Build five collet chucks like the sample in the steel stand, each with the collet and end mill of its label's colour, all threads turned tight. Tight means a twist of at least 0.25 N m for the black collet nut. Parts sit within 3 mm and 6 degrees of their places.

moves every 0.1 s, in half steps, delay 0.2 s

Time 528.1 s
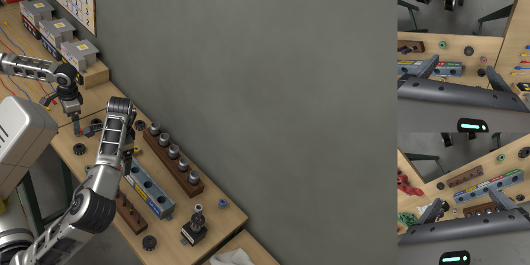C545 R477719427500600500447500585110e473678356 L425743484500600500447500585110e353693489

hold
R500496500 L500496500
R500484500e500484500 L500484500e500484500
R500466500e500466500 L500466500e500466500
R500452500e500456500 L500454500e500454500
R500446500e499454501 L500446500e500452497
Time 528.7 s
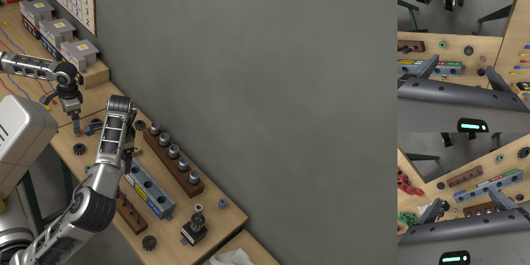C545 R477715427500600500447500585110e472675356 L425739484500600500447500585110e353689489

R500450500e499454501 L500448500e500454497
R500454500e499456501 L500452500e500456500
R500458500e500458500 L500458500e500458500
R500460500e500458500 L500460500e500458500
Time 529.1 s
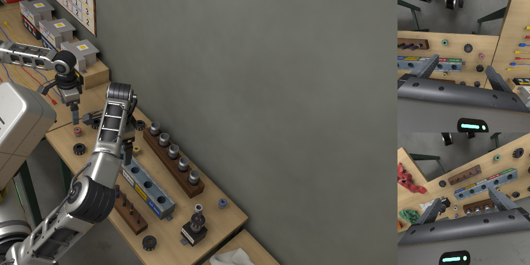C545 R477705426500600500447500585110e472665356 L425728484500600500447500585110e353679489

R500460500e500458500 L500462500e500458500
R500462500e501458499 L500464500e500460503
R500474500e503462497 L500474500e500466503
R500490500e503480497 L500488500
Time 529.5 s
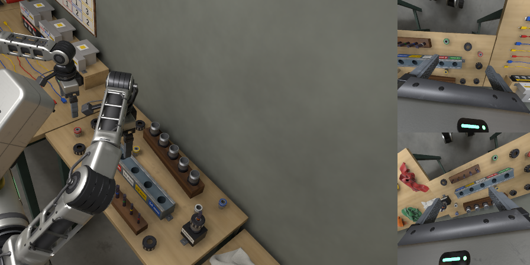C545 R477696426500600500447500585110e472656356 L425720484500600500447500585110e353670489

hold
hold
hold
R500498500
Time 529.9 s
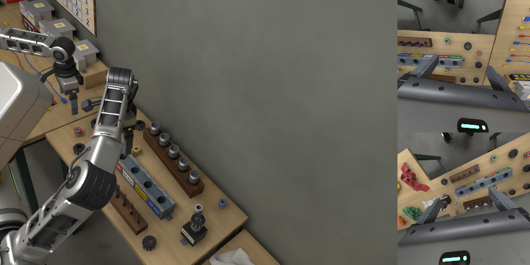C545 R477695426500600500448500585110e473654356 L425718484500600500447500585110e353668489

B501500502
B505500511
B511500528
B519501546
L500502503 B524501558
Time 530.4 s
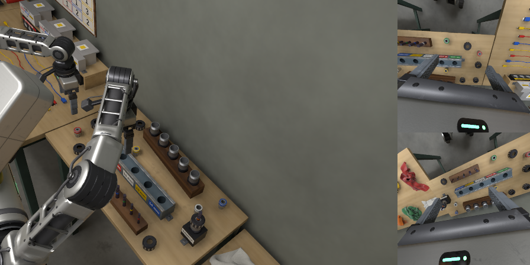C545 R477695429500600500446500584110e475654360 L424718485500600500446500584110e351668489

R499500504 B526502563
L499500501 B525501561
B521501552
B515501536
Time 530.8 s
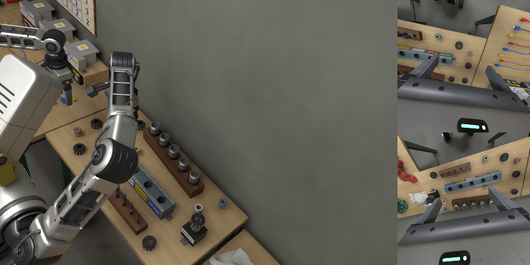C545 R475695449500600500432500574110e485654382 L413718496500600500432500573110e340668487

R501500499 B507501517
R501500496 L503498497 B508500497
B520499480
R506500500 B534499468
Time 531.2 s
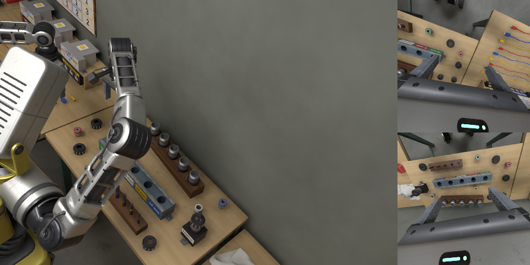C545 R472695460500600500426500567110e488654391 L406718501500600500426500567110e337668486

B540499465
B533499471
B518499484
L493496493
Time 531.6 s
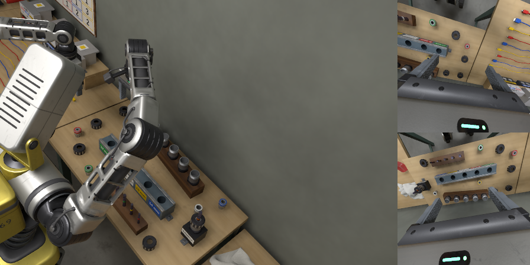C545 R489695464500600500432500573110e499654393 L427719510500600500432500573110e357668502

L493498496
hold
hold
hold
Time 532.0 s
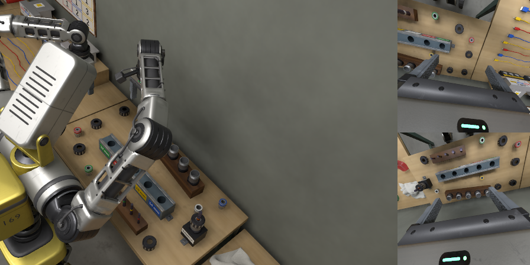C545 R491694463500600500433500575110e499654393 L430718511500600500433500575110e358668503

hold
hold
hold
hold
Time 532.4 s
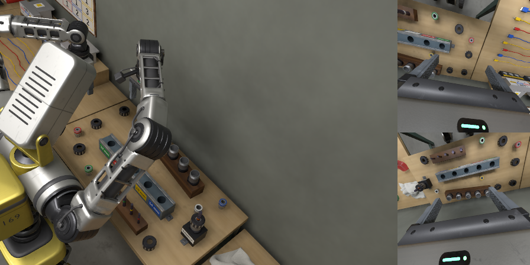C545 R491695463500600500433500575110e499654393 L430718511500600500433500574110e358668503

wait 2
L499500501
L496498504500498497500
L493496510501494496500
L491494513501492496500
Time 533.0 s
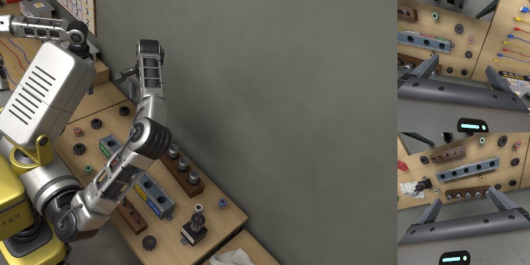C545 R491695463500600500433500575110e499654393 L430718511500600500433500574110e358668503

L488492516501492493500e480506493
L484490521501490490500e471508490
L480488522501488490500e468514490
L479490524499486489500e466520493
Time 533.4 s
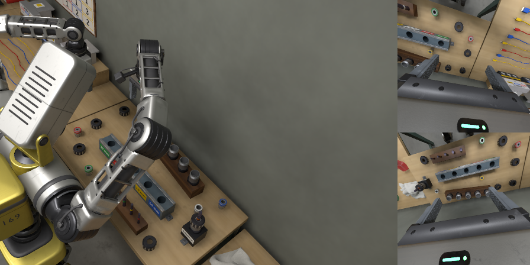C545 R491695463500600500433500575110e499654393 L428717514505600501429503571110e353670502

L479492527499486486500e464524492
L477492528501484484500e463528493
L475492528499484483500e460536494
L477494528498484482500e463540496
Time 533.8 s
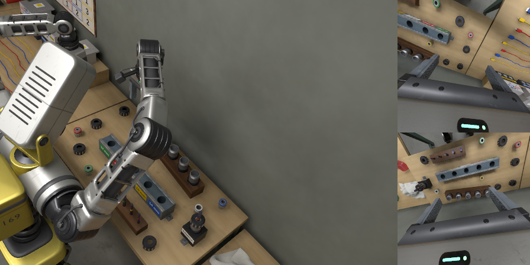C545 R491695463500600500433500575110e499654393 L423715519515599502423510563110e346675500

L480498528496486480500e467544498
L483502525496486480500e470550500
L487504523493488481500e475550501
L493504523493490481500e482552505
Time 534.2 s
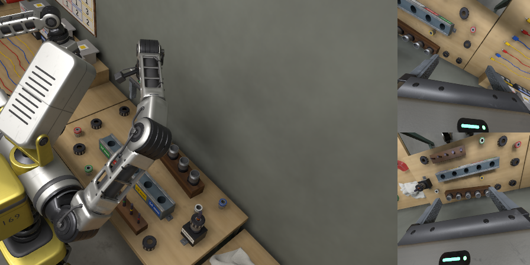C545 R491695463500600500433500575110e499654393 L419714525528596502419523554110e338685500

L500506521495492479500e488554508
L509508516495494479500e494560513
L519508515493496481500e504560520
L528508511493500481500e510558522
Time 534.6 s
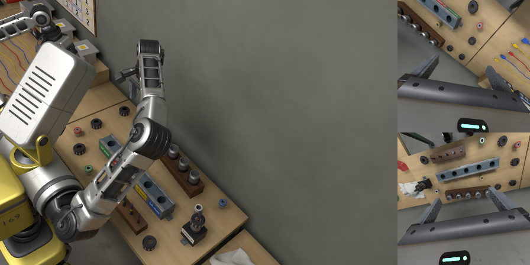C545 R491695463500600500433500575110e499654393 L418715530543590500420538546110e335697502

L537506507493502481500e518552525
L545504500493506483500e528550528
Re499498499 L551512494494508489500e539542532
L556522489491512495500e543534533
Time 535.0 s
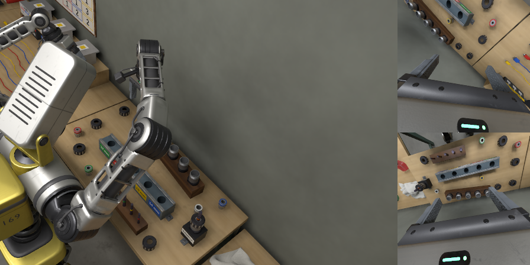C545 R491695463500600500433500575110e499654393 L424716532556583495427552544110e340709507

L557530481490514502500e548524533
L555538474490516508500e550512531
L552538472495518512500e550502528
L549534469496518513500e554498527
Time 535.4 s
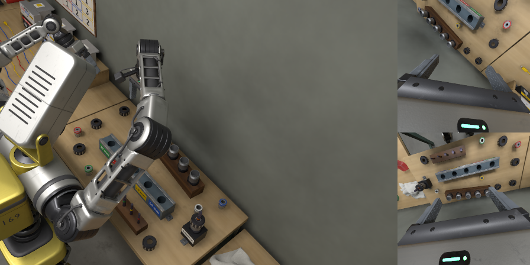C545 R491695463500600500433500575110e499654393 L436721529556581484432556547110e350714514

L545532468499518516500e551492524
L542530468501516517500e551486521
L538524472505516518500e552480520
Re501498499 L533522476507514519500e549474514
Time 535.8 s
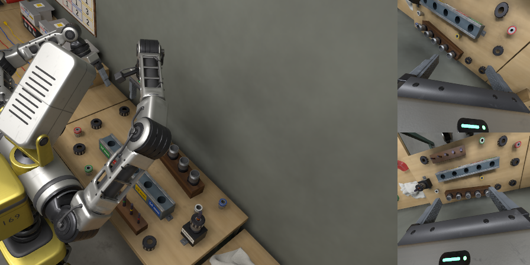C545 R491695463500600500433500575110e499654393 L446729522544587476433549555110e361713519

L527520479510512519500e544468510
L522516482510512519500e539468508
L516514488511510518500e539464505
L512512492514508518500e536462502
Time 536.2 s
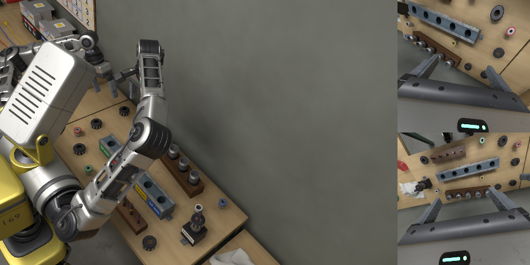C545 R491695463500600500433500575110e499654393 L453733517529593478433536564110e371707521

L510508495514506518500e534466501
L506506500515506516500e528466498
L502506504514504515500e522464496
L499502504512502514500
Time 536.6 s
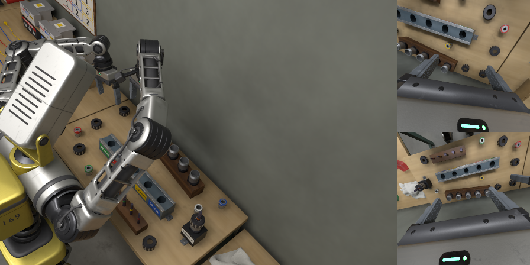C545 R491695463500600500433500575110e499654393 L456736516515598485433521571110e378699522

L499500504512502514500e517474496
L499500507512502511500e512474495
L499500507509502508500
L497500506507500507500e507482495
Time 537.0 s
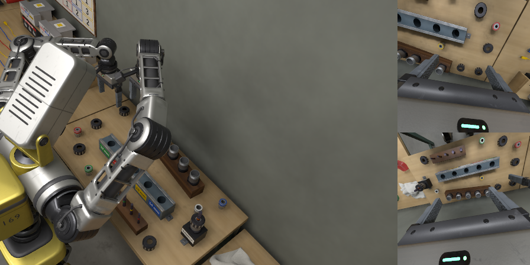C545 R491695463500600500433500575110e499654393 L455736517505600494433507574110e382693521

L497498506506500505500e504482496
L497498503e503488497
L499500501501500501500
hold
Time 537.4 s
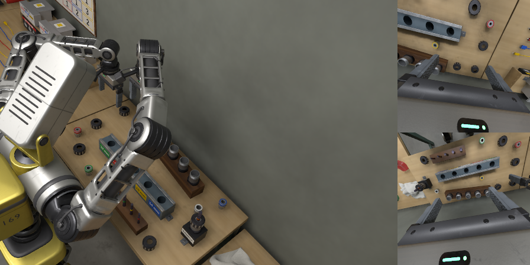C545 R491695463500600500433500575110e499654393 L455736518500600499433501574110e383690520

hold
R504510504
R512526511500500500460
R524550519500502500460
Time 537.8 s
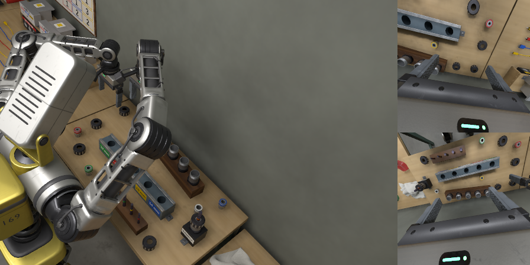C545 R491695463500600500433500575110e499654393 L455736518500600500433500574110e383690520

R533570527500502500461
R540584533500502500500
R542590537500502500500e521538530
R542592537500504500500e517538532
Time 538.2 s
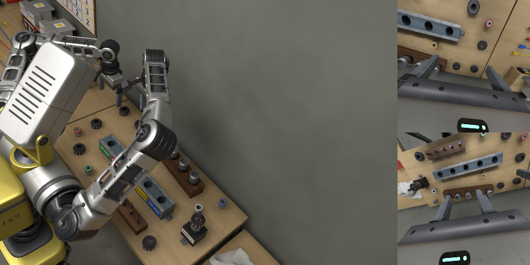C545 R498709469500600500434500575056e504660397 L455736518500600500433500574110e383690520

R543592536e516542533
R543592536501504499500
R543592536
R544592537501504499500
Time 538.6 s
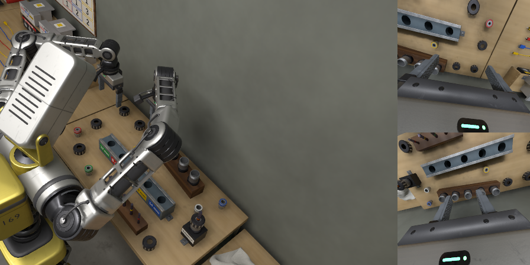C545 R507729476500600499436500577056e508669405 L455736518500600500433500574110e383690520

R544592537
R543592536500504500500e501562541
R540590536e494566543
R540586536501502499500e491570540
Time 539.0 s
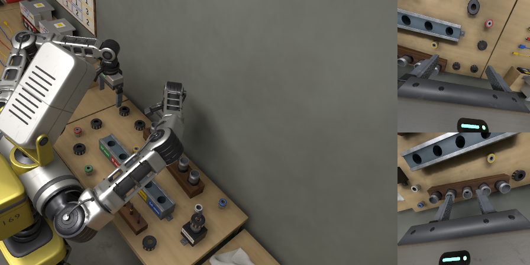C545 R516748484500600499438500579056e510683413 L455736518500600500433500574110e383690520

R536578532501502499500
R528556523
R516534515
R507514507
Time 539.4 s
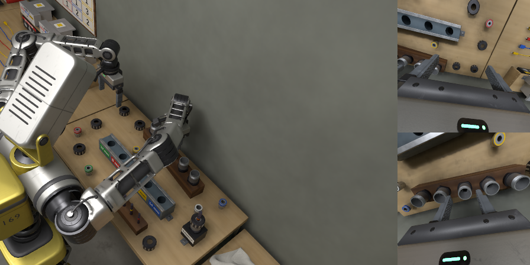C545 R523765490500600499439500579056e507697421 L455736518500600500433500574110e383690520

hold
Re505506497
hold
hold
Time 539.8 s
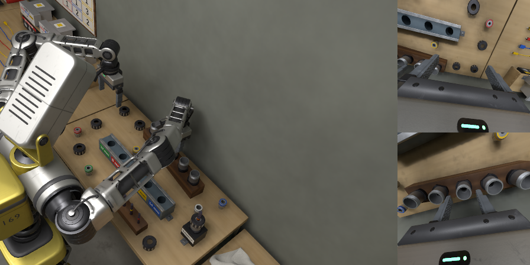C545 R524766491500600500439500579056e507700422 L455736518500600500433500574110e383690520

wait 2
R501510501
R501520501501502501500
R500534500
R501540499500500500500
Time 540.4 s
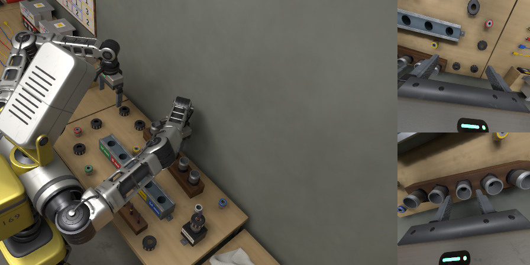C545 R525768491500600500439500580056e507701422 L455736518500600500433500574110e383690520

R500536500
R500522500
R500510500
R500504500
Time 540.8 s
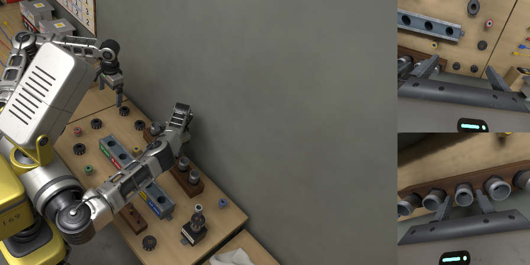C545 R525775491500600500440500580056e508705423 L455736518500600500433500574110e383690520

hold
R499500501500500500460
R500500500500500500460
R500500500500500500460
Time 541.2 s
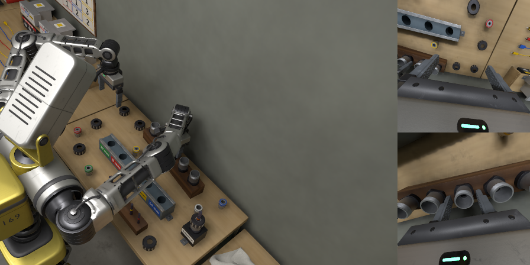C545 R525776491500600500440500580055e507706423 L455736518500600500433500574110e383690520

hold
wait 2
R500486500
R500470500
R500442500
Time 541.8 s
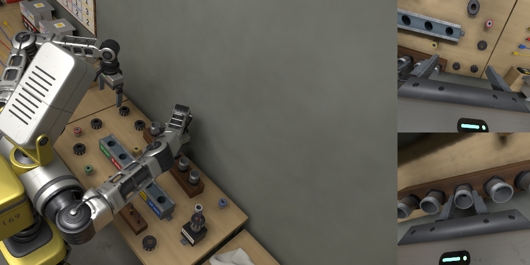C545 R525776491500600500440500580039e508706423 L455736518500600500433500574110e383690520

R497422497e501454493
R490430493e504450487
R478450486e510454480
R454470470500496500500e522448463
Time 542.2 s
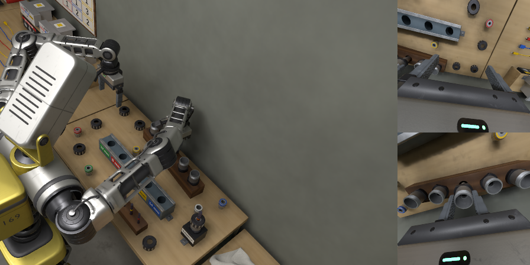C545 R524763491500600500440500580039e508697421 L455736518500600500433500574110e383690520

R432478453500494500500e526440453
R416484441500492500500e520438451
R410488438499492501500e513448455
R409492440499492501500e507454463
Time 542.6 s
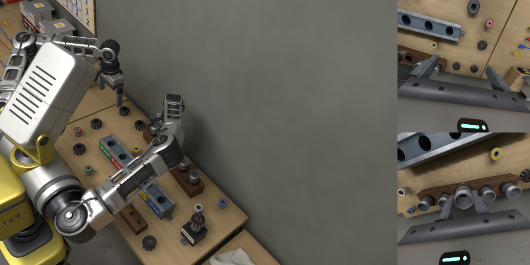C545 R511758482501600500437500577039e513686412 L455736518500600500433500574110e383690520

R412496442499492501500e500460470
R424498447500494500500e496468480
R440506459500496500500e497480489
R465526476e499500501
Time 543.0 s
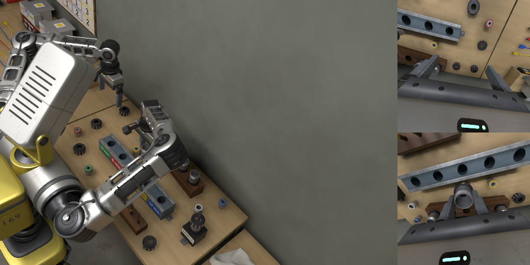C545 R493758470501600500433500574039e513677405 L455736518500600500433500574110e383690520

R487544491499498501500e501516511
R497544500e501520514
R500532503e501516511
R500516500e500508506
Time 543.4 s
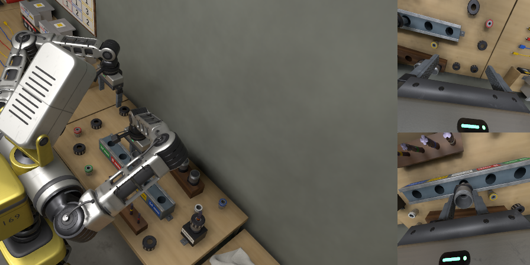C545 R488766467500600500432500573039e513679407 L455736518500600500433500574110e383690520

hold
hold
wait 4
R499504499497500503500
R497510497495500506500
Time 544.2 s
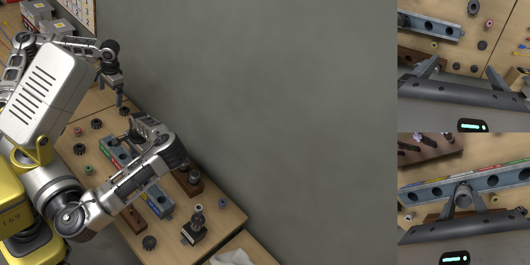C545 R488768467500600500431500573039e513680408 L455736518500600500433500574110e383690520

R499516499493500507500
R500518500495500506500
R500514500
R500510500
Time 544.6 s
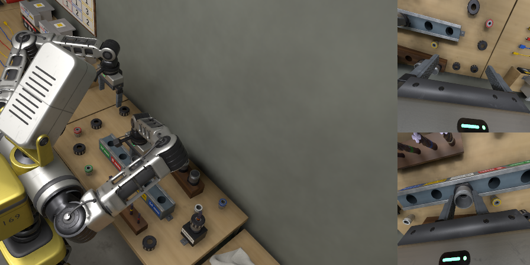C545 R488772467495600496432500573039e514684409 L455736518500600500433500574110e383690520

R501504501
R503500503
R501500501504500496500
R497502497508500491500
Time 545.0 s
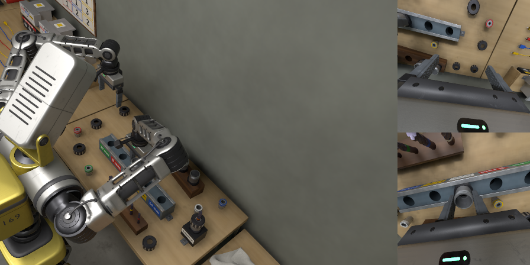C545 R488774467495600495432500573039e514685410 L455736518500600500433500574110e383690520

R497502497508500491500
R499502499
R499502499
hold
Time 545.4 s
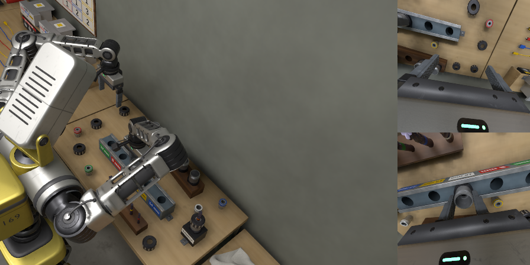C545 R488775466500600500432500573039e514684409 L455736518500600500433500574110e383690520

hold
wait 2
R500500500500500500515
hold
hold
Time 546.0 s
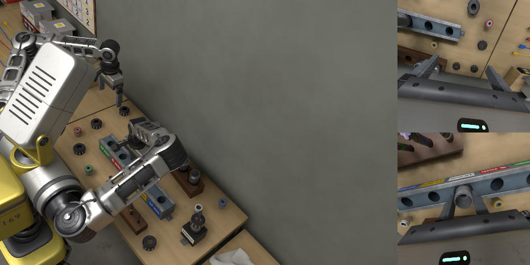C545 R488775466500600500432500573041e514684410 L455736518500600500433500574110e383690520

hold
R500492500
R500478500
R503466500e497478489
R510458501500502500500
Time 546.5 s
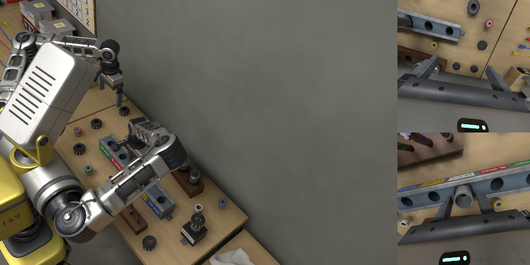C545 R488774467500600500432500573054e514683409 L455736518500600500433500574110e383690520

R530464505500510500500
R562478512500518500500
R587492517500526500500
R600498520500534500500e516518491
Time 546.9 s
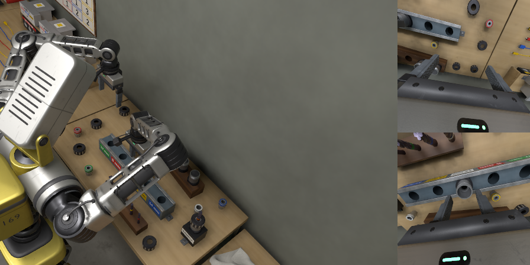C545 R492766467500600500435500576054e515680406 L455736518500600500433500574110e383690520

R605500521500538500500e513520498
R605502521500538500500
R602504521500536500500e516544503
R599504522501534499500
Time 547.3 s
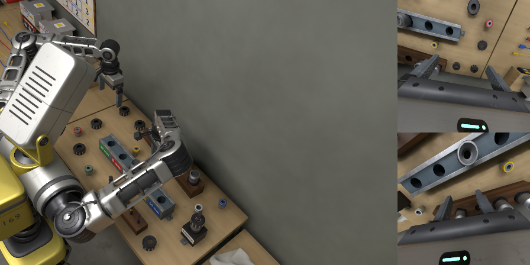C545 R514766472500600500456500590054e518685405 L455736518500600500433500574110e383690520

R584504517501528499500
R557502511501516499500
R529500507500508500500
R511498502
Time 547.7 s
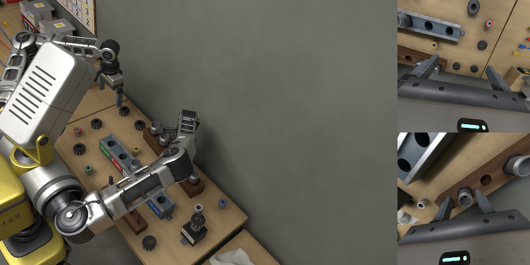C545 R533766475500600500477500597054e519694407 L455736518500600500433500574110e383690520

hold
R500500500
hold
hold
hold
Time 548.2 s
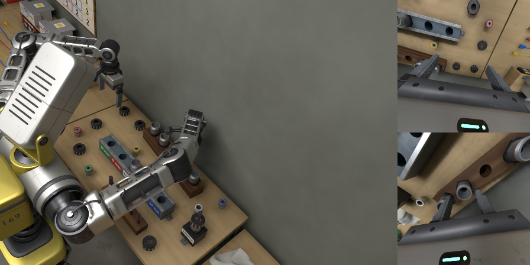C545 R535766476500600500479500598054e519694408 L455736518500600500433500574110e383690520

hold
R501510501 L510506501500500500460
R501520501 L523514502501500501460
R501534501 L543528503501500501460
R501542501 L563540505500500500486
R500536500 L575550506
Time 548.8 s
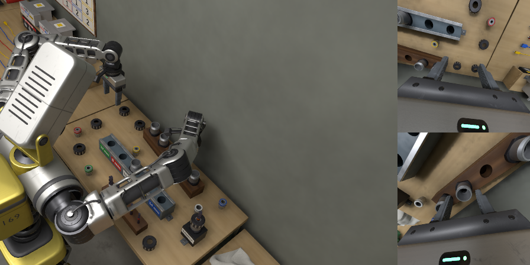C545 R535770476499600500479500598054e519697408 L460739518500600501433499574070e388690520

R499524501501500499500 L583554507
L585556507
R500504500 L588556507e585520480
L588556507
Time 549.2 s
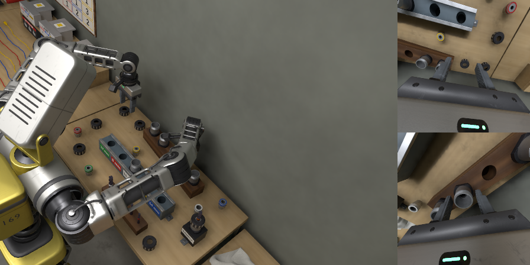C545 R535776476500600500479500598054e520700409 L477750520499600500433500574056e405694519

L585554507
L580552507
L573544506
L553532504
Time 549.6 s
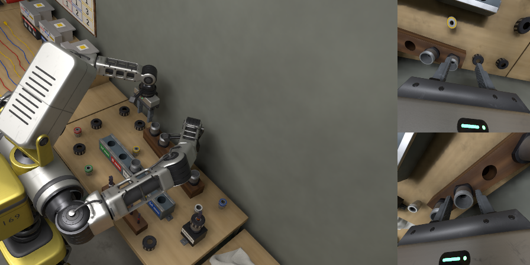C545 R536776476500600501479499598054e520700409 L494762521499600500433500574056e423701512

L533520502
L516508503
hold
hold
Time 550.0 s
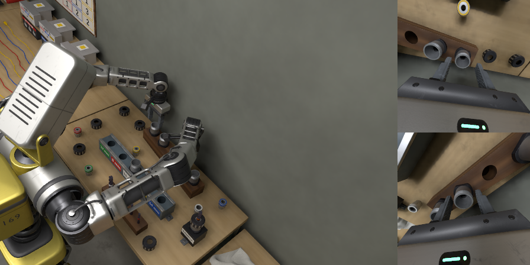C545 R535776476500600501479499598054e520700409 L502767522499600500433500574056e432705506

R500500500500500500460
R500500500500500500460
R500500500500500500461 L500500500
hold
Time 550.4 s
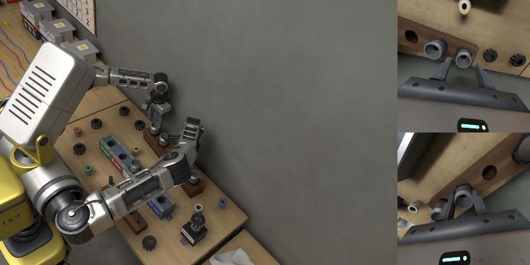C545 R535776476500600501479500598039e520700409 L502767522500600500433500574056e432705507

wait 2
R500486500 L500510500
R500468500 L500520500
R500440500e496462496 L500532500
R497422497 L500536500
R488430492500496500500 L499532499
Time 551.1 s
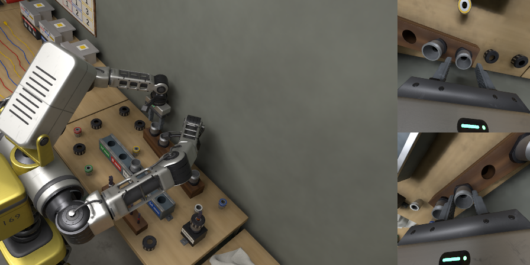C545 R536770476500600500479500598039e519696408 L503770522500600500433500574056e433707506

R475452480500490500500 L499522499
R453472463500480500500
R435480450500470500500
R426486444500464500500e509458451
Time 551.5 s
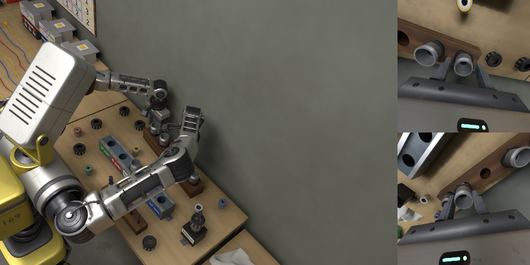C545 R530760472500600500472500596039e521688402 L502776522500600500433500574056e433710506

R426488444499462501500
R426492444499462501500 L500500500
R428496446500464500500
R432500450500468500500e501480472
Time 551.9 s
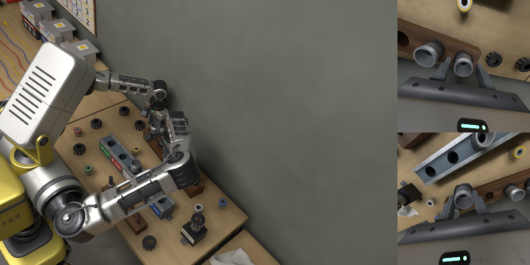C545 R515758460500600500447500585039e523680392 L502775522500600500433500574056e433710506

R441506455499474501500e499484480
R463526472499484501500
R485544489
R497544497
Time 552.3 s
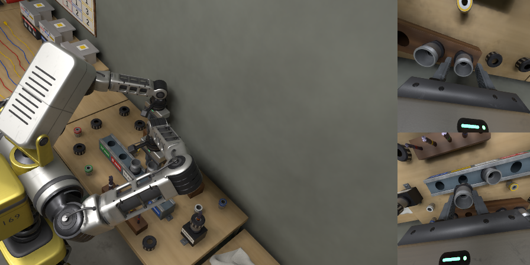C545 R503760451500600501432500573039e523678387 L502775522500600500433500574056e433710506

R500534500
R500516500
hold
hold
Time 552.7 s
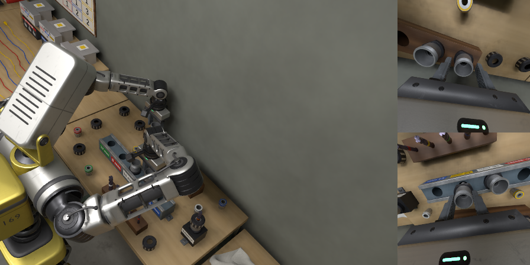C545 R502768451500600500432500573039e524682390 L503776522500600500433500574056e433710506

L500500500500500500460
L500500500500500500460
L500500500500500500460
L500500500500500500490
L500500500500500500490
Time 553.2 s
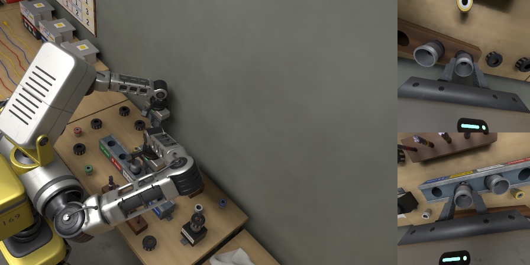C545 R502768451500600500432500573039e524682390 L503776522500600500433500574038e433710506

L500500500500500500490
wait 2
R499504499497500503500
R497512497493500507500
R497516497492500506500
R500516500496500504500
R500512500497500503500
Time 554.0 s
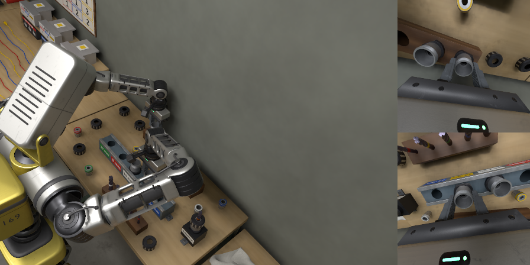C545 R502771451496600497432500573039e525684391 L503776522500600500433500574038e433710506

R501508499
R500504500
R501502501
R500502500504500496500
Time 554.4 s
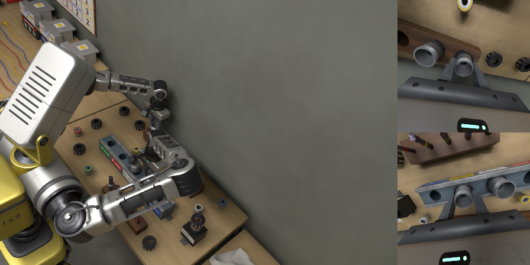C545 R502773451495600496432500573039e525686392 L503776522500600500433500574038e433710506

R499502499508500491500
R497506497507500493500e494486500
R497510497504500496500
hold
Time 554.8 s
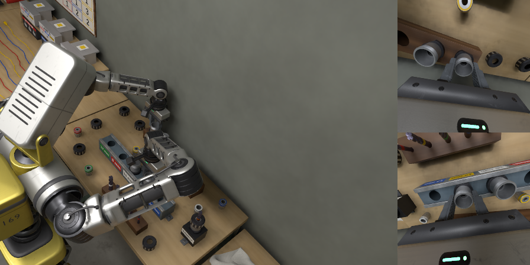C545 R502773451499600500432500573039e525684391 L503776522500600500433500574038e433710506

hold
R497496497
R497484497
R499472499
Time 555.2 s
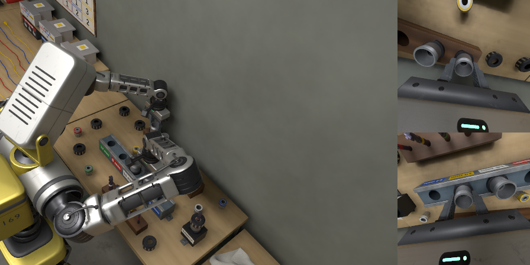C545 R502773451500600500432500573039e524684391 L503776522500600500433500574038e433710506

R499466499
R500476500
hold
hold
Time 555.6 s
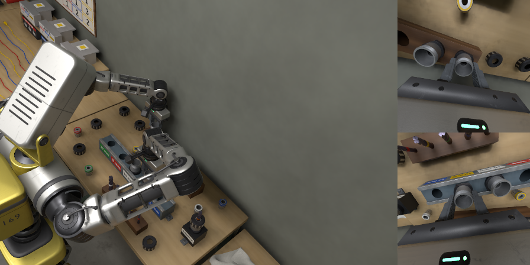C545 R502768450500600500432500573039e524681389 L503776522500600500433500574038e433710506

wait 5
R499496501501500499500
R499494501503500497500
R500494500504500496500
hold
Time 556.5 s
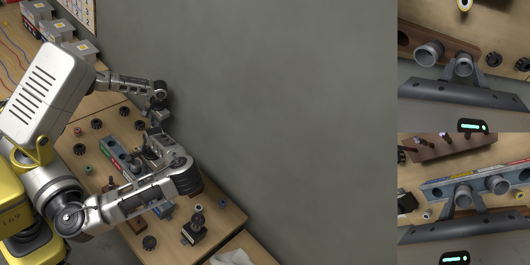C545 R502768451501600501432500573039e524681390 L503776522500600500433500574038e433710506

hold
hold
hold
hold
hold
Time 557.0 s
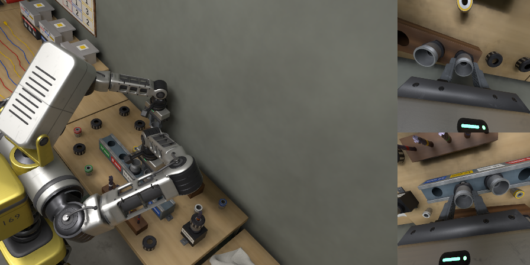C545 R502768451503600502432500573039e524681389 L503776522500600500433500574038e433710506

hold
R500504500497496503500
R500510500493492507500
R500516500493494507500
R501516501495498506500
R501514501
R500510500
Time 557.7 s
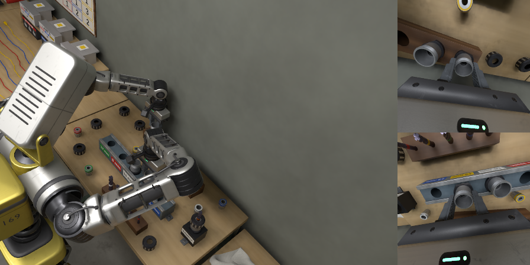C545 R502771451498600499429500571039e525684391 L503776522500600500433500574038e433710506

R501504501
R503500503
R500500500504500496500
R497502497509500490500e493484499
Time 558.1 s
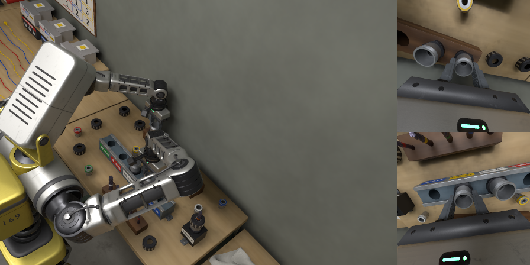C545 R503773451497600498429500571039e525686392 L503776522500600500433500574038e433710506

R497504497508500491500
R497502500
R499500499
hold
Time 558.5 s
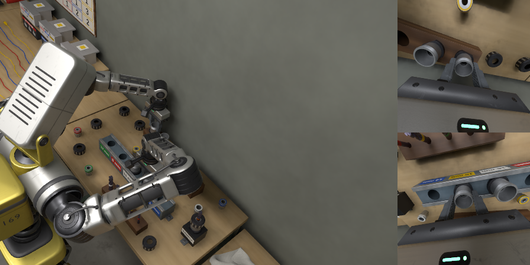C545 R502775451503600502429500571039e524684391 L503776522500600500433500574038e433710506

hold
hold
R500500500500500500515
hold
hold
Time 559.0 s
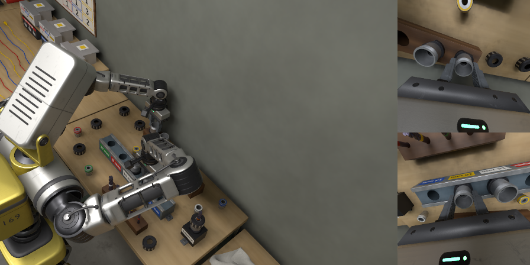C545 R502775451502600502429500571040e524684391 L503776522500600500433500574038e433710506

hold
R500494500 L500492500
R500482500 L500478500
R503468500 L500454500e497468500
R506458500 L500428497
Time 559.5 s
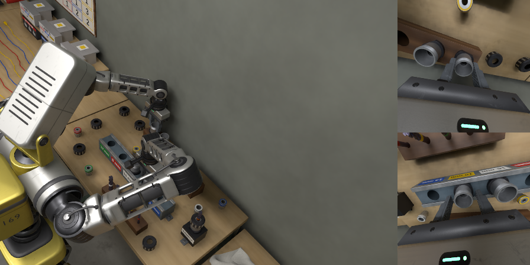C545 R502774451502600502429500571054e524683391 L503775522499600500433500574038e433710506

R523460504500500500503 L494424492
R552476511e504498487 L486442479500498500500
R576490517499498501500e510514492 L469466459500492500500
R593498522e512524495 L451478435500488500500
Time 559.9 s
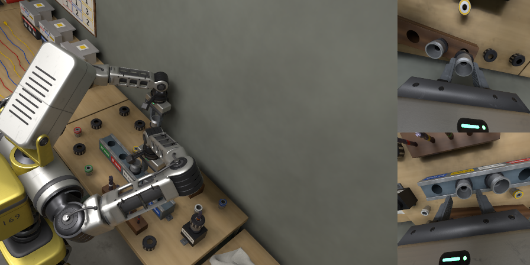C545 R506766452502600502429500570057e524681388 L502762521500600500433500574038e430702508

R602502521499498501500e510528507 L439484418500486500500
R605502524497496500500 L434488409500482500500
R602502524 L433492407499482501500
R593504522499498501500 L431494406497482500500
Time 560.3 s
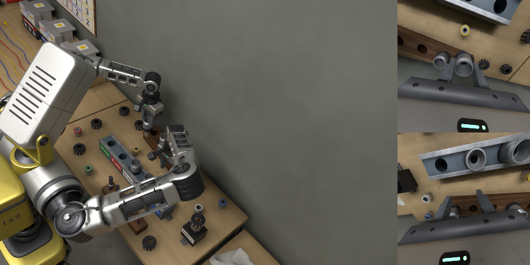C545 R526766456501600501428500569057e527687388 L491758506500600501427499568038e418696514

R576502517 L437496411497484500500e468482509
R552502511 L445500424499486501500e480484504
R527500508 L460514445499490501500e493496502
R512500505 L480536471e500512503
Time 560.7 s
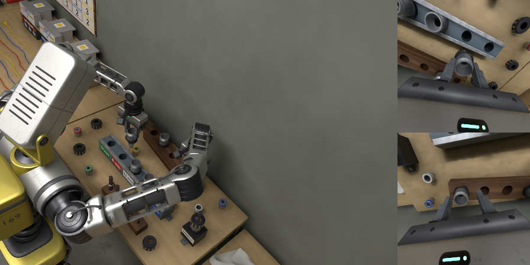C545 R544766460499600500427500568057e527693393 L478758488500600500419500558038e412692516

L492546490e506520503
R500500500 L500542497500500500500e506520503
L501524499e504512501
L500510500e503504500
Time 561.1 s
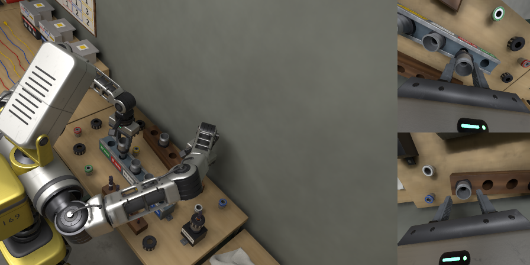C545 R547766461500600500427500568057e527694394 L473766482499600500417500556038e412696517

hold
hold
R499502499500498500500
hold
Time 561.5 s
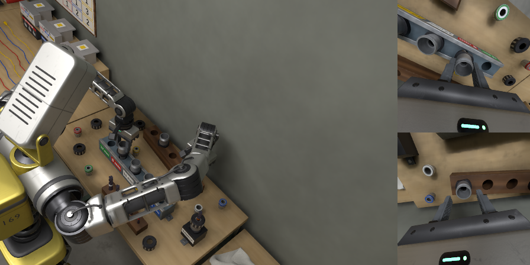C545 R547766461500600500427500568057e527694394 L474768482500600500417500556038e413697517

R500500500500500500500
hold
hold
hold
R500508500 L501502499497500503500
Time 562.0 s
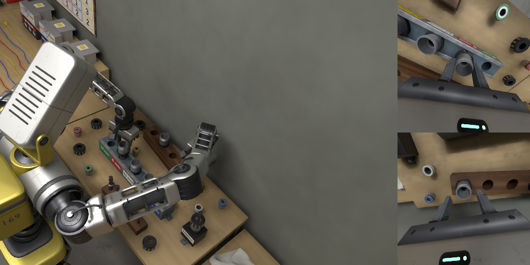C545 R547766461500600500427500568057e527694394 L474768482500600500417500556038e413696517

R500520500 L501510499495500506500
R500534500 L500516500493500507500
R500540500 L500516500495500506500
R499534499 L500512500497500503500
R500520500 L500508500
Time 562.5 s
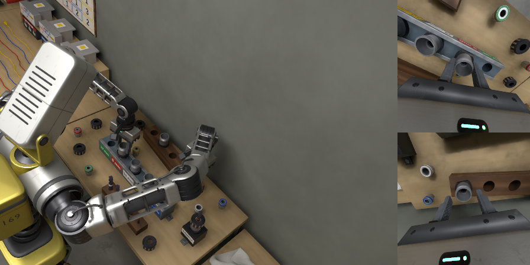C545 R547772461500600500427500568057e527697395 L474771482496600496417498555038e414699516

R500510497 L501504501
Re497492503 L503500503
R500500500 L501500501504500496500
R499498501500500500460 L497504497508500491500
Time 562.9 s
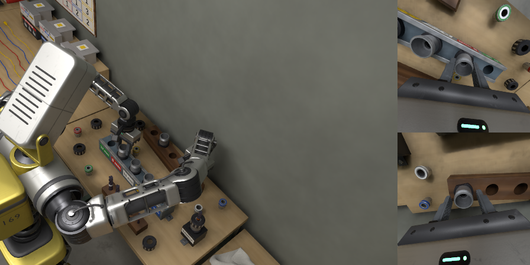C545 R546776461500600500427500568057e527698395 L474773483495600496417498556038e415700516

R500500500500500500460 L497504497508500491500
R501500499500500500460 L499502499
R500500500500500500490
R500500500500500500490
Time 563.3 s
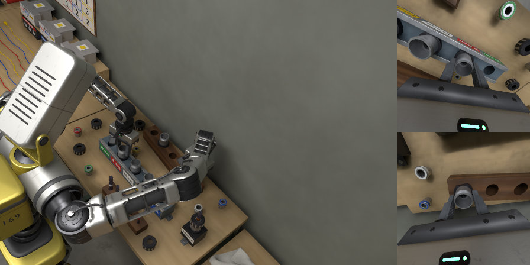C545 R546776461500600500427500568039e527698395 L474775482500600500417500556038e414700517

R500500500500500500490
hold
hold
hold
L500502500500500500516
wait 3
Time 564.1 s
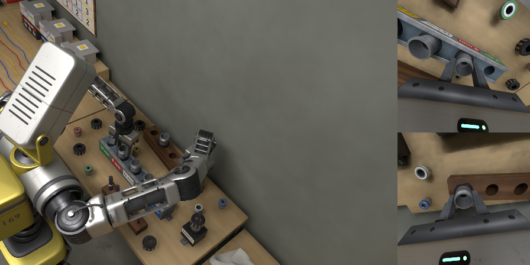C545 R546776461500600500427500568039e527698395 L474775482500600500417500556054e414700517

R500494500 L499494499
R500482500 L499482499
R500458500 L500468500
R500432500 L501456501
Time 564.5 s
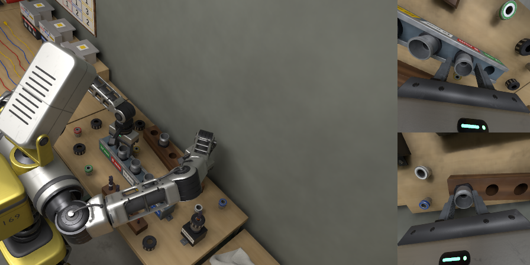C545 R547775461500600500427500568039e527697395 L474773482500600500417500556054e413699517

R497424497 L509462514500506500494
R488440492 L523482531500514500500e503490497
R473460479500502500500 L535508548500520500500
R454474459e504462450 L544528559500528500500
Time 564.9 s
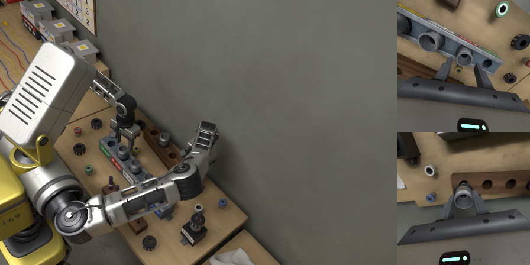C545 R546762460500600500427500568039e527691392 L476767485500600500420500559048e413696516

R436480443500504500500e505460437 L541548556500528500500
R424486435500506500500e504464433 L531562544501520499500
R421490432e501470436 L518560527501512499500
R421494432499504501500e500476441 L508544512
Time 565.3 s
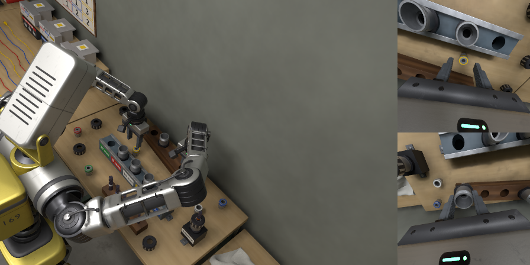C545 R533758449501600500429500570039e528684380 L484776497500600500431500573048e417703516

R429496439499504501500e499482450 L502526504
R442502451500504500500e498488463
R461518468e503508479
R484538485e512532495
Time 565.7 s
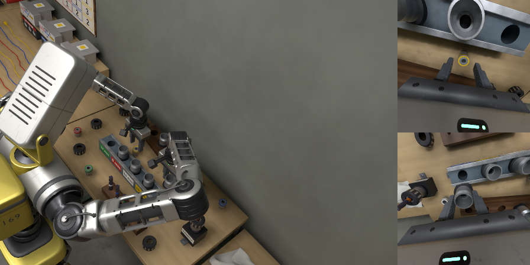C545 R518758437501600500431500572039e527679369 L485782498500600500433500574048e419706515

R496546496
R500538500
R500522500
R500508500
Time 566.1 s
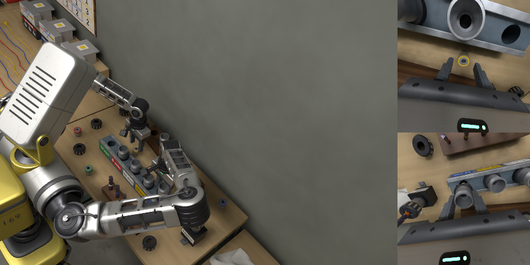C545 R516767435500600500431500572039e530685369 L486782498500600500433500574048e418706515

L500500500
hold
hold
hold
hold
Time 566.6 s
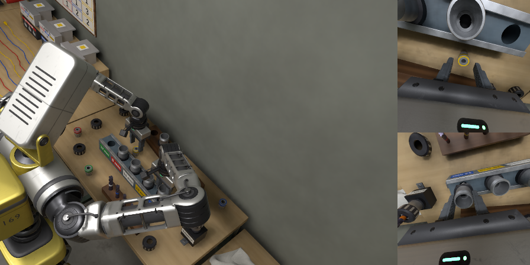C545 R516768435500600500431500572039e530686369 L486782498500600500433500574048e418706515

hold
R497502500496500504500 L500512500
R497510500493500507500 L501526501
R500516500493500507500 L501530501
R501516501495500506500 L500524500
R500514500 L499514499
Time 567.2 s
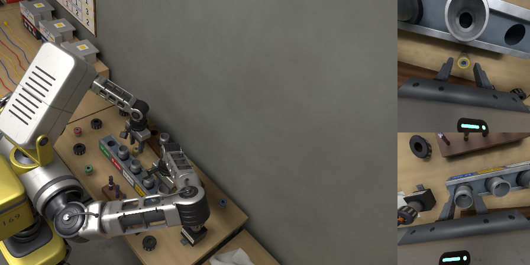C545 R516770435496600497431500572039e530688371 L486786499500600500433500574048e419709515

R500508500
R501504501
R503500503
R500500500504500496500
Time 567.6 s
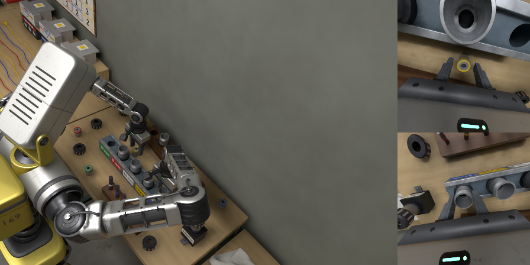C545 R517773435495600495431500572039e531689373 L486788498500600500433500574048e419710515

R497502497508500491500 L500500500500500500460
R497504497508500491500 L500500500500500500460
R497504497 L500500500500500500461
hold
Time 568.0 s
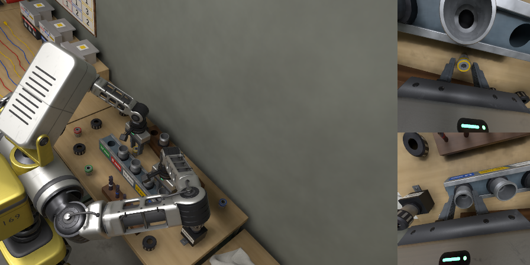C545 R516774435500600499431500572039e531689371 L486788498500600500433500574032e419710515

hold
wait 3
R500500500500500500515
hold
hold
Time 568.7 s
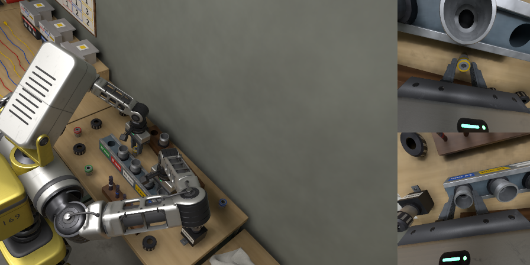C545 R516775435500600500431500572045e531689371 L486788498500600500433500574032e419710515

hold
R500494500 L500494500
R499482499 L500482500
R500468500 L501458496
R503456500 L504434490
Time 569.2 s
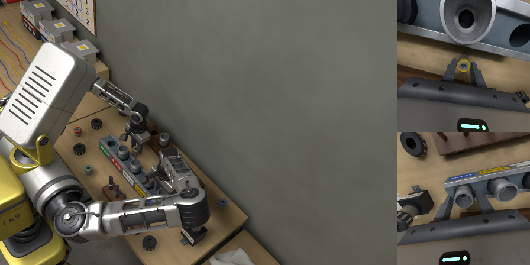C545 R516774435500600500431500572054e531689371 L486788498500600500433500574032e419709515

R520462502500500500494 L510418474e503454494
R544480505 L516414455e516448485
R568500508 L521422438
R585512510500502500500 L527436425
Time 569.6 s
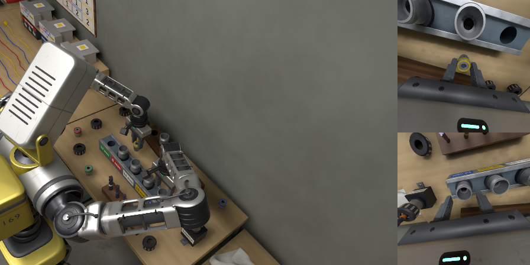C545 R519766435500600500431500572048e530687368 L487773495500600500433500574032e420701514

R597518512 L531450415
R601522513 L532462408
R600526512500502500500 L533474403
R600528512 L534484402e558488447
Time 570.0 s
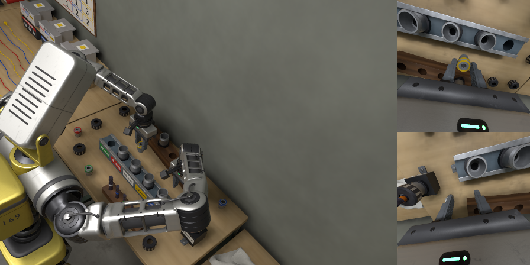C545 R538769437500600500432500573048e532692370 L493761478500600500433500574032e429695507

R600530512 L533494406e555490445
R600530512 L530500416e550500448
R594530512500502497500 L522508437e537504458
R587530514 L512514463
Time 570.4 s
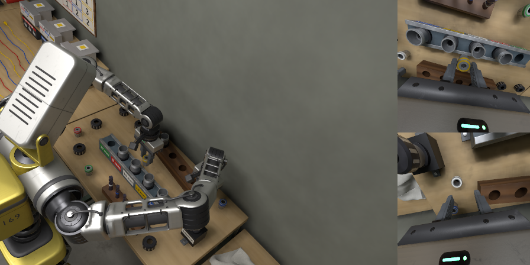C545 R559775440499600500432499574048e533700378 L500758458500600500433499574032e441694495

R569528510 L506512484
R544522508501500499500 L501506496
R523514504
hold
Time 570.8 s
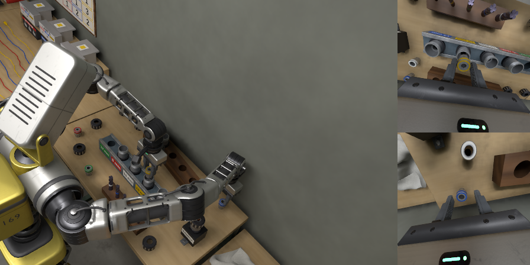C545 R575781442499600499433500574048e531709389 L502761451500600500433500574032e444695492

hold
R500500500
hold
hold
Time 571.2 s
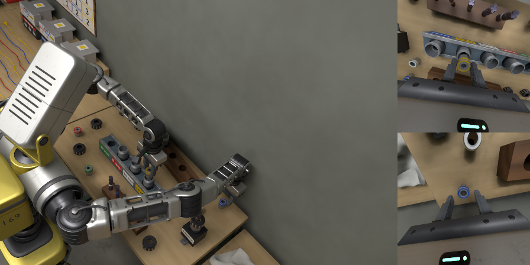C545 R577782442500600500433500574048e530710390 L502761451500600500433500574032e444695492

R500500500
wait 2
R500514500 L501510499
R500526500 L501520499
R500532500 L500530500
R500526500500500500460 L500532500
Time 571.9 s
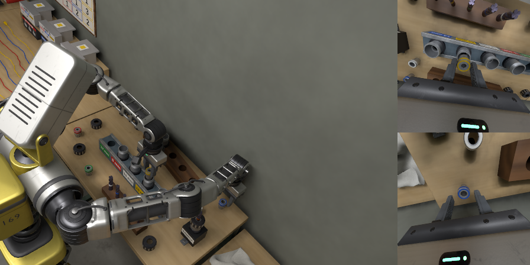C545 R577785442500600500433500574048e530712390 L502763451500600500433500574032e444696492

R500514500500500500460 L500528500
R500504500500500500461 L500518500
L500508500
hold
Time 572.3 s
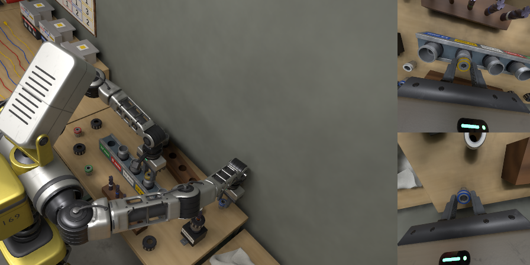C545 R577788442500600500433500574032e530714391 L502769451500600500433500574032e445699492

hold
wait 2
L500502500500500500514
hold
hold
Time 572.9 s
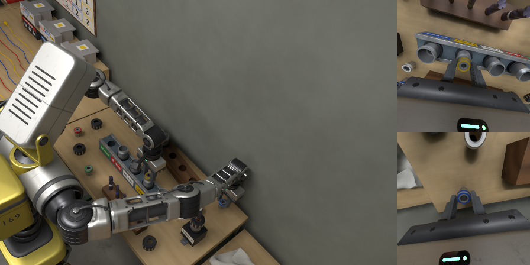C545 R577788442500600500433500574032e530714391 L502769451500600500433500574037e445699492

hold
R500494500 L500494500
R500480500 L500482500
R492456500e507460480 L502472504e497490500
R473432497 L502468513500498500500e495484503
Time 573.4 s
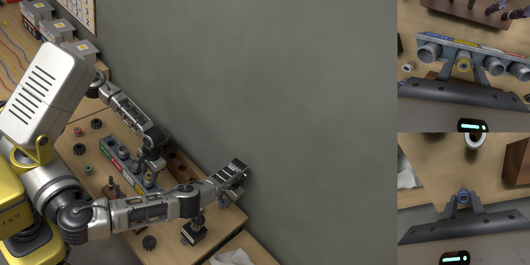C545 R577788442500600499433500574032e530713391 L502768451500600500433500574046e445699492

R450422493 L506474535500492500510e489484509
R426426493 L512488562500484500500e484492518
R409438491500500500500 L516500584500478500500
R399448490 L519504595500474500500
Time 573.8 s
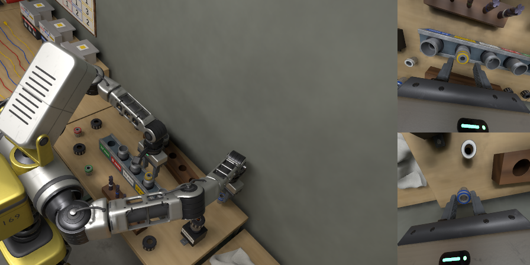C545 R570774441500600500433500574031e532700381 L503763456500600500430500572056e443696494

R394458486 L520506601500472500500
R392464486 L520508601500470500500
R390470487e491466471 L520510601500470500500
R389476489e489466482 L521508602500470500500
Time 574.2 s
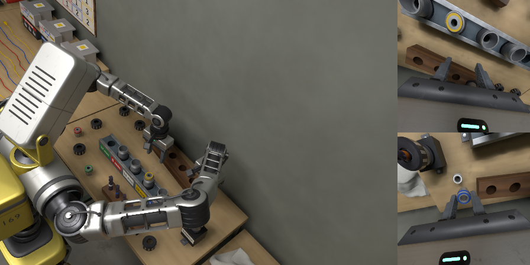C545 R548764438501600500433500574031e531690369 L507764476500600500418500557056e439699499

R392482489e491474489 L519508598500472500500
R400490488e493480496 L518508591503476500500
R422498491 L515508573503482500500
R452506494 L511506548501488499500
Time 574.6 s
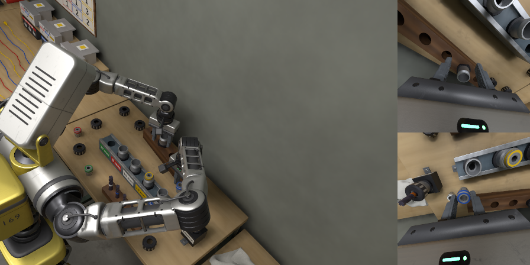C545 R526759436501600500433501574031e529684366 L512765497500600499407500538056e440703499

R477508498 L507504525
R492506500
hold
L500498500
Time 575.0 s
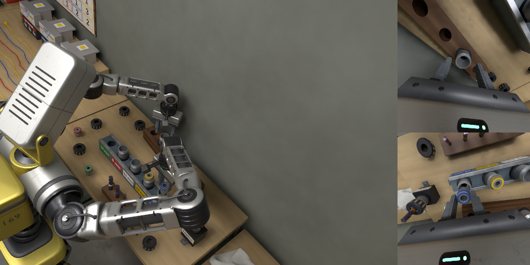C545 R516760435500600500433500574031e529684367 L513767506500600500405500531056e442706497

hold
hold
hold
hold
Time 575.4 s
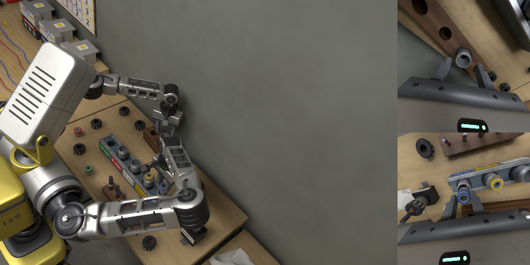C545 R516760435500600500433500574031e529684367 L513766506500600500405500531056e442705497

R500508500 L501510501
R500520500 L501520501
R500530500 L500532500
R500534500 L500538500
R500528500 L500534500
R500520500 L500522500
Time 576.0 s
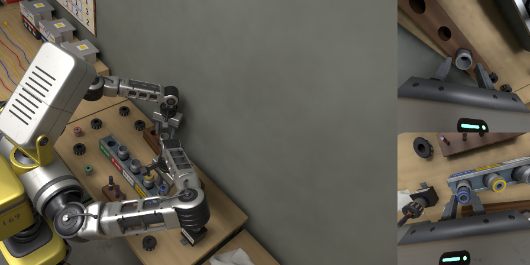C545 R516765435500600500433500574031e530687369 L514771507500600500405500531056e442709497

L500510500
hold
hold
L500500500500498500460
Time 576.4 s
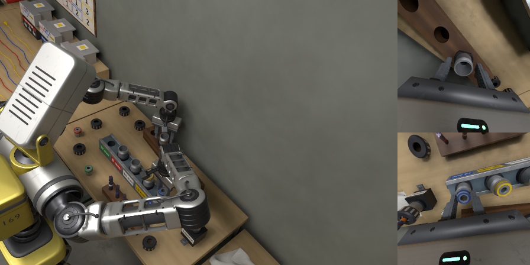C545 R516769435500600500433500574031e531688369 L514775507500600500405500531056e443711497

L500500500500498500460
L500500500500500500460
L500500500500500500490
L500500500500500500490
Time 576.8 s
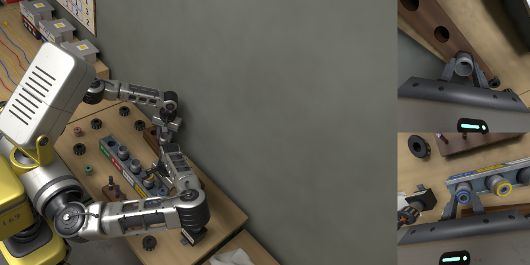C545 R516769435500600500433500574031e531688369 L514775507500600500405500530039e443711497

L500500500500500500490
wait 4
R500500500500500500515
hold
hold
hold
R500494500 L500494500
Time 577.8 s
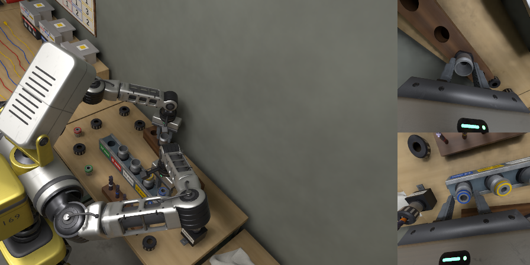C545 R516769435500600500433500574046e531688369 L514775507500600500405500530039e443711497

R500482500 L500480500
R492474500500504500484 L500458500e503472500
R473474500500508500500 L500432500e501456499
R450484501500516500500 L494426497500502500500e493458505
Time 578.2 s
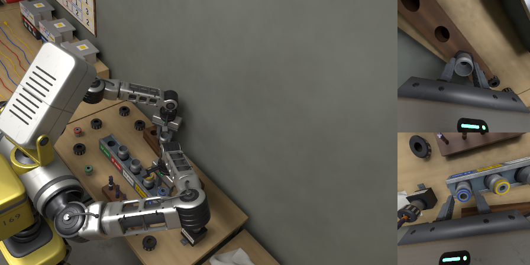C545 R516766435500600500434500575037e530686368 L514772507500600500405500530039e443708497

R432494504500526500500e489474528 L481442497500504500500
R422500506500534500500 L459464495500510500500
R421502504500536500500 L430478491500516500500
R421504504500536500500 L409484485500522500500
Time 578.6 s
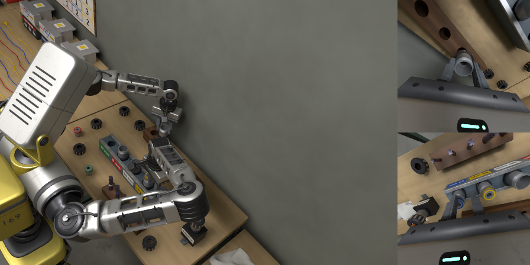C545 R503764436500600500448500585030e528682374 L510760506500600500406500534039e438700501

R421504504500538500500 L396486482500528500500
R421506504500536500500 L391488480499532501500e404478550
R422506503501534501500 L393490482499532501500e404482541
R432506504501528501500 L393494482499530501500e405488533
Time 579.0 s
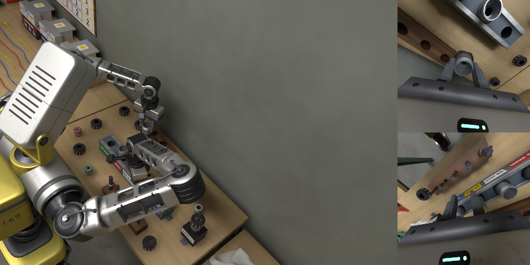C545 R486765437501600500472501596030e524678384 L489758503500600501414500551039e418695514

R450504501500520500500 L393496482499530501500e409494526
R472502502500510500500 L403500483499526501500e415500520
R489500501 L419504486499520501500e429504514
R497500500 L446516492500514500500e452508508
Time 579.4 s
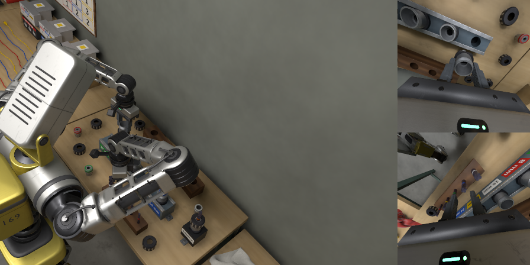C545 R475766437501600500487500599030e520675393 L467758499500600500427500568039e398694520

L474536496e482516505
L493546499e503520503
L500540500e510516501
L500524500
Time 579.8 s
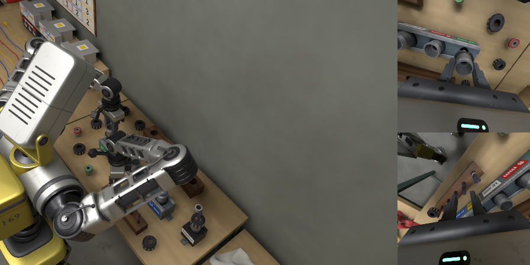C545 R475766437500600500487500599030e519675393 L459765498500600500431500572039e392697521

L499508499500500500500
hold
L501496499
hold
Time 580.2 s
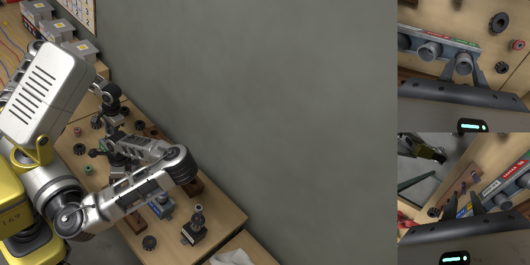C545 R475766437500600500487500599030e519675393 L459768498500600500431500572039e393698522

hold
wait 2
R500514500500502500500 L501504501496500504500
R500528500e498508514 L501510501493500507500
R500546500e498516523 L503516503493500507500
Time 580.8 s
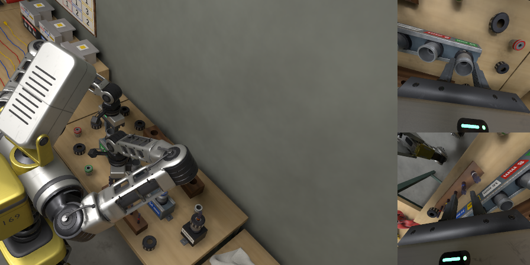C545 R475766437500600500487500599030e520676393 L460768498500600500431500572039e394699522

R500554500e500524527 L500516503496500504500
R500546500e501524523 L499514501
R500530500e501516514 L500508500
L503502500
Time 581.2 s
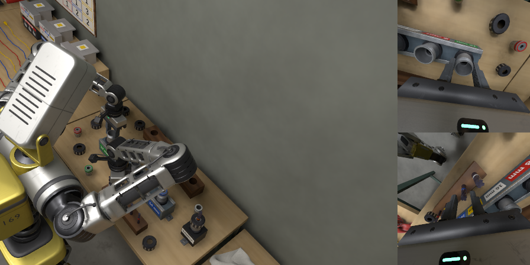C545 R475776438500600500488500599030e519680398 L460772498495600496431500573039e396701522

R499504499 L504500501
L501502501504500496500
R500500500500500500470 L499502499508500491500
L499502499507500493500
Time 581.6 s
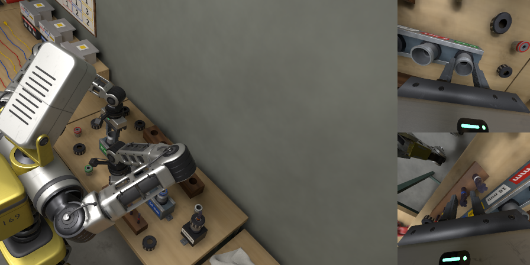C545 R475778437500600500488500599030e519681399 L460774498495600496431500572039e396701522

L499502499504500496500
hold
hold
hold
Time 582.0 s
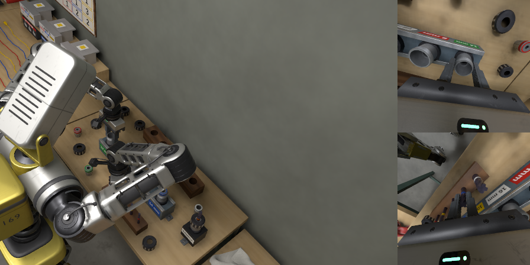C545 R475778438500600500488500599013e519681399 L460775498500600500431500572039e394701522

hold
hold
L500502500500500500515
hold
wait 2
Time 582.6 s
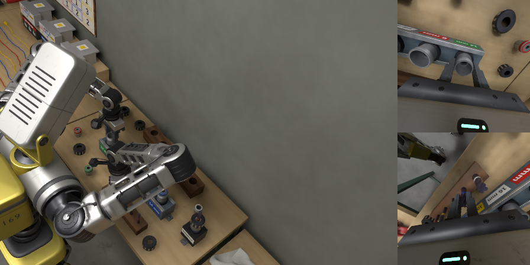C545 R475778438500600500488500599013e519681399 L460775498500600500431500572053e394701522

R500492500 L500494500
R500480500 L500480500
R500458500 L496466502
R501432499 L492458503
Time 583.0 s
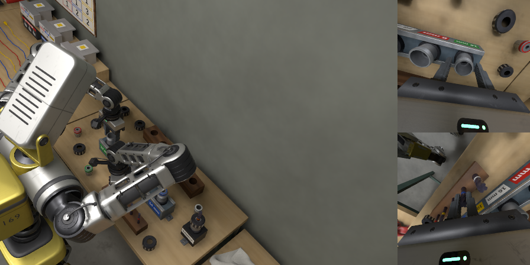C545 R475776438500600500488500599013e519680398 L460773498500600500431500572054e394701522

R515416498500494500500 L471464511499500501494
R535412497499486501500 L445482526
R556422497499478501500e515482427 L421500537500502500500e409504499
R572438498500472500500 L406510542
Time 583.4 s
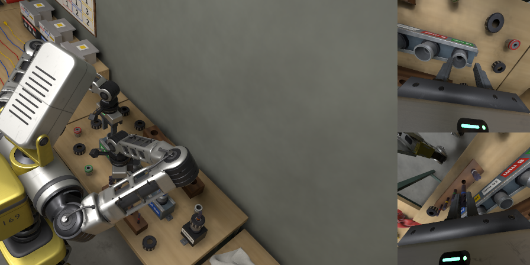C545 R479760437500600500483500599013e521674387 L454766501500600500431500572048e386699522

R578454494500466500500 L399520544500502500500
R578466494499464499500 L399530546
R578476494499462499500 L407540543
R578484497501462499500 L421552537500502503500
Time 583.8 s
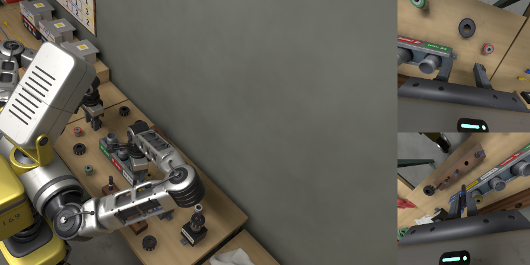C545 R494750436499600500461500592013e525675373 L433770510501600500432500573048e362704519

R579490496501464499500 L443554524
R578496494499468499500 L470544513
R563504495499476499500 L489528506
R540512498500486500500 L497512503
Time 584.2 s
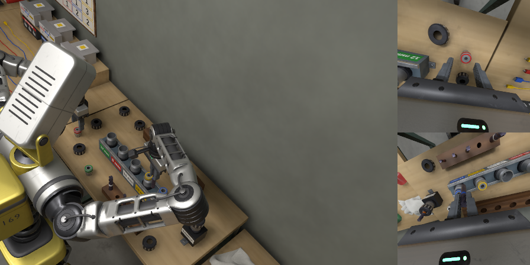C545 R511747435500600500439500579013e528681366 L421781516500600500433500574048e351709514

R518512500500492500500
hold
hold
R500500500
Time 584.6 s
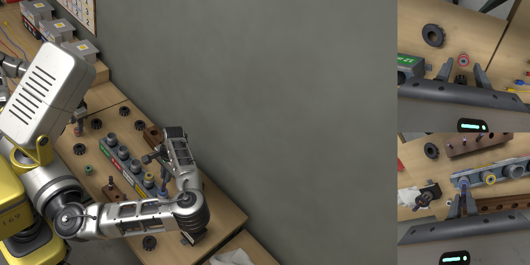C545 R516749435500600500433500574013e529683365 L420782516499600500433500574048e351710514

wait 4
R499504501 L503514500
R499512501501500499500e499498501 L503526500
R499522501e500500503 L500530500
R500530500 L500524500500500497500
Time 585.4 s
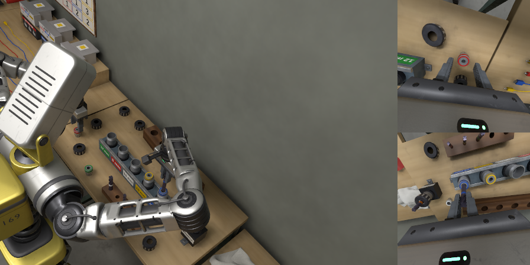C545 R516750435500600500433500574013e529683365 L421784516499600500433500574048e352710515

R500544500 L500514500
R500552500 L500506500500500500460
R500542500 L500500500500500500460
R500524500 L500500500500500500460
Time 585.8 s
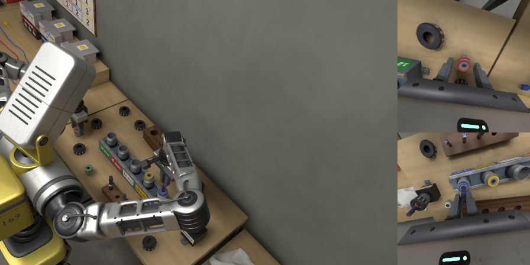C545 R516758435500600500433500574013e530686366 L421788516500600500433500574048e352711515

R500510500 L500498500500500500490
L500498500500500500490
L500500500500500500490
hold
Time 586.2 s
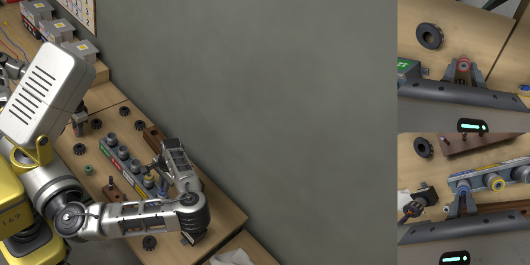C545 R516763435500600500433500574013e531688367 L421788516500600500433500574032e352711515

hold
hold
R500500500500500500515
hold
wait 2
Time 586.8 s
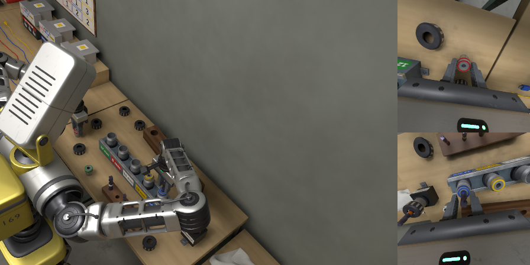C545 R516763435500600500433500574028e531688367 L421788516500600500433500574032e352711515

R500494500 L500492500
R500482500 L500480500
R500462500 L504460498
R499446499e490472491 L512436492
R491450495500504500503 L526422483e516478506
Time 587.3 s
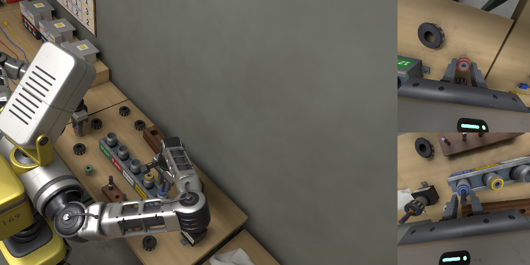C545 R516759435500600500433500574028e530686366 L421784516500600500433500574032e351710515

R480472490500512500500 L544418472e539468516
R468496482499520501500 L560428463e558462522
R458514475499528501500 L571440454
R452522473500534500500 L578454449
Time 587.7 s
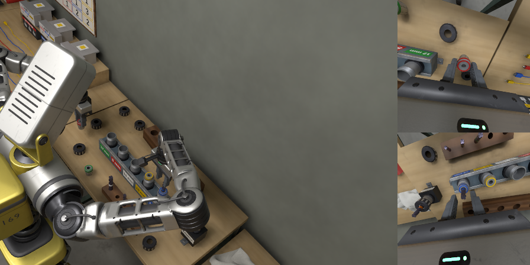C545 R512752433500600500439500579031e528682364 L429768511500600500433500574032e358704517

R450526474500536500500 L583464446
R453530474500536500500 L585474444
R450532474500536500500 L586480446
R450532474501534501500 L588486444e606474496
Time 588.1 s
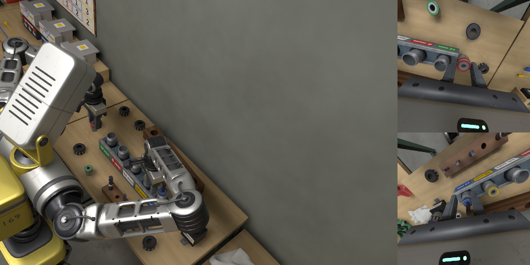C545 R502757427500600500461500592031e528682363 L447760500499600500433500574032e379697521

R453532474501532501500 L588492444e608478487
R459528477500526500500 L583498446e600484482
R469522483499518501500 L577504451
R481512491499510501500 L557508463
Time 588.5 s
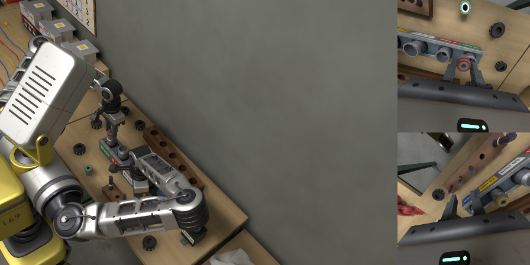C545 R492764422501600500483500599031e528681366 L465758488499600500433500574032e401692519

L533512478
L515510492
hold
R500500500 L501500499
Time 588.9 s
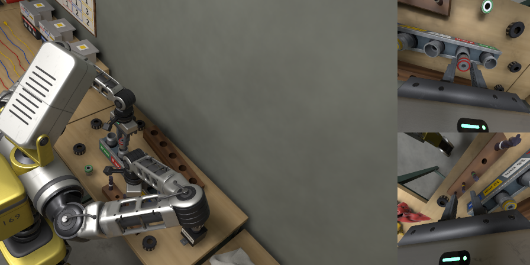C545 R490766421500600500488500599031e528682367 L473760482500600500433500574032e411693516

hold
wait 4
R500512500 L500510503
R500528500 L500522503
R500546500e507516519 L500532503
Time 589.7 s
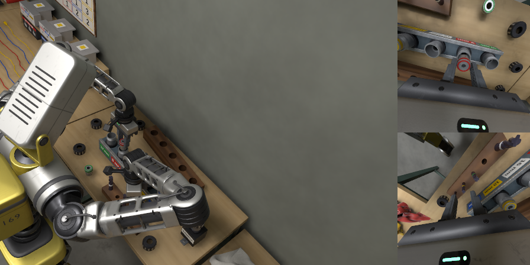C545 R490766421500600500488500599031e529682367 L474761482500600500433500574032e411694516

R500554500 L500534500
R499546499 L500528500
R499530499e509526508 L500518500
R500514500 L500508500501500499500
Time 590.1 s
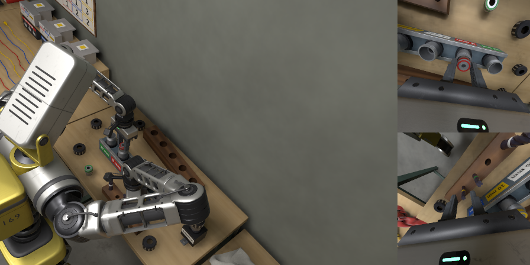C545 R490776421500600499488501599031e530687372 L474768482500600500433500574032e412697517

hold
hold
R500500500501500499469
hold
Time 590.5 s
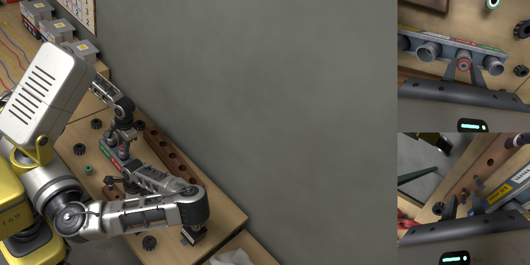C545 R490778421500600500488500599031e531689372 L474769482500600500433500574032e412697517

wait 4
L500498500
hold
hold
hold
L500500500500500500514
hold
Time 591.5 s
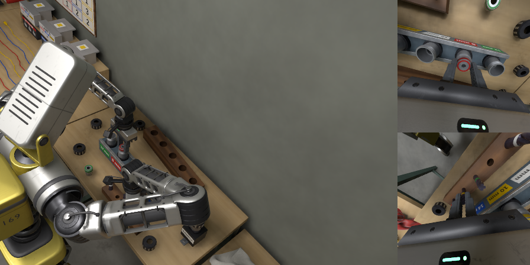C545 R490778421501600500488500599009e531689372 L474769482500600500433500574032e412697517

hold
hold
R500494500 L500496500
R500482500 L500486500
R500464500 L500472500
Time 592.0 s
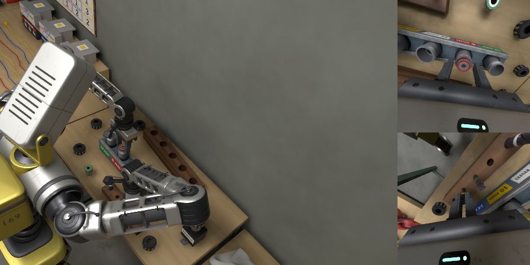C545 R490778421501600500488500599009e531689372 L474769482500600500433500574046e412697517

R500440500 L499458499
R503420508499496501500 L491462495500500500503
R508412524499488501500 L474490487
R515416540500480500500 L455518478
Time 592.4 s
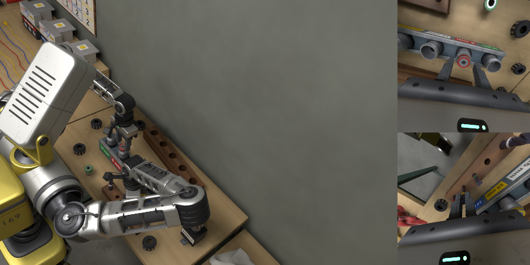C545 R490768421501600500487500599009e529683367 L474762482501600500433500574047e411694517

R521432551500472500500e487474515 L436540469
R523450555500466500500 L426552463e475516510
R523466555500464500500 L420558460e475516510
R523476555500464500500 L423558460
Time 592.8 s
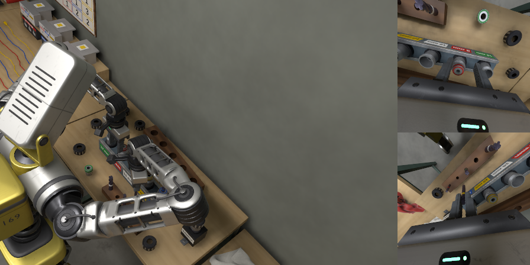C545 R494752430500600500471500596009e527678369 L463767477501600500433500574049e405696519

R523484555500464500500 L429554463
R523490555501466499500 L439546469
R521494554501468499500 L458532478
R520500547500474500500 L475518489
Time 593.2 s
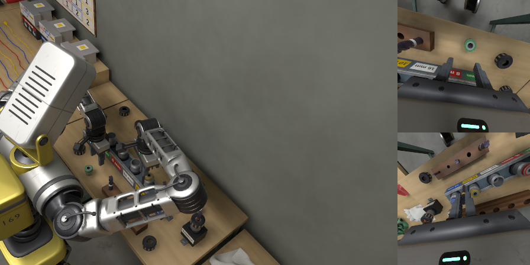C545 R498747442500600500447500585009e526679377 L447779469501600500433500574049e402702521

R514510532500482500500
R508514518
L500500500
R501502501
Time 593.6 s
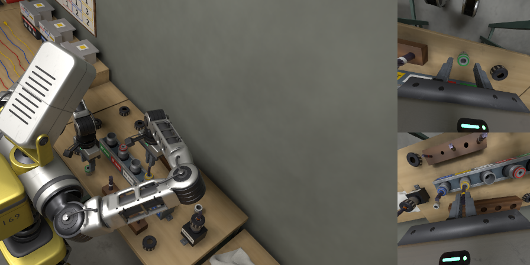C545 R502748450500600500433500575009e526681383 L442782467500600500433500574049e401703521

R500500500
hold
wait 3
R499506499500498500500 L501512499
R499512499 L501524499
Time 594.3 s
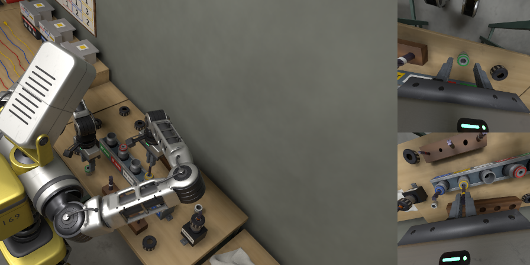C545 R502749451500600500433500575009e526682384 L442782467500600500433500574049e401703521

R500522500 L501528499
R500530500 L500524500
R500544500e502512507 L500514500
R500552500 L500506500500500500460
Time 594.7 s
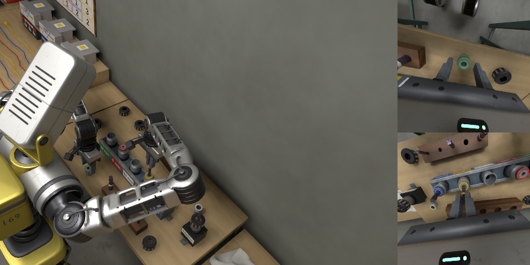C545 R502753451500600500433500574009e527684384 L443788467500600500433500574049e403707521

R500542500 L500500500500500500460
R499526499 L500498500500500500460
R500512500 L501500499500500500490
R500504500 L500500500500500500490
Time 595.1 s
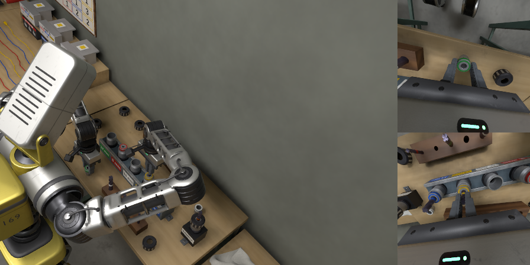C545 R502762450500600500433500574009e527687386 L443788467500600500433500574031e403707521

L500498500500500500490
hold
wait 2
R500500500500500500515
hold
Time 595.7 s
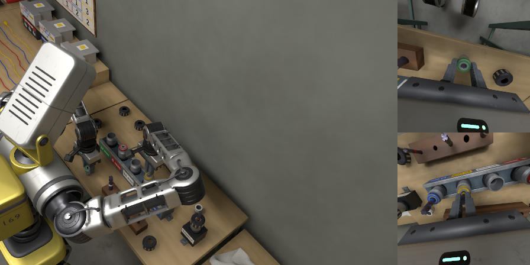C545 R502763450500600500433500574009e527687386 L443788467500600500433500574031e403707521

hold
hold
R500494500 L500494500
R500482500 L500482500e497482500
R500466500 L501462501e492470500
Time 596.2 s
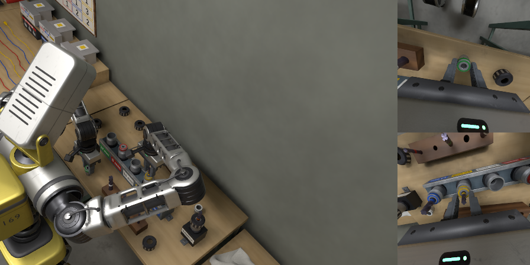C545 R502763450500600500433500574024e527687386 L443788467500600500433500574031e403707521

R500452497 L503438503e484462499
R499456486500500500506 L508422515e474454499
R497478465 L516418533e463452499
R493502440 L527424551
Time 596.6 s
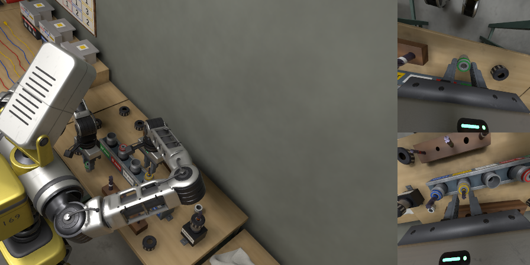C545 R502755450500600500433500574024e527683383 L443778467500600500433500574031e399700521

R491520420 L536436565
R491530408 L542448576
R491536403 L544462583
R489538407 L543476581
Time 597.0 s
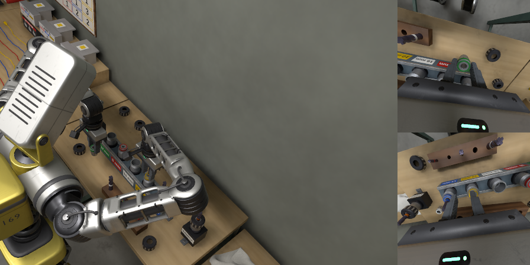C545 R500756436500600500433500574030e529684370 L449763479500600500433500574031e392694521

R490538416e502520426 L539488573
R492530431 L530498554e507498498
R495520452 L517508532
R497510473 L508510512
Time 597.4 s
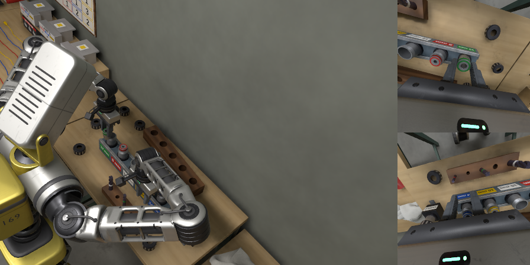C545 R498764417500600501433500574030e530689354 L458759495500600499433500574031e391694521

L502508504
hold
hold
R500502500
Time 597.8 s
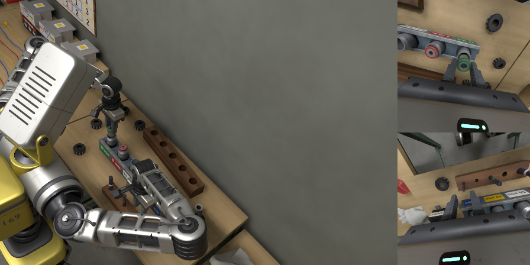C545 R498766413500600500433500574030e530690351 L459761498500600500433500574031e392695521

hold
R500500500
hold
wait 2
R500512500 L501510501
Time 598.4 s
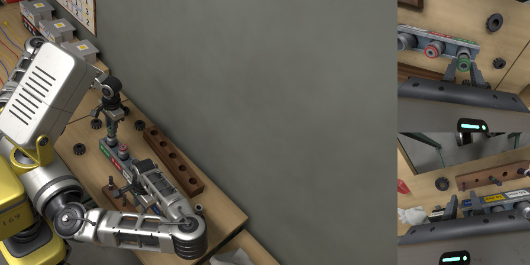C545 R498766413500600500433500574030e530690351 L459761498500600500433500574031e392695521

R499528499 L501520501
R499546499 L501530501
R499554501 L501534499
R500546500 L500530500
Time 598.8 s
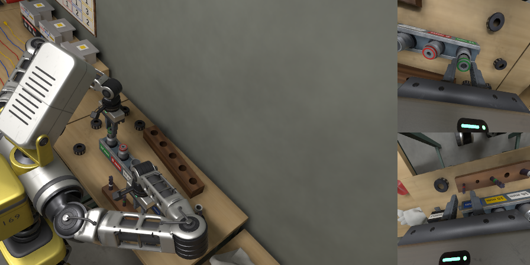C545 R498771413500600500433500574030e531693353 L460764498500600500433500574031e393696521

R500530500 L500520500
R499514499 L500508500
hold
hold
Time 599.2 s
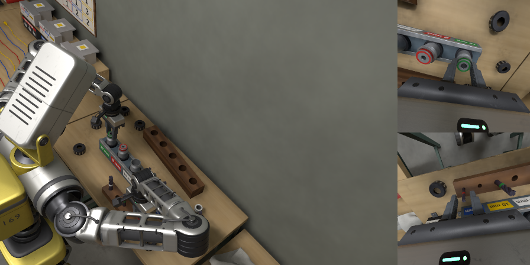C545 R498778413500600500433500574030e532696355 L460769498500600500433500574031e393698522

R500498500500500500470
hold
hold
hold
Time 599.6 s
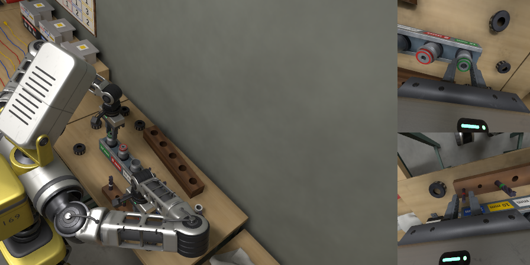C545 R498778412500600500433500574007e532696355 L460769498500600500433500574031e393698522

hold
hold
L500502500500500500515
hold
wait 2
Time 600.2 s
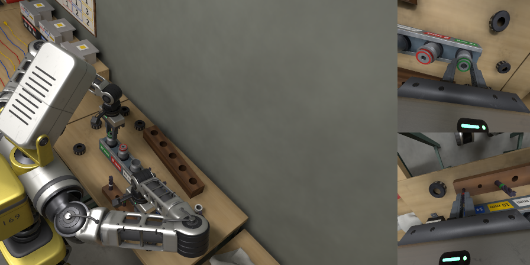C545 R498778412500600500433500574007e532696355 L460769498500600500433500574046e393699522

R500494500 L500492500
R501482501 L500478503
R500464503e494476492 L501468517500500500520
R499446501 L504468541
R494440516 L504480568
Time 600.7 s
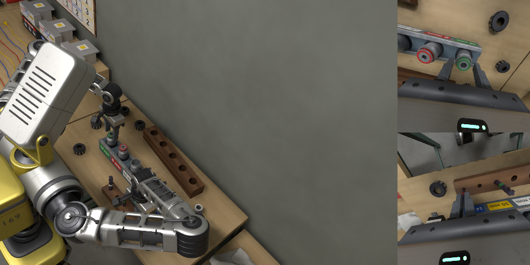C545 R498776413500600500433500574007e531694354 L460766498500600500433500574046e392697521

R485446543 L506498592e487504502
R477454568 L507518603e496508502
R472458585 L509532607
R468464592 L507542606
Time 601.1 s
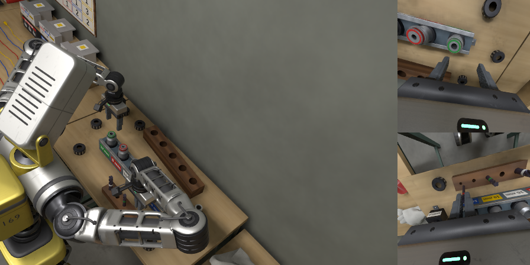C545 R496764418500600500433500574007e530686362 L461763514500600500433500574066e390698522

R465468595 L507544603
R466470598e471478598 L508548602
R466472598e467480594 L510550600
R466474598e462488590 L508552596
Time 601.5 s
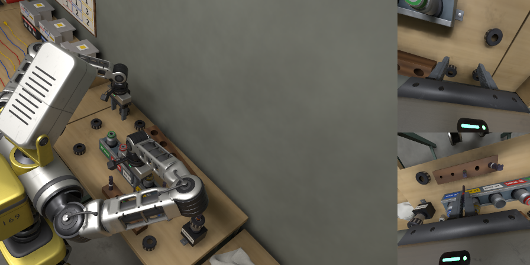C545 R489756438500600499433500574007e526681383 L462772536500600499433500574066e394704522

R466478598e461498586 L508552590
R466480598e455502583 L507544573
R467480599e449504581 L506530551
R467482594 L504516528
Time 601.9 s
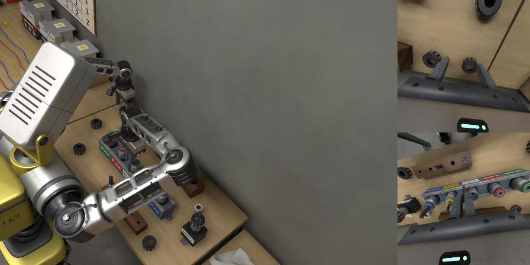C545 R481751459500600499433500574007e517680402 L464783556500600499433500574066e405712521

R469486585
R478496566
R488506540
R495508517
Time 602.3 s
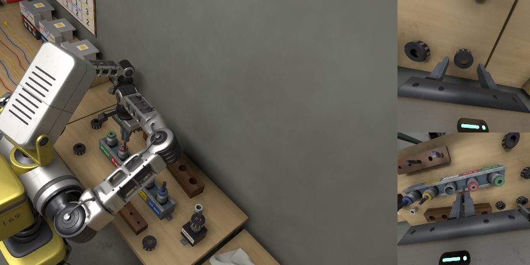C545 R475748478500600499433500574007e507682416 L464786561500600500433500574066e408714520

hold
L500500500
R500500500
hold
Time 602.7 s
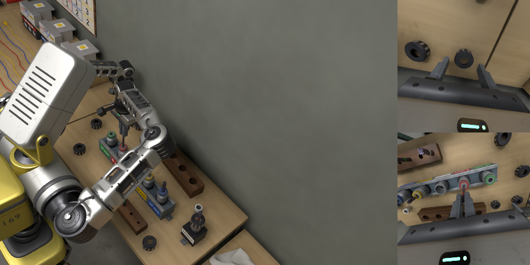C545 R473749482500600500433500574007e505684418 L464786561500600500433500574066e408714520

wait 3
R501506501 L500510500
R501514501 L501520501
R501524501 L501532501
R501532501 L500538500
R500544500e500516508 L499534501
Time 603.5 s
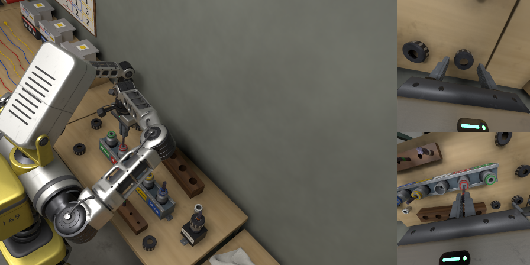C545 R474751482500600500433500574007e506685418 L465789561500600500433500574066e409716519

R500552500e499518510 L499522501500500500460
R500542500 L500512500500500500460
R500528500 L500504500500500500460
R500512500 L500502500500500500490
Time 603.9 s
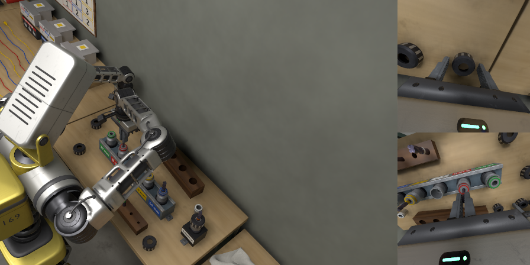C545 R474760482500600500433500574007e506689420 L464795561500600500433500574049e410719518

L500502500500500500490
L500502500500500500490
hold
hold
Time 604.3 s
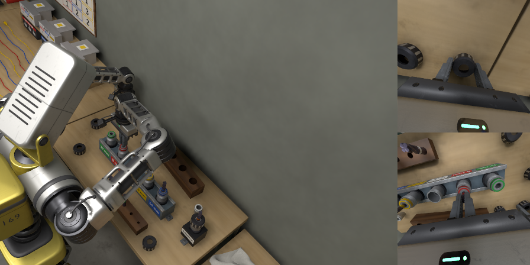C545 R474762482500600500433500574007e506690420 L464795561500600500433500574049e410719518

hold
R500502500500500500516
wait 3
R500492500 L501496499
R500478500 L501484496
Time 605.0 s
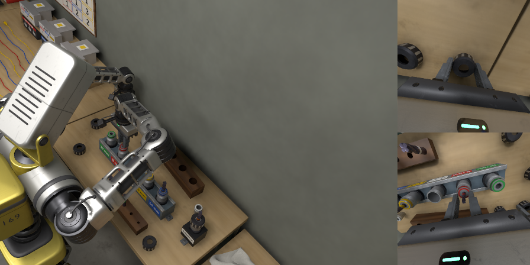C545 R474763482500600500433500574023e506690420 L464795561500600500433500574049e410719518

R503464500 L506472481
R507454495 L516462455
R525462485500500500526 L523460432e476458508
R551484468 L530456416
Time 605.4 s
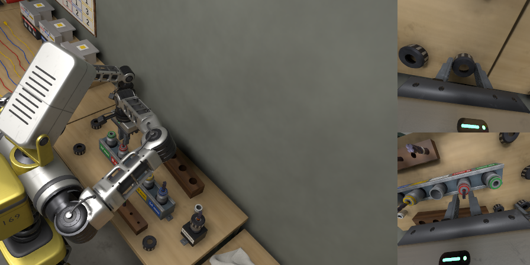C545 R474756482500600500433500574023e506687419 L466790557500600500433500574049e407716520

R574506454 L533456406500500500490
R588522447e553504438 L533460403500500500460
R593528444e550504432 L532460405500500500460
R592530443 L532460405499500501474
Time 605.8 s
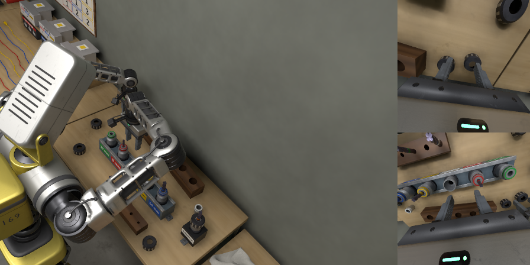C545 R488756473500600500433500574049e516686408 L473781538500600501433500574026e405708521

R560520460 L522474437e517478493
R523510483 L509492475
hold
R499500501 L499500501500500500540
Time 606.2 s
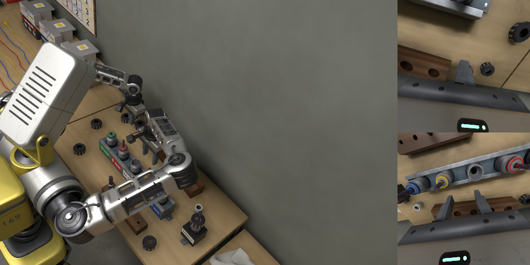C545 R501760465500600500433499574049e523687398 L477775524499600501433499574000e407703520

R508502494 L499500504500502500540
R519506488 L498504511499504499540
R537516477 L490514529499506499532
R560528463 L484520548499512499500
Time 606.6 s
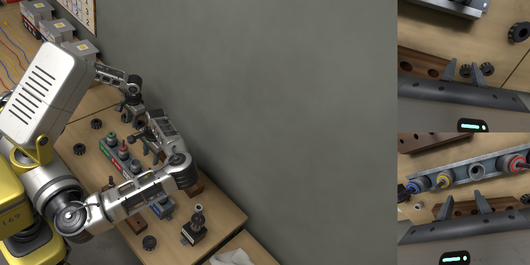C545 R503761464500600500433500574049e523688397 L477776526500600500434500575043e407704520

R579534450 L478526563500520500500
R588536447e525518442 L474530574500524500500
R590538444e522518439 L471532574500524500500
R590538444e520522442 L474528568500520500500
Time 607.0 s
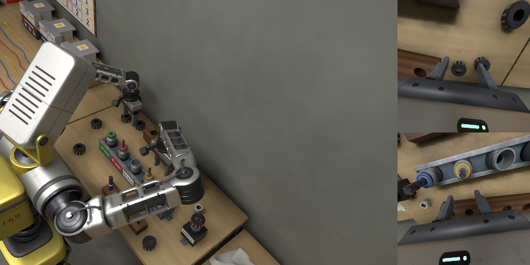C545 R518767454500600500433500574049e529692386 L472781538500600500444500583066e405708521

R590540444e517528445 L481522551501514501500
R590540444e513528453 L489514533501510501500
R586536446e509522457 L495506517
R582534447 L497502506
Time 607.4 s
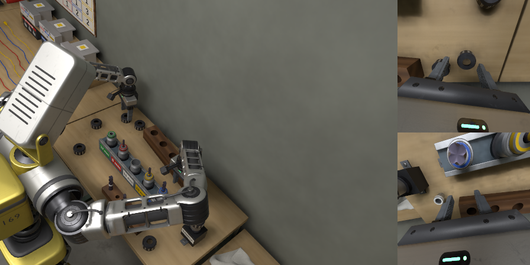C545 R537776443500600500433500574049e533697374 L468786549500600500454500589066e405712521

R566528460
R545518473
R523508486
hold
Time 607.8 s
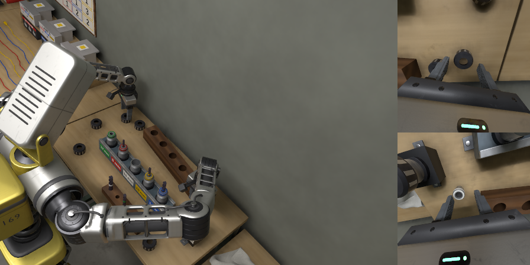C545 R551782434500600500433500574049e534702368 L468786550500600500454500589066e405712521

hold
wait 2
R500500500
hold
hold
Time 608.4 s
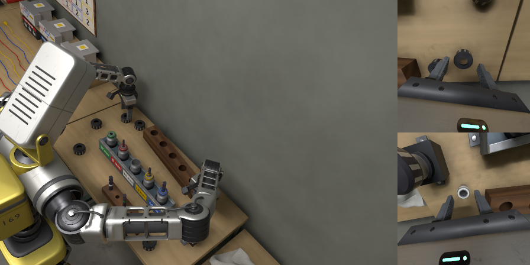C545 R552782433500600500433500574049e534702368 L468786550500600500454500589066e405712521

R503514500 L501510501
R503528500 L503520503
R500534500 L504532501
R500526500 L503536500
R500516500 L500532500
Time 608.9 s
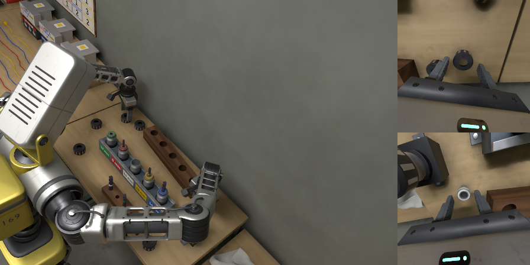C545 R553787433500600500433500574049e534704369 L468790551500600500454500589066e406714520

L500522500
hold
hold
hold
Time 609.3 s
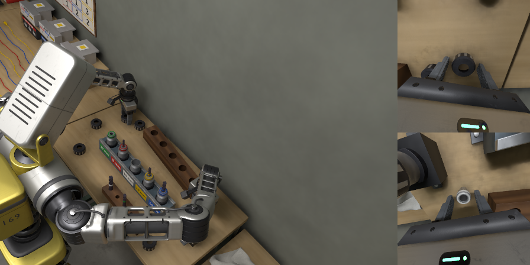C545 R553789433500600500433500574049e534705369 L468795550500600500454500589066e407717520

R501500499500500500460 L500500500500500500460
R500500500500500500460 L500500500500500500460
R500500500500502500464 L500500500500500500460
L500500500500500500490
R500500500500500500500 L500500500500500500490
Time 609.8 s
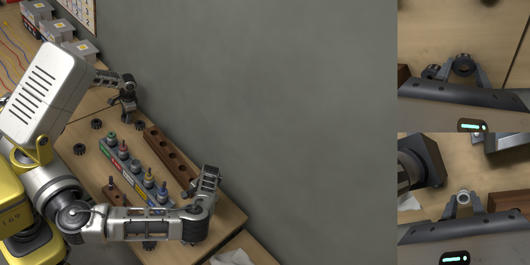C545 R553789433500600500433500574031e534705369 L468795550500600500454500589049e407717520

L500500500500500500490
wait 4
L500486500
L500470497
L505442486e489464506
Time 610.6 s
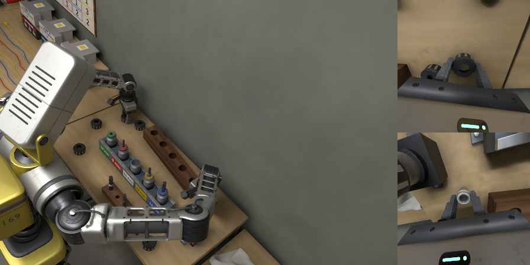C545 R553789433500600500433500574031e534705369 L468794550500600500454500589049e407717520

Re500496503 L512424468499498499500e485452502
L520418448500496500500e487450502
L524424428500496500500e494456500
L528436415500494500500e500462497
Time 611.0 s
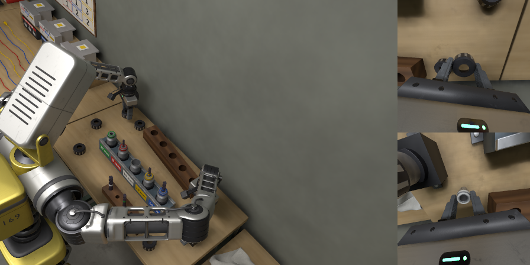C545 R553789433500600500433500574031e534705369 L471780544500600500453500588049e404708521

L531444409500494500500e511466494
L533452406499494501500e519470490
L534458402497492500500e526474489
L536462400499492499500e532474486
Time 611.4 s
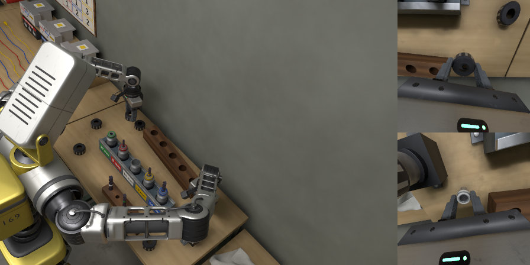C545 R553789433500600500433500574031e534705369 L477768525500600501449499586049e406700520

L534466399500492500500e537476482
L534470399500492500500e543478479
L536472398500492500500e547478475
L536474398499492499500e551478470
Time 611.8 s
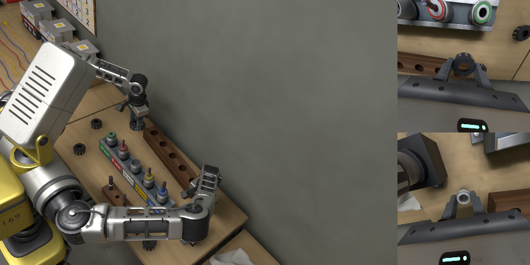C545 R553789433500600500433500574031e534705369 L484760504500600500444500583049e414695516

L536478398497490500500
L537480396499490501500
L537482396500492500500
L535484395500492500500
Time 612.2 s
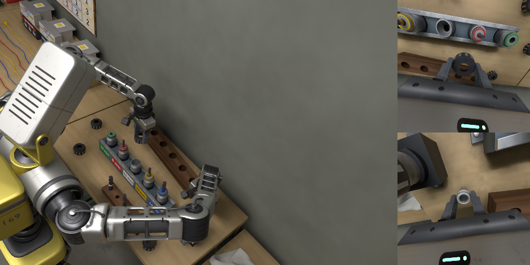C545 R553789433500600500433500574031e534705369 L492756482500600500438500579049e426691509

L534486396499492499500e557486446
L533490403500494500500e552484442
L529494413500496500500
L522500439500496500500
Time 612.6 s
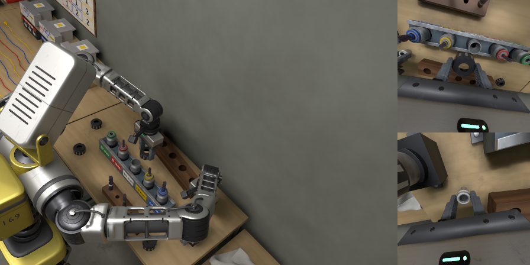C545 R553789433500600500433500574031e534705369 L499753460500600500434500575049e438689497

L512506465
L505506486
hold
hold
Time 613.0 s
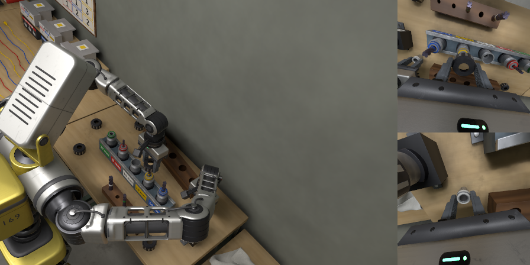C545 R553789433500600500433500574031e534705369 L502754451499600500433500574049e443689491

hold
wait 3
L501512501
L501526501
L501546501
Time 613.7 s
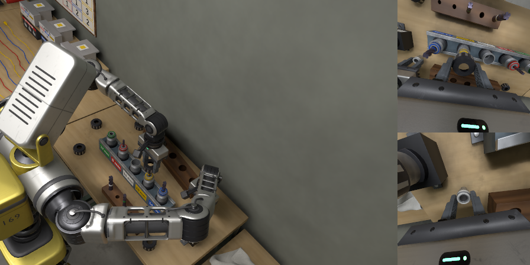C545 R553789433500600500433500574031e534705369 L502755451500600500433500574049e443690491

L500558500
L500554500500500497500
L500538500
L499526501500500500500
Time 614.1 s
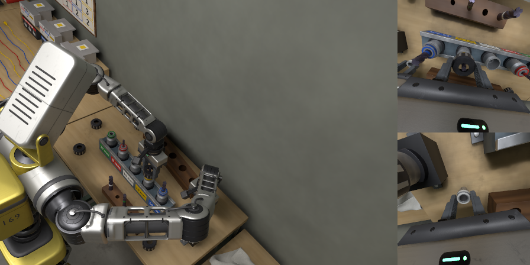C545 R553789433500600500433500574031e534705369 L503765451500600500433500574049e445696492

L500518500
hold
hold
hold
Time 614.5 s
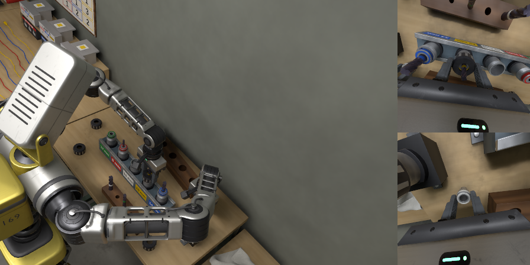C545 R553789433500600500433500574031e534705369 L502769451500600500433500574049e445698492

L500494503e499490499
L500480503
L501462501
L501448501
L501446499
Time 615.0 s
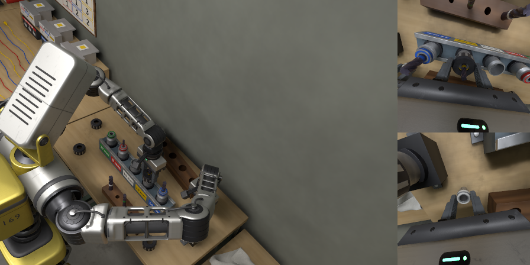C545 R553789433500600500433500574031e534705369 L502767451500600500433500574049e445696492

L499452499
L500462500
L500470503
L500482500
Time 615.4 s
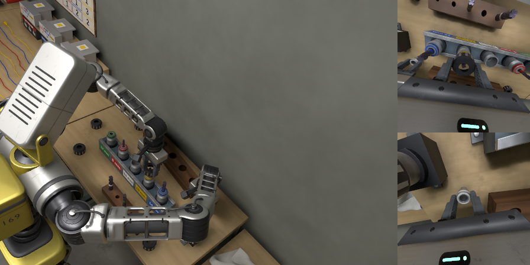C545 R553789433500600500433500574031e534705369 L503757451500600500433500574049e443691491

hold
hold
hold
hold
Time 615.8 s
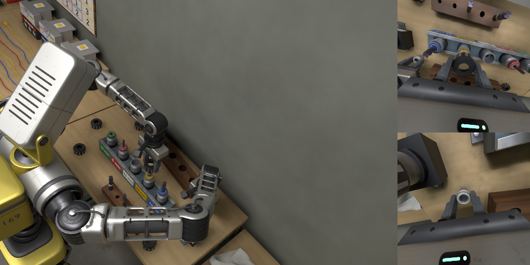C545 R553789433500600500433500574031e534705369 L503754451500600500433500574049e443690491

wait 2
L500512500
L500526500
L500546500e504516501
L500556500e508522500
L500552500e508524500
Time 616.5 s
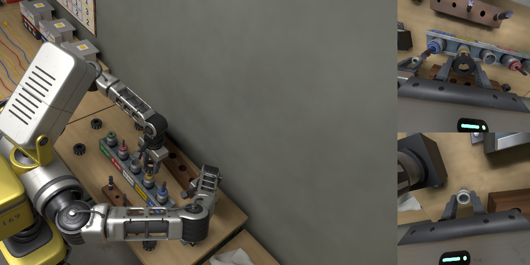C545 R553789433500600500433500574031e534705369 L503758451500600500433500574049e444692491

L500538500e504520501
L500526500e503512500
L500518500
L500510503
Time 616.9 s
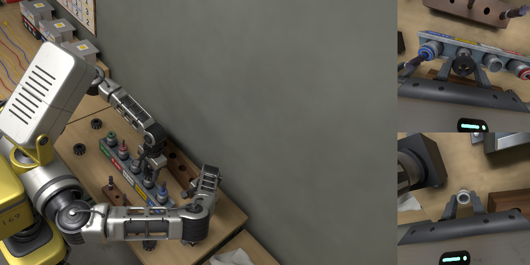C545 R553789433500600500433500574031e534705369 L503768451500600500433500574049e445697491

hold
L500504503
hold
L501500501
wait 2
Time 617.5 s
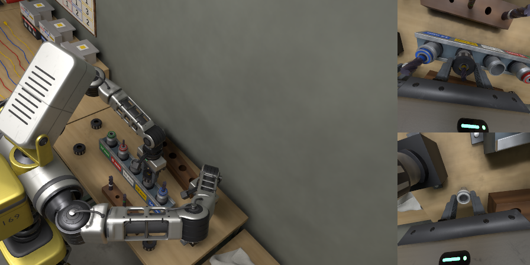C545 R553789433500600500433500574031e534705369 L503769451500600500433500574049e445697491

hold
L500500500
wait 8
L500500500500500500513
hold
hold
hold
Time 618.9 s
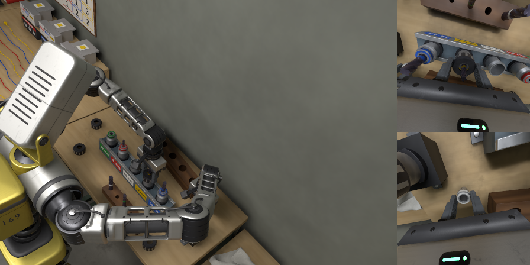C545 R553789433500600500433500574031e534705369 L503769451500600500433500574062e445697491

R500494500 L500496500
R500484500 L501488501
R499462499 L499476501
R497438497 L496464499
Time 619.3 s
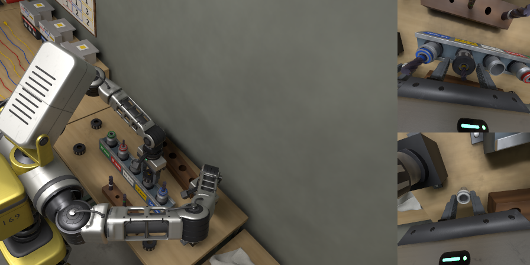C545 R553787433500600500433500574031e534704369 L503768451500600500433500574062e445696491

R494418492 L488466486500500500468
R489408479e492456464 L471482469
R484408467 L456498450
R476410457 L443508435
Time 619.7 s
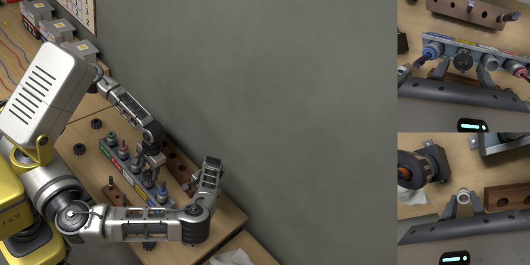C545 R552772431500600500433500574031e533697363 L500762448500600500433500574032e444693492

R472414451 L438514431e505484486
R469420442 L440516435
R468428439 L450514447
R469438442 L467508462
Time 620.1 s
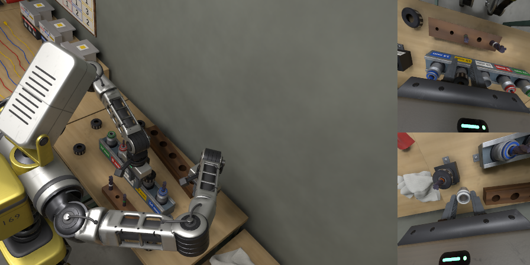C545 R546753420500600500433500574031e530691350 L487764434500600500433500574030e445690489

R472452451 L482506478
R481468464e487496467
R489482479e492496482
Re497496495 L500500500
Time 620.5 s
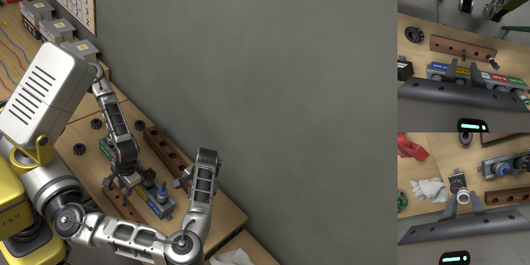C545 R540743410500600500433500574031e526691339 L483766429500600500433500574030e446690488

hold
hold
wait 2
L501512501
L501526501
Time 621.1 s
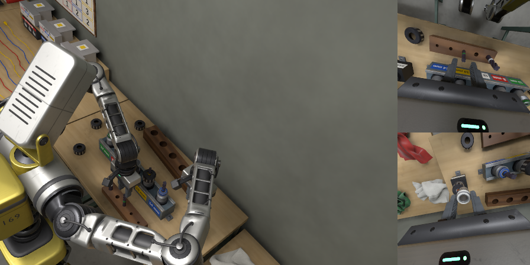C545 R540742409500600500433500574031e526690338 L483766429500600500433500574030e446690488

L501544501
L499554501
L500546500
L500530500
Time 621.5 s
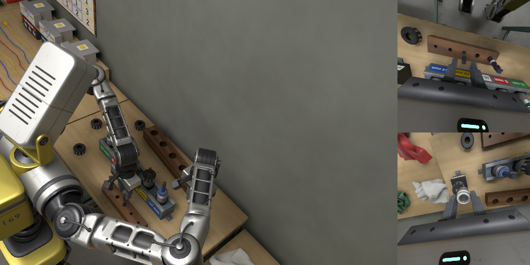C545 R540742409500600500433500574031e526690338 L483773429500600500433500574030e447694487

L500514500
hold
hold
L500500500500500500470
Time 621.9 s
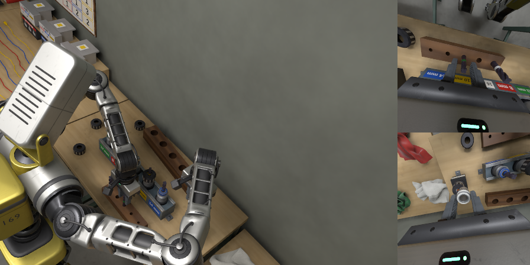C545 R540742409500600500433500574031e526690338 L483778429500600500433500574030e448697487

hold
hold
hold
hold
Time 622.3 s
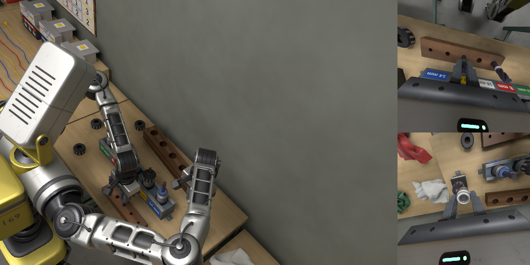C545 R540742409500600500433500574031e526690338 L483778429500600500433500574011e448697487

hold
L500486500
L500470500
L499448501e489466503
L496430507
L491424525
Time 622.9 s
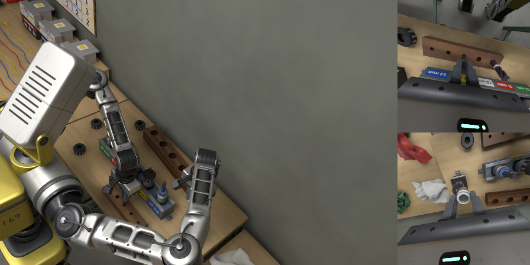C545 R540742409500600500433500574031e526690338 L483774429500600500433500574011e447693487

L483428546
L475438569
L472448585
L468460592e424482561
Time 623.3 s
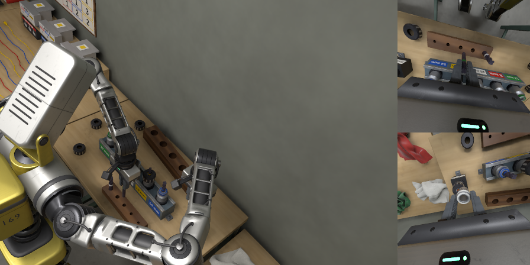C545 R540742409500600500433500574031e526690338 L480759436501600500433500574011e438686496

L468468595e422490557
L467476597e419498554
L466480601e415502550
L466484601e416506543
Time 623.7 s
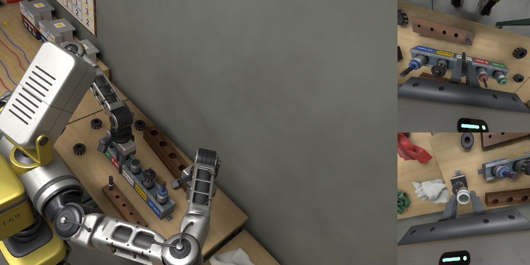C545 R540742409500600500433500574031e526690338 L474750456501600500433501574011e421684508

L466488601e418512537
L467492599e421516531
L467494599e423516525
L468498592e433516518
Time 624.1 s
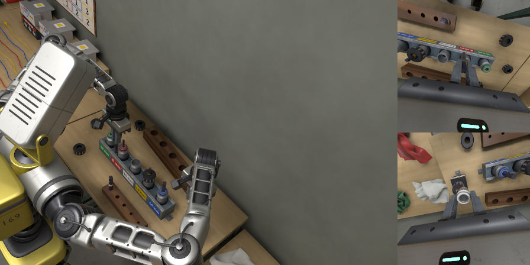C545 R540742409500600500433500574031e526690338 L466747477500600500433501574011e403686517

L472504579
L482510553
L490512529
L496508510
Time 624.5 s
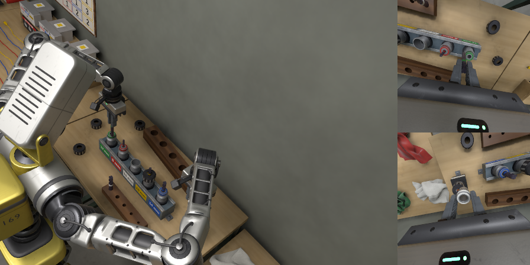C545 R540742409500600500433500574031e526691338 L460747496500600500433501574011e391690520

hold
L500500500
hold
hold
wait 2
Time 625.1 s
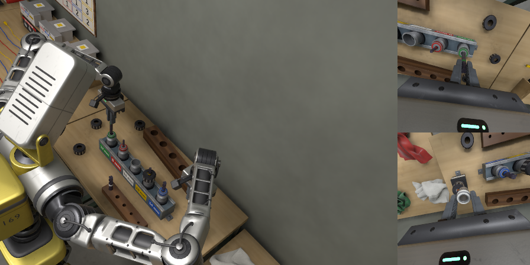C545 R540742409500600500433500574031e526691338 L459749498500600500433500574011e391690520

L503504500
L503512500
L503522500
L500530500
L500544500
L500552500
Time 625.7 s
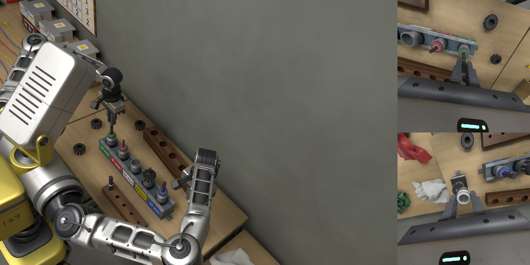C545 R540742409500600500433500574031e526691338 L460752498500600500433500574011e391692520

L500542500
L500526500
L500512500
hold
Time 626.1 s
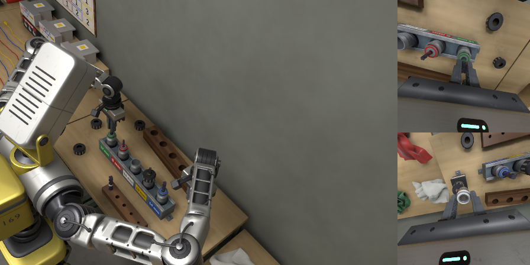C545 R540742409500600500433500574031e526691338 L460762498500600500433500574011e392696521

hold
L500500500500500500515
hold
hold
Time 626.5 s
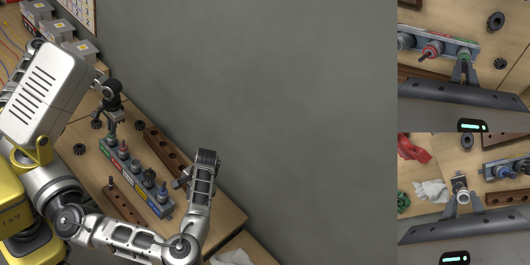C545 R540742409500600500433500574031e526691338 L460762498500600500433500574014e392696521

hold
R495498506 L500494500
R485494516 L499480501e497484497
R469492534 L496462507500500500540
R451488555 L490444518
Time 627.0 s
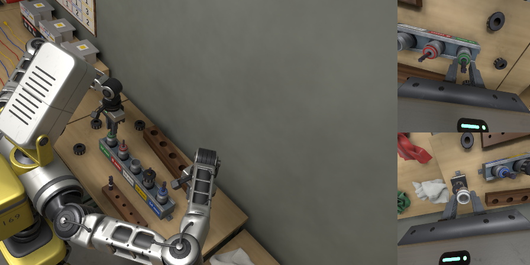C545 R539742410500600500433500574031e526690340 L460762498500600500433500574026e392695521

R434488570 L479448532
R426488582e504462576 L467468548
R424492585e499460585 L458500565
R424494585e495466589 L452530575
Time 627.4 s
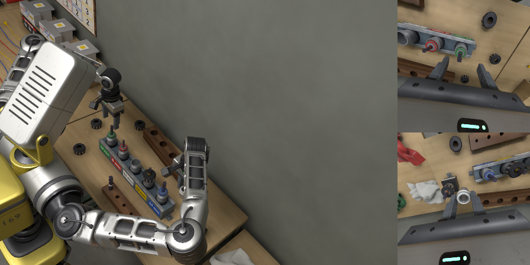C545 R528740422500600500433500574031e528684353 L457751503500600500433500574066e385693521

R424498585e491474594 L452554578
R424502585e485478597 L453568573
R424510585e481486599 L456576570
R425518583e476492599 L458580565
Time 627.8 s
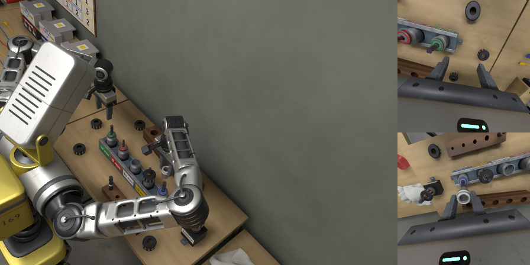C545 R512739440500600500433501574031e526677373 L447759519500600500433500574066e374699521

R428530580e471500598 L465584557
R432544576e470510594 L471584547
R443560564 L480572531
R460574547 L489552515
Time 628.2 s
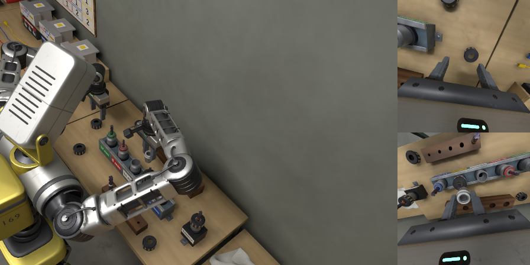C545 R496744458500600499433501574031e520677394 L439776532500600500433500574066e369706521

R477570528 L497528506
R492554512 L499510501
R500530503
R501512499
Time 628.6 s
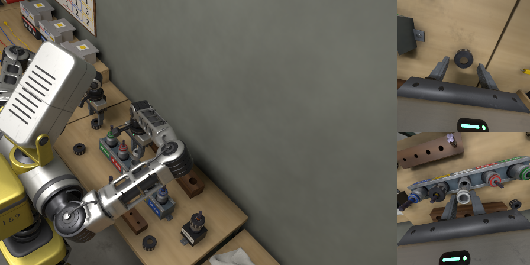C545 R488758467500600500433500574031e518684404 L437786535500600500433500574066e370708521

hold
hold
hold
R500498500
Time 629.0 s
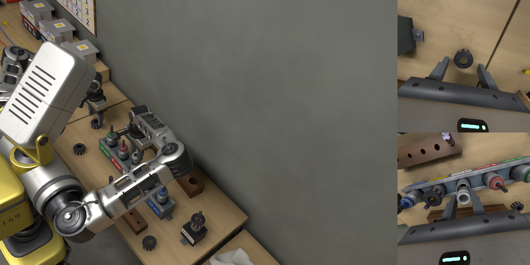C545 R488761467500600500433500574031e518685404 L437786535500600500433500574066e369708521

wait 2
R499510499 L501510501
R499520499 L501520501
R500530497e499508507 L501532501
R499532499 L501538501
R499528499 L500532500
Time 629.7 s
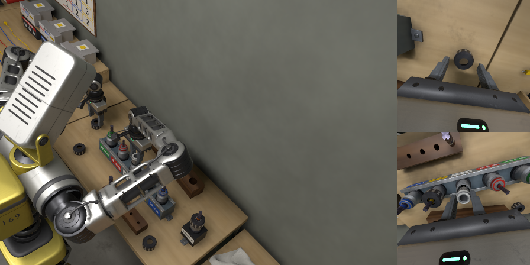C545 R488764467500600500433500574031e518686405 L437789535500600500433500574066e371709522

R500520500 L501520499
L500510500
L500504500
hold
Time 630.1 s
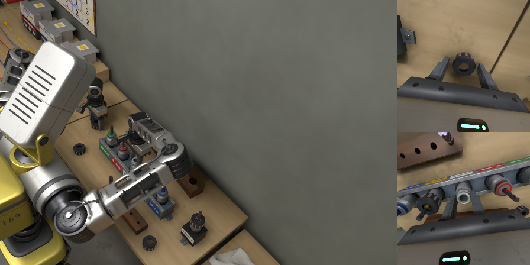C545 R488769466500600500433500574031e518688406 L437795535500600500433500574066e372711522

L500500500500500500460
L500500500500500500460
L500500500500500500460
L500500500500500500490
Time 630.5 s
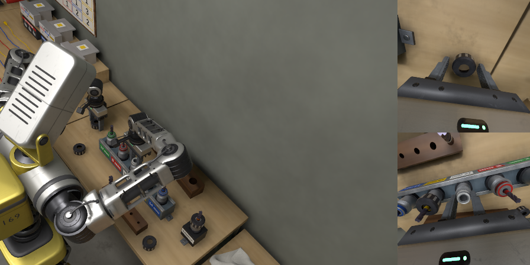C545 R488769466500600500433500574031e518688406 L437795535500600500433500574049e372711522

L500500500500500500490
L500500500500500500490
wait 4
R500500500500500500515
hold
hold
hold
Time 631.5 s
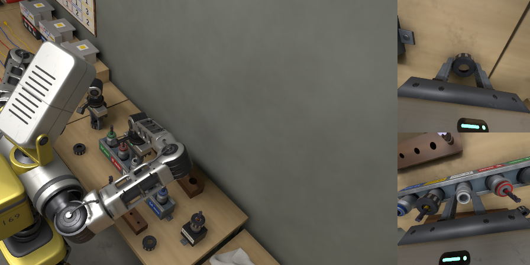C545 R488769466500600500433500574046e518688406 L437795535500600500433500574049e372711522

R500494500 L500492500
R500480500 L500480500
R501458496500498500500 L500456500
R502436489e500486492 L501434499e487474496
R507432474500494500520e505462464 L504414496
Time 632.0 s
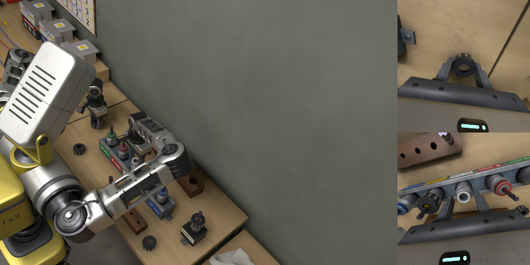C545 R488766466500600500433500574046e518686405 L437792535500600500433500574049e371710522

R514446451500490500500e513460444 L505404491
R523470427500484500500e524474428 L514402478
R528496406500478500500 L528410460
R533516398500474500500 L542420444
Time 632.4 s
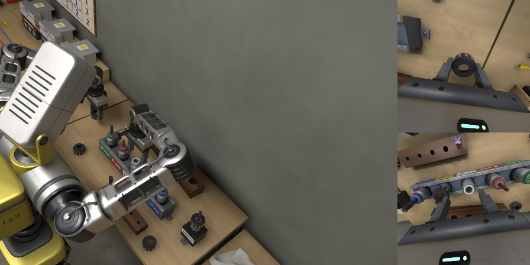C545 R490754459500600500429500570066e521680394 L438774534500600500433500574049e368703521

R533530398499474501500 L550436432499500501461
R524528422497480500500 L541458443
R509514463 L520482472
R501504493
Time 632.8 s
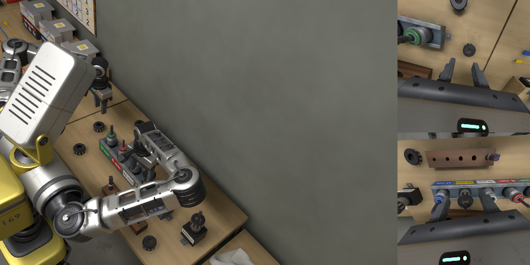C545 R497757438500600501417499556066e528683375 L447758521500600500433500574015e375698521

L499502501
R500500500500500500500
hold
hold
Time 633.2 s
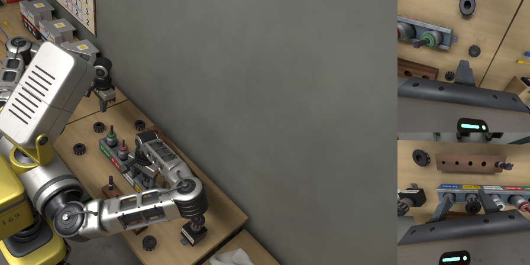C545 R497759436500600500416500555066e529683374 L448757520500600500433500574000e376698521

R504508490500498500500 L497510503500500500540
R507516477500496500500 L495522509500500500540
R515532454500490500500 L489542515500500500540
R519544437500484500500 L486560522500500500532
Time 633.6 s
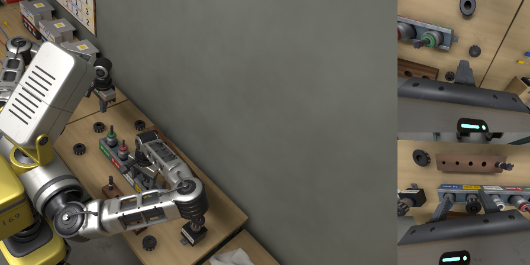C545 R498760434500600500416500554066e529684371 L447758520500600500433500574019e375699521

R524554422500480500500 L480576528
R527558416500476500500 L479584529
R525560412500476500500 L479580529
R525560415500476500500e489560401 L483568525e494518500
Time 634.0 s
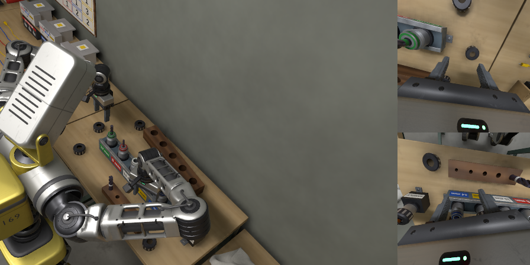C545 R502769420500600500410500543066e531693355 L444772525500600500433500574066e373705522

R524556419499478499500e481568402 L487550518e499510501
R522550428499482499500e473562414 L493530510
R517536445499488499500e474544433 L496514504
R511522467500492500500
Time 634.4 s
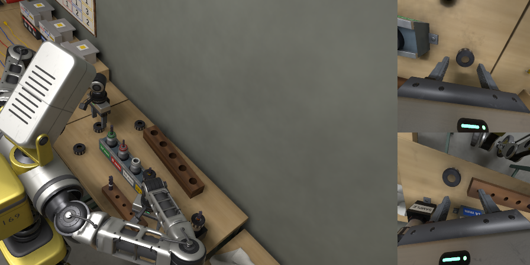C545 R507782402500600500404500527066e527706335 L441785530500600500433500574066e373708522

R506510484
hold
hold
hold
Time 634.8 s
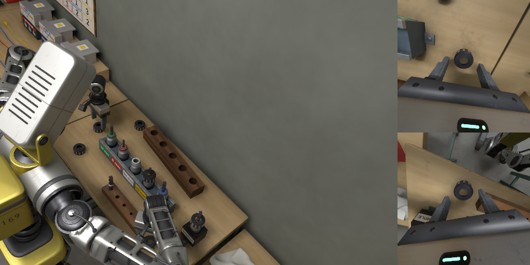C545 R509786396500600501402500522066e525709329 L440786530500600500433500574066e373708522

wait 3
R500510500 L501508501
R500522500 L501520501
R500534500497500500500 L500532500
R501538501 L500538500501500499500
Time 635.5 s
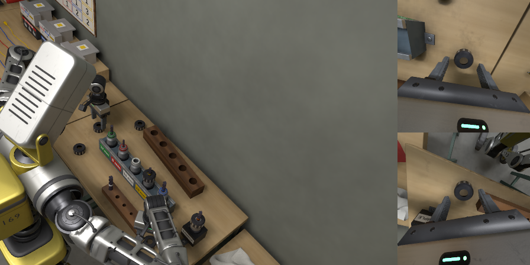C545 R509787396500600500402500522066e525709330 L441787530500600500433500574066e373709522

R499532501500500500500e505516510 L500532500e501508501
R500522500e499516499 L500522500
R500510500
R500504500 L500504500
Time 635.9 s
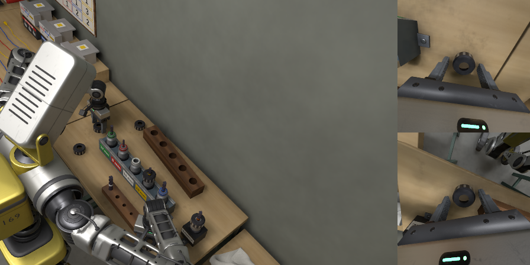C545 R509794396500600499402500522066e526712332 L441794530500600500433500574066e375710522

hold
R500500500500500500460 L500500500500500500460
R500500500500500500460 L500498500500500500460
R500500500500500500460 L500498500500500500460
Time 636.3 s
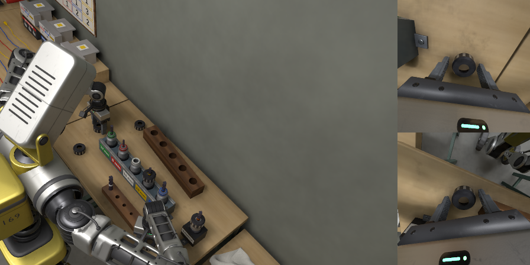C545 R509795396500600500402500522064e526712332 L441795530500600500433500574065e375710522

R500500500500500500490 L500500500500500500490
R500500500500500500490 L500498500500500500490
R500500500500500500490 L500498500500500500490
hold
hold
hold
L500500500
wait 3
R500486500 L500486500
R500470500 L500470500
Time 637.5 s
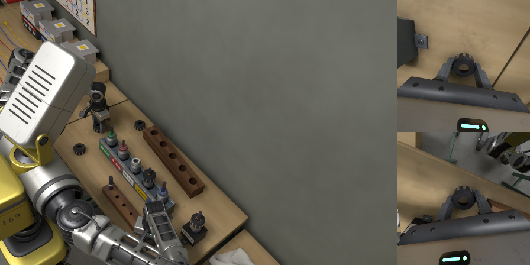C545 R509795396500600500402500522049e526712332 L441795530500600500433500574049e375711522

R500444503 L500446500
R502422507 L500426500
R502408518500496500500 L501414499
R506404529500492500500 L503410497
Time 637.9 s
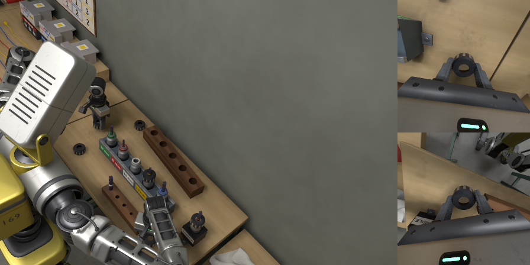C545 R509784397500600500402500522049e525710329 L441785530500600500433500574049e372708522

R508408545500486500500 L509408487
R510414558500480500500e521456557 L518406474
R512424570500476500500e522450574 L532414456
R514432580500472500500 L544428440e540462501
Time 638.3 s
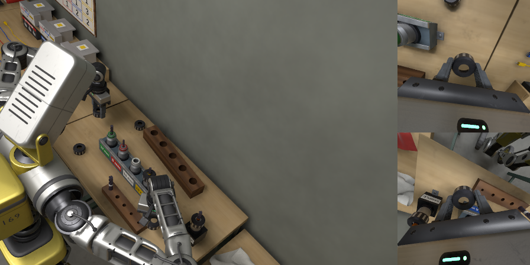C545 R511765406500600500401500512049e528703336 L442765527500600500433500574049e371702521

R516442587500468500500 L553448426e555464501
R518454591500466500500 L557462419e565466499
R516470587500470500500 L558476415
R512486573500476500500 L560484412
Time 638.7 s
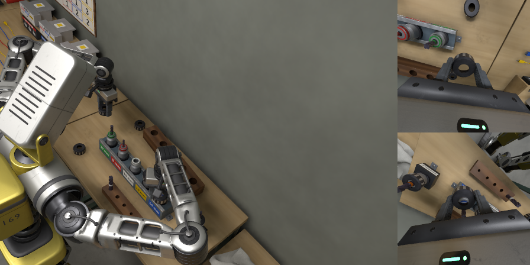C545 R514752424500600499401500490049e532694354 L453753512500600501433500574049e381695521

R508504548501484499500 L563494412
R506514524 L562500413
R503512508 L557508419e582486480
R501504501 L549512428
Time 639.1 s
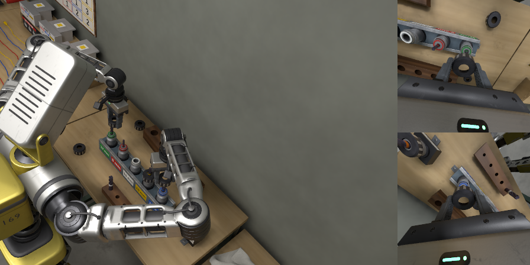C545 R516752435500600499403500477049e532693365 L466751494500600500433500574049e399691519

L534514450
L518516474
L507510490
hold
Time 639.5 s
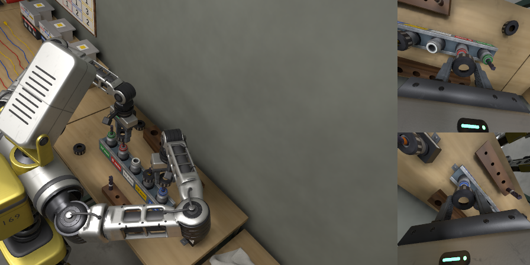C545 R517753435500600500403500477049e532693365 L474754483500600500433500574049e410691516

hold
hold
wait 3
R500514500 L499498499
R499530499501498501500 L497500495
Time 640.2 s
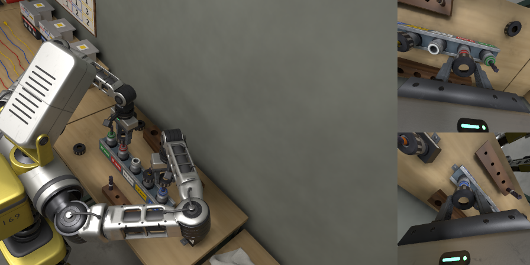C545 R516753435500600500403500477049e532693365 L474755482500600500433500574049e410691516

R500552497 L497512495
R501562499 L500526497
R500558500 L500544500
R499544501 L500556500
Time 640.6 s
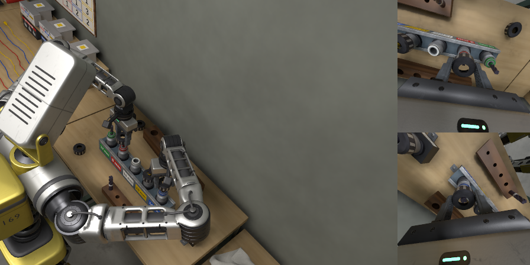C545 R516762435500600500403500477049e533698365 L473757481500600500433500574049e411692516

R499530501 L499550499
R500520500 L500536500500500500500
L500524500e507506498
L500518500
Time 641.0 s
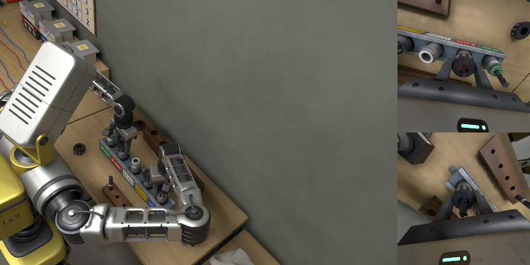C545 R516770435500600500403500477049e534702366 L473768481500600500433500574049e412697517

L500512500
hold
hold
R500500500500528500500e499494501 L499500501
R500500500500560500500 L499488501
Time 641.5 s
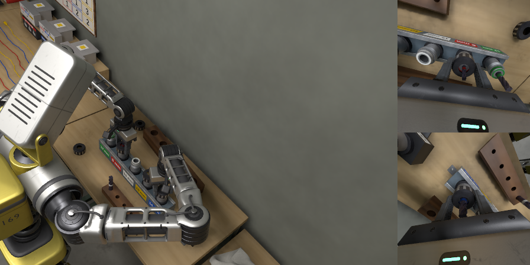C545 R516770435500600500403500477049e534702366 L473768481501600501433500574049e413697517

R500500500500584500500 L500470500
R500500500500598500500e500496500 L500456500
R500500500500604500500 L500454500
R500500500500606500500 L500456500
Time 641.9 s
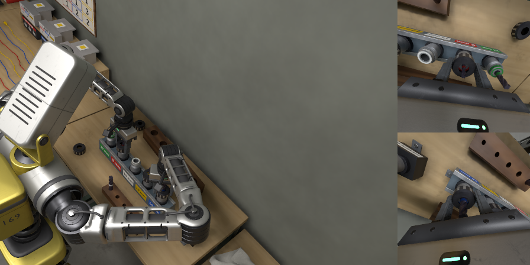C545 R516770435500600500403500523049e534701366 L473765482500600500433500574049e412695517

R500500500500606500500e500494497 L501460499
R500500500500606500500 L500470500
R500500500500606500500 L500482500
R500500500500606500500e500494500
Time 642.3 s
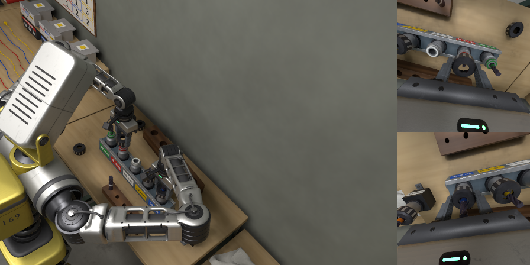C545 R516770435500600500446500584049e534700367 L473756481500600500433500574049e411691516

R500500500500606500500
R500500500500606500500
R500500500500606500500e500496497
R500500500500602500500
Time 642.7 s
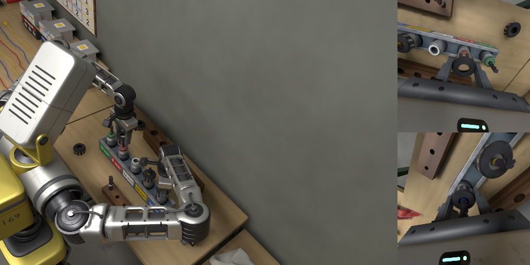C545 R516770435500600500520500598049e534699367 L473755481500600500433500574049e411691516

R500500500500586500500
R500500500500566500500e500494497
R500500500500538500500
hold
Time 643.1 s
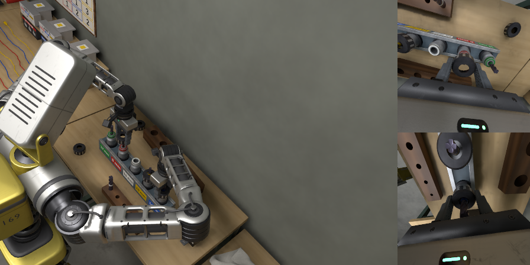C545 R516770435500600500577500563049e533699367 L473755481500600500433500574049e411691516

hold
hold
R500502500500500500512
hold
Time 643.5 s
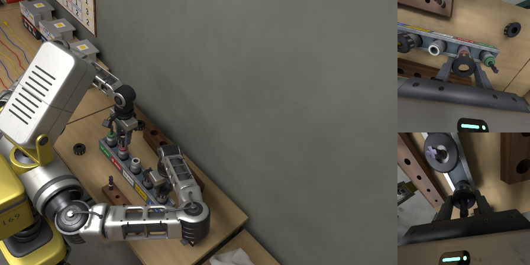C545 R516770435500600500584500555049e533698367 L473755481500600500433500574049e411691516

hold
hold
R500500500500484500500 L499506499
R500500500500456500500 L499518499
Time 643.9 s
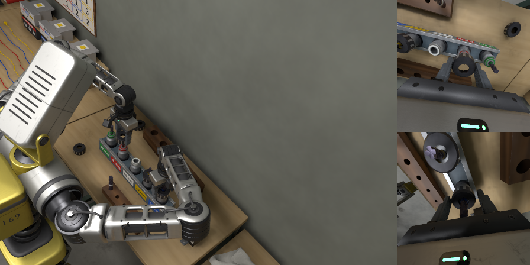C545 R516771435500600500584500554061e533698367 L473755482500600500433500574049e411691516

R500500500500428500500 L499536499
R500500500500406500500e500500497 L499552499e510518501
R500500500500394500500 L500554500
R500500500500390500500 L500542500
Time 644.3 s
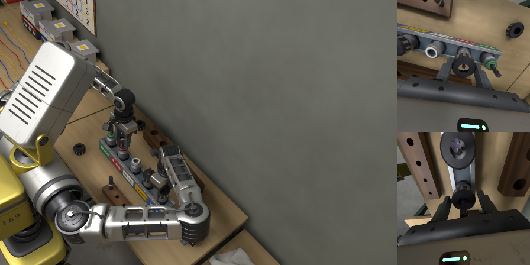C545 R516771435500600500549500587061e533699367 L473762481500600500433500574049e412694516

R500500500500388500500e501502496 L500530500
R500500500500388500500 L500522500
R499498499500390500500 L500514500
R500500500500390500500e500502500
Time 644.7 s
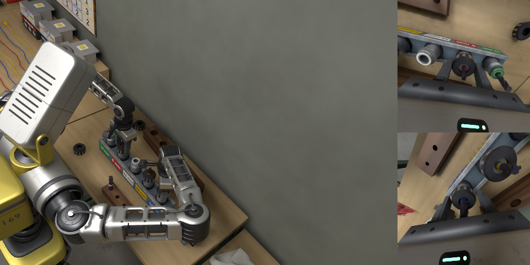C545 R516770435500600500471500596061e534700367 L473768481500600501433500574049e413697517

R501502501500390500500
R501502501500390500500
R501500501500390500500e500502500
R501500501500388500500
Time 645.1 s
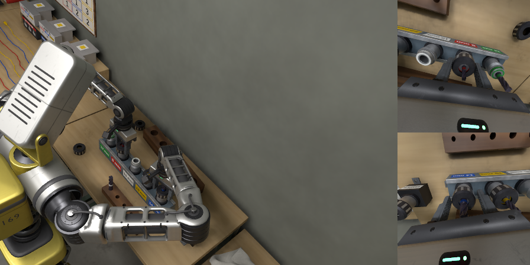C545 R516770435500600500411500545061e534701366 L473769481501600501433500574049e413697517

R501500501500388500500
R501502501499390499500
R501500501499390499500e500498500
R501500501500390500500
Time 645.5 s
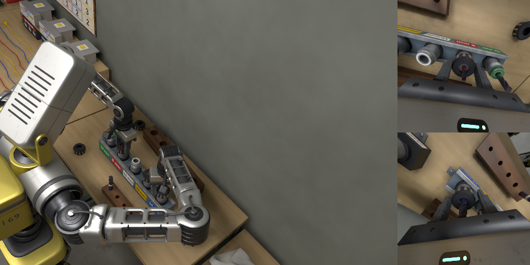C545 R516770435500600500406500466061e534702366 L473769481501600501433499574049e413697517

R501500501500390500500
R500502500500390500500e500500500
R501500501500388500500
R501500501500388500500
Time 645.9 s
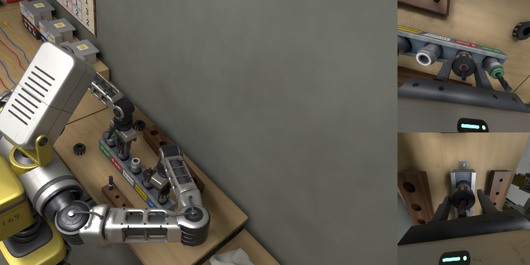C545 R516771435500600500460500409061e534702366 L473769481501600501433500574049e413697517

R501502501499390499500
R501500501500390500500e500498500
R501500501500390500500
R501500501500390500500
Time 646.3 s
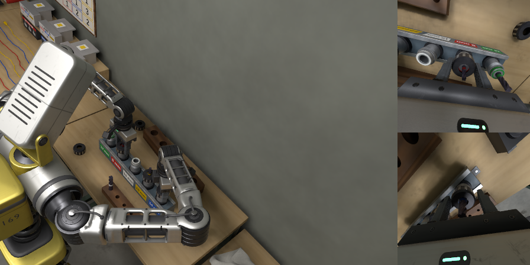C545 R516770435500600500539500408061e534703366 L473769481501600501433500574049e413697517

R501502501500390500500
R501502501500390500500e500502500
R501500501500400500500
R501500501500418500500
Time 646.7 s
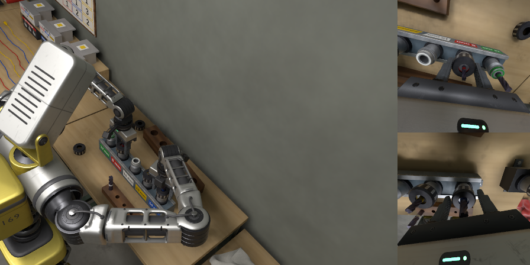C545 R516771435500600500593500464061e534703366 L473769481500600501433499574049e413697517

R500502500500446500500
R501500501500476500500
R501500501
hold
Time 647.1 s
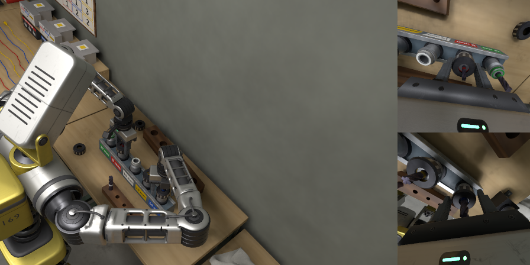C545 R516770435500600500600500506061e534704366 L473769481501600501433500574049e413697517

R501502501500500500460
R501502501500500500460
R500500500499500501460
R500500500500502500490
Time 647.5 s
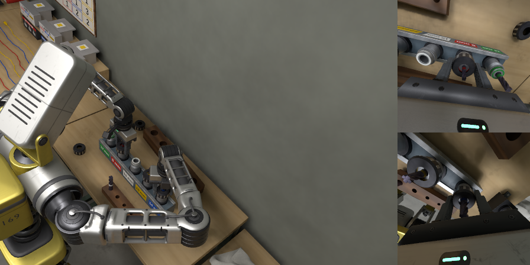C545 R516770435500600500600500506049e534704366 L473769481501600501433499574049e413697517

R500500500500500500490
R500500500500500500490
hold
hold
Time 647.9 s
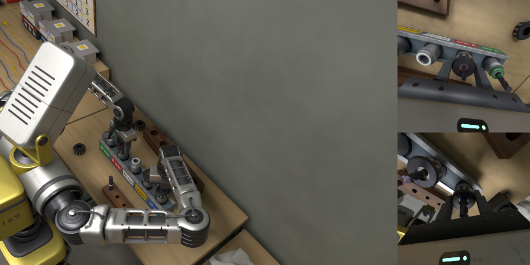C545 R516770435500600500600500506049e534704366 L473769481500600501433500574049e413697517

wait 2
R500502500499530501500e499492504 L499502499
R500502500499562501500 L499488499
R500502500500586500500 L500472500
R500502500500602500500 L500456500
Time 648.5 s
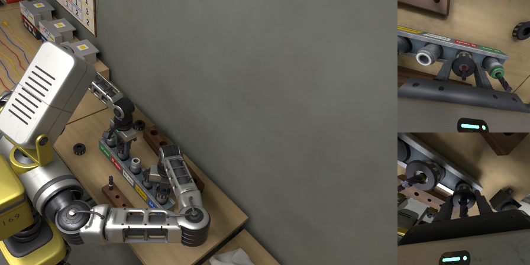C545 R516770435500600500599500484049e534703366 L473768481500600500433500574049e413697517

R500502500500610500500e500496500 L500452500
R500502500500610500500 L500456500
R500502500500610500500 L501462501
R501502499500610500500e500496497 L500470500
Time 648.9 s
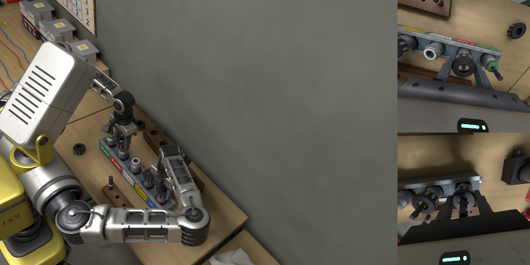C545 R516770435500600500560500420049e534703366 L473759481500600500433500574049e411693516

R501502499500612500500 L500482500
R500502500500612500500 L500494500
R500502500500610500500e500496500
R500502500500610500500
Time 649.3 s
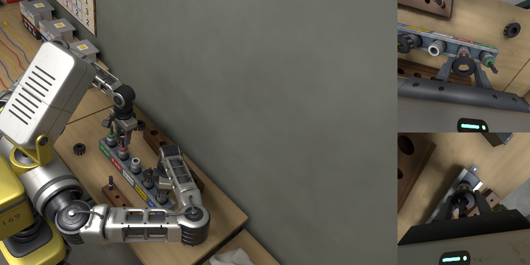C545 R516770435500600500483500401049e534703366 L473755481500600500433500574049e410691516

R501502499500610500500
R501502499500610500500e500498500
R501502499500612500500
R500502497500612500500e499492501
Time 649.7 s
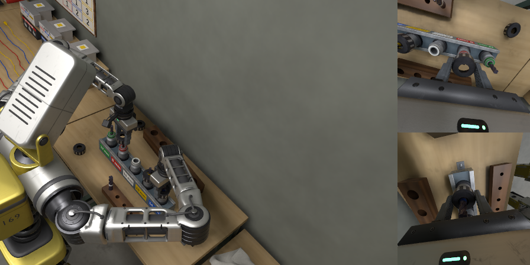C545 R516771435500600500417500444049e534702366 L473755481500600500433500574049e410691516

R500502497500610500500
R499502499500610500500
R499502499500610500500
R499502499500610500500e499492501
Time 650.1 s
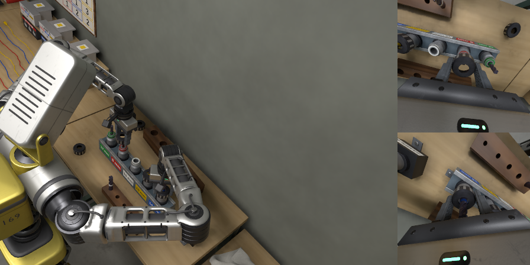C545 R516771435500600500402500522049e534701366 L473755481500600500433500574049e410691516

R499502499500612500500
R499502499500612500500
R499502499500610500500
R499502499500610500500e500498500
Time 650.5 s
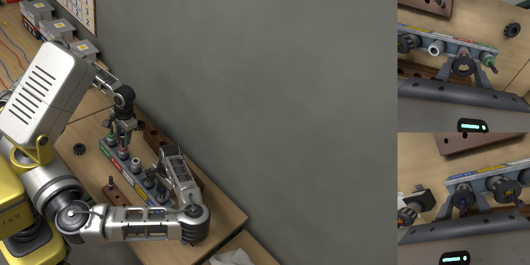C545 R516771435500600500449500586049e534700367 L473755481500600500433500574049e410691516

R499502499500610500500
R499502499500610500500e499492501
R499502499500610500500
R499502499500608500500
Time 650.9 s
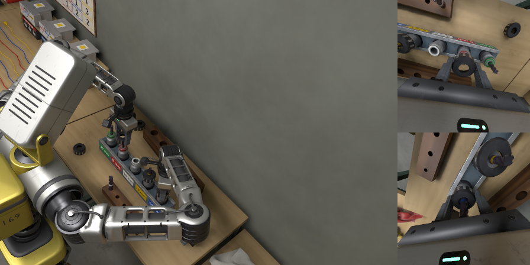C545 R516771435500600500526500596049e534699367 L473755481500600500433500574049e410691516

R499502499500592500500
R499502499500568500500e499494501
R499502499500538500500
hold
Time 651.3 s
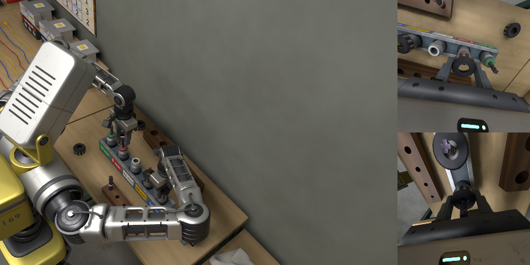C545 R516771435500600500580500560049e533699367 L473755481500600500433500574049e410691516

hold
hold
R500502500500500500512
hold
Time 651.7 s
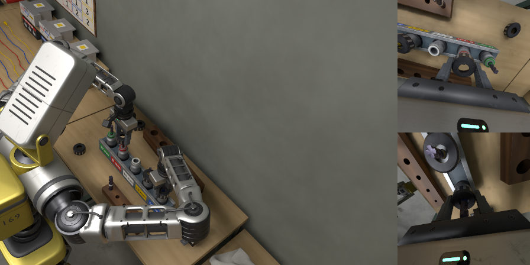C545 R516771435500600500584500555049e533698367 L473755481500600500433500574049e410691516

hold
R499498501
R499498501500482500500 L503498503
R500500500500456500500 L505498507
R500500500500428500500 L506506508
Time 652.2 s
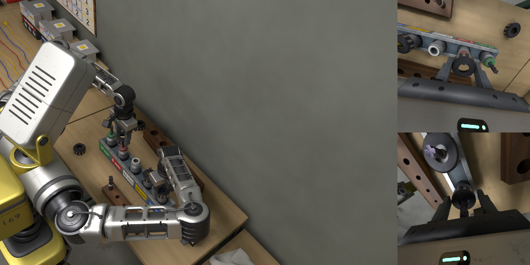C545 R516771435500600500583500556061e533699367 L473755481500600500433500574049e410691516

R500500500500406500500 L504518504e503502500
R500500500500394500500 L501536501e504508501
R501500499500390500500 L500552500
R501500499500388500500e500500500 L499556499
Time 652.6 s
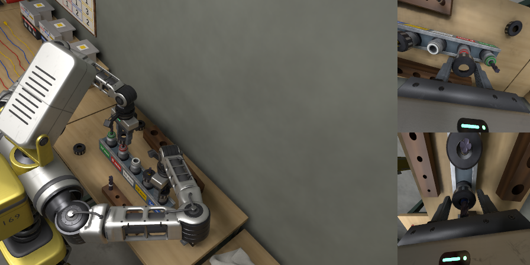C545 R516771435500600500540500592061e534700367 L474757483500600500433500574049e411692516

R500500500500388500500 L500544500
R499500501500390500500 L500528500
R500500500500390500500e500502500 L500520500
R500500500500390500500 L500514500
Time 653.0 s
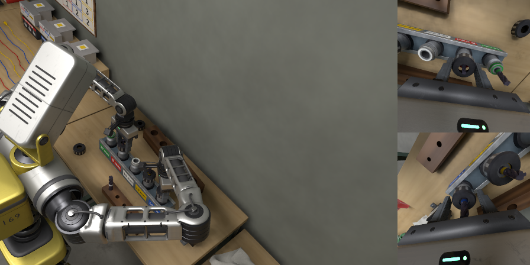C545 R516771435500600500461500592061e534701366 L474768483500600500433500574049e413697517

R500500500500390500500
R500500500500390500500e500502500
R501500501500390500500
R500500500500388500500
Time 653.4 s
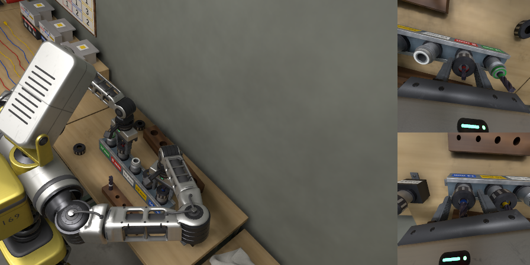C545 R516771435500600500406500535061e534701366 L474770482500600500433500574049e413698517

R500500500500388500500e500502500
R500500500500390500500
R501500501500390500500
R500502500500390500500e500498500
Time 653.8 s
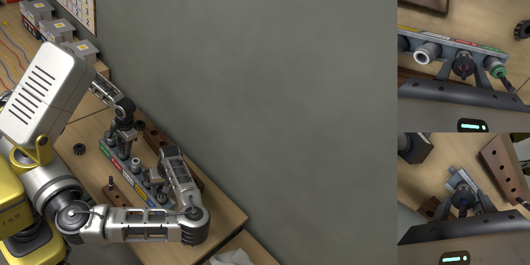C545 R516771435500600500410500456061e534702366 L474770482500600500433500574049e413698517

R500502500500390500500
R500500500500390500500
R503500500500390500500
R503500500500390500500e500500500
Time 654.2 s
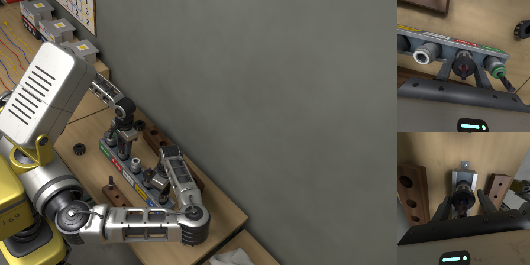C545 R516771435500600500470500405061e534702366 L474770482500600500433500574049e413698517

R500500500500388500500
R499500501501388499500
R500500500500390500500
R501500501500390500500e500498500
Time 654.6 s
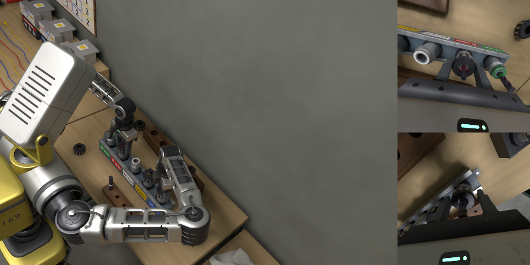C545 R516771435500600500548500413061e534703366 L474770482500600500433500574049e413698517

R501500501500390500500
R500500500500400500500
R500502500500420500500
R500502500500448500500
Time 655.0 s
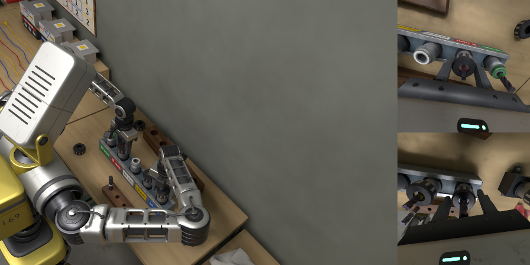C545 R516771435500600500596500474061e534703366 L474770482500600500433500574049e413698517

R500500500500476500500
hold
hold
R501500501500500500460
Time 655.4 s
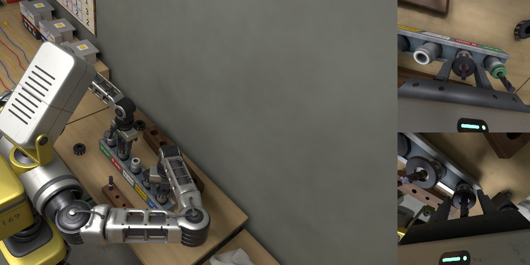C545 R516771435500600500600500506061e534704366 L474770482500600500433500574049e413698517

R501500501500500500460
R500500500500500500460
R500500500500500500490
R500500500500500500490
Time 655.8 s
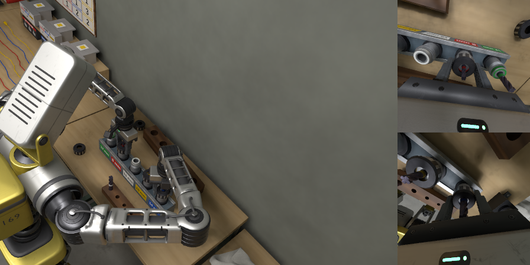C545 R516771435500600500600500506049e534704366 L474770482500600500433500574049e413698517

R500500500500500500490
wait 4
R500500500500530500500e500492497 L500502500500530500500
R500500500500562500500 L500502500500562500500
R500500500500586500500 L501502499500588500500
R500500500500602500500e500496500 L501502499500604500500e503506500
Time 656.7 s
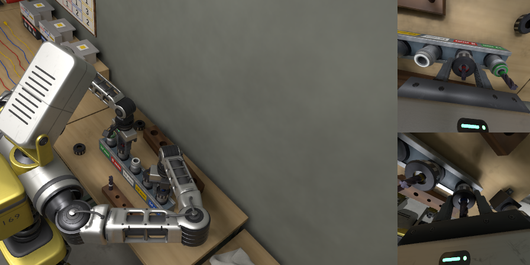C545 R516771435500600500599500484049e534703366 L474770482500600500450500587049e413698517

R500500500500610500500 L501502499500612500500
R500500500500610500500 L501502499500614500500e499502501
R500500500500610500500 L500502497500612500500
R500500500500610500500e500498500 L500502497500612500500
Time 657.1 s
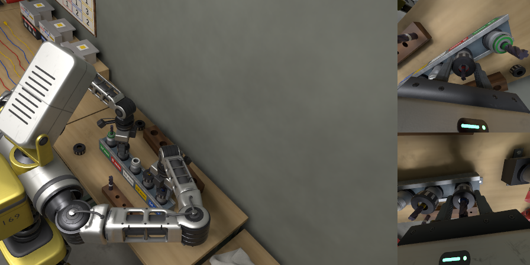C545 R516771435500600500560500420049e534703366 L474770482500600500526500597049e413700517

R500500500500612500500 L500502497500614500500
R500500500500612500500e500494500 L500502497500614500500e499506501
R501500499500610500500 L499502499500612500500
R501500499500610500500 L499502499500612500500e500504500
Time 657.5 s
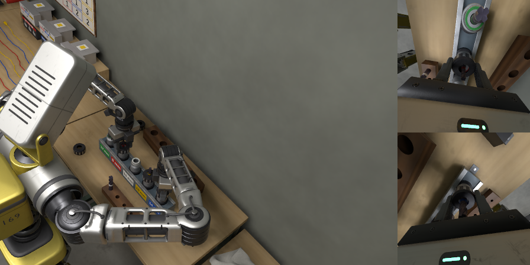C545 R516771435500600500483500401049e534703366 L474770482500600500588500547049e413701517

R501500499500612500500e499494501 L499502499500612500500
R501500499500612500500 L499502499500614500500
R501500499500610500500 L499502499500614500500
R500500497500610500500 L499502499500612500500e500504500
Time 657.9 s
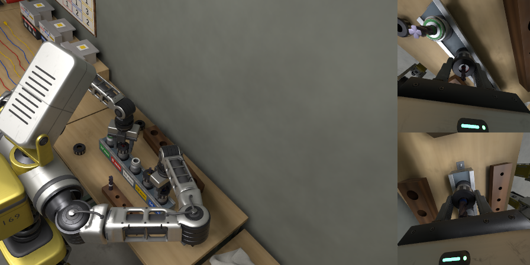C545 R516771435500600500417500444049e534702366 L474770482500600500594500467049e412702518

R500500497500612500500e499494501 L499502499500612500500
R500500497500612500500 L499502499500612500500
R500500497500610500500 L499502499500612500500
R499500499500610500500e499496501 L499502499500610500500e503504500
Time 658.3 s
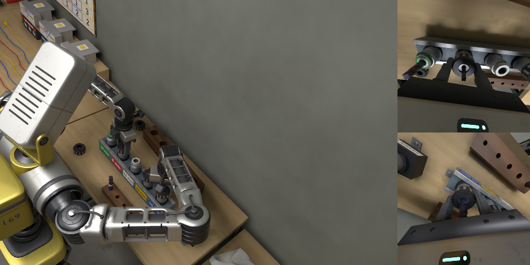C545 R516771435500600500402500522049e534701366 L474770482500600500540500408049e412703518

R499500499500610500500 L499502499500592500500
R499500499500610500500 L499502499500570500500
R499500499500612500500e499492501 L499502499500538500500
R499500499500612500500 L499502499500514500500
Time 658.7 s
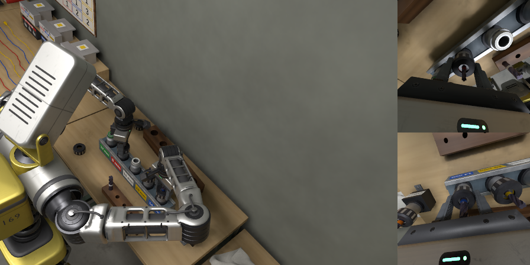C545 R516771435500600500448500586049e534701366 L474770482500600500475500403049e412704518

R499500499500610500500
R499500499500610500500
R499500499500610500500e499492501
R499500499500608500500
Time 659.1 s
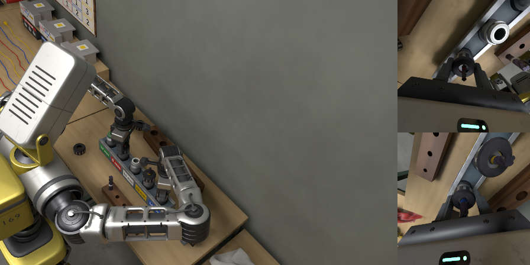C545 R516771435500600500527500596049e534700367 L474770482500600500468500405049e412704518

R499500499500592500500
R499500499500568500500
R500500500500538500500
hold
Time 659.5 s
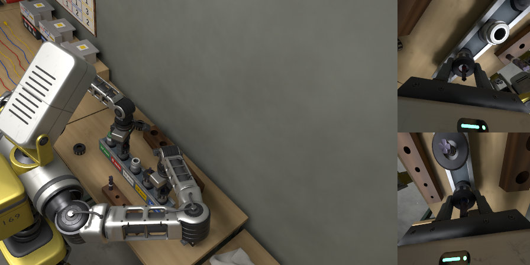C545 R516771435500600500580500560049e533699367 L474770482500600500468500405049e412704518

hold
hold
L500500500500500500500
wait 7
R500500500500500500512 L500500500500500500512
hold
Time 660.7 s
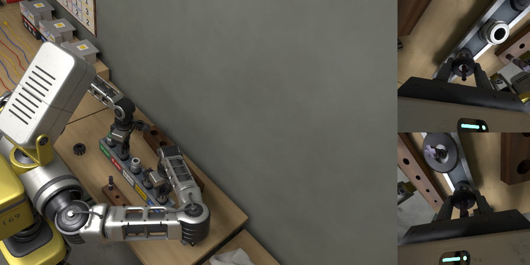C545 R516771435500600500584500555049e533699367 L474770482500600500468500405049e412704518

hold
hold
R500500500500494500500 L500500500500492500500
R500500500500468500500 L500502500500466500500
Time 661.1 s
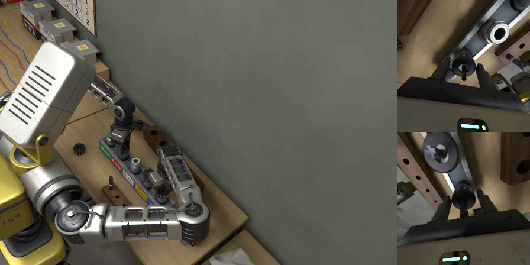C545 R516771435500600500584500555061e533699367 L474770482500600500468500405061e412704518

R500500500500438500500 L500504500500438500500
R500502500500412500500 L500502500500414500500
R499502499500398500500e500502500 L500500500500398500500e505496497
R499500499500392500500 L500500500500390500500
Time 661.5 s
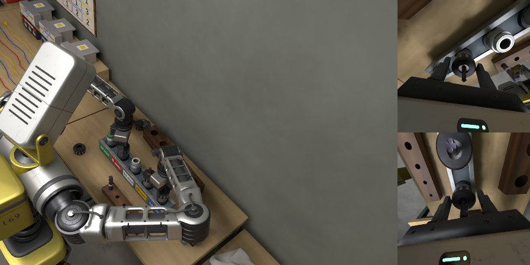C545 R516771435500600500555500583061e534700367 L474770482500600500508500400061e412704518

R500498500500390500500 L500500500500390500500e501492499
R500500500500388500500 L500500500500390500500
R500500500500388500500e499498504 L501500499500390500500
R500500500500390500500 L501500499500390500500
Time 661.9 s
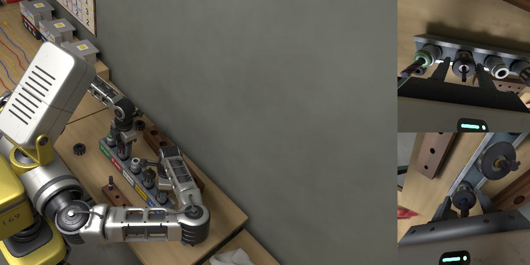C545 R516771435500600500478500598061e534701366 L474770482500600500578500437061e412703518

R500500500500390500500 L500500500500390500500e501492499
R500500500500390500500 L500500500500390500500
R500500500500390500500 L500500500500390500500
R500500500500390500500e500500503 L500500500500388500500e501494499
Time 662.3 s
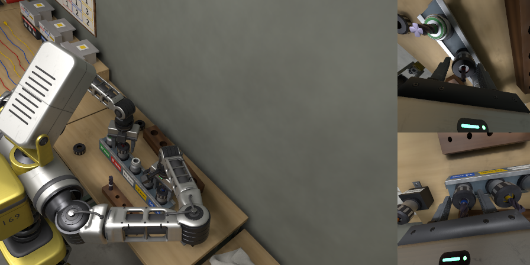C545 R516771435500600500414500552061e534702366 L474771482500600500599500512061e412702518

R500500500499390499500 L500500500500388500500
R500500500500388500500 L500500500500390500500
R500500500500388500500 L500502500500390500500e501494499
R501500501500390500500e500498500 L500500500500390500500
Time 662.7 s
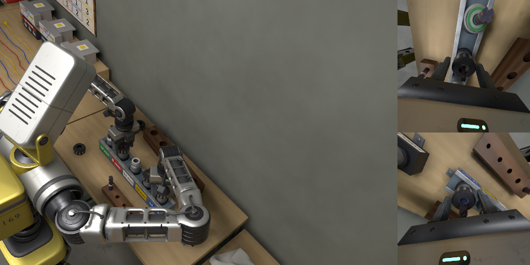C545 R516771435500600500404500473061e534702366 L474770482500600500559500581061e413702518

R500500500500390500500 L500498500500390500500
R500500500500390500500 L500500500499390499500
R500500500500390500500e500502500 L500500500500390500500e500496500
R500500500500390500500 L500500500500390500500
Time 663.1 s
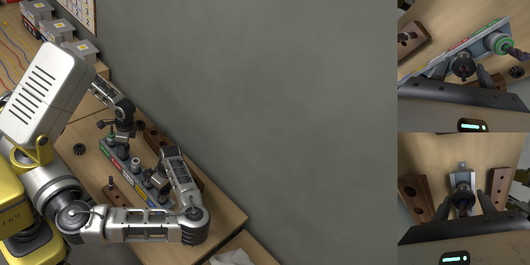C545 R516771435500600500453500412061e534703366 L474771482500600500483500598061e413700517

R500500500501388499500 L500500500500390500500e503490497
R500500500500388500500 L499500501500388500500
R500500500500390500500e500498500 L500500500500388500500
R500500500500390500500 L500500500500390500500
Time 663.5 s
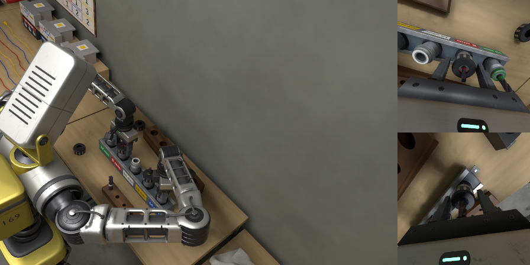C545 R516771435500600500532500405061e534704366 L474771482500600500417500555061e413699517

R500500500500390500500 L500500500500390500500e499488499
R500502500500390500500 L500500500501390499500
R500500500500394500500e500500500 L500500500501394499500
R500500500500410500500 L500500500500412500500
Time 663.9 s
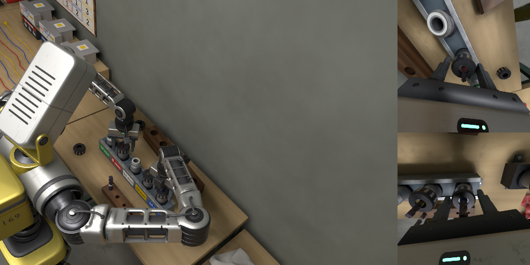C545 R516771435500600500590500457061e534704366 L474771482500600500403500478061e413697517

R500500500500434500500 L500500500500436500500
R500500500500466500500 L500500500500466500500
hold
hold
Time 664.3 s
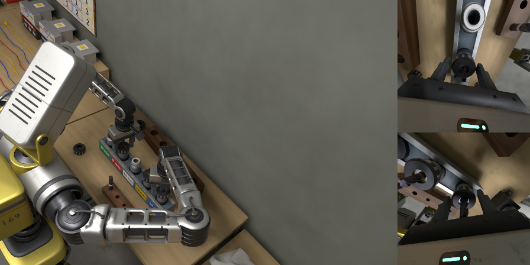C545 R516771435500600500600500505061e534704366 L474771482500600500424500435061e413696516

R500500500500500500460 L500500500500500500460
R500500500500500500460 L500500500500500500460
R500500500500500500460 L500500500500500500460
R500500500500500500490 L500500500500500500490
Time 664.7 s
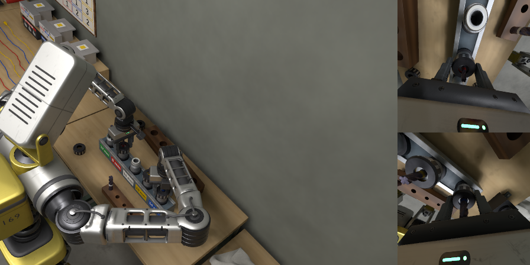C545 R516771435500600500600500506049e534704366 L474770482500600500425500434049e413696516

R500500500500500500490 L500500500500500500490
R500500500500518500490 L500500500500518500490
R500500500500548500500 L500500500500548500500
R500500500500578500500e500494500 L500500500500576500500e500502500
R500500500500600500500 L500500500500596500500
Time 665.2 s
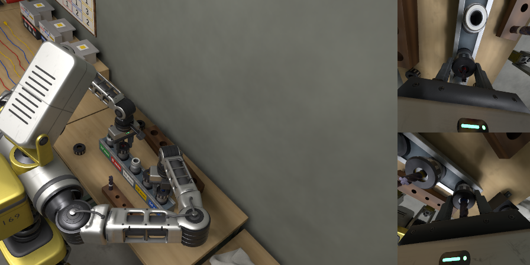C545 R516771435500600500600500496049e534704366 L474770482500600500419500442049e413697517

R500500500500610500500 L500500500500606500500
R500500500500612500500e500496500 L500500500500610500500e499506501
R500500500500612500500 L499500499500612500500
R500500500500614500500 L499500499500612500500
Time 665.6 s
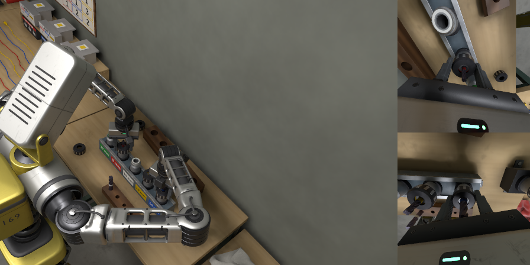C545 R516771435500600500572500431049e534703366 L474771482500600500400500508049e413698517

R500500500500614500500e500496500 L500500500500610500500e500504500
R501500499500614500500 L500500500499610501500
R501500499500614500500 L500500500500610500500
R501500499500614500500e500496497 L500500500500610500500
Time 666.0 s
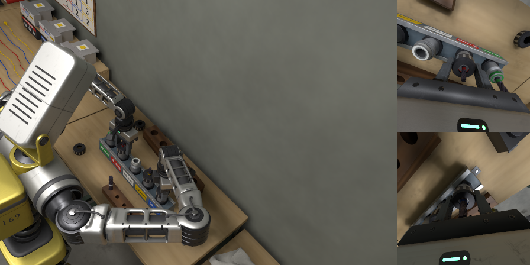C545 R516771435500600500498500400049e534703366 L474771482500600500437500578049e413699517

R501500499500614500500 L500500500500612500500
R501500499500614500500 L500500500500612500500e500500500
R501500499500614500500 L500500500501610501500
R500500497500612500500e499494501 L500500500501610501500
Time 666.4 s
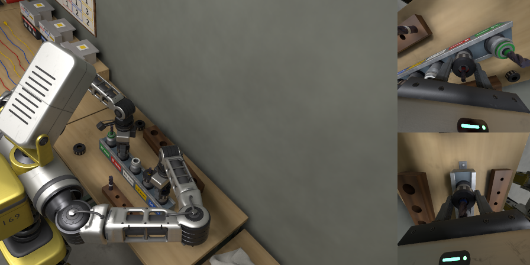C545 R516771435500600500425500434049e534703366 L474771482500600500514500599049e412701517

R499500499500612500500 L500500500500612500500
R499500499500614500500 L500500500500612500500
R499500499500614500500 L500500500501610501500e504500498
R499500499500614500500 L500500500500610500500
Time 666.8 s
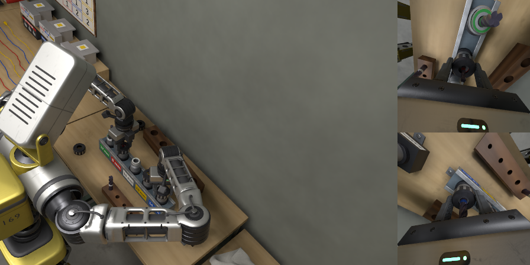C545 R516771435500600500401500511049e534702366 L474771482500600500581500558049e412702518

R499500499499614501500e499490501 L500500500500610500500
R499500499499612501500 L500500500500612500500
R499500499500606500500 L500500500500612500500e500498500
R499500499500598500500 L500500500500610500500
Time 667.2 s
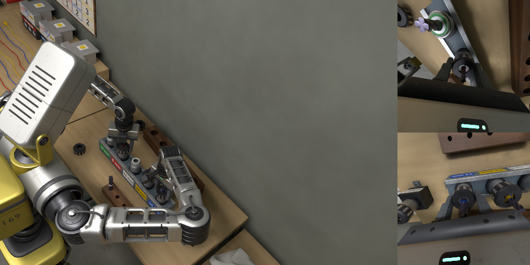C545 R516771435500600500442500581049e534701367 L474771482500600500598500482049e412703518

R499500499500586500500 L500500500500610500500
R499500499500574500500 L500500500500610500500
R499500499500562500500 L500500500500612500500e500500500
R500500500500556500500 L500500500500612500500
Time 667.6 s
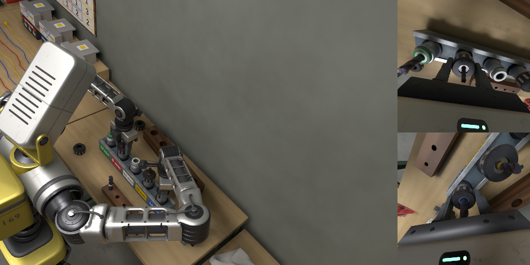C545 R516771435500600500505500600049e534701366 L474771482500600500554500416049e412704518

R501500499500544500500 L500500500500598500500
R500500500500532500500e499494504 L500500500500578500500
R500500500500522500500 L500500500500550500500
L500500500500522500500
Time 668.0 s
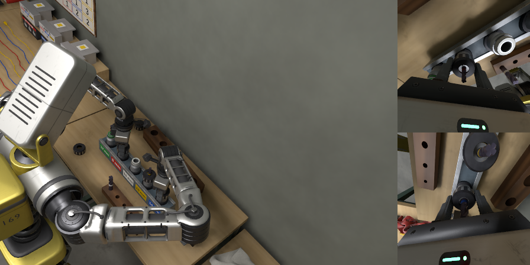C545 R516771435500600500538500593049e534701367 L474771482500600500483500401049e412704518

R501500499
hold
R501500499500504500513 L500500500500500500512
hold
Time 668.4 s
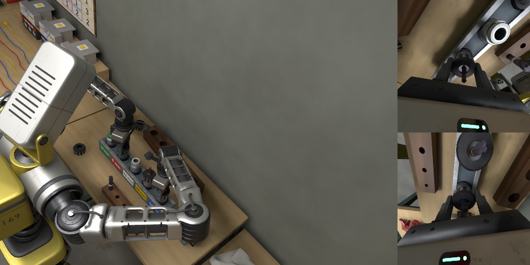C545 R516771435500600500543500590049e534700367 L474771482500600500468500405049e412705518

hold
hold
hold
R500492500 L500500500500482500500
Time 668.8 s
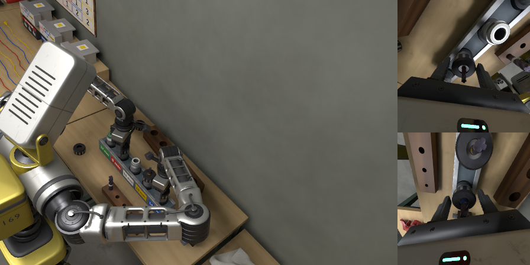C545 R516772435500600500544500590062e534700367 L474771482500600500467500405061e412705518

R500480500 L500500500500452500500
R500464500500498500500 L500500500500424500500e501494499
R499448501500496500468 L500500500500404500500
R497450497500490500500 L500500500500394500500
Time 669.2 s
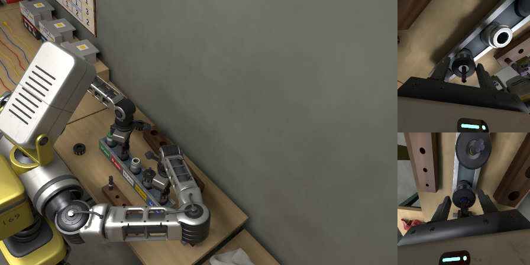C545 R516769435500600500544500590062e533699366 L474771482500600500490500401061e412704518

R496466496500480500500 L500500500500390500500e500496500
R493482496500472500500 L500500500500388500500
R493486496499466501500 L500500500500390500500
R494488495499464501500 L500500500501390501500e500496500
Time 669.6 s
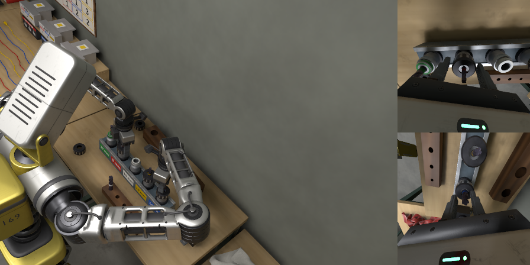C545 R516760434500600500535500594030e533696365 L474771482500600500562500422061e412704518

R496488496500464500500 L500500500501390501500
R494490495500464500500 L501500499500390500500e501490499
R494490497500464500500 L499500499500390500500
R494490497500466500500 L500500500500388500500
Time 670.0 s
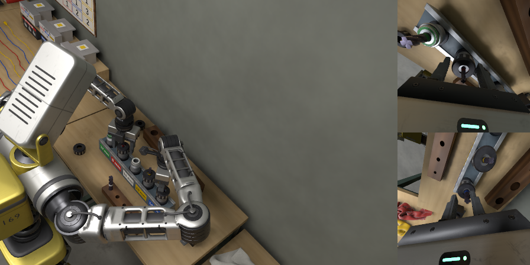C545 R514757433500600500509500600030e533696364 L474771482500600500600500491061e412703518

R494492495500466500500e498492496 L500500500500388500500e499494499
R494492495500464500500 L500500500500390500500
R496490496500464500500 L500500500500390500500
R496492496500466500500 L500500500500390500500e501494499
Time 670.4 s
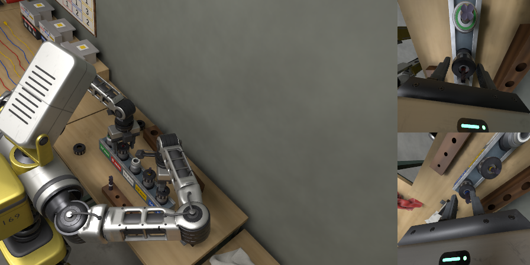C545 R513755432500600500483500598030e533695363 L474771482500600500575500567061e412701518

R496492496500466500500 L500500500500390500500
R493492496500464500500 L500500500500390500500
R493490496500464500500 L500500500500388500500e501494499
R493492496500466500500 L500500500500388500500
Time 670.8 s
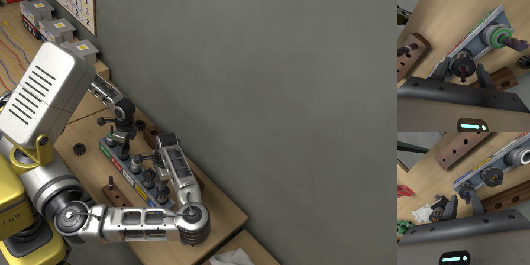C545 R512753432500600500458500591030e533695362 L474771482500600500504500600061e412701517

R494490495500468500500 L500500500500390500500
R496492496500476500500 L500500500500390500500e501492499
R497494497500484500500 L500500500500390500500
R499498499500492500500 L500500500500390500500
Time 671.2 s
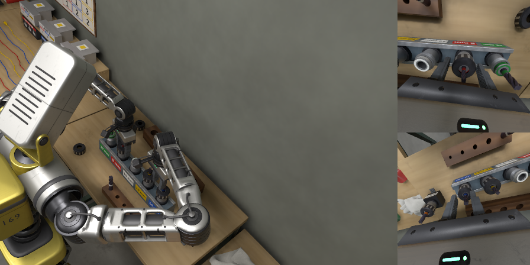C545 R511751431500600500437500578030e532695362 L474771482500600500430500571061e413699517

L500500500500390500500e503492497
L500500500500388500500
L500500500500388500500
L500500500500402500500e503492497
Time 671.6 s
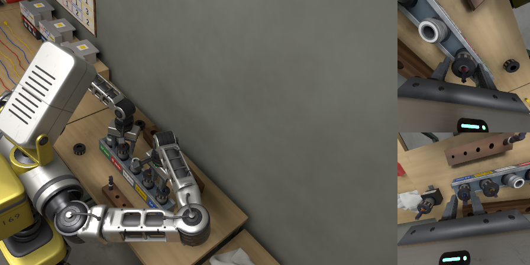C545 R510751430500600500433500574030e532695362 L474771482500600500400500499061e413698517

L500500500500422500500
L500498500500452500500
L500500500500480500500
hold
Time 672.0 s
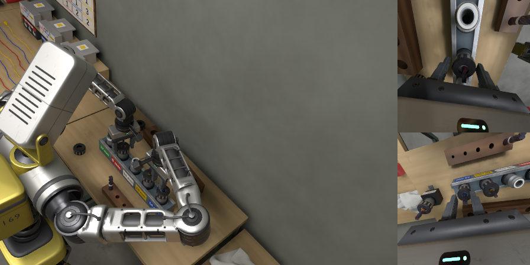C545 R510751430500600500433500574030e532695362 L474771482500600500422500438061e413697516

hold
L500500500500500500460
L500500500500500500460
L500500500500500500460
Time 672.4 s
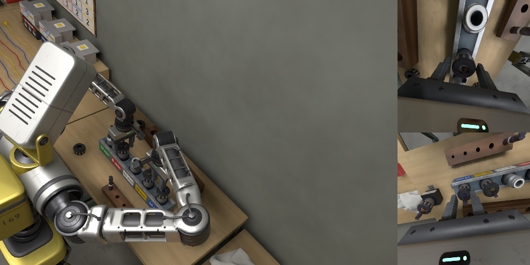C545 R510751430500600500433500574030e532695362 L474771482500600500424500434061e413697516

L500500500500500500490
L500500500500506500490
L500500500500532500490
L500500500500562500500
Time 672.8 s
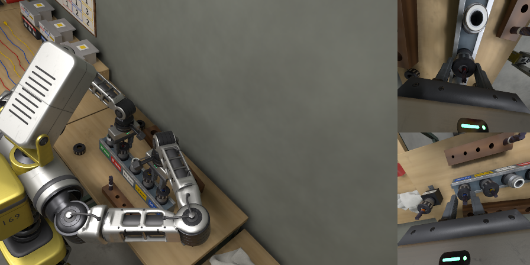C545 R510751430500600500433500574030e532695362 L474771482500600500424500436049e413697516

L500500500500588500500e499502501
L500500500500602500500
L500500500500608500500
L500500500500610500500e499506501
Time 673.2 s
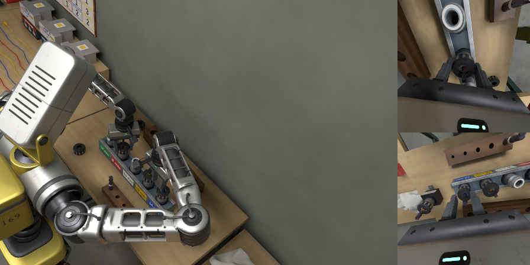C545 R510751431500600500433500574030e533694362 L474771482500600500401500488049e413698517

L500500500500612500500
L500500500500612500500
L500500500500610500500e500502500
L500500500500610500500
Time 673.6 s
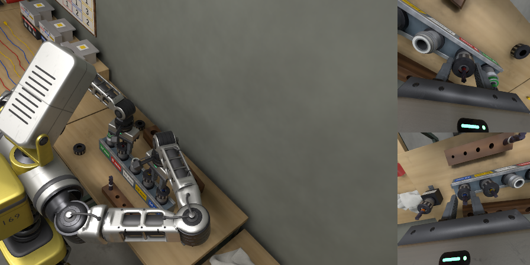C545 R510751430500600500433500574030e533695362 L474771482500600500423500564049e413700517

L500500500499612501500
L500500500499612501500
L500500500500610500500e500502500
L500500500500610500500
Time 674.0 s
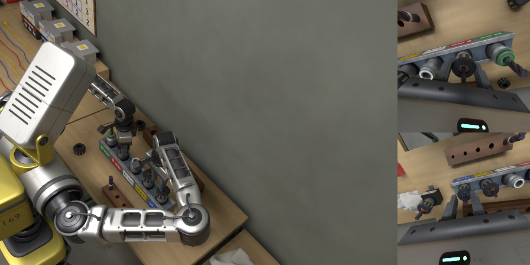C545 R510751431500600500433500574030e532695362 L474771482500600500494500600049e413701517

L500500500500610500500
L500500500500612500500
L500500500500612500500e500502500
L500500500500610500500
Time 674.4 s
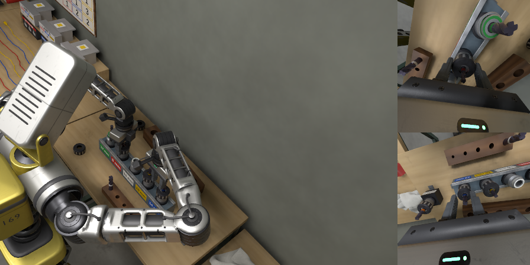C545 R510751431500600500433500574030e532695362 L474771482500600500568500573049e412702518

L500500500500610500500
L500500500500612500500e500500500
L500500500500612500500
L500500500500610500500
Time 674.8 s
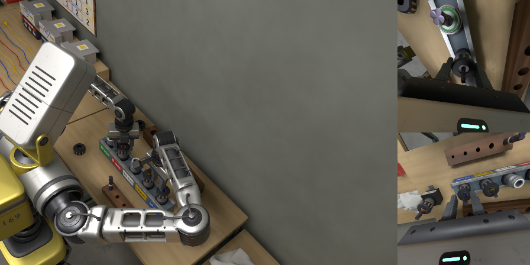C545 R510751430500600500433500574030e532695362 L474771482500600500600500501049e412703518

L500500500500610500500
L500500500500610500500e500500500
L500500500500610500500
L500500500500612500500
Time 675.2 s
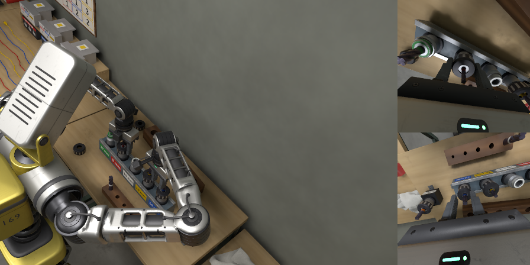C545 R510751431500600500433500574030e532695362 L474771482500600500570500429049e412704518

L500500500501612501500
L500500500500606500500e500500500
L500500500500588500500
L500500500500566500500
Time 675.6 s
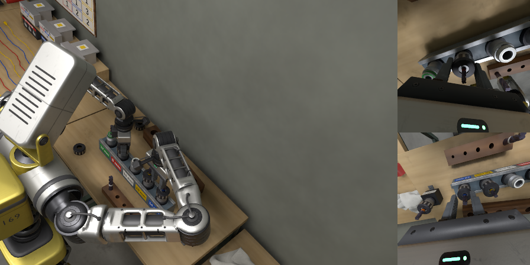C545 R510751431500600500433500574030e532695362 L474771482500600500497500400049e412705518

L500500500500536500500
hold
hold
L500500500500500500512
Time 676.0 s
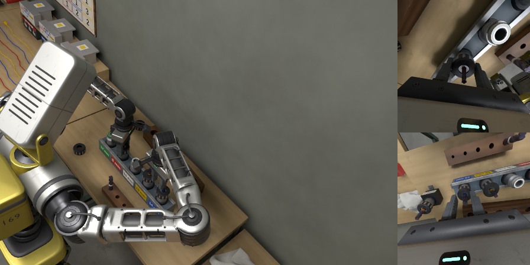C545 R510751430500600500433500574030e533695362 L474771482500600500467500405049e412705518

hold
hold
L500500500500482500500
L500500500500452500500
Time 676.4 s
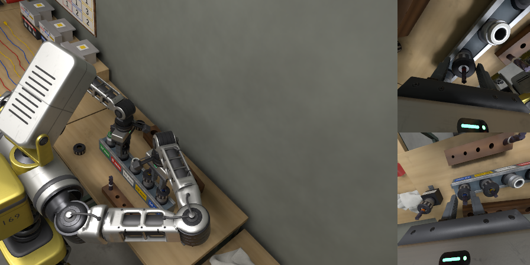C545 R510751430500600500433500574030e533695362 L474771482500600500467500406061e412705518

L500500500501424501500e500494500
L500500500501404501500
L500500500500394500500e501492499
L500500500500390500500
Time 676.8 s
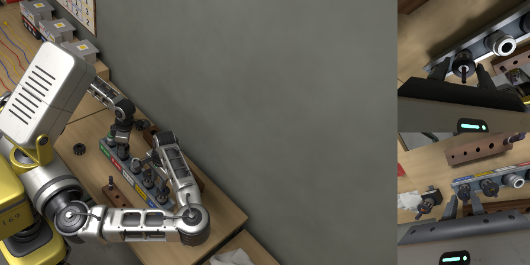C545 R510751430500600500433500574030e532695362 L474771482500600500517500401061e412704518

L500500500500388500500
L500500500500388500500
L500500500500390500500e501494499
L500500500500390500500
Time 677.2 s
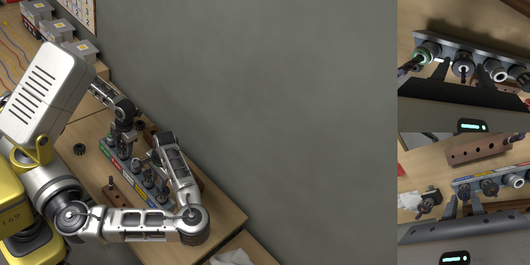C545 R510751430500600500433500574030e532695362 L474771482500600500583500444061e412704518

L500500500500390500500
L500500500500390500500e501494499
L500500500501388501500
L500500500501388501500
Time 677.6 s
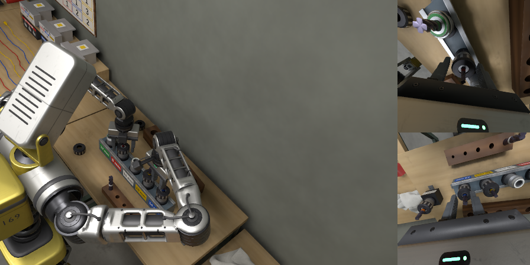C545 R510751431500600500433500574030e532695362 L474771482500600500598500521061e412703518

L500500500500390500500e501492499
L500500500500390500500
L500500500500390500500
L500500500500390500500
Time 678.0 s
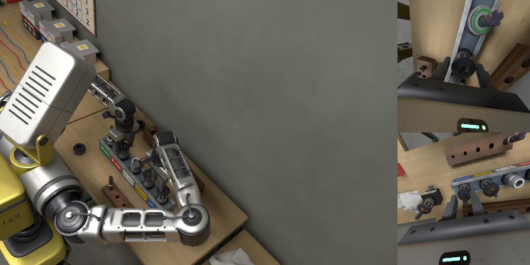C545 R510751431500600500433500574030e532695362 L474771482500600500551500586061e413701517

L500500500500390500500e501494499
L500500500500388500500
L500500500501388499500
L500500500500390500500e497492500
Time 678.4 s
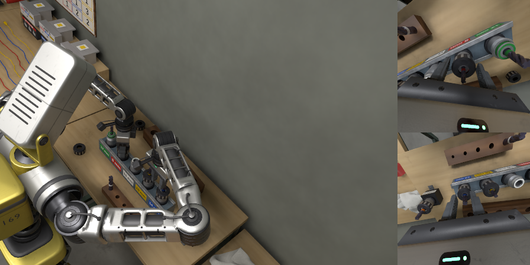C545 R510751430500600500433500574030e532695362 L474771482500600500473500596061e413701517

L500500500500390500500
L500500500500390500500
L500500500500390500500e501492499
L500500500500388500500
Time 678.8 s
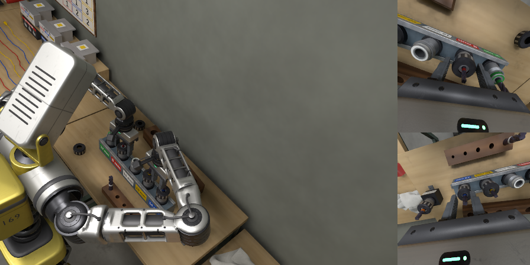C545 R510751430500600500433500574030e532695362 L474771482500600500412500547061e413700517

L500500500500388500500
L500500500500390500500e499490499
L500500500500402500500
L500498500500422500500
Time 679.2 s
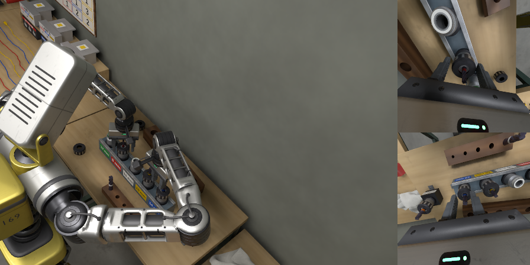C545 R510751430500600500433500574030e533695362 L474771482500600500405500468061e413698517

L500500500500450500500
L500500500
hold
L500500500500500500460
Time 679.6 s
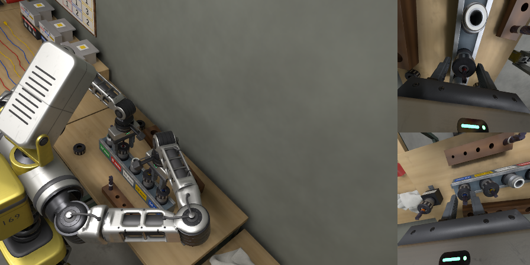C545 R510751431500600500433500574030e532695362 L474771482500600500425500434061e413697516

L500500500500500500460
L500500500500500500460
L500500500500500500490
L500500500500500500490
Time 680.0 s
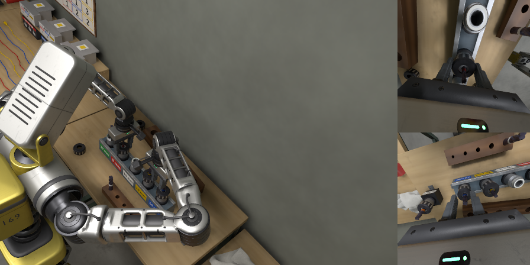C545 R510751430500600500433500574030e532695362 L474771482500600500425500434049e413697516

L500500500500518500490
L500500500500546500500
L500500500500574500500
L500500500500594500500e500500500
L500500500500606500500
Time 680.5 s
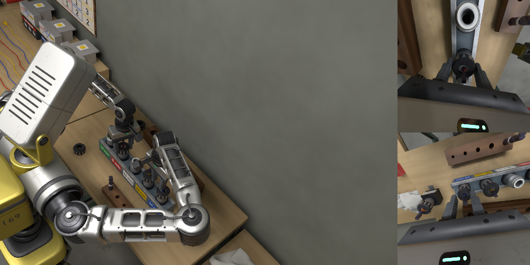C545 R510751430500600500433500574030e532695362 L474771482500600500409500460049e413698517

L500500500500608500500
L500500500500608500500
L500500500500608500500e499504501
L500500500500608500500
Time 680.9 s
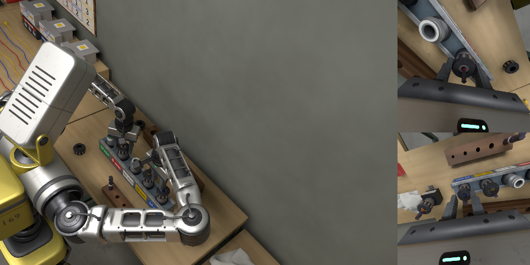C545 R510751431500600500433500574030e532695362 L474771482500600500407500536049e413700517

L500500500500608500500
L500500500500608500500e500502500
L500500500500610500500
L500500500500610500500
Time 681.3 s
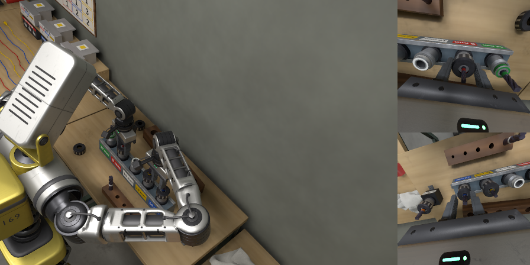C545 R510751431500600500433500574030e533695362 L474771482500600500460500591049e413700517

L500500500500608500500
L500500500500608500500e500502500
L500500500500608500500
L500500500500604500500
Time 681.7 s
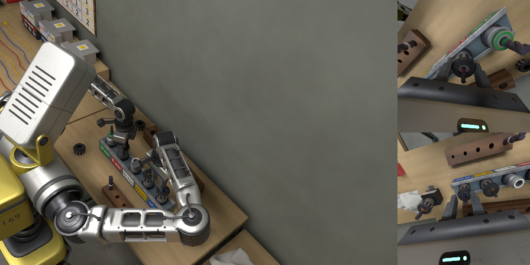C545 R510751430500600500433500574030e532695362 L474771482500600500537500593049e412702518

L500500500500594500500e504504498
L500500500500582500500
L500500500500570500500
L500500500500562500500
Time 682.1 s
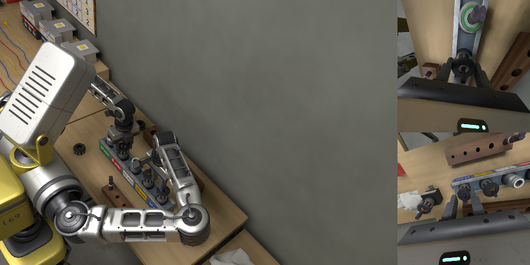C545 R510751431500600500433500574030e532695362 L474771482500600500588500548049e412702518

L500500500500556500500
L500500500500548500500e501494499
L500500500501536501500
L501500499501524501500
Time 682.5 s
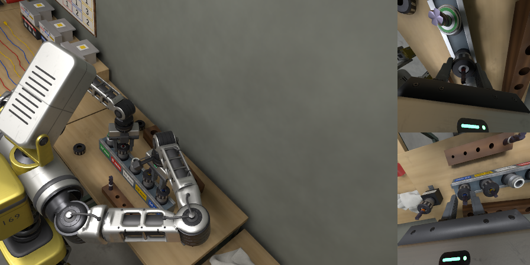C545 R510751431500600500433500574030e532695362 L474771482500600500599500514050e412703518

L500500500500512500500
R500500500
hold
L500500500500502500513
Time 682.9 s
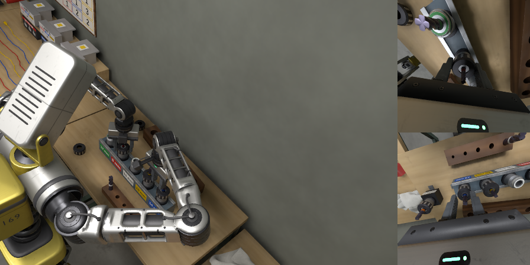C545 R510751430500600500433500574030e532695362 L474771482500600500600500505049e413702518

hold
hold
hold
hold
L500500500500482500500
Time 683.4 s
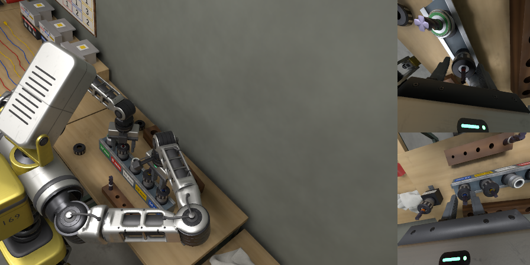C545 R510751430500600500433500574030e532695362 L474771482500600500600500504062e413702518

L500500500500454500500
L500500500500424500500
L500500500500402500500
L500500500500392500500e501492499
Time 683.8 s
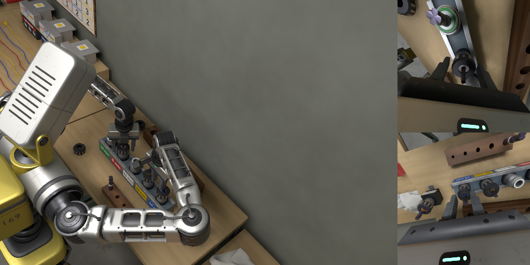C545 R510751430500600500433500574030e532695362 L474771482500600500594500534062e413703518

L500500500500388500500
L500500500500400500500
L500500500500422500500
L500492500500450500500
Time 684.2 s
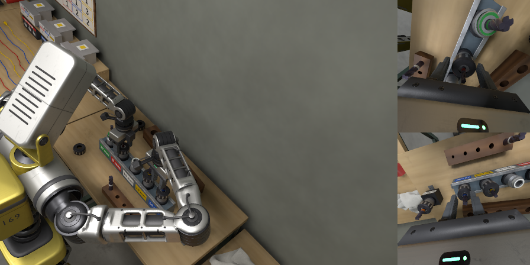C545 R510751430500600500433500574030e532695362 L474771482500600500543500590062e413702517

L500478500500478500500
L499454501e494472497
L496432502500500500504e490460496
R493502502 L483424504500492500500
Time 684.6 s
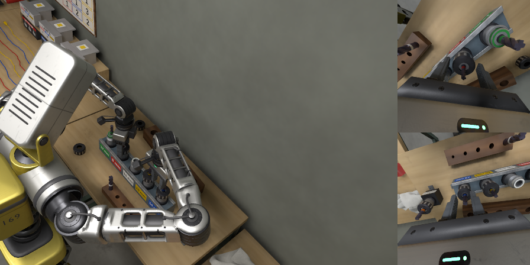C545 R510751430500600500433500574030e532695362 L474767482500600500522500598062e412699517

R482506505 L465432509500484500500
R460514515 L450452514500474500500
R436520523e498492550 L440474516500468500500
R421526528e495490565 L437492516500464500500
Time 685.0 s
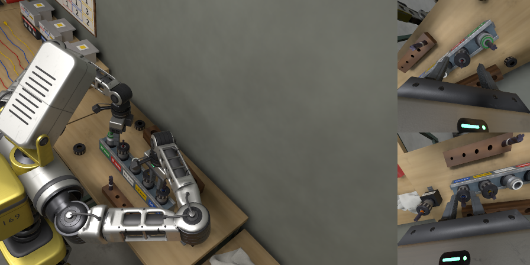C545 R506752432500600500433500574030e533695365 L467753484500600500511500599066e404692518

R411530530 L439502517499462501500
R405534533 L441510517499462501500
R404532535 L443516516500462500500
R408530533 L444522514500464500500
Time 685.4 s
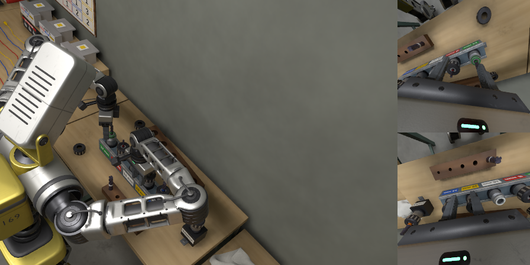C545 R488759438500600500433500574030e531694381 L454752488500600500483500599066e390693521

R415528529 L444528514499464501500
R433524523 L443536516500462503500e438520501
R456516517 L440544516501462501500e433522496
R478508507 L440558516500464500500e434530492
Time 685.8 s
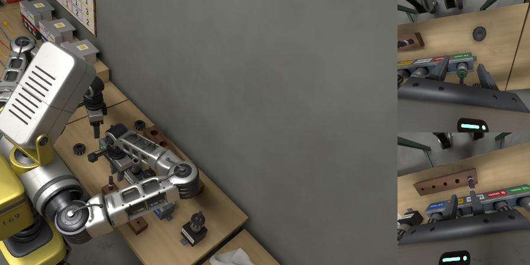C545 R470765444500600500433500574030e525696399 L442758491500600500457500590066e377697521

R490502502 L440576516500466500500
L450588514500474500500
R500500500 L462592509500482500500
L478576504500490500500
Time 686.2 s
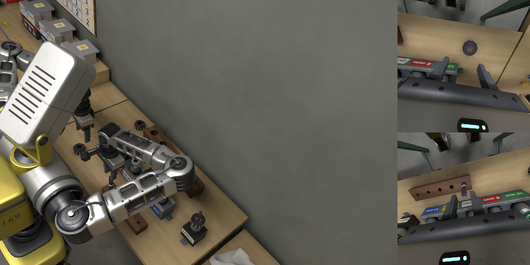C545 R467766445500600500433500574030e523696402 L430774494500600500437500577066e364705520

L490552502
L499528501
hold
hold
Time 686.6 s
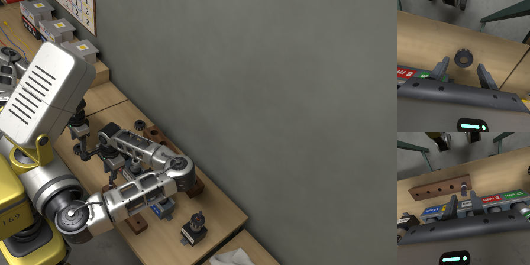C545 R467766445500600500433500574030e523696402 L427786495500600500433500574066e362710519

hold
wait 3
R501512501 L499510501500498500500
R503528503 L499520501
R502546504e499522510 L500532500
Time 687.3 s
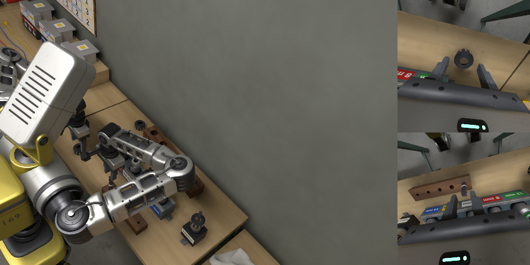C545 R467766445500600500433500574030e523697402 L427786495500600500433500574066e362710519

R500554503e496524513 L501538501
R500546500e498520509 L501532501
R501530499 L500520500e510500504
R500514500 L500510500e504498501
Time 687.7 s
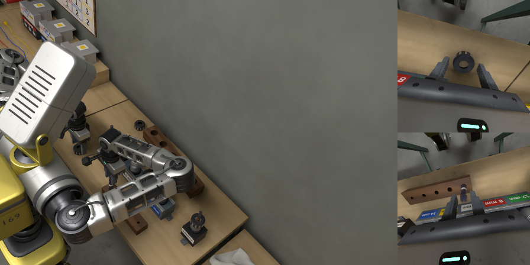C545 R468776446500600500433500574030e523701404 L427793495500600500433500574066e365712520

R500504500 L500502500e504496501
hold
R500498500499500501470 L500498500500500500460
L500500500500500500460
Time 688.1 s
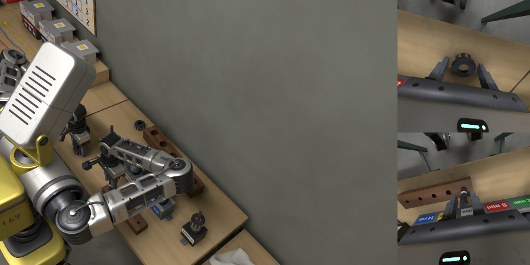C545 R468778446500600500433500574030e523702405 L427795495500600500433500574066e366711520

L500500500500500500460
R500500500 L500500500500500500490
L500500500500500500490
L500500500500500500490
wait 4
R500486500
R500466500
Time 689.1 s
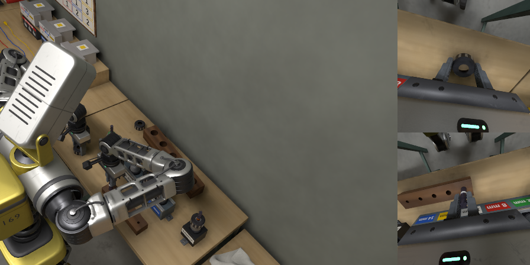C545 R468778446499600500433500574015e523702404 L427795495500600500433500574049e366711520

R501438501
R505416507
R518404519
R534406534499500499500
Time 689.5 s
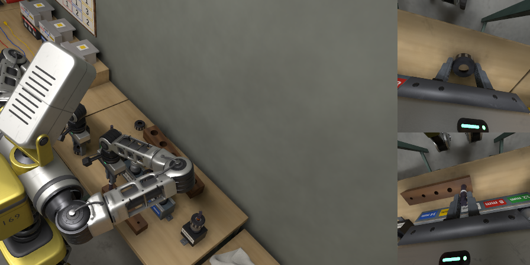C545 R468769446499600500433500574017e523696402 L427795495500600500433500574049e366711520

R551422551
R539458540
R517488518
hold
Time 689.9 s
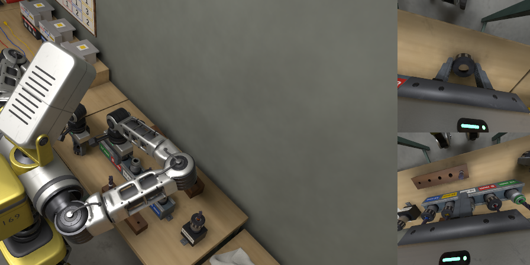C545 R476751454500600500433500574000e523690400 L427795495500600500433500574049e366711520

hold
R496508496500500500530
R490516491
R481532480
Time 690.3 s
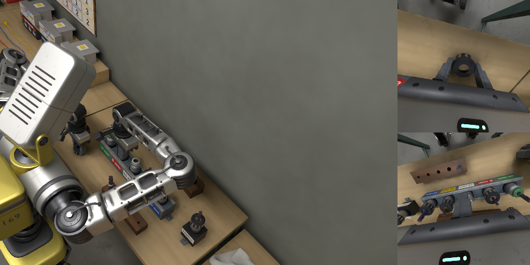C545 R476751455500600499433500574000e523691400 L427795495500600500433500574049e366711520

R473546470
R468554466
R469552469
R478538477
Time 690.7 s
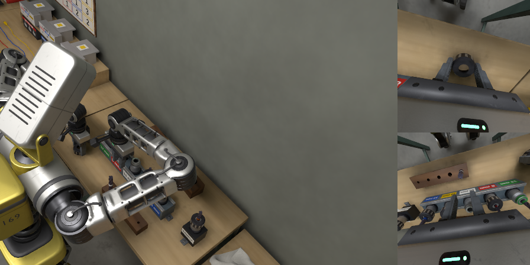C545 R472758450500600499433500574030e523694401 L427795495500600500433500574049e366711520

R486522485
R493510493
R497504497
hold
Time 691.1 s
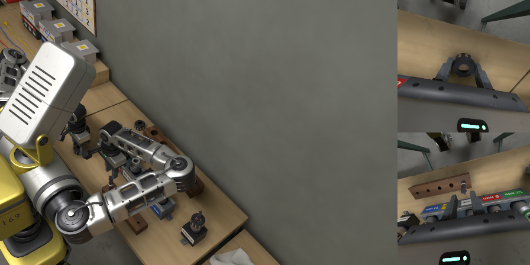C545 R468765446500600499433500574030e523697402 L427795495500600500433500574049e366711520

hold
hold
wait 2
R501512501501500499500
R501528501
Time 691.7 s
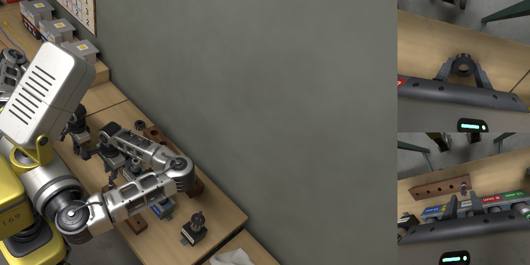C545 R467766446500600499433500574030e523697402 L427795495500600500433500574049e366711520

R499546501
R499554501
R500546500e499520507
R500530500501500501500
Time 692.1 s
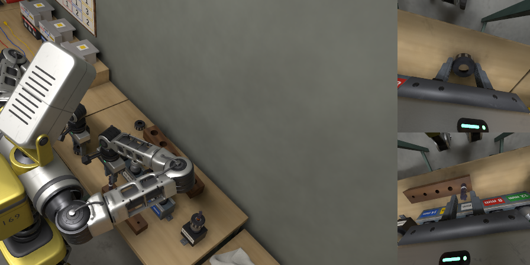C545 R467774446500600500433500574030e523702404 L427795495500600500433500574049e366711520

R500514500
hold
hold
R500500500500500500470
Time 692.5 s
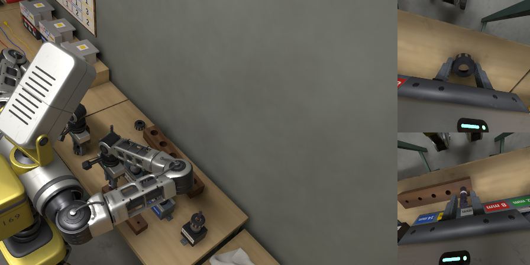C545 R467778446500600500433500574030e523703404 L427795495500600500433500574049e365711520

hold
hold
hold
hold
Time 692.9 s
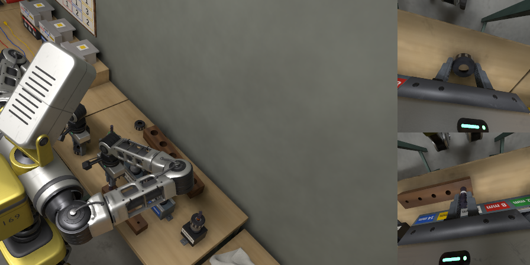C545 R467778446500600500433500574015e523703404 L427795495500600500433500574049e365711520

hold
R500486500
R500466500
R501438501
R506416505
R518404519
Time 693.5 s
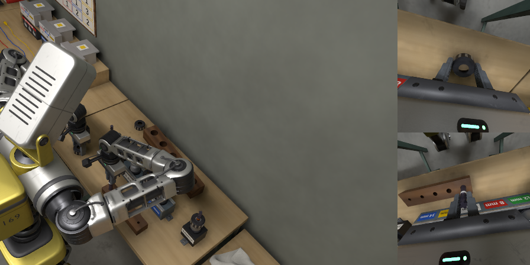C545 R468771446500600500433500574015e523700403 L427795495500600500433500574049e365711520

R534404534
R552420552e497464489
R564440563
R567462569
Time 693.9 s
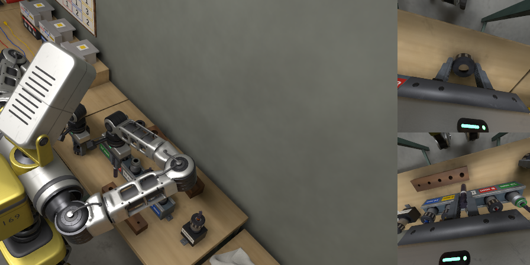C545 R474752453500600500433500574015e523691400 L427795495500600500433500574049e366711520

R563482565
R543502544
R525512523
R510510509
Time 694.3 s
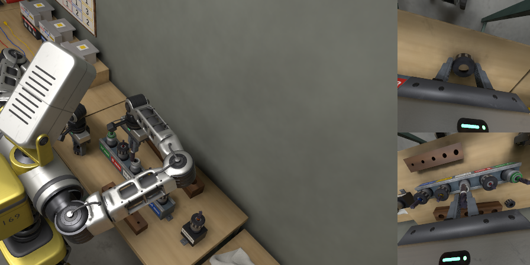C545 R487747465499600500433500574015e522691402 L427795495500600500432500574049e366711520

R501504501
hold
hold
R500500500
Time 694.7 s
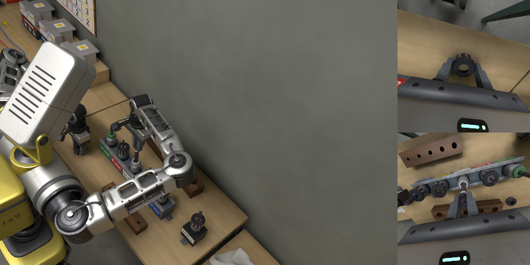C545 R488749466500600500433500574015e522692402 L427795495500600500433500574049e366711520

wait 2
R499504499
R499512499
R499522499
R500530500
R500542500
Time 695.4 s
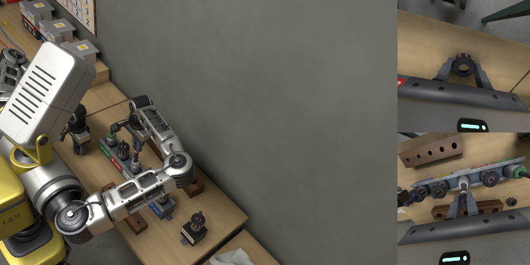C545 R488751466500600500433500574015e522694403 L427795495500600500433500574049e366711520

R500552500e500518506
R500542500
R500526500
hold
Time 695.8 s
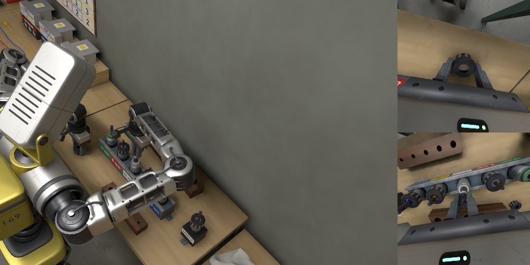C545 R488760466500600500433500574015e523697403 L427795495500600500433500574049e365711520

hold
hold
R500500500500500500515
hold
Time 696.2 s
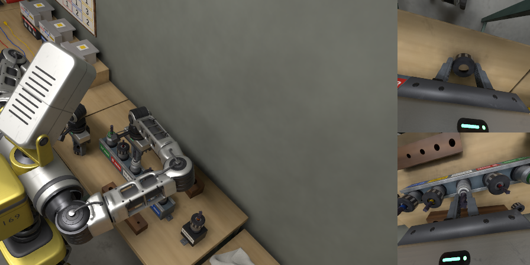C545 R488763466500600500433500574015e523698404 L427795495500600500433500574049e365711520

hold
hold
R500494500
R500482500
R501464499500498500536
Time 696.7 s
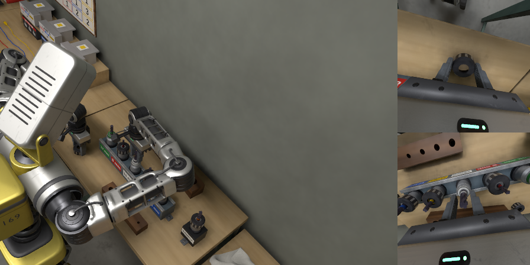C545 R488762466500600500433500574030e523698404 L427795495500600500433500574049e365711520

R504446496500492500500
R508444491500484500500 L500492500
R512460487499476499500 L500478500
R515478484499470499500 L503452500
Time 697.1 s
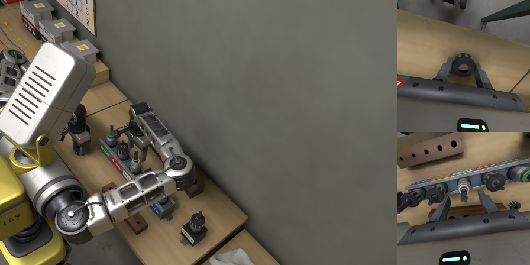C545 R488754466500600501430499571066e523694402 L427795495500600500433500574049e365711520

R513490485500466500500 L504424501
R513498485500464500500 L513404501
R513504485500464500500 L527396503
R513506485500464500500e509502484 L543396503e533454505
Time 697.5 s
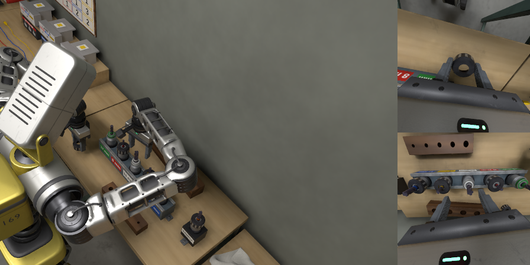C545 R491749463500600500416500554066e525694398 L428783495500600500432500574049e362707519

R513508485500464500500 L557402505e549448509
R513508485500464500500 L571414508
R512512487500466500500 L584426508
R514512488500466500500 L591444509
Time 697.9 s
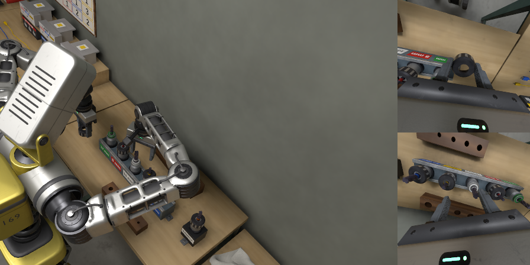C545 R494751459500600500404500529066e527695394 L437761496500600500433500574049e372698521

R514514488500464500500 L587464508
R513514485500464500500 L568486505
R512516484500464500500 L541506505
R513516485499466499500 L519514503
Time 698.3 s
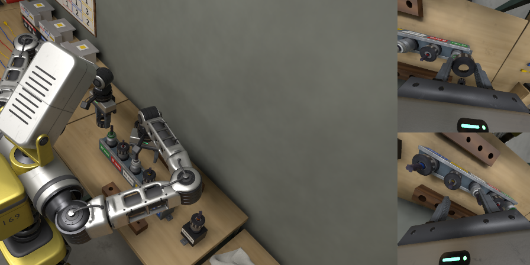C545 R497753457500600500400500503066e529698391 L456751498500600500433500574049e389692521

R513518485499466499500 L504510501
R513520485500466500500
R513522485500468500500
R512518487500474500500e505506486
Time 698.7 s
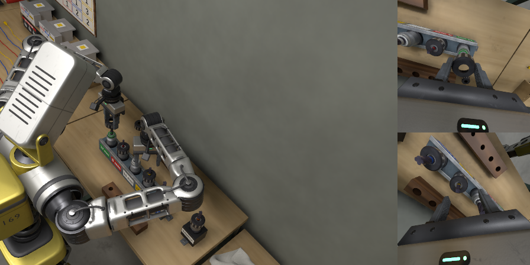C545 R500757453500600500403500478066e530701387 L459753498500600500433500574049e391693521

R509514490500482500500e504500487
R505508494500490500500
hold
hold
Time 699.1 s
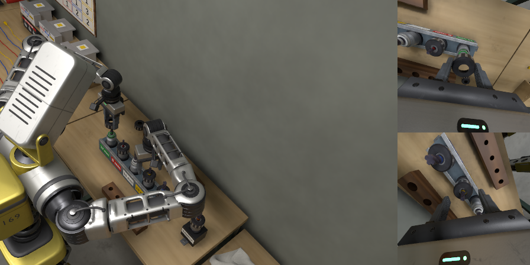C545 R502761451500600500408500461066e531702385 L459753498500600500433500574049e391693521

hold
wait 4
R500508500 L503512500e507498498
R501518499 L504528498e508502500
R501532499 L503548500
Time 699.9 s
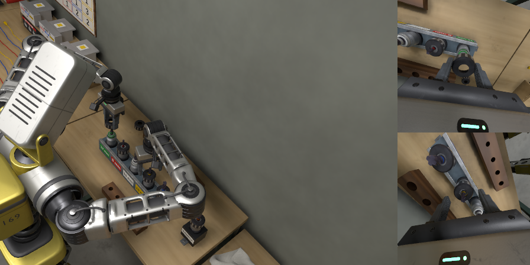C545 R502761451500600500408500461066e531702385 L459753498500600500433500574049e391693521

R500540500 L500562500
R500534500 L500556500
R500522500500500500460 L500542500
R501510499500500500460 L501528499
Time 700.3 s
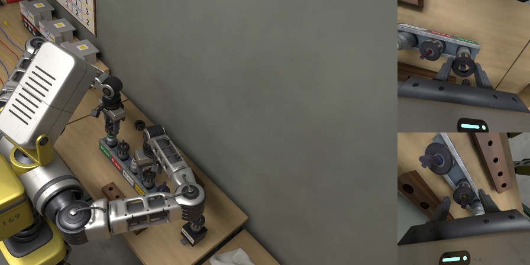C545 R502768451500600500408500461066e532706385 L460764498500600500432500574049e393697522

R500502500500500500460 L500518500
R500500500500500500490 L500510500
R500500500500500500490
R500500500500500500490
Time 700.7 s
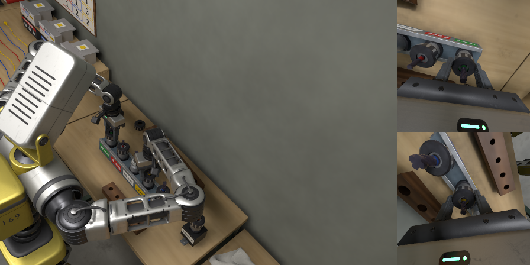C545 R502770451500600500408500461049e532706385 L460770498500600500433500574049e393699522

hold
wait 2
R500500500500528500500 L501502501500528500500
R500500500500560500500 L500502500500560500500
R500500500500584500500 L500502500500586500500e504498498
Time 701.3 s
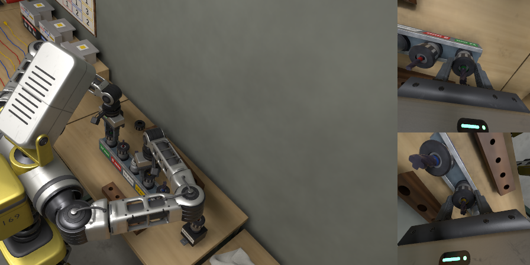C545 R502770451500600500407500462049e532707385 L460770498500600500434500575049e393700522

R500500500500596500500e500496500 L500502500500600500500
R500500500500604500500 L500502500500608500500
R500500500500606500500 L500502500500608500500
R500500500500606500500e499492501 L500502500500608500500
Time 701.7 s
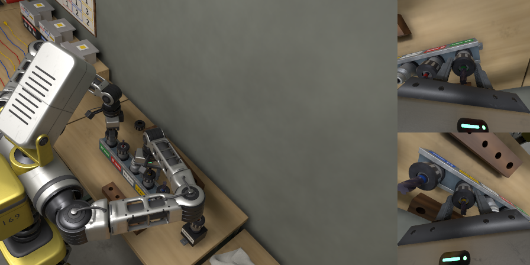C545 R502770451500600500403500524049e532706385 L460770498500600500492500600049e393699522

R500500500500606500500 L500502500500608500500
R500500500500606500500 L500502500500608500500e500502500
R500500500500606500500 L500502500500608500500
R500500500500606500500 L500502500500608500500
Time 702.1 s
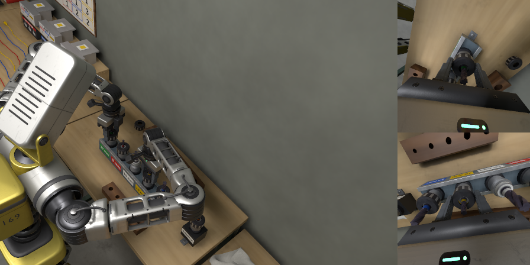C545 R502770451500600500448500585049e531705385 L460770498500600500566500576049e393701522

R500500500500606500500 L500502500500608500500e500500500
R500500500501606499500 L500502500500608500500
R500500500501604499500e499490501 L500502500500608500500
R500500500500586500500 L500502500500608500500
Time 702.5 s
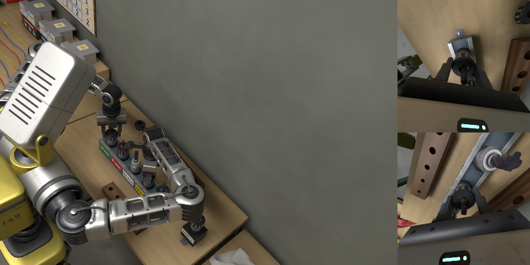C545 R502770451500600500523500597049e532706385 L460770498500600500600500506049e393701522

R500500500500564500500 L500502500500608500500
R500500500500536500500 L500502500500608500500e500502500
R501500501500514500500 L500502500500608500500
L500502500500608500500
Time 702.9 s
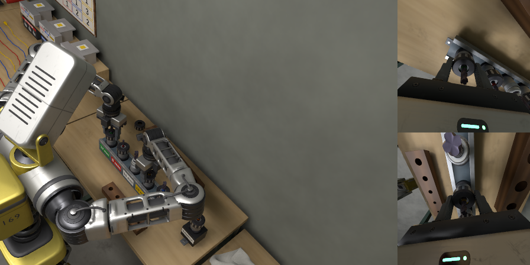C545 R502770451500600500571500570049e531705385 L460770498500600500575500434049e393702522

L500502500500604500500e500502500
L500502500500588500500
L500502500500566500500
L500502500500538500500
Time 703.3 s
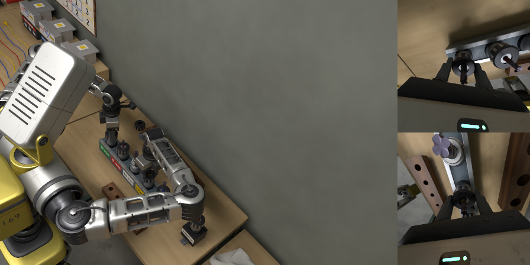C545 R502770451500600500573500568049e531705385 L460770498500600500508500400049e393703522

hold
hold
hold
R500500500501500499512 L500502500500500500512
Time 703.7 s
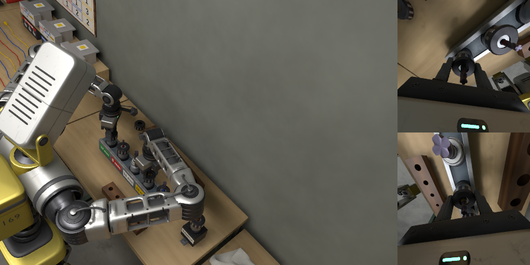C545 R502770451500600500573500568049e531705385 L460770498500600500485500401049e393703522

hold
hold
hold
R500500500500484500500 L500500500500484500500
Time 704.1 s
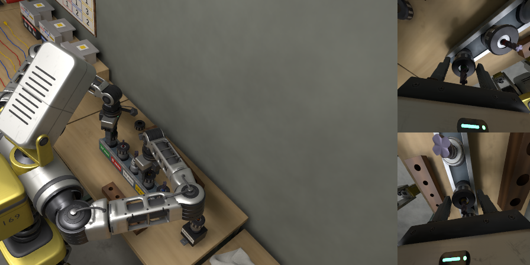C545 R502770451500600500573499568061e531705385 L460770498500600500484500401061e393703522

R500500500500456500500 L500500500500456500500
R500500500500428500500 L500500500500428500500e504494498
R500500500500406500500 L501500501500406500500
R500502500499394499500e499500504 L501500501500394500500
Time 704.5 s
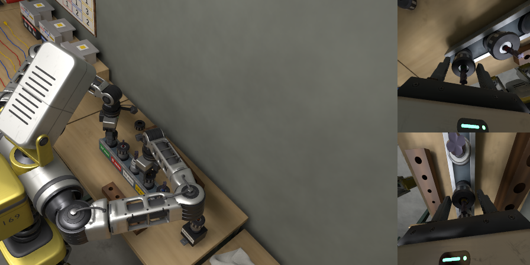C545 R502770451500600501551499586061e532705385 L460770498500600500514500401061e393703522

R500502500499390499500 L500500500500390500500
R500500500500388500500 L500500500500388500500e497494500
R500500500499388501500 L500500500500388500500
R500500500500390500500e500500500 L501500499500390500500
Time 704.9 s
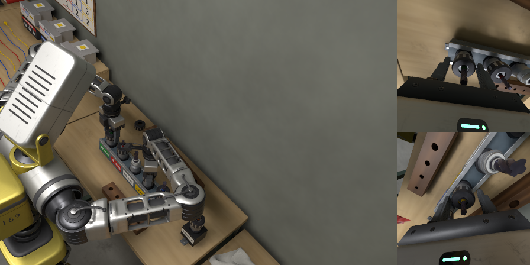C545 R502770451500600501474500597061e532706385 L460770498500600500580500440061e393702522

R500500500500390500500 L500500500500390500500
R500500500499390499500 L500500500500390500500e501492499
R500500500499390499500 L500500500500390500500
R500498500500388500500e500500500 L500500500500390500500
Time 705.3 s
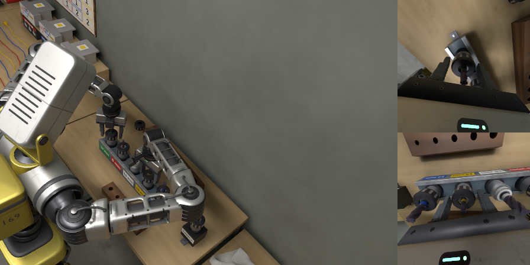C545 R502770451500600500412500548061e532706385 L460770498500600500599500517061e393701522

R500500500500388500500 L500500500500388500500
R500502500500390500500 L500500500500388500500
R500502500500390500500e500498500 L500500500499390501500e501494499
R500500500500390500500 L500500500499390501500
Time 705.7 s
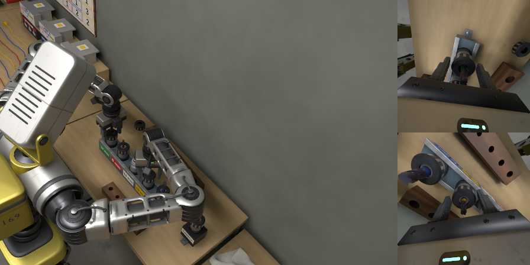C545 R502770451500600500405500469061e532707385 L460770498501600500555500583061e393701522

R500498500500388500500 L500500500500390500500
R500498500500388500500 L500500500500390500500
R500500500500390500500e500498500 L500500500500390500500e504494498
R500502500500390500500 L500500500500388500500
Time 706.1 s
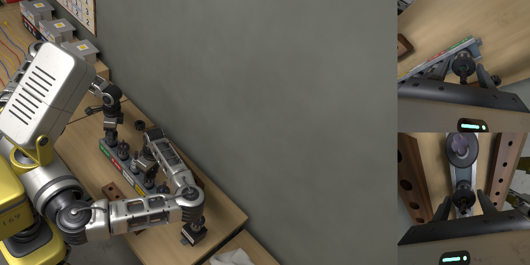C545 R502770451500600500458500409061e532707385 L460770498500600500478500598061e393700522

R500500500501390499500 L500500500500390500500
R500500500501390499500 L499500499500390500500e501496499
R500500500500390500500e500498500 L500500500500390500500
R500500500499390499500 L500500500500390500500
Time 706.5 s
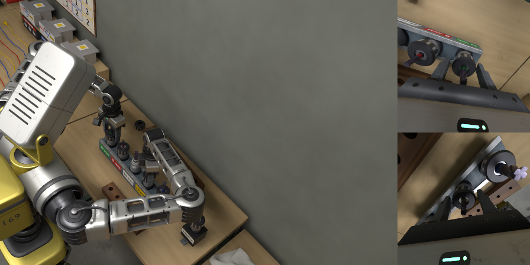C545 R502770451500600500536500407061e532708385 L460770498500600500414500551061e393699522

R500500500500388500500 L500500500500388500500
R500500500500388500500 L500500500500388500500e501494499
R500500500500390500500e500498500 L500500500500390500500
R500500500501400499500 L500500500500402500500
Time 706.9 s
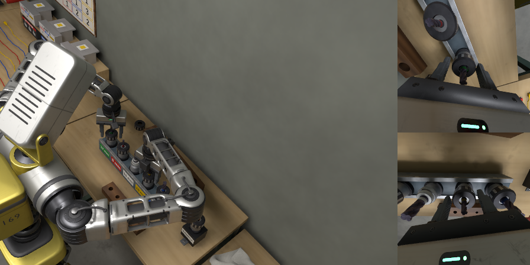C545 R502770451500600500593500462061e532708385 L460770498500600500404500473061e394698522

R500500500500420500500 L500500500500420500500
R500500500500448500500 L500500500500446500500
R500500500500476500500 L500500500500476500500
R500500500 L500500500
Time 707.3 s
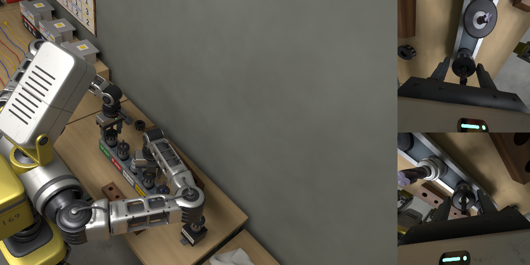C545 R502770451500600500598500520061e532708385 L460770498500600500435500424061e394698521

hold
R500500500500500500460 L500500500500500500460
R500500500500500500460 L500500500500500500460
R500500500500500500460 L500500500500500500460
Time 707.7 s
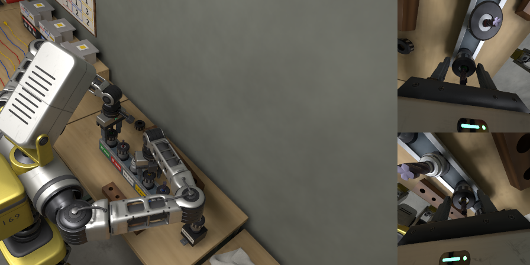C545 R502770451500600500597500523049e532708385 L460770498500600500437500422049e394698521

R500500500500500500490 L500500500500500500490
R500500500500506500490 L500500500500506500490
R500500500500530500490 L500500500500530500490
R500500500500558500500e500496500 L500500500500558500500
R500500500500584500500 L500500500500584500500
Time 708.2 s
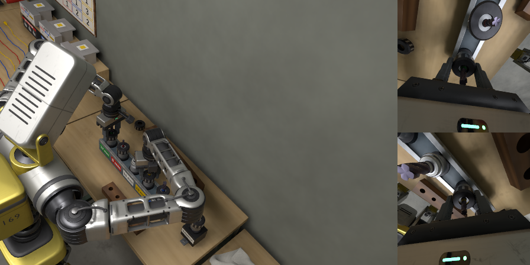C545 R502770451500600500598500519049e532708385 L460770498500600500434500425049e394698522

R500500500500602500500 L500500500500602500500e500502500
R500500500500610500500e500498500 L500500500500610500500
R500500500500610500500 L500500500500610500500
R500500500500610500500e500496500 L500500500500610500500
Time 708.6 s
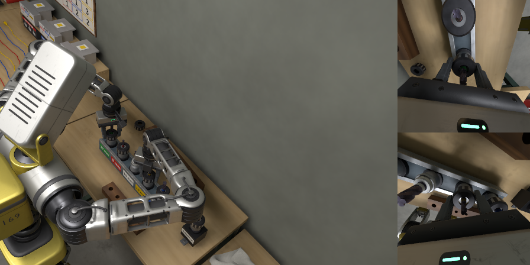C545 R502770451500600500590500456049e532708385 L460770498500600500402500479049e394698522

R500500500500612500500 L500500500500610500500
R500500500500612500500 L500500500500612500500e500504500
R500500500501610501500e499498501 L500500500500612500500
R500500500500610500500 L500500500500610500500
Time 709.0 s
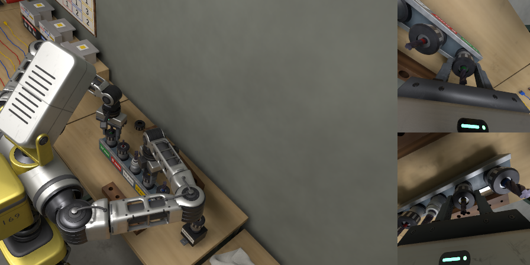C545 R502770451500600500530500405049e532708385 L460770498500600500417500556049e393700522

R499500501500612500500 L500500500500610500500e500502500
R499500501503612500500 L500500500500612500500
R500500500501610499500e499492501 L501500499500612500500
R500500500500610500500 L501500499500610500500e503502500
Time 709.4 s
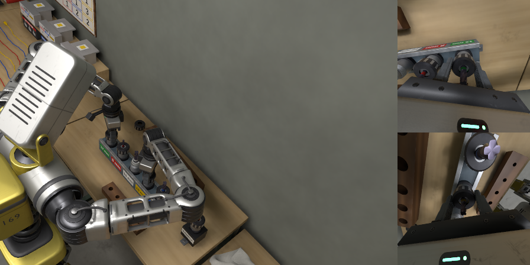C545 R502770451500600500451500413049e532707385 L460770498500600500484500599049e393700522

R501500501501610501500 L500500500500610500500
R501500501503610500500 L500500500500610500500
R500500503501612499500 L500500500500610500500e500502500
R501500501500612500500 L500500500500612500500
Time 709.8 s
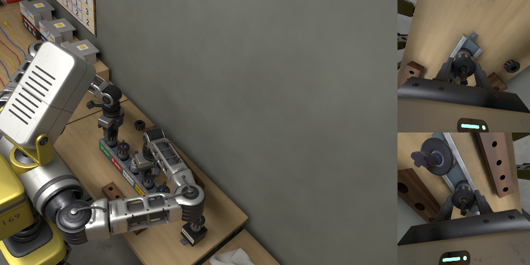C545 R502770451500600500403500474049e532706385 L460770498500600500561500580049e393701522

R501500501500610500500 L500500500500612500500
R501500501500610500500e500494500 L500500500500610500500e504500498
R500500500501612499500 L500500500500610500500
R501500501501612499500 L500500500500612500500
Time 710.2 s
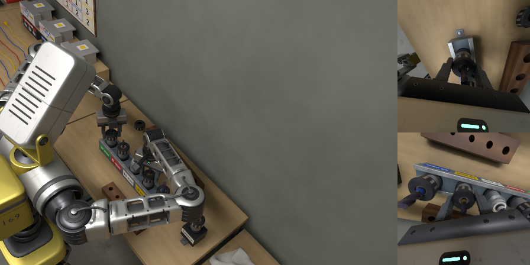C545 R502770451500600500415500552049e532706385 L460770498500600500599500511049e393702522

R501500501500610500500 L500500500500612500500
R501500501500610500500e499494501 L500500500500610500500e503498500
R501500501500612500500 L500500500500610500500
R500500500500612500500 L500500500500610500500
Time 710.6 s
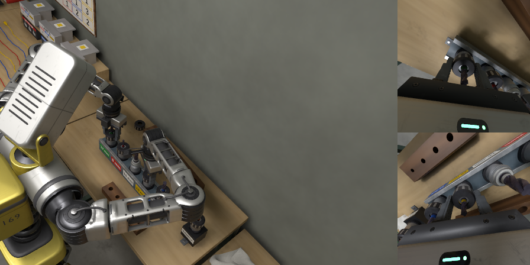C545 R502770451500600500479500598049e532706385 L460771498500600500576500435049e393702522

R500500500500608500500e499494501 L500500500500608500500
R500500500501590501500 L500500500500592500500e500500500
R500500500501568501500 L500500500500568500500
R500500500500538500500 L500500500500538500500
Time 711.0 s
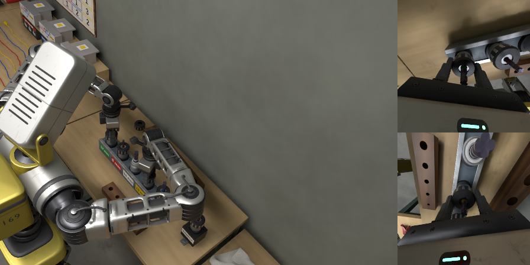C545 R502770451500600500555500584049e531705386 L460771498500600500508500400049e393703522

R500500500500514500500
hold
hold
R500500500500500500512 L500500500500500500512
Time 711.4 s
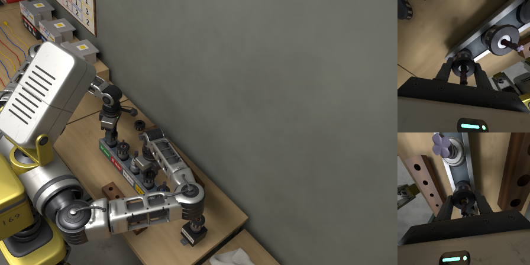C545 R502770451500600500573500568049e531705386 L460771498500600500484500401049e393703522

hold
hold
hold
R500500500500484500500 L500500500500484500500
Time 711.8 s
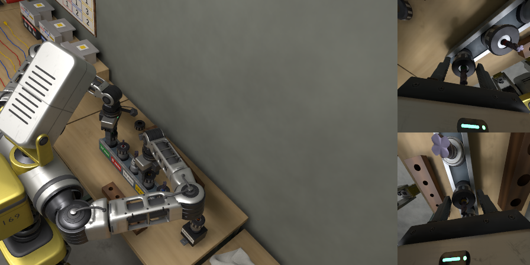C545 R502770451500600500573500568061e531705386 L460771498500600500484500401061e393703522

R500500500500456500500 L500500500500456500500
R500500500500426500500 L500500500500428500500e501492499
R500500500500406500500 L500500500500406500500
R500500500500394500500 L500500500500394500500
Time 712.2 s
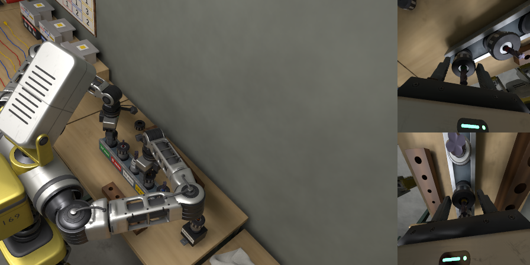C545 R502770451500600500550500587061e531705385 L460771498500600500514500401061e393703522

R500500500500390500500e500500500 L500500500500390500500
R500500500500388500500 L500500500500388500500
R500500500500388500500 L500500500500388500500e504496498
R500502500499390499500 L500500500500390500500
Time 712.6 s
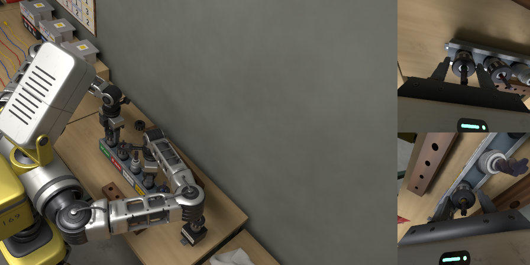C545 R502770451500600500473500596061e532706385 L460771498500600500580500440061e393703522

R500500500499390499500 L501500501500390500500
R500500500500390500500e500498500 L500500500500390500500e504496498
R500500500500390500500 L500500500500390500500
R500500500500390500500 L500498500500390500500
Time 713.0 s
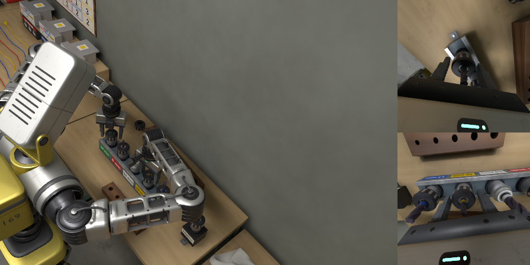C545 R502770451500600500412500547061e532707385 L460771498500600500599500517061e393702522

R500500500500388500500 L500500500499388501500e504494498
R500500500500388500500e500500500 L500500500499388501500
R500500500500390500500 L500500500500390500500
R500500500500390500500 L500500500500390500500
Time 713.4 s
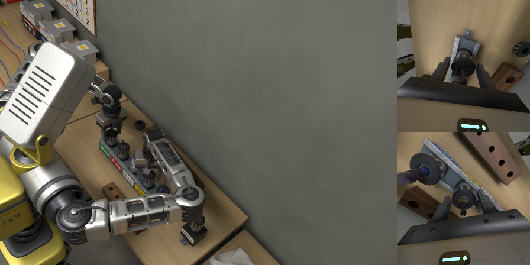C545 R502770451500600500405500468061e532707385 L460771498500600500555500583061e393701522

R500500500500390500500e500500500 L500500500500390500500
R500500500501390499500 L500500500500390500500
R500500500501388499500 L500500500500390500500e501494499
R500500500499388499500 L500500500500388500500
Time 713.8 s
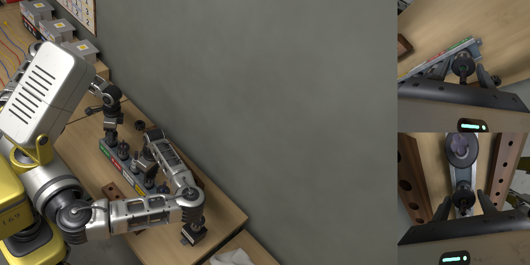C545 R502770451500600501457500410061e532707385 L460771498500600500478500598061e393701522

R501500501499390499500e500494500 L501500499500388500500
R500500500500390500500 L500500500500390500500e501494499
R500500500500390500500 L500500500500390500500
R500498500500390500500 L500500500500390500500
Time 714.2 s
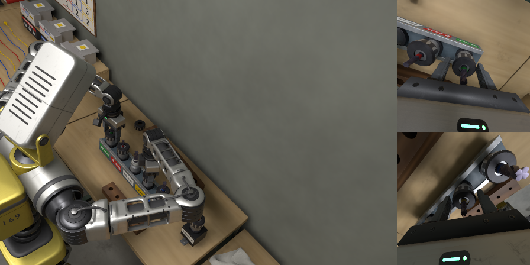C545 R502770451500600500536500407061e532707385 L460771498500600500414500551061e394700522

R500500500500388500500 L500500500500390500500e504494498
R500500500500388500500 L500500500500390500500
R500500500500390500500 L500500500500390500500
R500500500500400500500e500500500 L499500499500400500500
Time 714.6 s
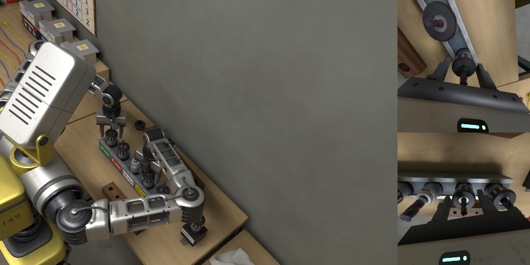C545 R502770451500600500593500463061e532708385 L460770498500600500404500473061e394698522

R500500500500420500500 L500500500500418500500
R500500500501448499500 L500500500500446500500
R500500500500476500500 L500500500500476500500
R500500500500494500500
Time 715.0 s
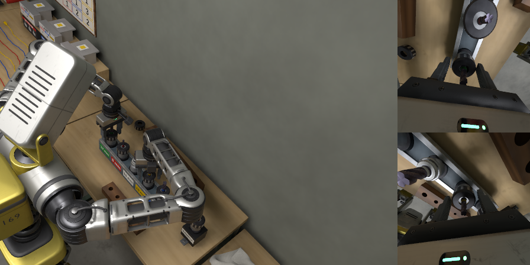C545 R502770451500600500598500520061e532708385 L460771498500600500435500424061e394698522

L500500500
R500500500500500500460 L500500500500500500460
R500500500500500500460 L500500500500500500460
R500500500500500500460 L500500500500500500460
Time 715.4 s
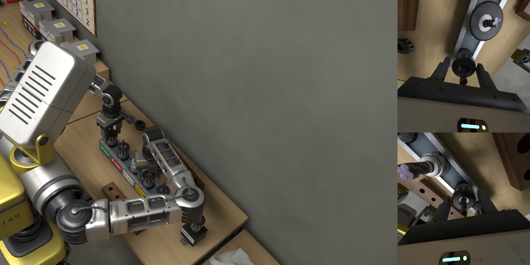C545 R502770451500600500597500523059e532708385 L460771498500600500437500422061e394698522

R500500500500500500490
R500500500500500500490
R500500500500500500490
L500500500500500500490
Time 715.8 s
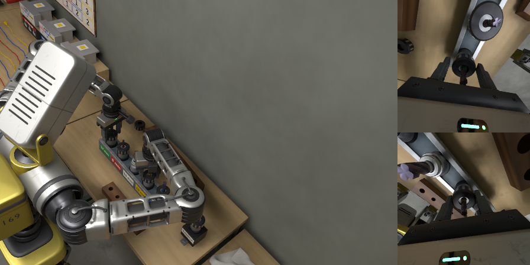C545 R502770451500600500597500523049e532708385 L460770498500600500437500422049e394698522

L500500500500500500490
R500500500500506500500 L500500500500506500490e501494499
R500500500500530500500 L500500500500530500500e501494499
R500500500500558500500 L500500500500558500500
R500500500500584500500e500496500 L500500500500584500500
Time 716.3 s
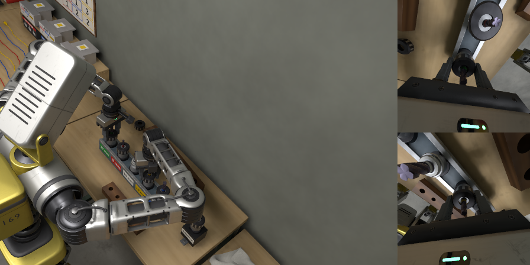C545 R502770451500600500598500520049e532708385 L460770498500600500434500425049e394698521

R500500500500602500500 L500500500500602500500
R500500500500610500500e500496500 L501500501500610500500
R500500500500610500500 L501500501500610500500
R500500500500610500500 L501500501500610500500e500504500
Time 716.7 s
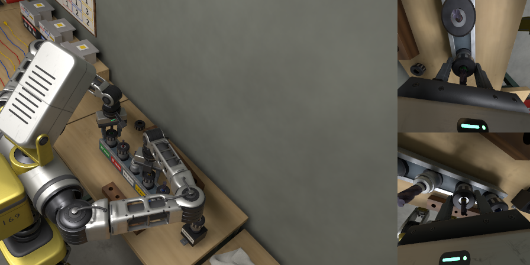C545 R502770451500600500590500457049e532708385 L460771498500600500402500479049e394699522

R500500500500612500500e500498500 L501500501500612500500
R500500500500612500500 L501500501500612500500
R500500500501610501500e499496501 L501500501500610500500
R500500500501610501500 L501500501500610500500
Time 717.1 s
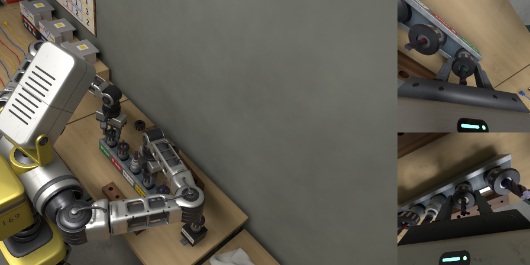C545 R502770451500600500531500405049e532708385 L460771498500600500418500557049e393700522

R499500501500610500500 L501500501500610500500e500500500
R499500501500612500500 L501500501500612500500
R500500500503612500500e501496496 L503500500500612500500
R500500500503610500500 L503500500500610500500
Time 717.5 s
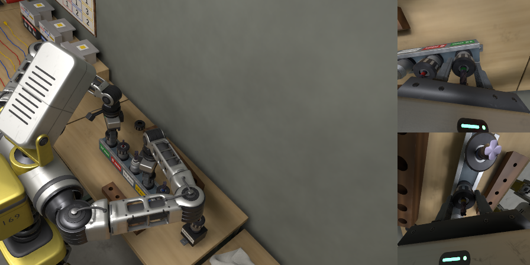C545 R502770451500600499452500412049e532707385 L460771498500600500484500599049e393701522

R500500503500610500500 L503502500500610500500
R500500503500612500500e499496501 L501502499500610500500e500498500
R501500501501612499500 L500502500500612500500
R501500501503610500500 L501502499500612500500
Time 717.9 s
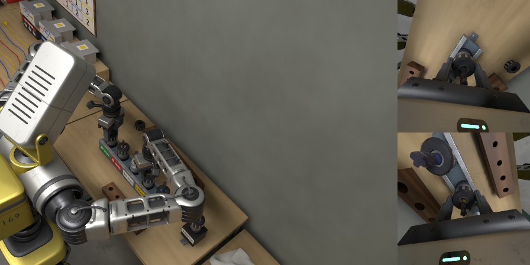C545 R502770451500600499403500474049e532707386 L460771498500600500560500580049e393701522

R501500501501610499500e500496500 L501500499500610500500
R501500501500610500500 L501500499500610500500
R501500501500612500500 L501502499500612500500e500498500
R501500501501612499500 L500500500500612500500
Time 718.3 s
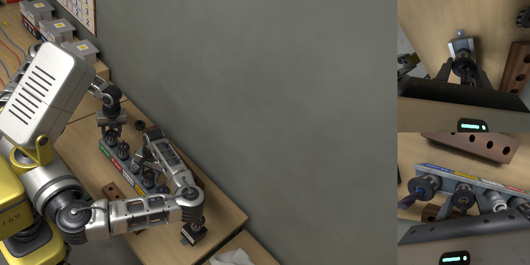C545 R502770451500600500415500552049e532706385 L460771498500600500599500511049e393702522

R501500501501610499500e499492501 L500500500500610500500
R501500501500610500500 L500500500500610500500
R501500501500612500500 L500500500500612500500e500498500
R501500501500612500500 L500500500500612500500
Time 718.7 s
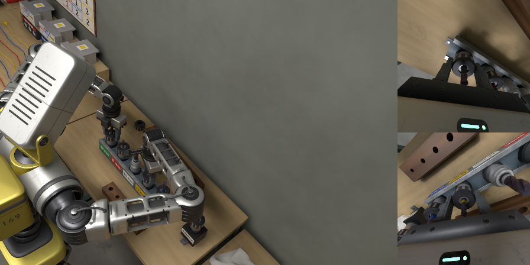C545 R502771451500600500479500598049e532706385 L460771498500600500576500436049e393703522

R500500500500608500500 L500500500500608500500
R500500500500590500500 L500500500500590500500
R500500500500568500500e500496500 L500500500500568500500
R500500500500538500500 L500500500500538500500
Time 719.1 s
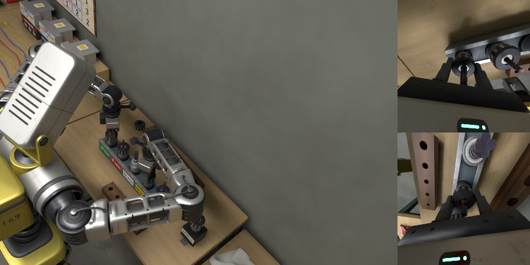C545 R502771451500600500555500584049e532706386 L460771498500600500508500400049e393703522

hold
hold
hold
R500500500500500500512 L500500500500500500512
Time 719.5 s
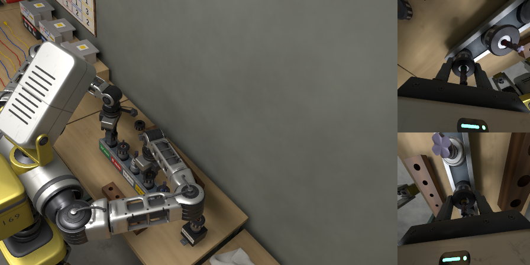C545 R502771451500600500573500569049e531706386 L460771498500600500484500401049e393703522

hold
hold
hold
R500500500500484500500 L500500500500484500500
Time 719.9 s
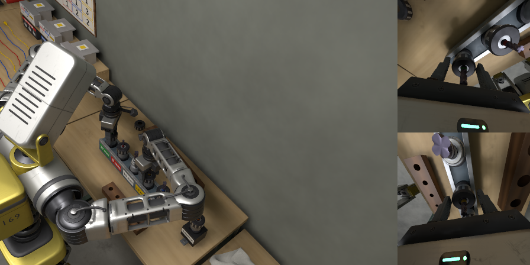C545 R502771451500600500573500569061e531706386 L460771498500600500484500401061e393703522

R500500500500456500500 L500500500500456500500
R500500500500428500500 L500500500500428500500e497494500
R500500500500406500500 L500500500500406500500
R500500500500394500500e500500500 L500500500500394500500
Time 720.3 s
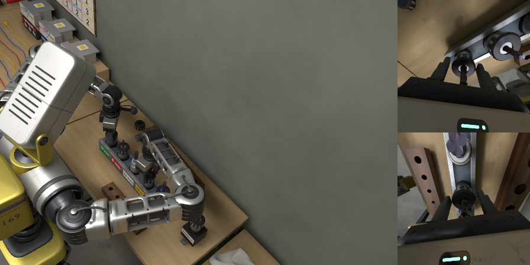C545 R502771451500600500550500587061e532706385 L460771498500600500514500401061e393703522

R500500500500390500500 L500500500500390500500
R500500500500390500500 L500502500500388500500
R500500500500390500500e500498500 L500502500500388500500e501494499
R500500500500388500500 L500500500500390500500
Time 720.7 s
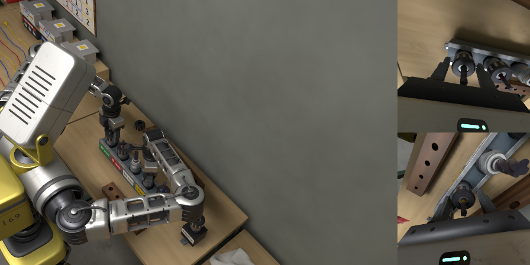C545 R502771451500600500473500596061e532707385 L460771498500600500580500440061e393703522

R500500500499388499500 L500498500500390500500
R500500500499390499500 L500500500500390500500
R500500500500390500500e500498500 L500500500500390500500e504494498
R500500500500390500500 L500500500500390500500
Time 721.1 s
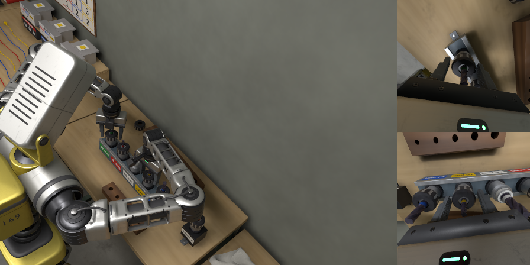C545 R502771451500600500412500547061e532707385 L460771498500600500599500517061e393702522

R500500500500390500500 L500500500500390500500
R500500500500388500500 L500500500499388501500e500496500
R501500501500388500500 L500500500500388500500
R500500500500390500500e500498500 L500500500500390500500
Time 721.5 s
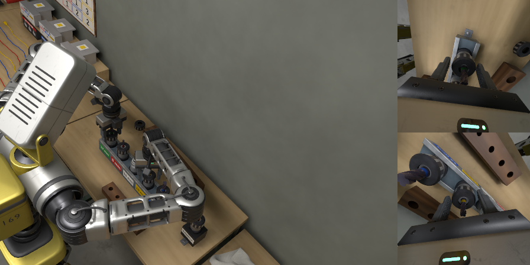C545 R502771451500600500405500468061e532707385 L460771498500600500556500583061e393701522

R500502500500390500500 L500500500500390500500
R500500500501390499500 L500500500500390500500e504494498
R500500500500390500500 L500500500500390500500
R500500500499390499500e500494500 L500500500500390500500
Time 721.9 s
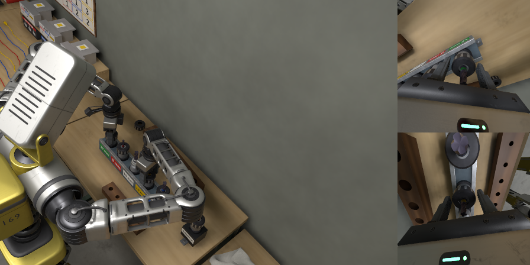C545 R502771451500600500458500409061e532708385 L460771498500600500478500598061e393701522

R500500500499388499500 L500500500500388500500e501494499
R500500500500388500500 L500500500500388500500
R500500500500390500500 L500498500500390500500
R500500500500390500500 L500500500500390500500e500496500
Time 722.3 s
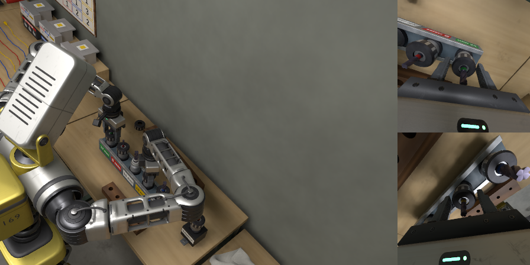C545 R502771451500600500537500407061e532707385 L460771498500600500414500551061e394700522

R500500500500390500500 L500500500500390500500
R500500500500390500500 L500500500500390500500
R500500500500390500500e501498499 L500500500500390500500e499494499
R500500500500400500500 L500500500500400500500
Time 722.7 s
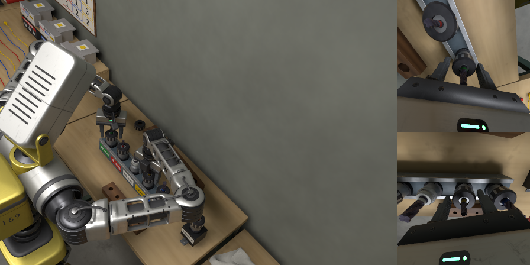C545 R502771451500600500593500462061e532708385 L460771498500600500404500473061e394699522

R500500500500418500500 L500500500500420500500
R500500500500446500500 L500500500500446500500
hold
hold
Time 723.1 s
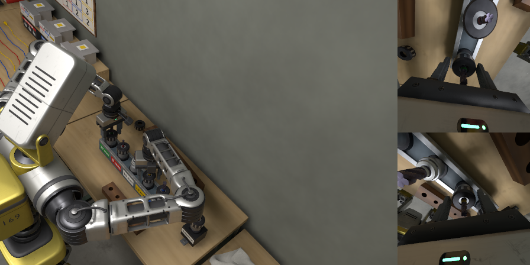C545 R502771451500600500598500521061e532708385 L460771498500600500435500424061e394699522

R500500500500500500500 L500500500500500500500
R500500500500500500460 L500500500500500500460
R500500500500500500460 L500500500500500500460
R500500500500500500460 L500500500500500500460
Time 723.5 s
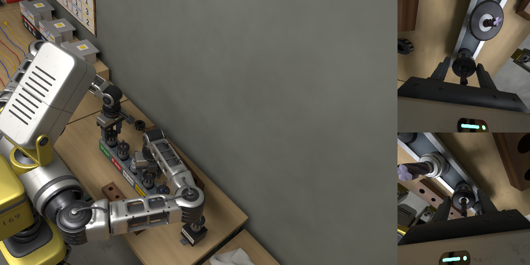C545 R502771451500600500597500523049e532708385 L460771498500600500437500422061e394699522

R500500500500500500490 L501502501500500500490
R500500500500516500490 L501502501500516500490
R500500500500544500490 L501502501500546500490e500496500
R500500500500574500500 L500502500500576500500
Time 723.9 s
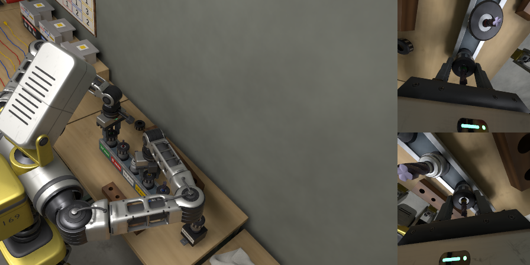C545 R502771451500600500598500519049e532708385 L460771498500600500434500425049e394699522

R500500500500598500500e500496500 L501502501500598500500
R500500500500610500500 L501502501500610500500
R500500500500612500500 L501502501500614500500
R500500500500612500500e500496500 L501502501500614500500e500500500
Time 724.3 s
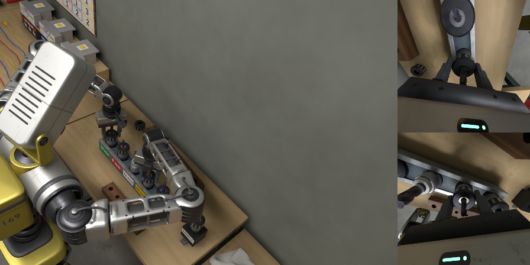C545 R502771451500600500589500455049e532708385 L460771498500600500402500481049e394699522

R500500500500614500500 L501502501500616500500
R500500500500614500500 L501502501500616500500
R500500500500614500500e500498500 L501502501500614500500
R500500500500612500500 L501502501500614500500
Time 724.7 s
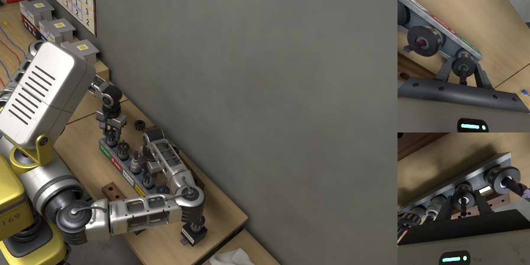C545 R502771451500600500527500404049e532708385 L460771498500600500420500560049e394700522

R499500501501612499500 L501502501500616500500
R499500501501614499500e500496500 L501502501500616500500e497502500
R499500501501614501500 L501502501500614500500
R500500500501614501500 L501502501500614500500
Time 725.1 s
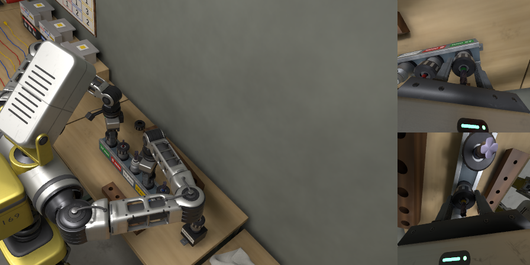C545 R502771451500600500448500415049e532707385 L460771498500600500490500600049e393701522

R500500503500614500500e500496500 L501502501500616500500e503502500
R500500503500614500500 L501502501500610500500
R500500503501614499500 L501502501500600500500
R501500501501612499500e501496496 L501502501500588500500
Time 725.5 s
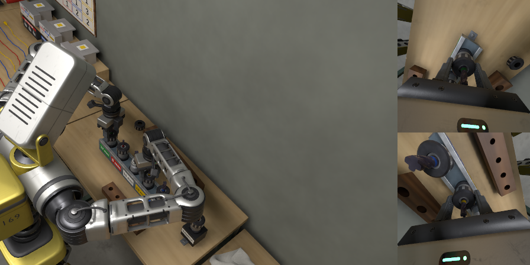C545 R502771451500600500402500481049e532707386 L460771498500600500567500575049e393701522

R501500501501612501500 L500502500500574500500e504498498
R501500501500614500500 L501502501500562500500
R501500501501614499500 L501500501500556500500
R501500501501608499500 L501500501500544500500
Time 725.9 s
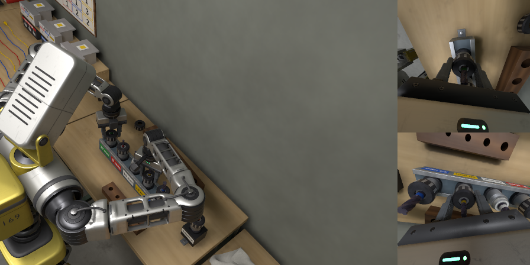C545 R502771451500600500420500560049e532706385 L460771498500600500596500529049e393701522

R501500501500600500500e500498500 L501500501500534500500
R501500501500588500500 L501500501500522500500
R501500501500574500500
R501500501500562500500 L501500501500508500500
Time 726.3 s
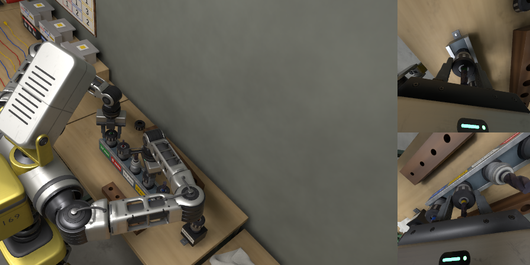C545 R502771451500600500480500598049e532707385 L460771498500600500600500507049e393702522

R501500501500556500500e500496500
R501500501500548500500
R501500501500536500500
R501500501500524500500
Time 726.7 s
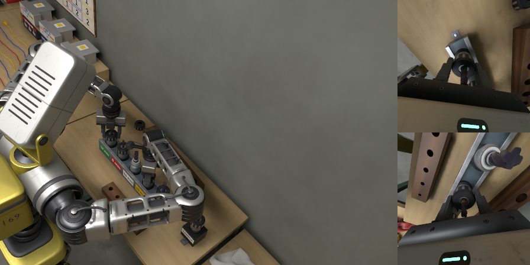C545 R502771451500600500517500599049e532706385 L460771498500600500600500506049e393702522

R500500500500514500500
hold
hold
R500500500500504500513 L501500499500506500513
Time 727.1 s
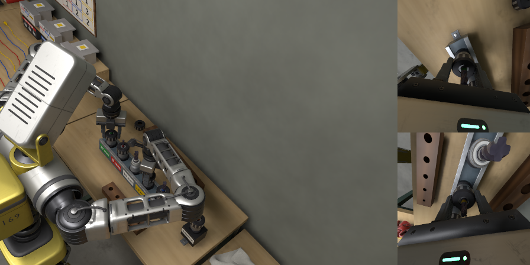C545 R502771451500600500526500597050e532706385 L460771498500600500600500506049e393702522

hold
hold
R500500500 L500500500
R500498500 L500500500500496500500
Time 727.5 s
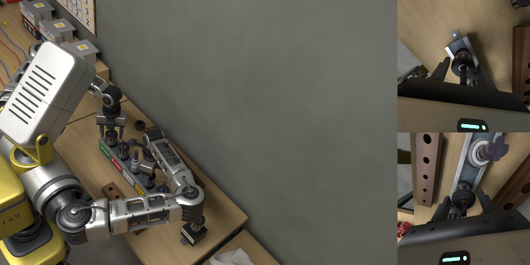C545 R502771451500600500527500596063e532706385 L460771498500600500600500504062e393702522

R500486500 L500500500500470500500
R500470500 L500500500500442500500
R503446497500498500500 L499500501500414500500
R507428493500494500497 L499500501500398500500e501496499
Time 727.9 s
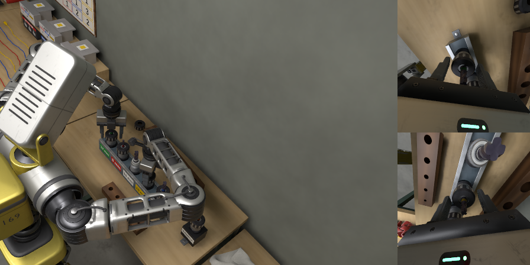C545 R502768451500600500528500596063e532705385 L460771498500600500597500525062e393702522

R519426479500482500500e502460467 L500500500500390500500
R532436464500472500500 L501500499500392500500
R537450458500466500500 L501500499500408500500
R537464458500462500500 L500498500500432500500
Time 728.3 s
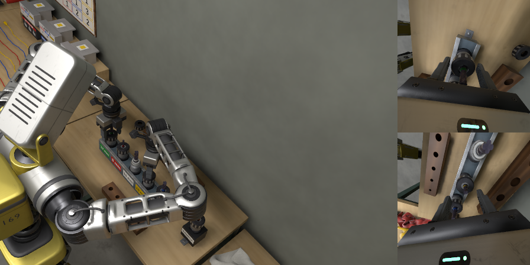C545 R506753446500600500516500599060e532698379 L460771498500600500552500585062e393701522

R535472461500462500500 L500488500500462500500e499488499
R533476463499462499500 L500472500
R533478463499462499500 L500446500500498500500
R533480463500462500500 L502428504500498500504
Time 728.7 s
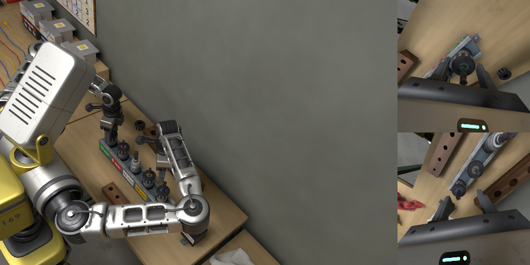C545 R514746438500600501488499599060e533697368 L460768498501600500522500598062e393700522

R532482464500462500500 L508426515500494500500
R533484463497462500500 L514438526499488501500
R533484463497462500500 L523462540499478501500
R535484461500464500500 L529486548501472501500e517490496
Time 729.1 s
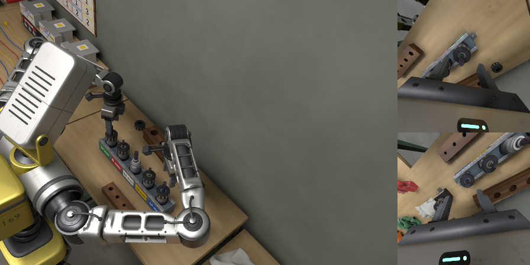C545 R521742430500600500461500592060e533698360 L461754501500600500517500599066e392695521

R536486460500466500500 L531508552501468501500e524500497
R535488461500468500500 L531520552500466500500e523506499
R527490470500474500500 L531532552500464500500
R517494481499484499500 L530536551501464499500
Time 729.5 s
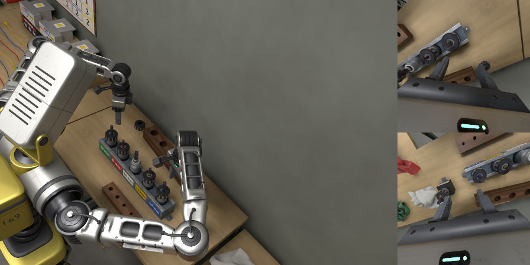C545 R528739422500600501439499579060e532699351 L468754512500600499494501600066e396694520

R509498490 L528540549501464499500
R503500497500498500500 L528542549501464499500
R500500500 L528548549500464500500
R500500500 L530552551500464500500
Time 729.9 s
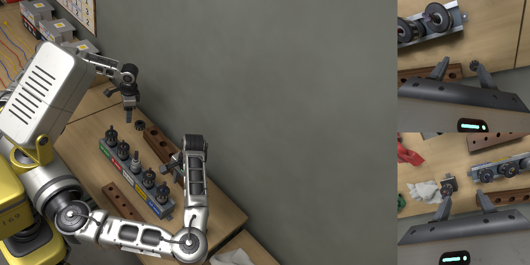C545 R530738419500600500433500574060e531699348 L474762522500600500468500595066e402699520

L531558552501464499500
L533562553501466499500
L531566552500468500500e553538483
L529564548501474499500e554538482
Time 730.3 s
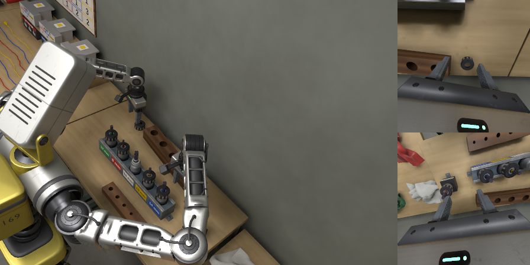C545 R530738419500600500433500574060e531699348 L480774533500600499444501583066e411706518

L522552533503482500500
L511536518
L505516507501498499500
hold
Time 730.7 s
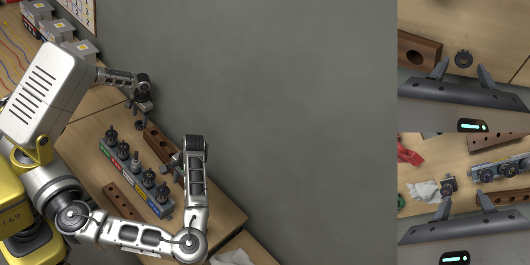C545 R531738419500600500433500574060e531700348 L485785541499600500433500574066e420713515

hold
hold
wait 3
L500508500
L501520501
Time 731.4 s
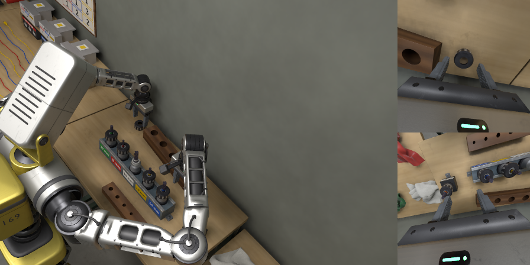C545 R530738419500600500433500574060e531700348 L485786541500600500433500574066e420713515

L500532500
L500538500
L500532500
L501522499
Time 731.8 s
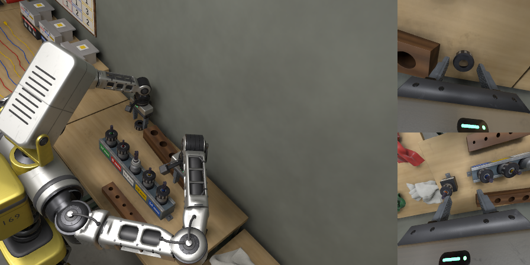C545 R530738419500600500433500574060e531700348 L485792541500600500433500574066e421717514

L501510499
L500504500
hold
L499500501500498500460
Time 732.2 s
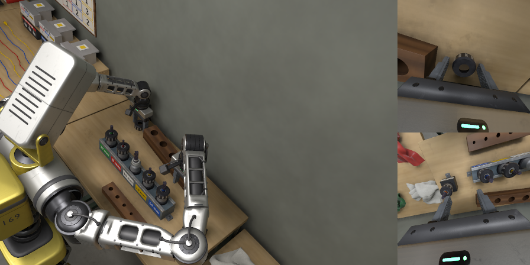C545 R530738419500600500433500574060e531700348 L485795541500600500433500574066e422719513

L500500500500498500460
L500500500500500500460
L500500500500500500490
L500500500500500500490
L500500500500500500490
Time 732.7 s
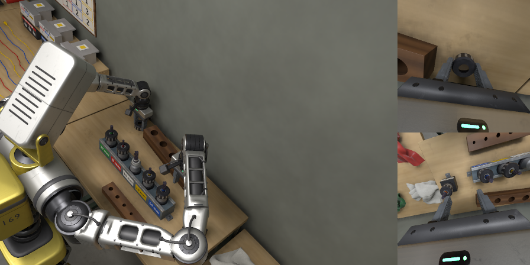C545 R530738419500600500433500574060e531700348 L485795541500600500433500574049e422719513

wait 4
L500486500
L500468500
L501440496
Re500500500 L501416484e485448511
L501406466e479436511
L503408446
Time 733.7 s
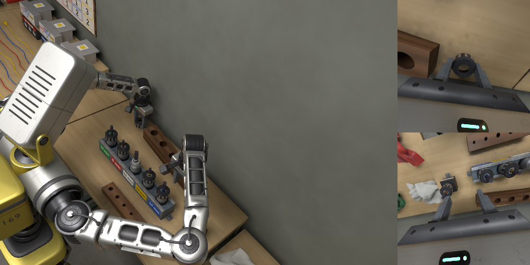C545 R531738419500600500433500574060e531700348 L485786540500600500433500574049e419712515

L503420428
L504430415
L503440406
L505448402
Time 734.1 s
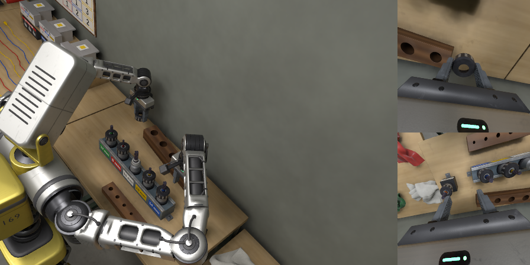C545 R530738419500600500433500574060e531699348 L486768528500600500433500574049e415701517

L506456398e508462488
L506462395
L504466394
L504470391
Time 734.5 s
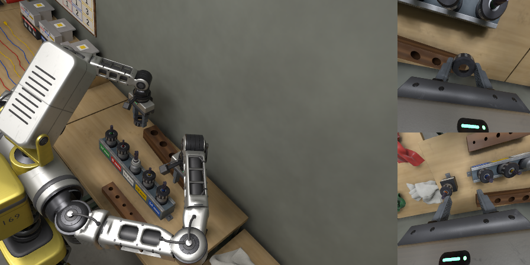C545 R530739419500600500433500574060e531700348 L487758507500600501433500574049e416693515

L506474392
L506478392
L505486399e538478470
L504492409e535480470
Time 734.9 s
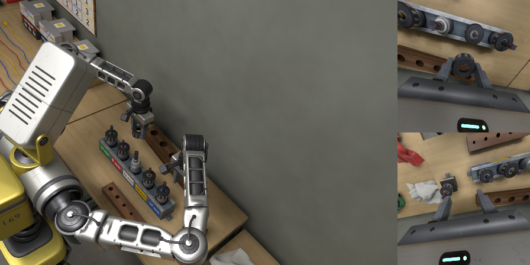C545 R530738419500600500433500574060e531700348 L488751484500600500433500574049e422689510

L502500438
L501506463
hold
L501502496
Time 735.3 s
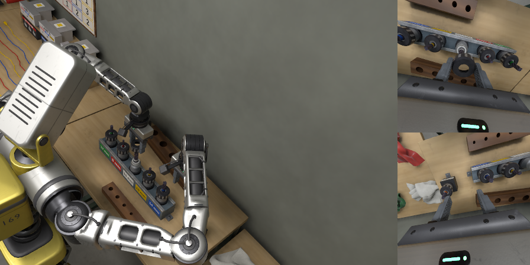C545 R531738419500600500433500574060e531700348 L488751468500600500433500574049e428687505

L500500500
hold
hold
hold
hold
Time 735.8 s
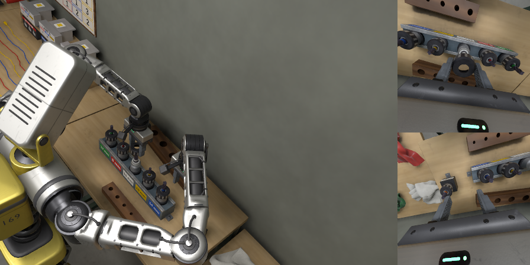C545 R531738419500600500433500574060e531700348 L488751466500600500433500574049e428687505

L500508500
L500522500
L500540500
L501550501
L500556500
L500554500
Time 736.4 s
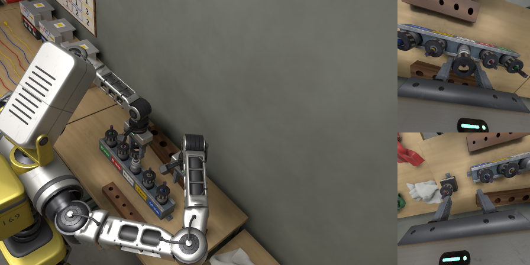C545 R530738419500600500433500574060e531700348 L488757467500600500433500574049e429691506

L499542499e506514500
L500528500
L500518500
L500514500
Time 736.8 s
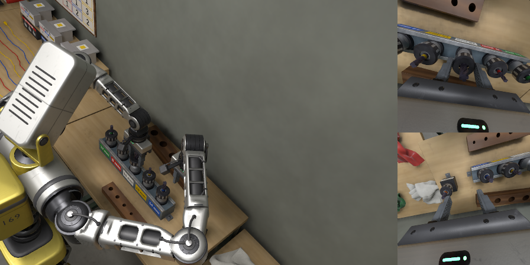C545 R531738419500600500433500574060e531700348 L488768467500600500433500574049e431695506

L501512501
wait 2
L501502501
L501490501
L501474501
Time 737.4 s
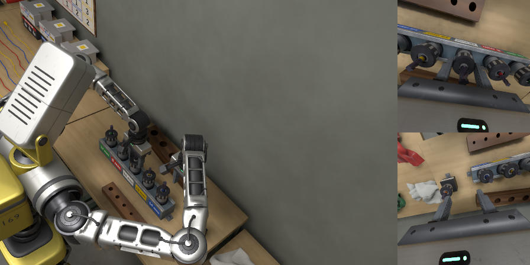C545 R530738419500600500433500574060e531700348 L488768466500600500433500574049e431695506

L500456500
L500446500
L500444500
L500456500
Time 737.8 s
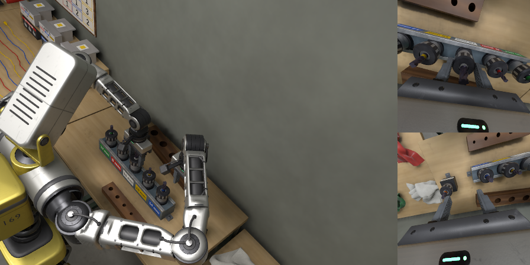C545 R531738419500600500433500574060e531700348 L488763467500600500433500574049e429692506

L500464500
L500468500
L499472499e497480495
L500484500
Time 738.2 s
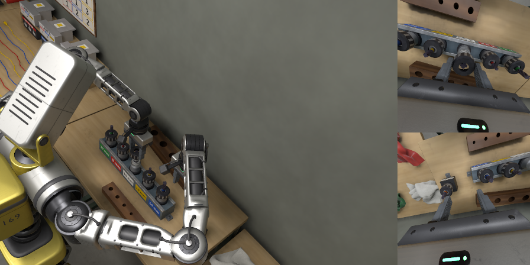C545 R531738419500600500433500574060e531700348 L488754467500600500433500574049e428688506

hold
hold
hold
hold
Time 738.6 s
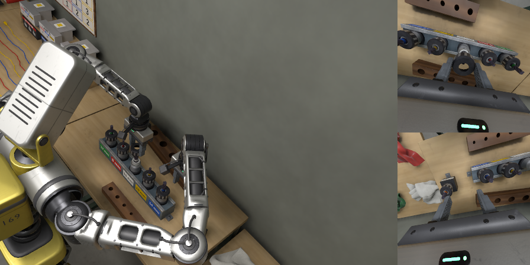C545 R530738419500600500433500574060e531700348 L488751467500600500433500574049e428686505

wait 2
L500508500
L501520501
L501538501
L501552501
L500556500
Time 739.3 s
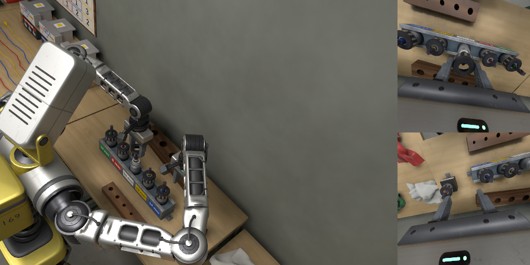C545 R530738419500600500433500574060e531700348 L488754467500600500433500574049e429689505

L499552501
L500540500
L500528500
L500518500
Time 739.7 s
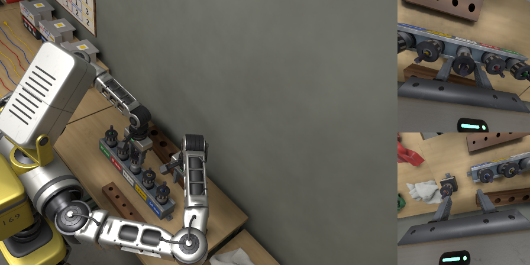C545 R531738419500600500433500574060e531700348 L488766467500600500433500574049e430695506

L499516499
L501512501
hold
hold
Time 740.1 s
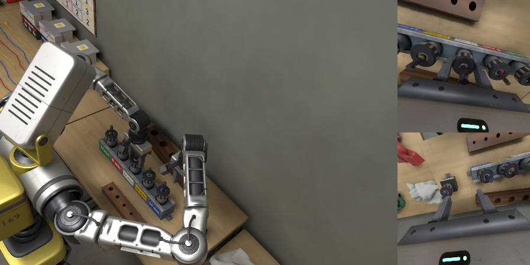C545 R530738419500600500433500574060e531700348 L488768467500600500433500574049e431696506

L503498503
L503488503e499490499
L503472503e497480497
L501454501e494474497
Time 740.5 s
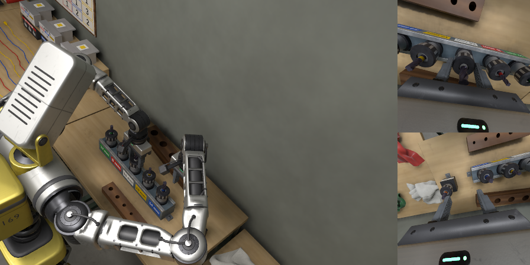C545 R530739419500600500433500574060e531700348 L488768467500600500433500574049e431695506

L500446500e491472498
L500446500
L500456500
L500464500
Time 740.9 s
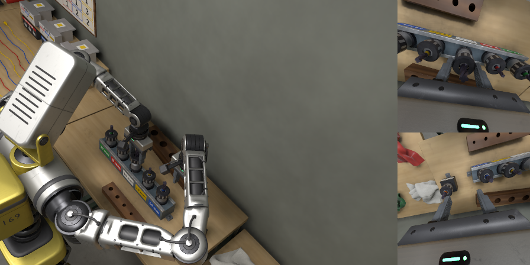C545 R530738419500600500433500574060e531700348 L488760467500600500433500574049e429690506

L500470500
L500472500
hold
hold
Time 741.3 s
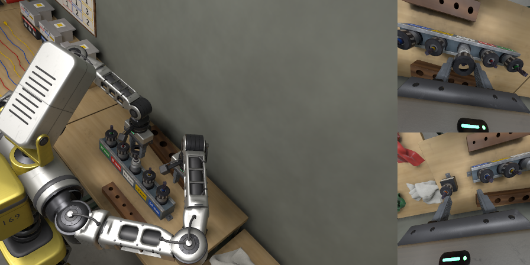C545 R530738419500600500433500574060e531700348 L489752467500600500433500574049e428687505

L500500500
hold
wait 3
L499514499
L499530499
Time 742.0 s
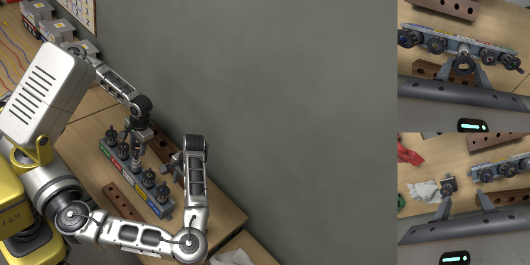C545 R531738419500600500433500574060e531700348 L489751467500600500433500574049e428687505

L500552500
L500564500e509524502
L499560499500502500500
L500544500
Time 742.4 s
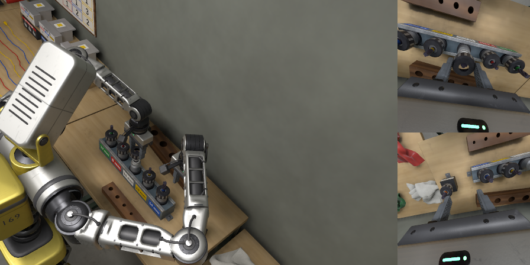C545 R530738419500600500433500574060e531700348 L488759467500600500433500574049e429692506

L500530500
L500522500
hold
hold
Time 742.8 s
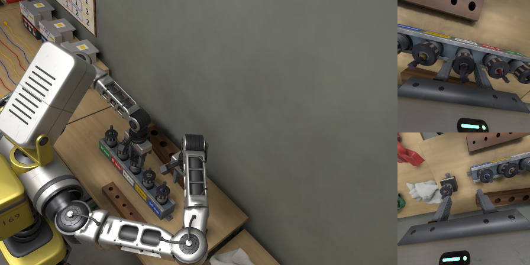C545 R530738419500600500433500574060e531699348 L488768467500600500433500575049e431695506

L501506501
hold
L501504501
L501496501
L501484501
L501468501
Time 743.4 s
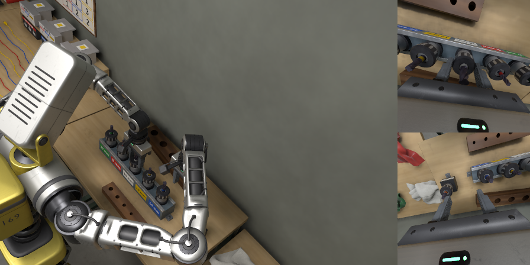C545 R530738419500600500433500574060e531700348 L488768467500600500433500575049e431695506

L501454501
L501450501
L499456499
L501460501
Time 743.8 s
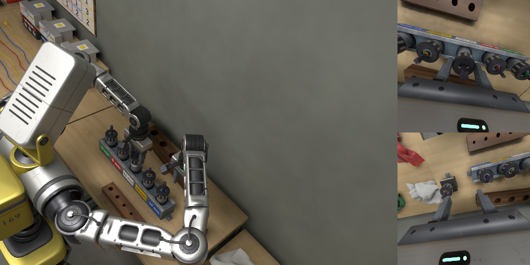C545 R530738419500600500433500574060e531699348 L488761467500600500433500574049e429692506

L501462501e495474493
L500466500e497480495
L499472499e497486497
L500484500
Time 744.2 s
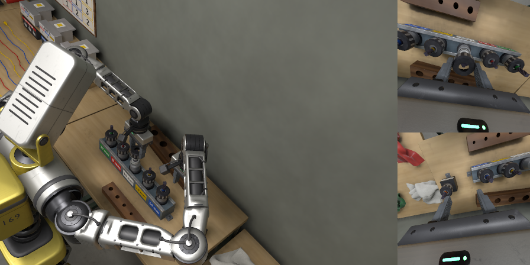C545 R530738419500600500433500574060e531700348 L488753467500600500433500574049e428687505

hold
hold
hold
hold
hold
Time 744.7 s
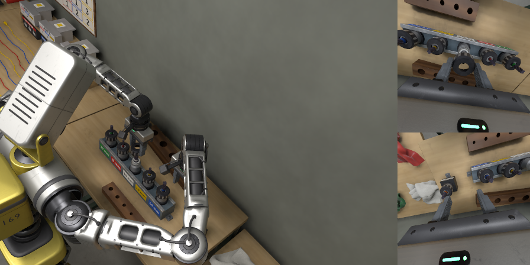C545 R530738419500600500433500574060e531699348 L488751467500600500433500574049e428687505

hold
L499514499
L499530499
L499552499
L500564500
L499560499
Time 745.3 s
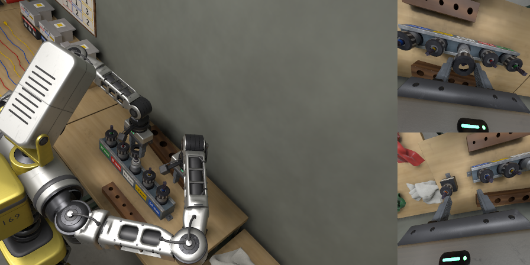C545 R530738419500600500433500574060e531699348 L488756467500600500433500575049e429690506

L500544500
L500530500
L499520501e505506497
L499510501e503498497
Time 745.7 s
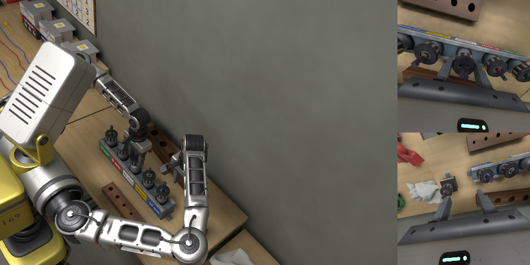C545 R531738419500600500433500574060e531699348 L488767467500600500433500575049e431695506

hold
hold
hold
L500506500499526501500
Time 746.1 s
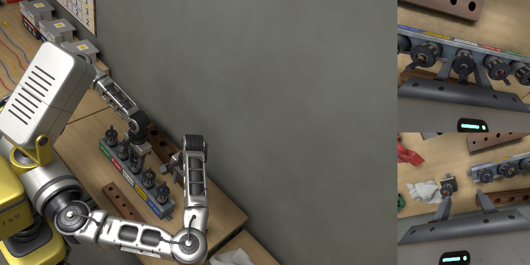C545 R530738419500600500433500574060e531699348 L488768467500600500433500575049e431695506

L499506499499556501500
L499506499500582500500
L499506499500598500500e500512503
L499506499499604501500
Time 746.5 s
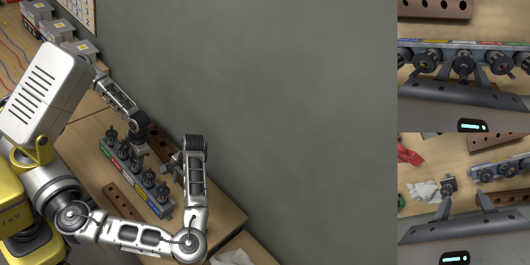C545 R530738419500600500433500574060e531700348 L488769467500600500463500593049e430697506

L500506497499606501500
L500506497499606501500e501510501
L500506497500606500500
L500506497500606500500
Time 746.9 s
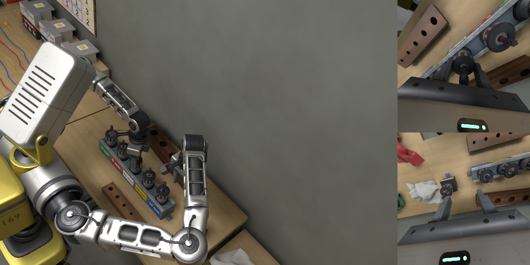C545 R530738419500600500433500574060e531699348 L488769467500600500537500593049e430699507

L499506499499606501500
L497506497499606501500e499506501
L497506497500606500500
L497506497499606501500
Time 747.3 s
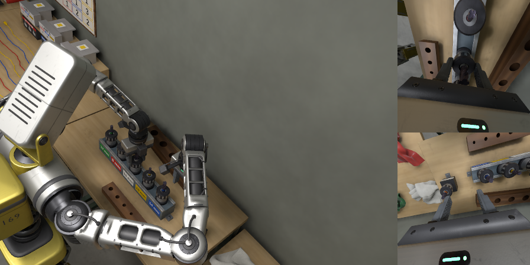C545 R530738419500600500433500574060e531700348 L488769466500600500591500542049e430700507

L497506497499606501500
L497506497500606500500e503510500
L497506497499606501500
L497506497499606501500e499504501
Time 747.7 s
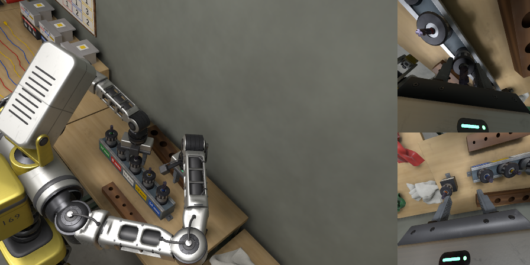C545 R530738419500600500433500574060e531700348 L488769466500600500594500467049e430702508

L497506497499606501500
L497506497500606500500
L496506499500606500500
L496506499499606501500e499504501
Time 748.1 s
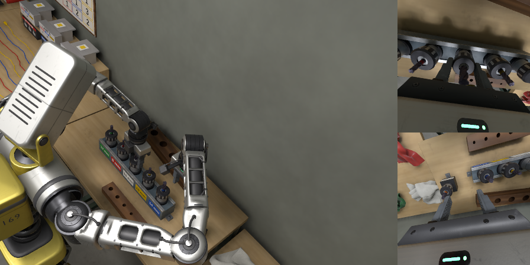C545 R530738419500600500433500574060e531700348 L488769466500600500546500411049e430703508

L496506499499602501500
L497506500499586501500
L497506500499566501500
L497506500500538500500
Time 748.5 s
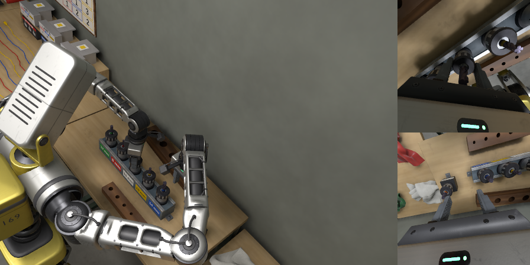C545 R530738419500600500433500574060e531700348 L488769466500600500477500403049e430704508

hold
hold
L500500500500500500500
hold
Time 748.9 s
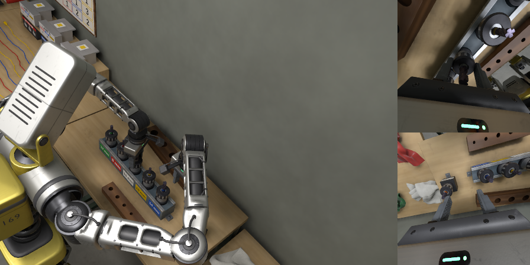C545 R530738419500600500433500574060e531700348 L488769466500600500461500408049e430705508

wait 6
L500500500500500500512
hold
hold
hold
hold
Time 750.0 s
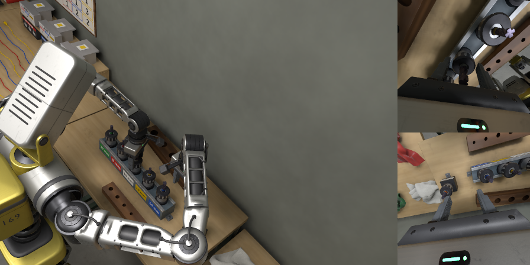C545 R530738419500600500433500574060e531700348 L488769466500600500461500408061e430705508

L500502500501482501500
L499506499500454503500
L499506499500426500500
L500502500500406500500e501496499
L500500500500394500500
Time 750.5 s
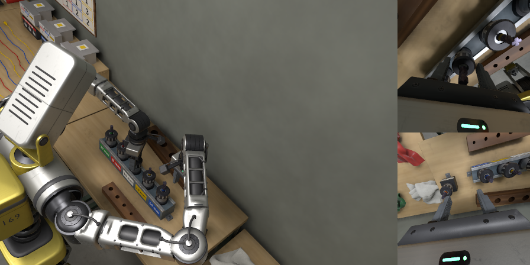C545 R531738419500600500433500574060e531700348 L488770466500600500491500400061e430706508

L500500500500390500500
L500500500500390500500e501494499
L500500500501390501500
L500500500501390501500
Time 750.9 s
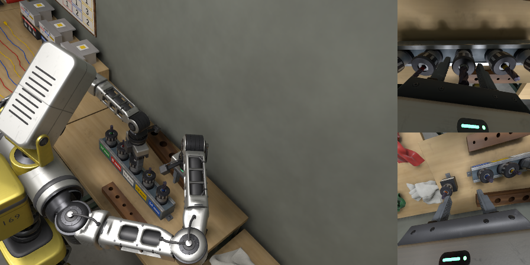C545 R531738419500600500433500574060e531700348 L488770466500600500564500423061e430704508

L500500500500390500500e503492497
L500500500500390500500
L500500500500390500500
L500500500500390500500e503492497
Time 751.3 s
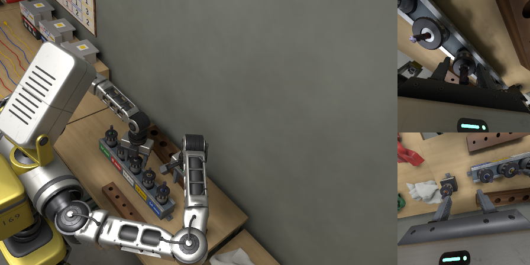C545 R530738419500600500433500574060e531700348 L488769466500600500600500493061e430703508

L500500500501390501500
L500500500501390501500
L500500500500390500500e499488499
L500500500501390499500
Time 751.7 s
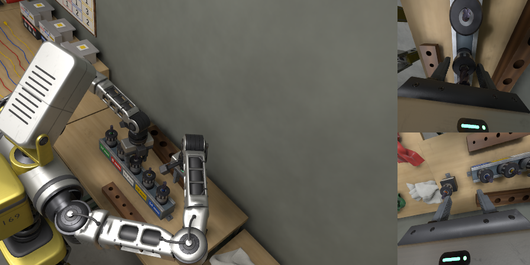C545 R530738419500600500433500574060e531699348 L488770466499600500574501567061e430702508

L500500500500392500500
L500500500500392500500
L500500500500390500500e500486497
L500500500500390500500
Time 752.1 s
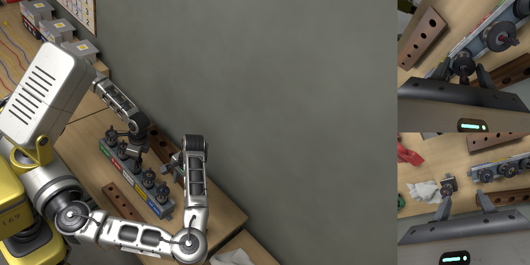C545 R530738419500600500433500574060e531700348 L488770466500600500503500600061e430700507

L500500500500390500500
L500500500500390500500
L500500500500390500500e503484494
L500500500500390500500
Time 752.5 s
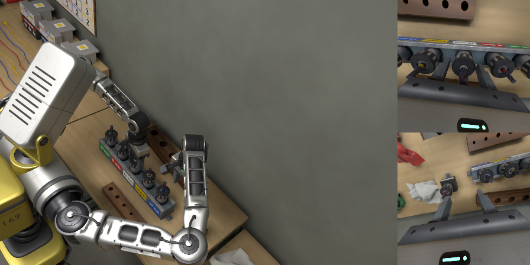C545 R530738419500600500433500574060e531700348 L488770466500600500430500571061e430698507

L500500500501390501500
L500500500500390500500
L500500500500390500500e503486494
L500500500500402500500
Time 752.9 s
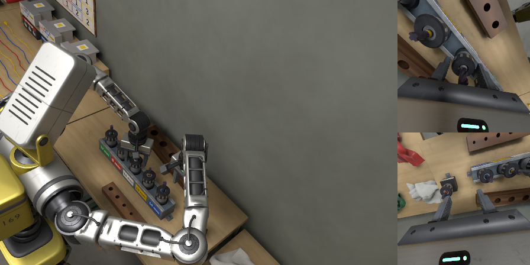C545 R531738419500600500433500574060e531700348 L488770466500600500400500499061e431695506

L500500500500422500500
L500500500500452500500
L500500500500480500500
hold
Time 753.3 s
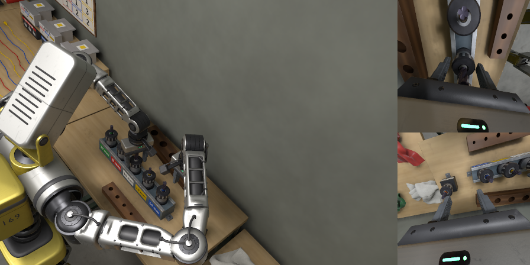C545 R531738419500600500433500574060e531700348 L488770466500600500417499445061e431693505

L500500500
L500500500500500500460
L500500500500500500460
L500500500500500500460
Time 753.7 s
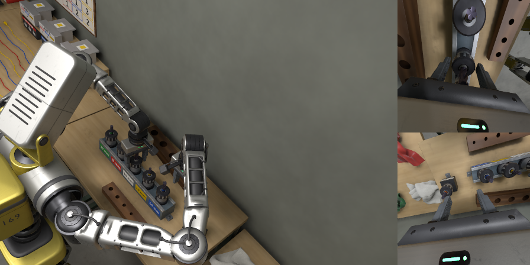C545 R530738419500600500433500574060e531700348 L488770466500600500418499443059e431693505

L499500499500500500490
L499500499500508500490
L499500499500532500490
L499500499500562500500e500502500
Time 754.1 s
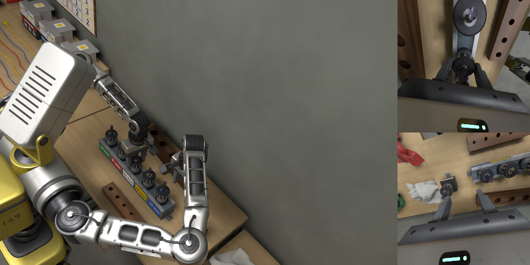C545 R531738419500600500433500574060e531700348 L488770466500600500417499444049e431693505

L499500499500588500500
L499500499500602500500
L499500499500608500500e499510504
L499500499500610500500
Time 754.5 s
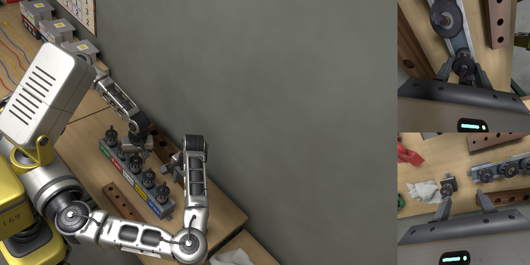C545 R531738419500600500433500574060e531700348 L488770466500600500400500499049e431695506

L499500499499612501500
L499500499499612501500
L499500499497610500500e500510503
L499500499497610500500
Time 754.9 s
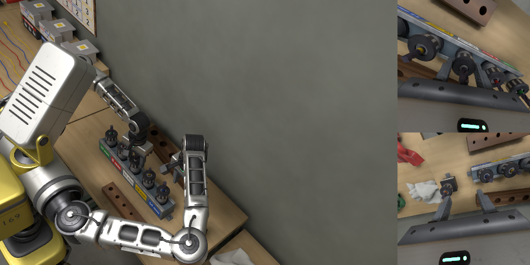C545 R531738419500600500433500574060e531700348 L488770466500600500431499572049e431698506

L499500499497610500500
L499500499499612501500e496510504
L499500499499612501500
L499500499497610500500
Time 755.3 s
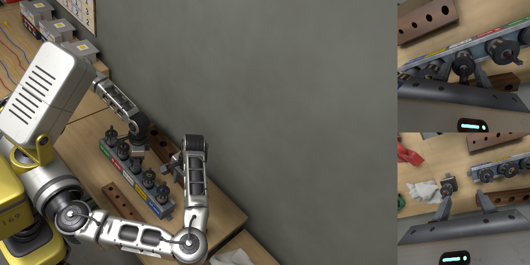C545 R531739419500600500433500574060e531700348 L488770466500600500504500600049e431700507

L499500499497610500500e497506503
L499500499499612501500
L499500499499612501500
L499500499499610501500
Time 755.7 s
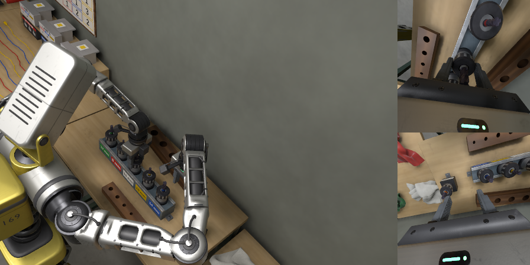C545 R531738419500600500433500574060e531700348 L488770466500600501575500566049e430701507

L499500499499610501500e497506503
L499500499499610501500
L499500499499610501500
L499500499499612501500e499504501
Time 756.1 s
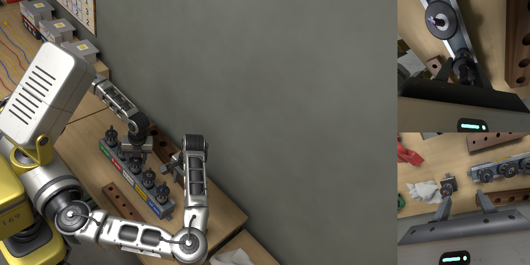C545 R531738419500600500433500574060e531700348 L488770466500600500600500491049e430703508

L499500499499612501500
L499500499500610503500
L499500499500610503500e500502500
L499500499499612501500
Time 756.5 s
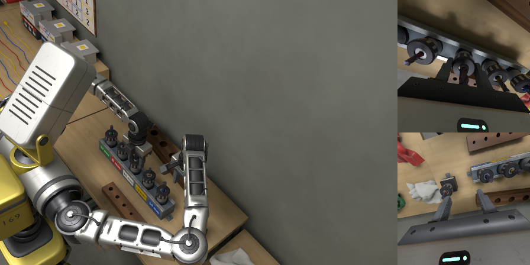C545 R531738419500600500433500574060e531700348 L488770466500600500562500421049e430705508

L499500499500612500500
L499500499500606500500
L499500499500588500500e500500500
L499500499500564500500
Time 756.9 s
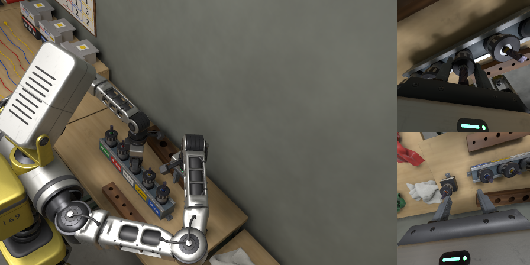C545 R531738419500600500433500574060e531700348 L488770466500600500486500401049e430706508

L499500499500536500500
hold
hold
L499500499500500500512
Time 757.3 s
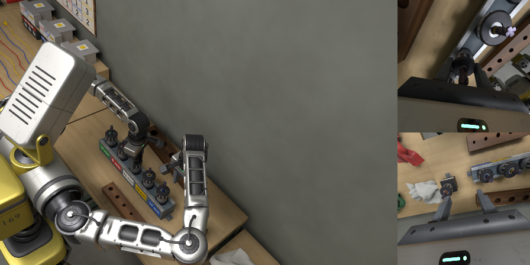C545 R531738419500600500433500574060e531700348 L488770466500600500457500410049e430706508

hold
hold
L501500501500498500500
hold
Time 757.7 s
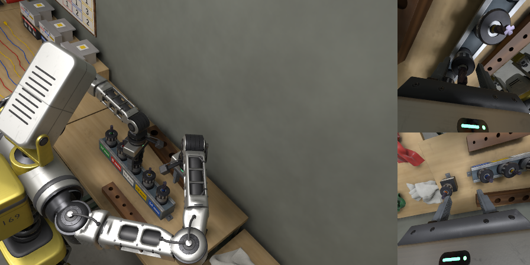C545 R530738419500600500433500574060e531700348 L488770466500600500457500410061e430706508

L500500500500480500500
L500500500500452500500
L500500500500424500500
L501500501500404500500e501494499
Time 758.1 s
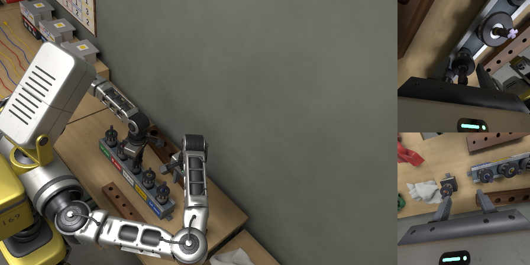C545 R530738419500600500433500574060e531700348 L488770466500600500472500404061e430706508

L500500500500394500500
L500498500500390500500e503490497
L500500500500388500500
L500500500501388501500
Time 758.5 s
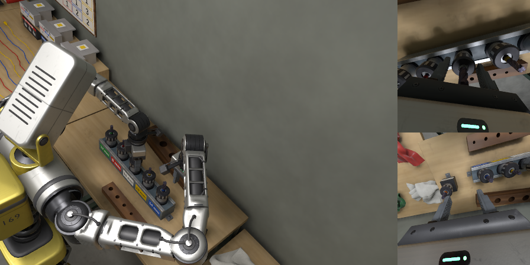C545 R530738419500600500433500574060e531700348 L488770466500600500545500411061e430705508

L500500500500390500500e503492497
L500500500500390500500
L500500500500390500500
L499500501500390500500e503492497
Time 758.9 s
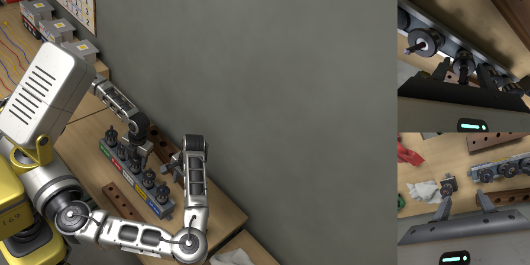C545 R531738419500600500433500574060e531700348 L488770466500600500596500471061e430703508

L500500500500390500500
L500500500500388500500
L500500500500388500500e503494497
L500500500500390500500
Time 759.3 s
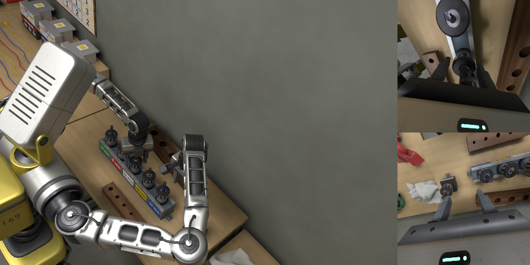C545 R530738419500600500433500574060e531700348 L488770466500600500587500550061e430702508

L500500500500390500500e504490496
L500500500501390501500
L500498500500390500500
L499500499500388500500e499490499
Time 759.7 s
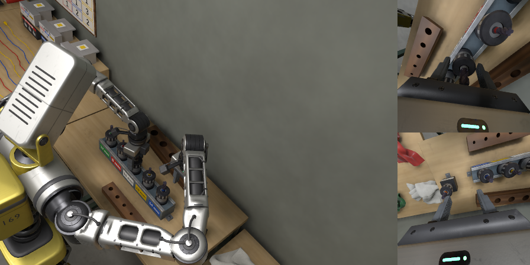C545 R530738419500600500433500574060e531699348 L488770466500600500524500597061e431700507

L500500500500388500500
L500500500500390500500
L500500500500390500500e501484496
L500500500500390500500
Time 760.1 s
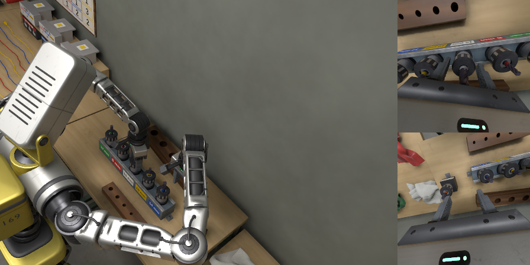C545 R531738419500600500433500574060e531700348 L488770466500600500446500584061e431699507

L501500499500390500500
L500500500500388500500
L499500501500388500500e501486496
L500500500500390500500
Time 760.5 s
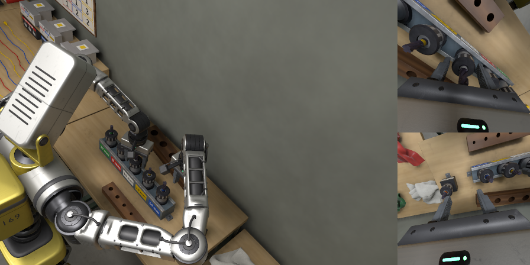C545 R531738419500600500433500574060e531700348 L488770466500600500402500518061e431696506

L500500500500402500500
L500500500500422500500
L500500500500450500500
hold
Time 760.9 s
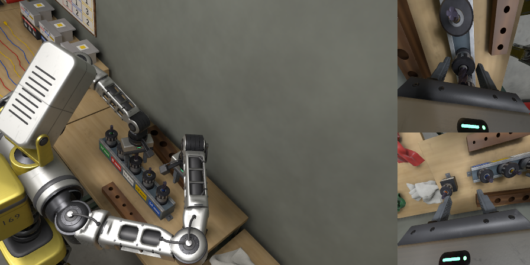C545 R531738419500600500433500574060e531700348 L488770466500600500413500450061e431694505

L500500500500496500500
L500500500500500500460e501490496
L500500500500500500460e501490496
L499500499500500500460e501498499
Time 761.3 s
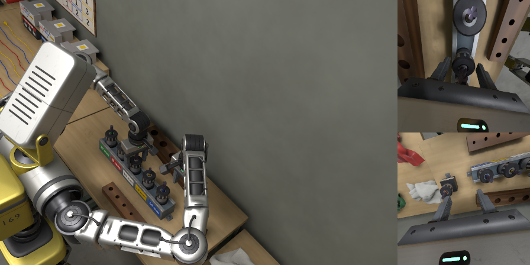C545 R530738419500600500433500574060e531700348 L488770466500600500418500442049e431693505

L499500499500500500490
L499500499500502500490
L499500499500520500490
L499500499500546500500
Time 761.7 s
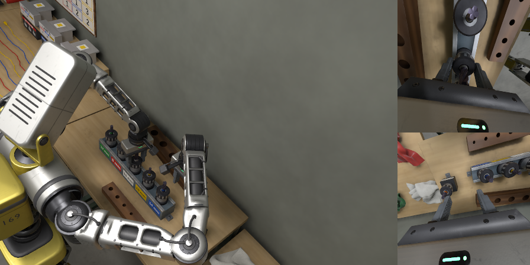C545 R531738419500600500433500574060e531699348 L488770466500600500418500442049e431693505

L499500499500576500500
L499500499500598500500
L499500499500608500500e500510503
L499500499500612500500
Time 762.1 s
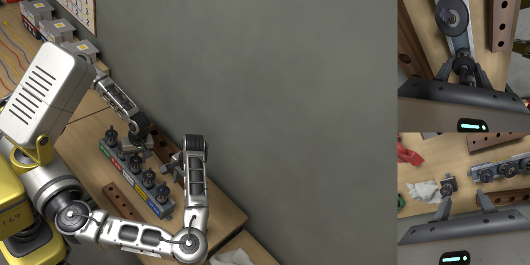C545 R531738419500600500433500574060e531700348 L488770466500600500401500488049e431695506

L499500499500612500500
L499500499499612501500e500514503
L499500499497612500500
L499500499497612500500e496508504
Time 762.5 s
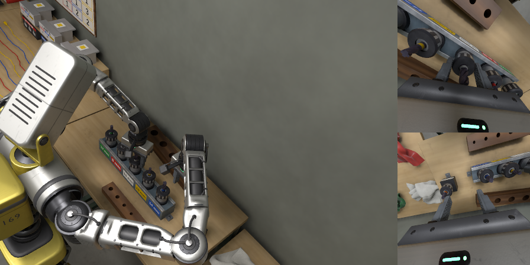C545 R531739419500600500433500574060e531700348 L488770466500600501423499564049e431698506

L499500499499612499500
L499500499500612500500
L499500499499610501500e501510501
L499500499499610501500
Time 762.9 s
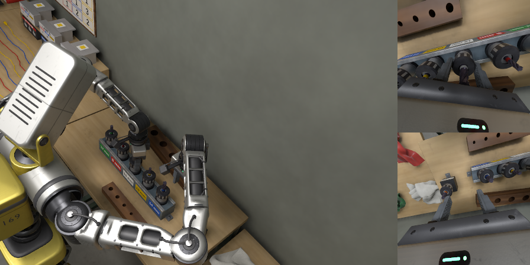C545 R531738419500600500433500574060e531700348 L488770466500600501493499600049e431700507

L499500499497612500500
L499500499497612500500e497508503
L499500499499610501500
L499500499499610501500
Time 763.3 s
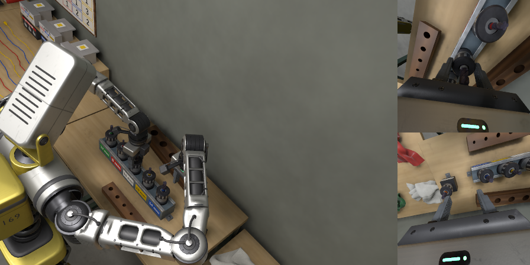C545 R531739419500600500433500574060e531700348 L488770466500600500568500573049e430702508

L499500499499612501500e499504501
L499500499499612501500
L499500499499610501500
L499500499499610501500
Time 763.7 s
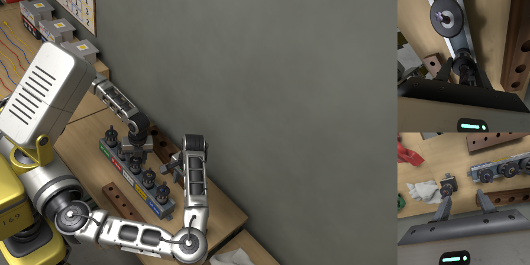C545 R530738419500600500433500574060e531700348 L488770466500600500600500501049e430703508

L499500499499610501500e499504501
L499500499499612501500
L499500499499612501500
L500500500500610500500e500502500
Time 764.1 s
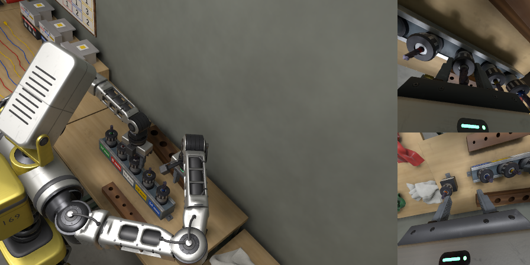C545 R531738419500600500433500574060e531700348 L488770466500600500570500428049e430705508

L500500500500610500500
L500500500500610500500
L499500499500598500500
L499500499500578500500e500500500
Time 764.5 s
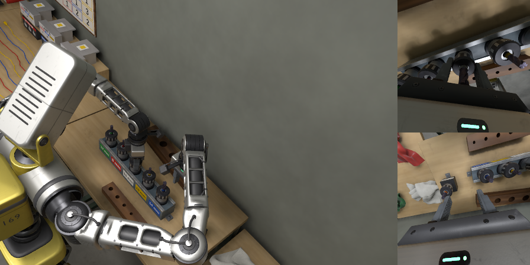C545 R530738419500600500433500574060e531700348 L488770466500600500497500400049e430706508

L499500499500550500500
L499500499500522500500
hold
hold
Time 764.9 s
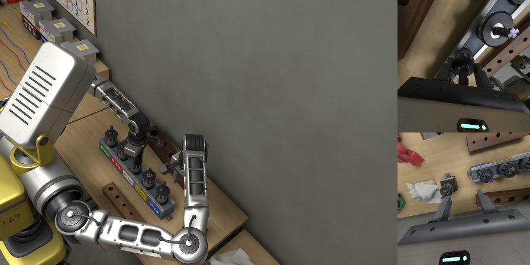C545 R531738419500600500433500574060e531700348 L488770466500600500458500409049e430706508

L499500499500500500512
hold
hold
hold
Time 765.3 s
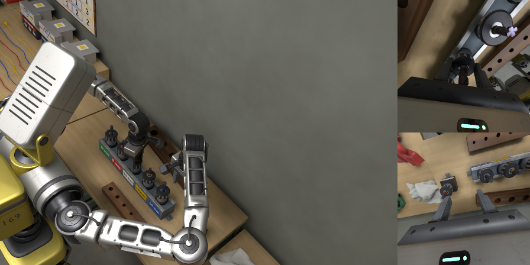C545 R530738419500600500433500574060e531700348 L488770466500600500458500409061e430706508

L501500501500492500500
L501500501500468500500
L500500500500438500500
L500500500500412500500e501494499
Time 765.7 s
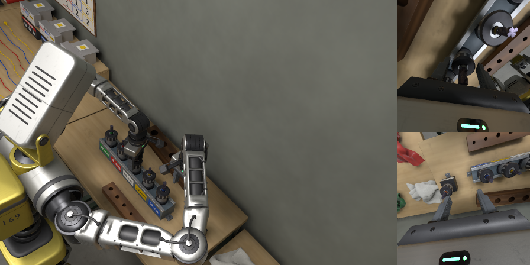C545 R530738419500600500433500574060e531700348 L488770466500600500467500406061e430706508

L500500500500398500500
L500500500501392501500
L500500500501390501500e501494499
L500500500500390500500
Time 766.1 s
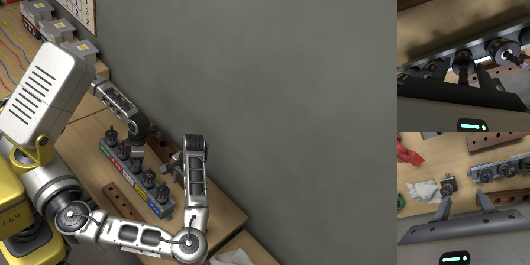C545 R530738419500600500433500574060e531700348 L488770466500600500536500407061e430706508

L500500500500390500500e501492499
L500500500500388500500
L500500500500388500500
L500500500500390500500e503494497
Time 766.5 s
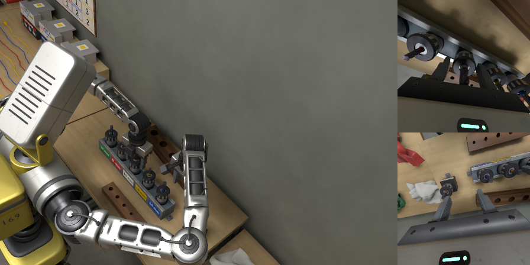C545 R530738419500600500433500574060e531699348 L488770466500600500592500462061e430704508

L500500500501390501500
L500500500501390501500
L500500500500390500500e499488499
L500500500500390500500
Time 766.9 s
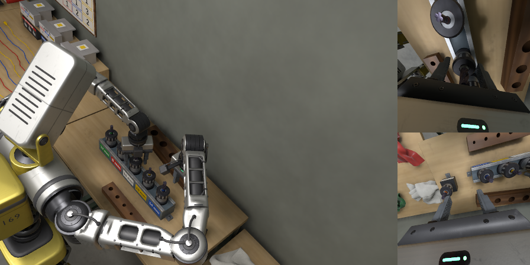C545 R531738419500600500433500574060e531699348 L488770466499600500591501541061e430703508

L500498500500390500500
L500500500501388501500
L500500500501388501500e504488496
L500500500500390500500
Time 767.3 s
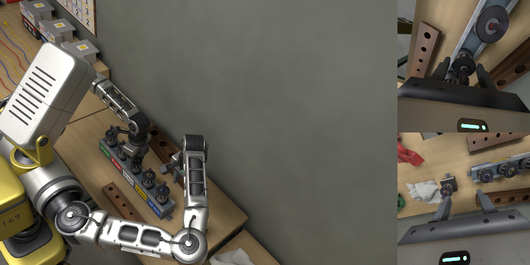C545 R530738419500600500433500574060e531700348 L488770466500600500533500594061e430702507

L500500500501390499500
L500502500500390500500e499488499
L500500500500390500500
L500498500500390500500
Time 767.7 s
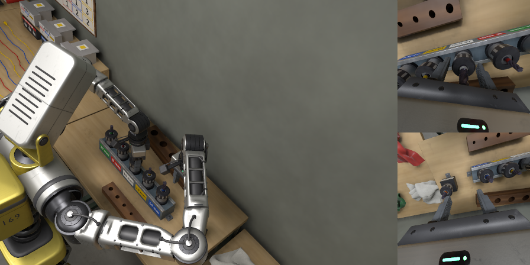C545 R530738419500600500433500574060e531700348 L488771466500600500455500589061e431699507

L500500500500390500500
L500500500500388500500e501488496
L500500500500388500500
L500498500500390500500
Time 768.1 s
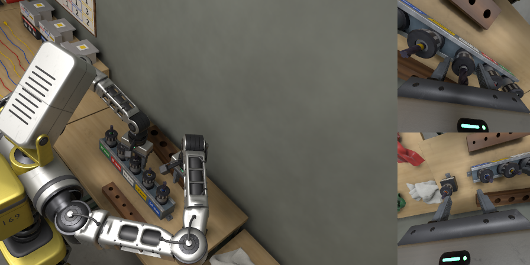C545 R530738419500600500433500574060e531700348 L488770466500600500404500528061e431697506

L500500500500394500500e503486494
L500500500501412501500
L500500500501436501500
L500500500500466500500
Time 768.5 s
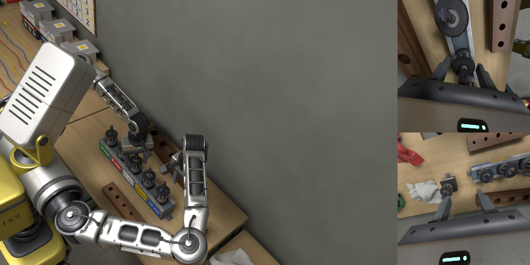C545 R530738419500600500433500574060e531700348 L488770466500600500410500456061e431694505

L500500500
hold
L500500500500500500500
L500500500500500500460
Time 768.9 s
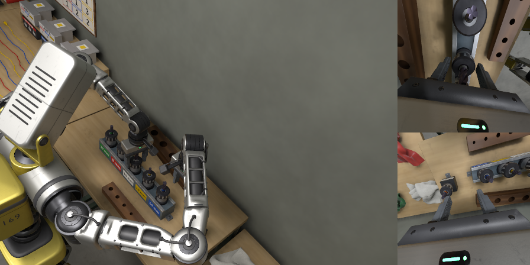C545 R530738419500600500433500574060e531700348 L488770466500600500418500443061e431694505

L500500500500500500460
L500500500500500500460
L499500499500500500490
L499500499500506500490
L499500499500530500490
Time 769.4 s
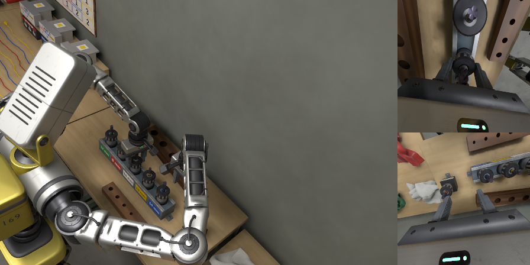C545 R531738419500600500433500574060e531700348 L488770466499600500418499443049e431694505

L499502499500560500500
L499502499500584500500e500508503
L499502499500598500500
L499502499499606499500
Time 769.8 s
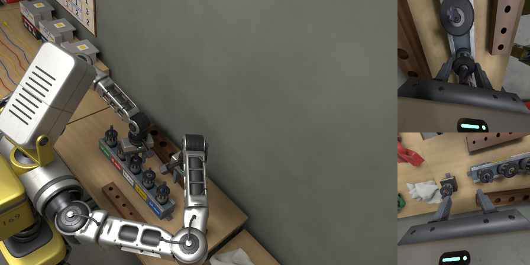C545 R531738419500600500433500574060e531700348 L488770466499600500403499477049e431695506

L499502499499608499500e500512503
L499502499500608500500
L499502499499606501500
L499502499497606500500e496508504
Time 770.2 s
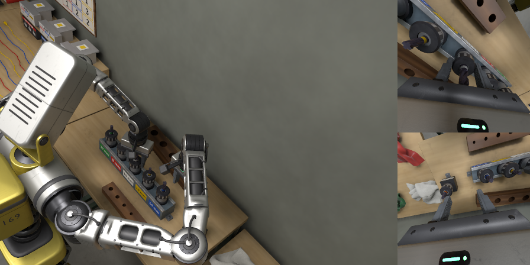C545 R531738419500600500433500574060e531700348 L488770466500600501414499552049e431698506

L499502499497606500500
L499502499500606500500
L499502499499606501500
L499502499497608500500e496508504
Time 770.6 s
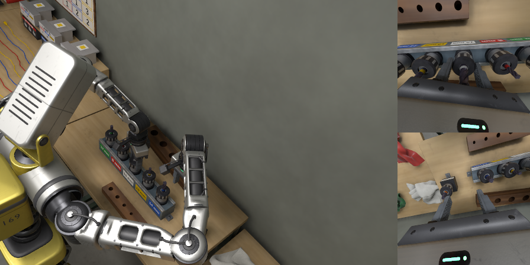C545 R531738419500600500433500574060e531700348 L488770466500600501475499597049e431700507

L499502499497606500500
L499502499497606500500
L499502499499604501500
L499502499499598501500e497506503
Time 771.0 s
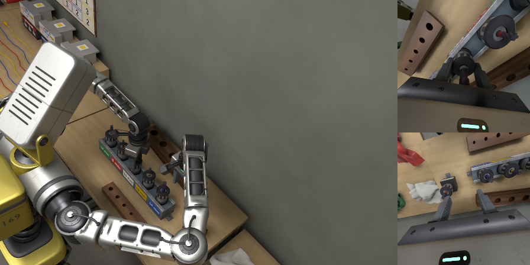C545 R531738419500600500433500574060e531700348 L488770466500600501550500586049e431702507

L499502499499588501500
L499502499499574501500
L499502499499564501500
L499500499499558501500
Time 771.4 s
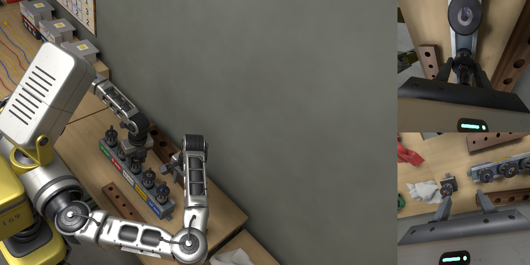C545 R531738419500600500433500574060e531700348 L488770466500600501592499540049e430703508

L497500500499552501500e500500500
L497500500499542501500
L499500499500528500500
L499500499501514501500
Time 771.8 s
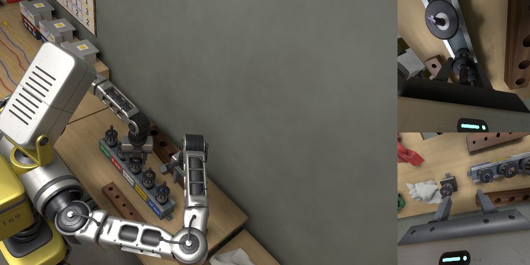C545 R531738419500600500433500574060e531700348 L488770466500600500600500506050e430703508

hold
L497500500499504501500
hold
hold
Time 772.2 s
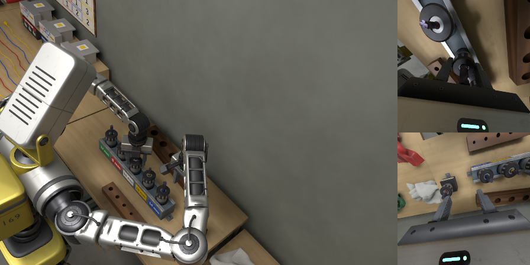C545 R531738419500600500433500574060e531700348 L488770466500600500600500501049e430704508

L497500500501502501513
hold
L500500500500500500500
hold
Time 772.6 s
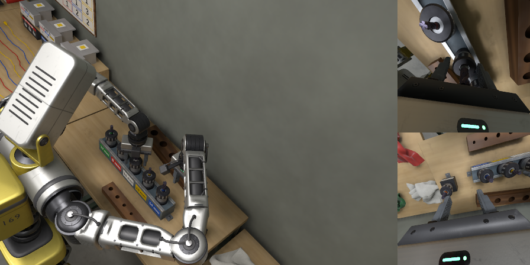C545 R530738419500600500433500574060e531700348 L488771466500600500600500500062e430704508

L501500501500494500500
L500500500500476500500
L500500500500456500500
L500500500500438500500e503492497
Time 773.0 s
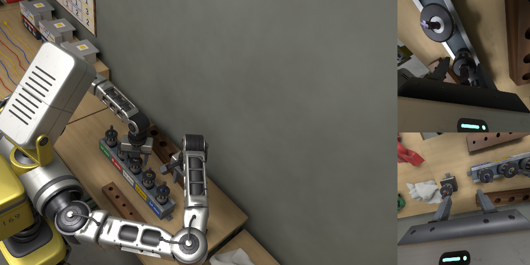C545 R530738419500600500433500574060e531700348 L488771466500600500600500507062e430704508

L500500500500428500500
L500500500500436500500
L500498500500454500500
L500486500500476500500
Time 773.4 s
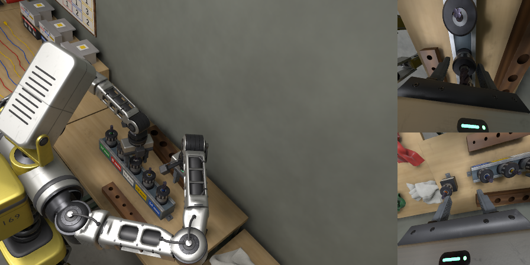C545 R530738419500600500433500574060e531700348 L488771466500600500586500551062e430703508

L500468500500492500500
L499444501500496500500
L496426504500492500508
L489428506500484500500e483454501
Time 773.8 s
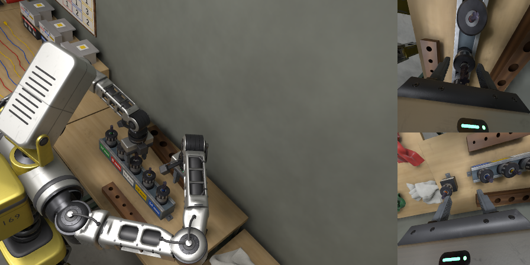C545 R531738419500600500433500574060e531700348 L488764466500600500579500561062e429700508

L485440508500474500500e482460502
L484454509500466500500
L484464509500464500500
L482472511501464501500
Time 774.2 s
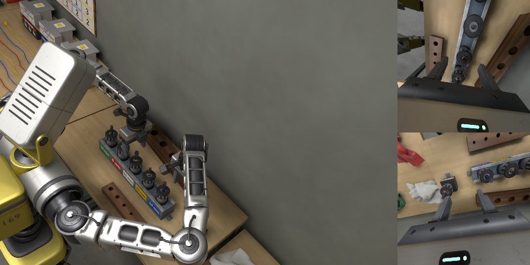C545 R530738419500600500433500574060e531699348 L485751468500600500567500574070e425692509

L484476509500464500500
L485480508500464500500
L485482508499464501500
L485482511499464501500
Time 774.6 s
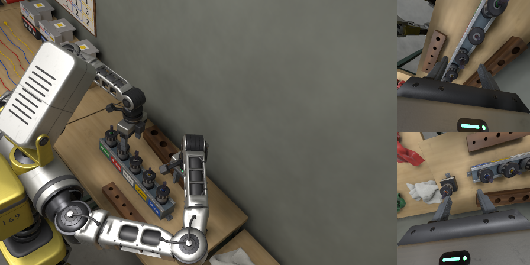C545 R530738419500600500433500574060e531700348 L481745470500600500545500589070e421689510

L484482509500464500500e482482502
L484484509500464500500e480480501
L484486509500466500500
L482486511501468501500
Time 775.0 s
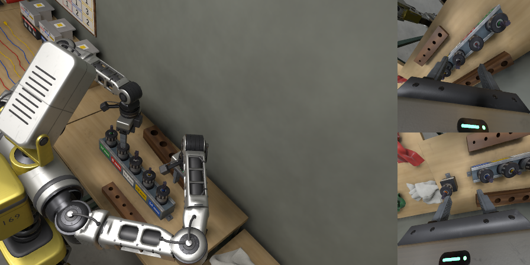C545 R530738419500600500433500574060e531700348 L478742472500600500520500598070e417685511

L484486509501470501500
L486490506500478500500
L492494503500488500500
L497498503
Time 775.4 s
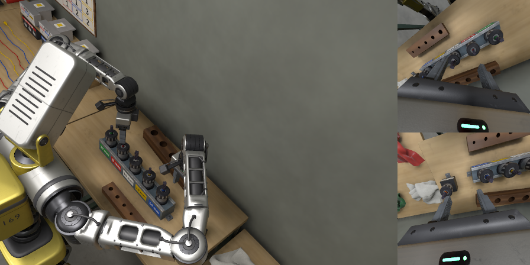C545 R530738419500600500433500574060e531700348 L475739474500600500499500600070e413683512

hold
hold
hold
hold
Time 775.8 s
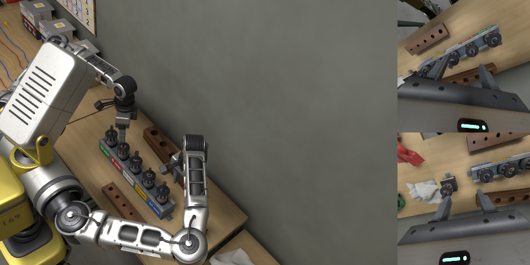C545 R531738419500600500433500574060e531700348 L474739474500600500497500600070e413683512

hold
hold
hold
hold
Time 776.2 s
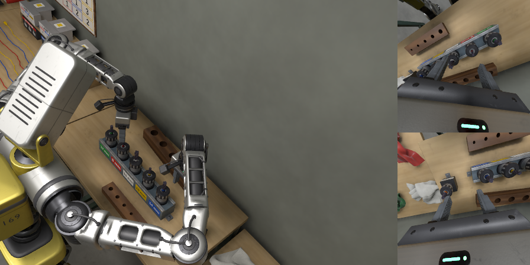C545 R530738419500600500433500574060e531700348 L474739474500600500497500600070e413683512

hold
hold
hold
hold
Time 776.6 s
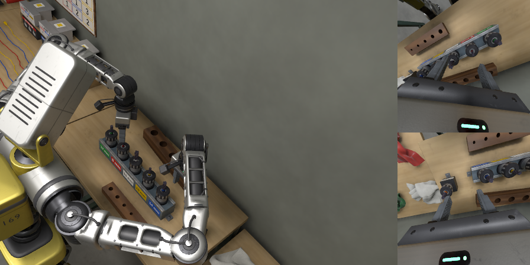C545 R530738419500600500433500574060e531700348 L474739474500600500497500600070e413683512

done
